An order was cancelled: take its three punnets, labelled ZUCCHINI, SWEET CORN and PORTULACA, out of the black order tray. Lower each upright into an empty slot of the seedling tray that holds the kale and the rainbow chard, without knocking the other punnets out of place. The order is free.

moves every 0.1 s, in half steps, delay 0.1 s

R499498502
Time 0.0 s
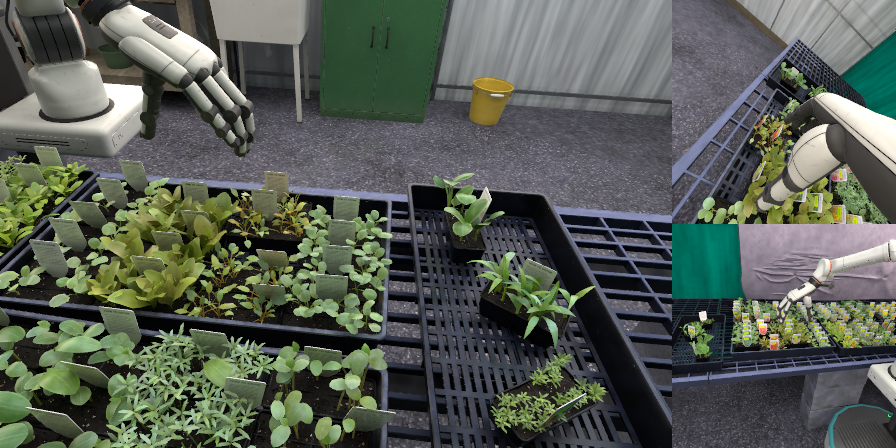C539 R445577405500600500600500492136t521485675i530648677m506649678r482650673l460647646e353483482

Rt500498500i500503499m500501500
Rt500488495i500512494m500508495r500504498l500501499
Rt499477488i500526483m500514490r500509494l499508495
Rt500470480i500530475m500526481r500526481l499516489
Rt501475479i500524478m500524480r500530478l497526478
Rt500486487i500509489m500514486r500523479l497524476
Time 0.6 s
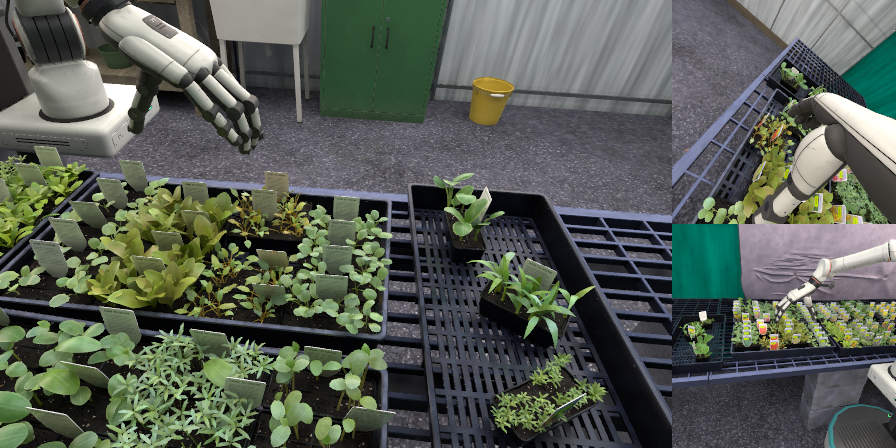C539 R445577405500600500600500492136t522460661i530677657m505671662r482669659l459658638e353483482

Rt500492492i500504494m500510490
Rt500498496m500506494r500504494l498508491
Rt500499498i500499500m500502499r500499501l499502498
R499500502500502500500t500506503i500492508m500492508r500493508l503492510
R499502504498506499500t500510509i500488512m500488512r500488512
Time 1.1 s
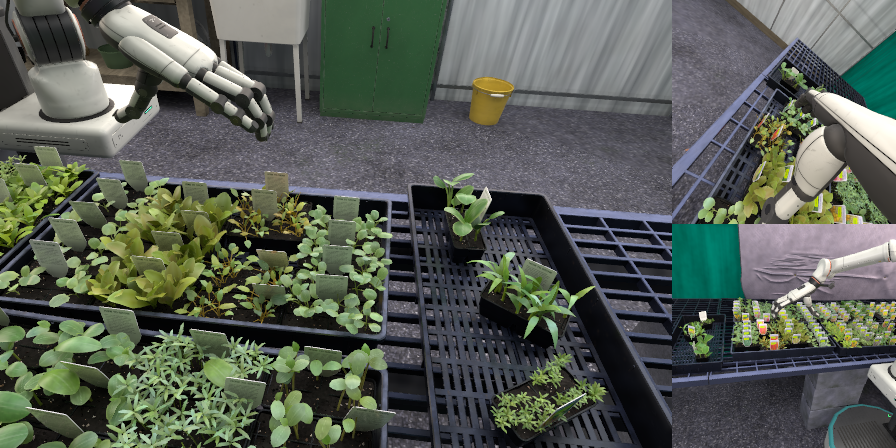C539 R445577405500600500600500492136t522448649i530683649m505684650r482684645l456677618e353483482

R500504510497514500500t500512512i500489512m500488512r500488512l503490511
R501504516494520501500t500511510i500489511m500488511r500488511l501490509
R501508521494526501500t500511507i500487510m500488510r500488510l500488510
R500512523492532501500t500509505i500487509m500488509r500487509l500495505
R502512524492534501500t500506503i500493504m500494504r500494504l500497503
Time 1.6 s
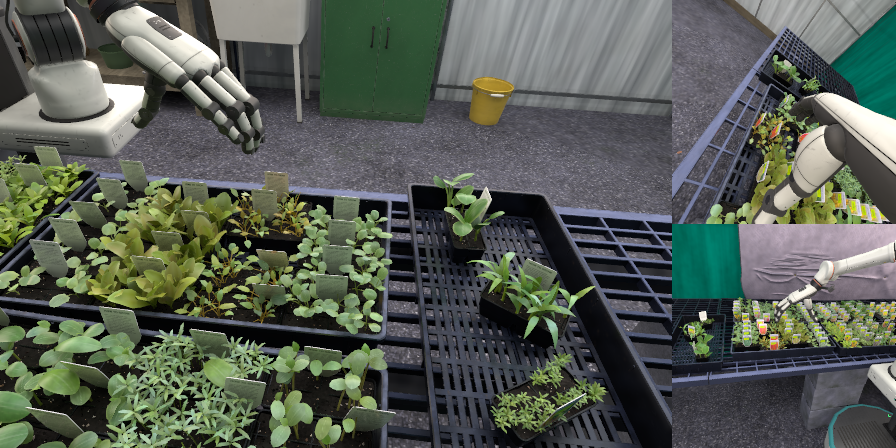C539 R445580409499600496596500470136t522467665i530661670m505661671r482662665l460658638e349481489

R502510524492532501500t500503502i500496502m500496502r500496503l500497502
R502510524492530501500t500502501i500498501
R501510521493528500500t500504503i500499501
R503510520493526500500t500504502i500497502m500498501
R504508518494524501500t500497498i500500501m500500501
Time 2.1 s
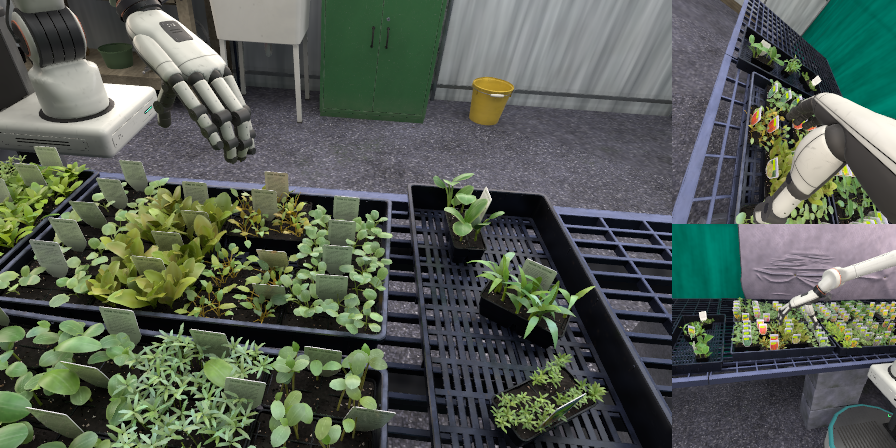C539 R446583414497599490583497445136t521474670i530656673m505657673r482658668l460655640e345480496

R503508520494524501500t500502501i500499500
R503510520493526502500i500501499
R503510520493528502500m500500499
R503512520493530502500
R503512520494532501500
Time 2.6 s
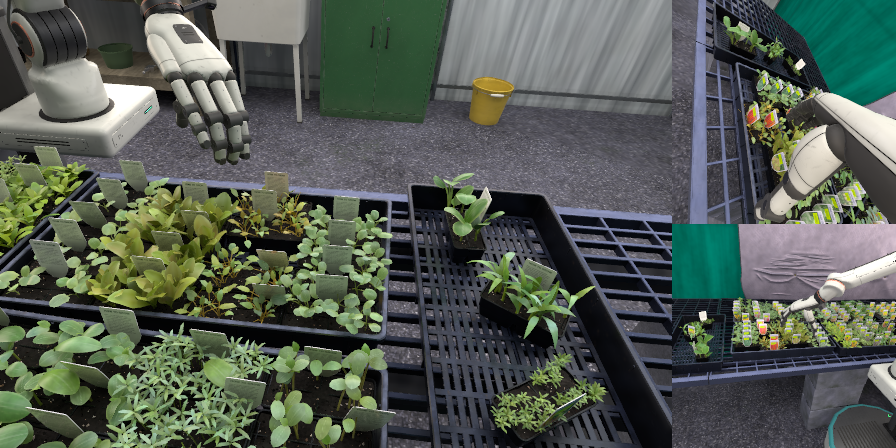C539 R447586418494599486569494428136t521476671i530656672m505657673r482658668l460655640e345480497

R503512522492534501500
R503512522492536501500
R503514522493534502500
R504514521493534502500
R503514522493534502500
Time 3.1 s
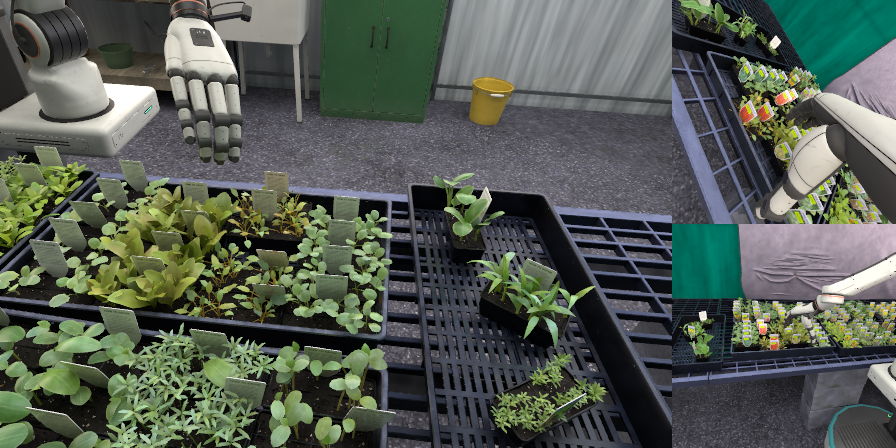C539 R447589424488598482539488409136t521476671i530657672m505657673r482658668l460655640e352481496

R503514522493534502500
R503514522493534502500
R503514522493534502500
R503514522494534501500
R503512520496530502500
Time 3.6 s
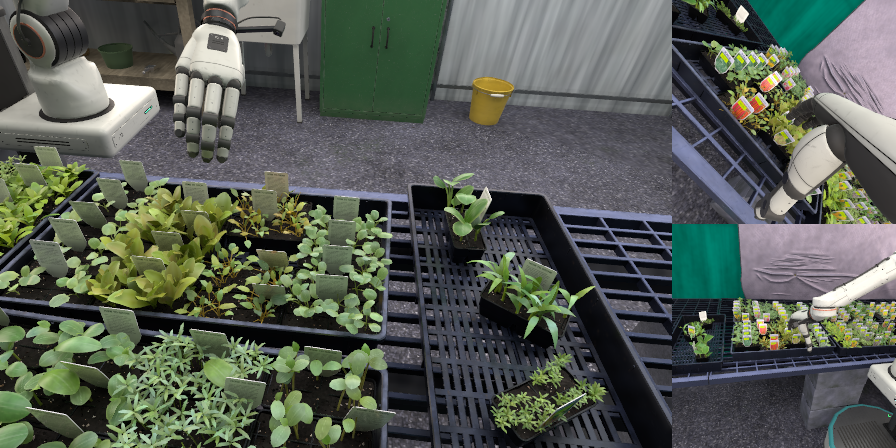C539 R448592430482596480511482402136t521476671i530657672m505657673r482658668l460655640e365484495

R501512516496526502500
R500508510496518502500
R500504507499512502500
hold
R499500502
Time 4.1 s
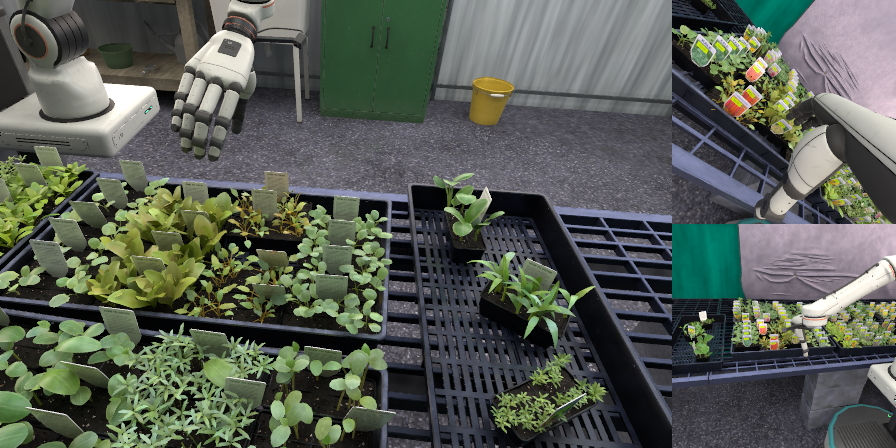C539 R449595433478596481492479403136t521476671i530657672m506657673r482658668l460655640e373487495

hold
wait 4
R497498498
hold
R497498500
hold
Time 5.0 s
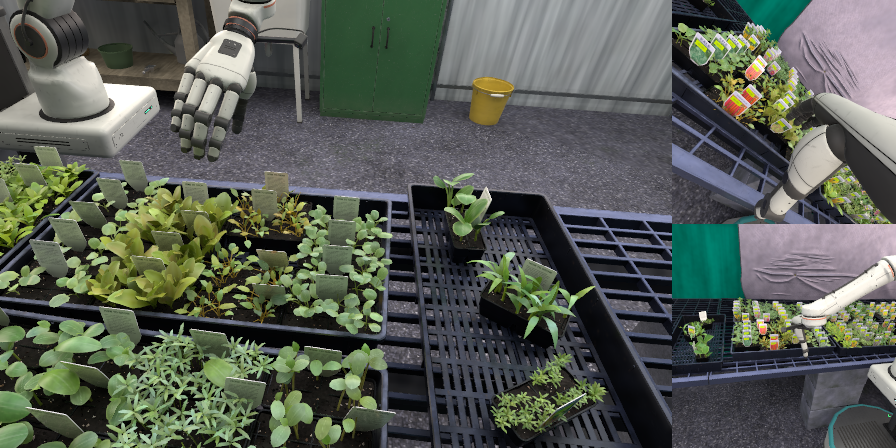C539 R448595433478596481493479402136t521476671i530657672m506657673r482658668l460655640e372487495

hold
R498506499
R498518499
R496534499
R496548499
R500558497
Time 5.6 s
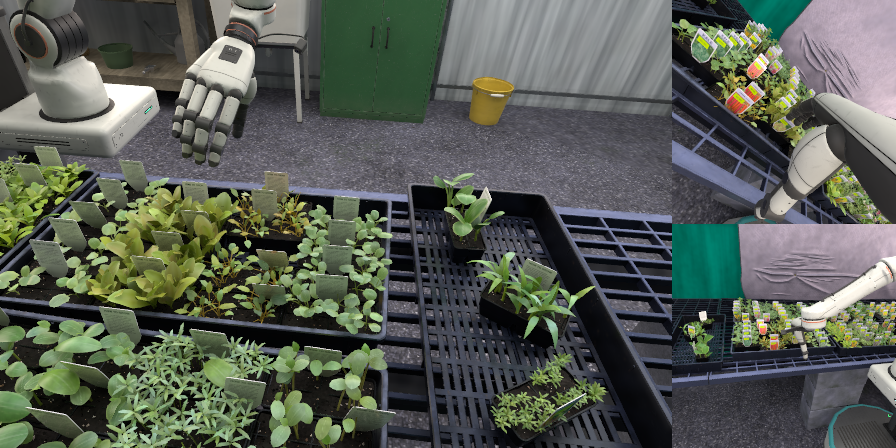C539 R448600433478596481493479402136t521476671i530657672m505657673r482658668l460655640e376489494

R507558498
R517548498
R528534496
R540518493
R549508495
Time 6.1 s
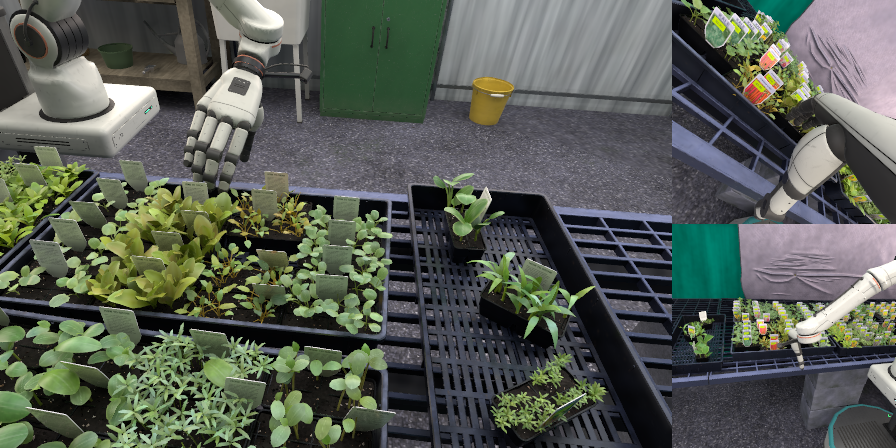C539 R454613432477596481492479402136t521476671i529657672m505657673r482658668l460655640e386494492

R555502494
R556500495
R556498495i501500500
R556498495
R556498495
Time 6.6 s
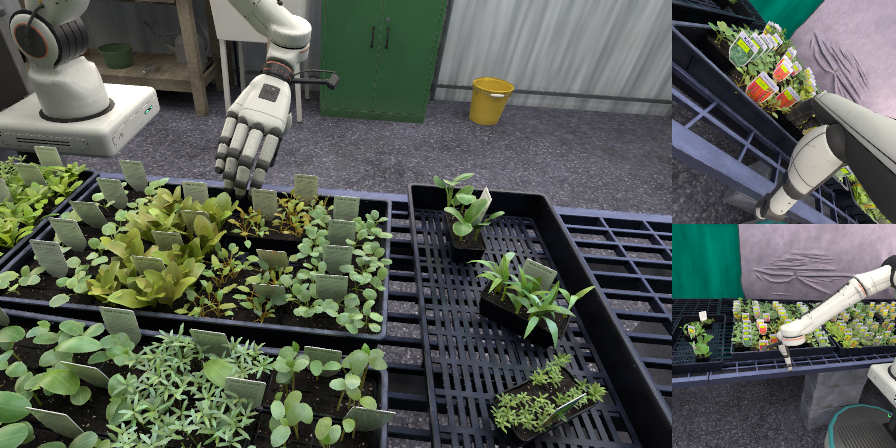C539 R468614431477596482492479402136t521476671i529657672m505657673r482658668l460655640e396502491

R556498495i501500501
R556498495
R555500497
R551500496i501499500
R544500496
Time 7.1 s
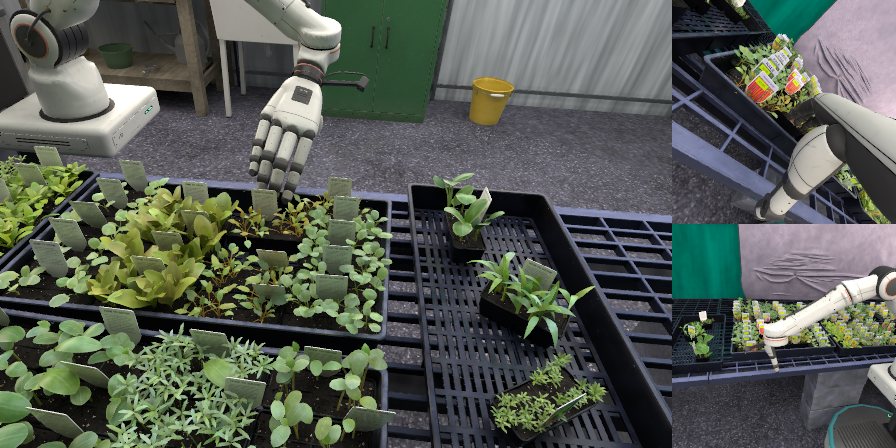C539 R484614429477596482492479402136t521476671i530657673m506657673r482658668l460655640e406512490

R528498496
R520498497
R511498499i505501500
hold
Ri506501499
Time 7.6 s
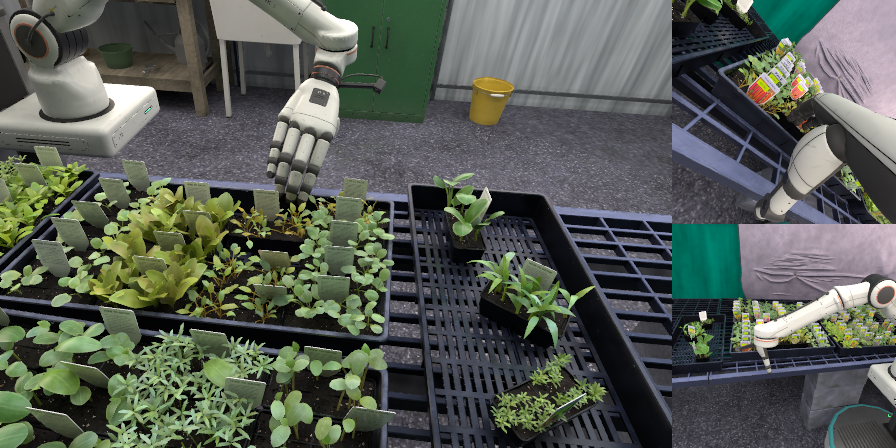C539 R489614429477596482491479403136t521476671i527656673m506657673r482658668l460655640e409516489

Ri507501499
R503494500
R502486501i507501500
R499474502i506501500
R493454500500494500500
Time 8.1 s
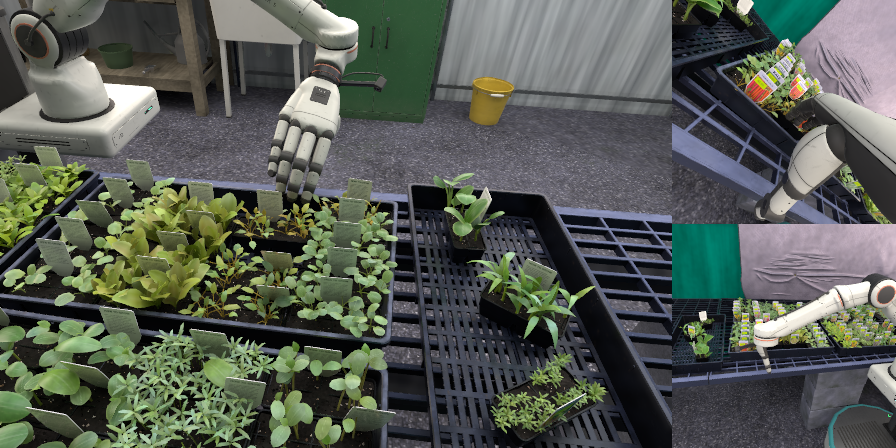C539 R489611429478596481492479403136t521476671i534657672m506657673r482658668l460655640e408515490

R490438500500492500500
R491428498502490501500i499500500
R495428496503488500500i496500501
R505438494504482501500i496500501
R515450494506474499500i497499500
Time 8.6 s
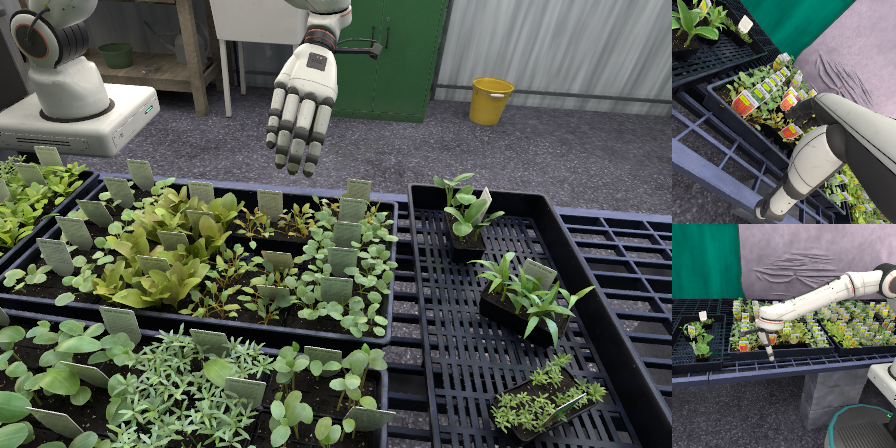C539 R489594428480596481503481402136t521476671i531658672m506657673r482658668l460655640e400505490

R524462495507470500500
R530468497508466499500
R534476496507464498500
R532484494508464496500
R531492496508466496500
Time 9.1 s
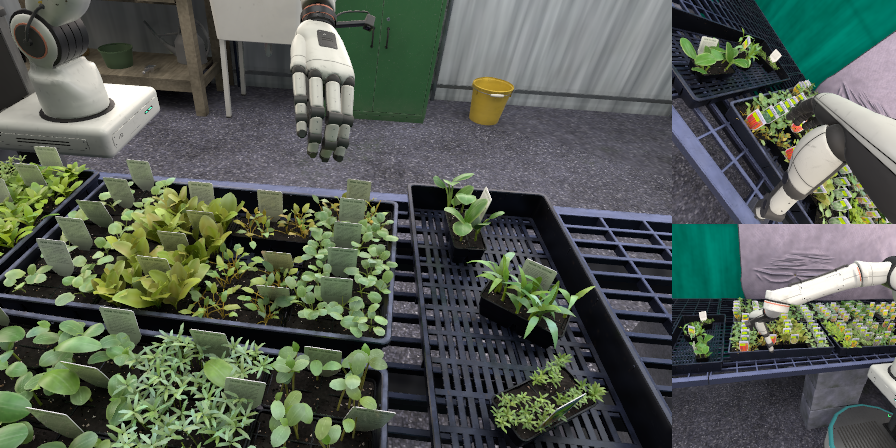C539 R498587427485597482534488407136t521476671i530656672m506657673r482658668l460655640e394500489

R531498496508466496500
R532502494510464497500
R532502494510464497500
R532504494508466496500
R534504496508466496500
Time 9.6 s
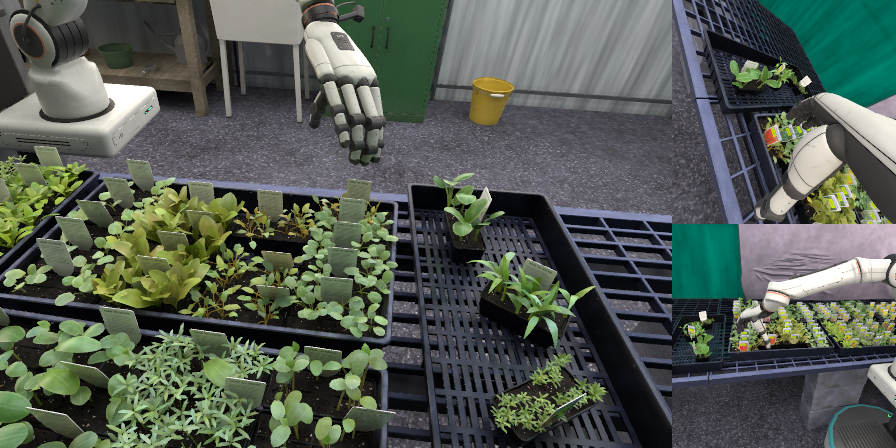C539 R507588426491599486562494422136t521476671i530656672m506657673r482658668l460655640e392500486

R534504496509464494500
R532504494509464494500
R532508494510466497500
R532514494510466497500
R533520493510466497500
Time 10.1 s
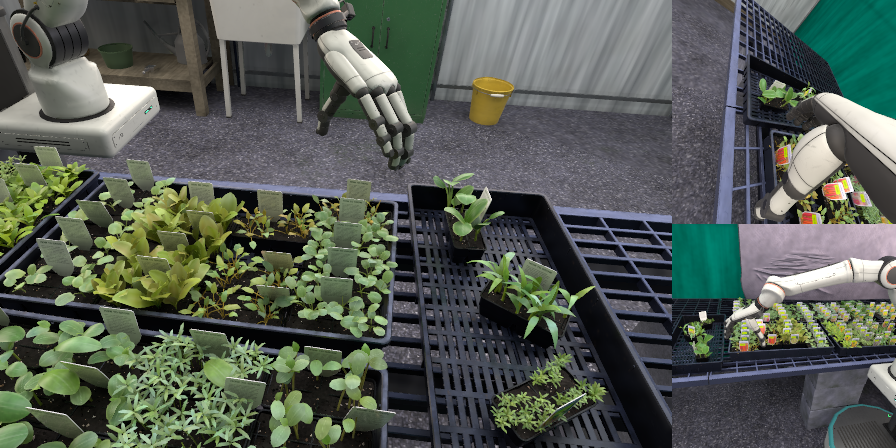C539 R517590425496600491585499447136t521476671i530656672m506657673r482658668l460655640e394503480

R533526493509466494500
R533532493509466494500
R532538494510466497500
R526542495508472496500
R522546497508478496500
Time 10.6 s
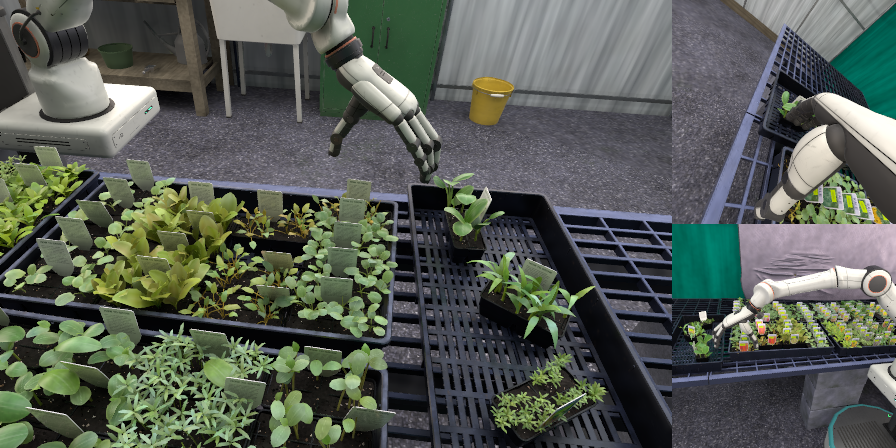C539 R526599423498600497597501476136t521476671i530656672m506657673r482658668l460655640e402514471

R514548498505486496500
R506554499504492498500
R498554503
R492548507
R489534511
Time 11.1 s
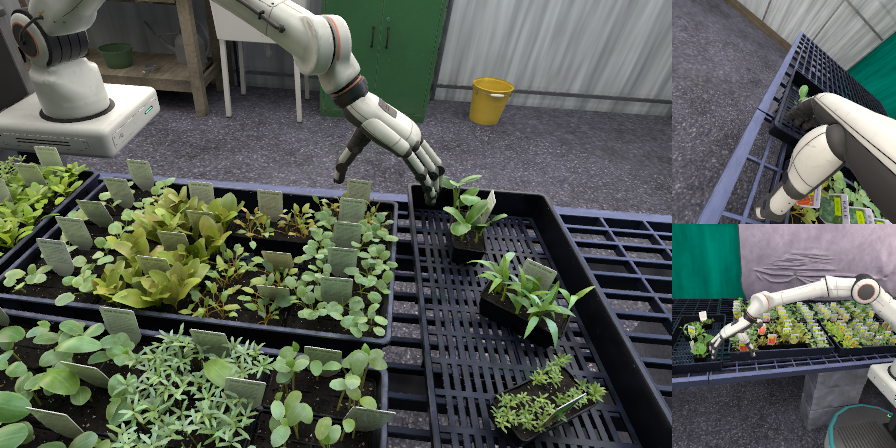C539 R528613424499600500599501484136t521476671i530656672m505657673r482658668l460655640e405520468

R485522516
R481510525
R479502534500498500500
R483498545
R486498555
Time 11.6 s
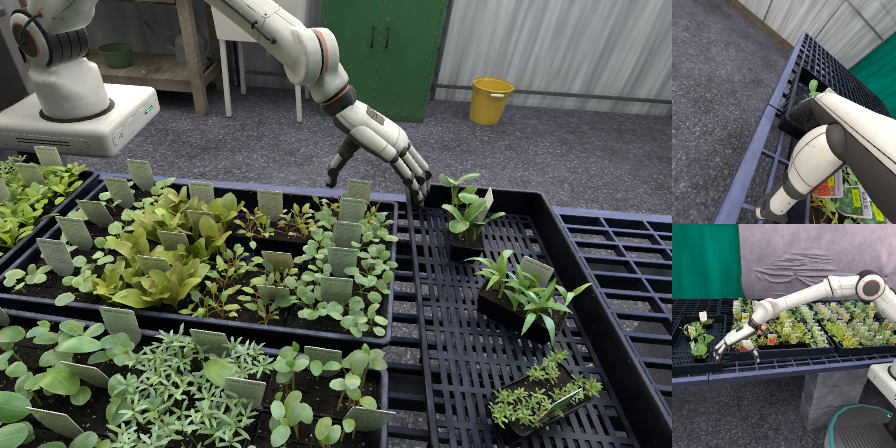C539 R523616431500600500599500484136t521476671i528657671m505658673r482658668l460655640e402515471

R490498563i502499501
R492498567
R492498567
R491498568i503498501
R491498568
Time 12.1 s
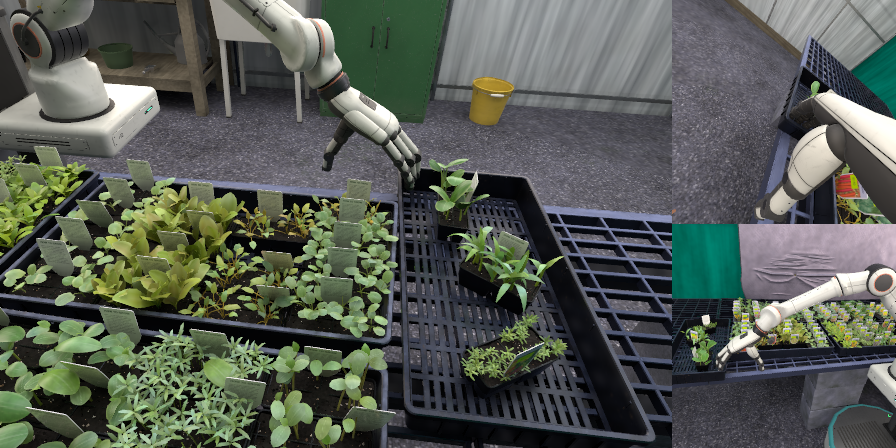C539 R521616448500600500599500484136t521476671i529658672m505657673r482658668l460655640e400508479

R492498567i503498501
R493498562i502497502m500499501
R493498552r500499500
R494500538i502497501
R496500525
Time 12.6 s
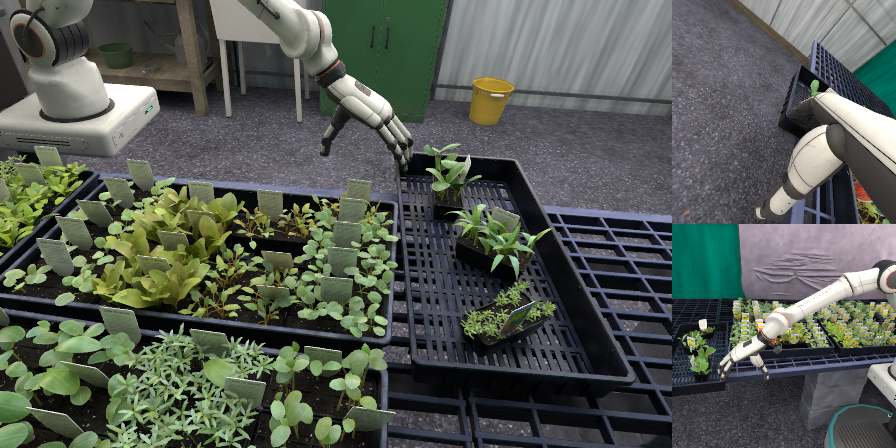C539 R520616462500600500599500484136t521476671i530656673m506658674r482659668l460655640e398504486

R496500512
R496500505r500499500
hold
Ri501499500r500498500
R497498500
R500492500500500500500i501500500
R502482497t500503502i500501500m500499500r500501500l500497502
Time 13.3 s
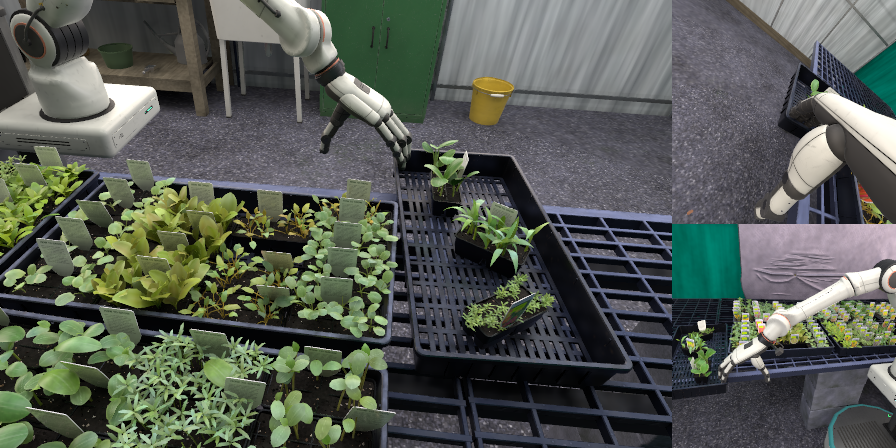C539 R520616464500600500599500484136t521476671i530655673m506657674r482658667l460655640e397504486

R505462494500502500500t500505501i500499500m500498500
R506444489500504500500t500513503i499495501m500495501r500499500
R510436487501506498500t500518504i499491503m500494502r500497501
R511438486502510497500t500496500i500502500m500500501r500498501
R515450481504518495500t500492498i500506498m500502500r500498502
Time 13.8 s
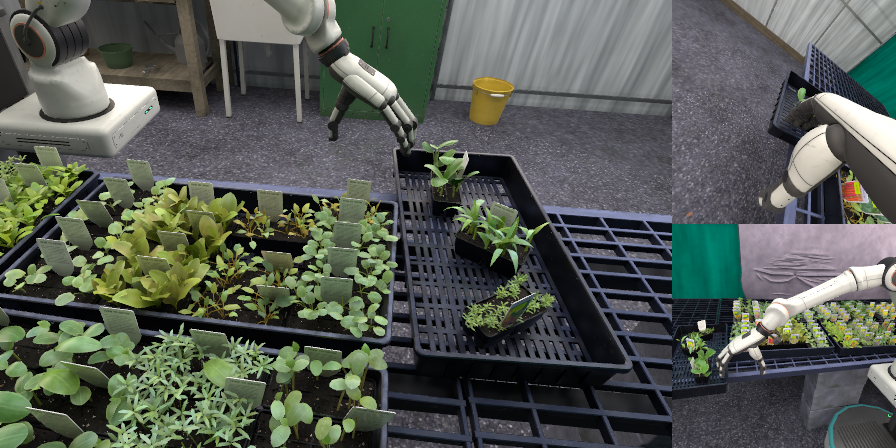C539 R522603461501600501598499479136t521490675i530650674m506652675r482657668l460652642e395502487

R515464477504524491500t500501500i500501499m500499500r500498502
R519478475506530489500t500497499i500501500m500501500
R521488473507532488500t500503501i500498501m500499500
R522494471507534488500t500508502i500495502m500497501
R521494473507534488500
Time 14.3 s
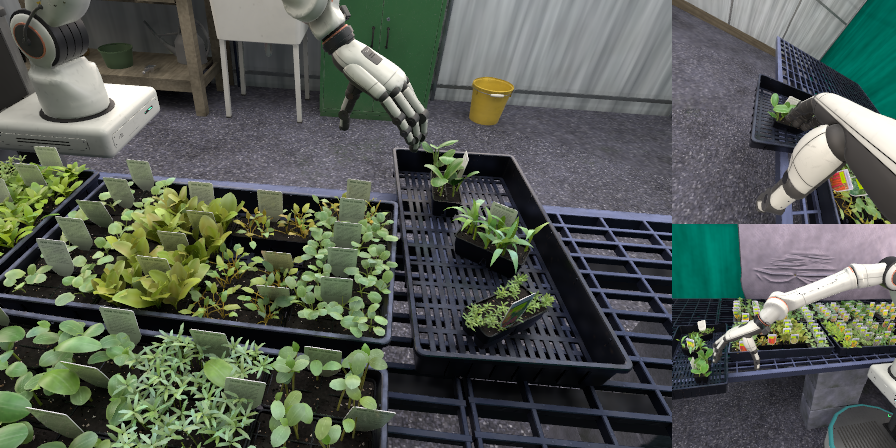C539 R529597454513599507586492449136t522490675i530650674m506651676r482655670l460652642e395502486

R522492474507534488500t500505501i500497501
R522494474504534488500t500487497i500504499m500504499
R521494473504534488500m500504499
R522494474505534486500
R522494474507534488500
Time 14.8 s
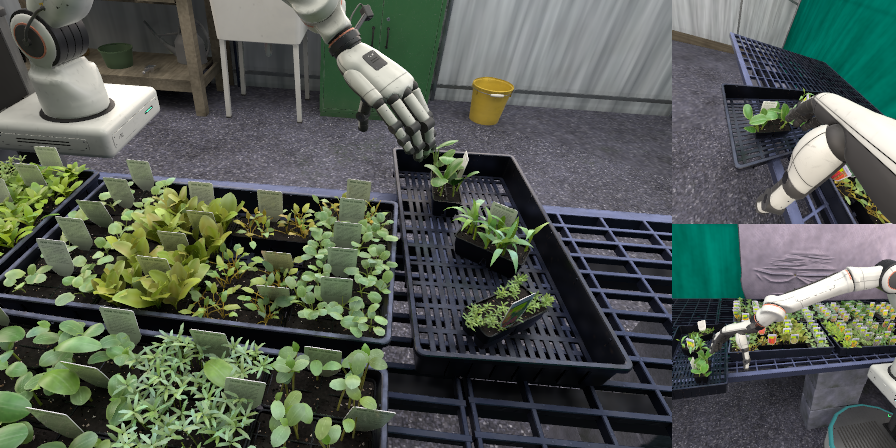C539 R535595447525597507567488427136t521480673i530653674m506654675r482655670l460652642e398505486

R521496476507536488500
R522494474506534489500
R521494476506534489500
R522494474507534488500
R521494476505534486500
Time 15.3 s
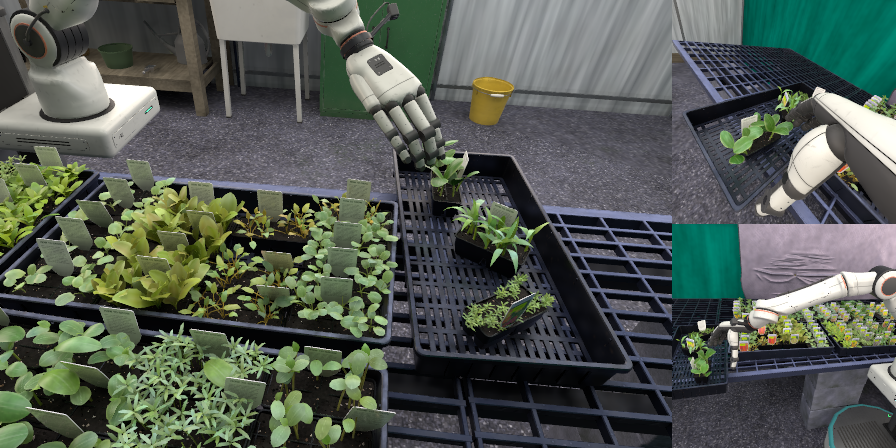C539 R542594440537593505538489408136t522479673i530653674m506654675r482655670l460652642e404511487

R521496476504534488500
R521494479506534489500
R520496480506530489500
R516496482504526491500
R511496486503518492500
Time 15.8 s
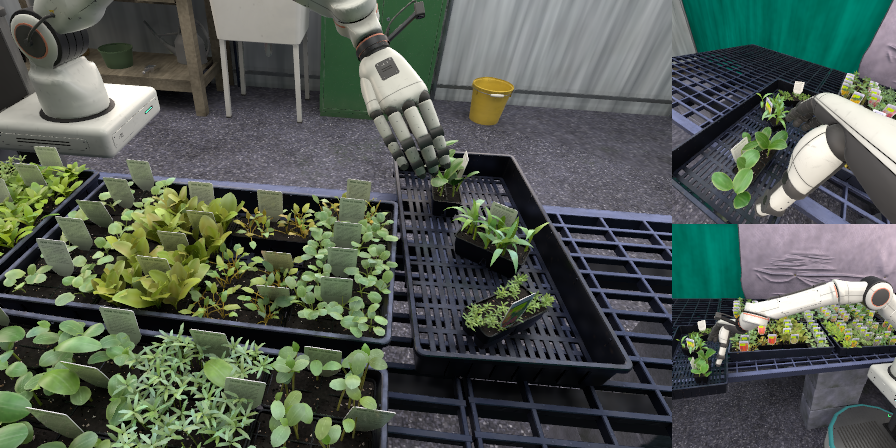C539 R548593433547588497509492401136t522479673i530653674m506654675r482655670l460652642e412520487

R506496492501512496500
R501498496
R500498500
R498498499501500498500
hold
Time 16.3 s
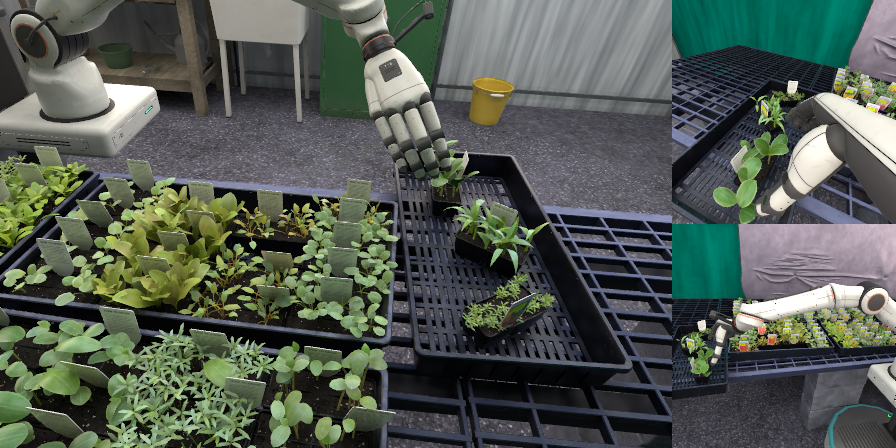C539 R550593432549587496503493400136t522479673i530653674m506654675r482655670l460652642e413523487

R497498500
R499498502t500497498i500503498m500503498r500503498l500503498
R502502501t500493496i500507496m500507496r500507495l501506496
R504510501t500493496
R510520500l500504498
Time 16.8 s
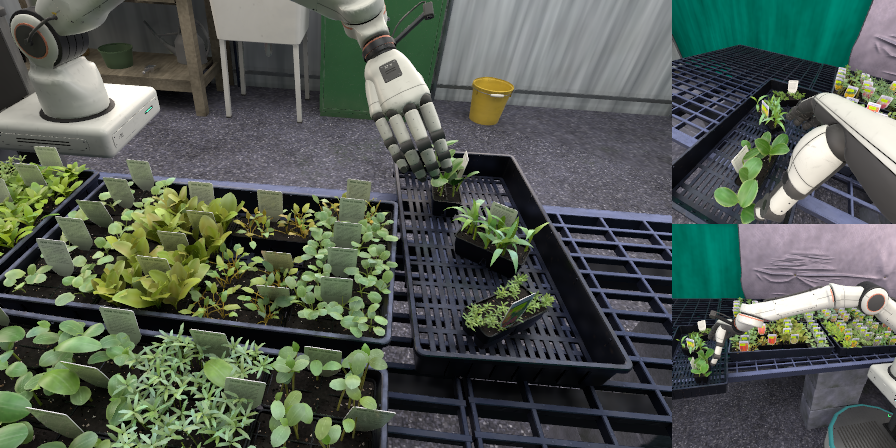C539 R551594432548587496503493400136t522472669i530660670m506661671r482661665l460658638e414524487

R516530502t500505502i500497502m500497502r500497502l500497502
R519538502t500506503i500495503m500495503r500496503l500495504
R522540501498500499500t500505503i500495503m500495503r500496503l500495503
R523540500t500501501i501500500m500499500r500496503
R522540501t500503501i500498501m500499500r500497502
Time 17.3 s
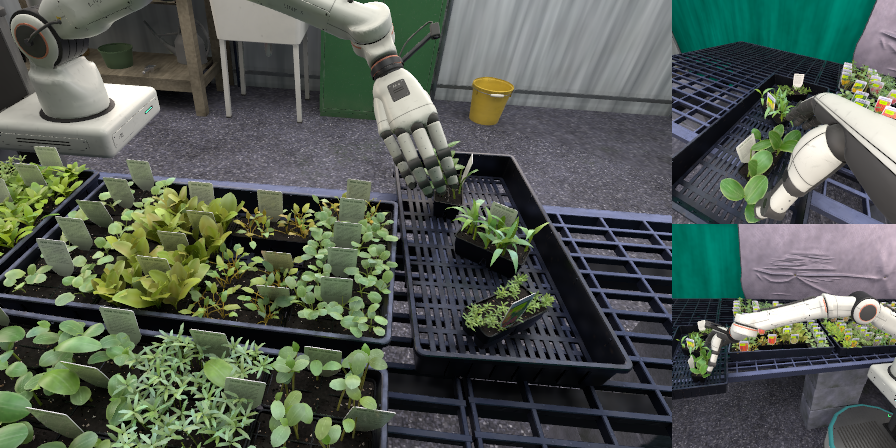C539 R556604432548587495503493400136t522477671i530655673m506656674r482657669l461648645e419535486

R520538500t500508502i500496502m500498501
R519536502t500511503i500493502m500496501
R517534501t499510503i500494502
R514530501t499503501i500498501m500498501
R512522501
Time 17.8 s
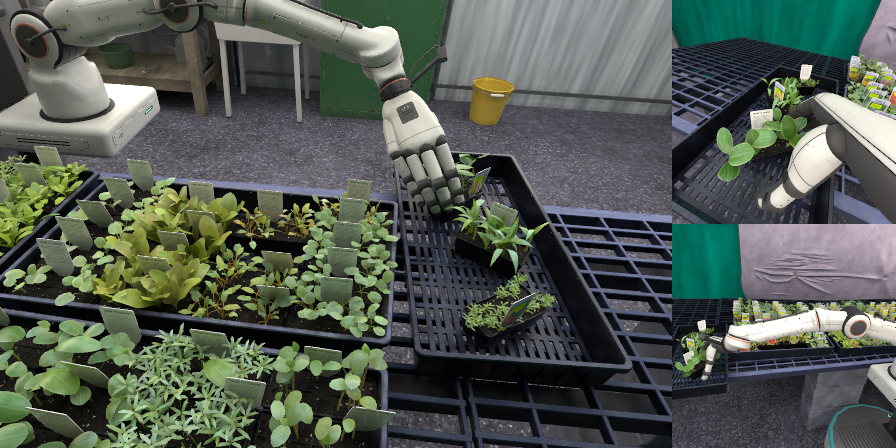C539 R561614432548587495503493400136t521489675i530649675m506652675r482655670l462647646e424548486

R512516501t500491498i500505499m500502501l499502498
R507512500i500505498m500502500
R503508500i500505498
Rl499503498
Ri500501500l499504498
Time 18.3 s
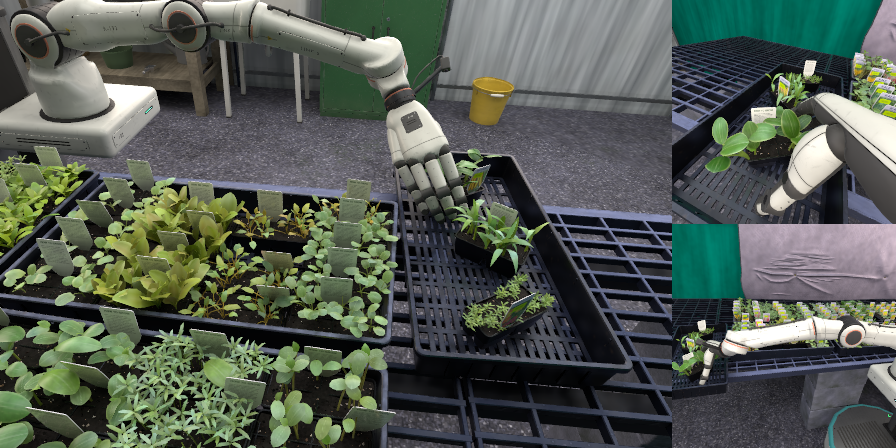C539 R563617432549587495503493400136t521480673i530656673m506654676r482655670l462644647e425556486

Ri500499501
Rt500503502m500497502r500497502l499496502
Rt500508503i500498500m500491502r500491503l499491505
Rt500513503m500488502r500487502l500493504
Rt500511502m500489501r500489501
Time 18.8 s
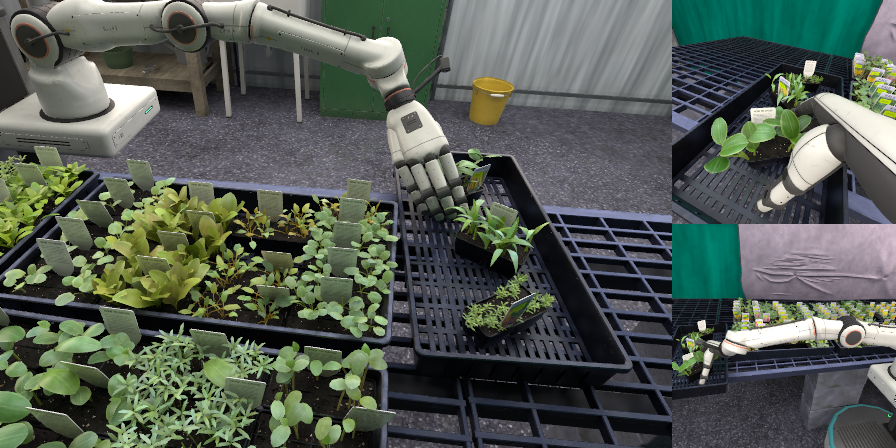C539 R563617432549587495503493400136t521491676i530654674m506643678r483643673l460639650e425556486

Rt500505501i500501500m500489500r500489500l500496502
Rm500488500r500488500l500496502
Rt500506500i500501500m500495500r500496500l500496502
Rt500511500m500495500r500496500l500496502
Rt500503501i500495502m500499500r500505500l500504498
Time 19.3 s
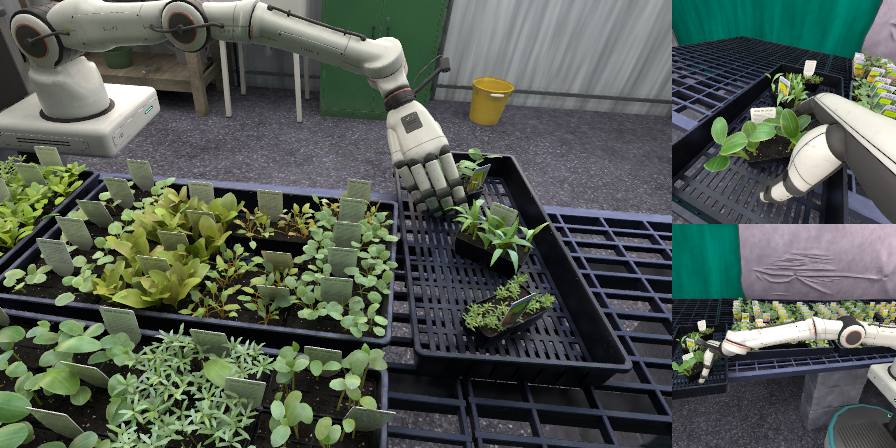C539 R563617432549587495503493400123t522499677i530655674m506631678r483633673l461633653e425555486

Rt500506501i500491504m500496500r500502500l500503499
Rt500508501i500490504m500496500r500501500l500502499
Rt500507500
Rt500504500i500495502m500497500
Rt500504500i500496502m500496500r500497500l500497501
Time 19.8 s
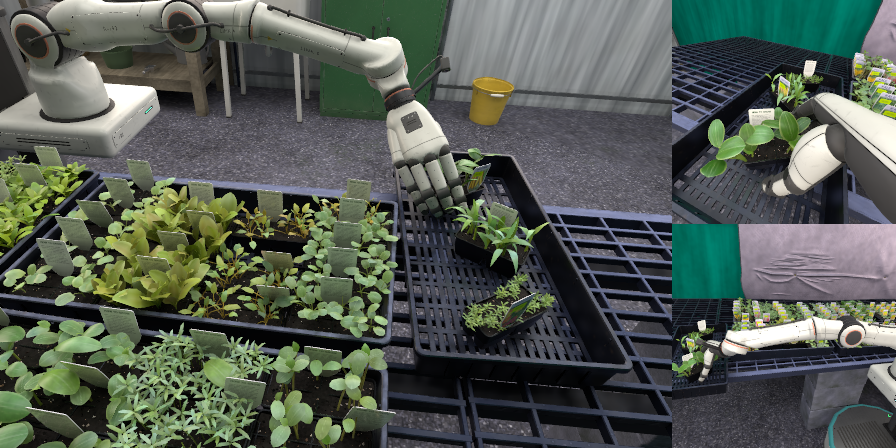C539 R563617432549587495503493400105t522508678i530644678m506626678r483634673l461635652e425555486

Rt500505500i500495502m500496500r500496500
Rt500505500l500498501
Rt500506500i500496501m500497500r500498500l500498501
Rt500505499i500497500m500503500l500499501
Rt500504499i500497500
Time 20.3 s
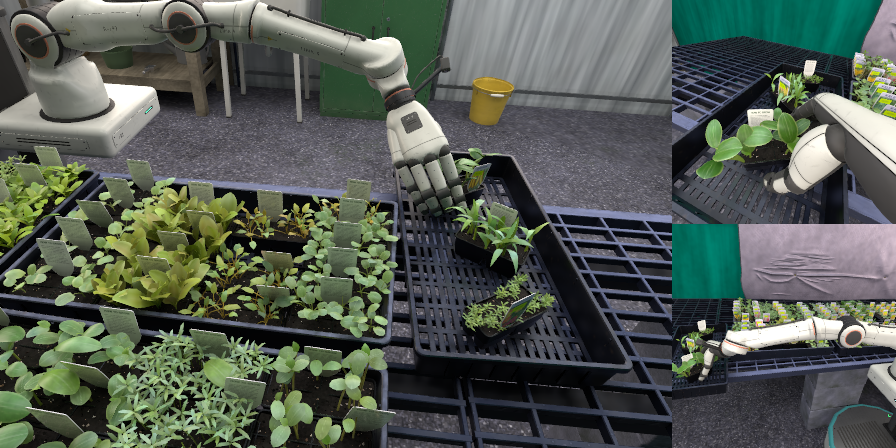C539 R563617432549587495503493400092t522516678i530637680m506622678r483630673l461632653e425555486

Rt500488499i500496498m500507500
hold
hold
R497498500i500496500
Ri500496500
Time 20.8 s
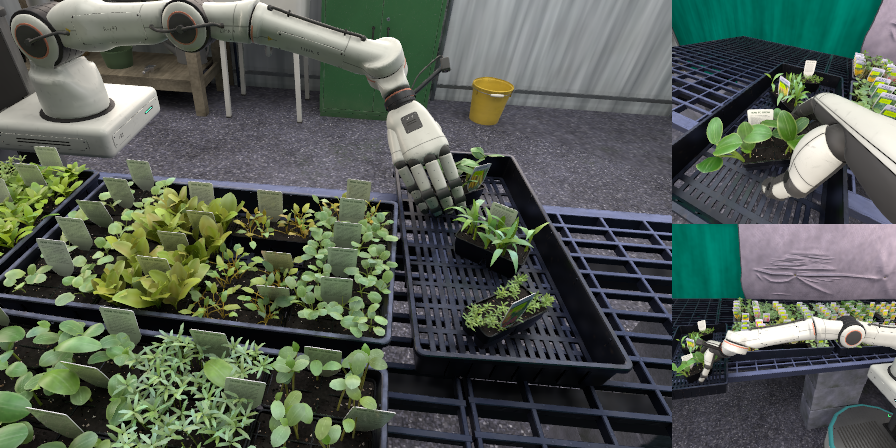C539 R563617432549587495503493400104t521505677i530631678m506629678r483630673l461630654e425556486

Rt500499500
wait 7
R496496502
hold
hold
hold
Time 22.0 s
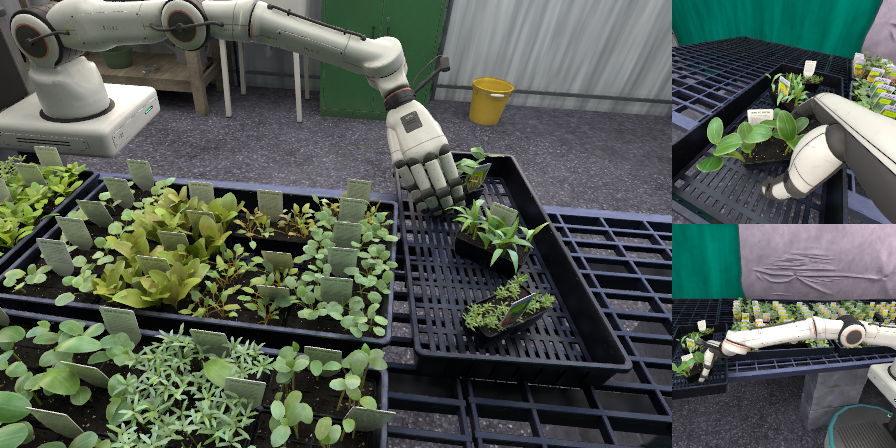C539 R563617433549587495503493400104t521504677i530629678m506629678r483630673l461630654e425555486

hold
R496498499499496502500t500497500i500503500m500503500r500503500l500504498
R497498498498492503500t500496500i500504500m500504500r500504500l500505498
R496498495497488508500
R494498495496482509500m500502500
R492498494494478511500
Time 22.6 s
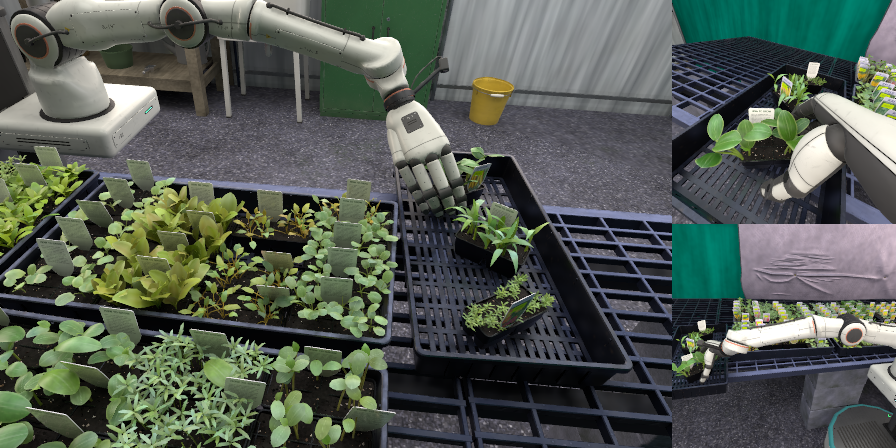C539 R563617432545589497510491401111t521500677i530632678m506633678r483633673l461634652e424552485

R493496492491474511500
R494498491493472512500
R494498491493472512500
R495496494494476511500
R494498495494480508500
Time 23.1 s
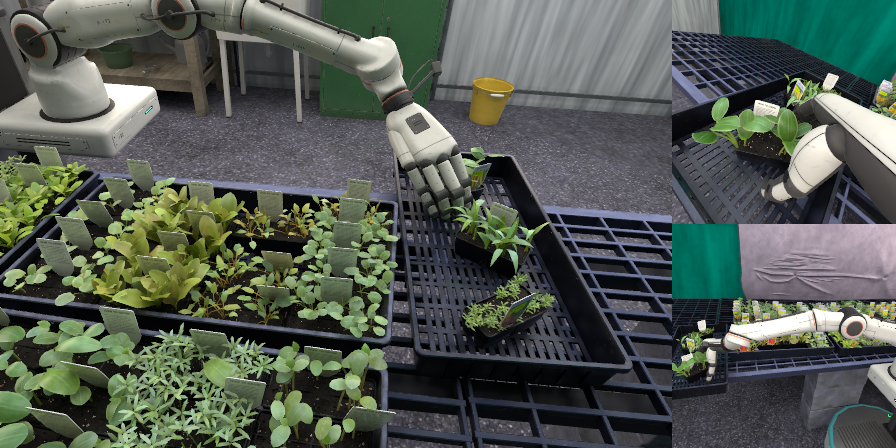C539 R561618430534594500538487408112t521500677i530633678m506633678r483634673l461635652e423548482

R495498496495486506500
R497498498496492505500
R498498499499496502500
hold
R497498500
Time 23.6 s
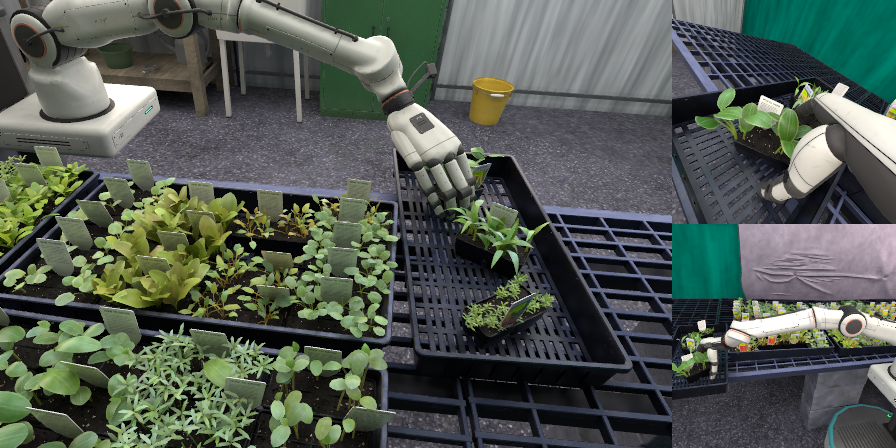C539 R561618429530595500545486412112t521500677i530633678m506633678r483634673l461635652e422547481

Rt500502500i500498500m500497500r500498500l500498501
Rt500508500i500493500m500492500r500492500l500493503
Rt500512500i500489500m500488500r500488500l500489503
Rt500511500i500489500m500488500r500488500l500490502
Rt500511500i500489500m500488500r500488500l500490500
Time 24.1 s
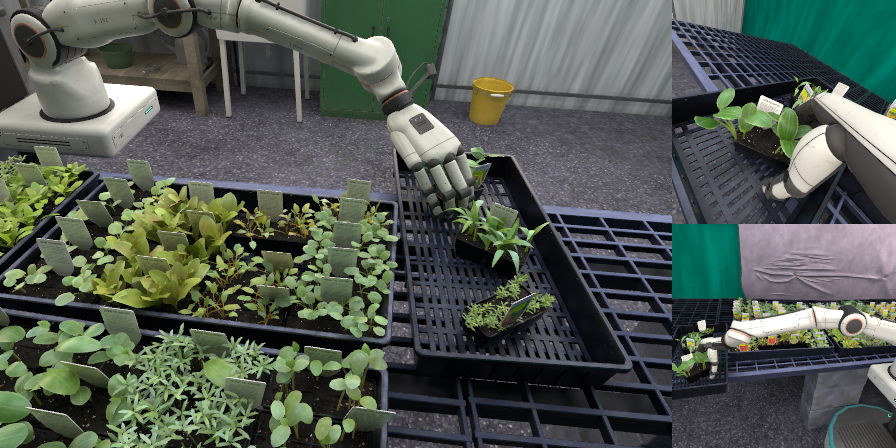C539 R561618429531595500545486412089t521511677i530621678m506621678r483622673l461623655e422547481

Rt500510500i500489500m500488500r500488500l500489500
Rt500510500i500495500m500488500r500488500l500489500
Rt500509500i500504500m500488500r500488500l500488500
Rt500498500i500499500m500501500r500496500l500496500
Rt500499500i500493500m500503500
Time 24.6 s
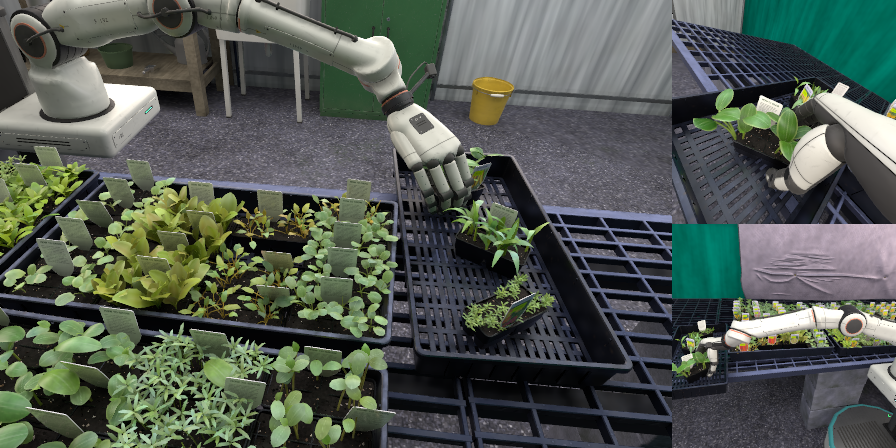C539 R561618429531595500545486412065t521524677i530616678m506604678r483604673l461607655e422547481

Rt500508499i500488499m500499499r499500500l500501500
Rt501513498i500490499m500495499r500498500l500498500
hold
Rt500508499i500492499m500495499r500495500l500494500
Rm500495499r500495500
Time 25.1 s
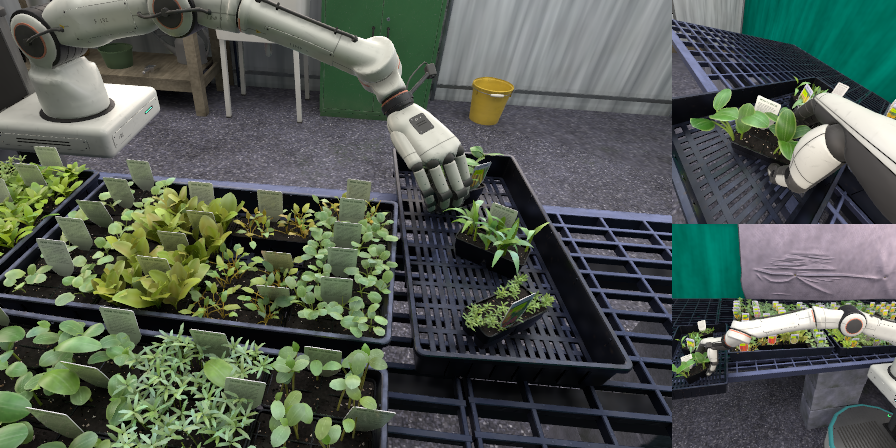C539 R561618429531595500545486412053t522531675i530605678m506604677r483603673l461606655e422547481

hold
Rt500508499i500493499m500495500r500498500l500498500
hold
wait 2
R497490500
R496482502
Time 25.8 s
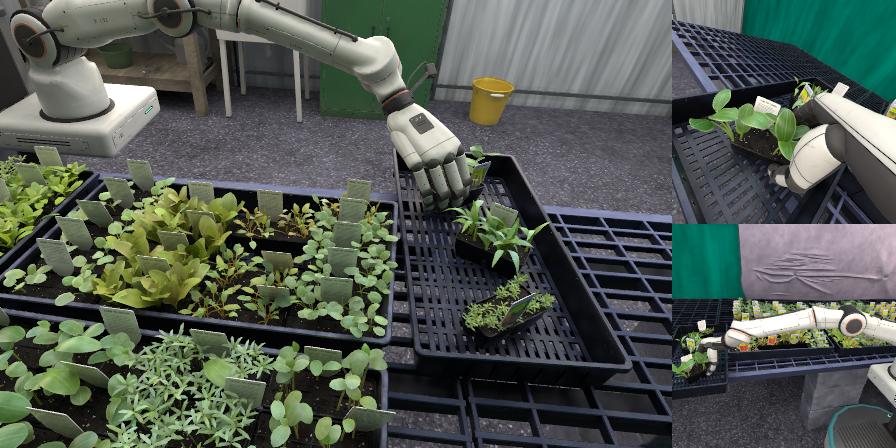C539 R561618429531595500545486412051t522530676i530603678m506602678r482598673l461600655e422547481

R496466502
R493452502t501511499i500493499m500495499r500498500l500498500
R492440501500498500500
R488438503
R476440505500492500500
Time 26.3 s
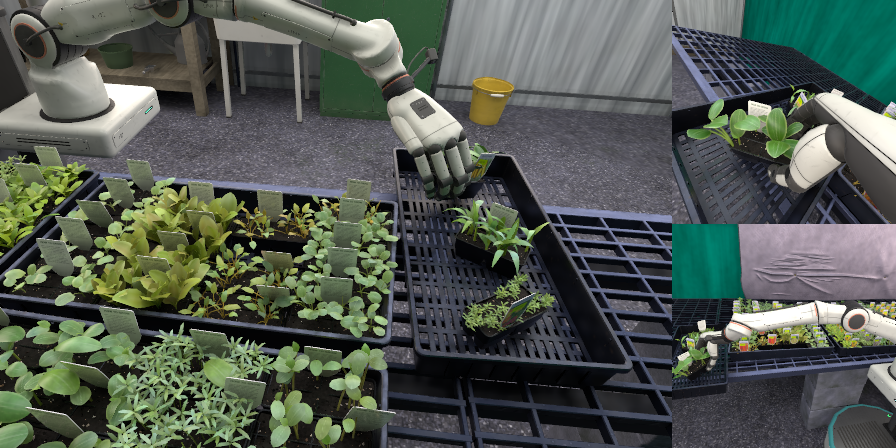C539 R559607430530595500546486412050t521530676i530602678m506600678r482596673l461599655e420539481

R461444508500484500500
R447454507502476501500
R437466510502470501500
R434478507503466500500
R437484507503464500500
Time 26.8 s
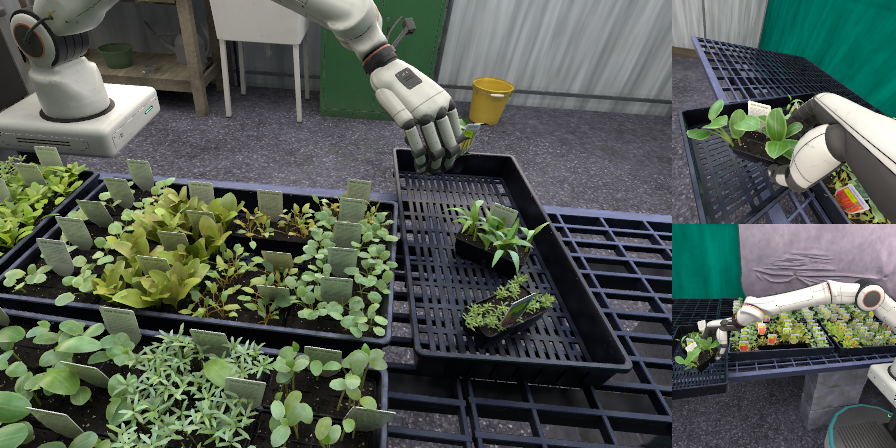C539 R547596433529595506562486423050t521530676i530602678m506600678r482596673l461598655e406515480

R445492503502468501500
R455496503502472501500
R460498502503472500500
R462498501503472500500
R462498501503474500500
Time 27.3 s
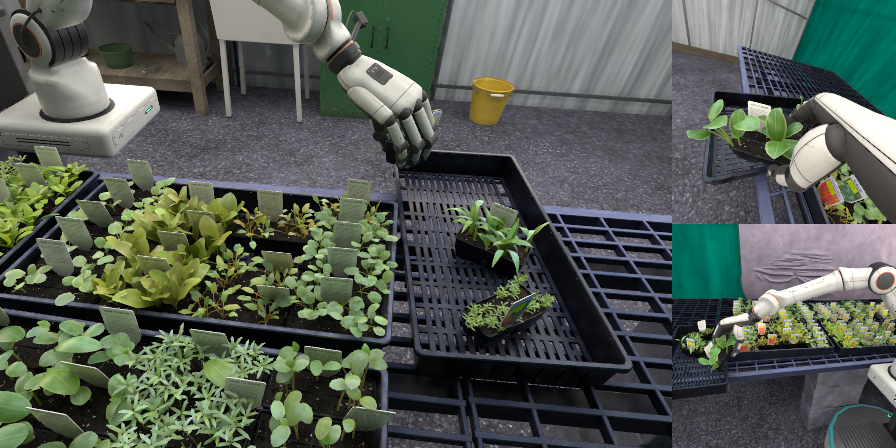C539 R533595434526595515583486446050t521530676i530602678m506600678r482596673l461598655e396506476

R460498502503474500500
R456500502502470501500
R453498502502466501500
R449498504503464500500
R448496506504462498500
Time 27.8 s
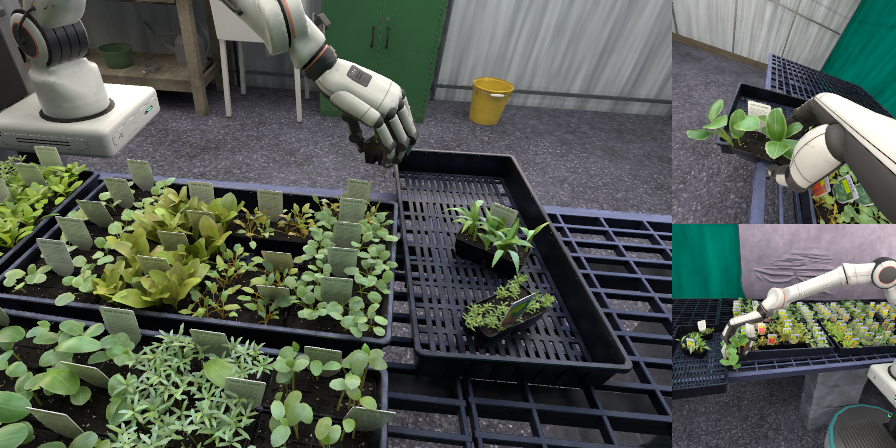C539 R521595435521596521595486471050t521530676i530602678m506600678r482596673l461598655e391503472

R446498504503460500500
R446500504504460501500
R446500504504462501500
R446498504503462502500
R446500504503460502500
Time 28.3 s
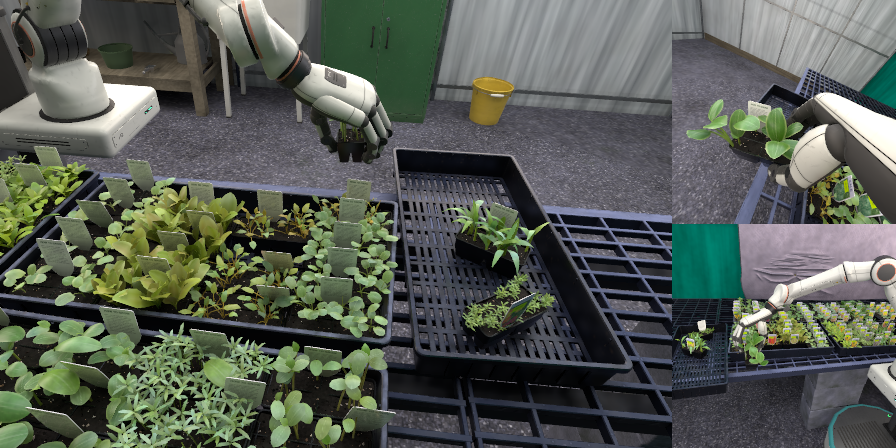C539 R508595436513595527599486502050t521530676i530602678m506600678r482596673l461598655e387503467

R445502503504460501500
R444504505503462500500
R444504505502462501500
R442506503503460502500
R443508502503460502500
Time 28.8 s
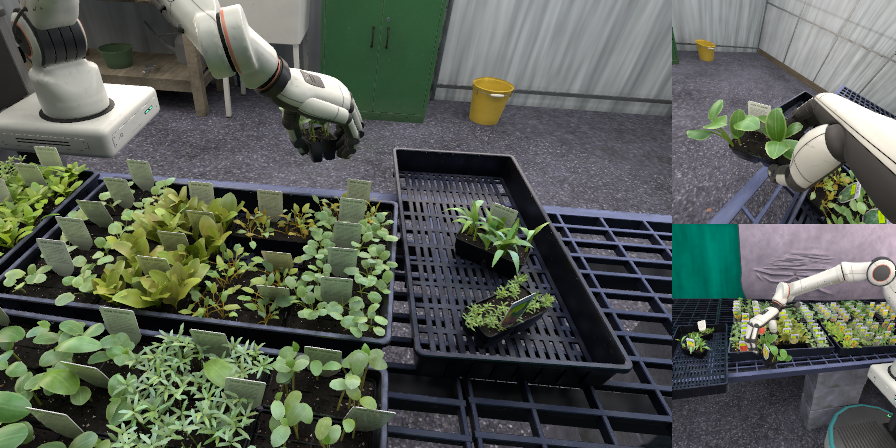C539 R493597438503596529592486537050t521530676i530602678m506600678r482596673l461598655e387506462

R443506502503462502500t502512498i499493499m500495498
R442508503503462502500
R442506503503460502500
R444506505502460504500
R442508503502462504500
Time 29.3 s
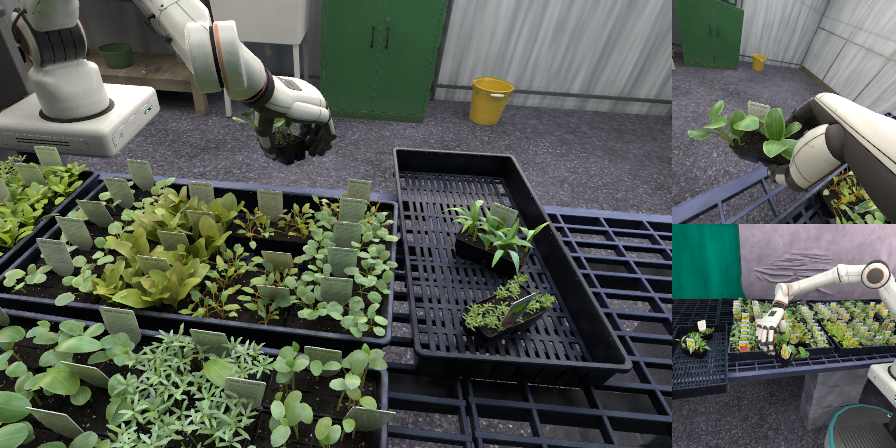C539 R475599438491596528571486569050t522530677i529602678m505599677r482596673l461598655e388509458

R442508503502462504500
R442508503503460502500
R445510503503462502500
R448518503502462504500
R452524501502462504500
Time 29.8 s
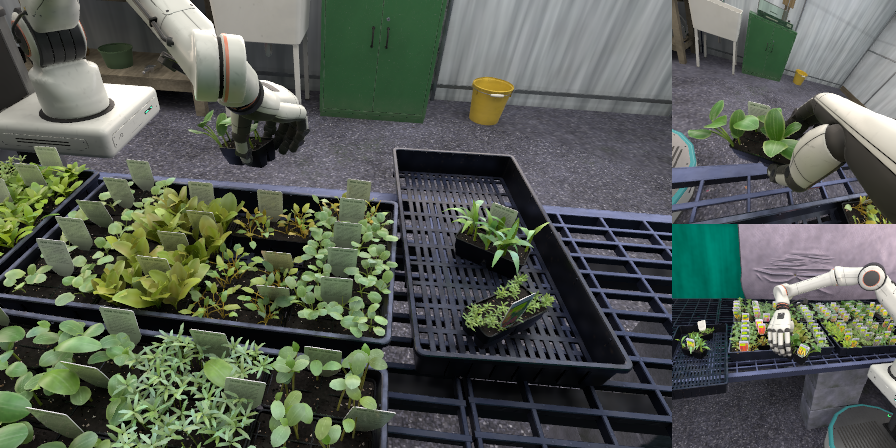C539 R461602438483596525546485588050t522530677i529602678m505599677r482596673l461598655e389512456

R460528497502464504500
R468530496502470504500
R477526497500478503500
R486518499500486503500
R493508500
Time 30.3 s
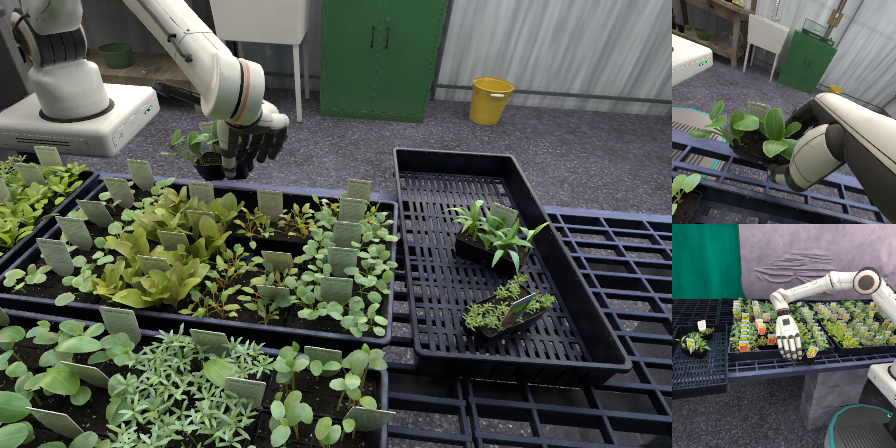C539 R452609437477595519521486597050t522530677i529602678m505599677r482596673l461598655e393516454

hold
Rt500512498
hold
hold
hold
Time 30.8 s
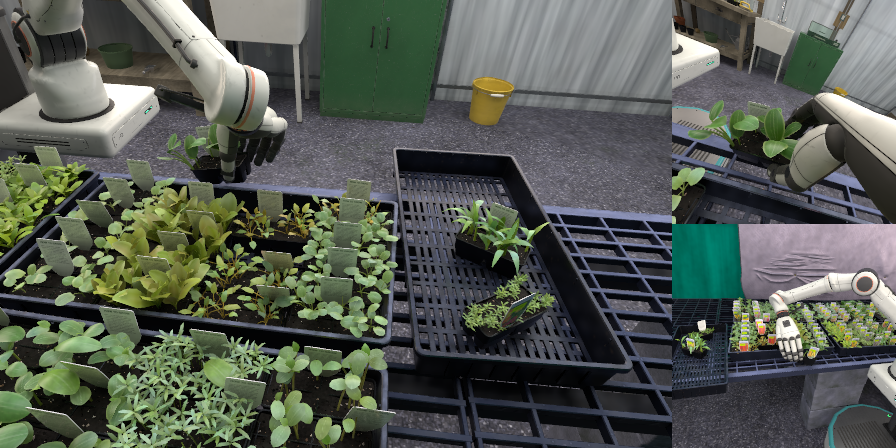C539 R452610437475595519519485597050t521530677i529602678m505600677r482596673l461598655e393517454

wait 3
R499498502
R500500503499498502500
R500502503500498503500
R500502503501500506500
R499504502501500506500
R499508504502500507500
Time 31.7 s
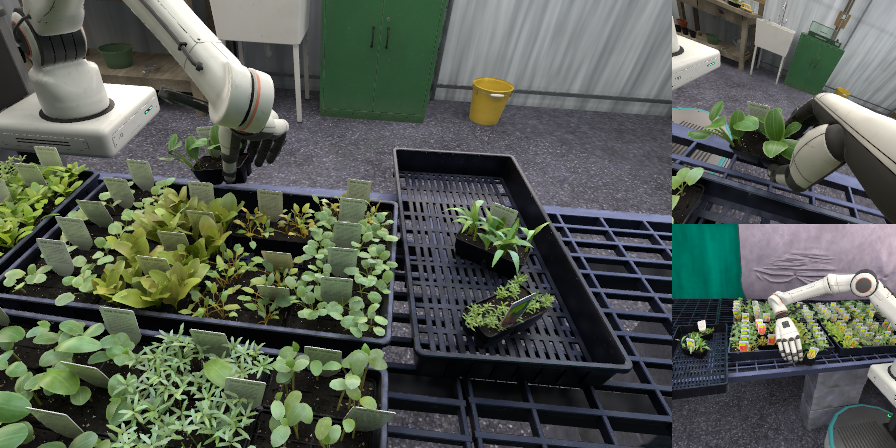C539 R452611437473594519519486597050t521530677i529602678m505600677r482596673l461598655e395519454

R499510504501500508500
R500508503501500508500
R500506503502500507500
R500508503
R499508502500500503500
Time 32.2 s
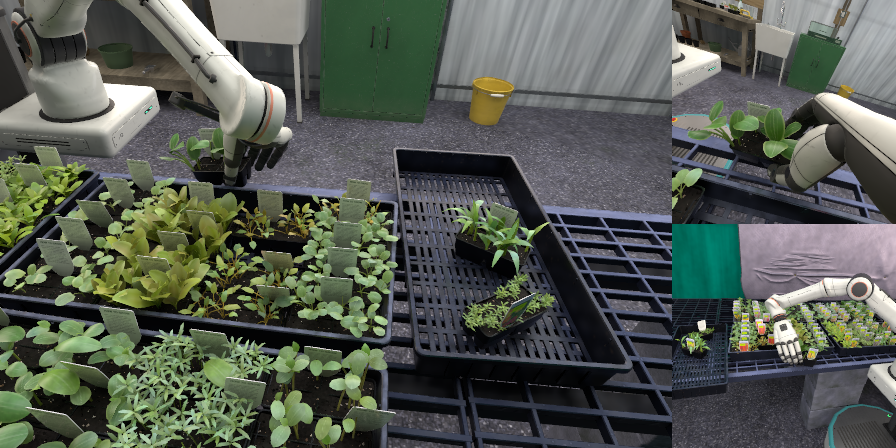C539 R452614438467592521520485597050t521530677i529602678m505600677r482596673l461598655e398524453

R499508502
R499508502
R499508502
R499508502
R499508502
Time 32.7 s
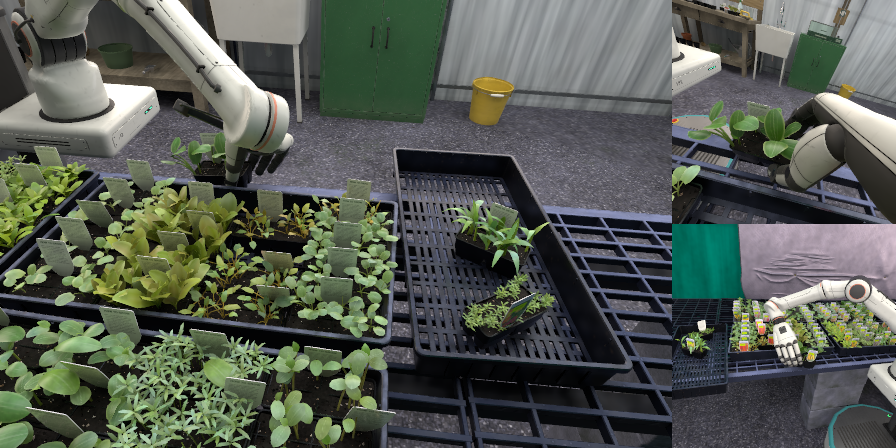C539 R452617438466592521520485597050t521530676i529602678m505600677r482596673l461598655e399525452

R497508500
R497510500
R497510500
R497496500
hold
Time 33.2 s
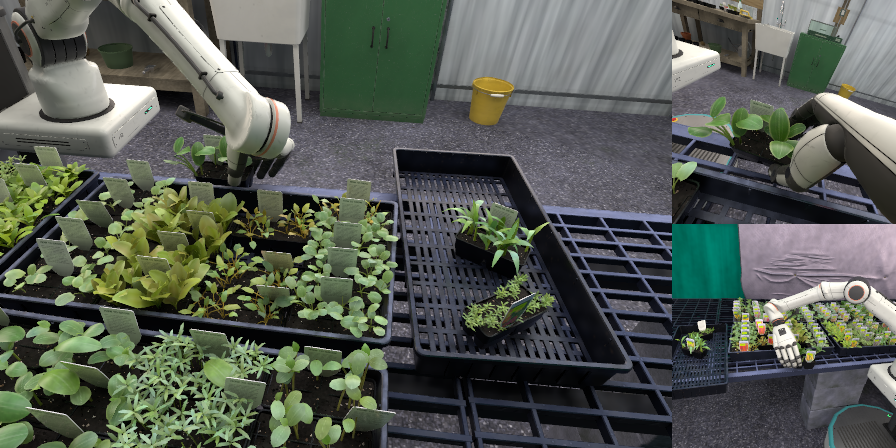C539 R453619438466592521520485597050t520530676i529602678m505600677r482596673l461598655e399526452

hold
hold
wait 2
R496500502t501509498i500495499m501496499
R496502502t500503500i500498500m500499500
R496502502t500499500i500501500m500501500r500501500l500501500
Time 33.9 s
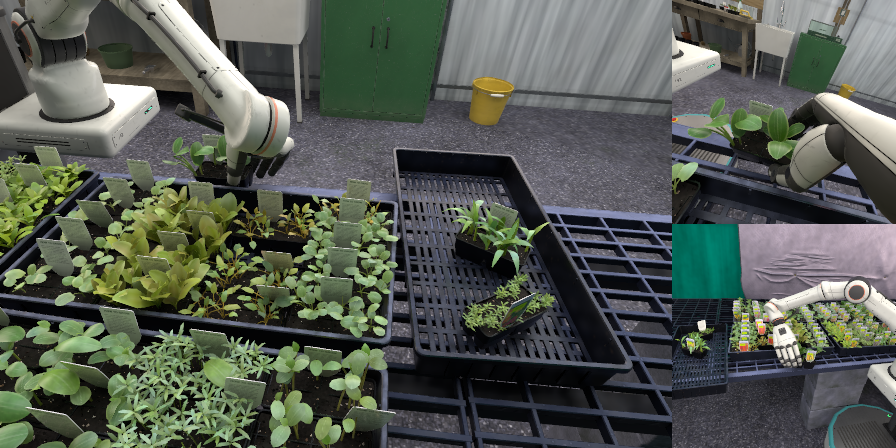C539 R452618438466592521520485597050t520530676i529602678m506601677r482596673l461598655e399526452

hold
R496498505t501499500i500501500m500501500r500502500l500502500
R500494507t501500500r500501500l500501500
R500490507t501497500i500503500m500503500r500504500l500504500
R501488506i500503500m500503500r500504500l500504500
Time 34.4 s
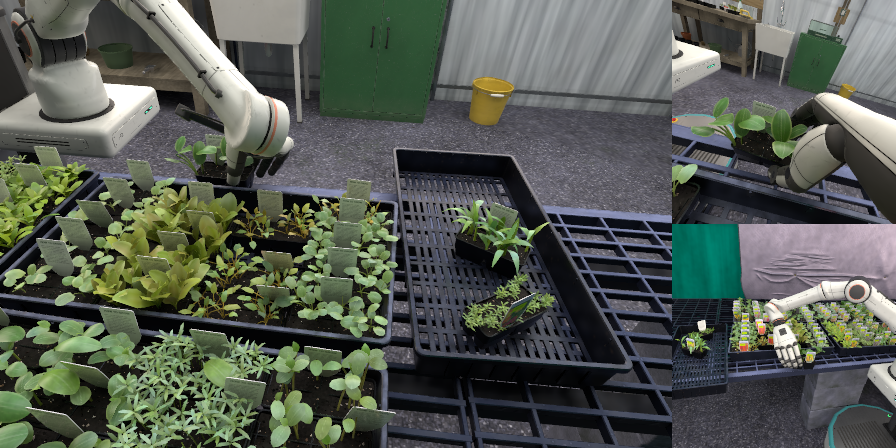C539 R452618439466592521520485597056t520527676i529605678m505603677r482598673l461601655e399525452

R499484504t501492500i500509500m500508500r500513500l500513500
R499482504t500498500i500503500m500503500r500509500l500509500
R499480502t500495500i500506500m500507500r500511500l500511500
R499480502t500499500i500502500m500503500r500504500l500504500
R498476499t500494500i500507500m500508500r500507500l500507500
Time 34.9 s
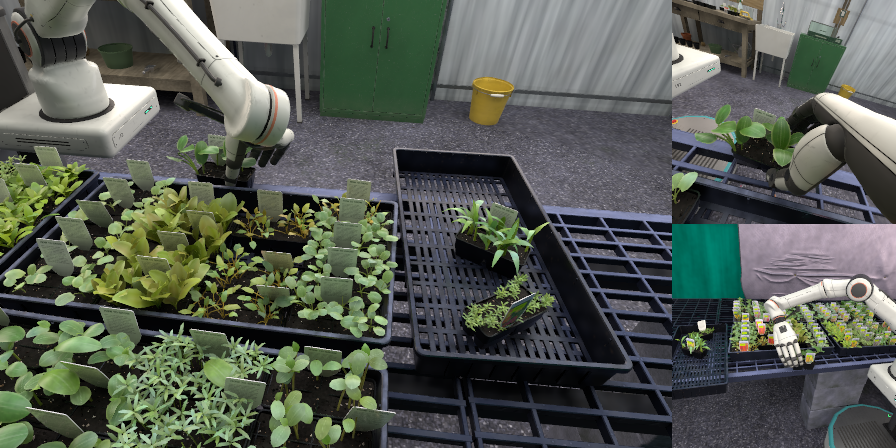C539 R452613440466592521520485597071t521521676i529613678m505612678r482613673l461616655e398523453

R498470496t500498500i500502500m500502500r500502500l500502500
R498466493t500494500i501506500m500506500r500506500l501506500
R496462495t501498500i501502500m500502500r500502500l501502500
R496458495t501493500i500508500m500507500r500507500l500506500
R498456496t500498500i500503500m500502500r500502500l500501500
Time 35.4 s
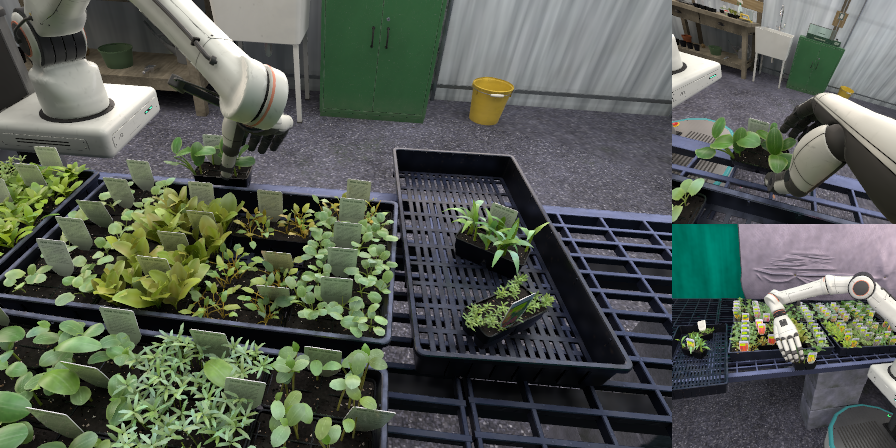C539 R452603438466592521520485597087t521513677i530623678m505620678r482621673l461625655e396520454

R498460499497504500500t500493500i500508500m500507500r500507500l501502500
R496464502496508499500t500489500i500510500m500510500r500510500l500509497
R496462505492514497500t500485500i500513500m500515500r500515500l500511496
R497458508488518496500t500484500i500514500m501516500r500515499l500513495
R493460512485524493500t500486499i500514499m501517500r500513499l499517492
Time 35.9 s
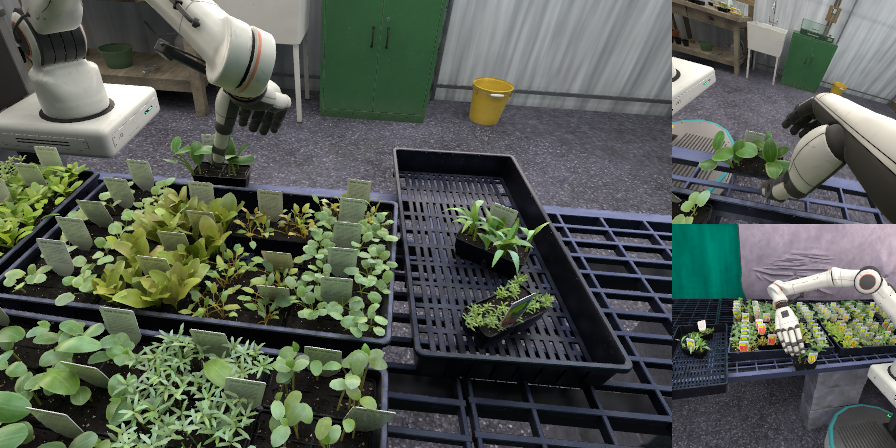C539 R452594438469593518529491595121t521496677i530639678m505637678r482637673l462631653e390511457

R492468517483528492500t500484496i500515496m500517498r500516497l498519491
R492478517482530491500t500484493i500514493m500517494r500518494l498518489
R493488520480530490500t500482491i499510493m500513492l500512492
R491494521480530490500t498488493i500511493m500511493r500511493l500510493
R490494523480530490500i500508495r500507495l500507495
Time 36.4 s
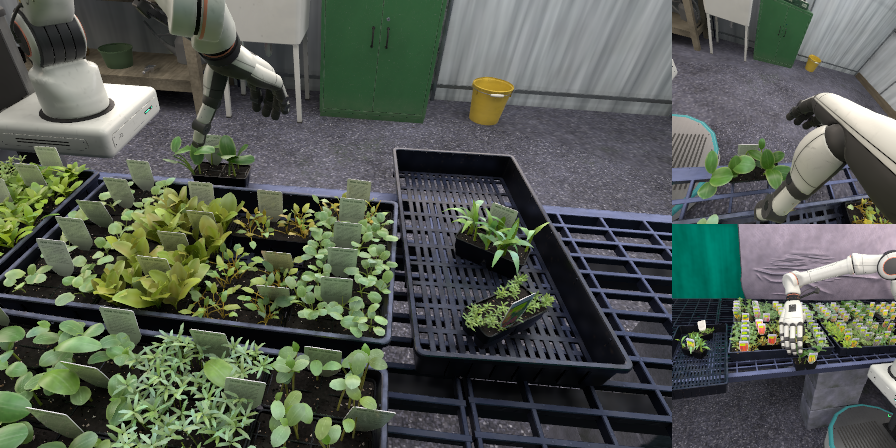C539 R451590442480598509554504584136t521471667i530659670m506661670r482661666l460657639e376495469

R491496521480530490500t501498498r500505497
R493496522481530488500
R493496522481530488500
R493496520480530490500
R493498520480530490500
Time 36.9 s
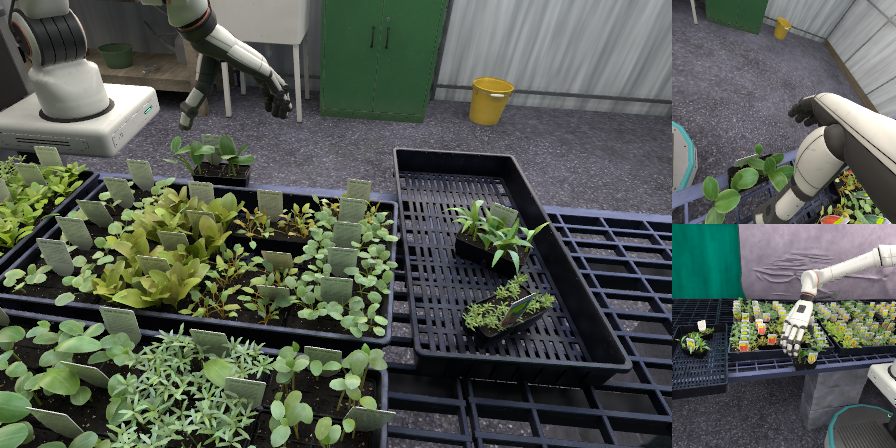C539 R450589447489599496577511563136t522469665i530664667m506665668r482666663l460660636e360484484

R493502520480530490500
R494504518479528491500
R495504516479528491500
R495504516480528490500
R495504516480528490500
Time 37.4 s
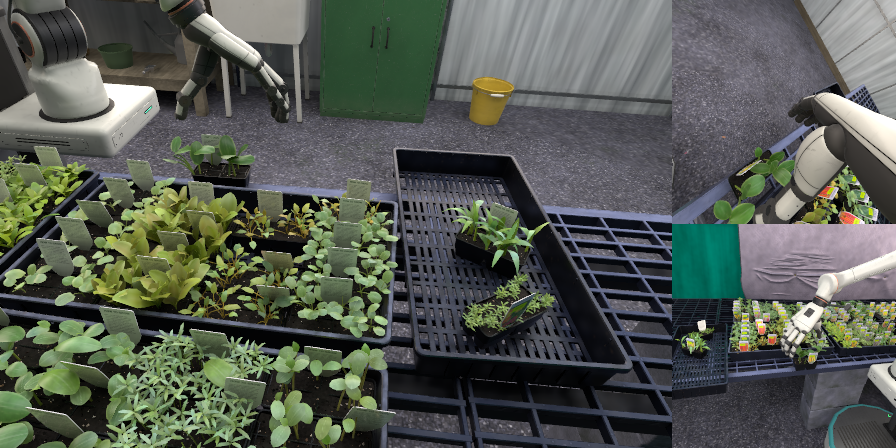C539 R449590450493598480592514536136t522469665i530664667m506665668r482666663l460660636e345480497

R495504516479528491500
R495506516480528493500
R497504513483524492500
R499502512486518495500
R499502512488516496500
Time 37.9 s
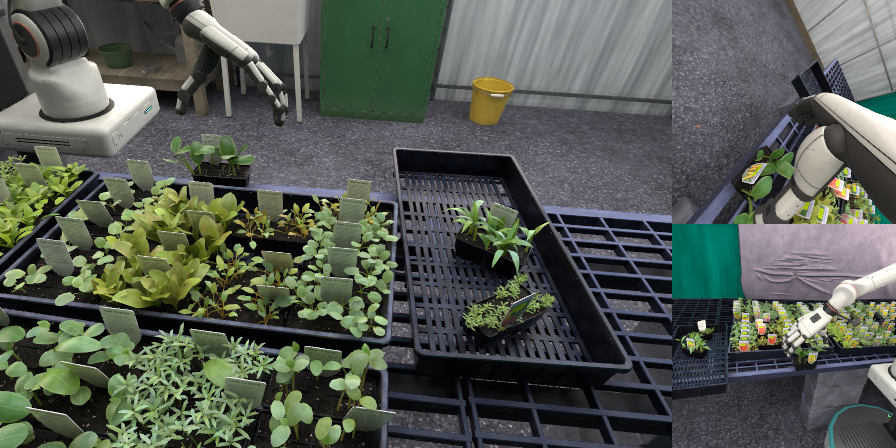C539 R448591453493594467599511510136t522469665i530664667m506665668r482666663l460660636e336480502

R497504510488516496500
R498504509486516495500
R500504510489518494500
R500504510489518494500
R497504510488518496500
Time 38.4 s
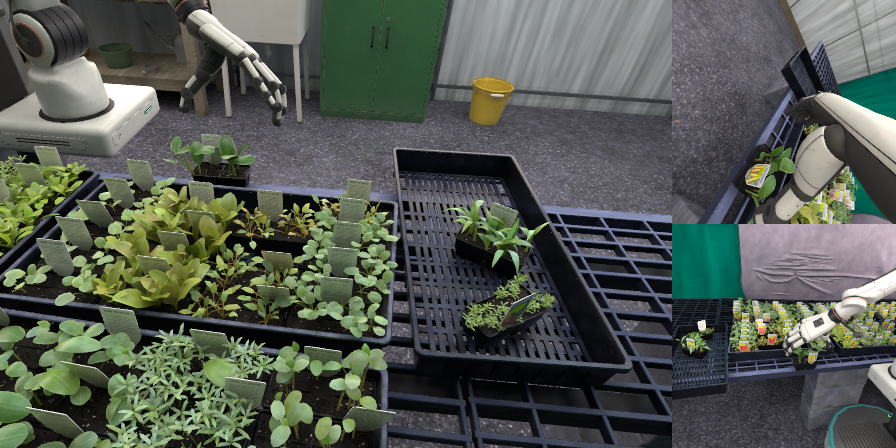C539 R448593456491591459599506492136t522469665i530664667m506665668r482666663l460660636e333480502

R498504509486520495500
R500502507488516496500
R501502506492510497500
hold
hold
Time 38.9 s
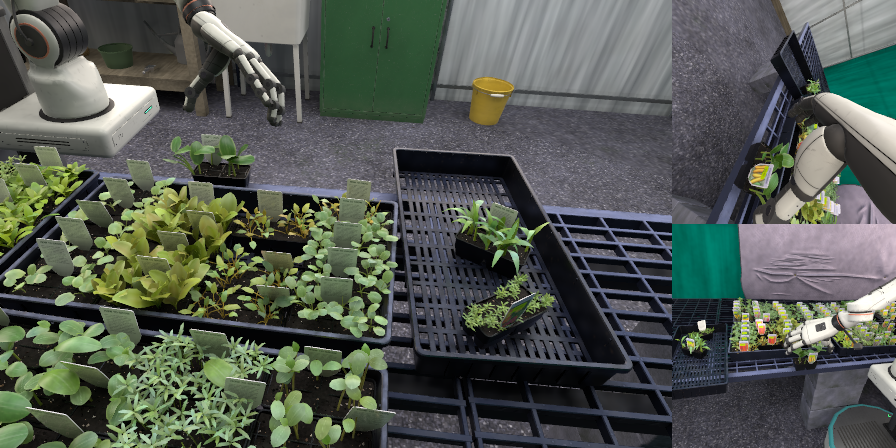C539 R448593457489588453598502480136t522469665i530664667m506665668r482666663l460660636e334480502

hold
hold
hold
R500500497
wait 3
R496504499497498500500t500501500m500499500r500498501l499500500
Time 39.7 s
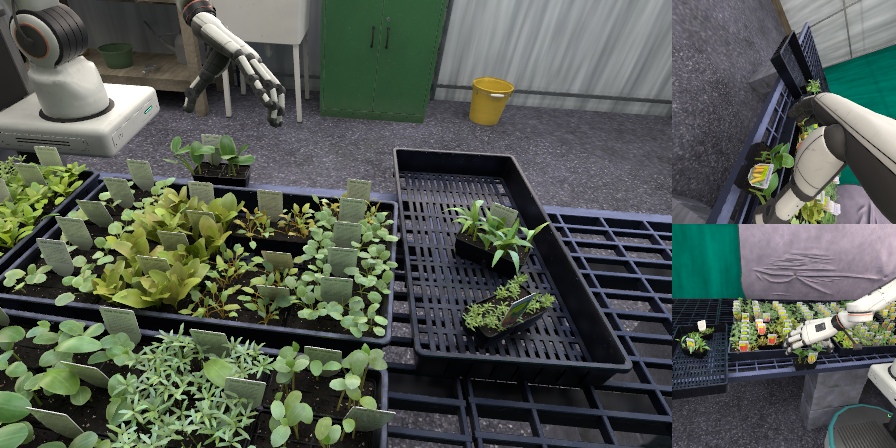C539 R448593457489588453598502480136t522469665i530664667m506665668r482666663l460660636e335480502

R494512498497496500500t500504502i500498501m500498500
R490524497499492502500t500501500i500499500m500499500l500501499
R485532493498488503500t500503502i500498501m500499501r500495504l500497502
R483540489496488502500t500502502i500497503m500496503r500496503l500495504
R483546487497490500500t500508506i500491507m500491507r500496503l499494504
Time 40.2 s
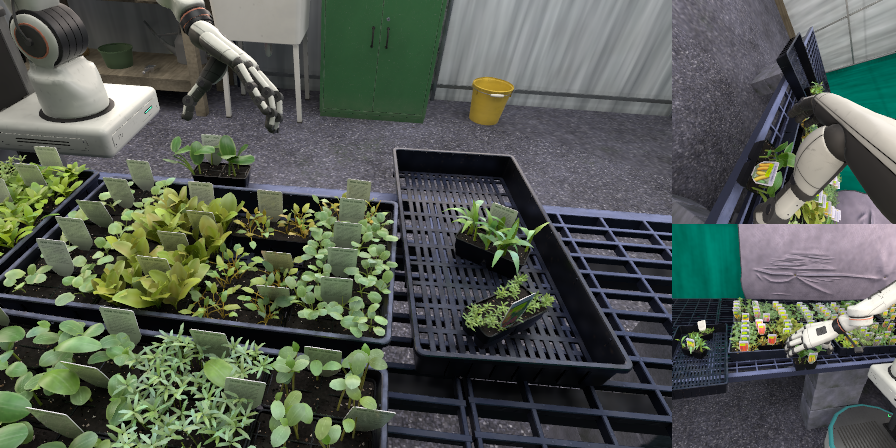C539 R446599456491586450599503487136t522472667i530662668m506663669r482661666l461655641e336480501

R488546483497492500500t500500501i500501500m500501500l499502499
R491542478t500505501i500498499m500500499r500496503l500501500
R494540478500498500500t500499500i500495503m500495503r500496503l500499501
R496538479t500503502i500496503m500496503r500496502
R497532480t500502502i500497502m500496503l500498501
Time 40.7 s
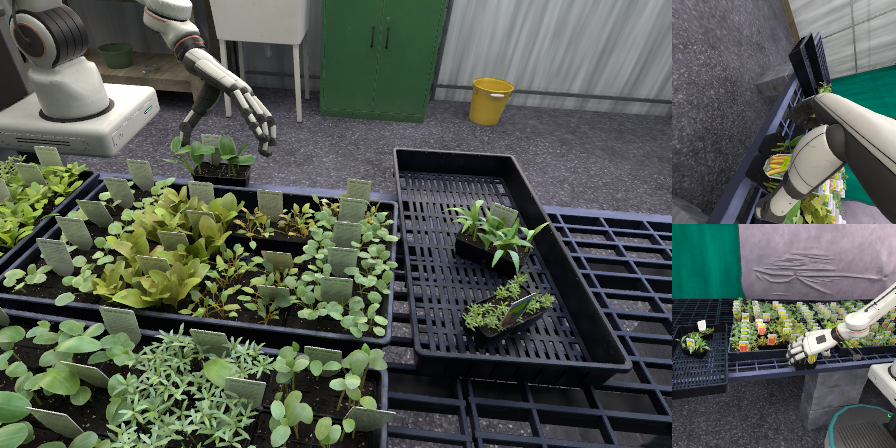C539 R443611450493585448600504492136t521476670i530656673m506656674r482656670l460652643e344480500

R499528482t500503501i500498501m500499500
R498522486t500505501i500497501m500498500
R499518489t500499500i501500500m499500500
R499512492t500502501i500499500m500499501
R499508494t500506502i500498501m500498501
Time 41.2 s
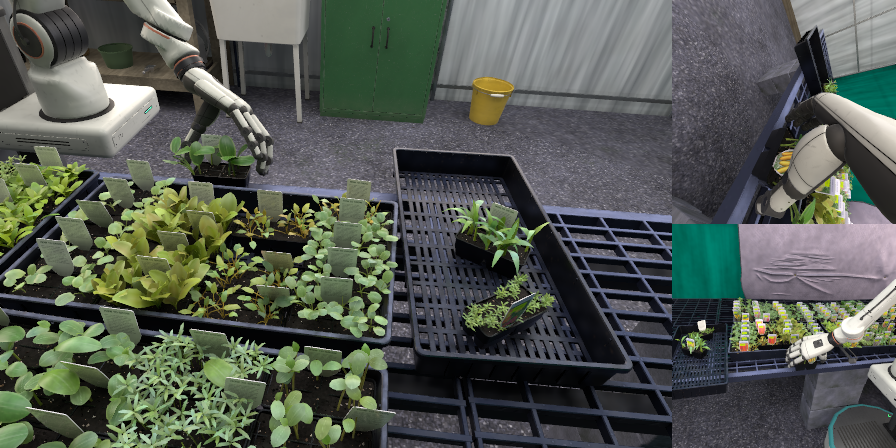C539 R443618446493585448600504492136t521480672i530653674m505654675r482654670l460651643e351481497

Rt500510503i500495502m500497501
Rm500497501
Rt500494499i500502500m500501500
Rt500496500i500499501m500497502r500495503l500495503
Rt500503502i500493503m500491502r500490503l500491506
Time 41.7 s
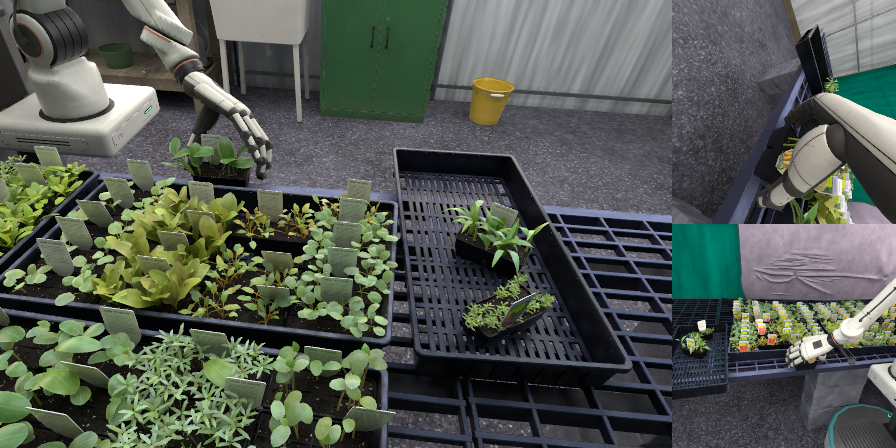C539 R443619446493585448600503492136t521485674i530651675m505652676r482654670l460651643e351481497

Rt500510502i500489502m500489501r500488502l500491505
Rt500509501i500492501m500489500r500489500
Rt500507500i500491500m500488500r500489500l500497502
Rt500509500i500489500m500489500r500489500l500500501
Rt500506500i500495500m500495500r500495500
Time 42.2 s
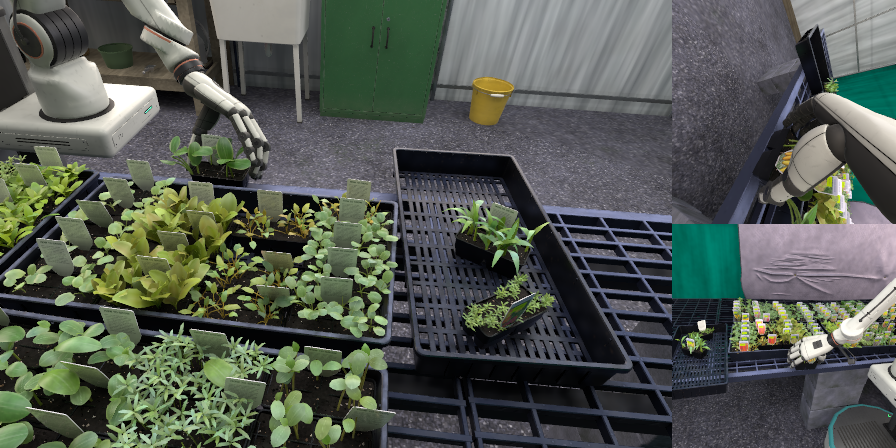C539 R443619446493585448600503492118t522496677i530636678m506634678r482635673l460641649e351481497

Rt499500500m500501500r500497500l501496502
Rt499505501i500499500m500499500r500496500l501492503
Rt499510501i500496500m500497500l500491504
Rt500514502i500494501m500495500r500498500l500495502
hold
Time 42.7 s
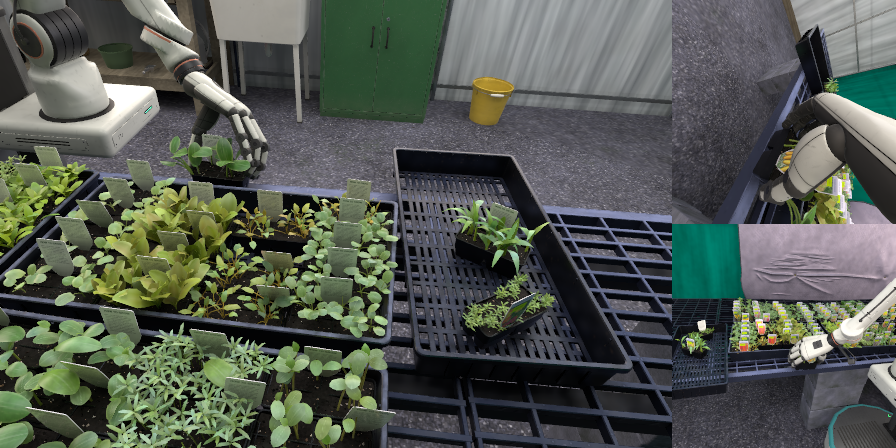C539 R443618446493585448600503492114t522498676i530632678m505633678r482628673l461633653e351481497

Rl500502499
Rl500499501
hold
Rl500503499
Rl501500500
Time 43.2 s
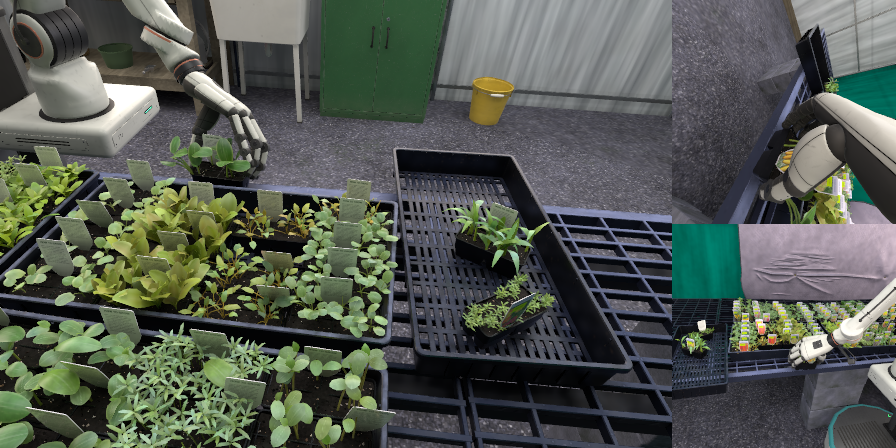C539 R443618446493585448600504492114t522498677i530632678m505633678r482628673l461634652e351481497

hold
Rt499512501l500499500
hold
hold
R498492499l500499501
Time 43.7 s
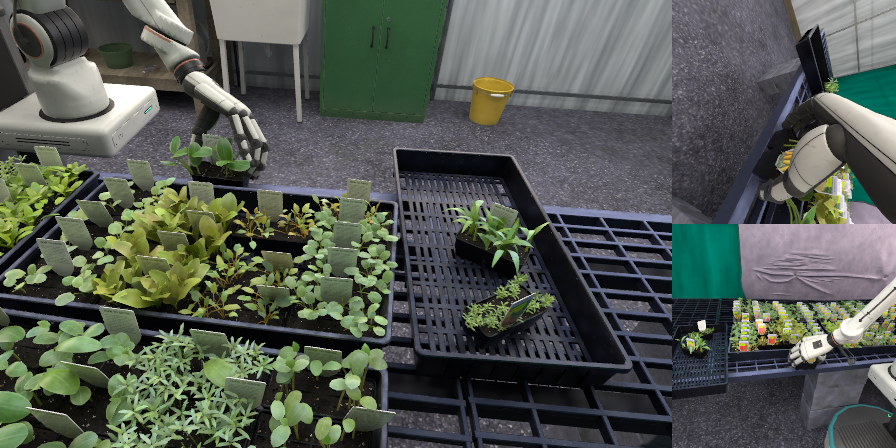C539 R443618446493585448600504492114t522497677i530632678m505632678r482628673l461633653e351481497

R497484500
R499472502
R502462501l500504498
R501452498l500499501
R501446496l500496502
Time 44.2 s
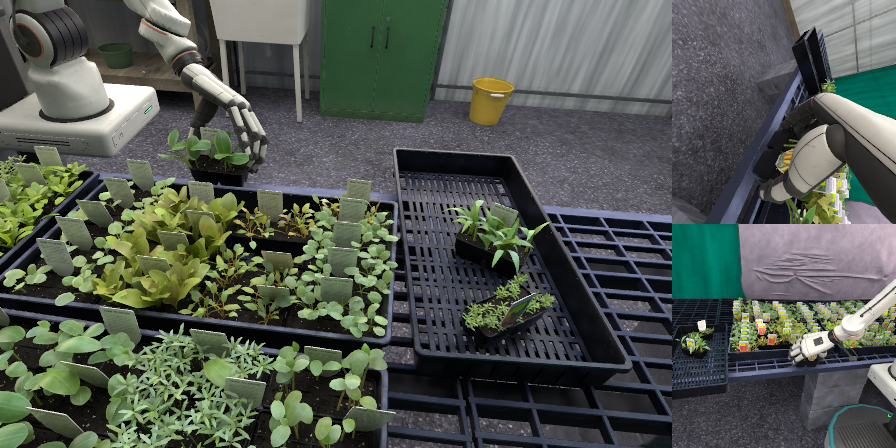C539 R443612446493585448600503492114t522498677i530632678m505633678r482628673l461635652e344480499

R499440489500498500500
R499442482502496501500
R501446473502494501500l500502499
R500454470502494501500
R499458469500496500500
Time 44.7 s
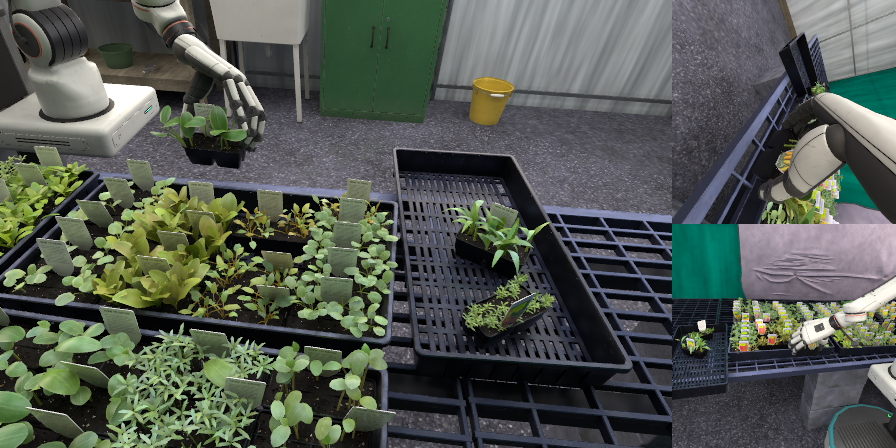C539 R443596441495586449600504496114t522498677i530632678m505633678r482628673l461634652e334480503

R499458469501496498500m501495500l500497502
R498460466501496498500
R498460463501496498500l500502499
R496460456t498512501l500499500
R495460451501498498500
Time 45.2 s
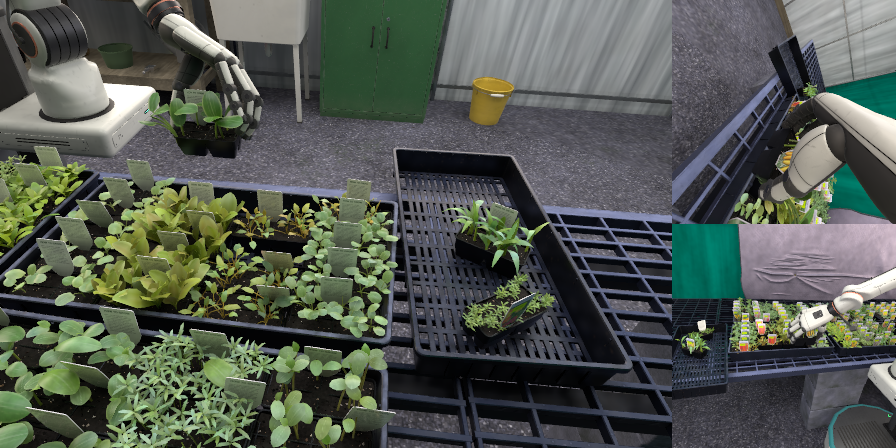C539 R443587432498586450600502499114t523498677i530632678m506633678r482628673l461634652e332480505

R496464449502498497500
R495468451502498497500t496513501m500497500l500499500
R494474455502498497500
R494482468
R496490482
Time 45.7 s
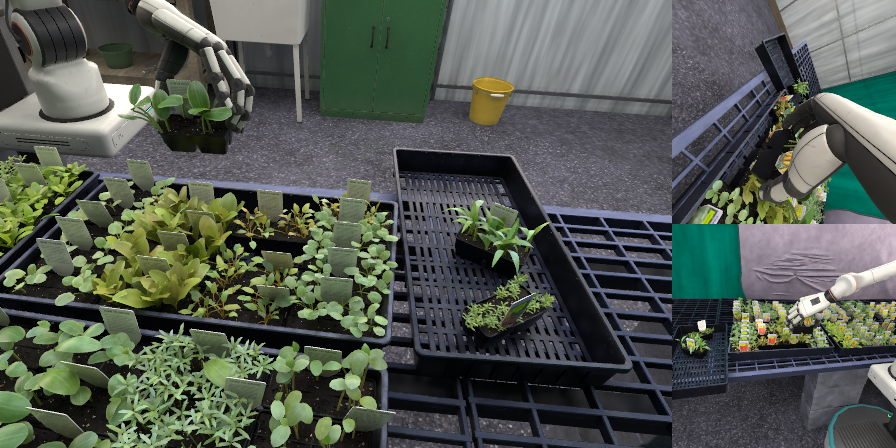C539 R442579420501588452600500501114t524496676i530631678m506632678r482628673l461631654e334480505

hold
Rt495514501l500502500
hold
hold
Rt499513501m500495500l500499501
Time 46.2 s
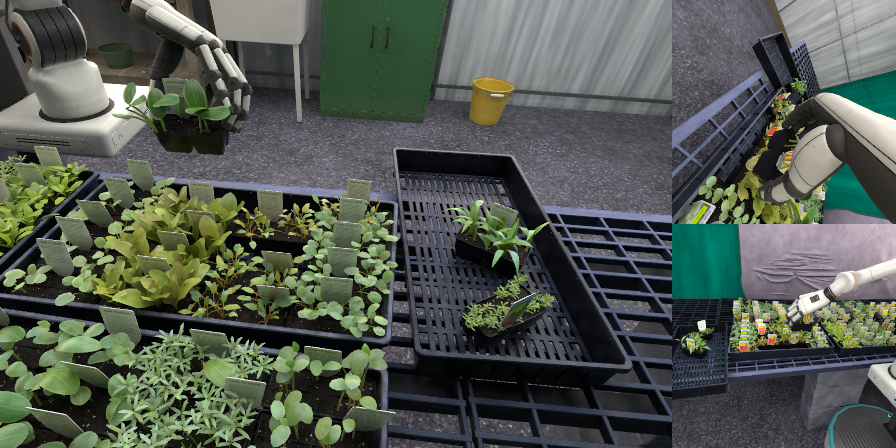C539 R442578418501588452600500501113t520498676i530632678m506633678r482628673l462633653e334480504

R500500500
R500508500e500508500
R500522500t500513502l500499500e500524500
R500538500e500538500
R500548500e501542498
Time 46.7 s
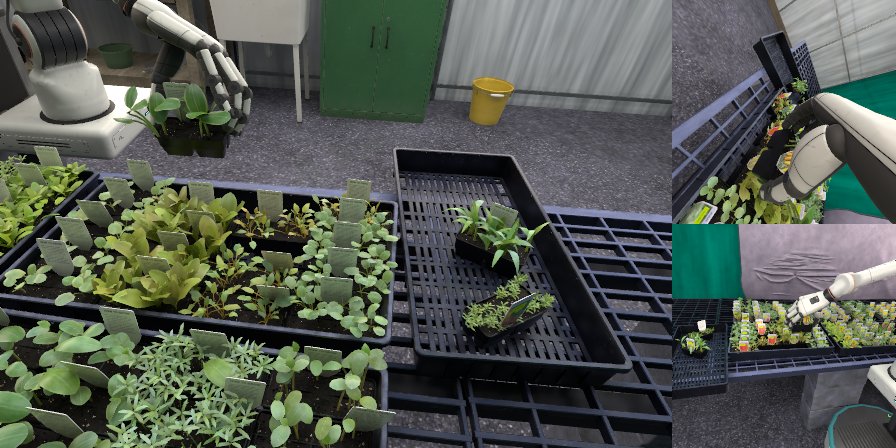C539 R442583418501588452600500501114t523497677i530632678m506632678r482628673l462631653e335485504

R497550500t496514501m500497500e501542498
R497542500e500540500
R499538502501500498500e499540502
R500536500e499540502
R500538500e500542500
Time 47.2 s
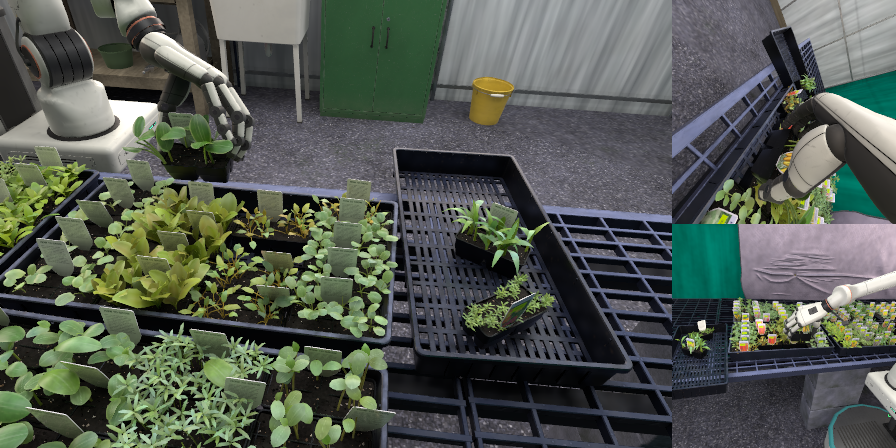C539 R442594418501588452600499501114t523497677i530632678m506632678r482628673l462631654e335496504

R500532500e498542503
R499518502e495534504
hold
hold
hold
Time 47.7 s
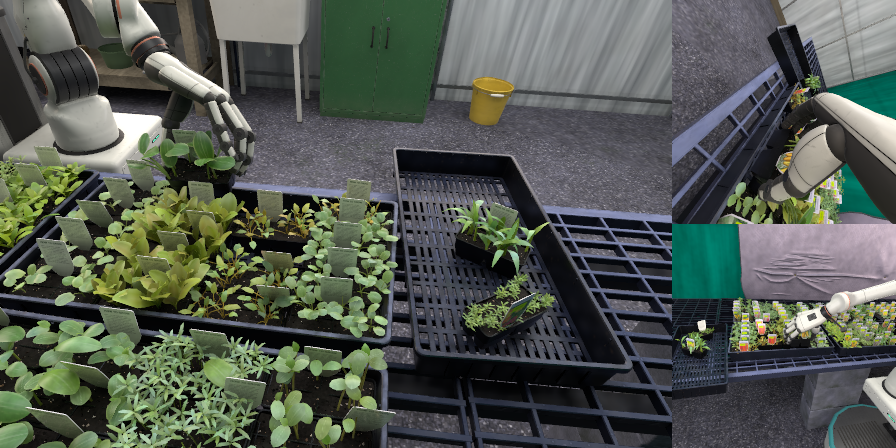C539 R442600418501588452600499501114t523497677i530632678m506632678r482628673l462631654e334502504

hold
hold
R500500500t495514501l499502499
R500502500
R501502498
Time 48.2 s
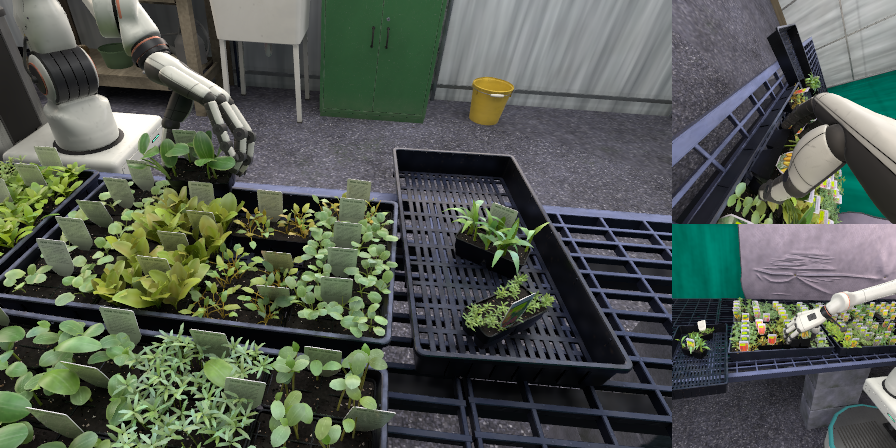C539 R442600418501588452600499501114t523497677i530632678m506632678r482628673l461631653e335502504

R503504500
R503506500499502502500
R504506501
R506506499
R506508499
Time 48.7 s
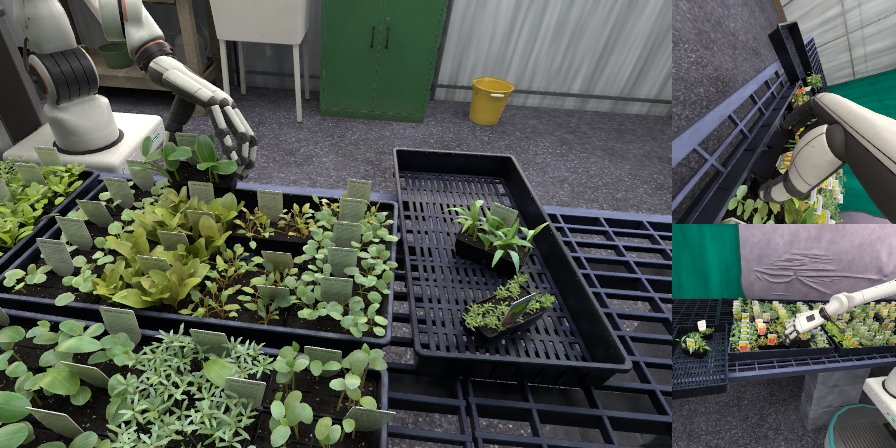C539 R443602418500588452600500500114t523497677i530632678m506632678r482628673l461631653e336502503

R506508499500502500500
R503508500
R501508498
R500508497
R499498502
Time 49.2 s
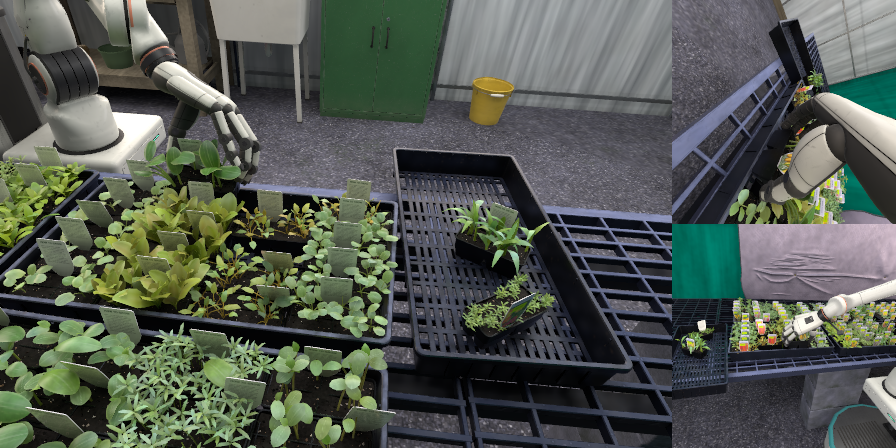C539 R444604417499588452600501499114t520497676i530631678m506632678r482628673l461631653e338502501

hold
R500496503
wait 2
Rt499514502l500502499
hold
R500498500498500499500
R498498499
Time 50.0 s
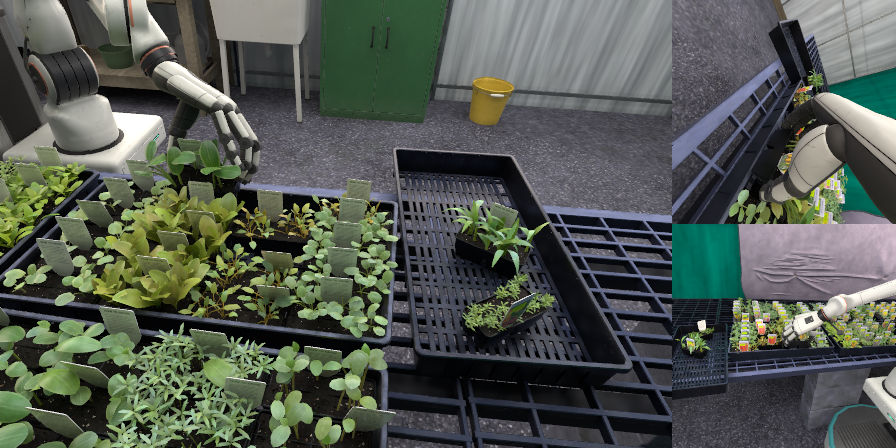C539 R444604418500588452600500499114t521497677i530631678m506632678r482628673l462631653e337502502

R500498497497500500500
R499500494
R499500494496500499500
R499500494
R500504497
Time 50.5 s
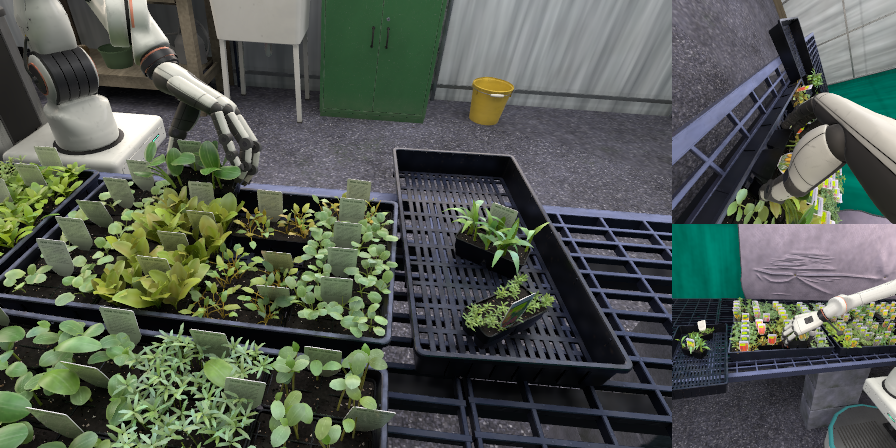C539 R444604416500586450600500499114t522497677i530632678m506632678r482628673l462631653e338502502

R500508497
R498510499
R499496502t500514501l498502500
hold
R499496502t502514501m501495500l499502499
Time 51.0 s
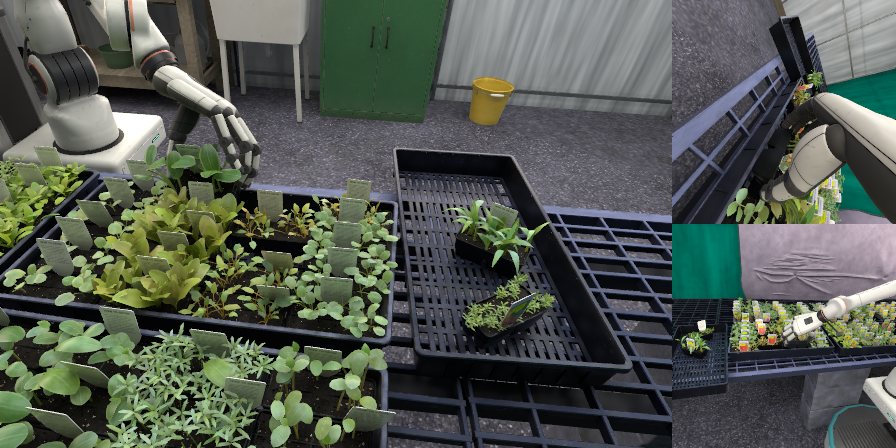C539 R444604416500586450600500499113t521499677i530633678m506634678r482628673l460633653e338502501

hold
Rt500511501m500495500l501497501
hold
Rt500514501i499492501m500494500l500498501
R499496502497500500500t500516502m500493500
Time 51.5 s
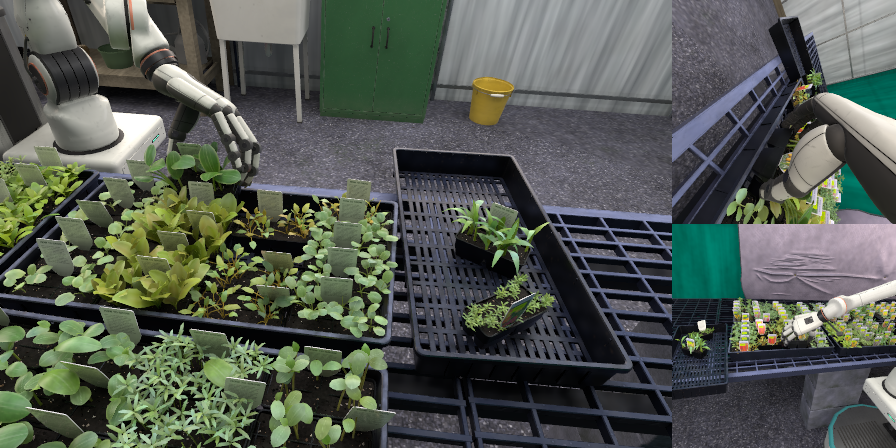C539 R444604416500586450600500499113t522499677i530633678m506634678r482628673l460632653e338502501

R499496502493500500500i499491501
R498496503489502501500t500516501
R498496503486502502500l501499500
R500496503486500502500
R500498503489500501500
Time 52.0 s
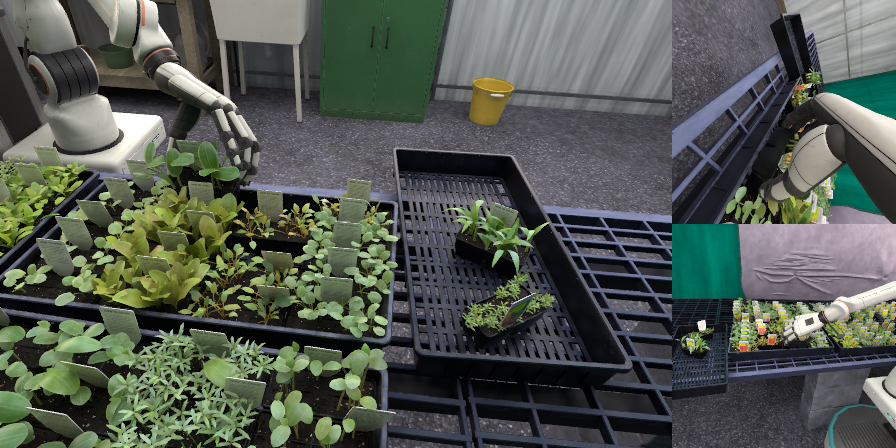C539 R444603416499582442600500498113t523499677i530633678m506634678r482628673l460631653e336502503

R500498503490498500500
R498498503490498500500
R499500504489500501500
R500500503489500501500
R500500503489500501500
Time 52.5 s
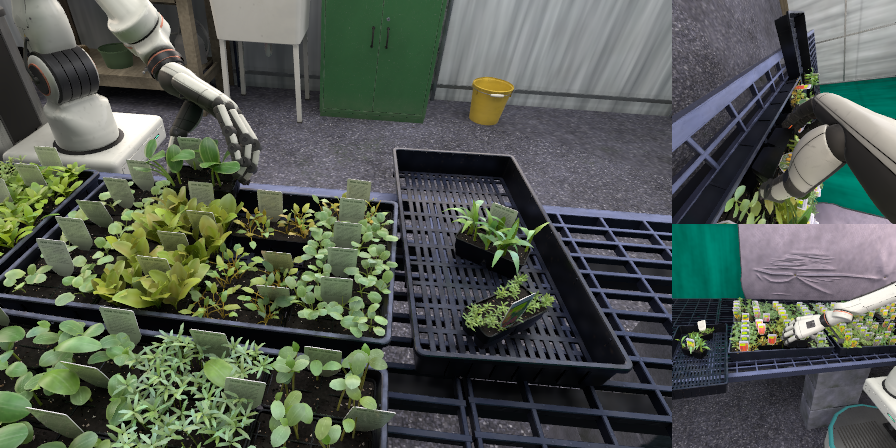C539 R444603416498576435600501499113t523499677i530633678m506634678r482628673l461631653e335502503

R499500502489500501500
R500500503487500500500
R500500503488500499500
R500500503492500501500
R500500500494500501500
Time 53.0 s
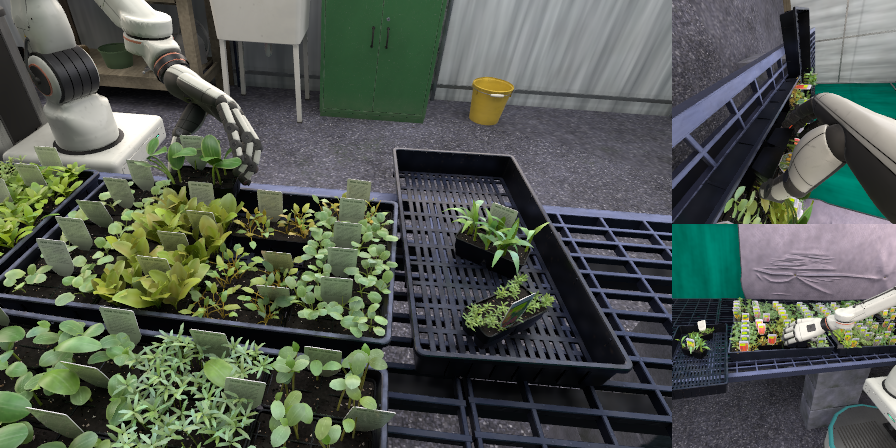C539 R444603417498568427600502498113t523499677i530633678m506634678r482628673l461631653e335502503

Rt498516501i500491501l500501500
hold
hold
Rl501501500
hold
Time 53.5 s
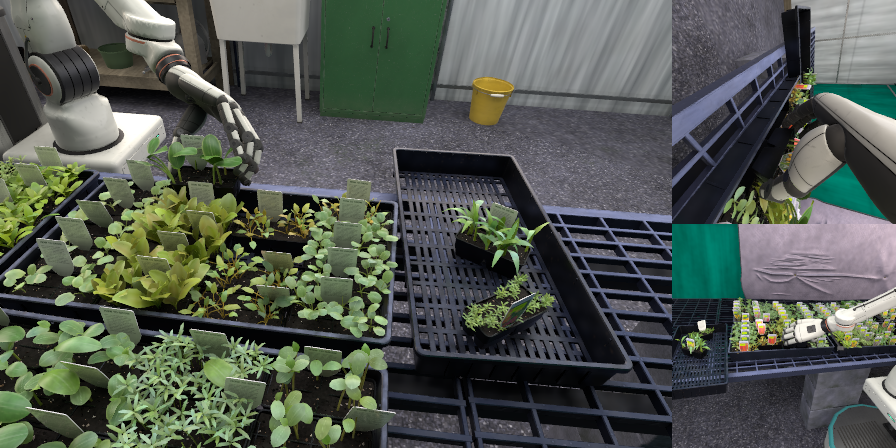C539 R444603416498568426600502498113t522499677i530633678m506634678r482628673l460633653e335502503

R499502502
R499506502l500499500
R500508500
R500508500
R500508500
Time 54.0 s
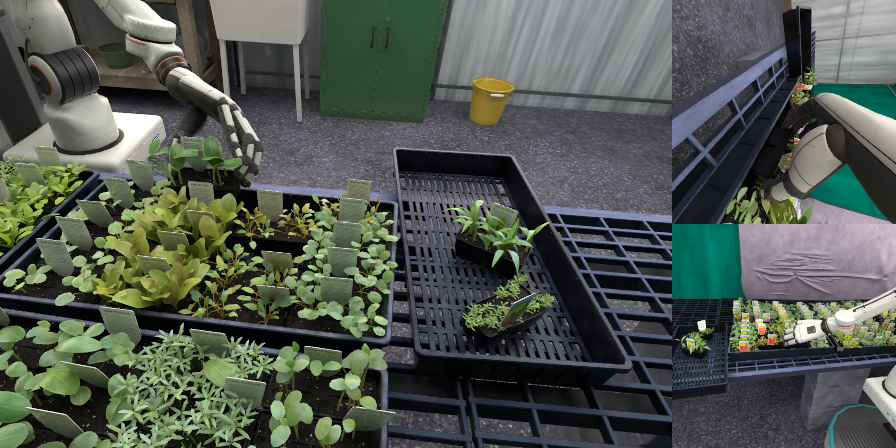C539 R444605416498568426600502498113t523498677i530632679m506633678r482628673l461630654e336502502

R499508502
R499508502
R499510502
R500510500
R498510499
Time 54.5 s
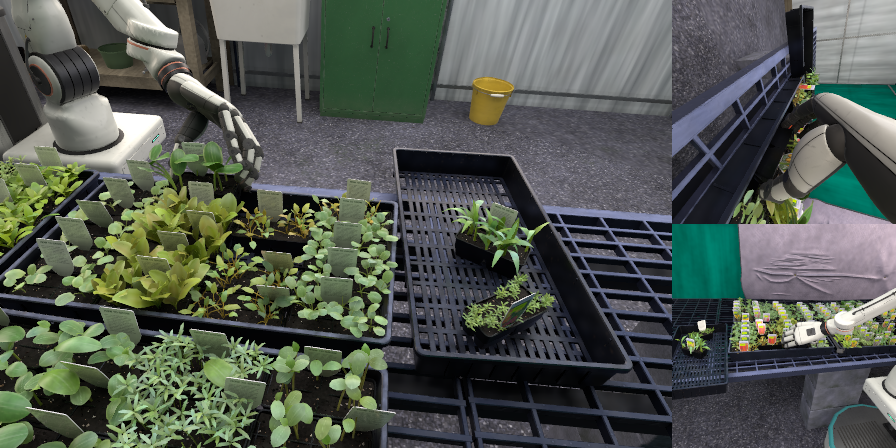C539 R444608417498568426600502498113t523498677i530632679m506633678r482628673l461630654e338502501

R497508500
R499510502
R499510502
R500498500
hold
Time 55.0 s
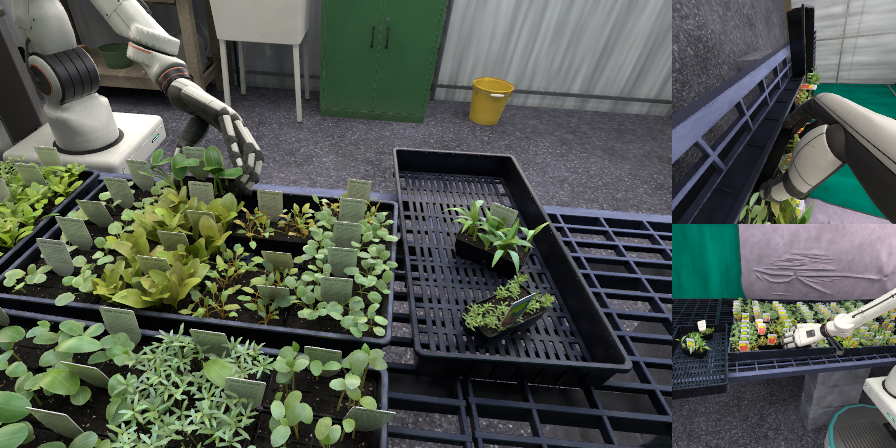C539 R444609417498568426600501498113t523498677i529632678m506633678r482628673l461630654e338502501

hold
R497500500
hold
hold
R500500500t497513501i501494500m500496499
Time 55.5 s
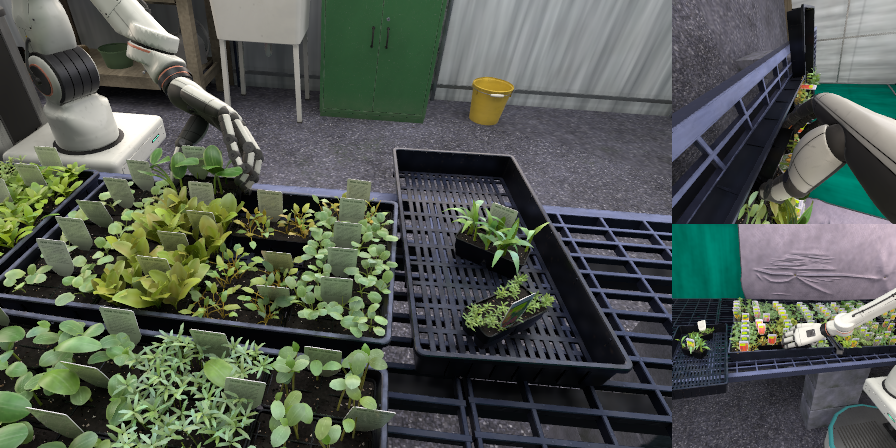C539 R444609417498568426600501498113t523498677i529632679m506633678r482628673l461630654e338502501

Rt499504500i500498500m500498500l500501500
Rt500499500i500501500m500501500
Rt500499500i500502500m500502500r500502500l500502499
Rt500499500i500502500m500502500r500503500l500503499
Rt500499500i500503500m500503500r500503500
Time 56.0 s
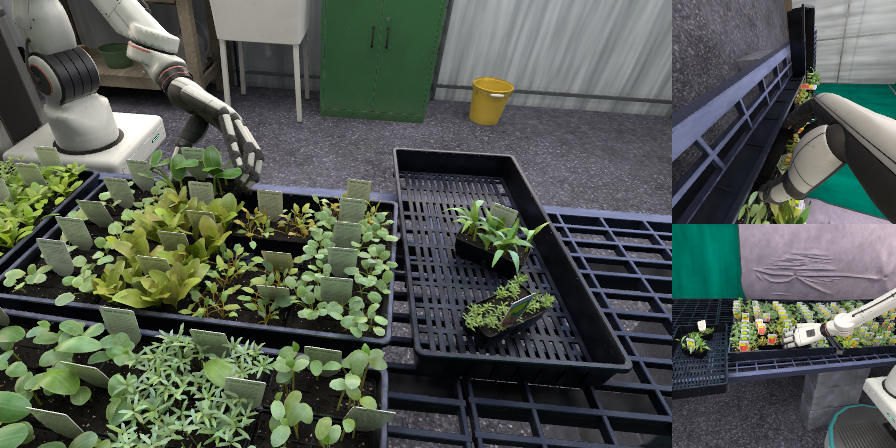C539 R444609417498568426600501498118t523495676i529633678m506635678r482630673l461630654e338502501

Rt500498500i500504500m500503500r500503500l499505498
Ri501504500
hold
hold
Rt500499500i501503500m500502500r500503500l500505498
Rt499496500i501507500m500505500r500511500l499510495
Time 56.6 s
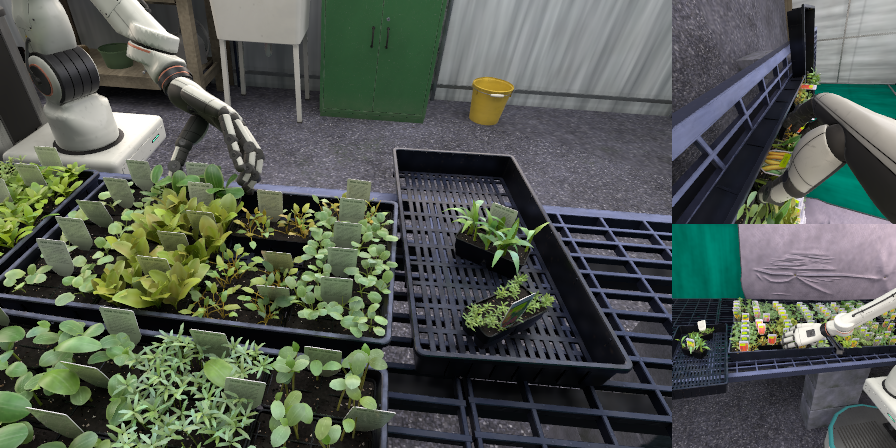C539 R444609417498567426600501498123t523493676i529637679m506638678r482633673l461632653e338502501

Ri502508499m500505500l500511495
Ri502507499r500507500
Rt499496500i502506498m500503500r500504500l499506497
R499498502t499494499i502508498m500505500r500505500l499504498
Ri502506498m500502500r500502500l500502499
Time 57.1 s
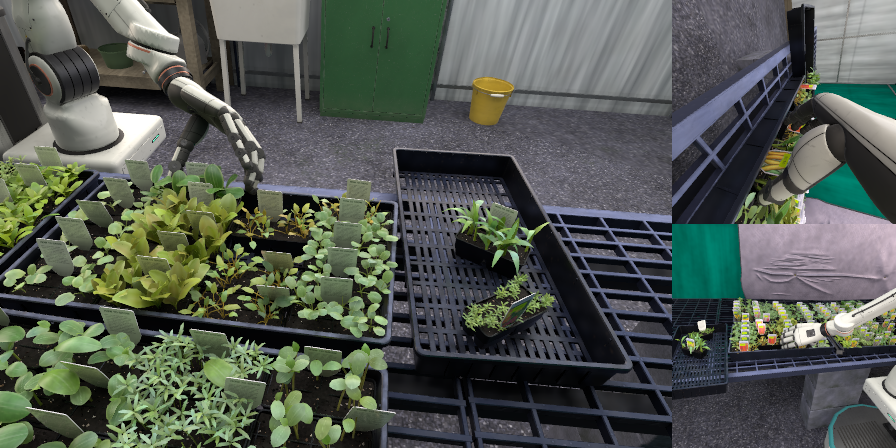C539 R444609416498567426600501498136t521487676i530646677m506645678r482646673l460643648e338502501

R499494504t500494498i502510497m500506499r500506499l500506496
R500492507
R501488511t500492496i501512495m500508496r500508497l500505497
R502484514t501498498i499501499m500503498r500503498l499506496
R503478520t500495497i499501499m500506497r500505497l499508495
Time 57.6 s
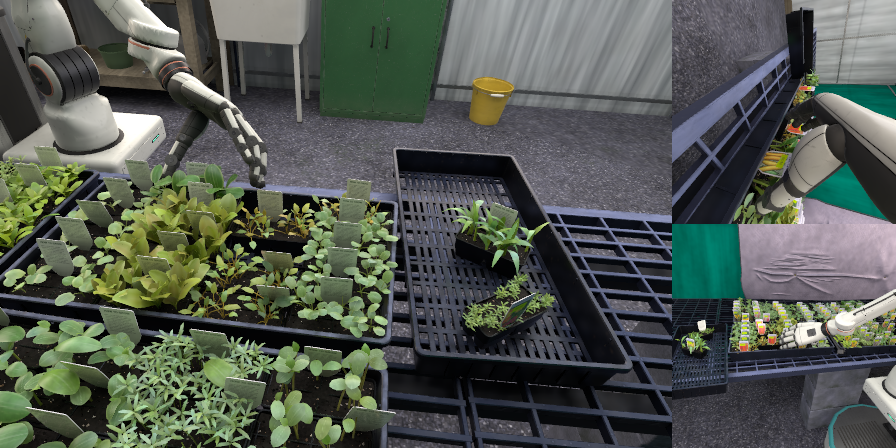C539 R444606419498567426600501498136t521479673i531659672m506654675r482655670l461647645e336502502

R500476523t500497498i499498500m500504498l499508495
R501484516r500503498
hold
R498500499i500499500
hold
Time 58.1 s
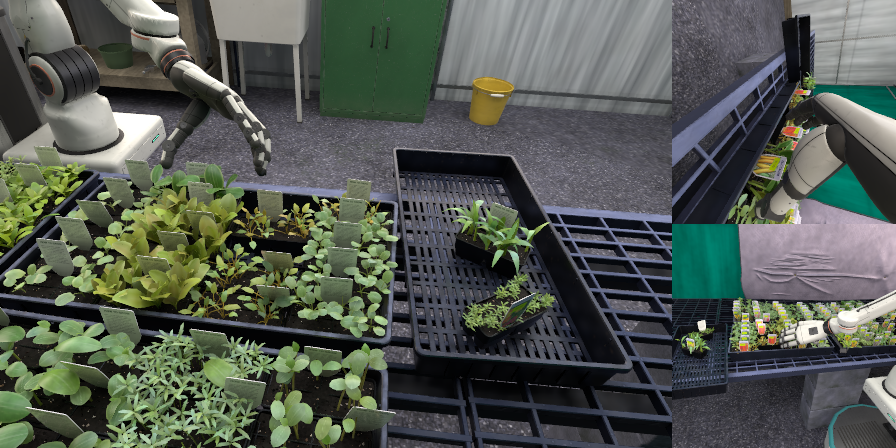C539 R445603422498567426600502498136t521477671i530657673m506657673r482658668l460655640e333502504

R499498502t500497498i500502498m500502498r500502498l500502498
R501492506
R501484511t500500501i499500500m500499501r500499501l500500499
R504474518501502498500i500499501l499501499
R507468523502504497500t500502501
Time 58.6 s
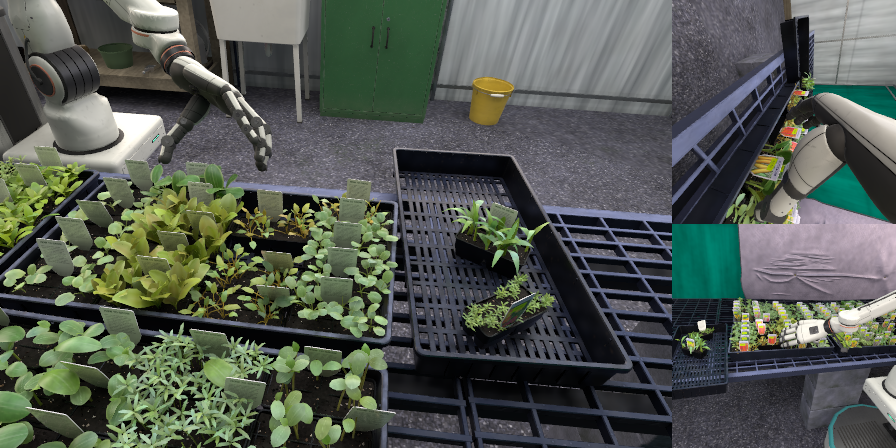C539 R445600424498568426600501498136t521475671i530657672m506658673r482658668l461651643e330503505

R513468520505510496500l499503498
R517472511506518495500
R522482497509524492500l499505497
R525490487509528489500
R527496481510532487500
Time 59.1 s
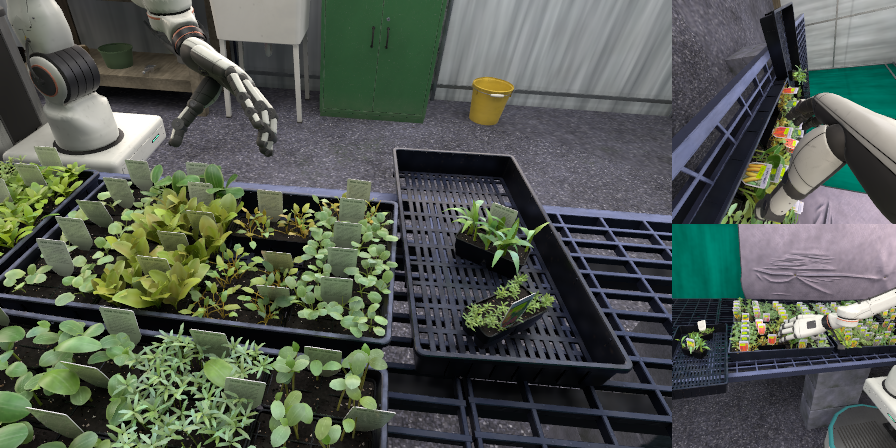C539 R450594426488574433597494477136t521476670i530657672m506657674r482658668l460655641e334502503

R529496479510532487500
R528496476510532487500
R528496476510532487500
R527496478510530487500
R525494477510530487500
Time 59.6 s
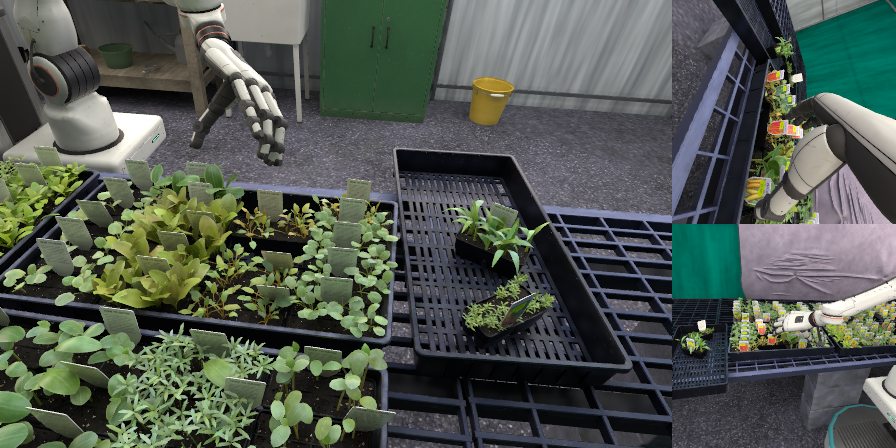C539 R457594420479582447584488448136t521476670i530657672m506657674r482658668l460655640e348503498

R525494477508532486500
R527496475508532486500
R525496477510532487500
R525496477510532487500
R525496477510530487500
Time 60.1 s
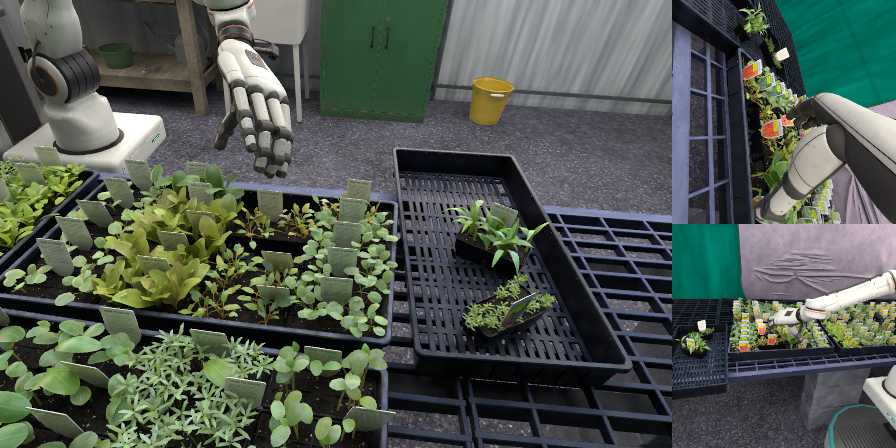C539 R465594415476590463562485423136t521476670i530657672m506657674r482658668l460655640e362506493

R525496477510530487500
R523496477510532487500
R523496477510532487500
R524496475510532487500
R524494475508530486500
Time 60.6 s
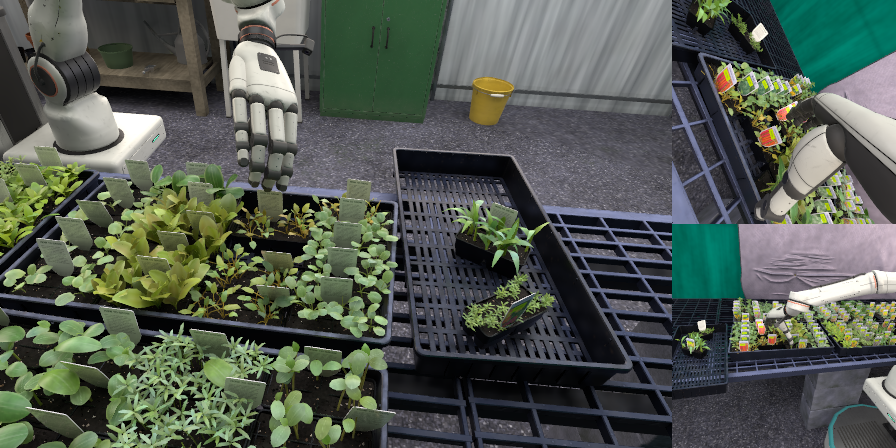C539 R471593410478595479537488408136t521476670i530657672m506657674r482658668l460655640e374511488

R523496477510530487500
R521496479510532487500
R523496477510532487500
R523498477510530487500
R519502479509528489500
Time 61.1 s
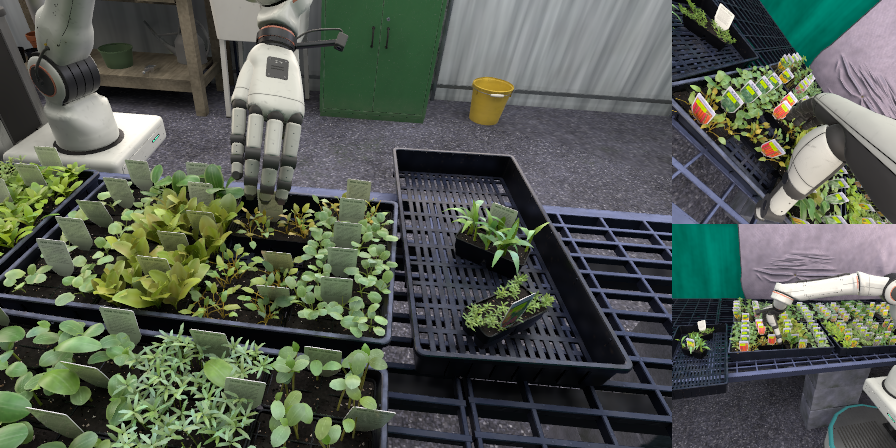C539 R478593404486599495504496400136t521476670i530657672m506657674r482658668l460655640e385518481

R516510482507526490500
R513524487506520492500
R509540492505512494500
R504550498502506497500
R499556504
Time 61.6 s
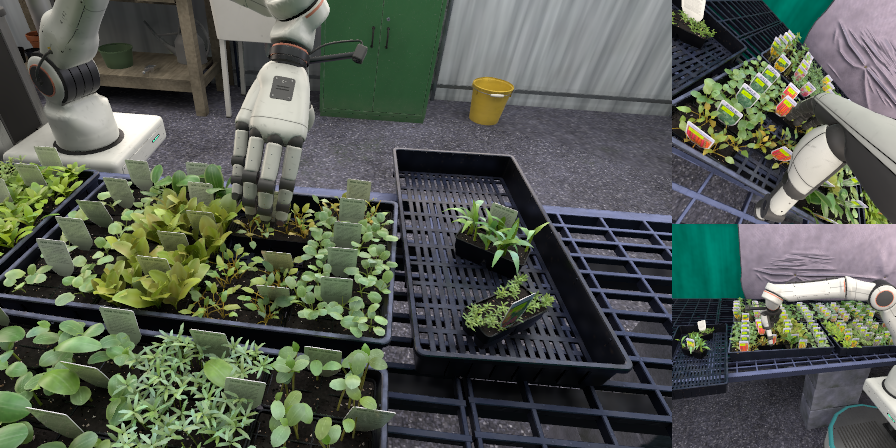C539 R482603401491600502490501400136t521476670i530657672m506657674r482658668l460655640e392524477

R499548514
R500538523
R502520534
R501510541
R502502547
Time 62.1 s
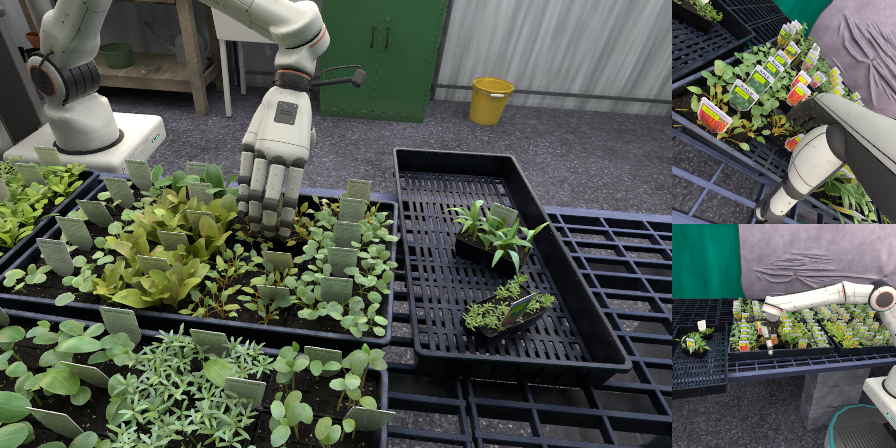C539 R482610409491600501491500400136t521476670i530657672m506658673r482658668l460655640e392524479

R502500550
R503500545
R502500540
R501500526
R499500517r501500500
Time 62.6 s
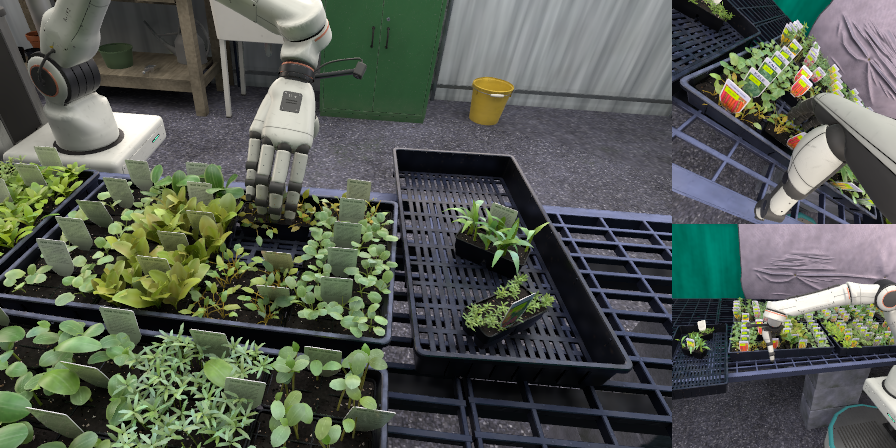C539 R483611419491600501491500400136t521476670i530657672m506658673r482658668l460655640e392522484

Ri500499500
Rm499498500
Rm499497500
hold
R497498500i500500501
Rr500499500
R498492496m500497501
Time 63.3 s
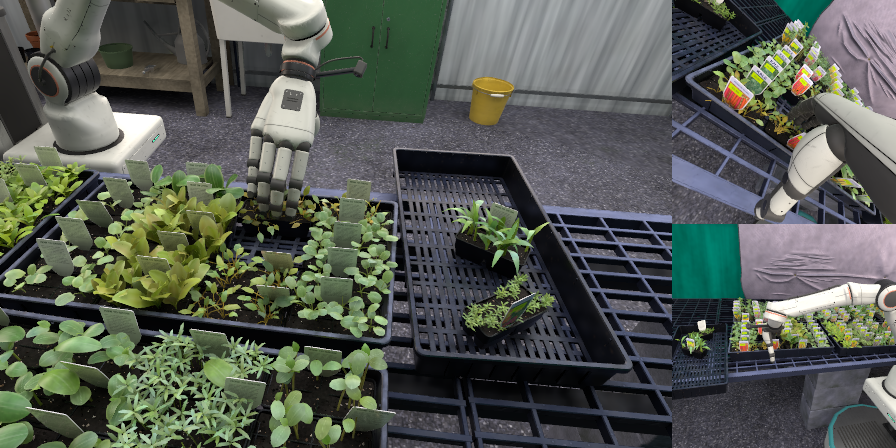C539 R483610420491600501491500400136t521476670i530657672m505658673r483658668l460655640e391522484

R499480492
R497460488r499500500
R497442485m500501500
R498428486500498500500m500502500r500501500
R503422492500494500500
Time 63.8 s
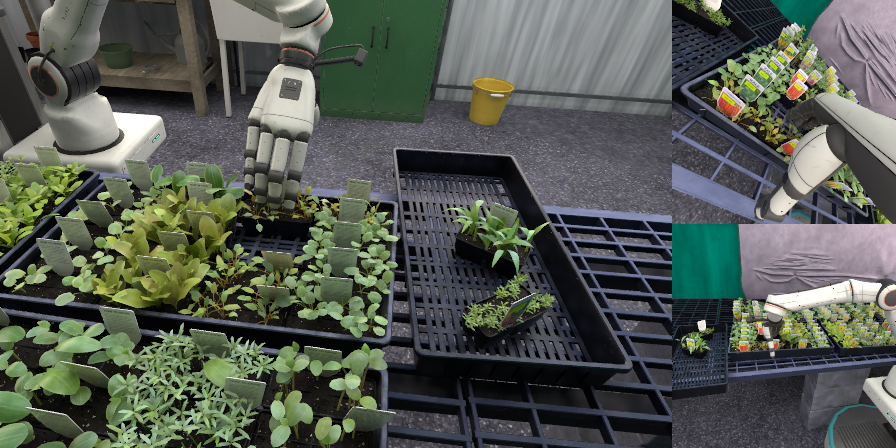C539 R483601417491600502491501400136t521476670i530657673m505656674r482657668l460655640e390521483

R511432506500486500500
R518448519500478497500
R525470529500472497500
R530484536501466498500
R535494540502464497500
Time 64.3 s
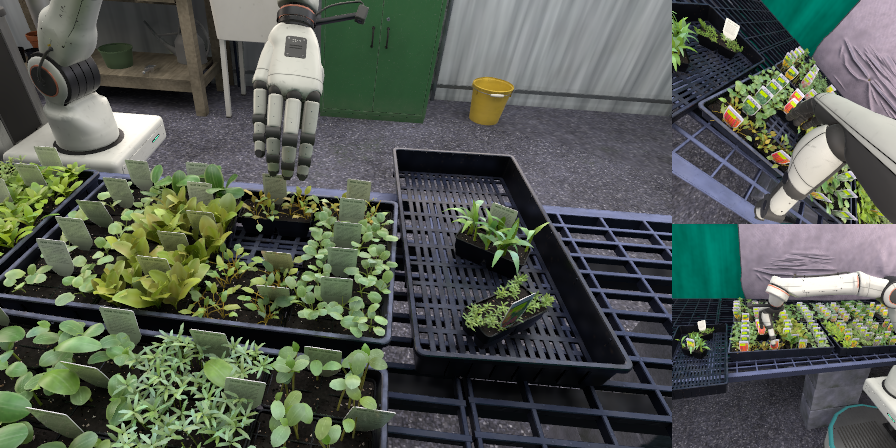C539 R489587422492600500513501401136t521476670i530657673m505657674r482658668l460655640e386518486

R534498538502464497500
R534504538502462497500
R535506540504462495500
R535508540502464494500
R534510538501464496500
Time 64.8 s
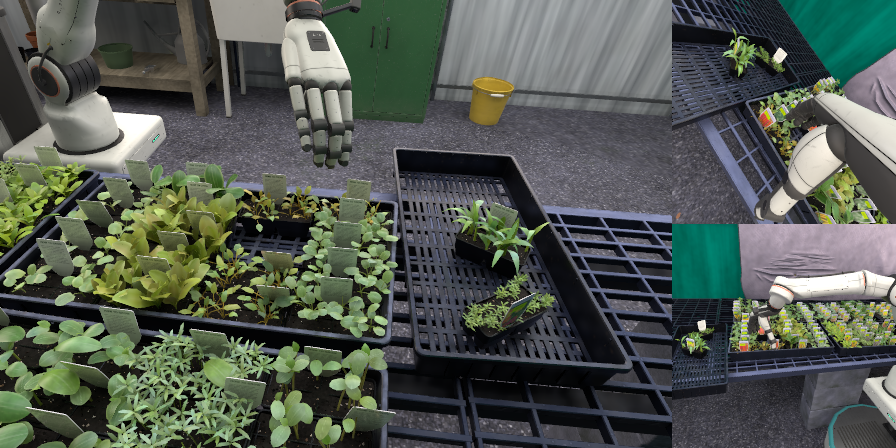C539 R498588431493600500544502410136t521476670i530657673m505657674r483658668l460655640e384516488

R532512540502462497500
R534512538504462495500
R534510538502464494500
R534512538502464494500
R535512540504464495500
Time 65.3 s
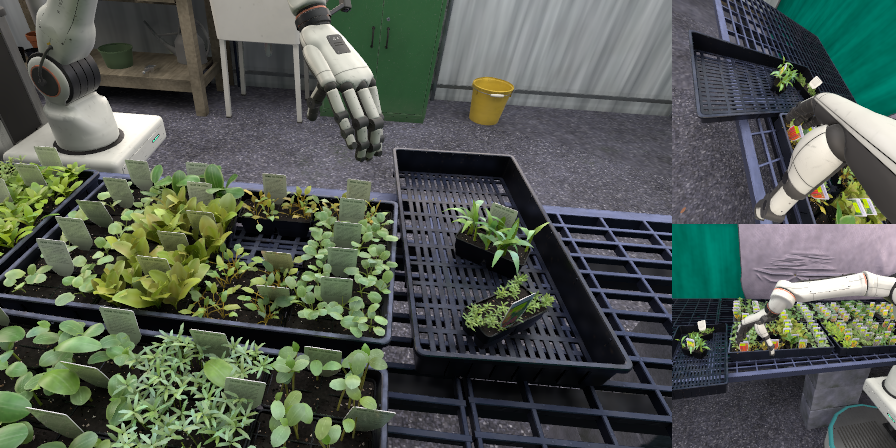C539 R508592441496600498572502431136t521476670i530657673m505657674r483658668l460655640e384516489

R534514538504464495500
R534518538504462495500
R534522538504462495500
R535526537504464495500
R533530536502466497500
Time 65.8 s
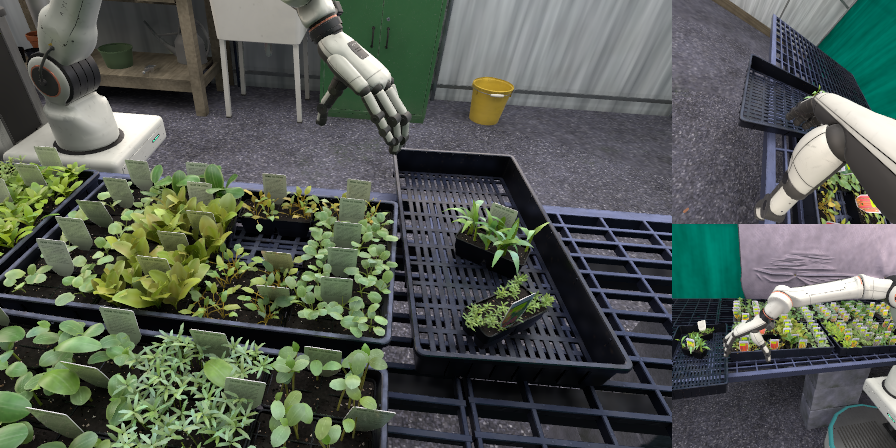C539 R518597452498600499592501460136t521476670i530657673m505657674r483658668l460655640e388518488

R528534532502470497500
R522538527504474495500
R515544517504482495500
R507552510504490498500
R500550507
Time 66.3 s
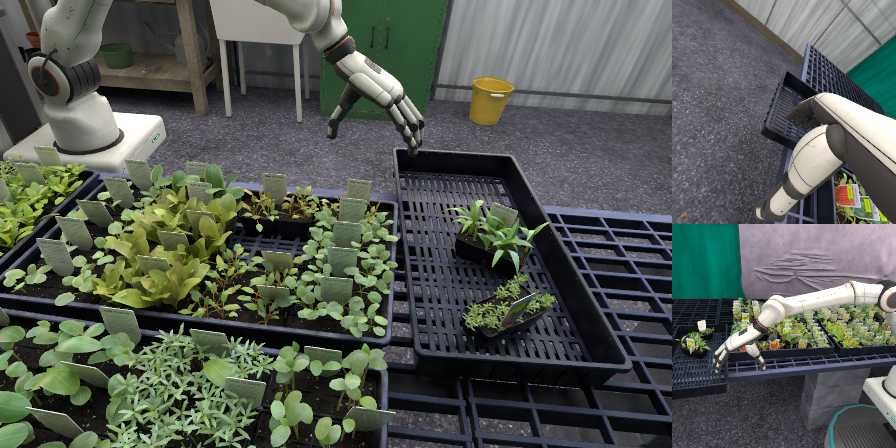C539 R524607459500600500599500484136t521476670i530657673m505657674r483658668l460655640e393523486

R491544508
R485530513
R479518517500498500500
R473506522500496500500
R469500524500494500500
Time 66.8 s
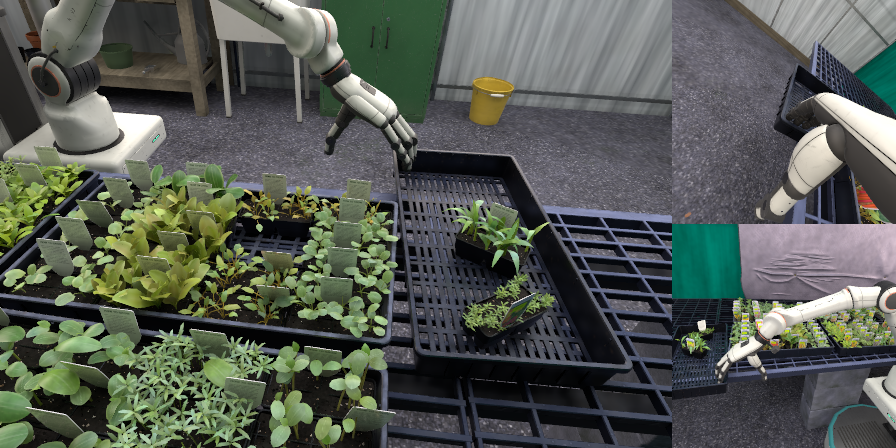C539 R521616462500600501599500485136t521476670i530657673m505657674r483658668l460655640e392521487

R465496526500490500500
R463498529500486500500i501499500
R461498528500484500500
R461498525502484501500r500498500
R459498517502482501500i502499500
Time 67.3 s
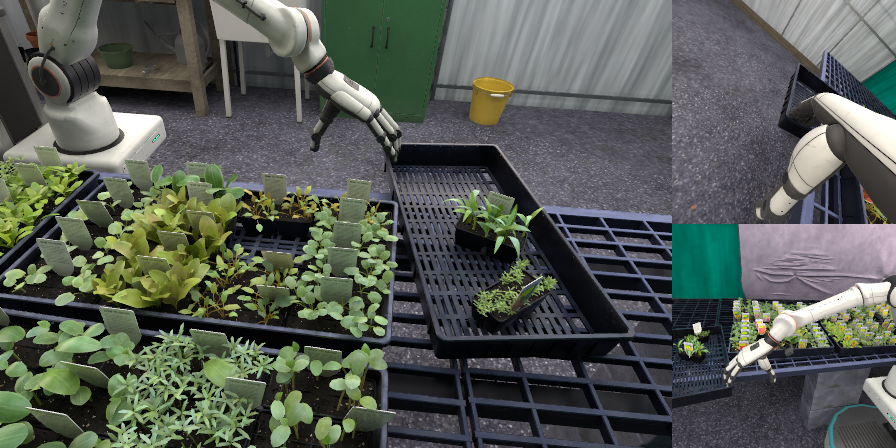C539 R512616469501600500600499496136t521476670i529657672m505658673r483659668l460655640e384516489

R457498510502480501500
R455498503500480500500r499498501
R453498499500480500500r499498501
R455498496502482501500i502500500
R464498495502486501500r500497501
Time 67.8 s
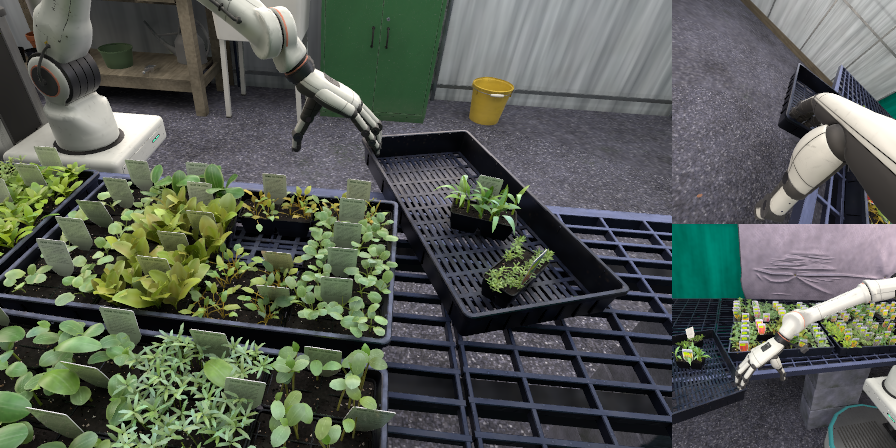C539 R501616471501600500599499514136t521476670i529656672m506658673r482659668l460655640e377512489

R472498497502488501500i502501500
R481498498502492501500
R491498498
hold
hold
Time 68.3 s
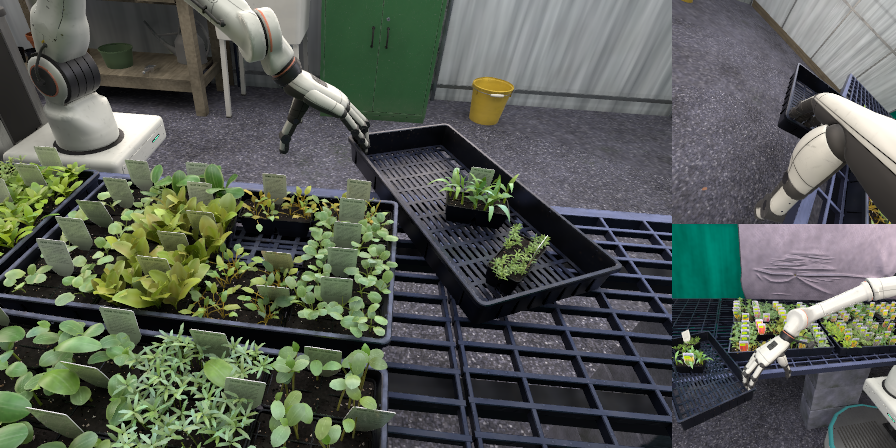C539 R496616470500600501598499522136t521476670i530656672m506657674r483658668l460655640e375511488

R504494498i501501499
R509492494r499497501
R506492495r499498501
Ri499500500r500501500
Ri499500501r500502499
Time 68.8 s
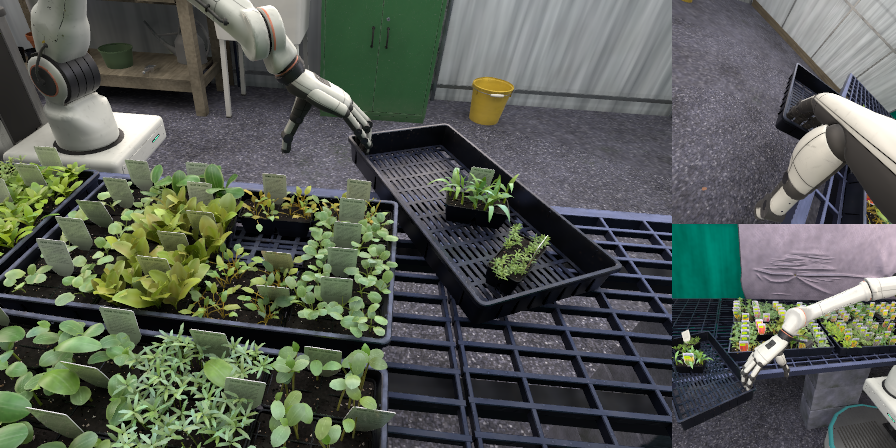C539 R497615470500600501598500521136t521476670i531657672m505657674r482656669l460655640e376511488

hold
hold
R500490500e500492500
R500476500e500478500
R497460500e500464500
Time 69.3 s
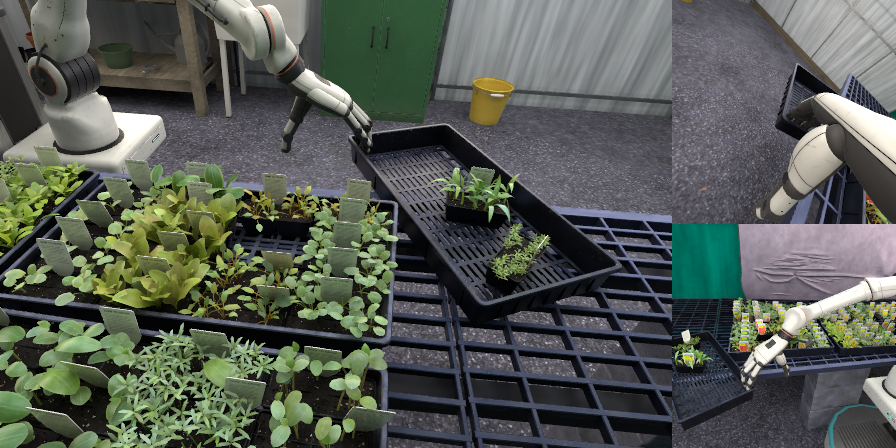C539 R497613470500600501598500521136t521476670i530657673m505657674r482658668l460655640e376509488

R497448500e497456500
R498446499e497456500
R500452500e500458500
R497458500e500460500
R497460500e500460500
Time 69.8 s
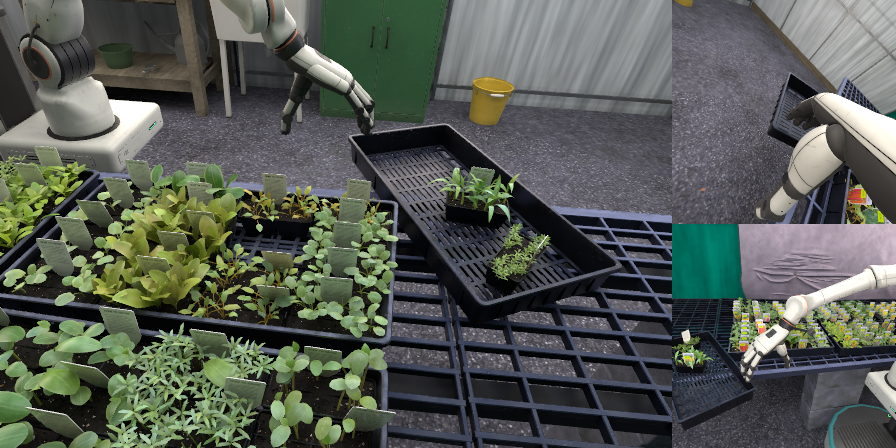C539 R497601470500600501598500521136t521476670i530657673m506657674r482658668l460655640e375498488

R497458500e500460500
R500460500e503460500
R500462500e503460500
R497472500e504462498
R497486500
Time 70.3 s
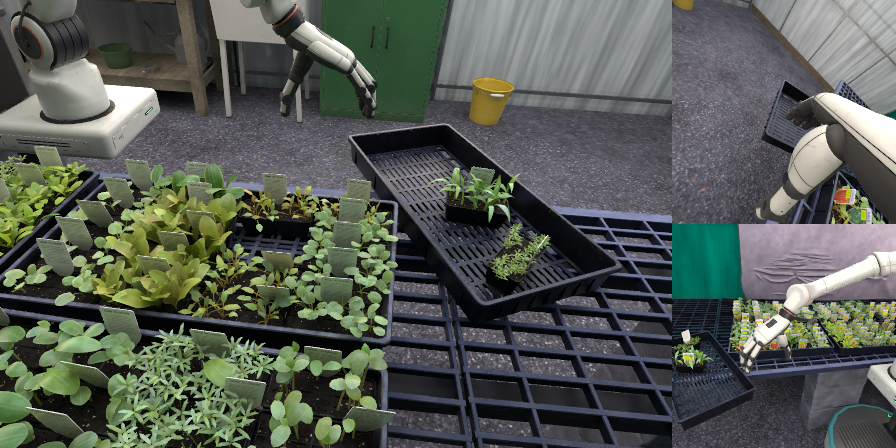C539 R497591470500600501598500521136t521476670i530657673m505657674r482658668l460655640e376487488

hold
hold
hold
hold
R502498494501504498500t500502502i500496502m500497502r500499501l500498501
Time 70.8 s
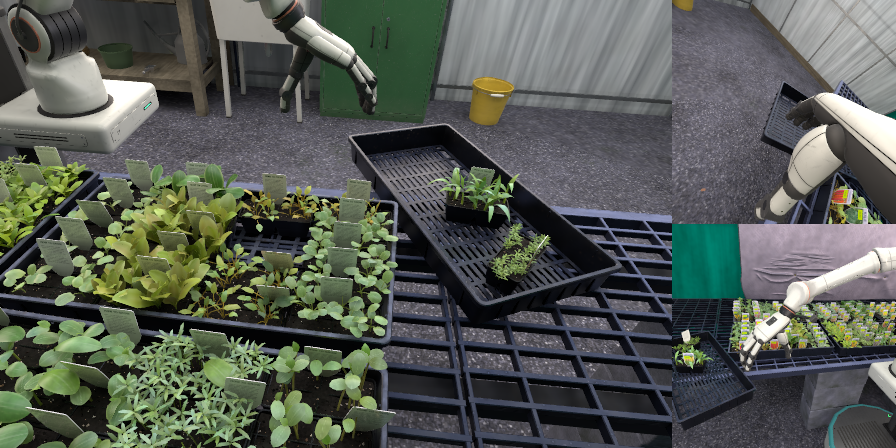C539 R497590470500600501598500521136t521476670i530657673m505657674r482658668l460655640e376487488

R509498489501508498500t500502501i500497501m500499500r500496503l500496503
R515498481502516497500t500507502i500495502m500498500
R521498476506524495500t500502500i500499500
R527500468508530493500t500505502i500497501m500498501
R532500462508534493500t500509503i500496502m500497502
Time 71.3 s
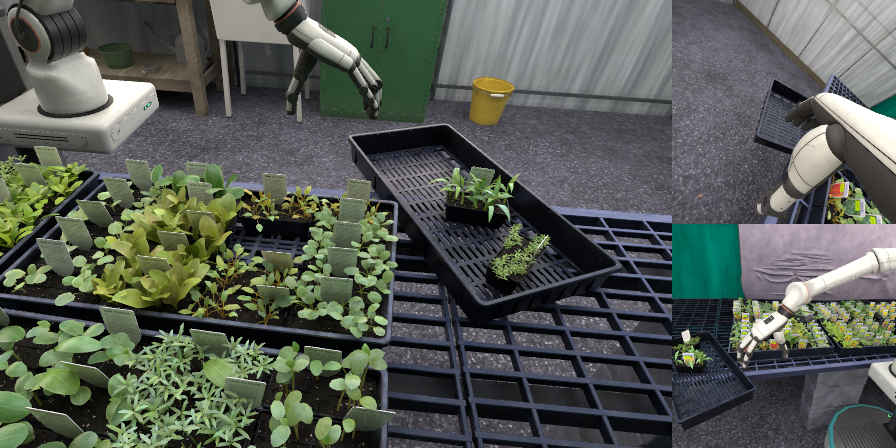C539 R502590465503600504600497507136t521481672i530652674m506655674r482654671l460651643e378488487

R533500460507536490500t500513503i500494502m500496501
R533498460507536490500t500496499i500502499m500500501
R534500463507536490500
R535500461506536492500i500505499
R535500461506536492500
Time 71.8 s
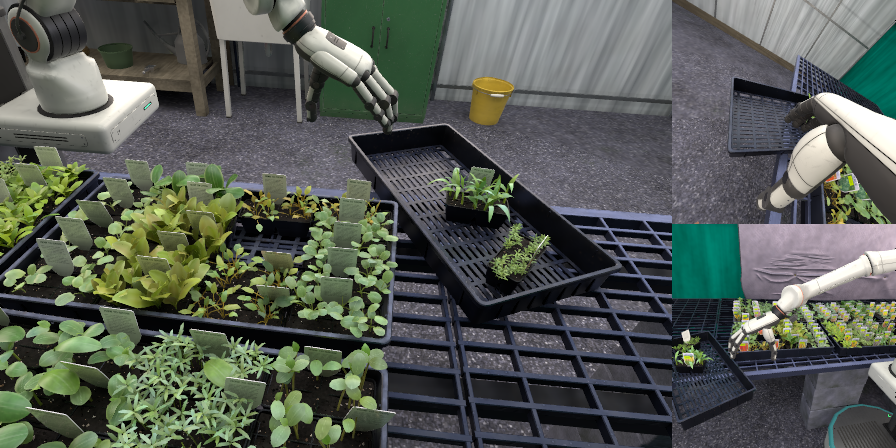C539 R512591455512599510596491473136t521482673i530652674m506653676r482654671l460651643e383491485

R534498463507536490500
R532500464507534490500t500499500
R532500464504534491500
R530500467504532491500
R527498471503528490500
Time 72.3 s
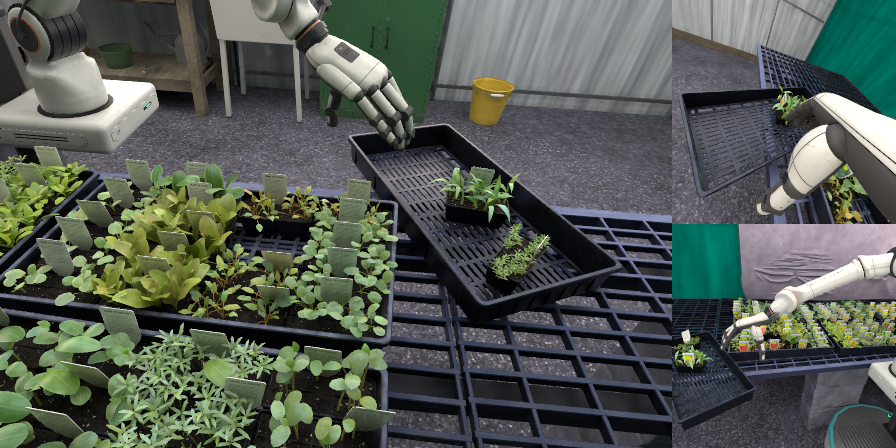C539 R523591444524596512580488441136t521480673i530653675m506653676r482654671l460651643e388494483

R523500470501526488500
R522500474501526488500
R521500476503526487500
R522500474503526487500
R523498473503528487500
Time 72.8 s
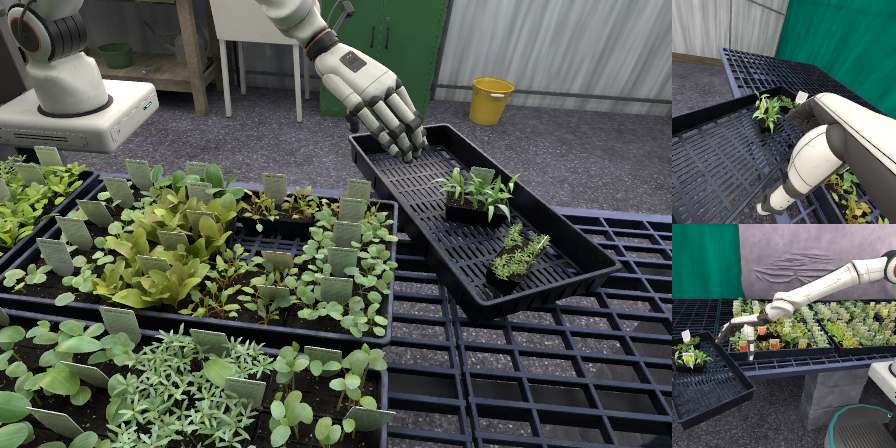C539 R529592438536593509563483425136t521480673i530653675m506653676r482654671l460651643e393498483

R526500472503530487500
R530500470502530484500
R531500469502532481500
R531498469503534482500
R531500469503534482500
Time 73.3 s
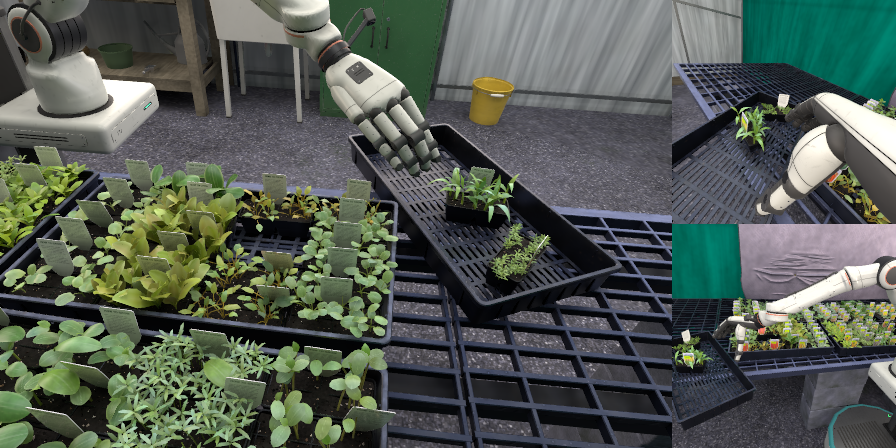C539 R538592429550587501537479409136t521480673i530653675m506653676r482654671l460651643e400504483

R533502467503534482500
R530502470502534484500
R527500475501530486500
R521500479503524487500
R515500484502516491500
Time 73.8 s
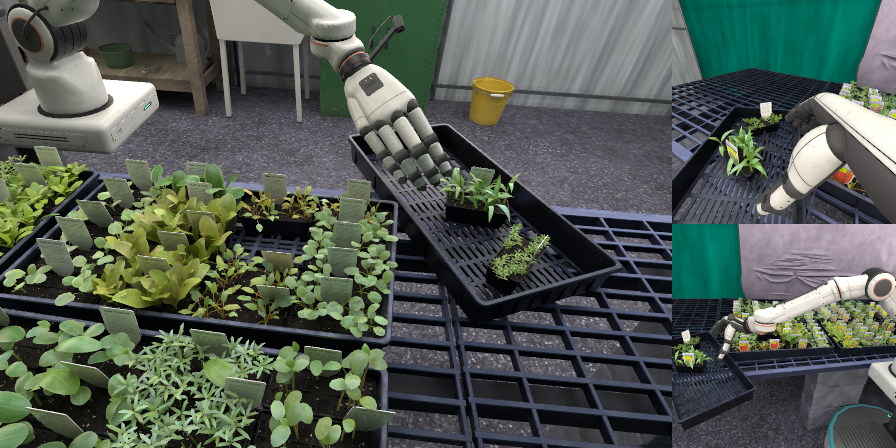C539 R546593420560579488507480402136t521480673i530653675m506653676r482654671l460651643e409515483

R509498492499510494500
hold
hold
hold
hold
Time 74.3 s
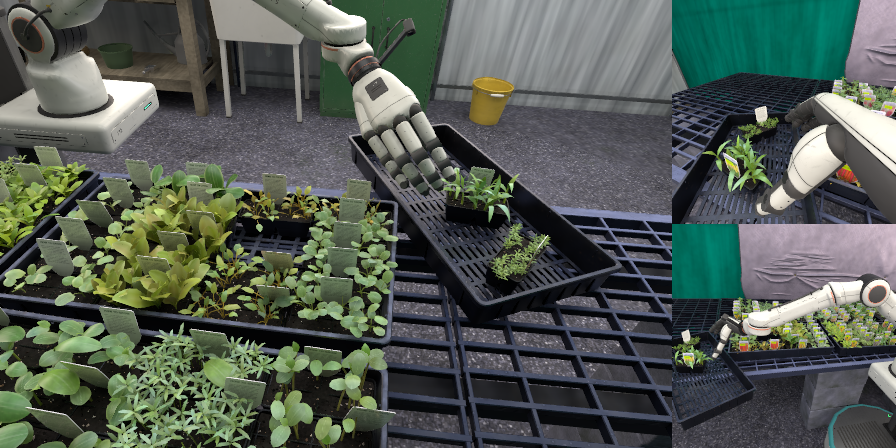C539 R548593419562577484500480402136t521480673i530653675m506653676r482654671l460651643e411517484

hold
hold
R497496500
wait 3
R503504500
R507510500
R516520499
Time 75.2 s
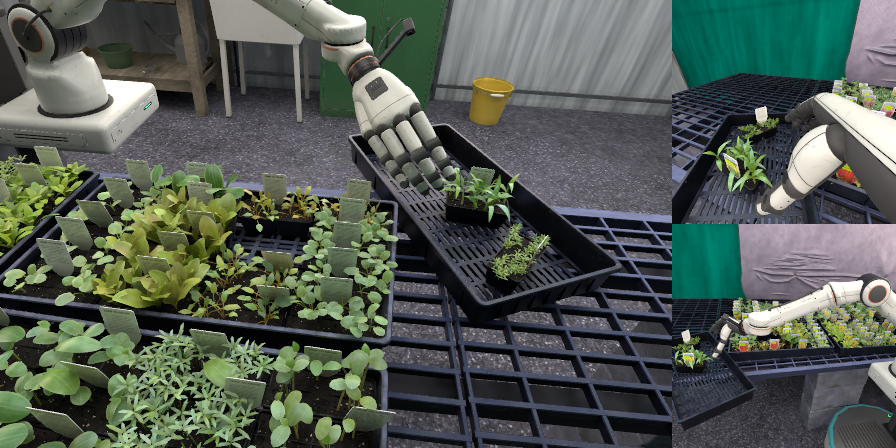C539 R549594418561577484500480402136t521480673i530653675m506653676r482654671l460651643e411518483

R523528500501502498500
R528538499
R533542500
R533542500500500500500
R530540500
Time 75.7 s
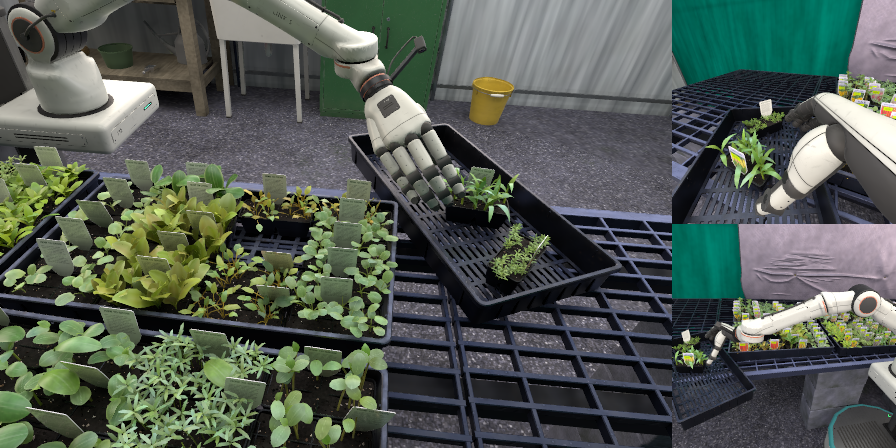C539 R556603418561578484499481402136t521480673i530653675m506653676r482654671l460651643e418532483

R528536499
R528536499
R526532499
R520526500
R517520501
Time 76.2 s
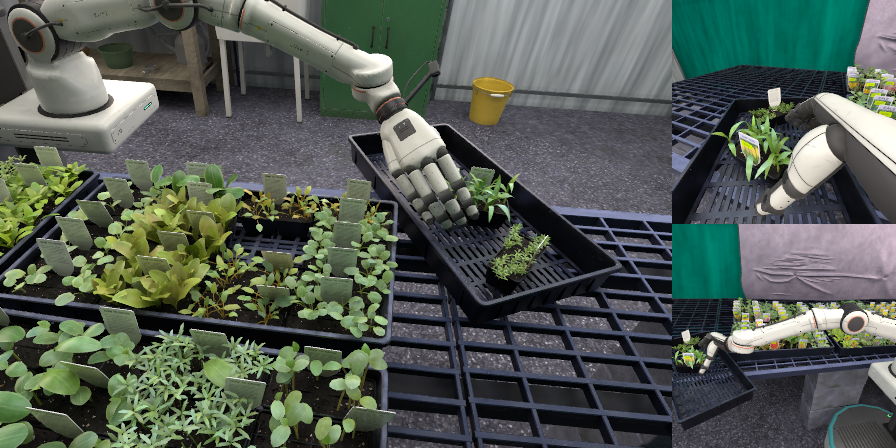C539 R564613418561578485499481402136t521480673i530653675m506653676r482654671l460651643e424549482

R514516501
R510512500
R504506501
hold
hold
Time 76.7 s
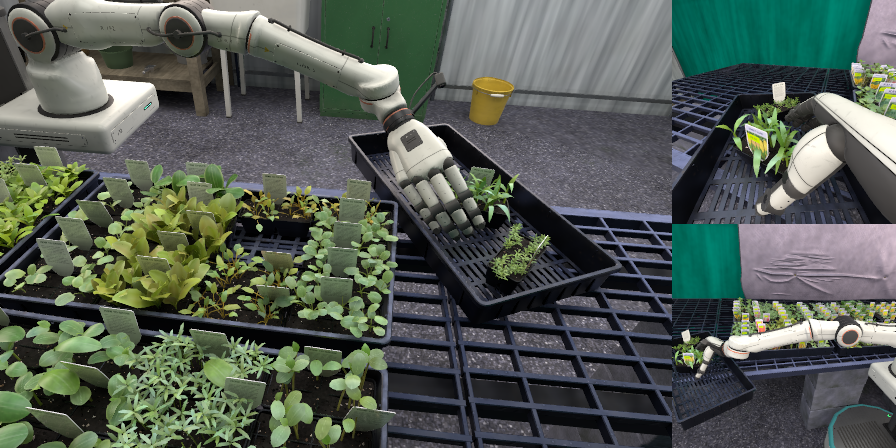C539 R567617418561578484499481402136t521480673i530653675m506653676r482654671l460651643e425557482

hold
Rt500503502i500496502m500497502r500497502l501494503
Rt500509503i500490503m500491502r500491502l501491506
Rt500513503i500486503m500487501r500487501l500491505
Rt500511502m500488500r500488500l500496503
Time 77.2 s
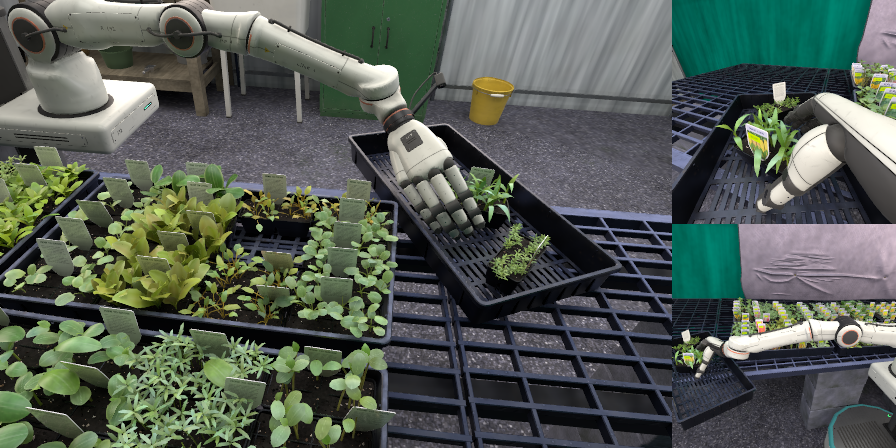C539 R568617418561577484499481402129t521491676i530640678m506642678r482642672l460642649e425557482

Rt500505501i500491500m500488500r500488500l500498501
Rt500502500i500489500m500487500r500487500l500497502
Rt500507500i500489500m500488500r500487500l500494503
Rt500511500i500489500m500488500r500488500l500491504
Rt500511500i500489500m500488500r500488500
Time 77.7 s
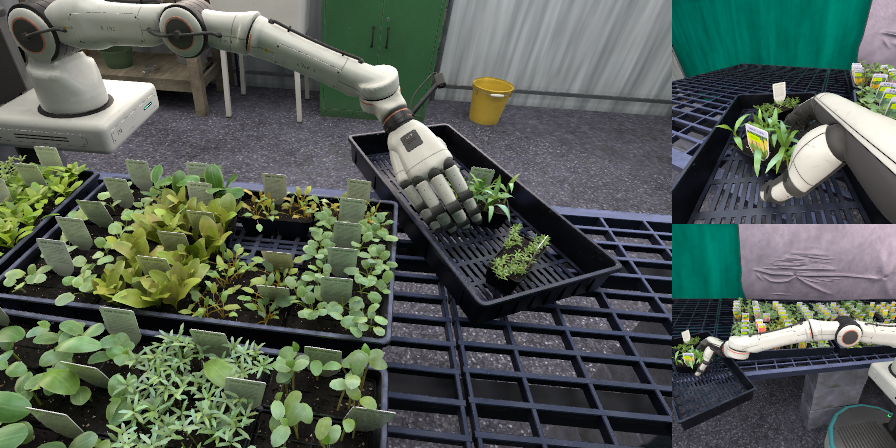C539 R568617418561577484499481402098t521503677i530623678m506622678r482622672l461631653e425557482

Rt500511500i500489500m500488500r500488500l500492502
Rt500511500i500489500m500488500r500488500l500489501
Rt500511500i500490500m500495500r500495500l500487500
Rt500510500i500495500m500495500r500496500l500488500
Rt500510500i500497500l500495500
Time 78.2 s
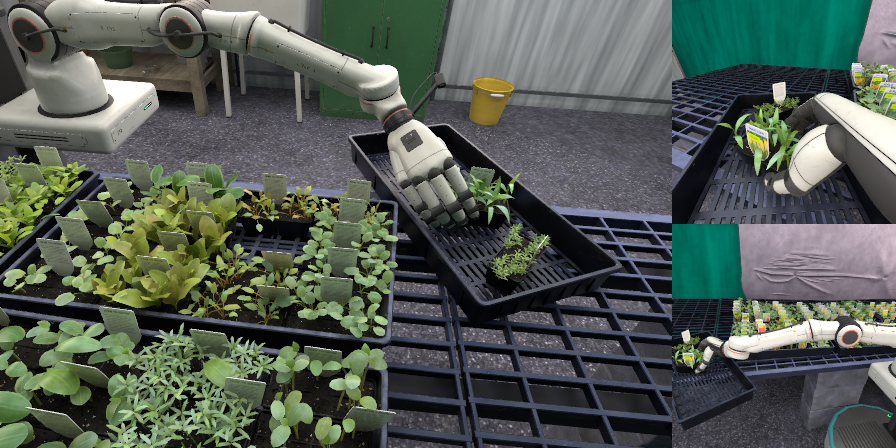C539 R568617418561577484499481402068t521519677i530609678m506608678r482609673l461613655e425557482

Rt500501500i500497500m500498500l500497500
Rt500504499i500495499m500498499
Rt500508499i500494499m500497500
hold
Rt500501501i500503501m500501501
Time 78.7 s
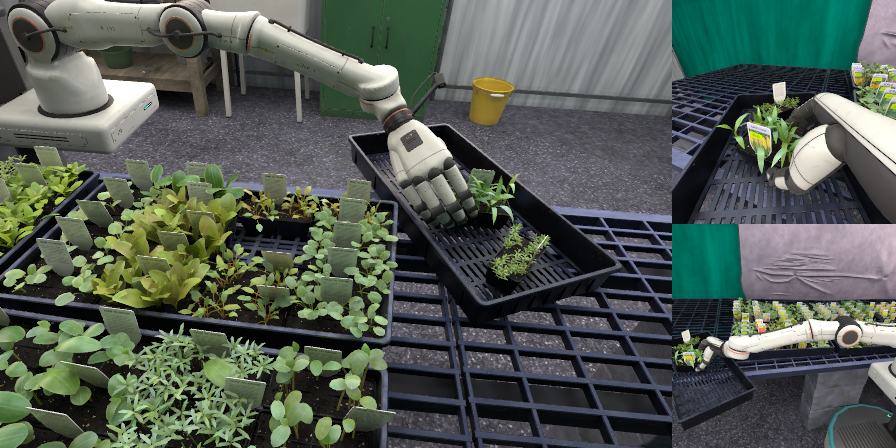C539 R568617418561577484499481402057t521526676i530604678m506605678r482608673l461611655e425557482

Ri500504500
Ri500504500m500502500
Ri500502500
Ri500499500
Ri500499500
Rt500500499
hold
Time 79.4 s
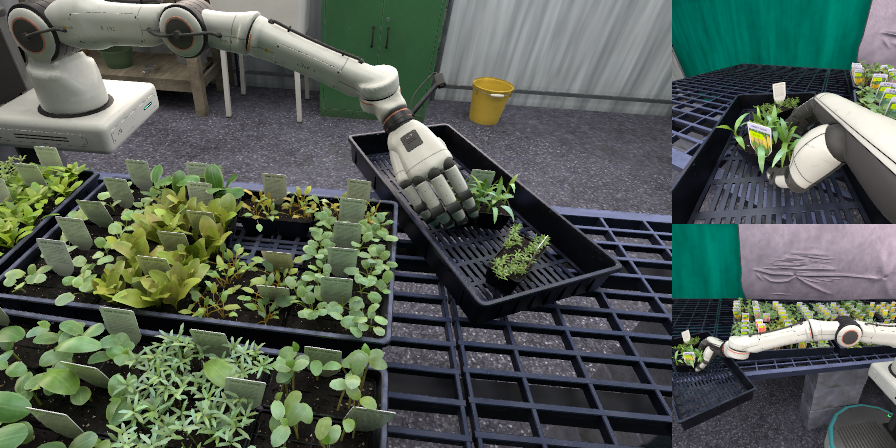C539 R568617418561577484499481402061t521525676i530607678m506607678r482608673l461611655e425557482

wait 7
Rt500505500i500495500m500495500r500495500l500494500
Rt500509500
Rt500499500i500499500m500495500r500495500l500494500
Rt500498500i500501500m500495500r500495500l500495500
Rt500504500i500497500m500500499
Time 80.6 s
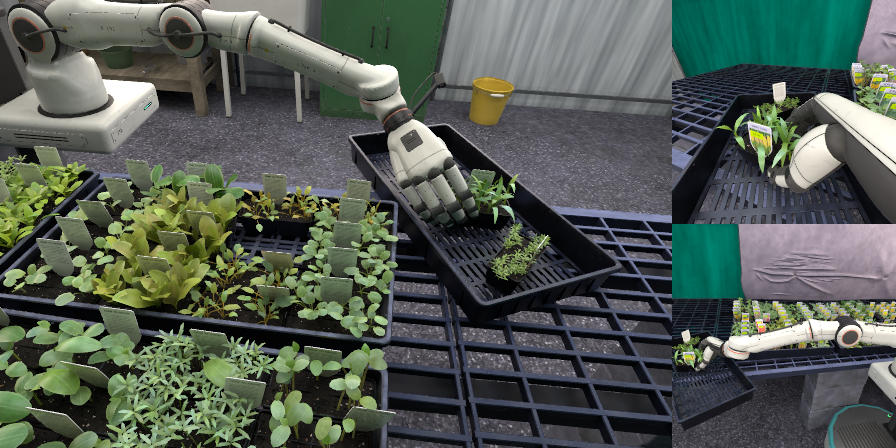C539 R568617418561577484499481402056t521526676i530606678m506600678r482601673l461603655e425557482

Rt501510499i500494499m500500499
Rt501513498i500493499
Rt501511498m500499500
Rt501511498i499492499m500498500r500499500l500499500
hold
hold
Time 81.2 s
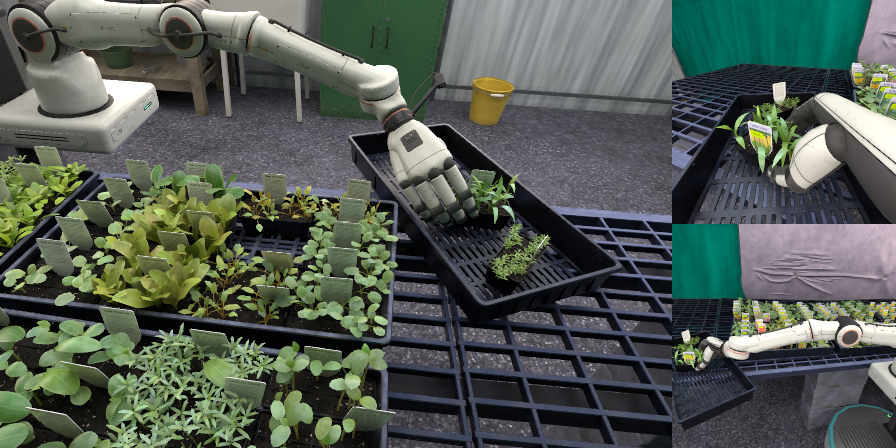C539 R568617418561577484499481402053t521529676i530605678m506600677r482598672l461601655e425557482

R499496502500496500500
R498496503500492503500
R498496506501486506500
R499496512500478507500
R497496513498470509500
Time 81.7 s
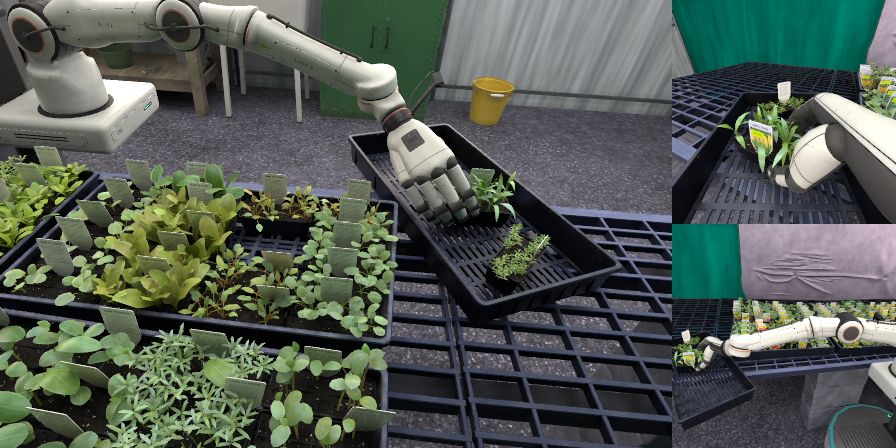C539 R568617420560580492513481403052t522529676i530605678m506601677r482598672l461601655e424551481

R498496516499466512500
R495496519499466512500
R494496521499466512500
R491498521496466512500t499510499
R491498521496464512500
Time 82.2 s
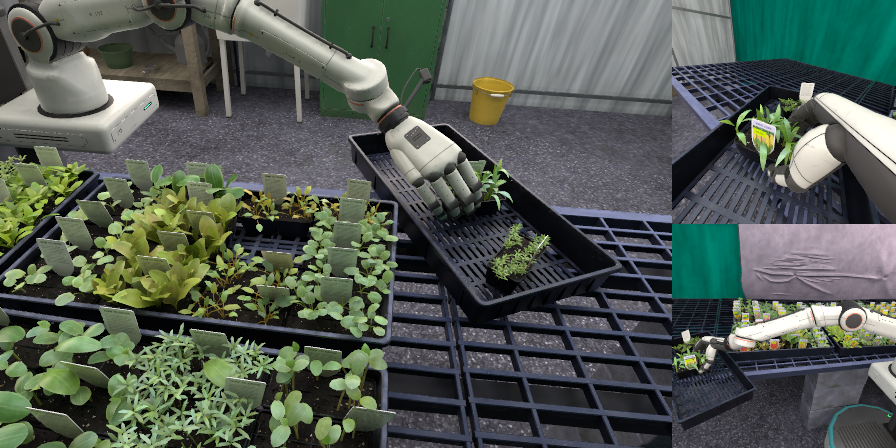C539 R567616425552585505541480411053t522529676i530606678m506601678r482598672l461601655e421542477

R490498520497466510500
R488498519496468509500
R486500522496470509500
R483498522496472509500
R480500520497472508500
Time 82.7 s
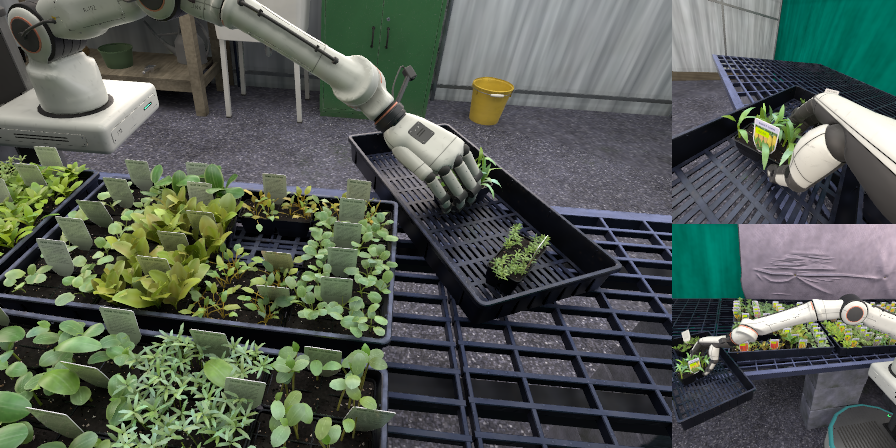C539 R564616432541590515568481429053t522529677i530606678m506601678r482598672l461601655e418537474

R476498522497472508500
R470500523497474508500
R466500524498476506500t498510498i500492499
R460500522496476505500
R459500521498480503500
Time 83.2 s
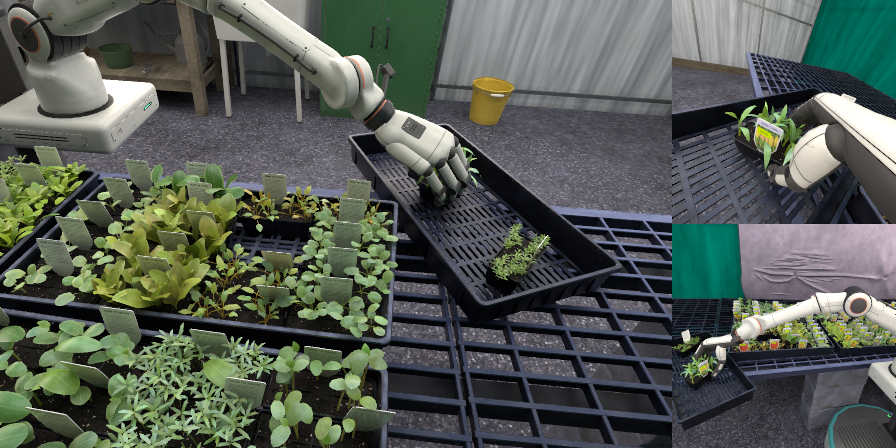C539 R556617437535592520581481445053t522529676i530606678m506601678r482598672l461601655e414529473

R463498519499484504500
R471500515499490504500
R478500509499494502500
R486500505499496502500
R493500502
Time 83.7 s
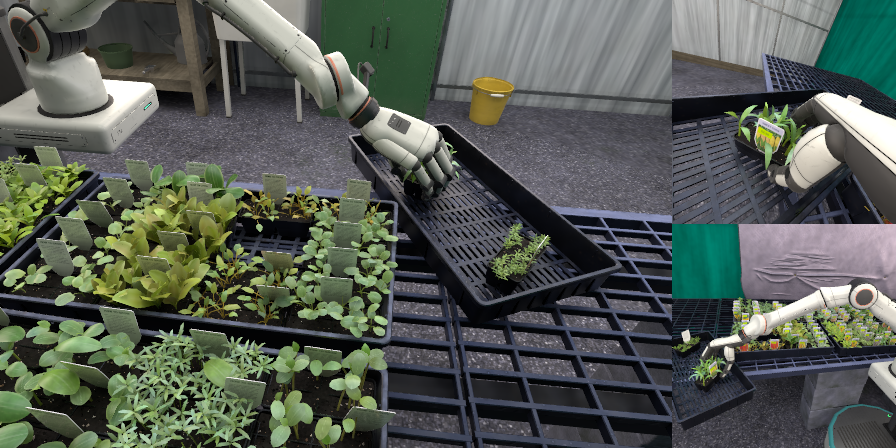C539 R550617440532592521586481452053t522529676i530606678m506601678r482598672l461601655e411523473

R496500502
hold
Rt498510499m500497499
Rt499505500i500496500m500499500
Rt500499500i500501500m500501500
Rr500501500l500501500
Rt500499500i500501500m500502500r500502500l500502500
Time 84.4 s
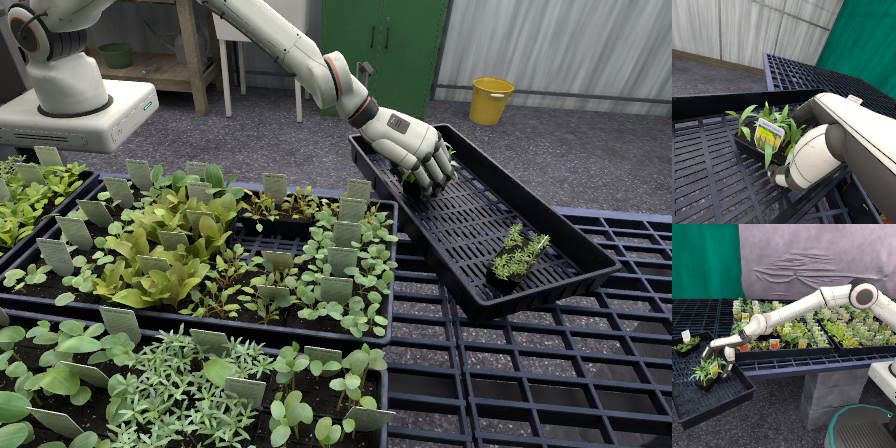C539 R549617441531592521586482452056t522528677i530607678m506602678r482598672l461601655e411523473

Rt500498500i500502500m500503500r500503500l500503500
Ri500502500r500503500l500503500
Rt500498500i500502500
Rt500500499i500499500m500499500r500501500l500501500
Rt500495500i500503500m500507500r500507500l500507500
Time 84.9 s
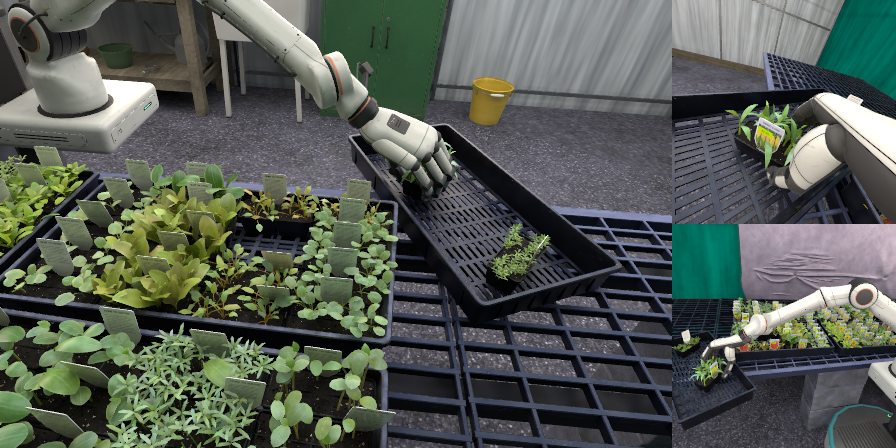C539 R549617441531593521586482453060t521525676i530610678m506604678r482602673l460604655e411523473

Rt500496500i500502500r500510500l500510500
Rr500509500l500509500
Rt500501500i500499500m500501500r500503500l501503500
Rt500496500i500504500m500504500r500505500l501505500
hold
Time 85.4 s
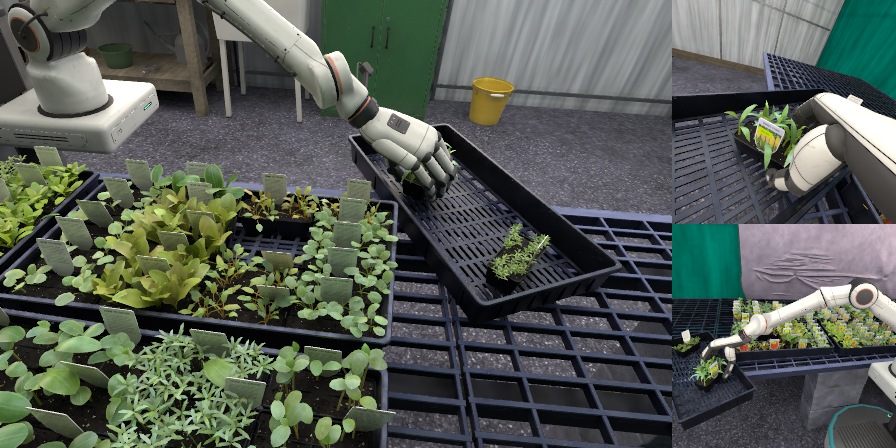C539 R549617441531593521586482453068t521522676i530611678m506611678r482612673l461615655e411523473

Rt500496500
Rl500501500
Rm500501500
hold
Rt500496500i500504500m500505500r500505500l500504500
Rm500504500
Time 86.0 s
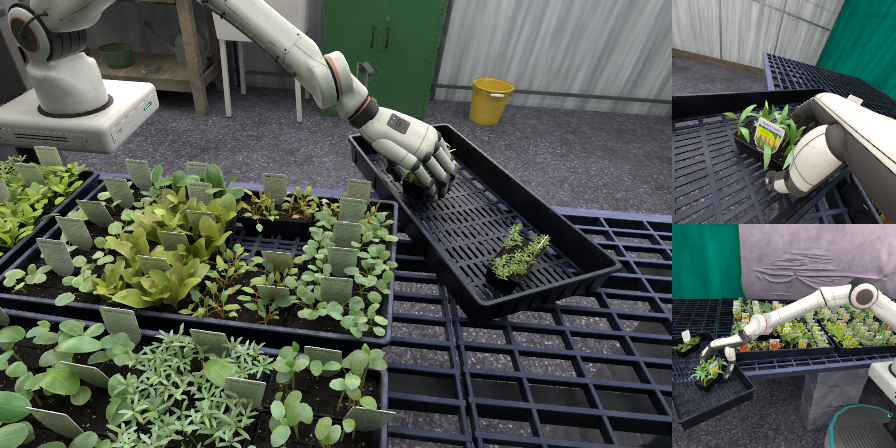C539 R549617441531593521586482453079t521517676i530616678m506617678r482617673l461620655e411523473

hold
Rm500499500r500499500l500499500
Rt500495500i500505500m500504500r500504500l500503500
R500498500499502502500t500499500i500500499m501500500r501500500l500500501
R500498500499502504500t500495500i500504500m500505500r500505500l500505499
R499498502498502506500t500499500i499500500m500501500r500500501l500502499
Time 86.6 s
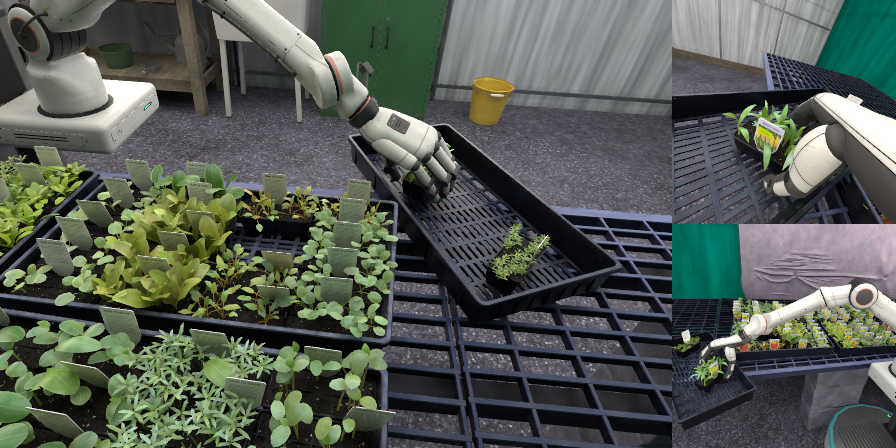C539 R550617440530593521586482452088t521512676i530620678m506621678r482622673l461624656e411523473

R499498502496502505500t500495500i500506500m500506500r500506500l500504499
R502496501496502505500t500496500i500503500m500503500r500501500l500501500
R503496502496504505500t500495500i500505500m500505500r500505500l500504499
R503498502497504508500t500496500i500503500m500501500r500501500
R505496506497504508500t500496500i500505500m500505500r500506500l500505498
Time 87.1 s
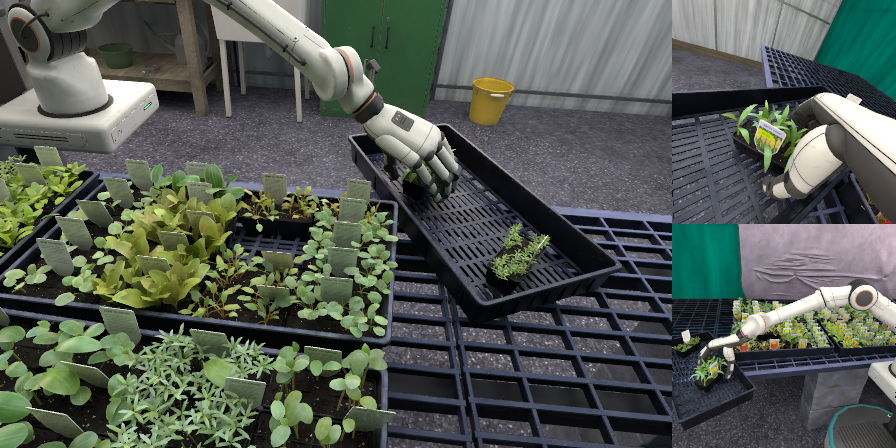C539 R550617441525595517585487450102t521505676i530628678m506627678r482628673l461631654e413525474

R505496506495504506500t500495500m500502500r500502500
R510496513494504508500i500505500m500506500r500506500l500504498
R512498517494504511500t500496500i500504500m500501500r500502500
R515498519494506511500t500496500i500505500m500506500r500506500l499506497
R517496523493506510500t500495500i500505500m500501500r500503500l499505498
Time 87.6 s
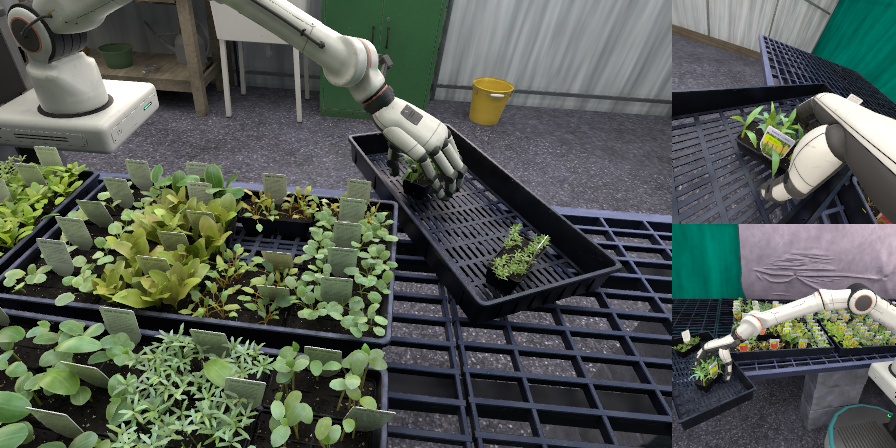C539 R553617443518597513584491447113t521498676i530634678m506632678r482633673l462632653e416529478

R521496529493506510500i500504500m500506500r500506500l499508497
R522496527493506510500t501495500i500505500m500502500l499505498
R521498529494504508500m500507500r500506499l500507497
R519498527495504506500t500492499i500507499m500511500r500509499l500508496
R515498524495502506500t500490497i500510497m500514498r500512498l500509495
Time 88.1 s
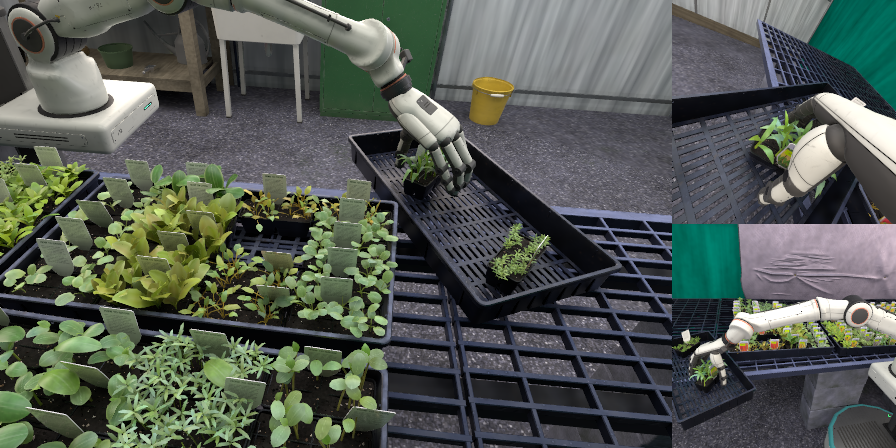C539 R558617450510599507582495443129t522491676i530642678m506640678r482642673l461640650e422541483

R509498517496502505500t500498499i500501499m500503499r500502500l500503498
R506498512t500512501i500492501m500489500r500489501l500491504
R502498507t500509502i500492502m500491501r500485501l500489505
Rt500509501i500493501m500491501r500487500l499490504
Rt500510500i500490500m500490500r500488500l499492502
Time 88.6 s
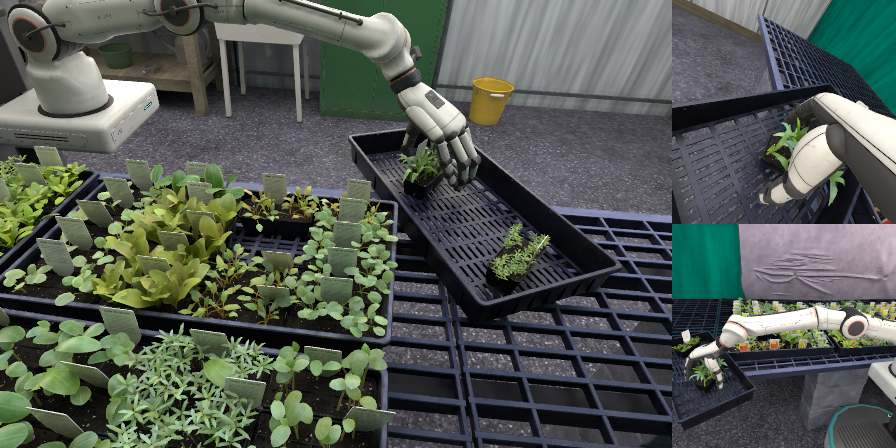C539 R560617453508600505581497441123t521495676i530640678m506639678r482635673l462628654e424547485

Rt500513500i500488500m500488500r500488500l499490501
Rt500512500i500488500m500488500r500488500l499493499
Rt500513500i500487500m500488500r500488500l499495498
Rt500501500i500499500m500500501r501500500l500499500
Rt500504501i500499501m500501500r500504500l500509500
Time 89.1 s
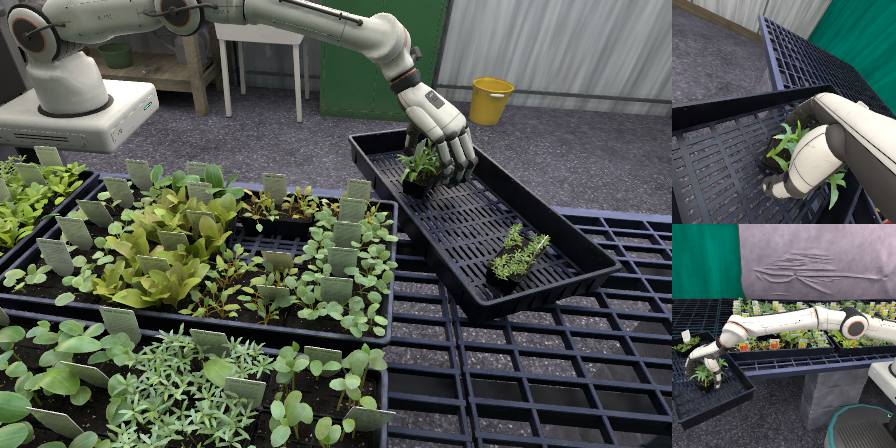C539 R560617453508600505581497442095t522509676i530626678m506624678r482617673l461616655e424547485

Rt500509501i500497501m500500499
Rt500513500i500493500m500497499
Rt500511500
Ri499491500m500495500r500499500l500499500
hold
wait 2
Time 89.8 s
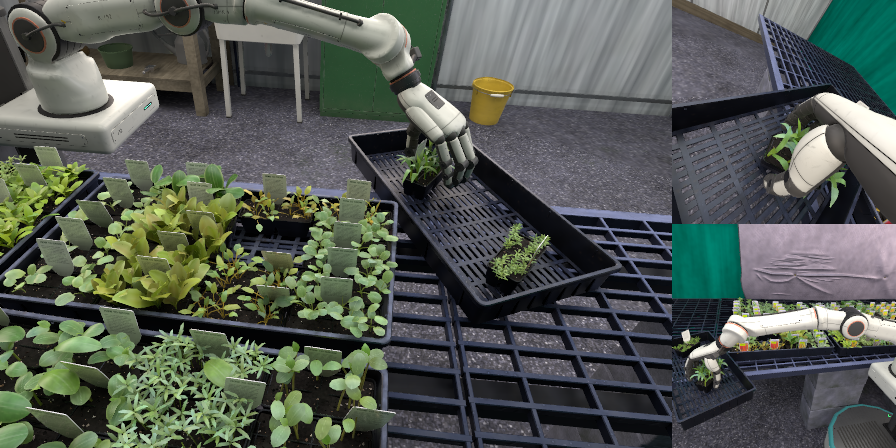C539 R560617453508600505581497442093t521512677i530628678m505626678r482622673l461624655e424547485

hold
hold
R496496499
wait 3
R497494500
R497490500
R497484500
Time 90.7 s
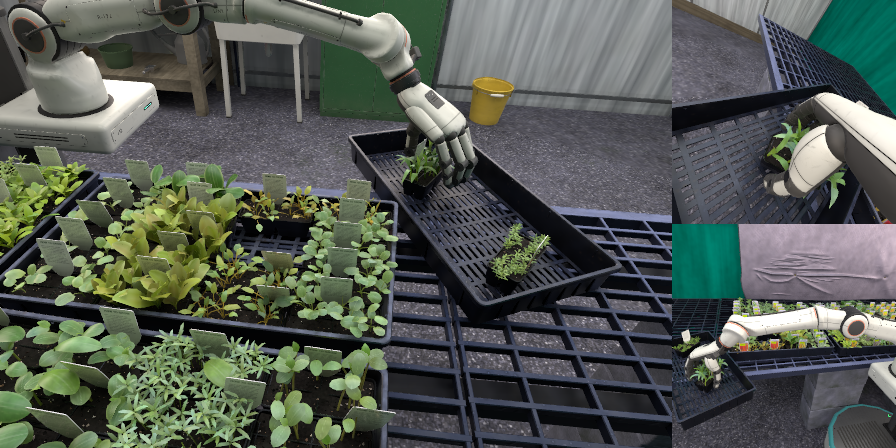C539 R560616453508600505581497442093t521512677i530628678m505626678r482621673l461624655e424546485

R497476500
R494468501
R493460500
R492452501
R492452501
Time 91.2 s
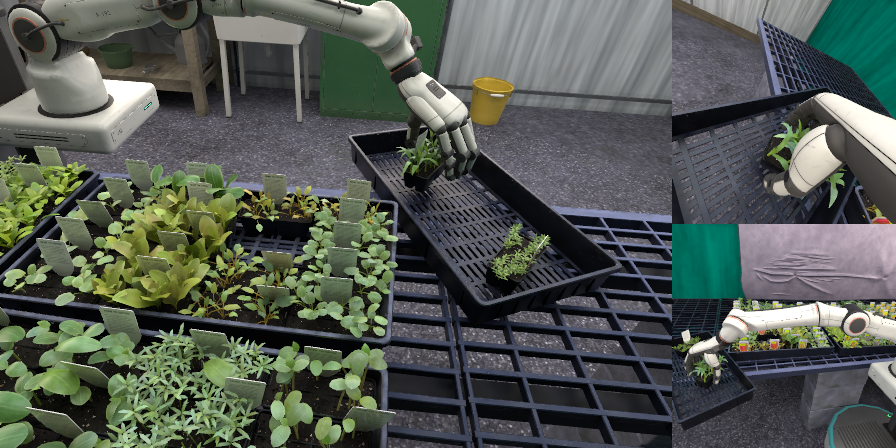C539 R560609453508600505581496441093t521512677i530628678m505626678r482621673l461624655e423542485

R492456501
R492462501
R492472501
R494480501500500503500
hold
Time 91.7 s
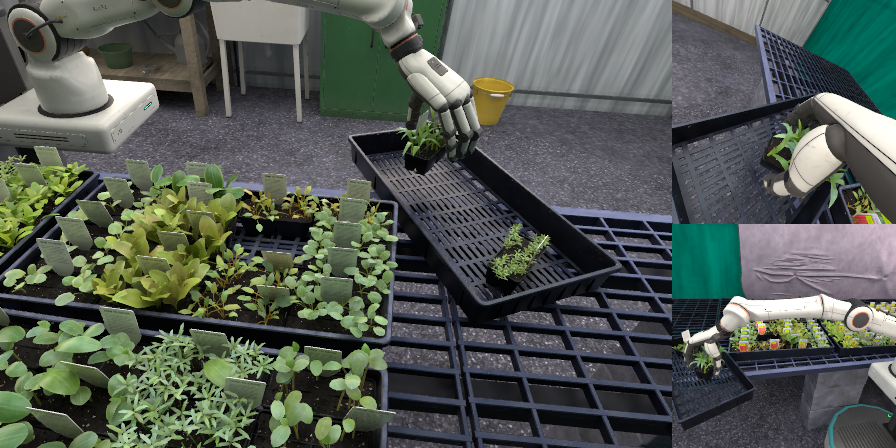C539 R558600453508600505581497441093t521512677i530628678m505626678r482621673l461624655e422540485

hold
hold
hold
R490490493498502499500
R483482487500504497500
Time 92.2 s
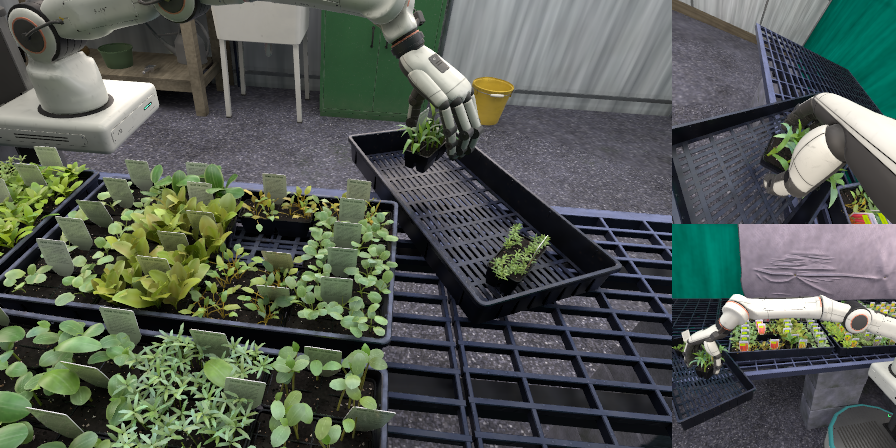C539 R558599453507600505581497441093t521512677i530628678m505626678r482621673l461624655e422539485

R472468474500510497500
R464460465501514498500
R454452455501516498500
R447450447501520498500
R439458438500522497500
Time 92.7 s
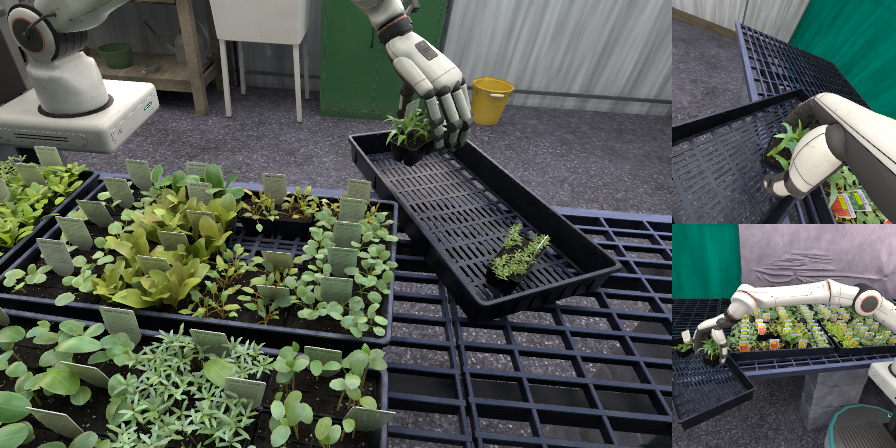C539 R548589442511599505572496431093t521512677i530628678m505626678r482621673l461624655e413522483

R435468433500524497500
R429478428501528498500
R426488423501530498500
R424494422501530498500
R424496422501530496500m502495499
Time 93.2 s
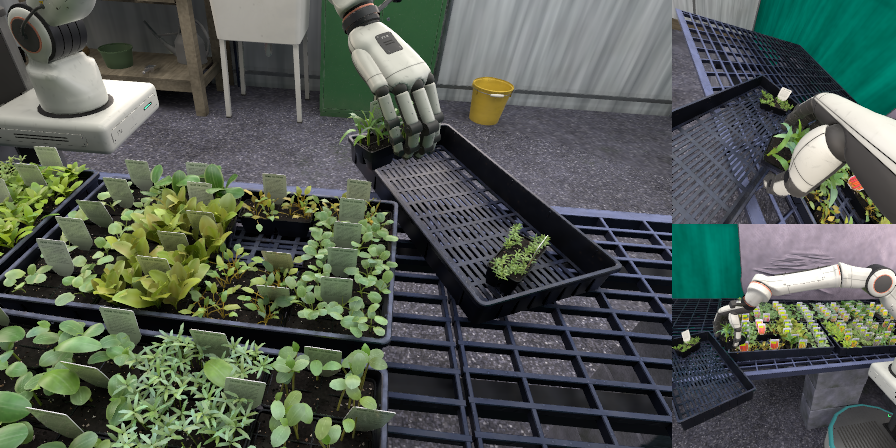C539 R530584423516599503552494415093t521512677i530628678m505626678r482621673l461624655e402507479

R424496419500530497500
R424496419501530498500
R424496419501530498500
R422496420500530497500
R422496420500530497500
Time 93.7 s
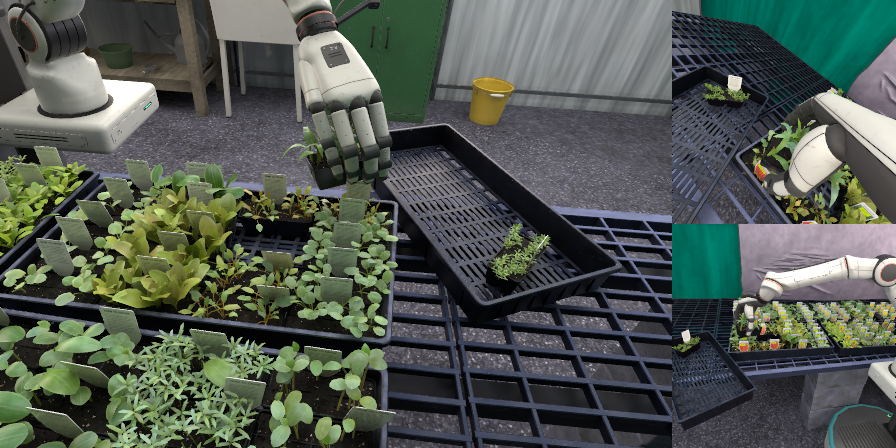C539 R510584401521598500526494404093t521512677i530627678m506626677r482621673l461624655e392500475

R424498422500530497500
R424504432501526496500
R426510446500522493500
R434514462499516492500
R445518480499510492500
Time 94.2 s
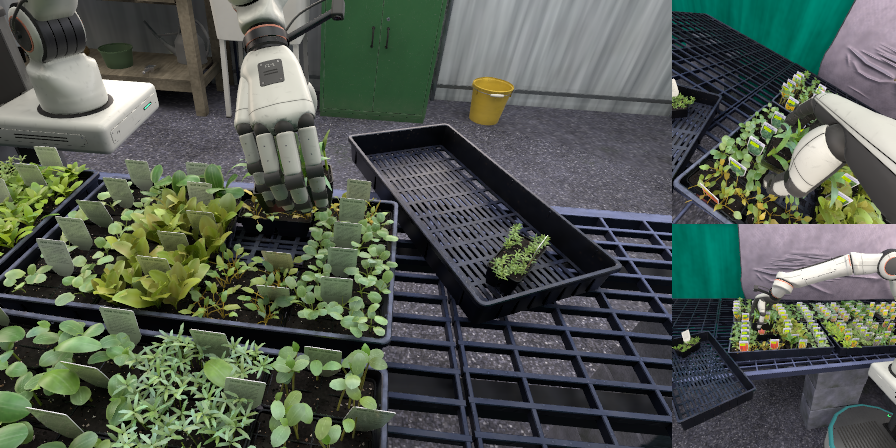C539 R491586384527596496504494400093t521512677i530627678m506626677r482621673l461624655e384495472

R460518492498504493500
R473514499499502494500
R488506503
R495498504
hold
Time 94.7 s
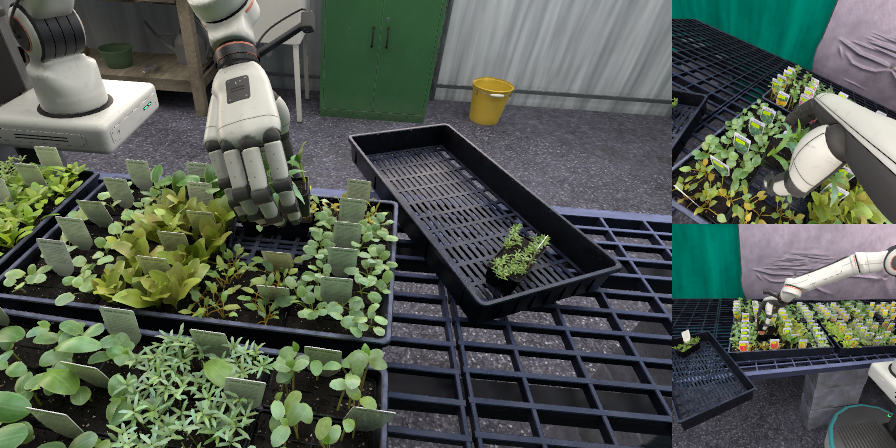C539 R485589383532595495502494400093t521512677i530627678m506626677r482621673l461624655e380493473

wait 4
R499498502
hold
hold
hold
R499500502
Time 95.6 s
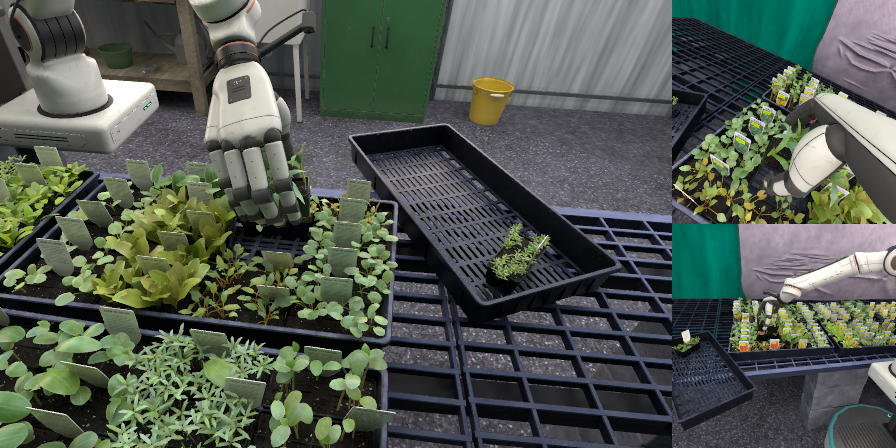C539 R485589383531595495502494400093t521512677i530627678m506626677r482621673l461624655e380493473

R499508502
R499518502
R499526502
R499532502
R498534503
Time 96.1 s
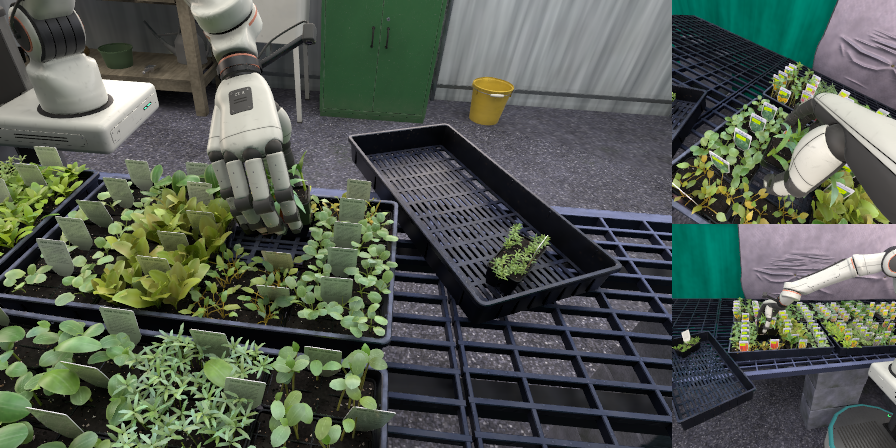C539 R485595383531595495502494400093t521512677i530627678m506626677r482621673l461624655e382494472

R496532502499500502500t501508500m500495500
R494526501
R493522502499500504500
R492520504502502507500
R495516504501502508500
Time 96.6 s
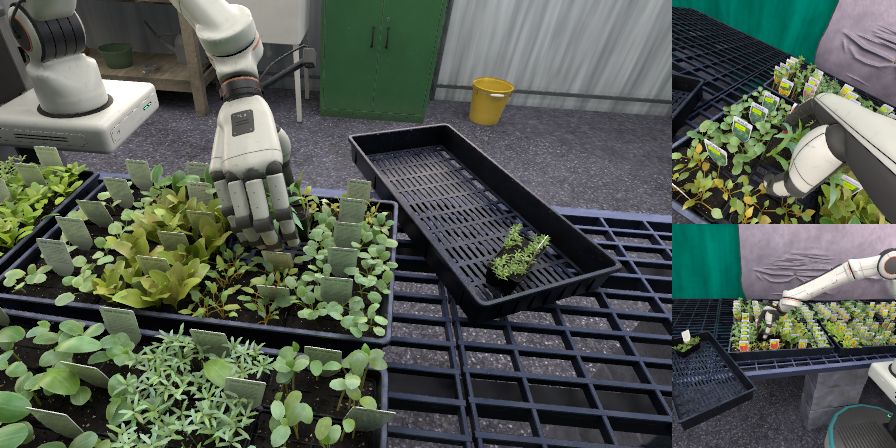C539 R484603383528596495501494400093t522512676i530627678m506626678r482621673l461624655e385497470

R496514502501502508500
R498506503500502507500
R496504502501500506500
hold
hold
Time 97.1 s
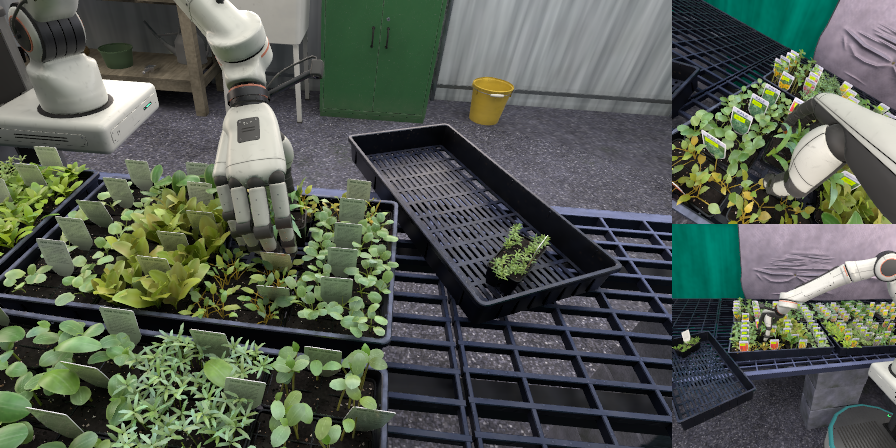C539 R483606384523597495501495400093t522512676i530627678m506626678r482621673l461624655e387498470

hold
R499502502
R499506504t500506501i499494501m500497500
R498506506t500502500i500498500m500499500
R497500508t500499500i500501500m500501500r500501500l500501500
R498494509t500499500i500501500m500501500r500502500l500502500
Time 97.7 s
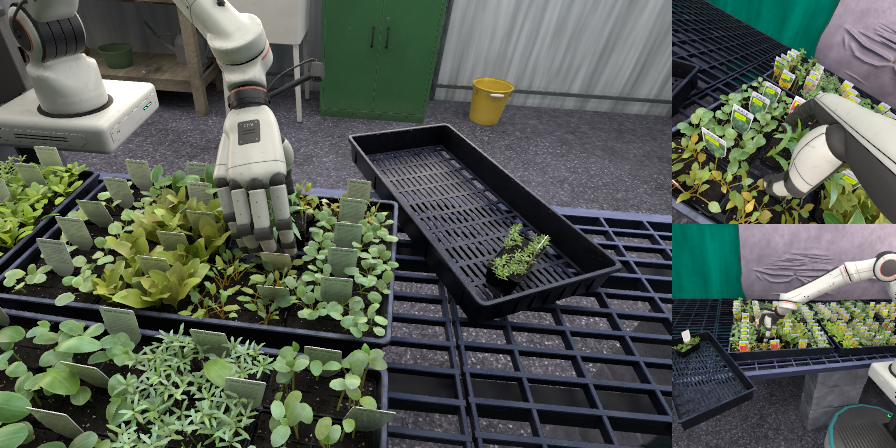C539 R483607384523597495501495400095t522511676i530628678m506627678r482621673l461624655e387498470

R500494510r500501500l500501500
R500494510t500499500m500501500r500502500l500501500
R497494510t500497500i500502500m500502500r500503500l500501500
R497494510t500488500i500508500m500509500r500511500l500508497
R498494509t500483500i499510500m500513500r500513500l500511496
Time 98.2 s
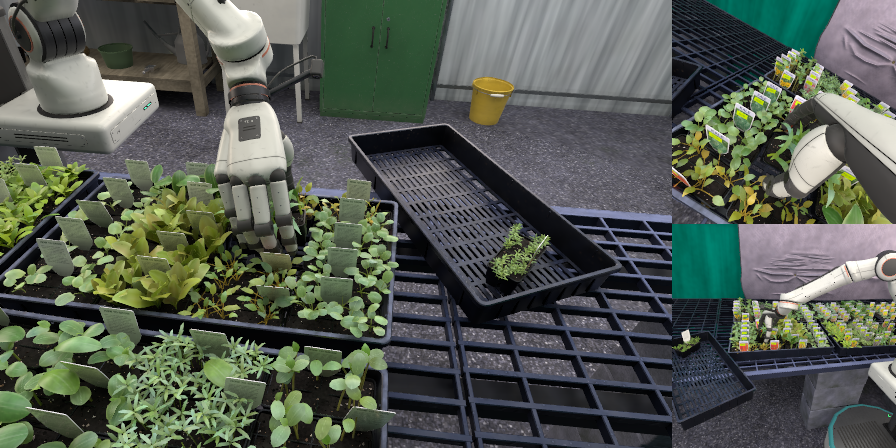C539 R483606386523597495501495400101t522508676i530631678m505630678r482625673l460628655e386497471

Rt500482499i500508500m501511499r500510500
Rt499485498i500502500m500504499
Ri500497500m500498500
Rt499491498i500496500
Rl500502499
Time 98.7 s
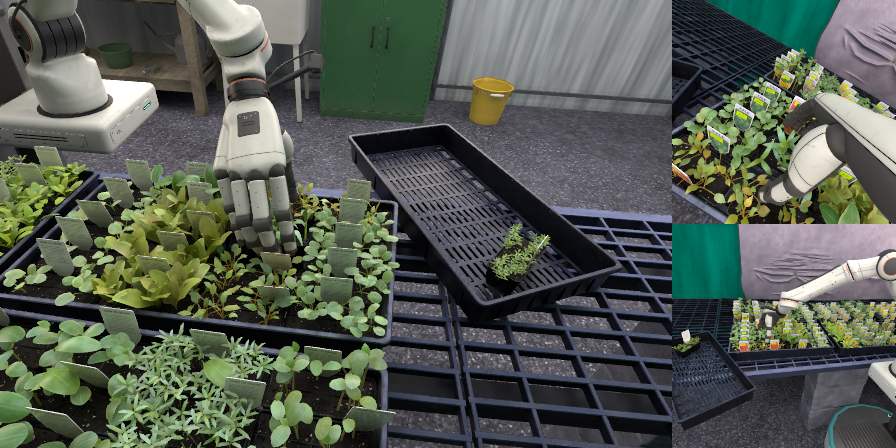C539 R483605387523597496501496400125t523493676i530637678m506640678r482637673l461636651e386497471

hold
Rt498493499i500502500m500501500r500502500l500504498
R498502503t497491499i500504500m500503500r500504500l499506497
R498498503t497493499i500502500m500502500r500502500l499504498
R499492502t497490497i500503500m500503500r500504500l499505497
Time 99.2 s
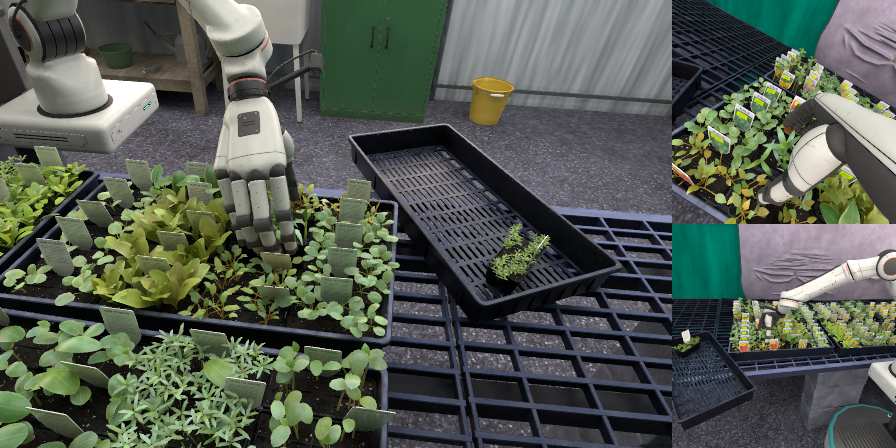C539 R483605387523597496501496400128t522492677i530640678m506642678r482640673l461637651e386497471

R499486502t497490497i500503500m500503500r500504500l499506497
R498480499t499490497i500503500m500503500
R497478500m500501500
R498474499t501501500i500502500m500501500r500502500l500505498
R498472499t502504502i500500501m500502500r500504500l500505497
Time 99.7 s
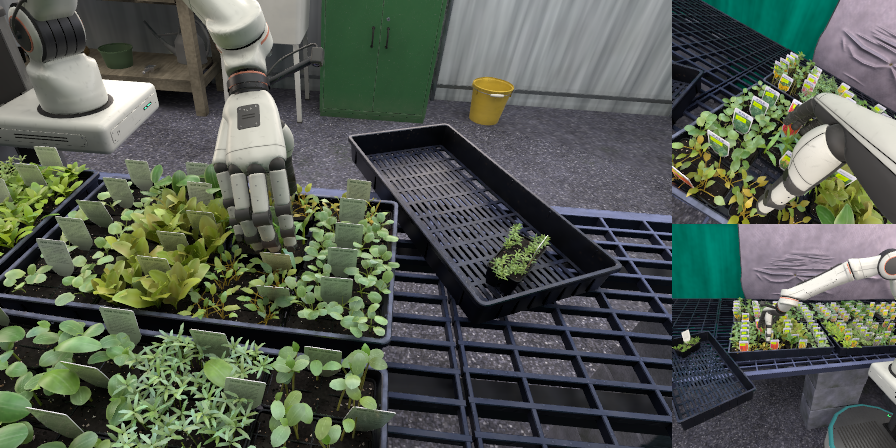C539 R483600386523597495501495400136t520482674i530645678m506645678r482645673l461642649e385496472

R498470499i500501500
R499468502t501502501i500501500
R499476502
hold
hold
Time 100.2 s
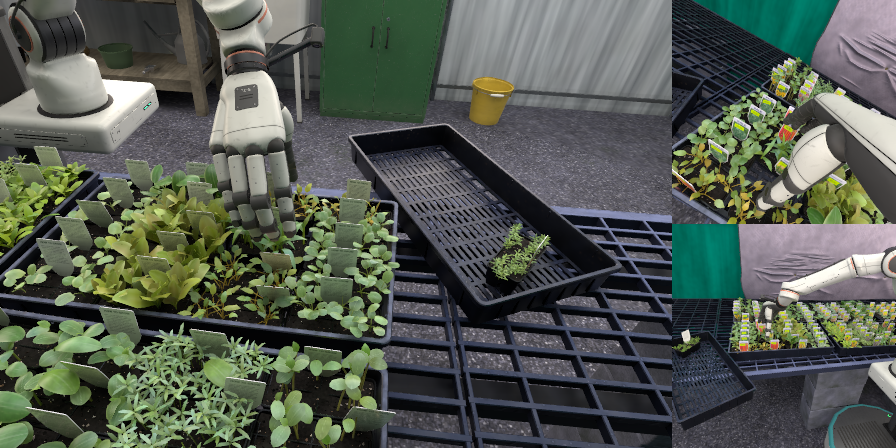C539 R483594386523597495501495400136t521486676i530646678m506647678r482648673l461645646e383494473

hold
R499488504t500499500i500498500m500499500l500504498
R499480512t500504501i500493500m500493500r500494500l500499501
R501472526499502502500t500510501i500488500m500488500r500489500l500494504
R500472543496504505500t500514501i500488500m500488500r500489500l500491505
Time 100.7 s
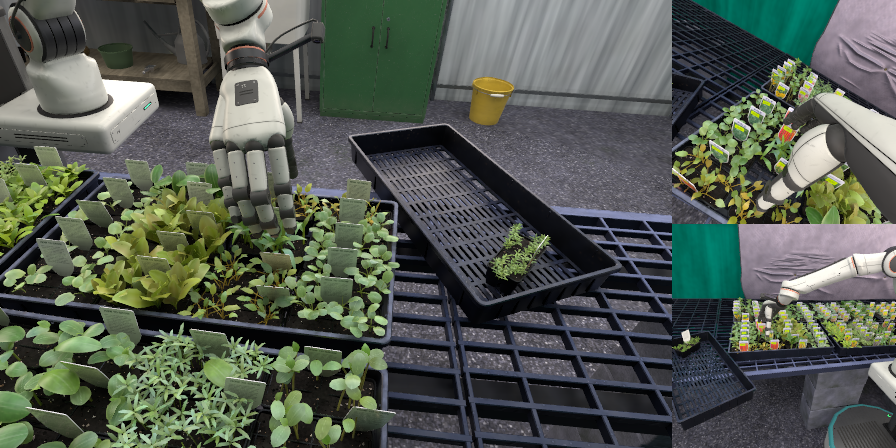C539 R483592388523597495501495400132t521487676i530640678m506642678r482644673l460646646e382493475

R501476564492504507500i500489500m500488500r500489500
R500484583490506510500i500495500m500495500r500490500
R500494598487506513500i500497500m500495500r500496500l500494503
R503502608485508516500t500502498r500497500l501491504
R502510610485508516500t500502499m500498500l500497501
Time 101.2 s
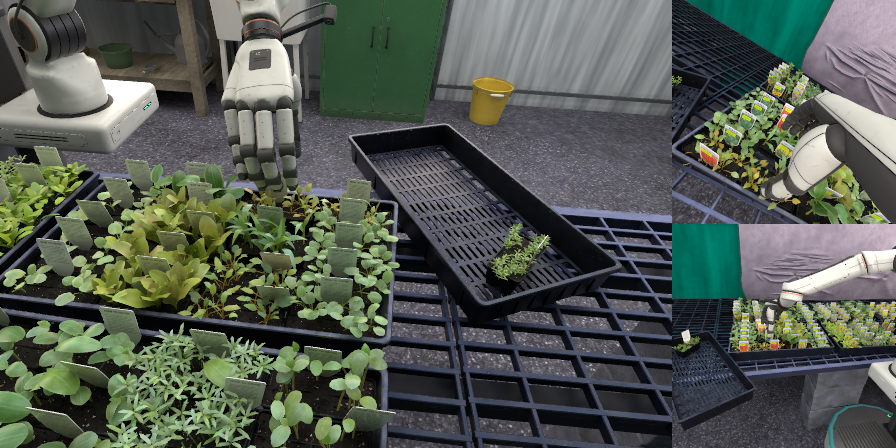C539 R484588408514598485496485401106t521501677i530628678m506628678r482629673l460635652e383490486

R500512608485508516500t500504500l500497501
R499516603486508515500i500498500m500499500
R501520594489508514500t500502500i500499500m500499500
R500534573491506511500i500501500m500501500
R500548550494504508500i500501500m500501500
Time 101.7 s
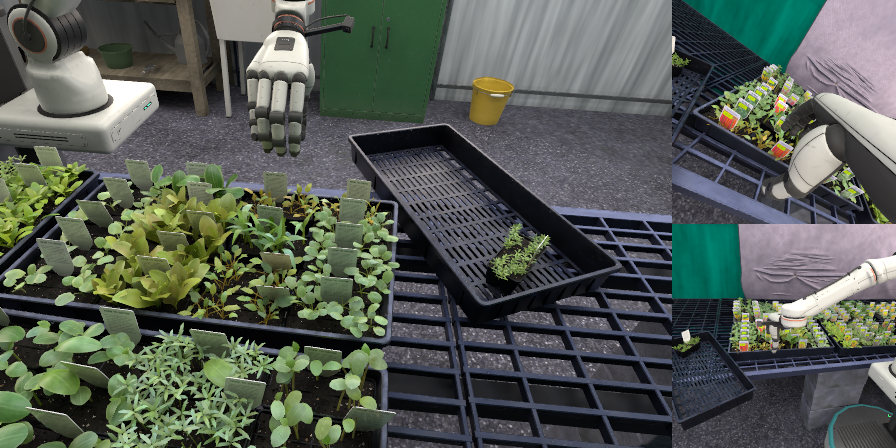C539 R484593435500595470491470405100t521505677i530626678m506627678r482628673l461627655e391494496

R498564526
R498568509500500503500
R496562495
R497550488
R497532478
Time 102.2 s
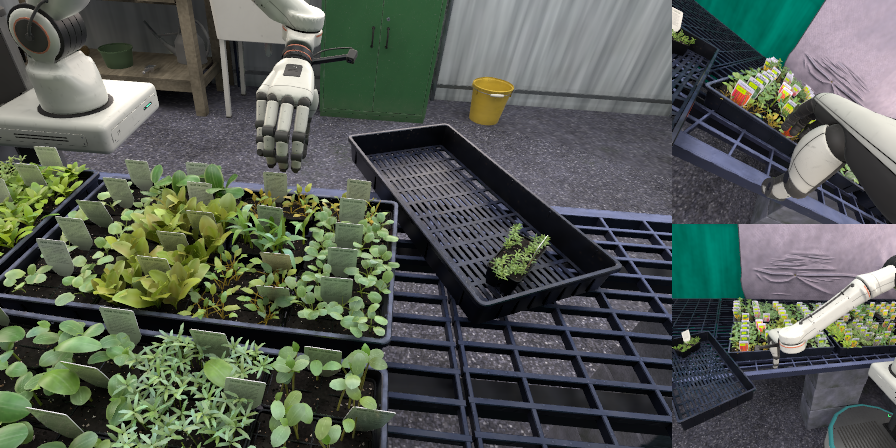C539 R483609437497595469491469406101t521505677i530627678m506627678r482628673l461627655e399501496

R498516473
R497504470
R496500472
R498500476
R499498479
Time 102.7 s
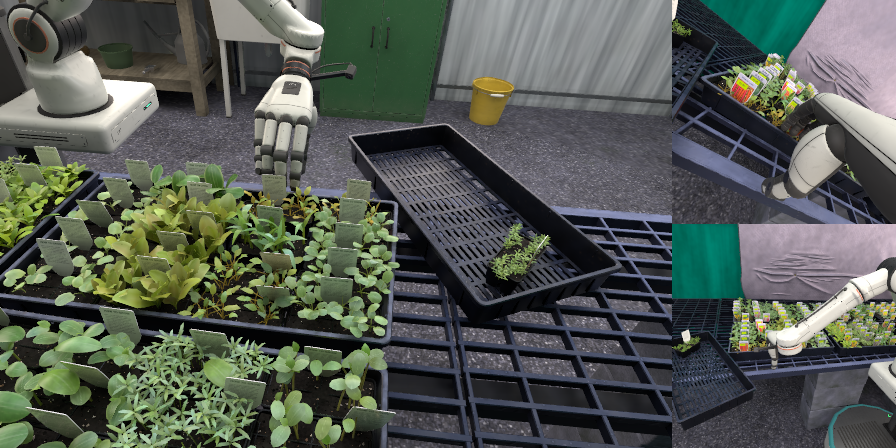C539 R483612431497595469491469405100t521505677i530627678m506627678r482628673l461627655e399502493

R499498484
R499498492
R498498496
hold
hold
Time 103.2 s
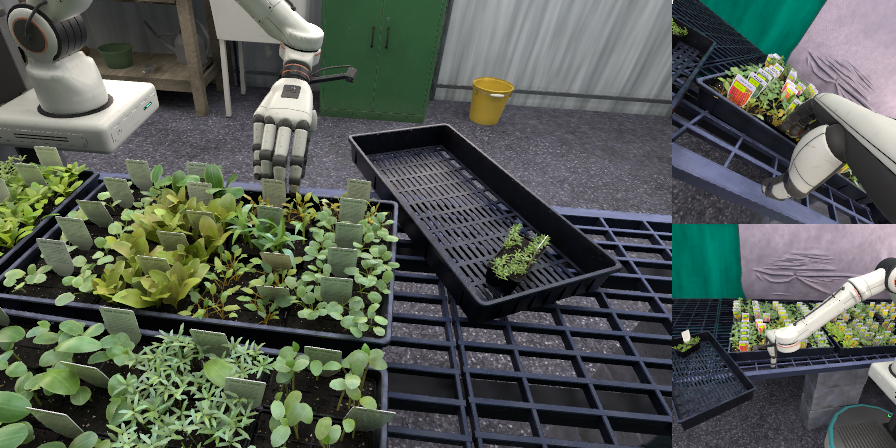C539 R483612428497595469491469405100t521505677i530627678m506627678r482628673l461627655e399502492

hold
R499496502
R498492503
R498486503
R497484500
R497488498
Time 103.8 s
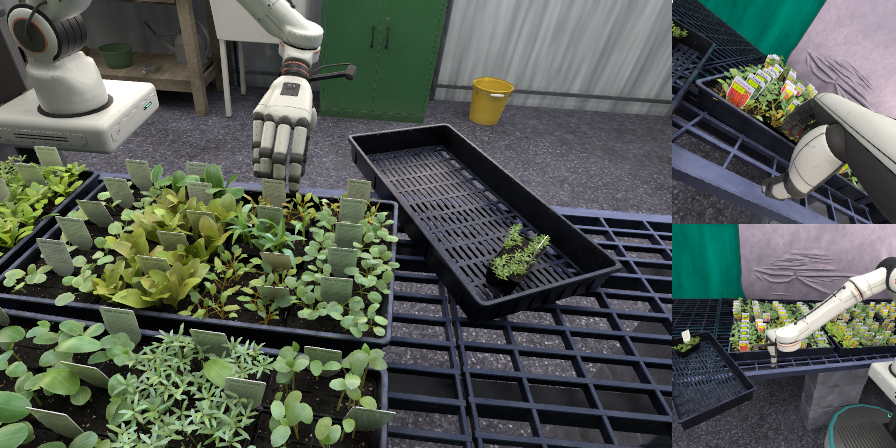C539 R483609428497595469491469405100t521505677i530627678m506627678r482628673l461627655e398501492

R496498495
R496510495
R496522495
R498524493
R497522490
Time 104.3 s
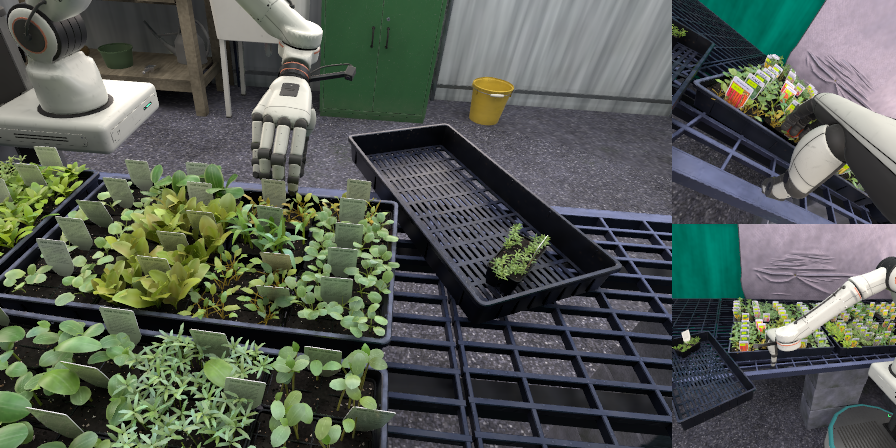C539 R483612427497595469491469405100t521505677i530627678m506627678r482628673l461627655e400502492

R497514485
R497510480
R496506479
R496502482
R497498485
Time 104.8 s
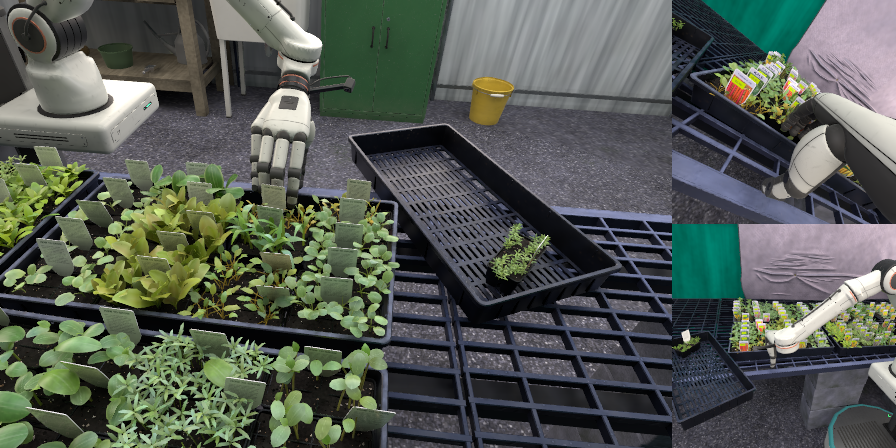C539 R482616422497595469491469405100t521505677i530627678m506627678r482628673l461627655e401504489

R499498489
hold
hold
Ri500501500
hold
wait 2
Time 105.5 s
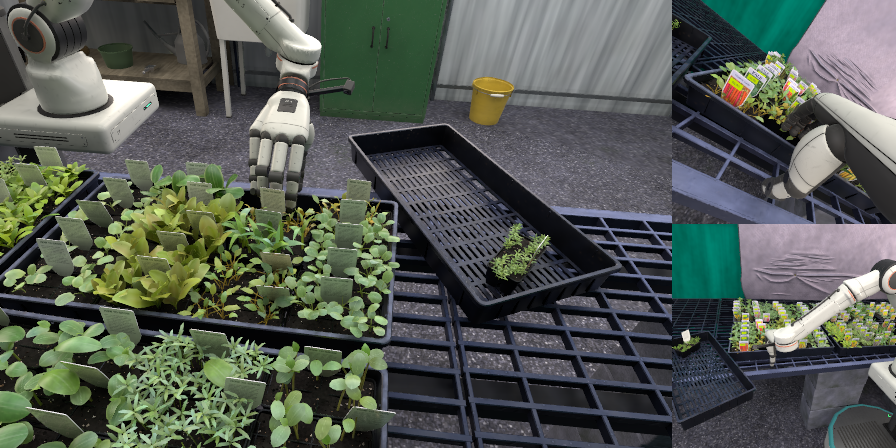C539 R482616421497595469491469405100t521505677i530627678m506627678r482628673l461627655e401504489

R498498499
hold
R498500499
R498500499
Ri501502500
hold
R498498499
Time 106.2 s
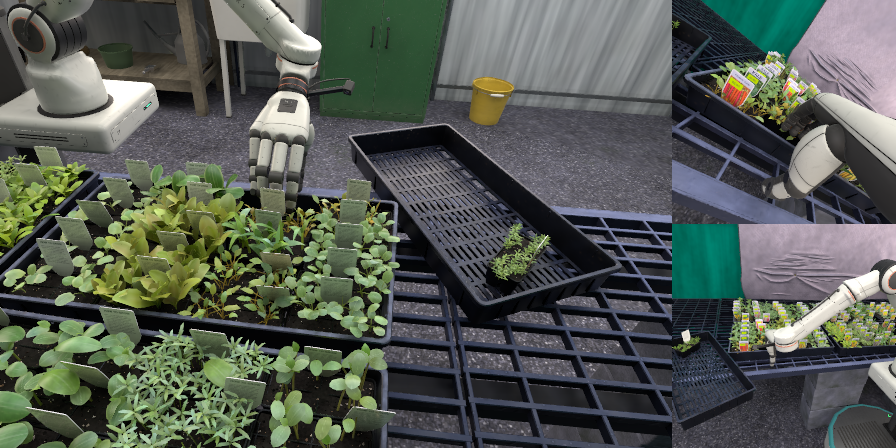C539 R482616420497595469490469406100t521505677i530627678m506627678r482628673l461627655e401504489

hold
R498498496503498500500
R498498493
R496498492m500500501
R498500493
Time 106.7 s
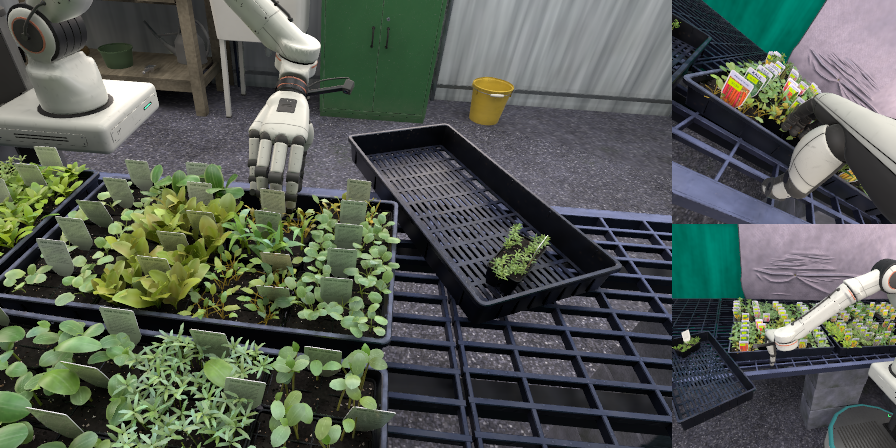C539 R482616420497595470491470405100t521505677i530627678m506627678r482628673l461627655e400503488

R498500493
hold
hold
Rm500500499
hold
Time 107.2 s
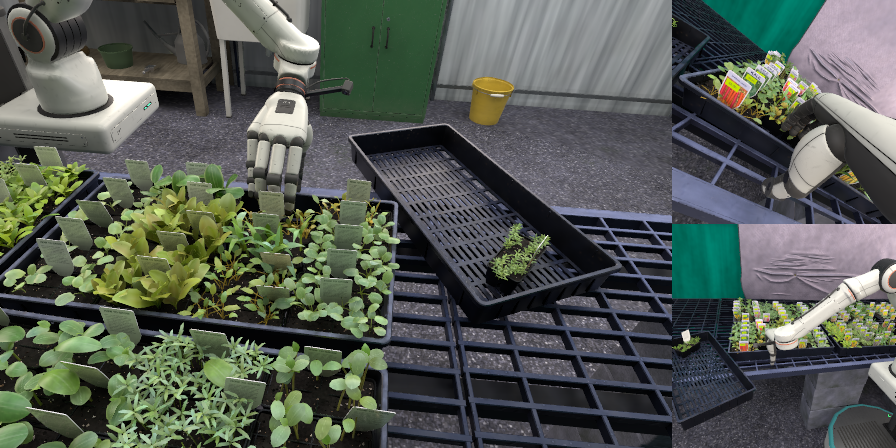C539 R482616419497595470491469405100t521505677i530627678m506627678r482628673l461627655e400503488

hold
R500492503i501503500
R501482506
R503464510
R505448514i500499500
R513430513502498501500i499498500
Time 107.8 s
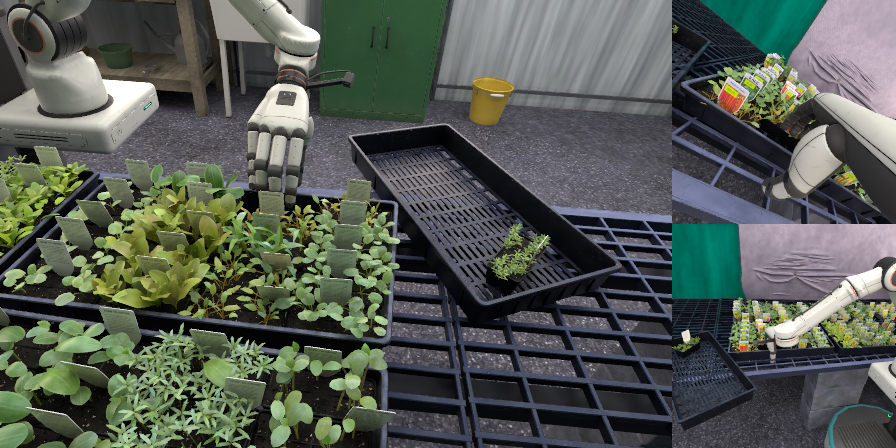C539 R483607421497595470491470405101t521505677i530629678m506627678r482628673l461627655e397501489

R524426508503496500500
R542430502508492496500
R558442497512488494500
R577458491518484493500
R590472491522480491500
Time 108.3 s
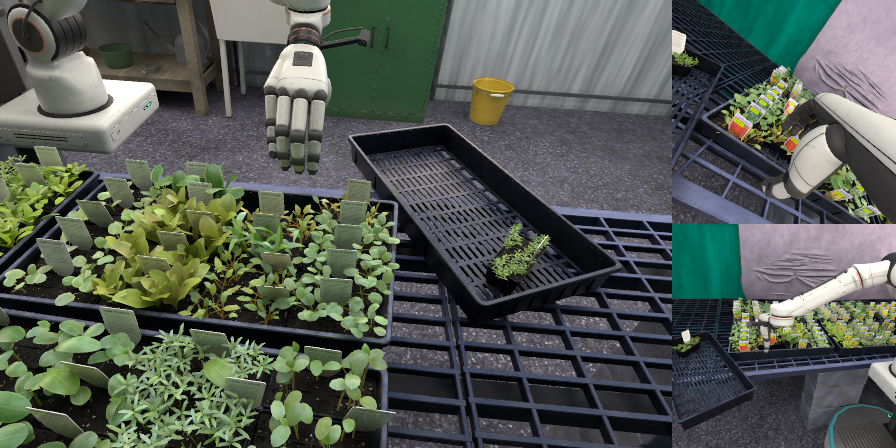C539 R496593421502598478499478402101t521506677i529627678m506627678r482628673l461627655e396499488

R596480490523478490500
R599482490523478487500
R600488488520478487500
R595498487517482488500
R586512490513488490500
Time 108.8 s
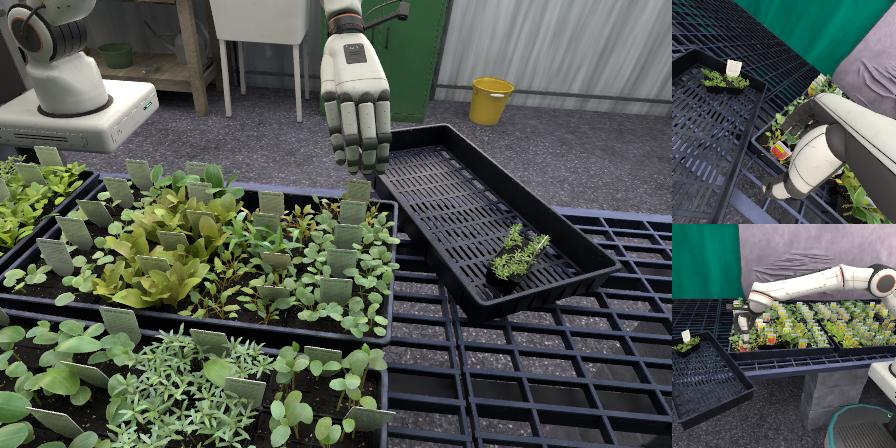C539 R523589420512599499517497402101t521506677i529627678m506627678r482628673l461627655e407513481

R574524489508492493500
R563536490
R552550492
R536556495501500496500
R519552495
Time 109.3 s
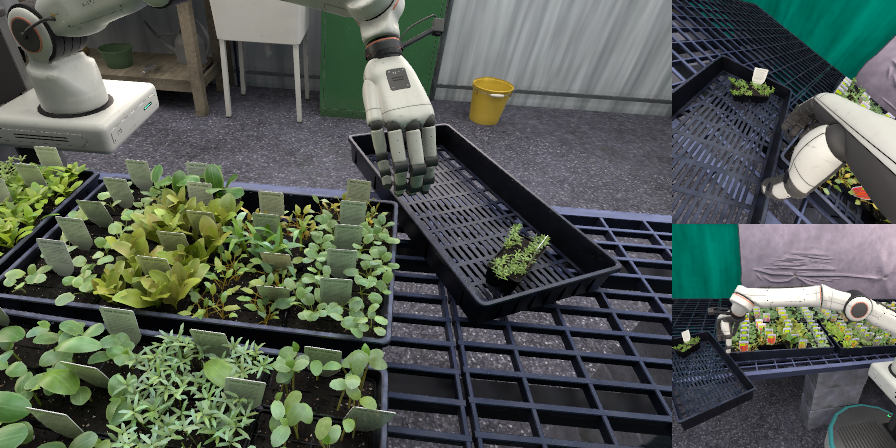C539 R540601417514599504521501402101t521506677i529627678m506627678r482628673l461627655e419537477

R506538495
R500526500
R499514502
hold
hold
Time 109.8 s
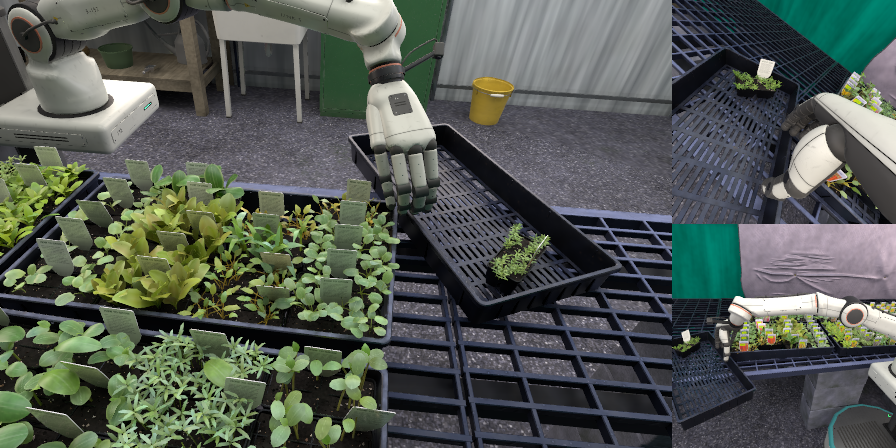C539 R540607417515599504521501402101t521506677i529627678m506627678r482628673l461627655e420540476

hold
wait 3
R494498501
R492498501
R489498501
R487498500
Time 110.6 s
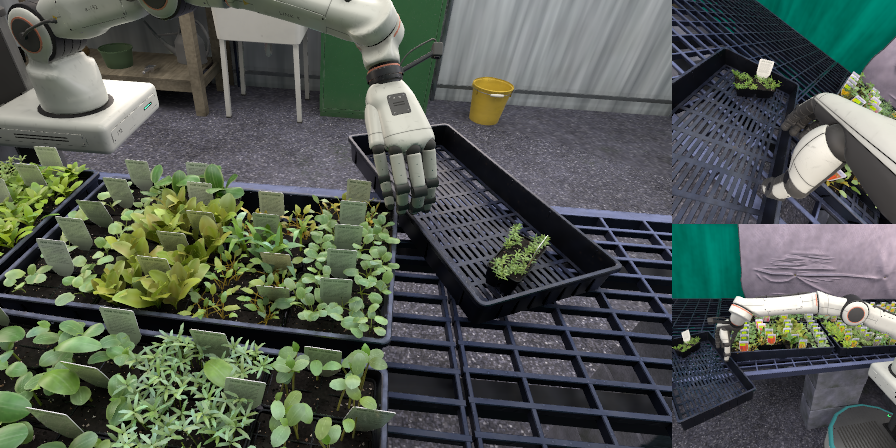C539 R539607417515599504521501402101t521506677i529627678m506627678r482628673l461627655e419537477

R487496500
R486498502497502500500
R486498502
R486498502
R487496500
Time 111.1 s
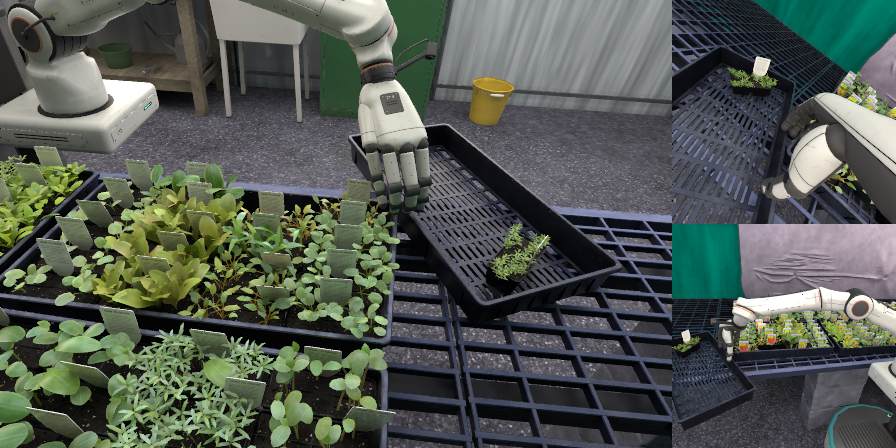C539 R536606417515599503520499402101t521506677i529627678m506627678r482628673l461627655e417531477

R486496502
R486498502
R486498502
R486500502
R486498502
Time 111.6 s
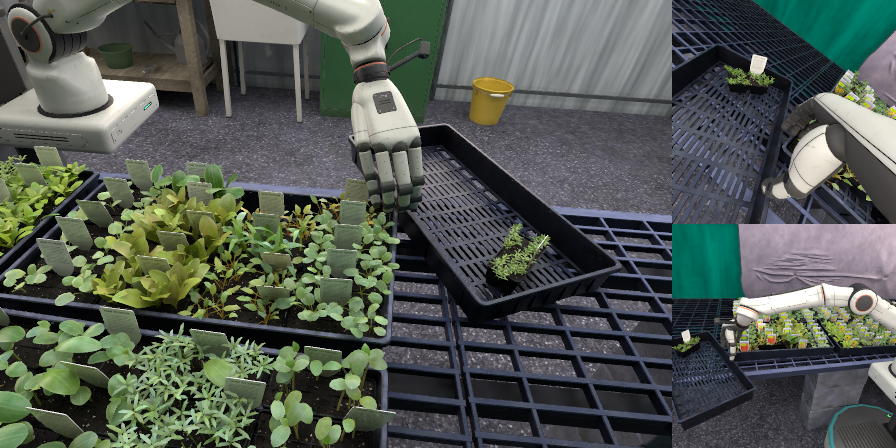C539 R533606417515599502520499402101t521506677i529627678m506627678r482628673l461627655e414526478

R487498500
R487498500
R486498502
R486498502
R486498502
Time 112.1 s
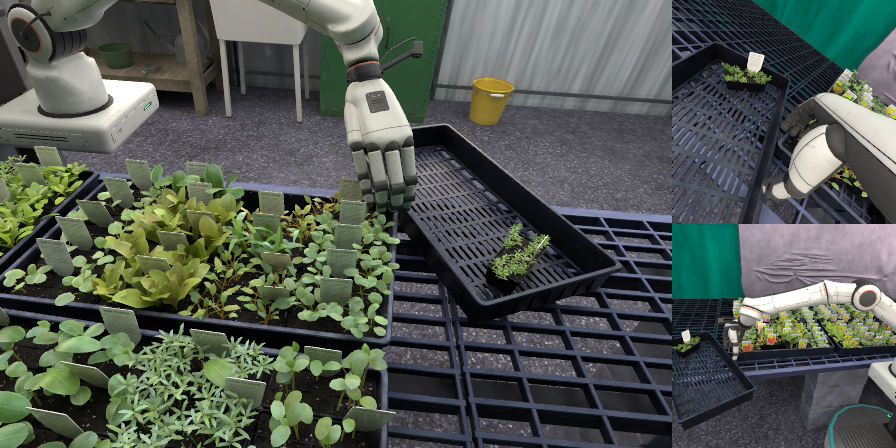C539 R530606418515599502520499402101t521506677i529627678m506627678r482628673l461627655e412522478

R488498503
R489498501r500500499
R489498501
R489498501
R492498501
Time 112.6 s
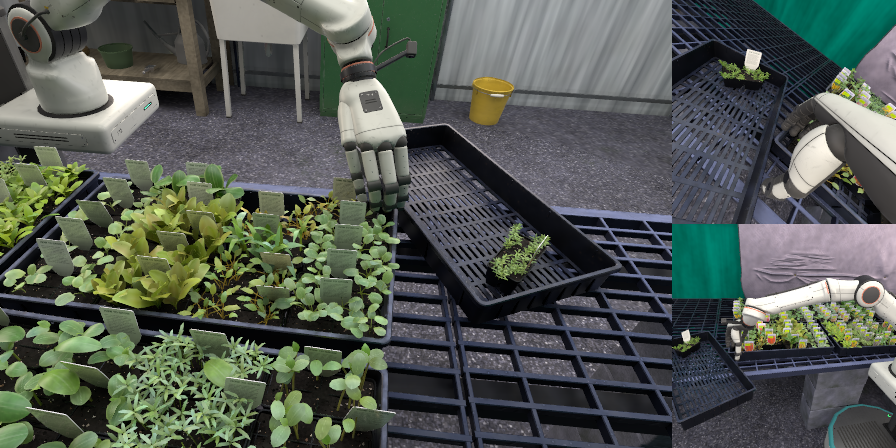C539 R527606418515599503520499402101t521506677i529627678m506627678r482628672l461627655e410519478

R494498501
R497498500r500499501
hold
hold
R494500501
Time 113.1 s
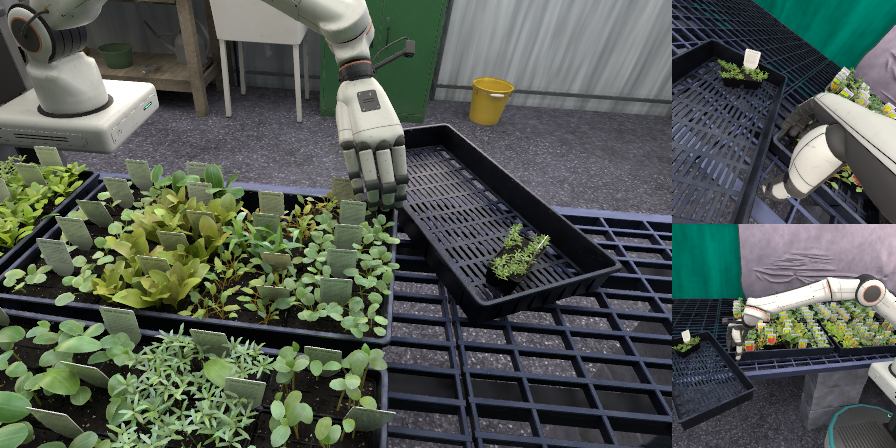C539 R527606418515599502520499402101t521506677i529627678m506627678r483628673l461627655e410518478

R489500501
R482500504
R476502505r499499500
R469502504503500500500
R464504505
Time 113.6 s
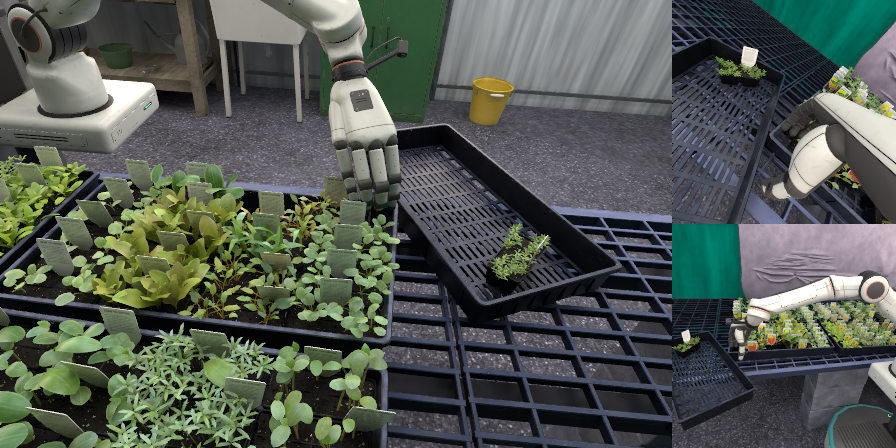C539 R522607419515599502520499402101t521506677i529627678m506627678r483628673l461627655e407514479

R458504506
R455504506
R454504505
R454504505
R451502505r499497501
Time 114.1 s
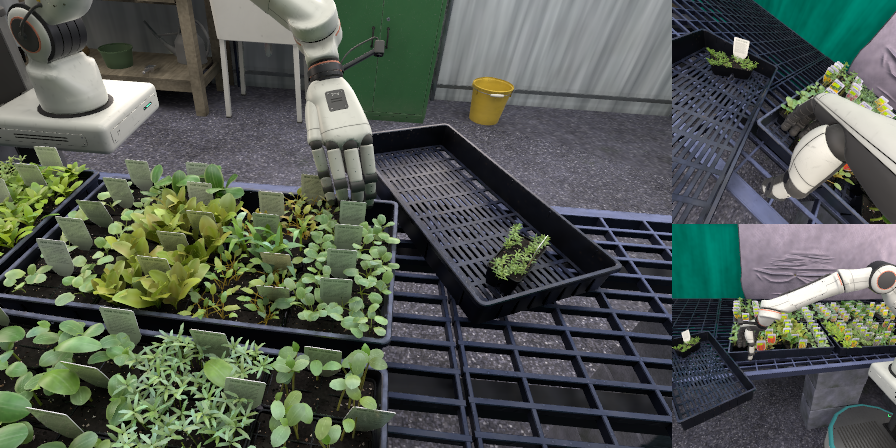C539 R511608420515599503521499402101t521506677i529627678m506627678r482629672l461627655e399505480

R452502506
R457502507
R462504506
R472502504r499496500
R482502501
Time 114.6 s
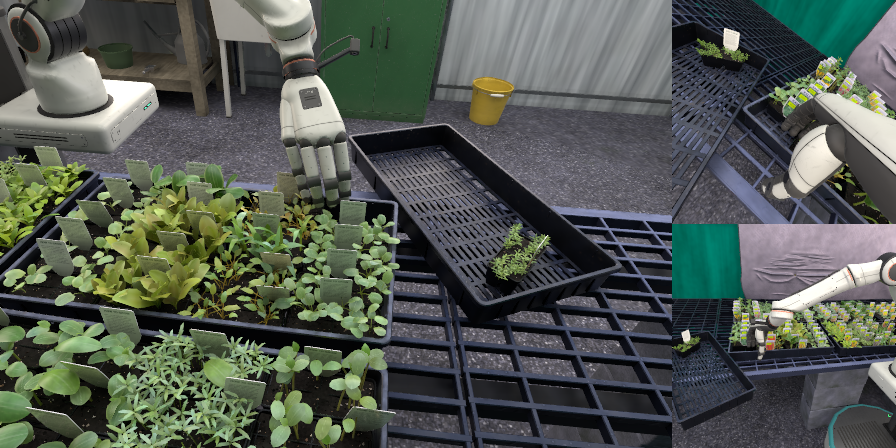C539 R501608421515599502521499402101t521506677i529627678m506627678r482629673l461627655e393498482

R489502501503502500500
hold
Rr500496500
hold
hold
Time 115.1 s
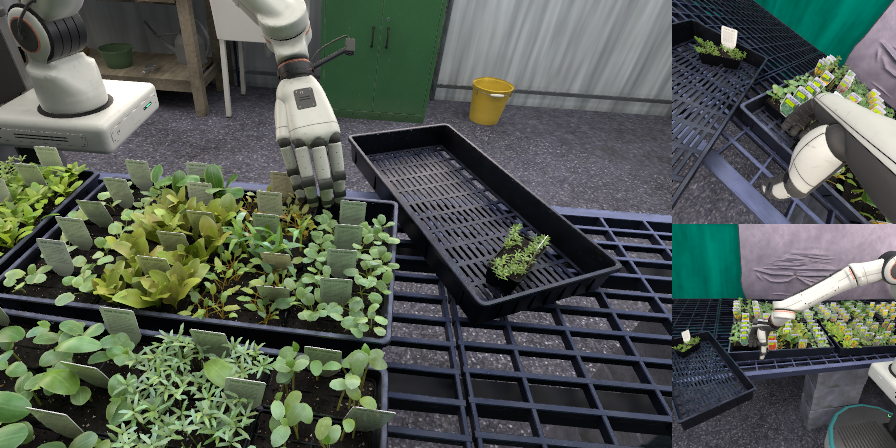C539 R500608421516599503521500402101t521506677i529627678m506627678r482628673l461627655e392498482

hold
hold
hold
Rr500501500
hold
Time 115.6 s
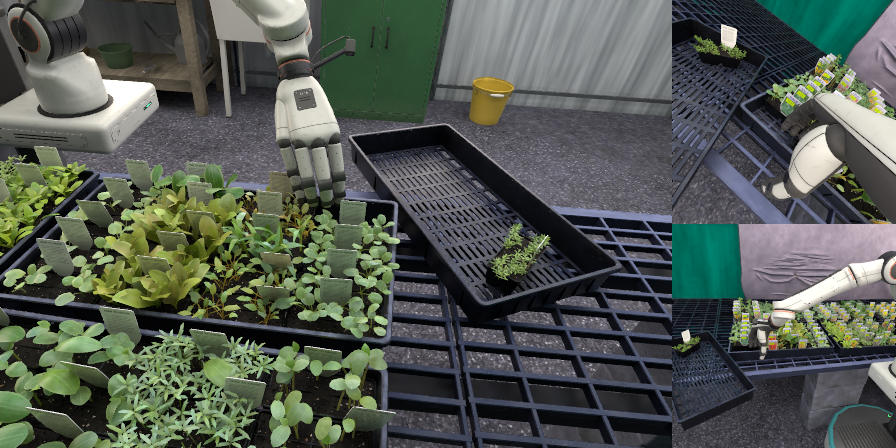C539 R500608421515599503520500402101t521506677i529627678m506627678r482625673l461627655e392498482

R502494501500500500500t500506500i500496500m500495500r500494500l500496500
R504486501500498500500t500511500i500490500m500489500r500489500l500491500
R512474501499492502500t500512500i500489500m500488500r500489500l499492500
R519460502500486503500t500503500i500496500m500500501r500498500l499498498
R523448503499480504500t500504500i500499500m500499500r500498500l499499499
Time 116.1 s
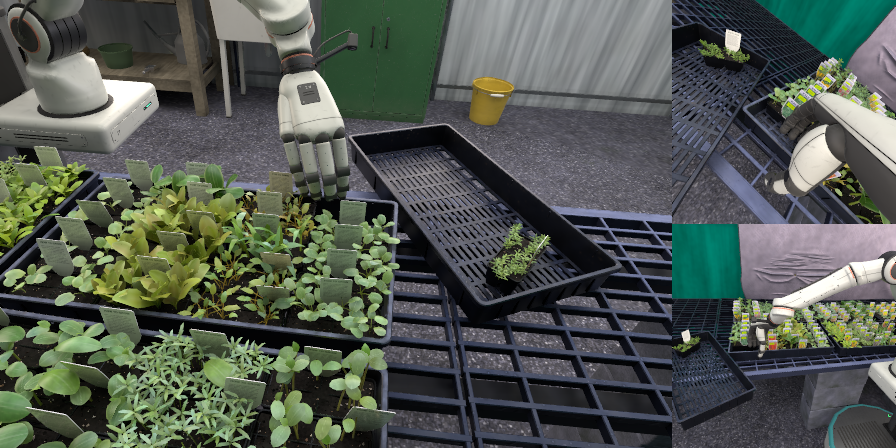C539 R502603422514599504525500403079t522517677i529617678m506617678r482615673l461617655e392498482

R529440502499474504500t499500500i500499500m500498500r500498500l500500499
R533442503499470504500t500504500i500495500m500495500l500498500
R536456500498468503500t500503500m500496500
R538474499496466505500t500503500i500499500m500499500
R542492497496466505500t500508499i500497499m500498499
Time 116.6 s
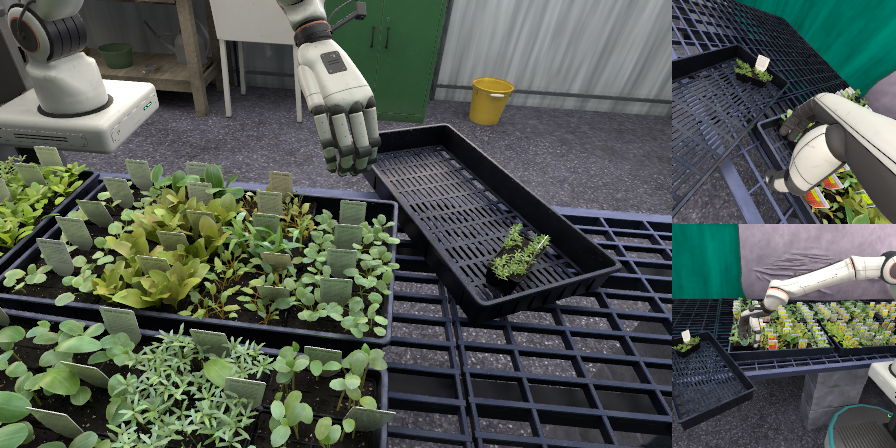C539 R511591422507600505551500414072t521520677i529613678m506613678r482613673l461616655e393499480

R546504495496464502500t500501500i500499500m500499500
R546510495496464502500
R546510495496466502500
R546512495496466502500
R545518494496466502500
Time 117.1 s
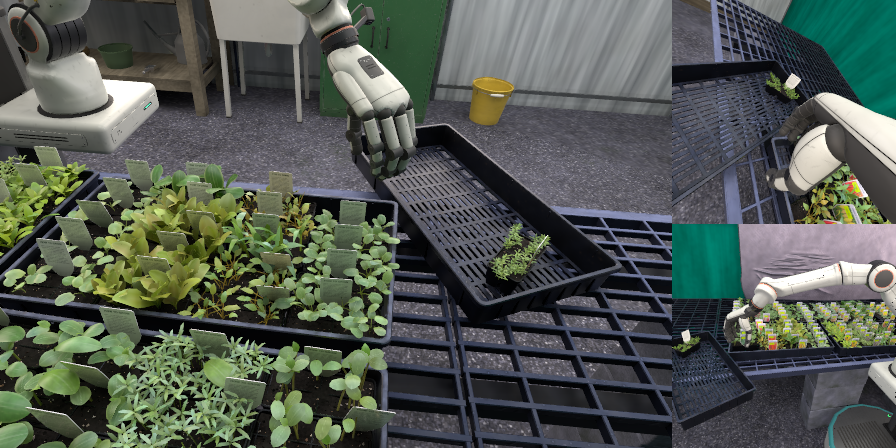C539 R524594420501600502576501436070t521521677i529612678m506612678r482613673l461616655e401509475

R544524496496466502500
R541534496496468499500
R537544498496470499500
R527550498497476500500
R518550499498484499500
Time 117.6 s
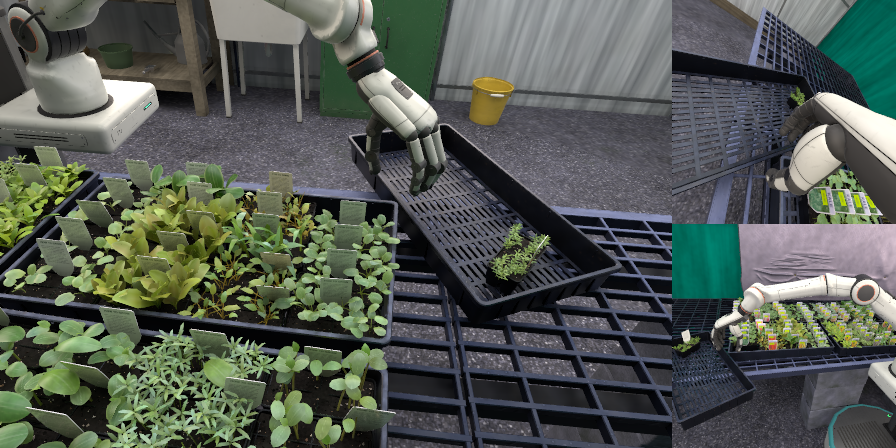C539 R535604419498600498592501460070t521521677i529612678m506612678r482613673l461616655e410523470

R510548497500492497500
R503542500500496497500
R499532502
R499520502
R499510502498504499500
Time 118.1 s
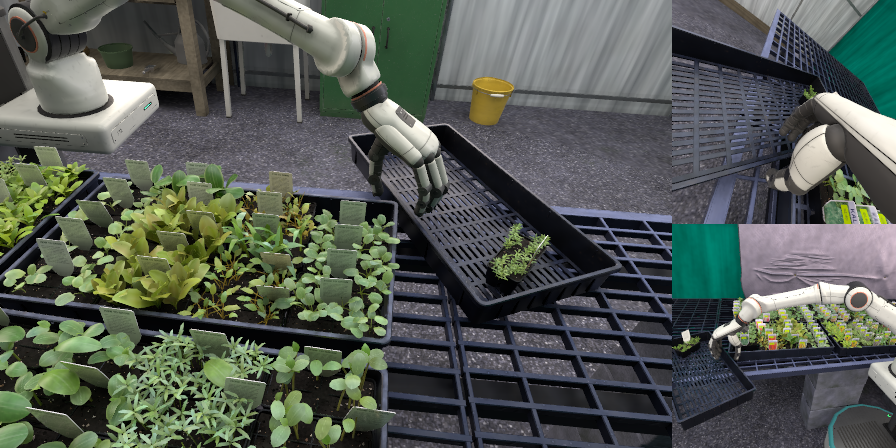C539 R536614419499600498593500464070t521521677i529612678m506612678r482613673l461616655e412528469

R500502500500512500500
R500498500500518500500
R501498498500520500500
R502498501500520500500
R502498504499518502500
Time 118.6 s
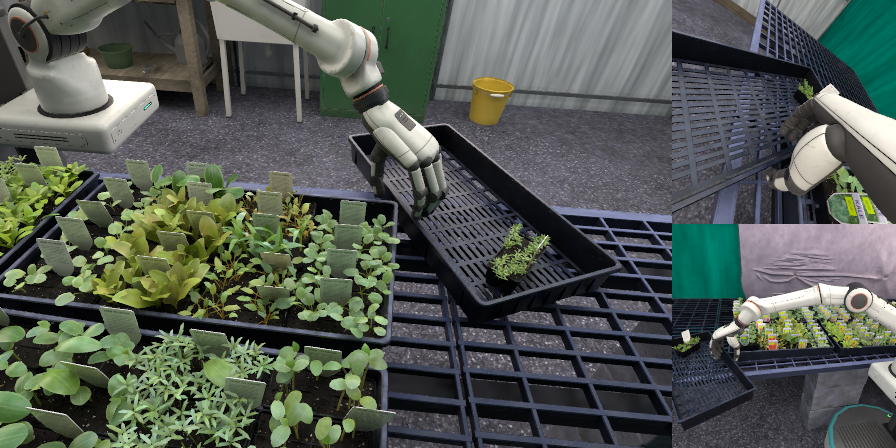C539 R537614419498600499587501450070t521521677i529612678m506612678r482613673l461616655e413528470

R501498508497514500500
R500498513497512500500
R499498517500512500500
R501498521500514500500t501500500
R503498522499516502500r500498500
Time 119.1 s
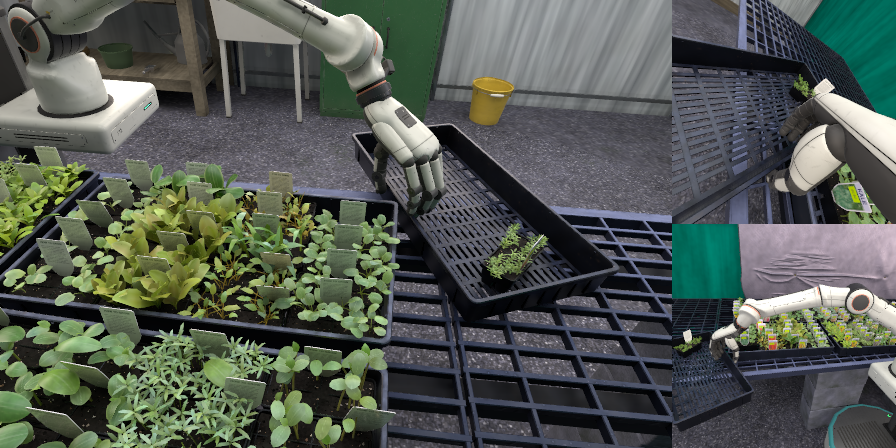C539 R538614422498600498580500440071t520520677i529612678m506612678r482614673l461616655e414528474

R503498525499518502500
R505498526500518500500t502501500
R505498526500518500500
R505498526499518502500
R507498528499518502500
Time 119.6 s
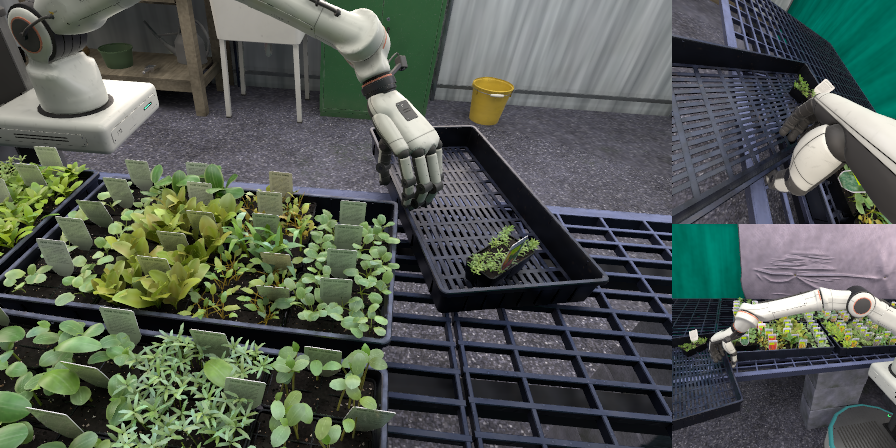C539 R539614429498600499569501427071t521520677i529612678m506612678r483613673l461616655e417530479

R506496525500518500500t502502500
R507496523500518500500
R506496522499516502500
R507498520499514502500
R505498519500512500500r499498499
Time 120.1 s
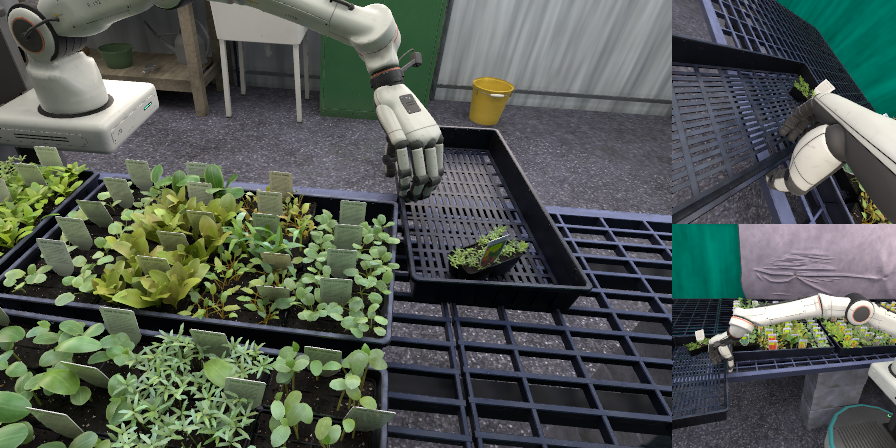C539 R542614436497600499556501417071t522521677i529612678m506612678r483613673l461616655e420536483

R503498515500510500500
R501498511500508500500
R502498507500506500500
R501498506500504500500r500499500
Rt501502500
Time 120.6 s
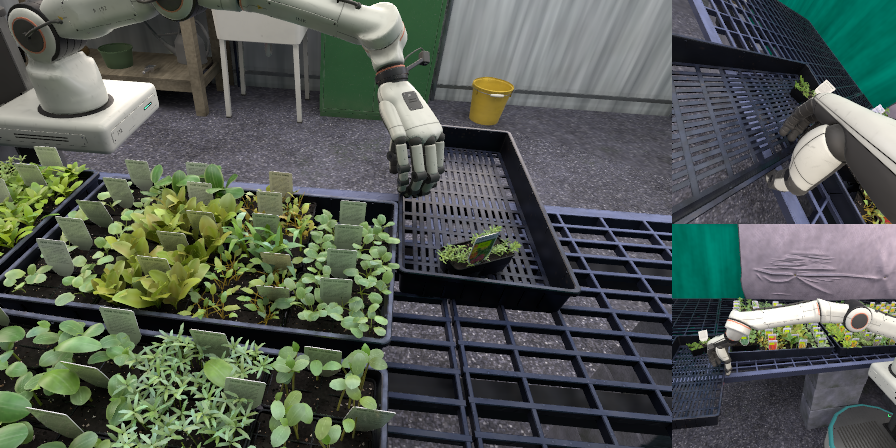C539 R543614438497600499551501414071t522521677i529612678m506612678r482612672l461616655e422541484

hold
hold
Rr500499501
hold
R496496499
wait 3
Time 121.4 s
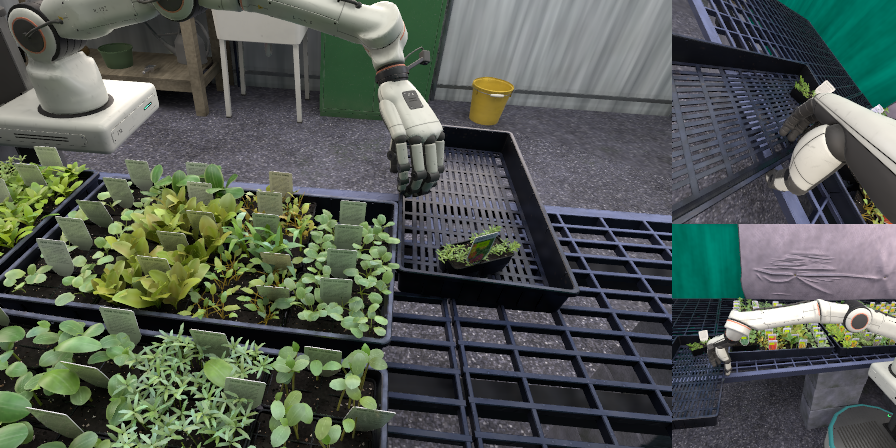C539 R543614438497600499551501414070t522521677i529612678m506612678r482613673l461616655e422540485

R496494499500498500500t500498501i500503500m500503500r500503499l500503500
R494490501499492502500
R494478501499484502500t500492500i500507500m500507500r500509499l501506500
R496468502498478503500t500497499i500501500m500501500r500503500l500501500
R498454499494474505500t500494499i500505500m500505500r500505500l500504500
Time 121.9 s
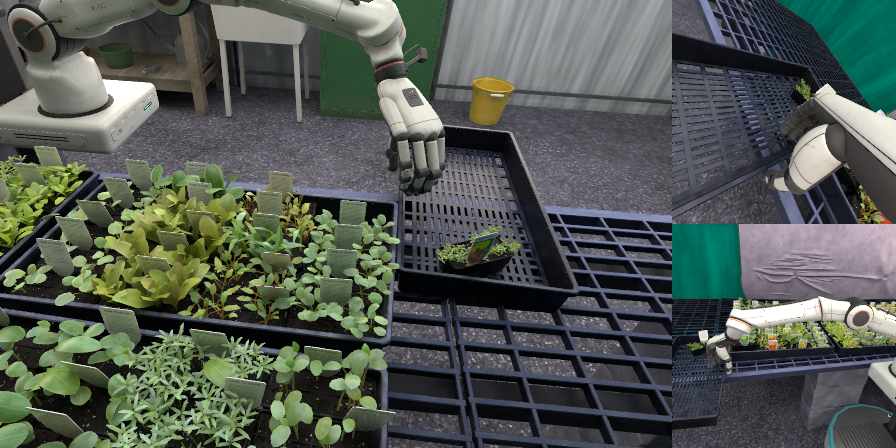C539 R542611438496600498558501419080t522516677i529618678m506618678r482619672l461621655e420535484

R500448497491470508500t500490500i500509500m500509500r500508500l500509499
R503446487488468509500t500485500i500515500m500515500r500514500l500513497
R504454478486470509500t500483500i500516500m500517500r500515500l500513495
R509470472482472507500t500485500i500514500m500517500r500517500l500511495
R511482466481472505500t500484498i500516498m500517499l499513494
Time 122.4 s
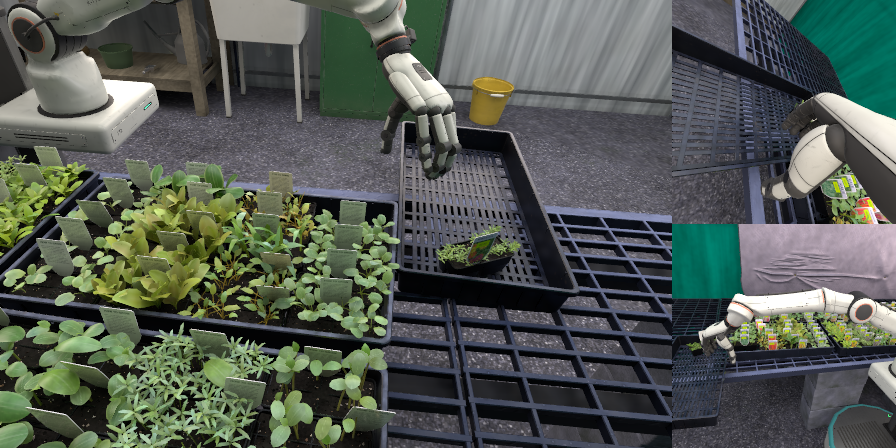C539 R544598433490598482580497440123t521494677i530638678m506639678r482639673l461636652e419533483

R510492460481472505500t500484495i500516495m500516496r500517497l500513493
R513494457481472505500t500482492i500516492m500515493r500516494l500514492
R514494458479470504500t497485491i500513492m500513492r500516492l499517488
R512494459479470504500i500510494m500510494r500510494
R512496459480472503500t501496497m500505497
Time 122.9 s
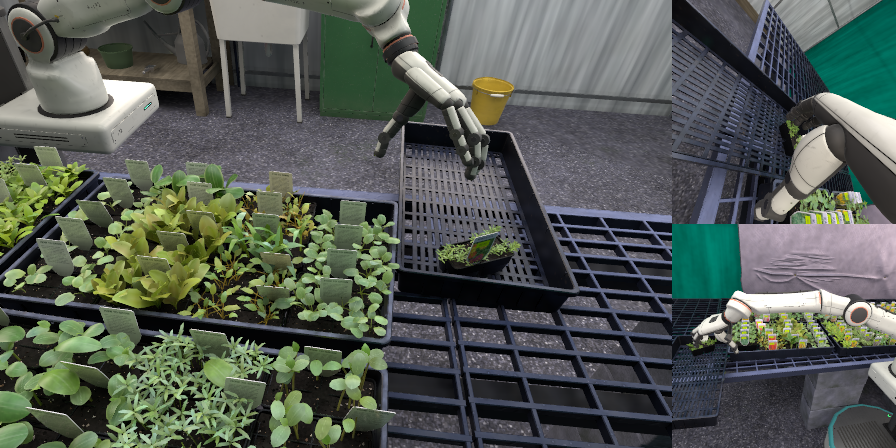C539 R547597421492592461594494466136t519471667i530661669m506662669r482663664l461657639e420537479

R512496459480472503500
R512496459479470504500
R510494457479470504500
R510498460480472503500
R512504464480472500500
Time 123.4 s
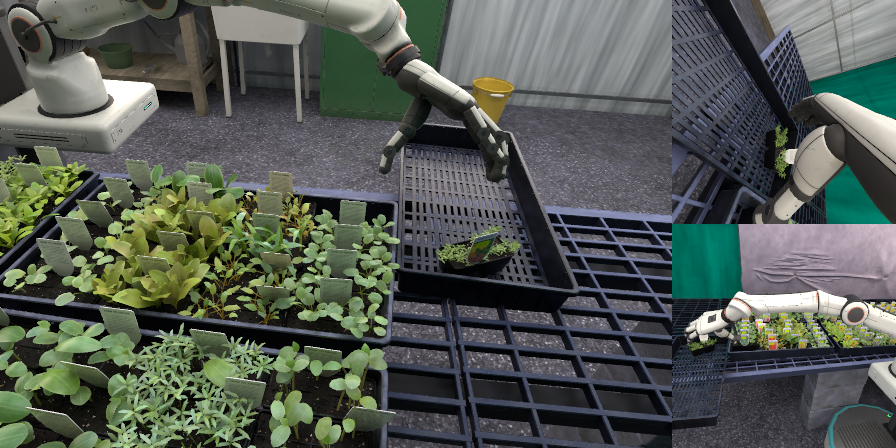C539 R551596409500584445599494491136t522469666i530663668m506664668r482665664l461658638e419538475

R511510469481470498500
R509514472482470497500
R509516474482470494500
R511518476482470494500
R510516480485474493500
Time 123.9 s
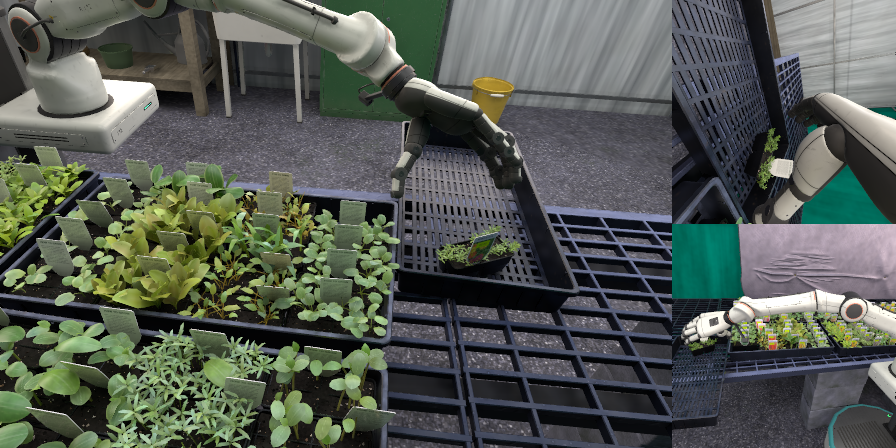C539 R556599401518572433598494520136t522469666i530664668m506664668r482665664l461658638e416536470

R507514480486478495500
R504508485491484496500
R502506491494490498500
hold
hold
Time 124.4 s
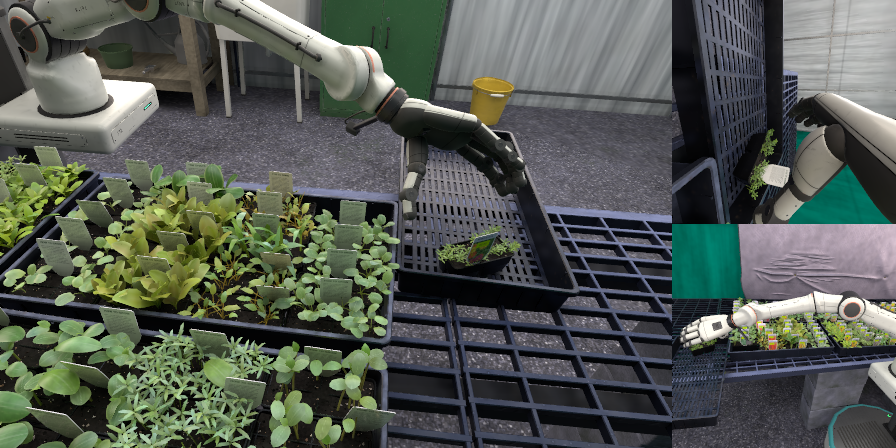C539 R558601396531564430593494536136t522469666i530664668m506664668r482665664l461658638e416538467

hold
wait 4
R499498504
hold
hold
hold
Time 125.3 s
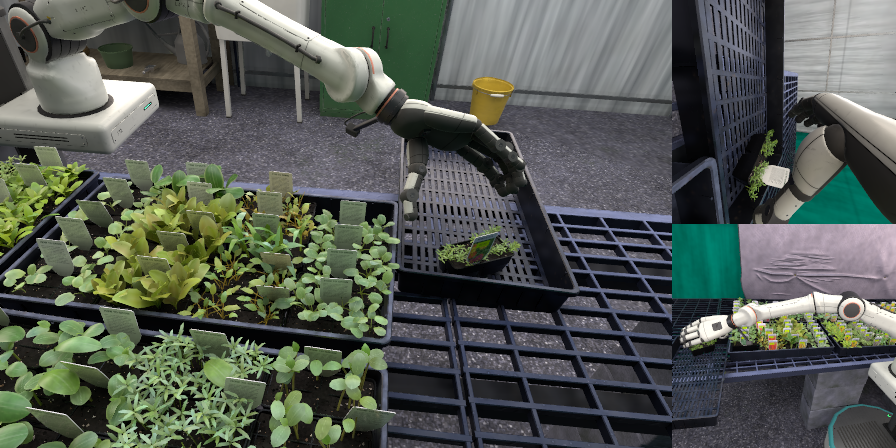C539 R559602397531564430593494536136t522469666i530664668m506664668r482665664l461658638e416537467

R500500497498498499500
R499506494
R501514488498498499500
R505520486497498498500
R505528484495498496500
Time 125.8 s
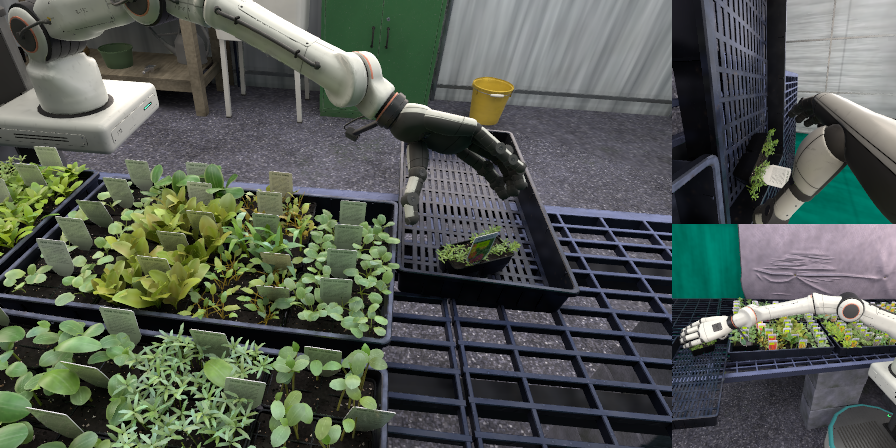C539 R559604395533563430593493537136t522469666i530664668m506664668r482665664l461658638e416541466

R508530483494498495500
R507530480492498497500
R506528482494498498500
R506524482
R507522485497500498500
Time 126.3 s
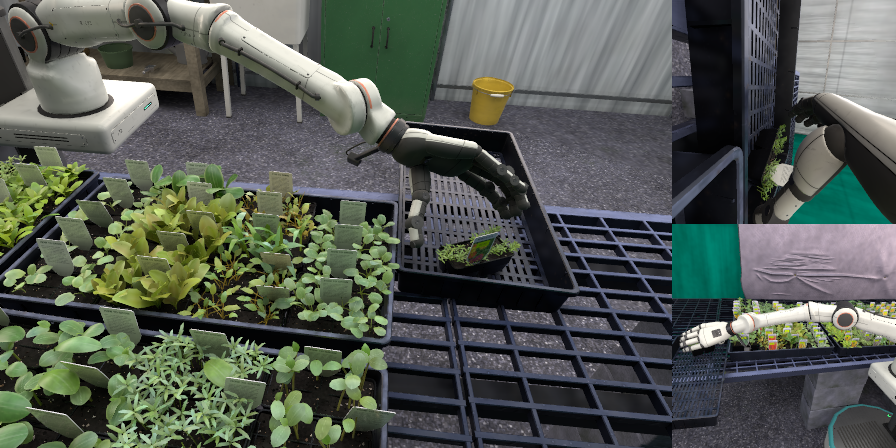C539 R562612390535559427592493539136t522469666i530664668m506664668r482665664l461658638e418552463

R504520488497500498500
R502514491
R502508494
R501506496498500499500
hold
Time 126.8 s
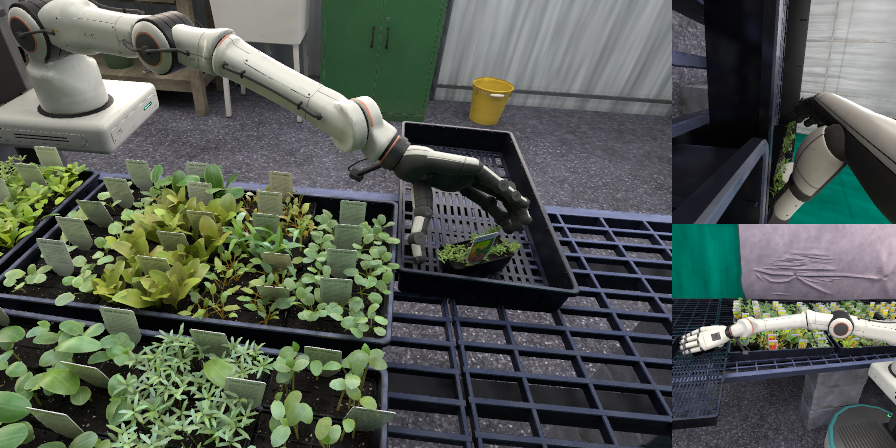C539 R563617387535558426592493539136t522469666i530664668m506664668r482665664l461658638e419562462

hold
hold
Rt500502501i500497502m500497502r500497502l499488508
Rt500509506i500491506m500492506r500491506l500484511
Rt500512508i500488508m500488508r500487508l500485509
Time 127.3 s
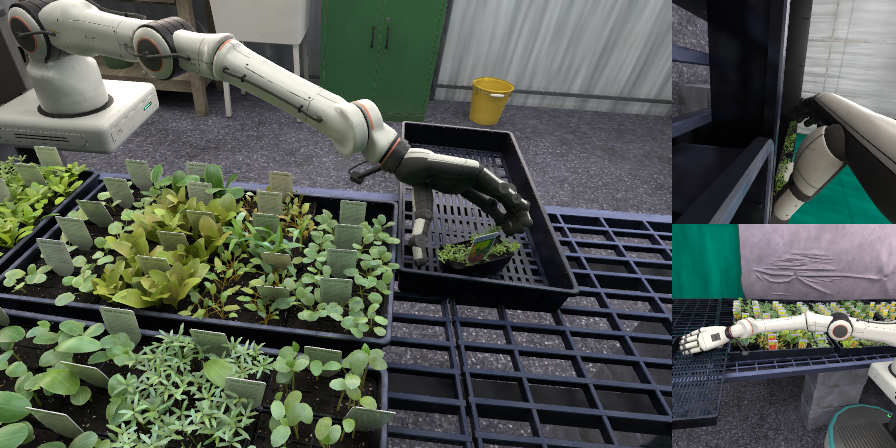C539 R563617386536557426592493539136t522470667i530662669m506662670r482663665l461649645e419562462

Ri500488507m500488507r500487506l500491505
Rt500508504i500486505m500487504r500488503l500496502
Rt500510503i500486502m500488501r500489501l500498501
Rt500513502i500502499m500488500r500489501l500498501
Rt500513501m500490500r500494500
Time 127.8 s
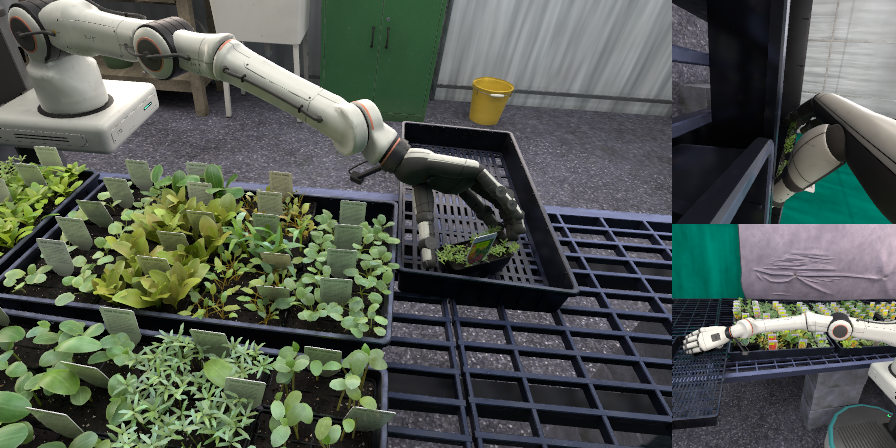C539 R563617386536557426592493539133t521486676i529640678m506642678r482642672l461637651e419562462

Rt500500501m500495500r500495500
Rt500498500i500491502m500499500r500497500
Rt500504501i500486503
Rt500515503i500486503m500499500
Rt500515502i500490501m500497500r500498500
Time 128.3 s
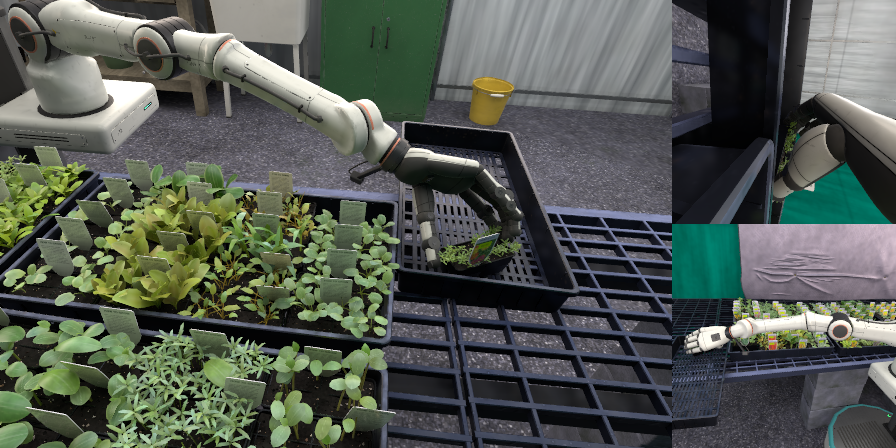C539 R563617386536557426592493539123t521494678i530639678m506636678r482635673l461636652e419562462

Rt500513502m500496500l500499500
Ri499490501r500498500
Rt500511501i499489501m500496500r500498500l500498501
Rt500512501r500498500
hold
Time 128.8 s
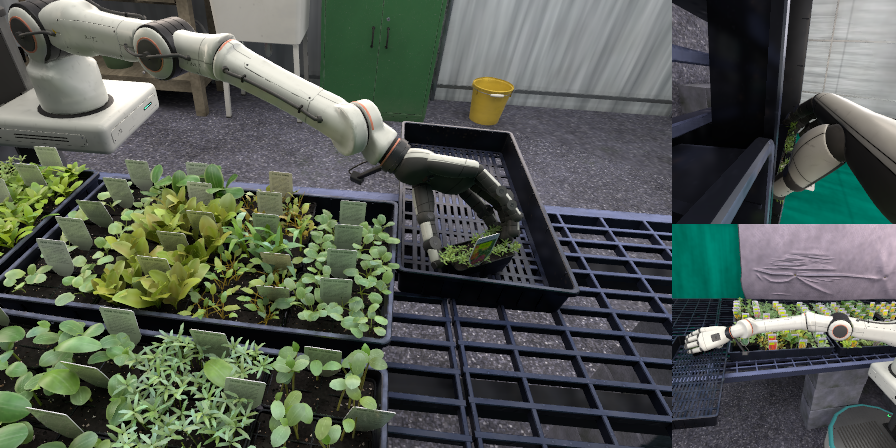C539 R563617386536557426592493539115t521498678i530637678m505632678r482632673l461634652e419562462

hold
R496496505
R497496508
R497496510500504500500t500513501i499488502m501496501r500498500l500499500
R497496513500506500500
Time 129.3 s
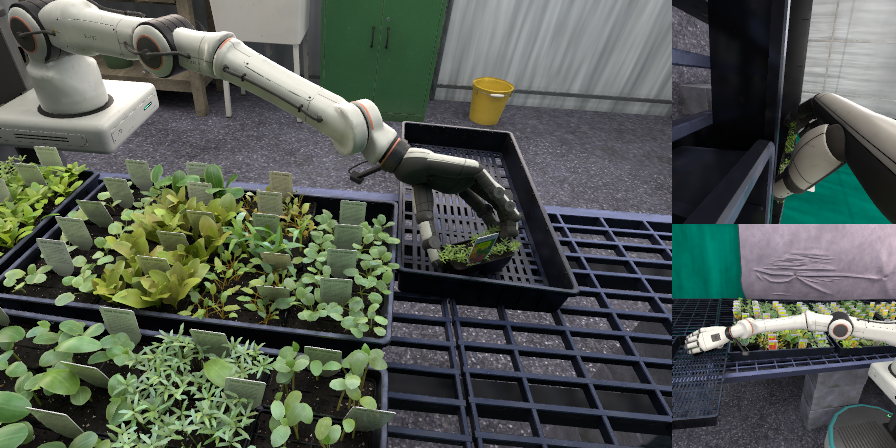C539 R563617387535557426592493538114t521499678i530637678m505632678r482632673l461633653e419560463

R498496519500508500500
R499494522498508499500
R499496524498506499500
R498496526500506500500
R499494527500506500500
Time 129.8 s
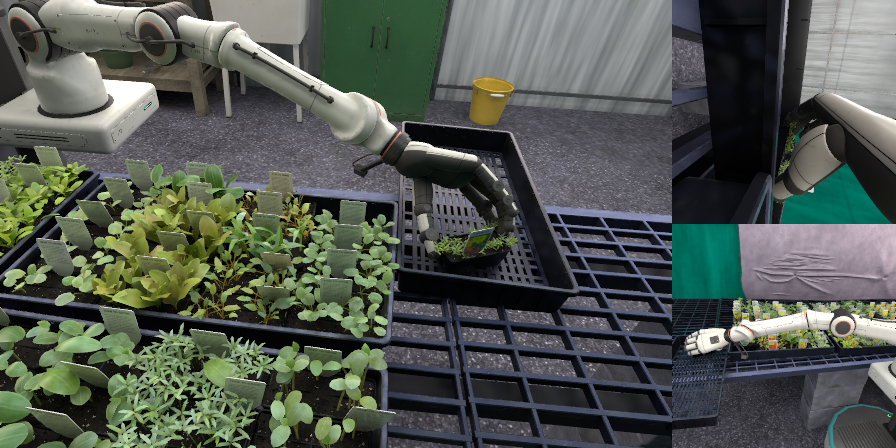C539 R563617392530557424595492532114t521498678i530636678m505631678r482630673l461632653e420555467

R500496533500508500500
R499498537500510500500
R501494541498508499500
R499496547498506499500
R498496549
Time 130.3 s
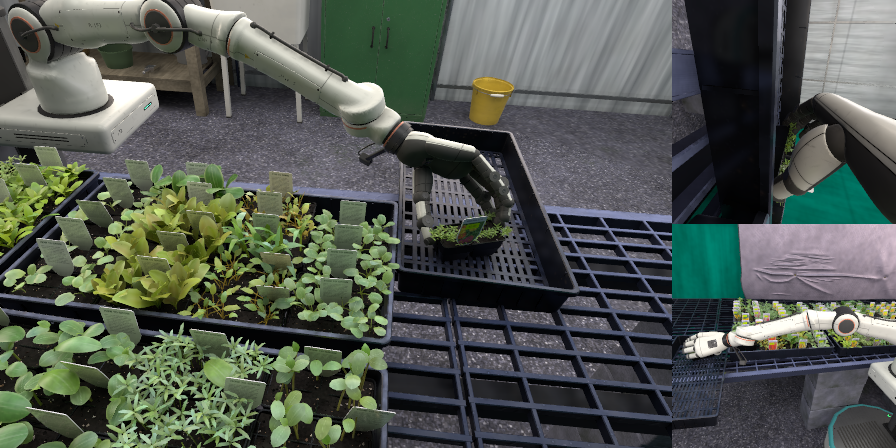C539 R564616401526557422596492526114t521498678i530636678m505631678r482630673l461632653e421550473

R499496554
R497498556
R497496556
R497496553500498503500
R499498554500496503500
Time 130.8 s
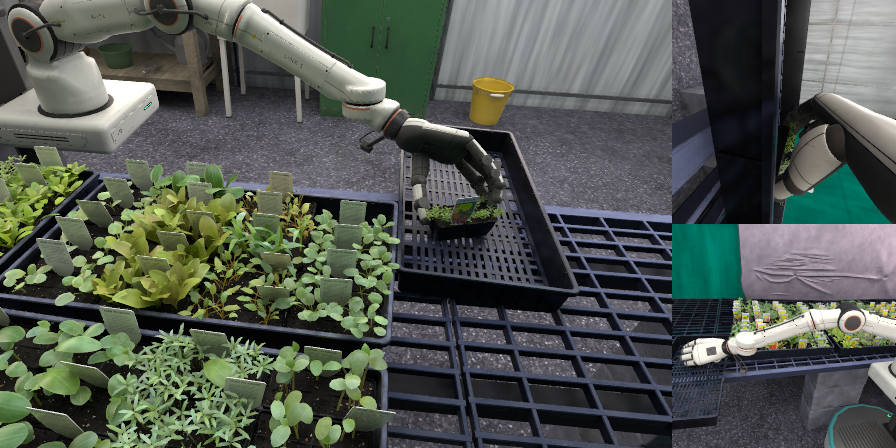C539 R564616416525557422596492525114t521498677i530636678m505631678r482630673l461632653e422543480

R497500553500494500500
R497500553500494500500
R495498546500494500500
R497500540500492500500
R496498532
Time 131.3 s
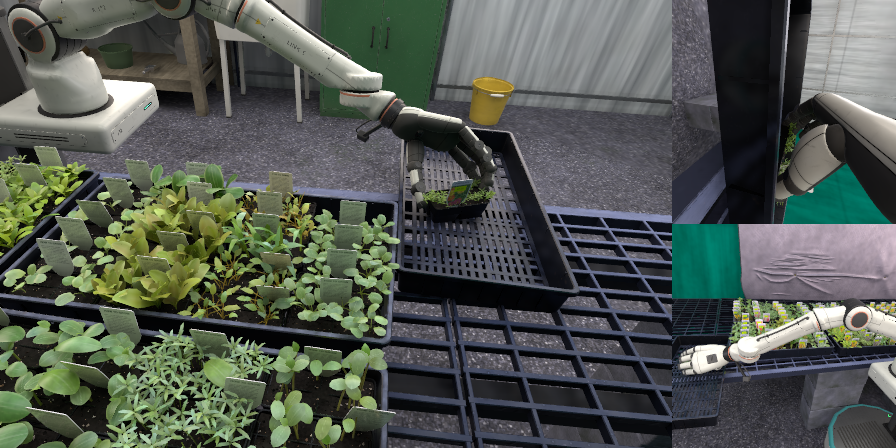C539 R565617429529557423595492531114t521498677i530636678m505631678r482630673l461632653e421538485

R496500522502496501500
R497498510
hold
R497498500
hold
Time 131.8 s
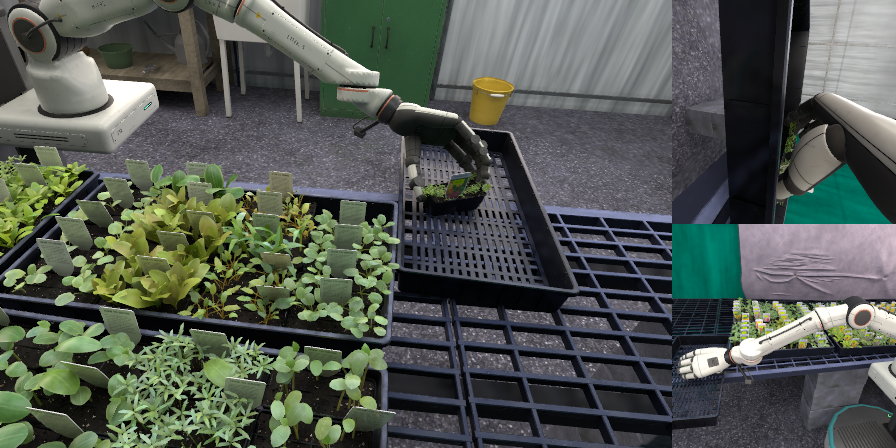C539 R565617433531557424594493533114t521498677i530636678m505631678r482630673l461632653e421537485

hold
hold
hold
R497498498
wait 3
Rt501510502i499493501m501499500
Rt500503500i500498500
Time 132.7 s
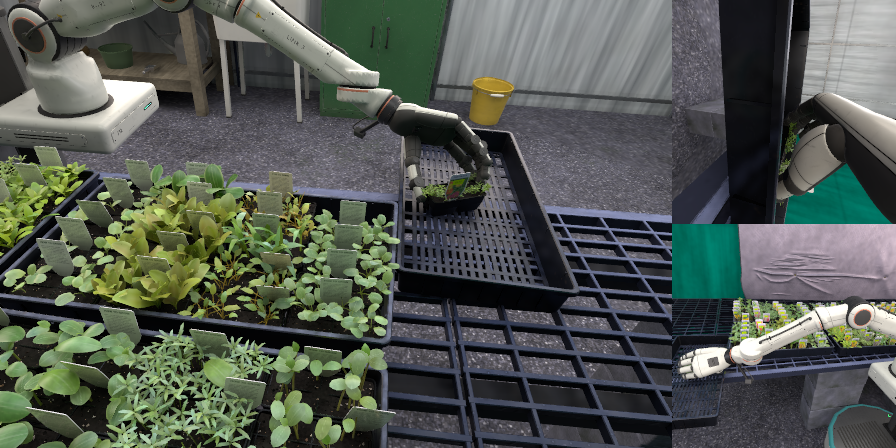C539 R565617433531557424594493533114t521498677i530636678m505631678r482630673l461632653e421536485

Rt500499500i500501500m500501500r500501500l500501500
Rt500498500i500501500m500501500r500502500
Rt500498500i500502500m500502500r500503500l500502499
Rt500498500i500502500m500503500r500503500l500502499
Rt500495499i499506500m500509500r500508500l500506497
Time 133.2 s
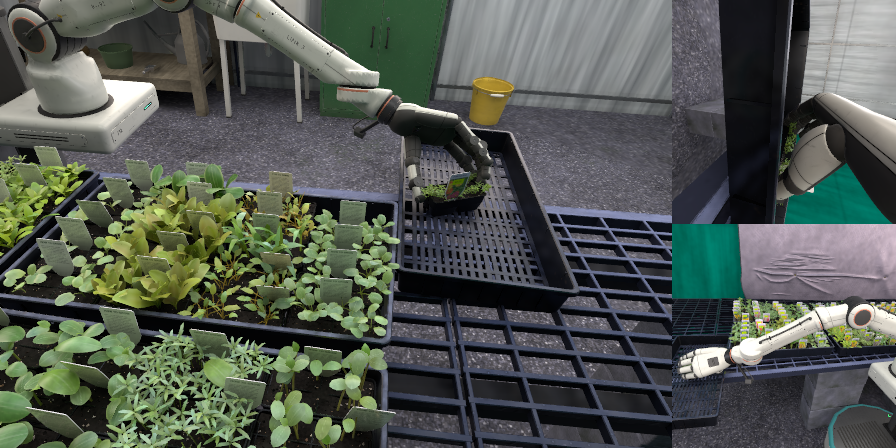C539 R565617433531557424594493533120t522495677i531638678m505633678r482632673l461633652e421536485

Rt500487496m500517499r500514500l500511495
Rt500486495i499512497m500517498r500516498l500512494
Rt500491497i500509497r500513498l500510494
Rt500497499m500504498l500506496
Rr500503499l499505497
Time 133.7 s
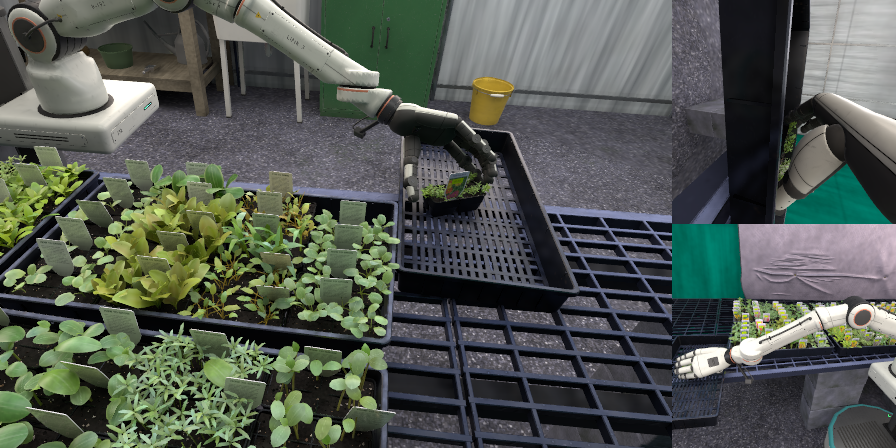C539 R565617433531557424594493533136t522480673i530652675m505653677r482652671l461647646e421536485

Rl499505497
Rl499504497
Rl500500499
R497496498503500502500
R498496496508500503500
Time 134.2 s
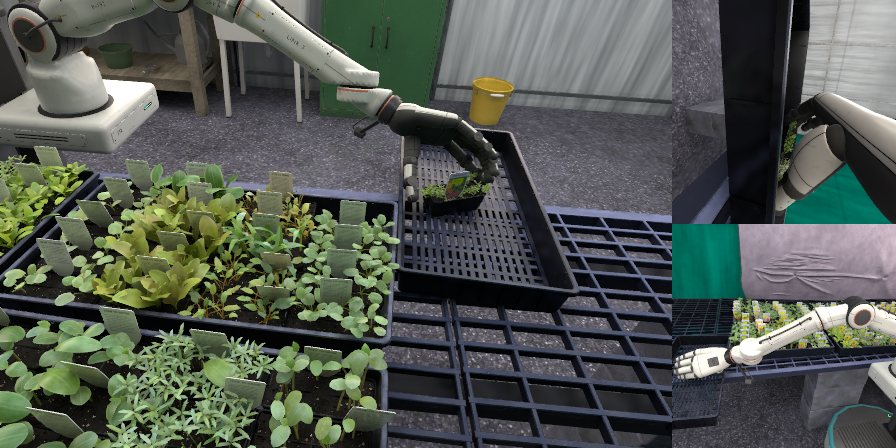C539 R565617433531558424594493533136t522480673i530653675m505653676r482654670l460651643e421536485

R499496492511500506500l500500501
R498496493511498506500
R499494494511498506500
R499494494509500504500
R501496496510500503500
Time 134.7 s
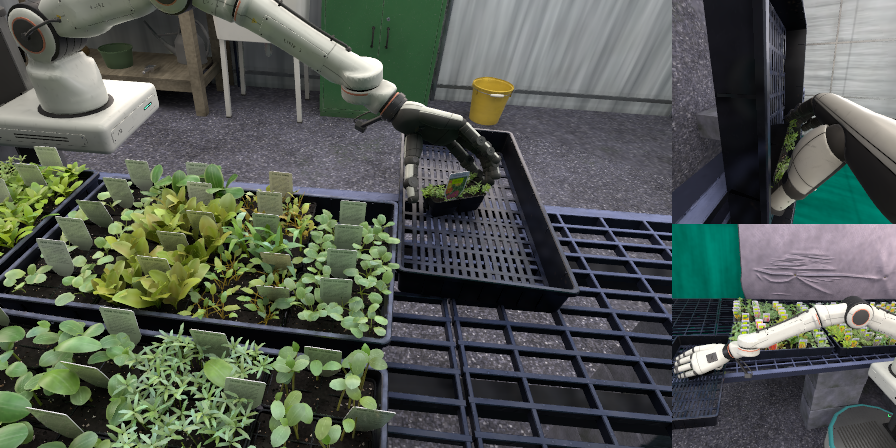C539 R565617431528566430594495533136t522480673i530653675m505653676r482654670l460651644e421538483

R501496496512498504500
R499496494512498507500
R499498494512498507500
R500500493515498507500
R502502491517498508500
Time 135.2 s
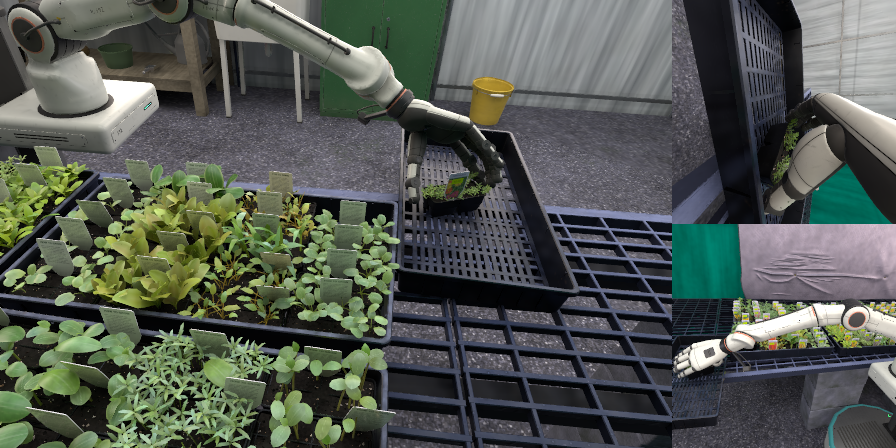C539 R565617430525574438594497534136t522480673i530653675m505653676r482654670l460650644e422543480

R502504491517498508500
R499504494514498505500
hold
R498498499
R498496499500500500500
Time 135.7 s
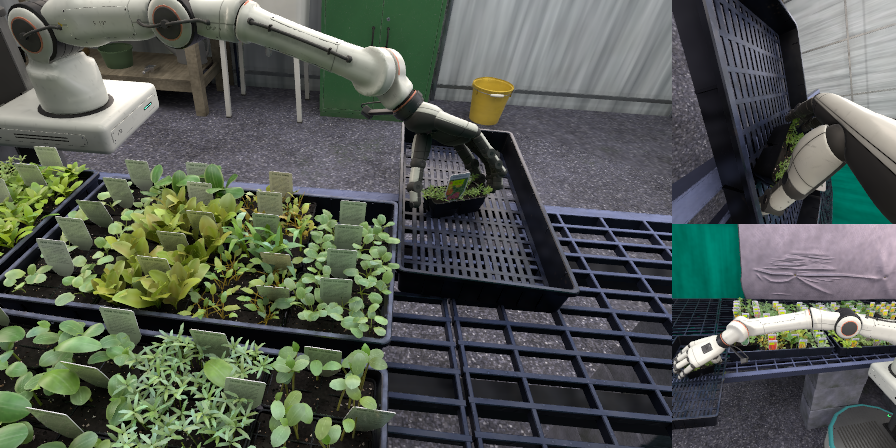C539 R565618429522582446594498535136t522480673i530653675m505653676r482654670l460650644e423551477

Rt500505503i500493503m501496503r500496502l500494504
R497498500t499510504i500488503m501490502r500490502l500490506
Rt499500500i500499501m500488502r500489502l500490505
Rm500489500r500490501
Rt500495498m500488500r500499500
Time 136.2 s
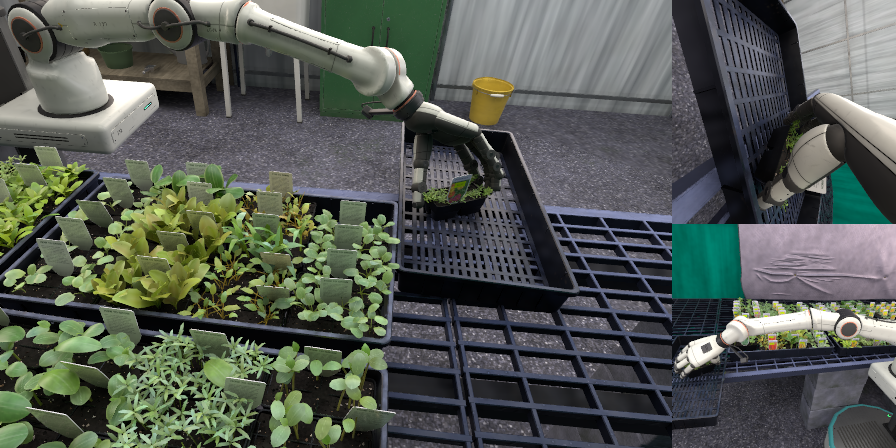C539 R565618429522582447594498535136t521483674i530650676m506640678r482642673l460639650e423552477

Rt500506502i499491502m500501500r500499500
Rt500515504i499488503m500503500r500498500
Rt500525506i500483502m500497500l500497502
Rm500493500r500497501l500496502
Rr500497500
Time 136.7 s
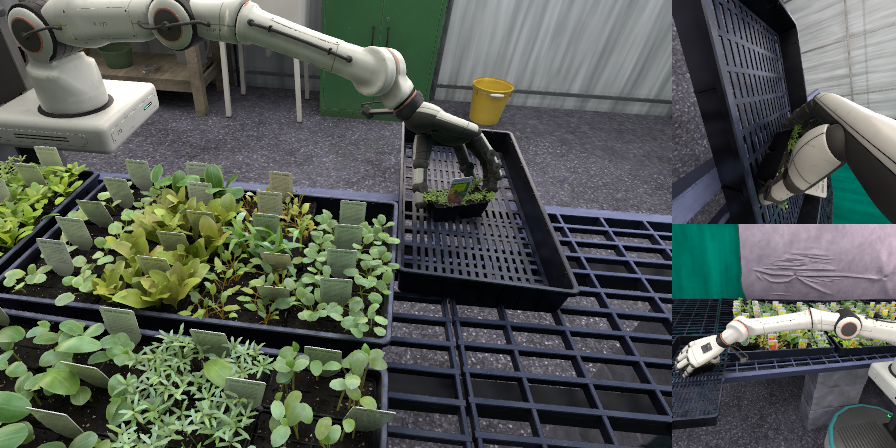C539 R565618429522582447594498535116t521497678i530631681m506638678r482640673l460638651e423552477

Rm500491500r500498500
hold
Rm501490500r500498500
hold
hold
R499498502r500498500
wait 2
R498498503r500498500
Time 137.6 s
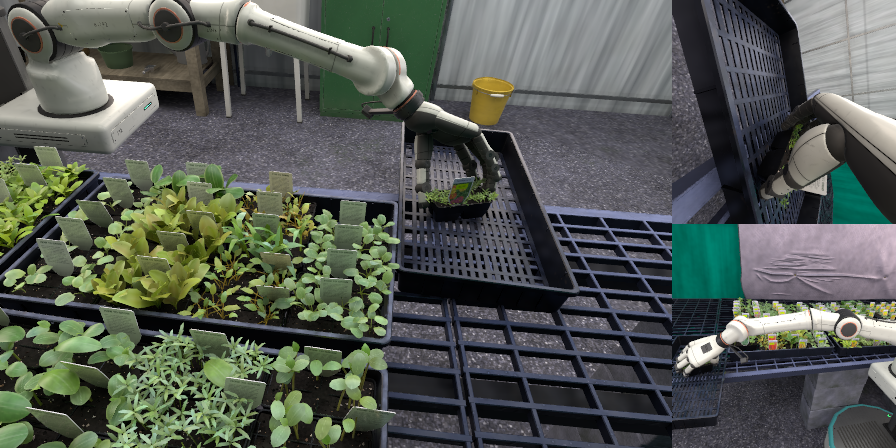C539 R565618429522582446594498535114t521499679i530629680m506639678r482634673l460635652e423552477

R495498506501498498500
R494498511500494500500
R490498513500492500500t501508501m501491500r500498500
R491498516501492498500
R487498517501490498500
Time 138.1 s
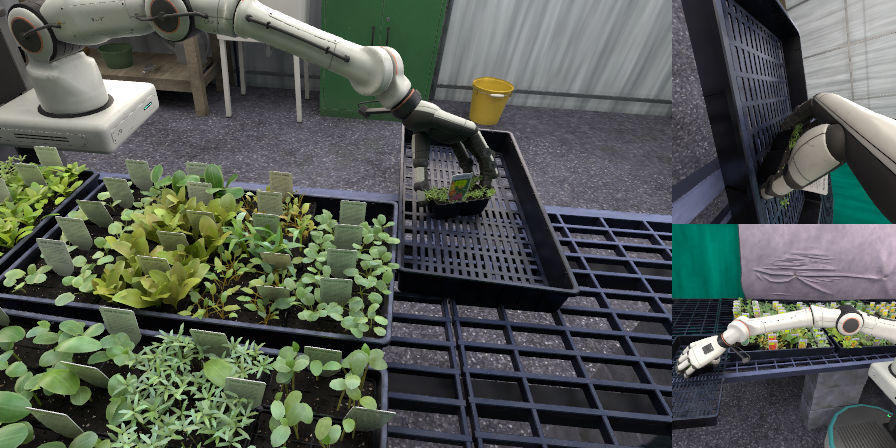C539 R564618432525582448592498540114t521499679i530629680m506639678r482631673l460635652e422546477

R488498516500490500500i499498499m500490500r500499500l500499501
R490498513500492500500
R493498510t501508501m501489500r500498500
R495496506500498500500t500507501i500499500m501492500
R498496506t500502500i500500501m500497500r499500500
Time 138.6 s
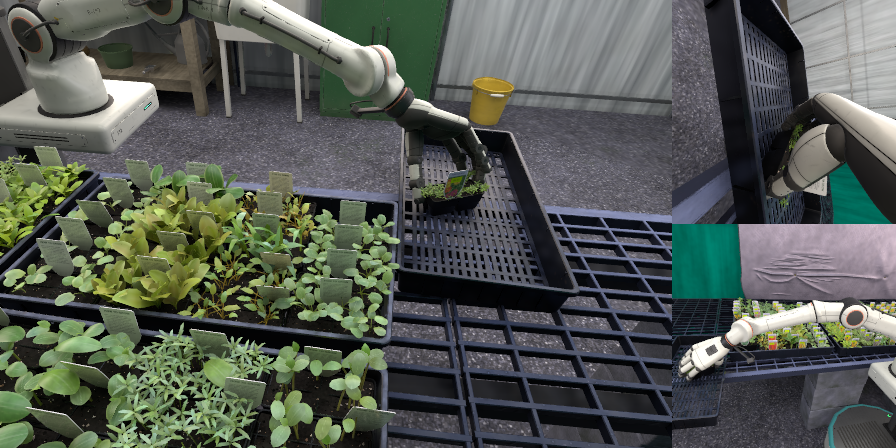C539 R563618436528581449589499546113t522499679i530627679m506639678r483629673l460634653e420540477

R502496504t499500500m499500500r500501500l500501500
R503496502t499499500i500501500m500501500r500502500
R504496501t499500500
R503496502t500500501i500502499m501501500r500502500l500503499
R505498504t500498500i500504500m500502500r500503500l499504498
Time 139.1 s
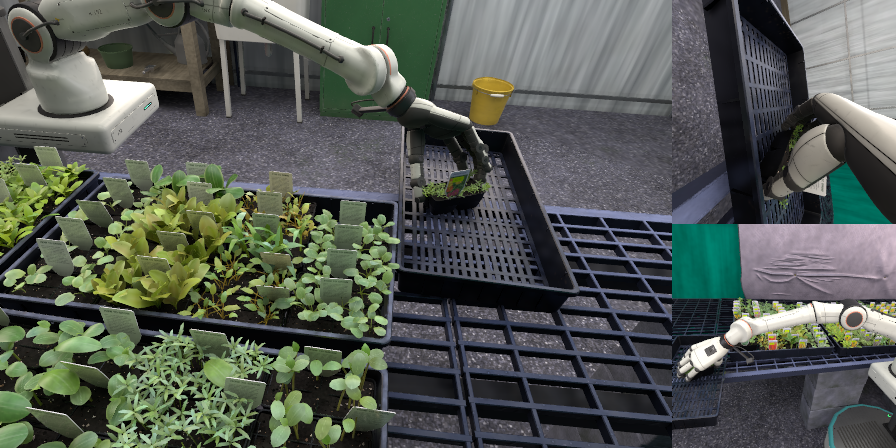C539 R564618436528581449589498546117t521497678i530629679m505641678r482631673l461634653e421542478

R505498504t500490497i500514500m500509500r500512500l500508496
R503498502t500480492i500521496m500516497r500522497l501510494
Rt500475489i500520493m500516494r500521495l500517490
Rt500486493i500508496m500509495r500515495l500514492
R500496497t500497498i500512493r500507497l499510494
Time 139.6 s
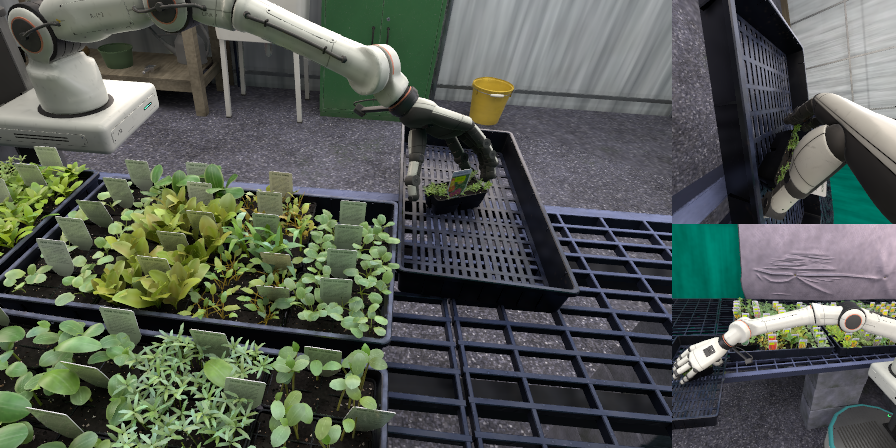C539 R565618437528581449589498546136t522472668i530648677m505659673r482657668l461653642e422544478

R502496494501504498500t500503501
R504498491500508500500t500502501i500508495
R504500488500510500500i500503498
R507498485498510499500
R507498485498510499500
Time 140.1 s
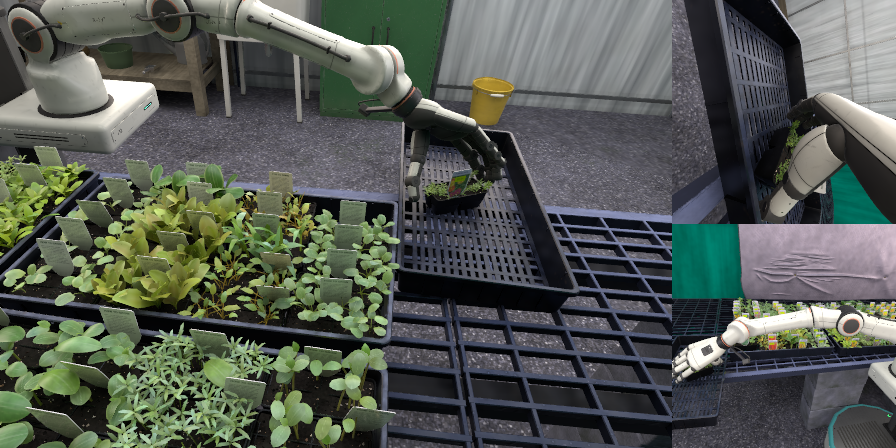C539 R566618434525581447592498540136t522475670i530658671m505659672r482660667l460657639e423550478

R504498491498508499500
R502498494498506499500
hold
hold
R497498500
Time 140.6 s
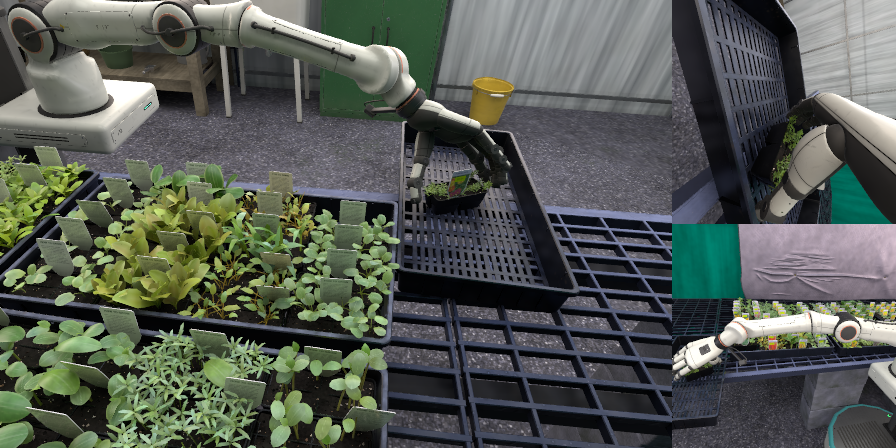C539 R567618432522581446593498536136t522475670i530658671m505659672r482660667l460657639e424555478

hold
Rt500503502i500499501m500497502r500496502l500490507
Rt500508505i500493505m500491505r500491505l500486509
Rt500512506i500489506m500487505r500488505l501485509
Rt500506503i500495503m500487504r500488503
Rt500496497i500504497m500489501r500490501l500493503
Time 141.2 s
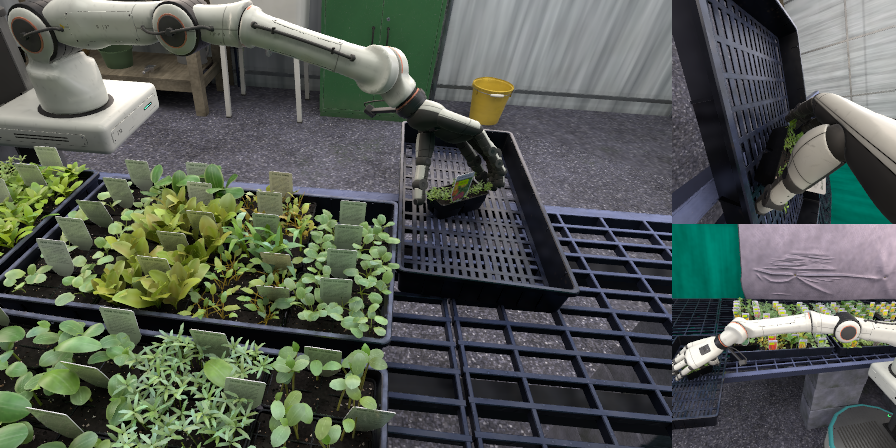C539 R567618432522581446593498536136t521483675i530651676m505644678r482646672l461639650e424555478

Rm500489500r500489500l500497501
Rm500489500r500501500
Rt500509503i500494503m500502500r500502500l500506497
Rt500517506i500490505m500504501
Rt500521506i500488504m500502500r500497501
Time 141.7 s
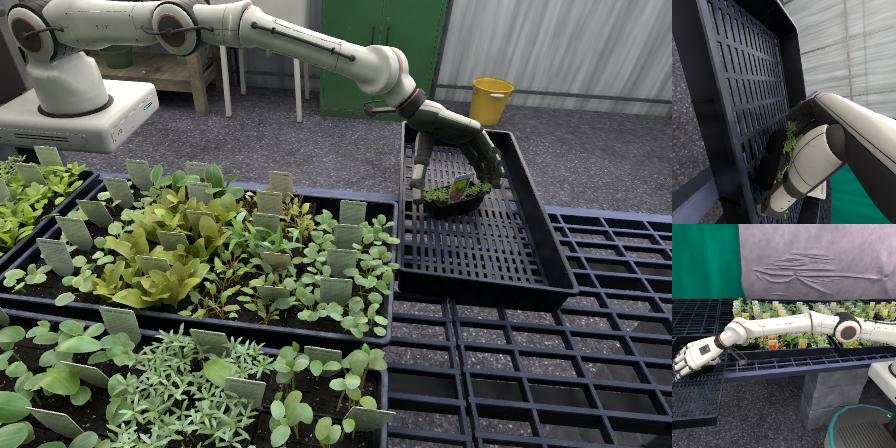C539 R567618432522581446593498536133t522489676i530648676m505639678r482644672l461642648e424555478

Ri500493502l500501500
Rt500515503i500488503m500490499l500499501
Rt500514502i500490503m500488500l500494503
Rt500512502l500492504
hold
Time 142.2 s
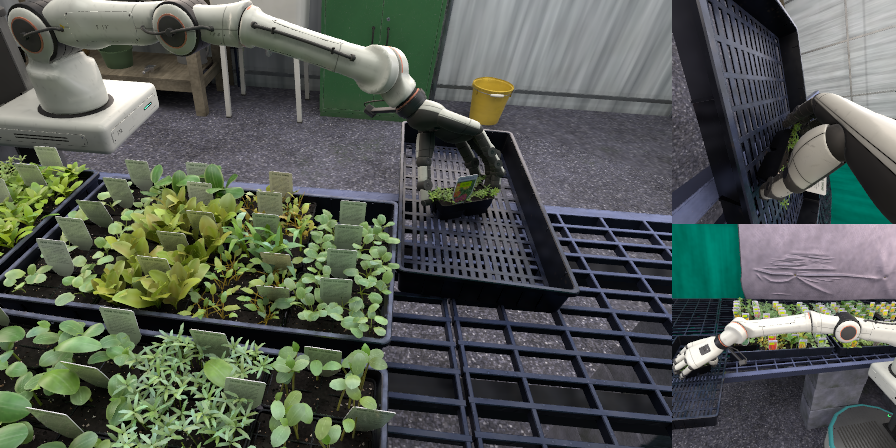C539 R567618432522581446593498536117t522499678i530636680m505638678r482641673l461637651e424555478

Rl500498501
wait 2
R497496500
R497494500
R497488500
R496484502
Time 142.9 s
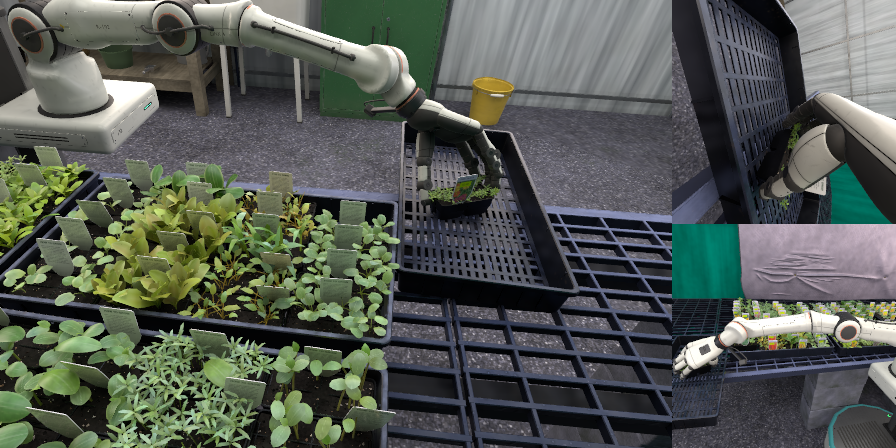C539 R567618432522581446593498536117t522498678i530636680m505638678r482641673l461635652e424554478

R493476502
R493472502
R493470502
R490474503t498512501m501488500
R492480501
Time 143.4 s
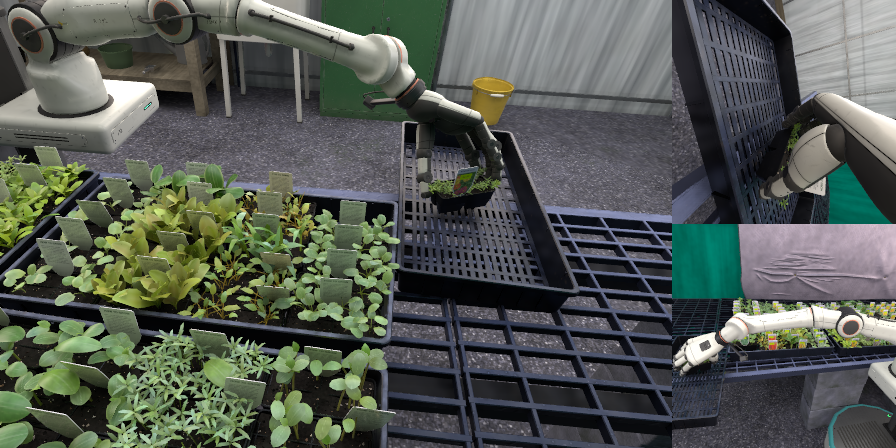C539 R566612432523581446593498536117t522499678i530636680m505638678r482641673l461635652e422547478

R494486501
R496494502
hold
hold
hold
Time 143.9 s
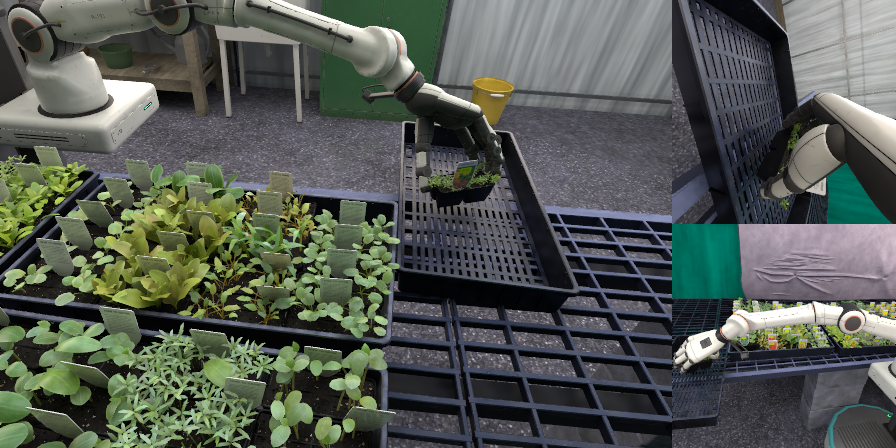C539 R565610432522581446593498536117t522499678i530636680m505638678r482641673l461635652e422545478

hold
R496490499t497511501m501488500
R493482500
R486470499498502499500
R480464500500504500500
R470458497500506500500
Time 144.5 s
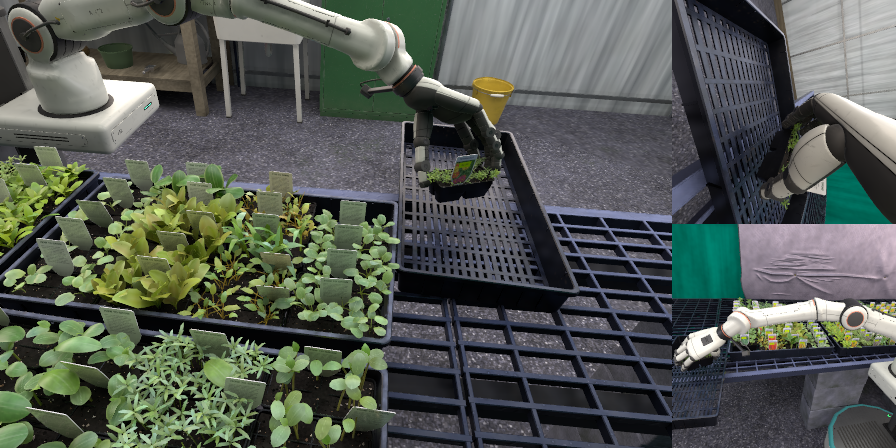C539 R563605432522581445594498534117t521499678i530636680m505638678r482641673l461635652e420538479

R456460492500508500500
R441466485499512502500
R430472479499516502500
R424480474500518500500
R417484470502520501500
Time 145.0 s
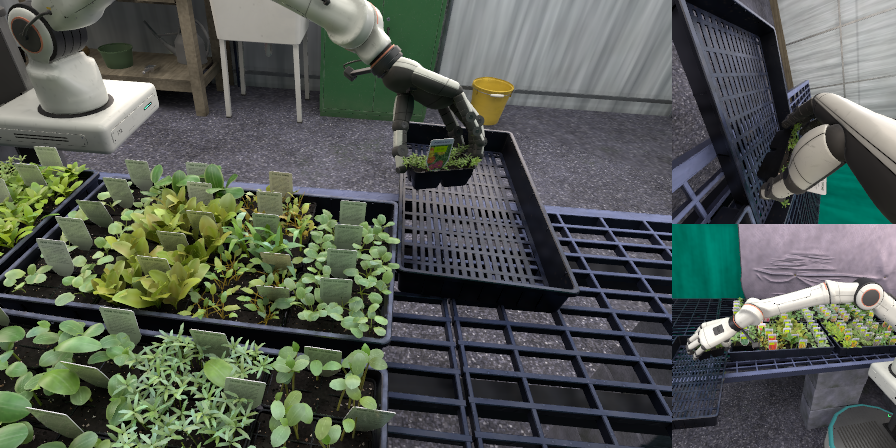C539 R547597428516580443597497523117t521499678i530636680m505638678r482641673l461635652e410517480

R417490467500520503500t499511502m501488500
R418492465500520503500
R422496463500520503500
R422498460498518503500
R426504461498518503500
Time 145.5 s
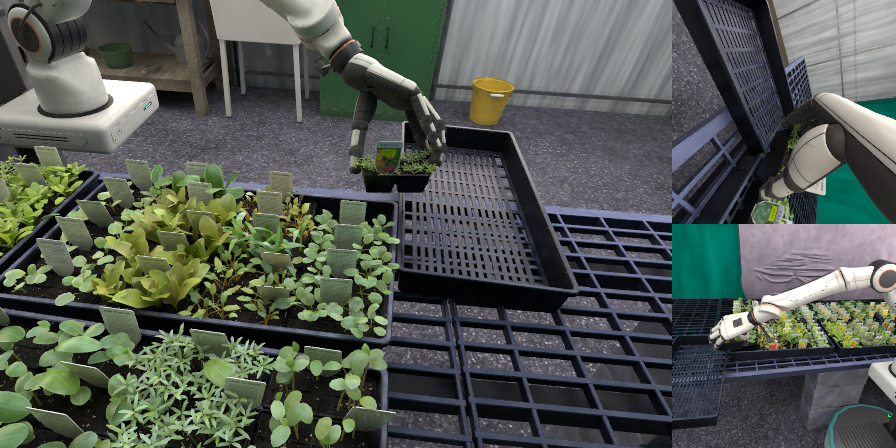C539 R525596418506581441600497507118t521498678i530636680m505638678r482641673l461635652e398503480

R434508467499516502500
R447512474500514503500
R460514480500510503500
R474510488499508502500
R485508493
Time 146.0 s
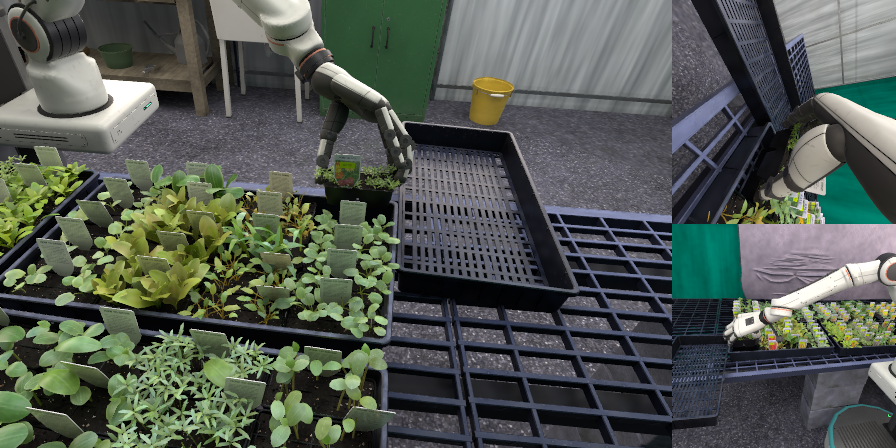C539 R512599411500581441600497496118t521498678i530636680m505638678r482641673l461635652e393499480

R493502500t500512501i499498500
R496500499
hold
hold
hold
R499498502
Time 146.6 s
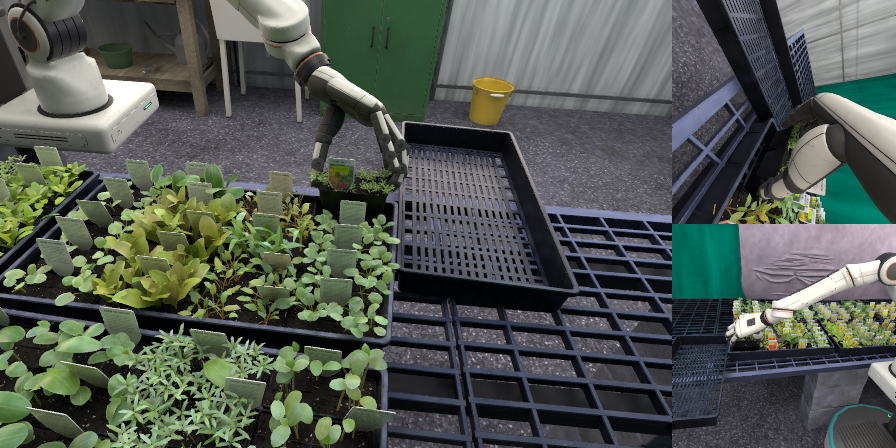C539 R512600411499581441600498495117t522499678i530636680m505638678r482641673l461635652e393499480

R499500502
R499502502
R500504500
R500506500
R500506500
R499506502
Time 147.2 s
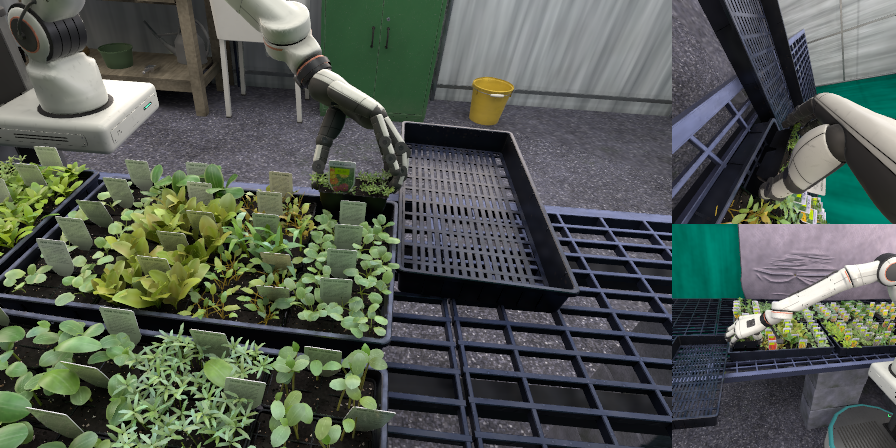C539 R512602411499581441600498495117t522499678i530636680m505638678r482641673l461635652e394500479

R499506502
R498508499
R498508499
R498506499
R498506499
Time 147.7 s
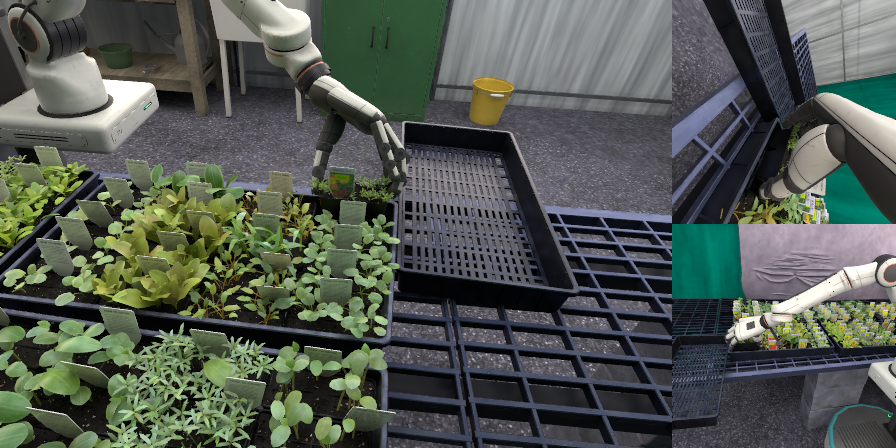C539 R512605411499581441600498495117t522499678i530636680m505638678r482641673l461635652e395501479

R498508499
R498508499
R498508499
R498506499
R497506500t498510501
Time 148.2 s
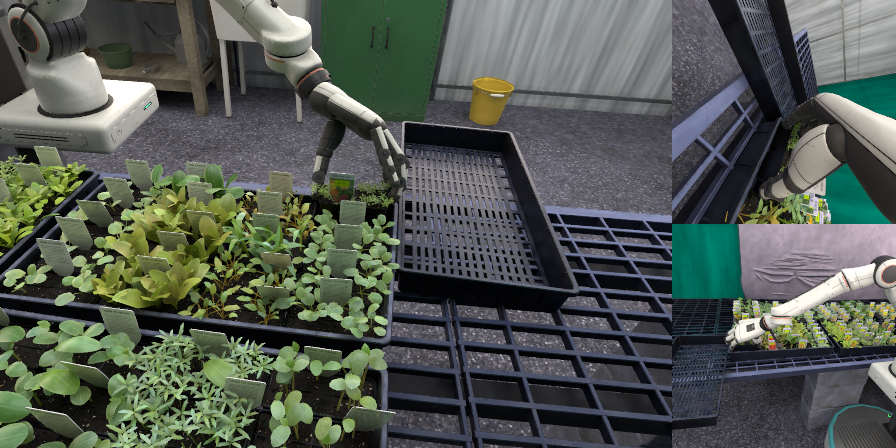C539 R512608410499581441600498495117t522499678i530636680m505638678r482641673l461635652e396502478

R497506500
R497508500
R497506500
R497506500
R499498502
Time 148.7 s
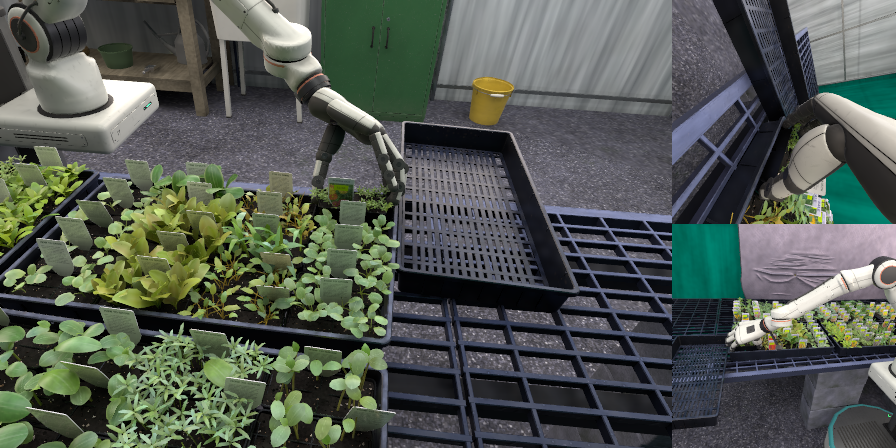C539 R512609410499581441600497495117t522498678i529636679m505637678r482640673l461635652e397503478

hold
hold
hold
hold
hold
Rt498509501i501499500m501490500
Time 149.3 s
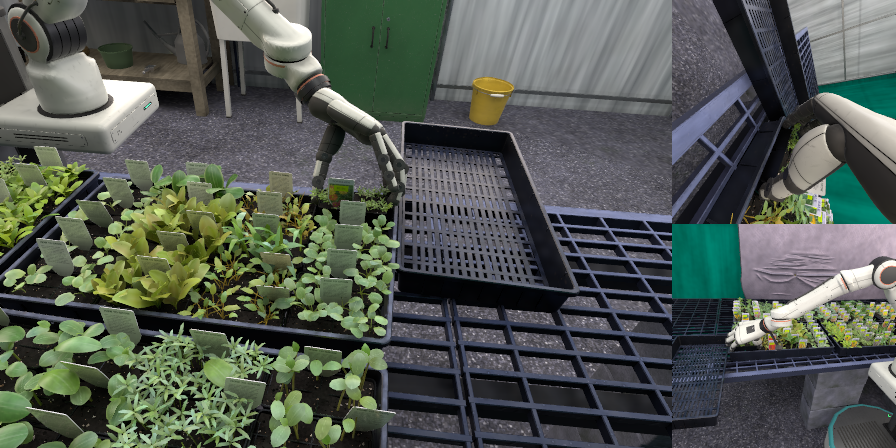C539 R512609410499581441600498495117t522498678i529635679m505637678r482640673l461635652e397503478

Rt497505501i501501500m501491500
Rt498503501i501502500m501493500r500501500
R499496502t500502500i500501500m500497500r500501500
R499494502t501501500m499501500l500501500
R499492502t501500500i500502500m499502500r500502500l500502499
R500490500t500501500i501500500m500501500r500501500l500501500
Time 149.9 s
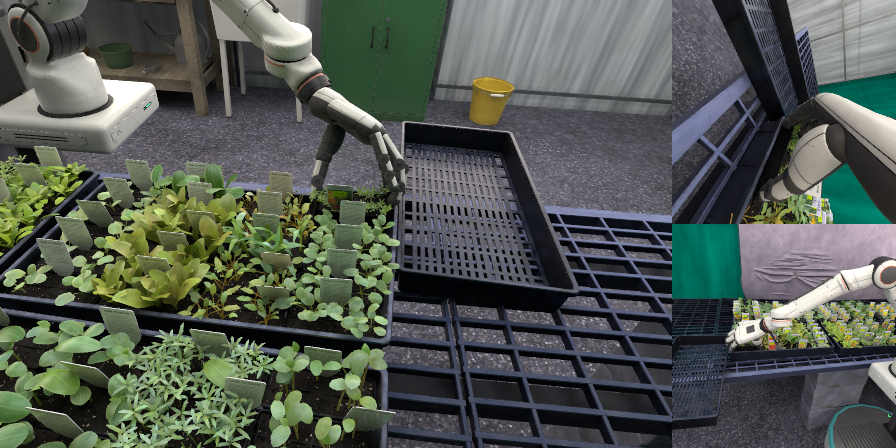C539 R512609410499581441600498495120t522496677i529637679m505638678r482641673l461635652e396503478

R502490501t500501500i500501500m500501500l500502499
R502492501t500499500i500502500m500502500r500502500l500503499
R503494500t500491499i500510498m500510500r500508499l499509496
R503494500t500496500i500508498m500503500r500502500l500506497
R506494499t500493499i500517495m500505500r500505499l500508496
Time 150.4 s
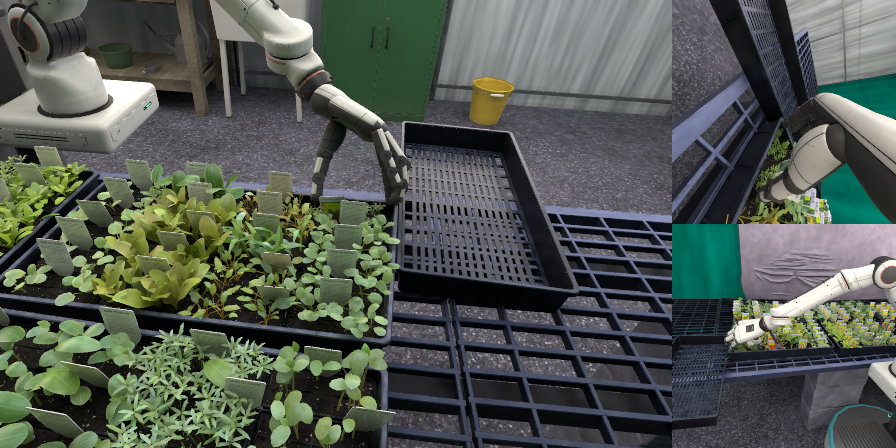C539 R513608410499581441600498495130t522490677i530636680m505646678r482648673l460641649e396503478

Rt500490496i500525491m500508497r500509496l501505497
Rt499487495i500525490m500510496r500510495l499511493
Ri500526488r500505497
Rt500496498i501510495l498509494
Ri501499499l499505497
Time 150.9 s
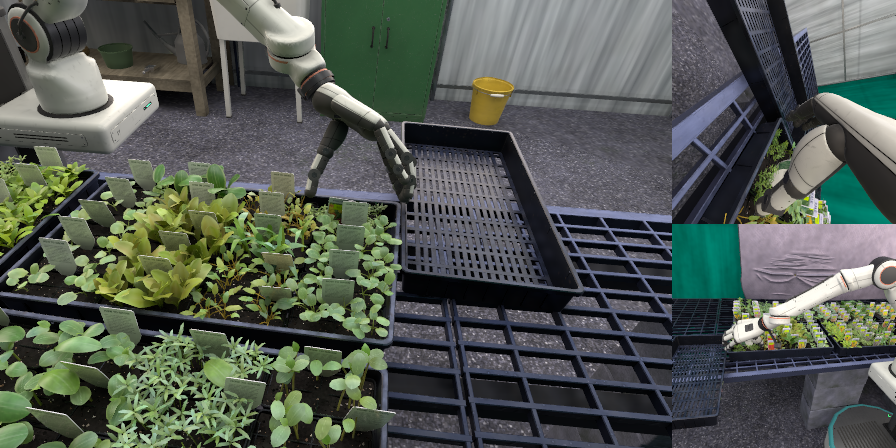C539 R514607410499581441600498495136t521478672i530662670m505655674r482656669l461649645e397503478

R500498500i500493503l499505497
hold
R499496502
R496488505
R500478510
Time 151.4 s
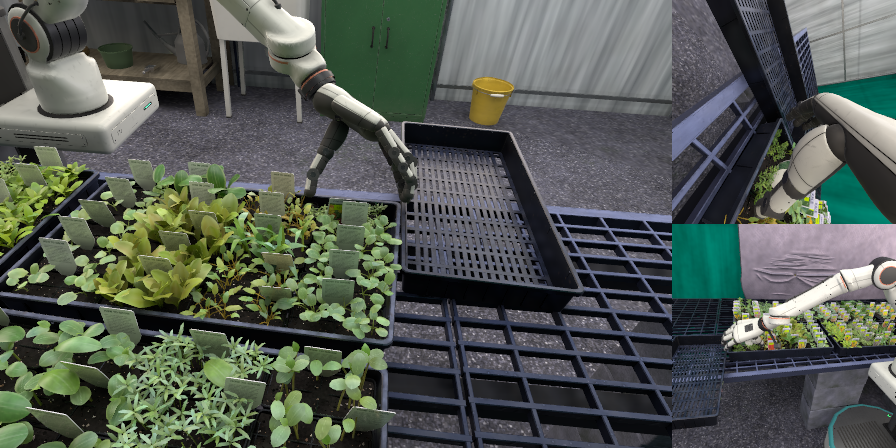C539 R514606410499581441600498495136t522477672i530656673m505655674r482656669l460653642e397503479

R504464518
R508454529
R516446542499498502500
R525448557496496502500
R534456571495496504500
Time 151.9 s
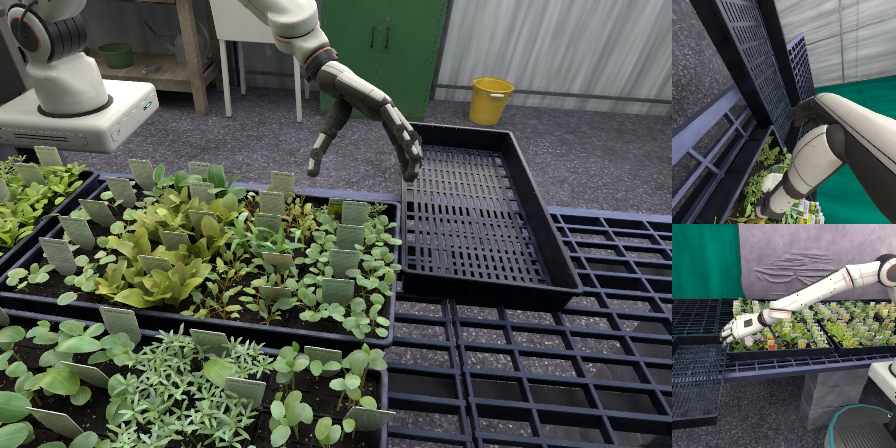C539 R517596418499580440600498496136t522477672i530655673m505655674r482656669l460654642e394499484

R536470581495496504500
R542482587494494501500
R541494592494496501500
R540504593494496501500
R540506596493496500500
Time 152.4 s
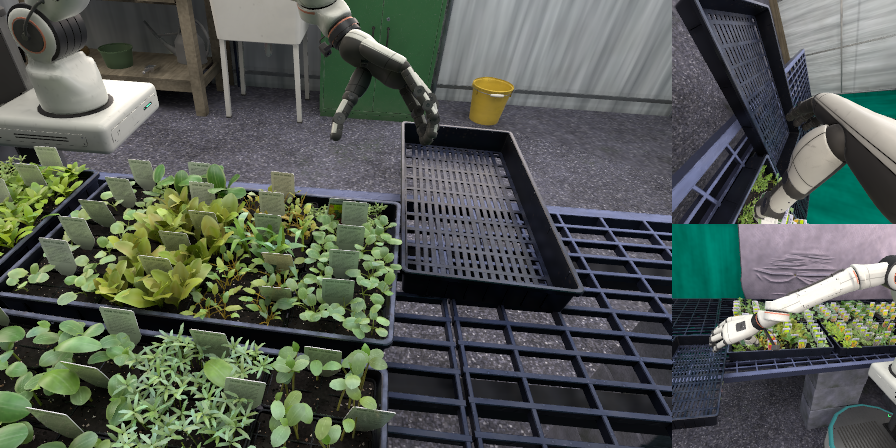C539 R528591441500577436600500500136t522477672i530656673m505655674r482656669l460654642e400502493

R538510595493496500500
R538508595494496498500
R538510595494496498500
R538508595494496498500
R540510593493496500500
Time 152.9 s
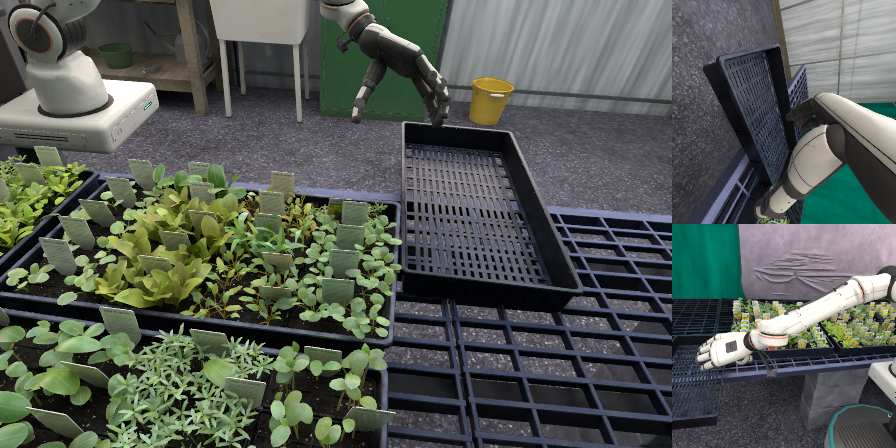C539 R539593466502573432600500503136t522477672i530656673m505655674r482656669l460654642e408510504

R541508594494494501500
R540510593496494499500
R540512589494496498500
R541520582
R539526570496496499500
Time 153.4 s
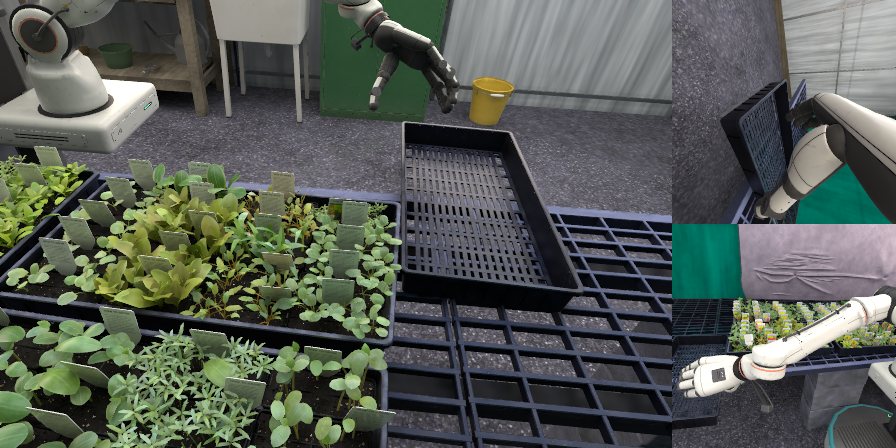C539 R551597492504569428600500506136t522477672i530656673m505655674r482656669l460654642e417527516

R537526554
R531524539
R522518524
R511510511
R505502504
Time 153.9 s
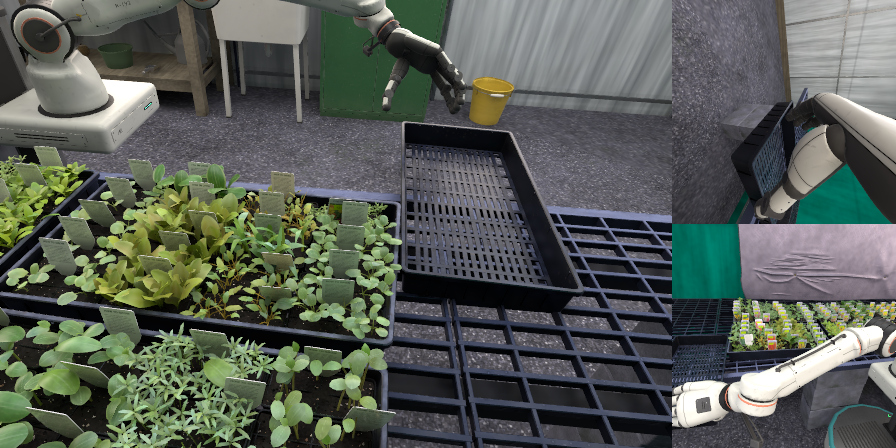C539 R559603503505568427600501507136t522477672i530656673m505655674r482656669l460654642e423545521

hold
hold
hold
hold
hold
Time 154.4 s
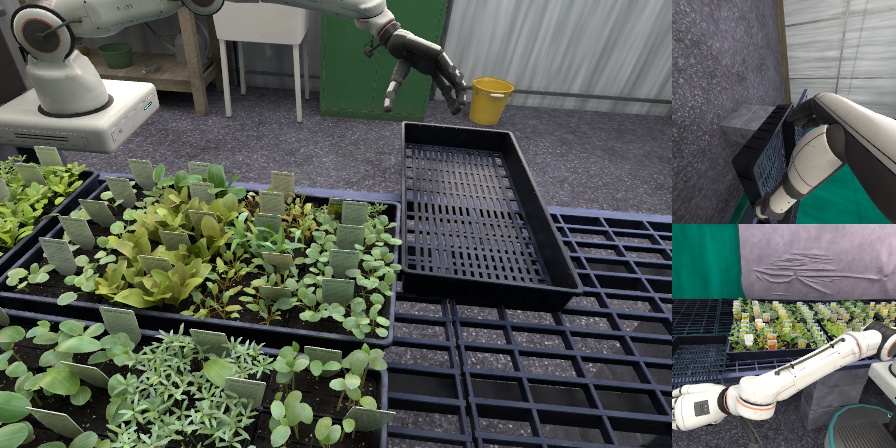C539 R560604504506568427600500508136t522477672i530656673m505655674r482656669l460654642e423545521

R498496496
R496496495
hold
hold
R498498499
hold
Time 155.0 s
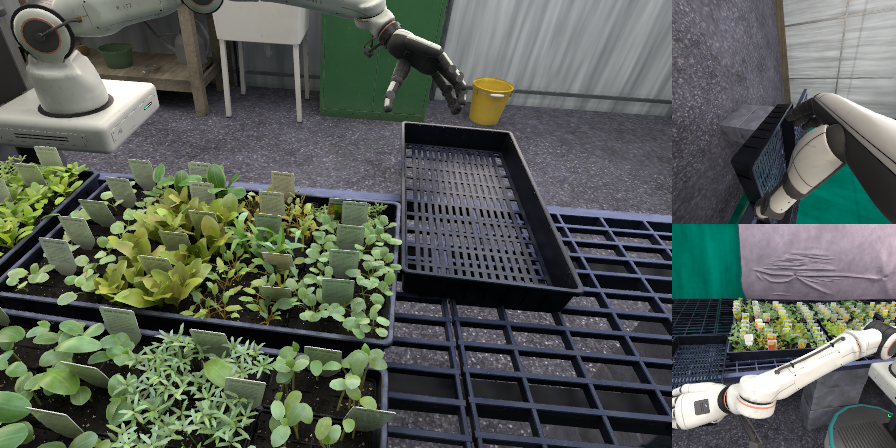C539 R560603503506568427600500508136t522477672i530656673m505655674r482656669l460654642e423545521

R496504499
R491508498
R488518499
R484526498
R482530494
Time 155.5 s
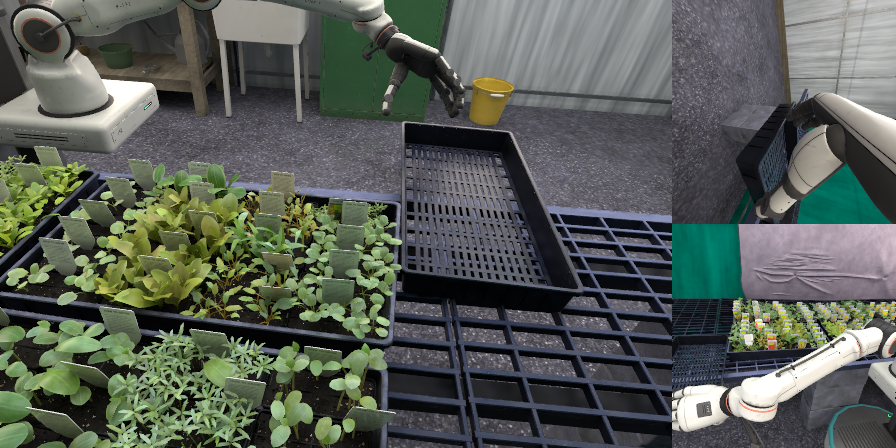C539 R558608503506568427600500508136t522477672i530656673m505655674r482656669l460654642e422542521

R483524489
R486518479
R489508469
R490502457
R491498446
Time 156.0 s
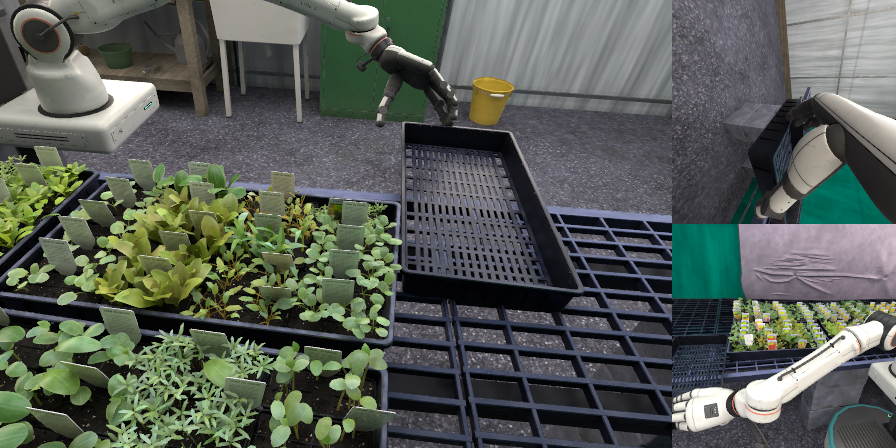C539 R555612497506568427600500508136t522477672i530656673m505655674r482656669l460654642e420536518

R491498433i500499500
R490498424
R489498419i500498501
R490498417
R490500414i499498501
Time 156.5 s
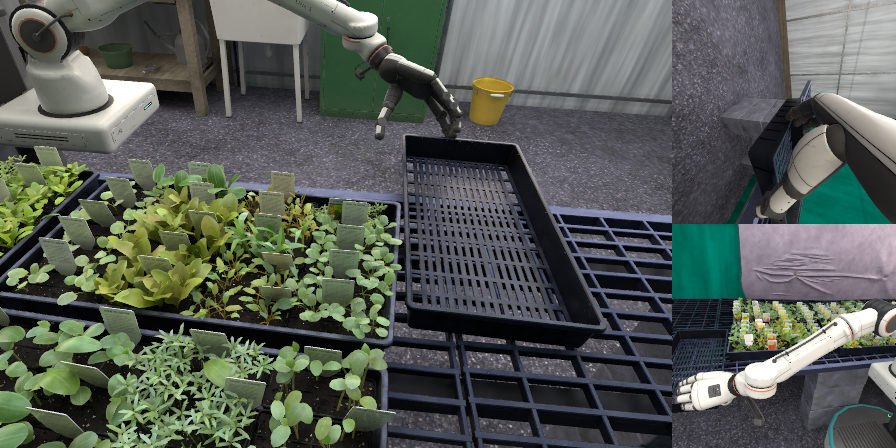C539 R553612478506568427600500508136t522477672i531656673m505655674r482656669l460654642e419529509

R490498414
R490498414
R489498416
R489498416
R490498417
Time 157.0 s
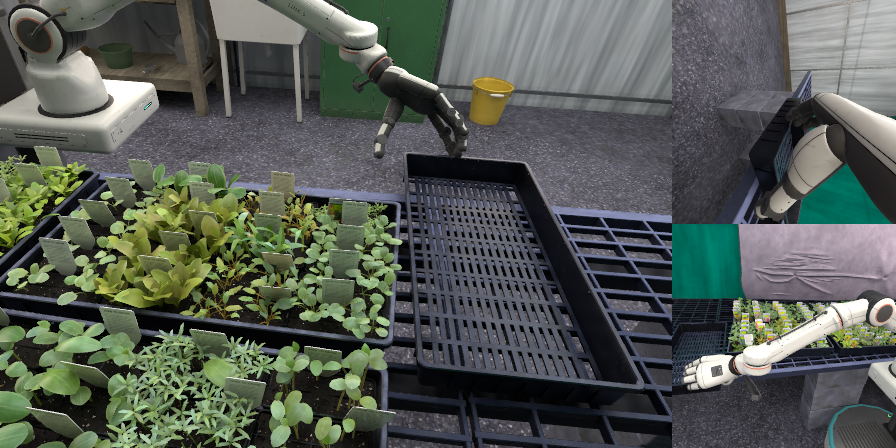C539 R550612453506568427600500508136t522477672i530655673m505655674r482656669l460654642e418526499

R490498417
R489498419
R490498424
R491498430i499499500
R494498442
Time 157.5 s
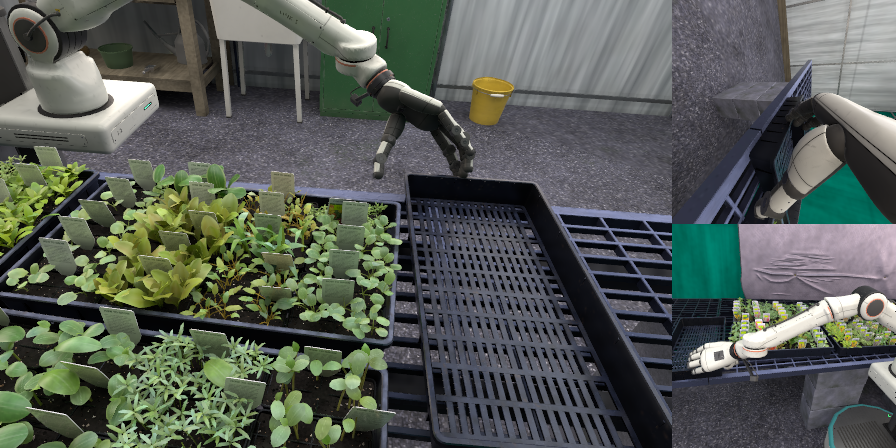C539 R548612434506568427600500508136t522477672i530655673m505655674r482656669l460654642e417526489

R494498455
R496498472
R496498482
R497498490
Ri500501500
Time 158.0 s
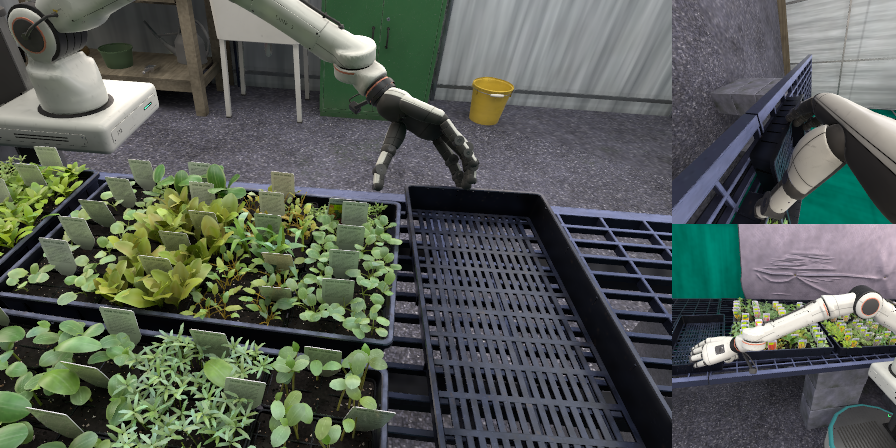C539 R548612427506568427600500508136t522477672i529654673m505655674r482656669l460654642e417527486

hold
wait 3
R499498502
R499498504i500499500
hold
hold
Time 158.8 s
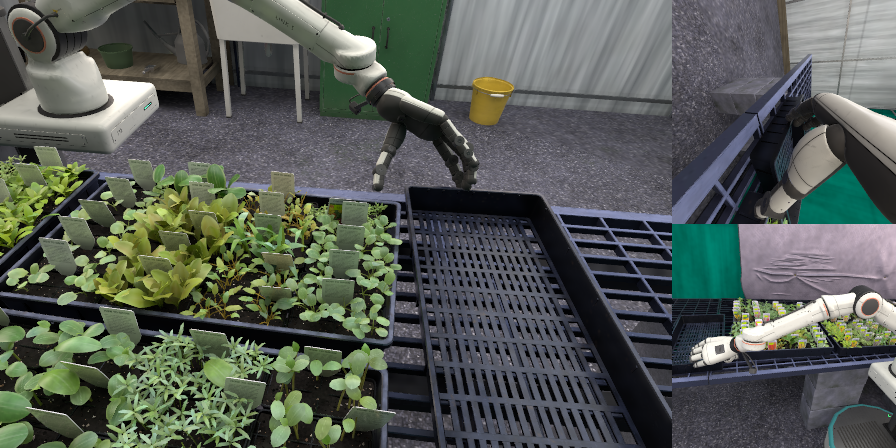C539 R548612427506568427600500508136t522477672i530655673m505655674r482656669l460654642e417527486

Ri500501500
hold
R497492500
R496482505
R494468508
R490456510
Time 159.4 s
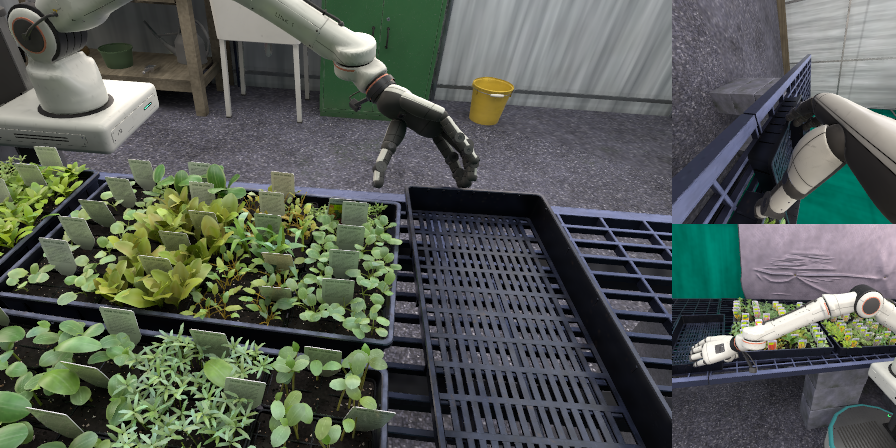C539 R547609428506568427600500508136t522477672i530655673m505655674r482656669l460654642e416525487

R478440509502502501500
R467430507502502504500
R454424500502502504500
R442426491502504507500
R431434478502506507500
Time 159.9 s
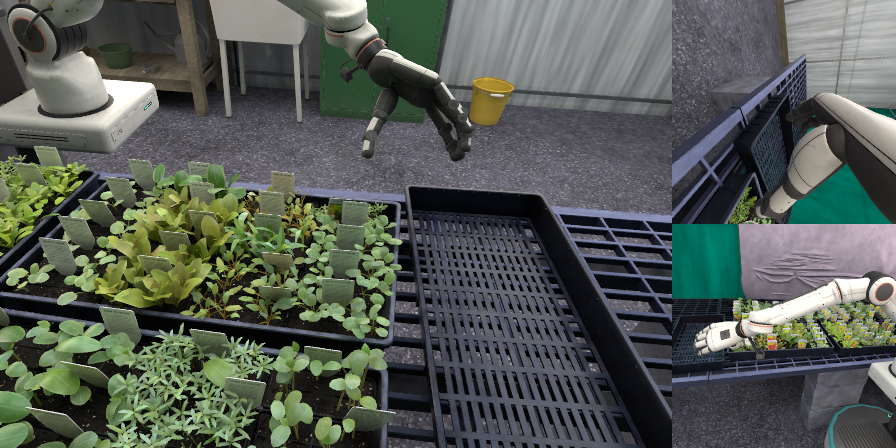C539 R538591429503569427600503507136t522477672i530655673m505655674r482656669l460654642e407510488

R423448469504506505500
R417468457504506505500
R412480448
R411490442502506504500
R411492439
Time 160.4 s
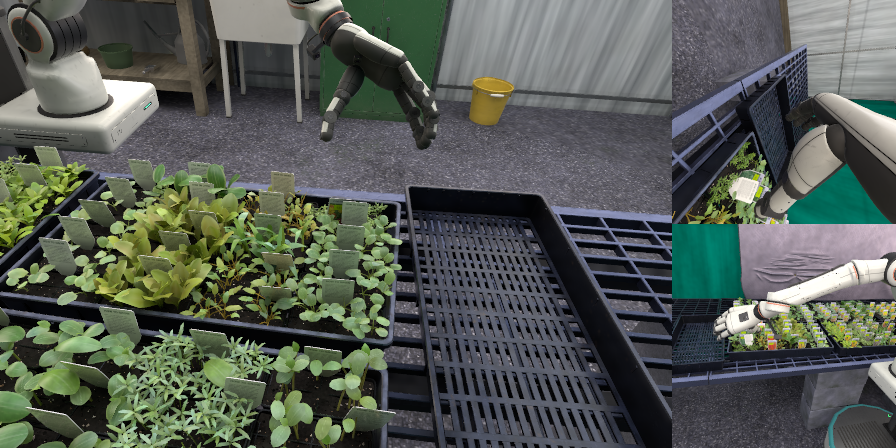C539 R516583417499570429600505503136t522477672i530655673m505655674r482656669l460654642e391496486

R411494439502506504500
R409496441
R419494448502504504500
R430496454
R450496467500504503500
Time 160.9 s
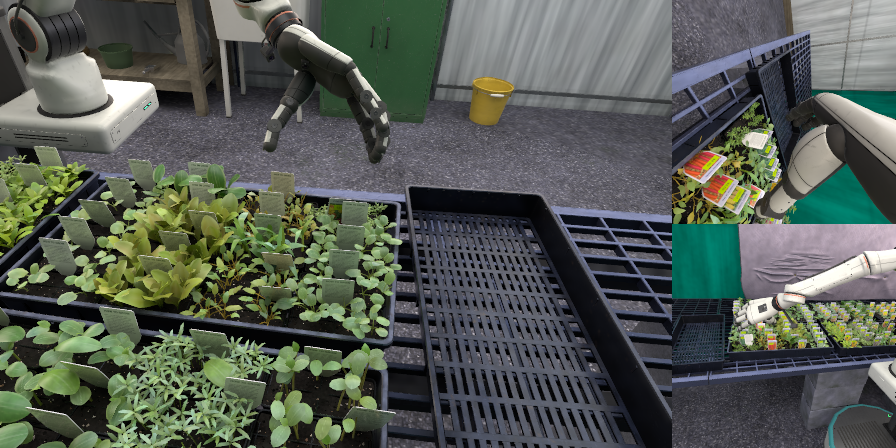C539 R494582403496571430600507501136t522477672i530655673m505655674r482656669l460654642e378489483

R466498479
R483498489
hold
hold
hold
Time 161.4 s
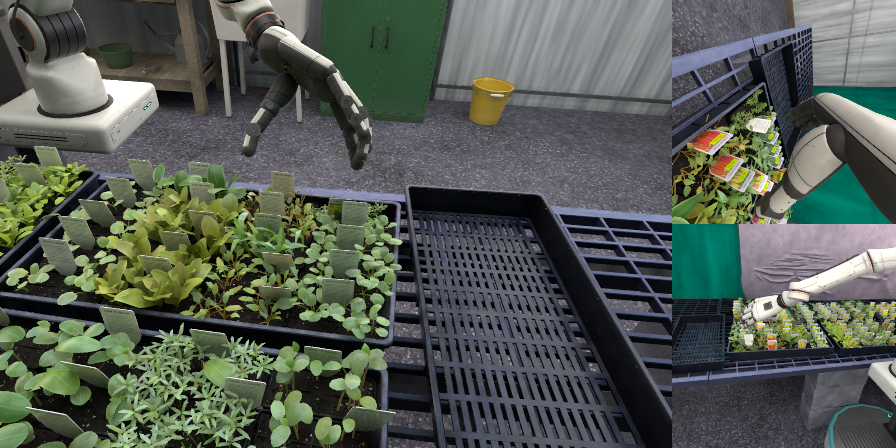C539 R490582399494571430600508500136t522477672i530655673m505655674r482656669l460654642e376488482

R496498499502502501500
R492502497504502501500
R487506490510504500500
R481510485516506499500
R479512481520506500500
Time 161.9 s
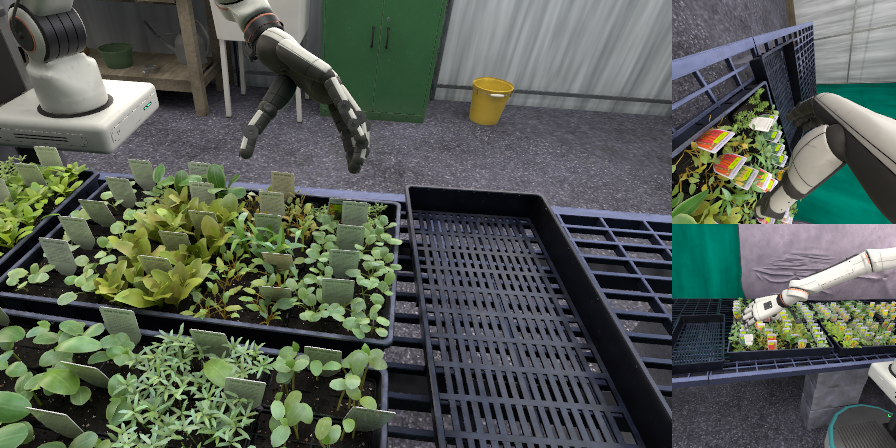C539 R487584398492576435600509497136t522477672i530655673m505655674r482656669l460654642e376488481

R479514481520504500500
R482516484518504499500
R484516488516504499500
R489512491511502499500
R492510494508502499500
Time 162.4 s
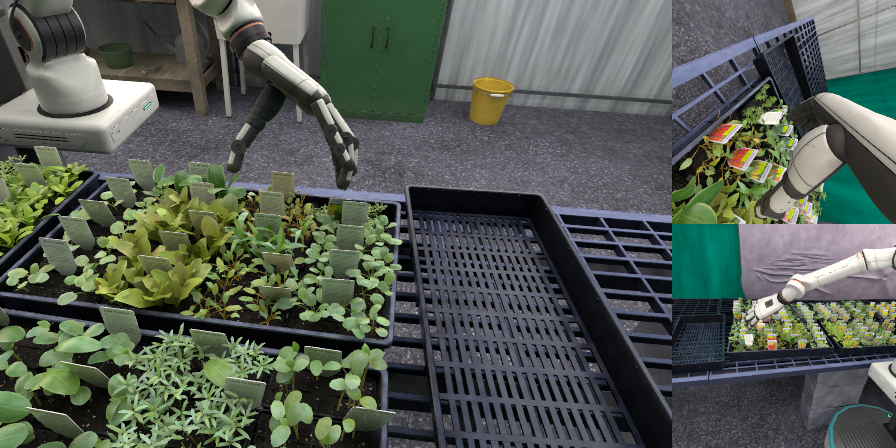C539 R483589395490585448599509496136t522477672i530655673m505655674r482656669l460654642e377490477

R494508495
R494504498503500500500
hold
R497498500
hold
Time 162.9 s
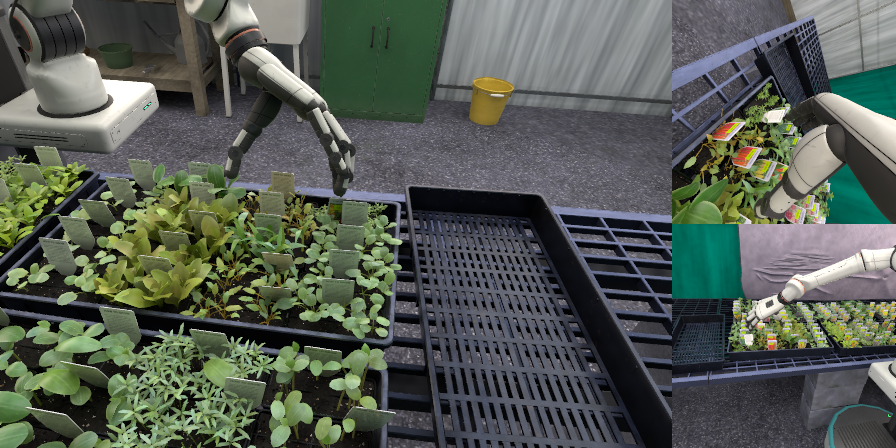C539 R483590394490586450599509496136t522477672i530655673m505655674r482656669l460654642e377490476

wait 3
R497500500
R497502500
R497504500
R499504502
R499504502501500498500
R497502500
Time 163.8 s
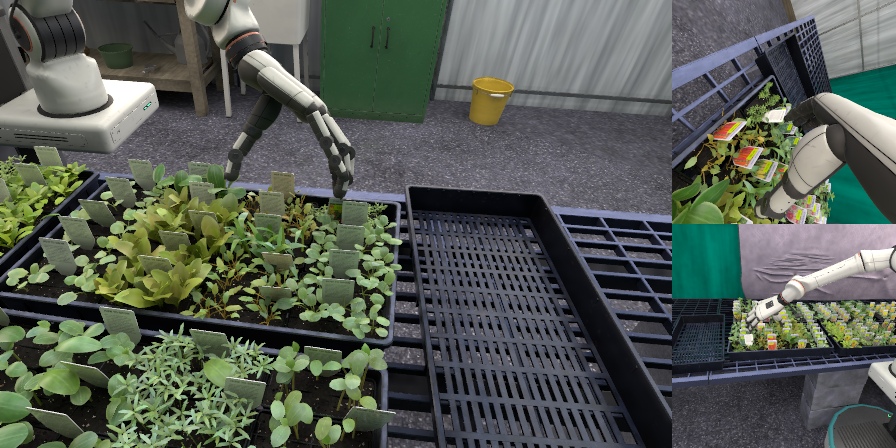C539 R483592394490586450599509496136t522477672i530655673m505655674r482656669l460654642e377490475

R497502500
hold
R499500502
R497500500
hold
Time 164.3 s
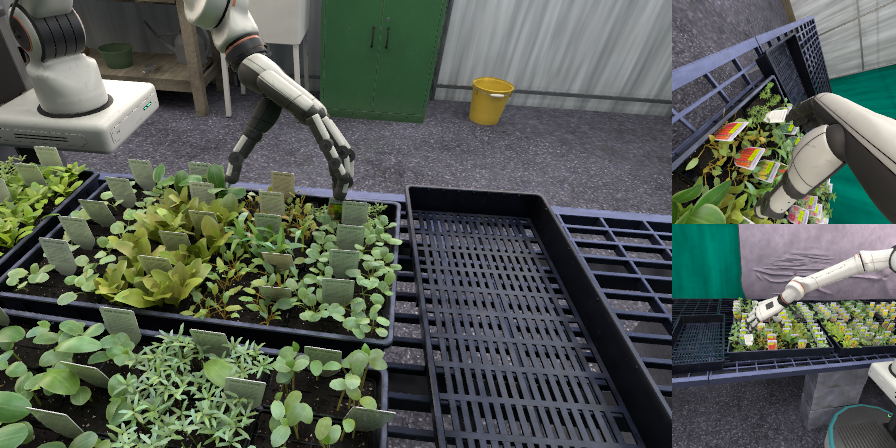C539 R483593394490586451600509496136t522477672i530655673m505655674r482656669l460654642e377490475

hold
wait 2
R498498503
R496500502
hold
R496500502
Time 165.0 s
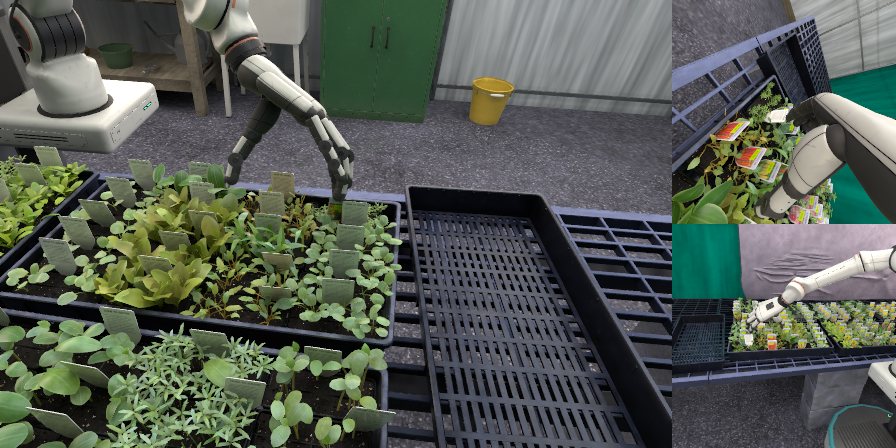C539 R482593394490586451600509496136t522477672i530655673m505655674r482656669l460654642e377490475

hold
R496500502
hold
hold
Ri501500500
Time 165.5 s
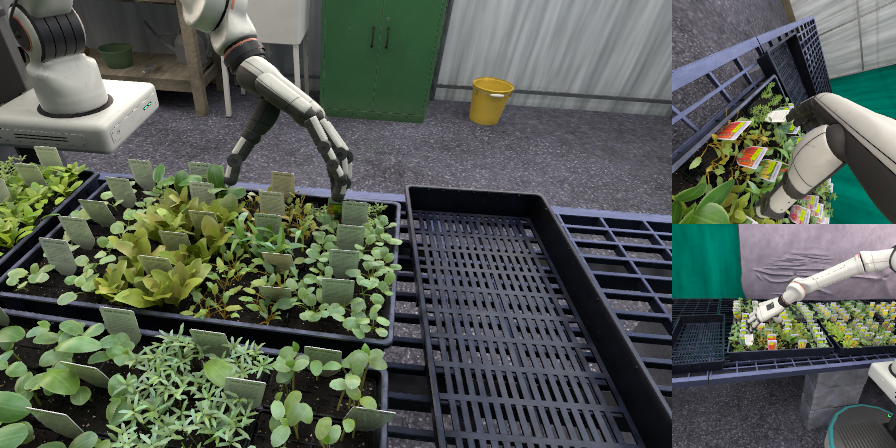C539 R482594394491586451600508496136t522477672i529655673m505655674r482656669l460654642e377490475

hold
R499500502499500502500
Ri501499500
R496500502
R494500501
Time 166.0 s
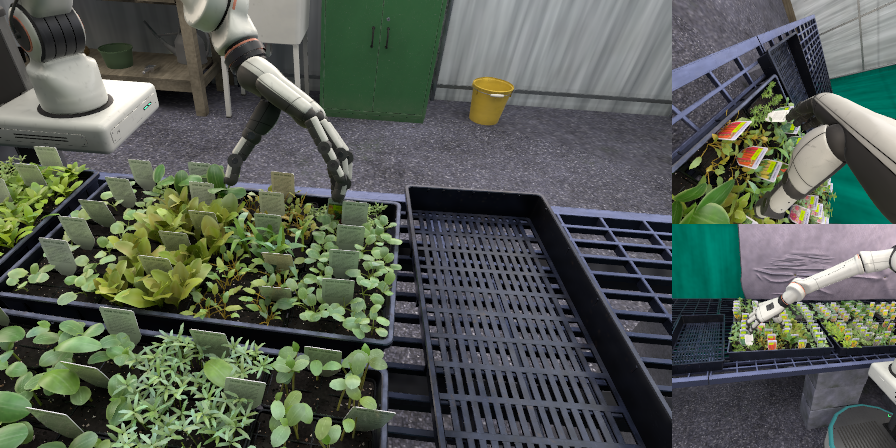C539 R482594394490586450600509496136t522477672i530655673m505655674r482656669l460654642e377490475

R494500501
R494500501
R494502501
hold
R496502502
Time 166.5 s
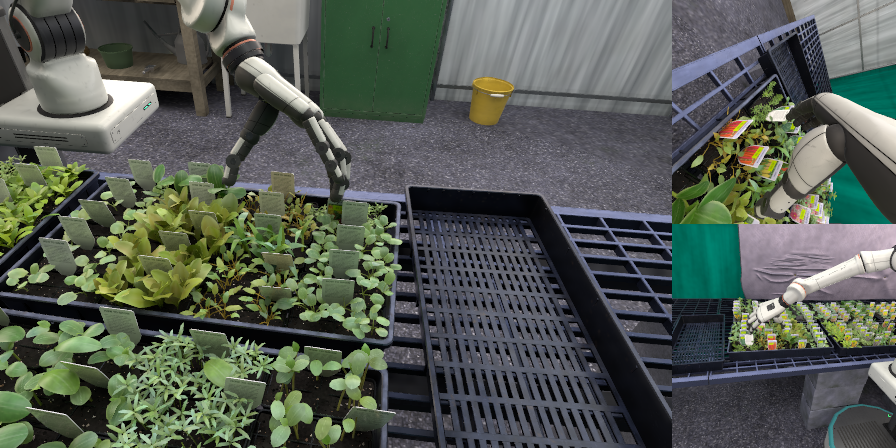C539 R481594394491586450600508496136t522477672i530656673m505655674r482656669l460654642e377490475

Ri500498501
R497504500i500497501
hold
R497504500i501497501
Ri502497501
R497506500
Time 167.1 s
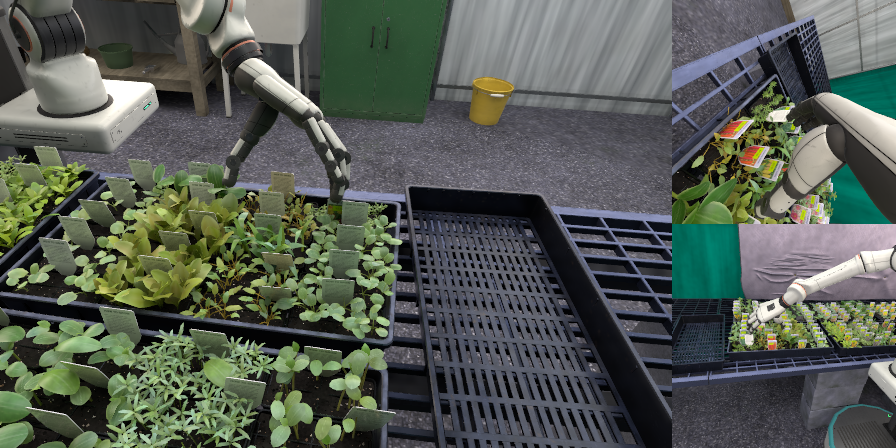C539 R481594394491586450600508496136t522477672i529656673m505655674r482656669l460654642e377490475

hold
Ri502497502
hold
Ri503497502
Ri503497501
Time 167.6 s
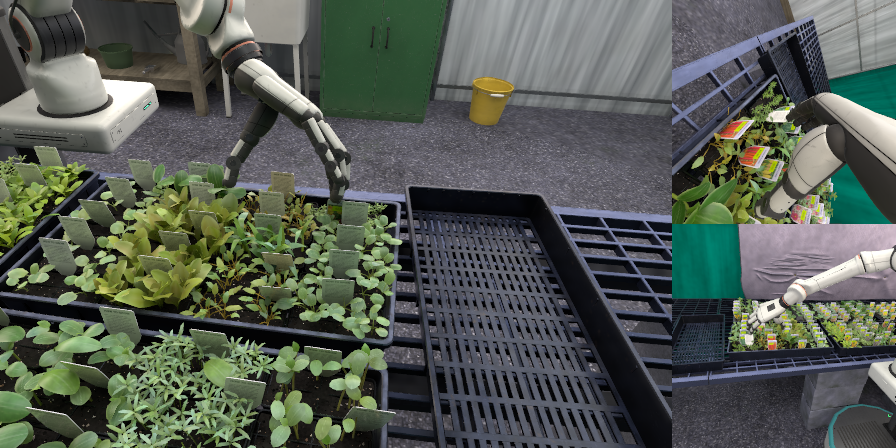C539 R481595394491586450600507496136t522477672i529655673m505655674r482656669l460654642e377490475

hold
R496504499
R497500500502500504500
R497496500i499502499
R497494500i498502499
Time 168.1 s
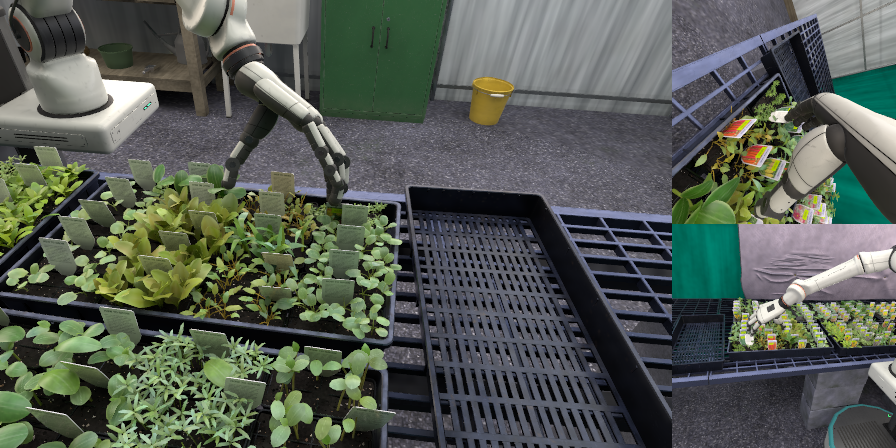C539 R481596394489586451599510496136t522477672i532653674m505655674r482656669l460654642e377491475

R496490502499500502500i498502499
R498488503
R500484503i499501500
R500480503
R501476506
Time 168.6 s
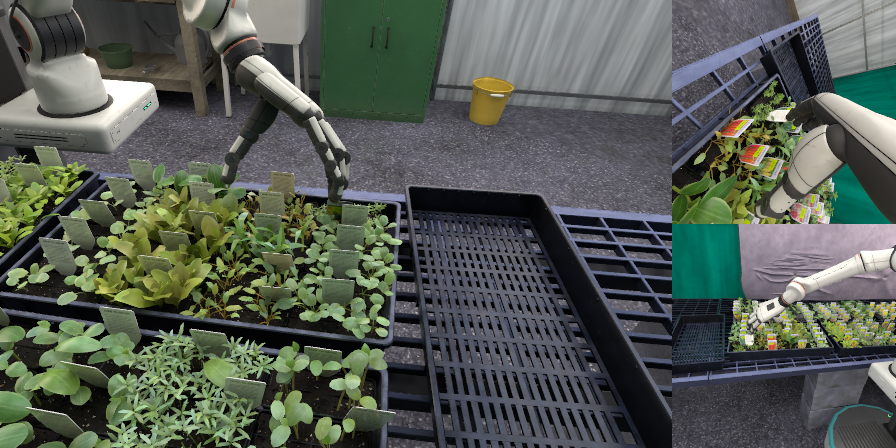C539 R481593394489586450599511496136t522477672i529656673m505655674r482656669l460654642e377490476

R500472510i500499500
R500474510
R500478507
R499486504
hold
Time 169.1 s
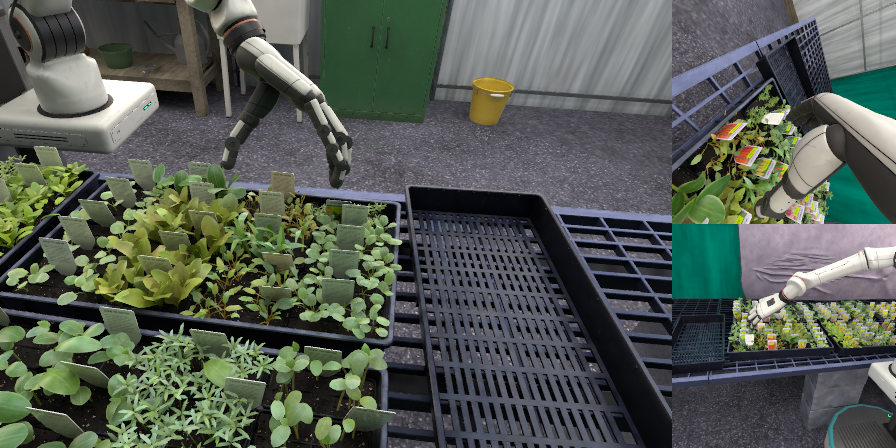C539 R481587396489586450599511496136t522477672i529655673m505655674r482656669l460654642e375489477

hold
hold
R498502499
R501504496
R502508494500500497500
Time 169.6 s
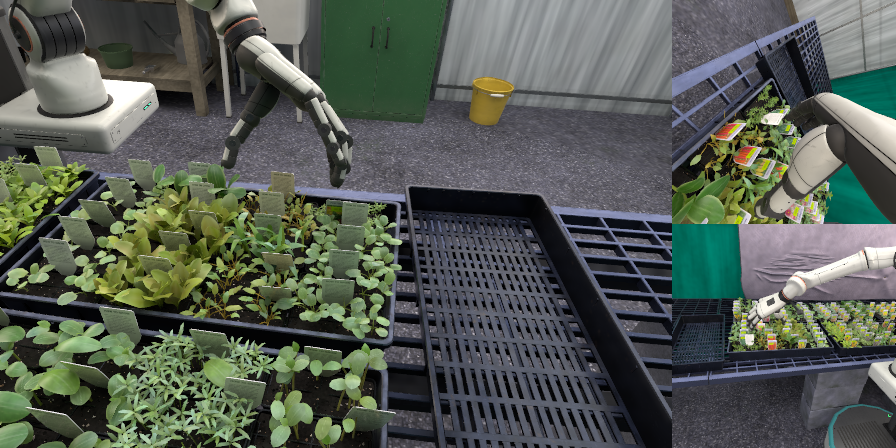C539 R481588396489586451599511496136t522477672i529655673m505655674r482656669l460654642e375489477

R502510491
R503512490500500497500
R504512491
R502510494
R500508497
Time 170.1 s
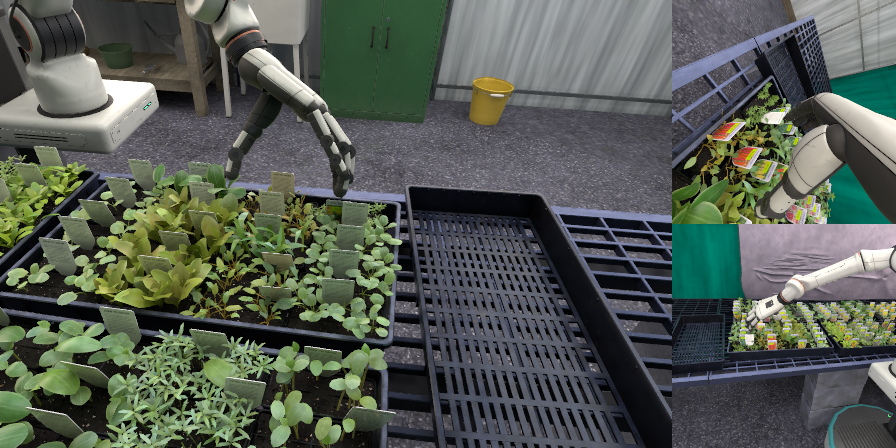C539 R483592393490586451599509496136t522477672i529655673m505655674r482656669l460654642e377490475

R498506499500500497500
R498506499
R498504499
R497504500
R497504500
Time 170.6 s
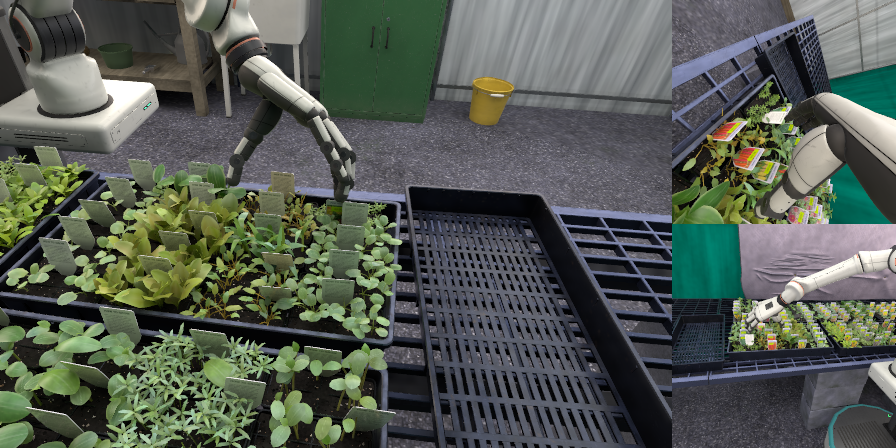C539 R483593393491586451600508496136t522477672i529655673m505655674r482656669l460654642e378491474

hold
R499500502
R498500503
hold
R497498500
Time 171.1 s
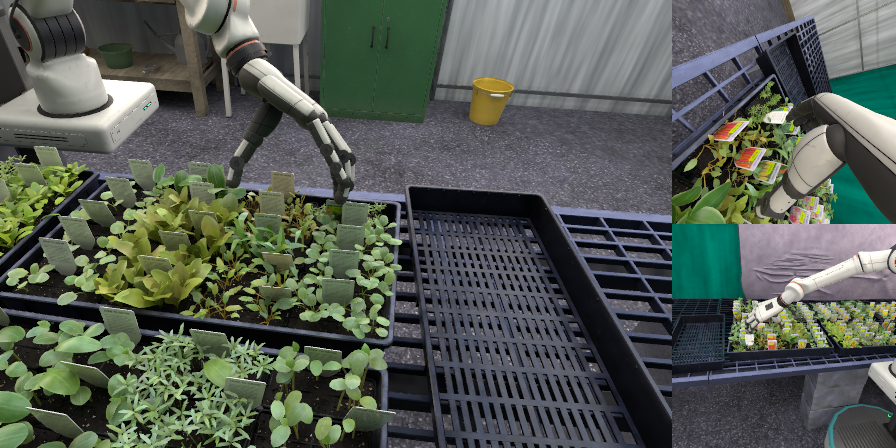C539 R483594393491586451600508496136t522477672i529655673m505655674r482656669l460654642e378491474

hold
hold
R498500503
hold
R496500505
R496498505i501500500
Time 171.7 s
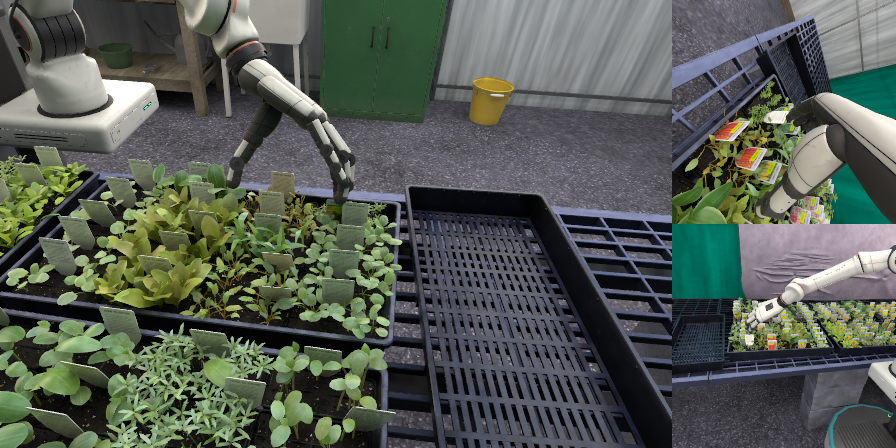C539 R483594393491586451600508496136t522477672i529655673m505655674r482656669l460654642e378491474

R495498506
R495498506
R496498505
R496498505
hold
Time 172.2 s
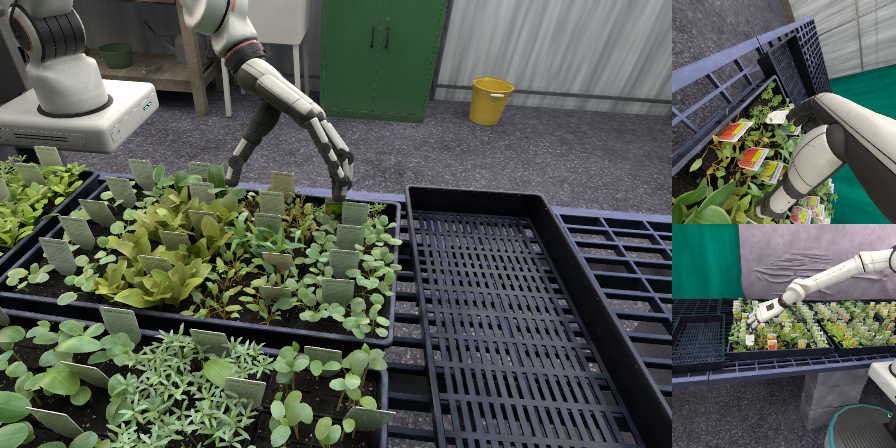C539 R482594394491586451600508496136t522477672i530655673m505655674r482656669l460654642e377490475

hold
hold
R499496502i501500501
R499494502
R499490502
R500486500
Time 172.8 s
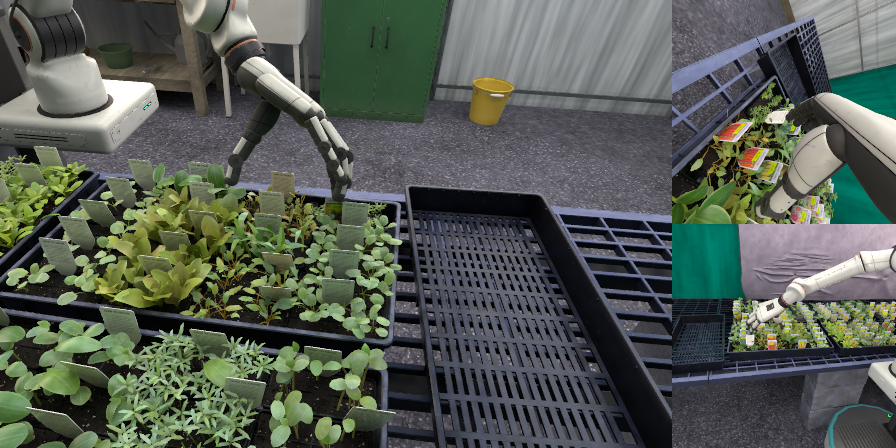C539 R482594395491586451600508496136t522477672i530655674m505655674r482656669l460654642e377490475

R511486496
R523488493i499500499
R533494490
R533498490
R524502491
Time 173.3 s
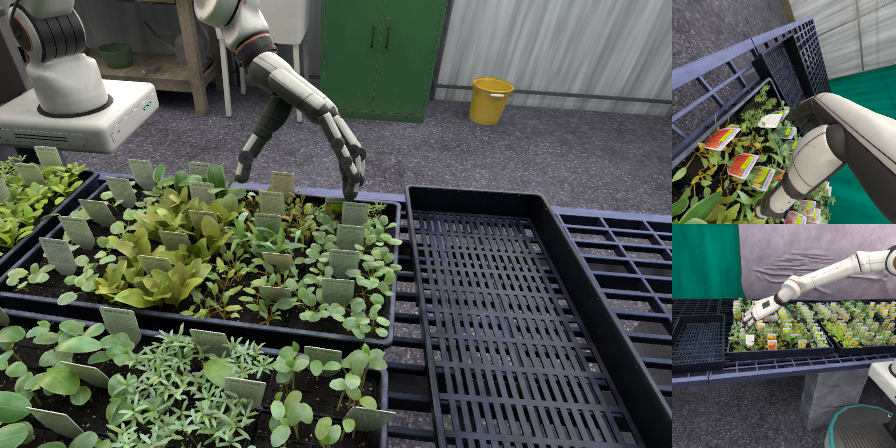C539 R489592392490587451600509496136t522477672i530655673m505655674r482656669l460654642e381493473

R514504495
R506504499
R500506500
R497504500
R497502500
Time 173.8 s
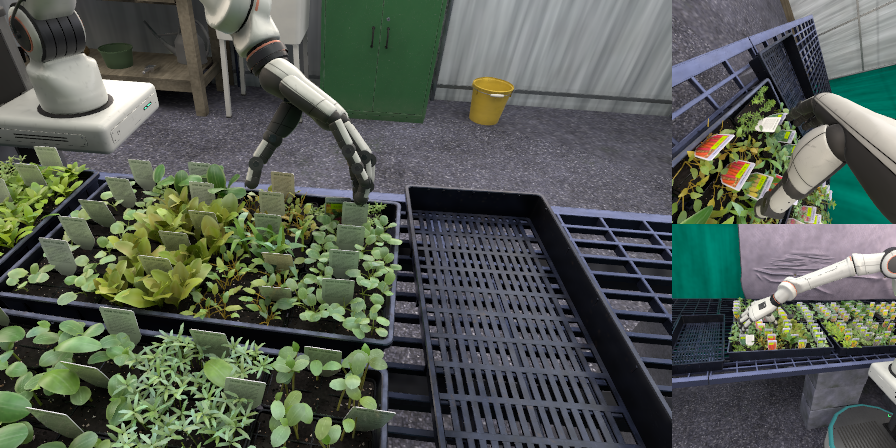C539 R491594392491586451600508496136t522477672i530655673m505655674r482656669l460654642e383495472

R499500502
hold
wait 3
Ri501500501
R498500499
Ri500499500
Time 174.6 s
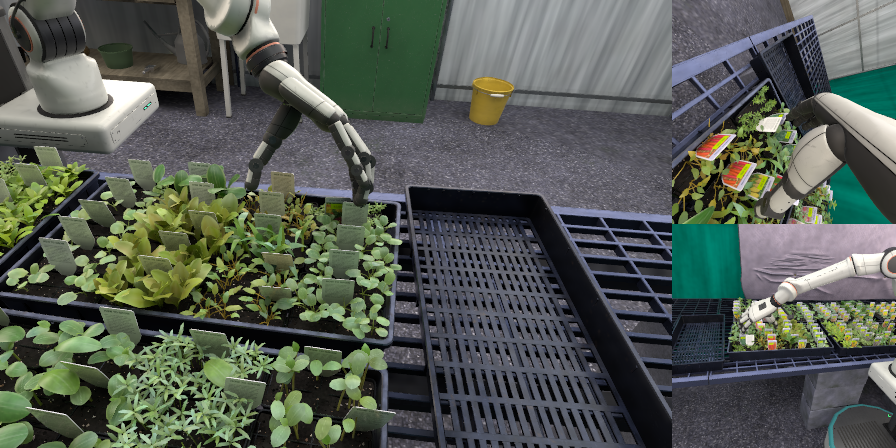C539 R491594392491586451600508496136t522477672i530656674m505655674r482656669l460654642e383495472

R499500502
hold
hold
hold
R497496500
R497492500
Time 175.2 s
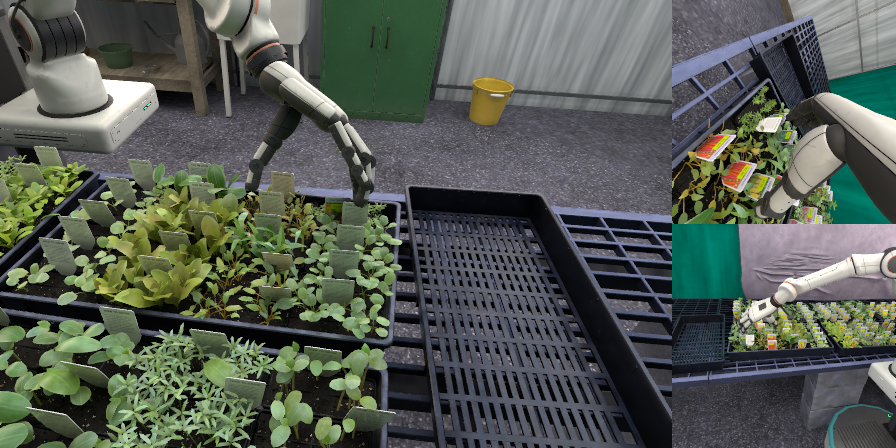C539 R491594392491587451600508496136t522477672i530655673m505655674r482656669l460654642e383495472

R497484500i501499501
R499476502
R500466507
R499456514
R501442526i499501500
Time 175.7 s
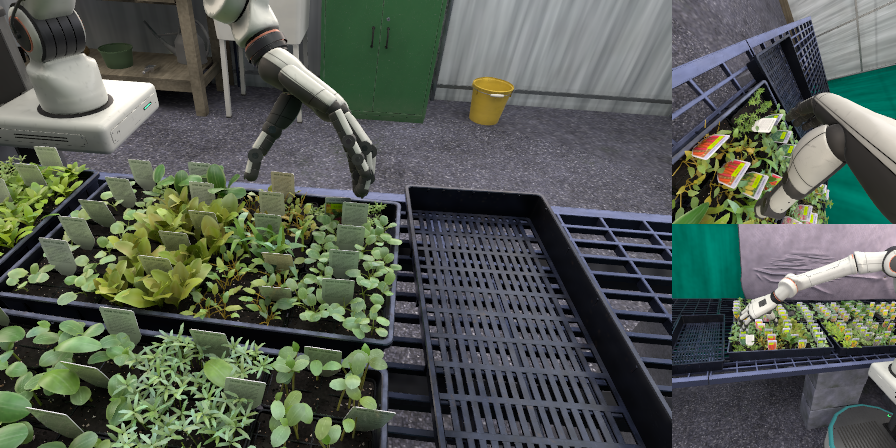C539 R491587393491586451600508496136t522477672i530655674m505655674r482656669l460654642e381493474

R504432538
R505430556
R505436569
R505444582
R506458588
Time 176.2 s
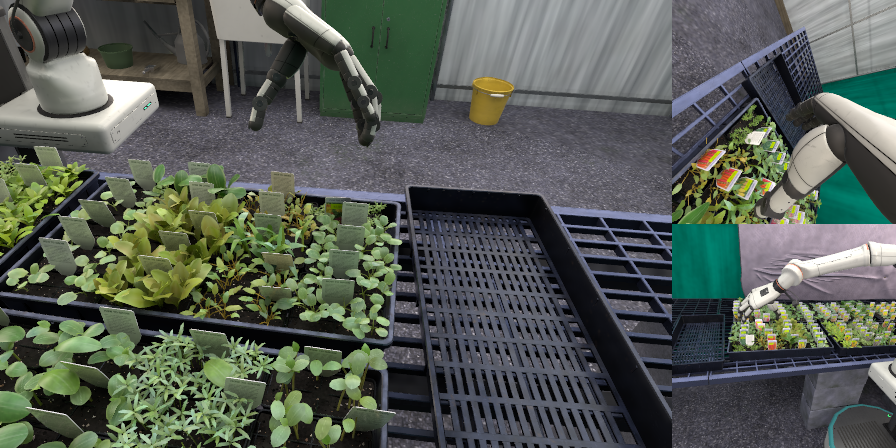C539 R492570409491586450600508496136t522477672i530656674m505655674r482656669l460654642e375487483

R505470582
R505480569
R503488552
R502492534
R499496517
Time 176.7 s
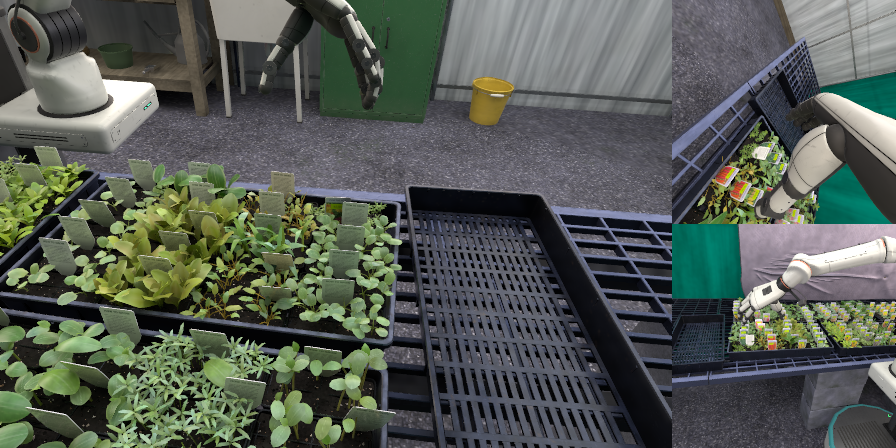C539 R494565426491586450600508496136t522477672i530656674m505655674r482656669l460654642e372485489

hold
hold
hold
hold
hold
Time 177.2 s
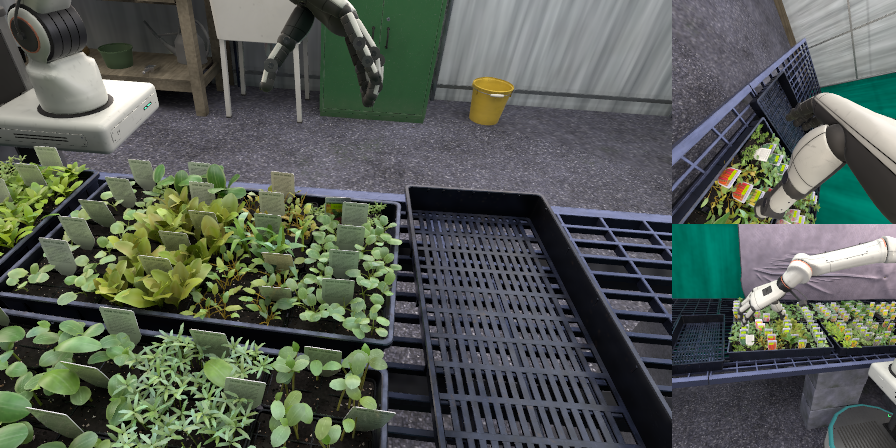C539 R494566426491586451600508496136t522477672i530656674m505655674r482656669l460654642e372485489

hold
hold
hold
hold
hold
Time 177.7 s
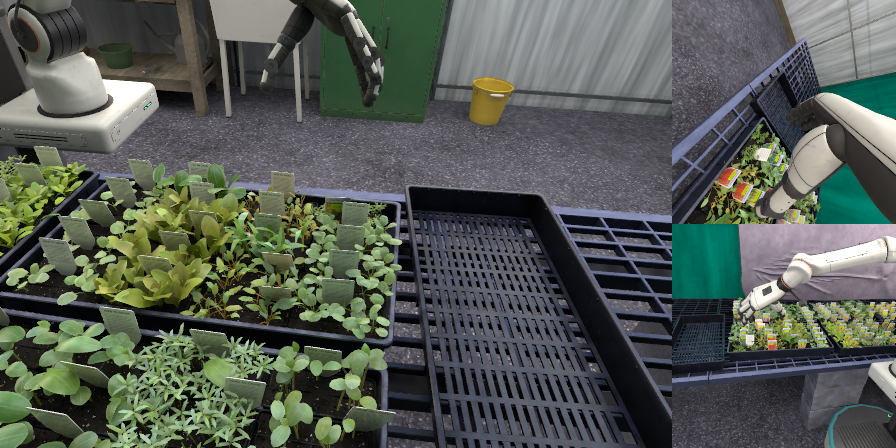C539 R494566426491586451600508496136t522477672i530656674m505655674r482656669l460654642e372485489

done
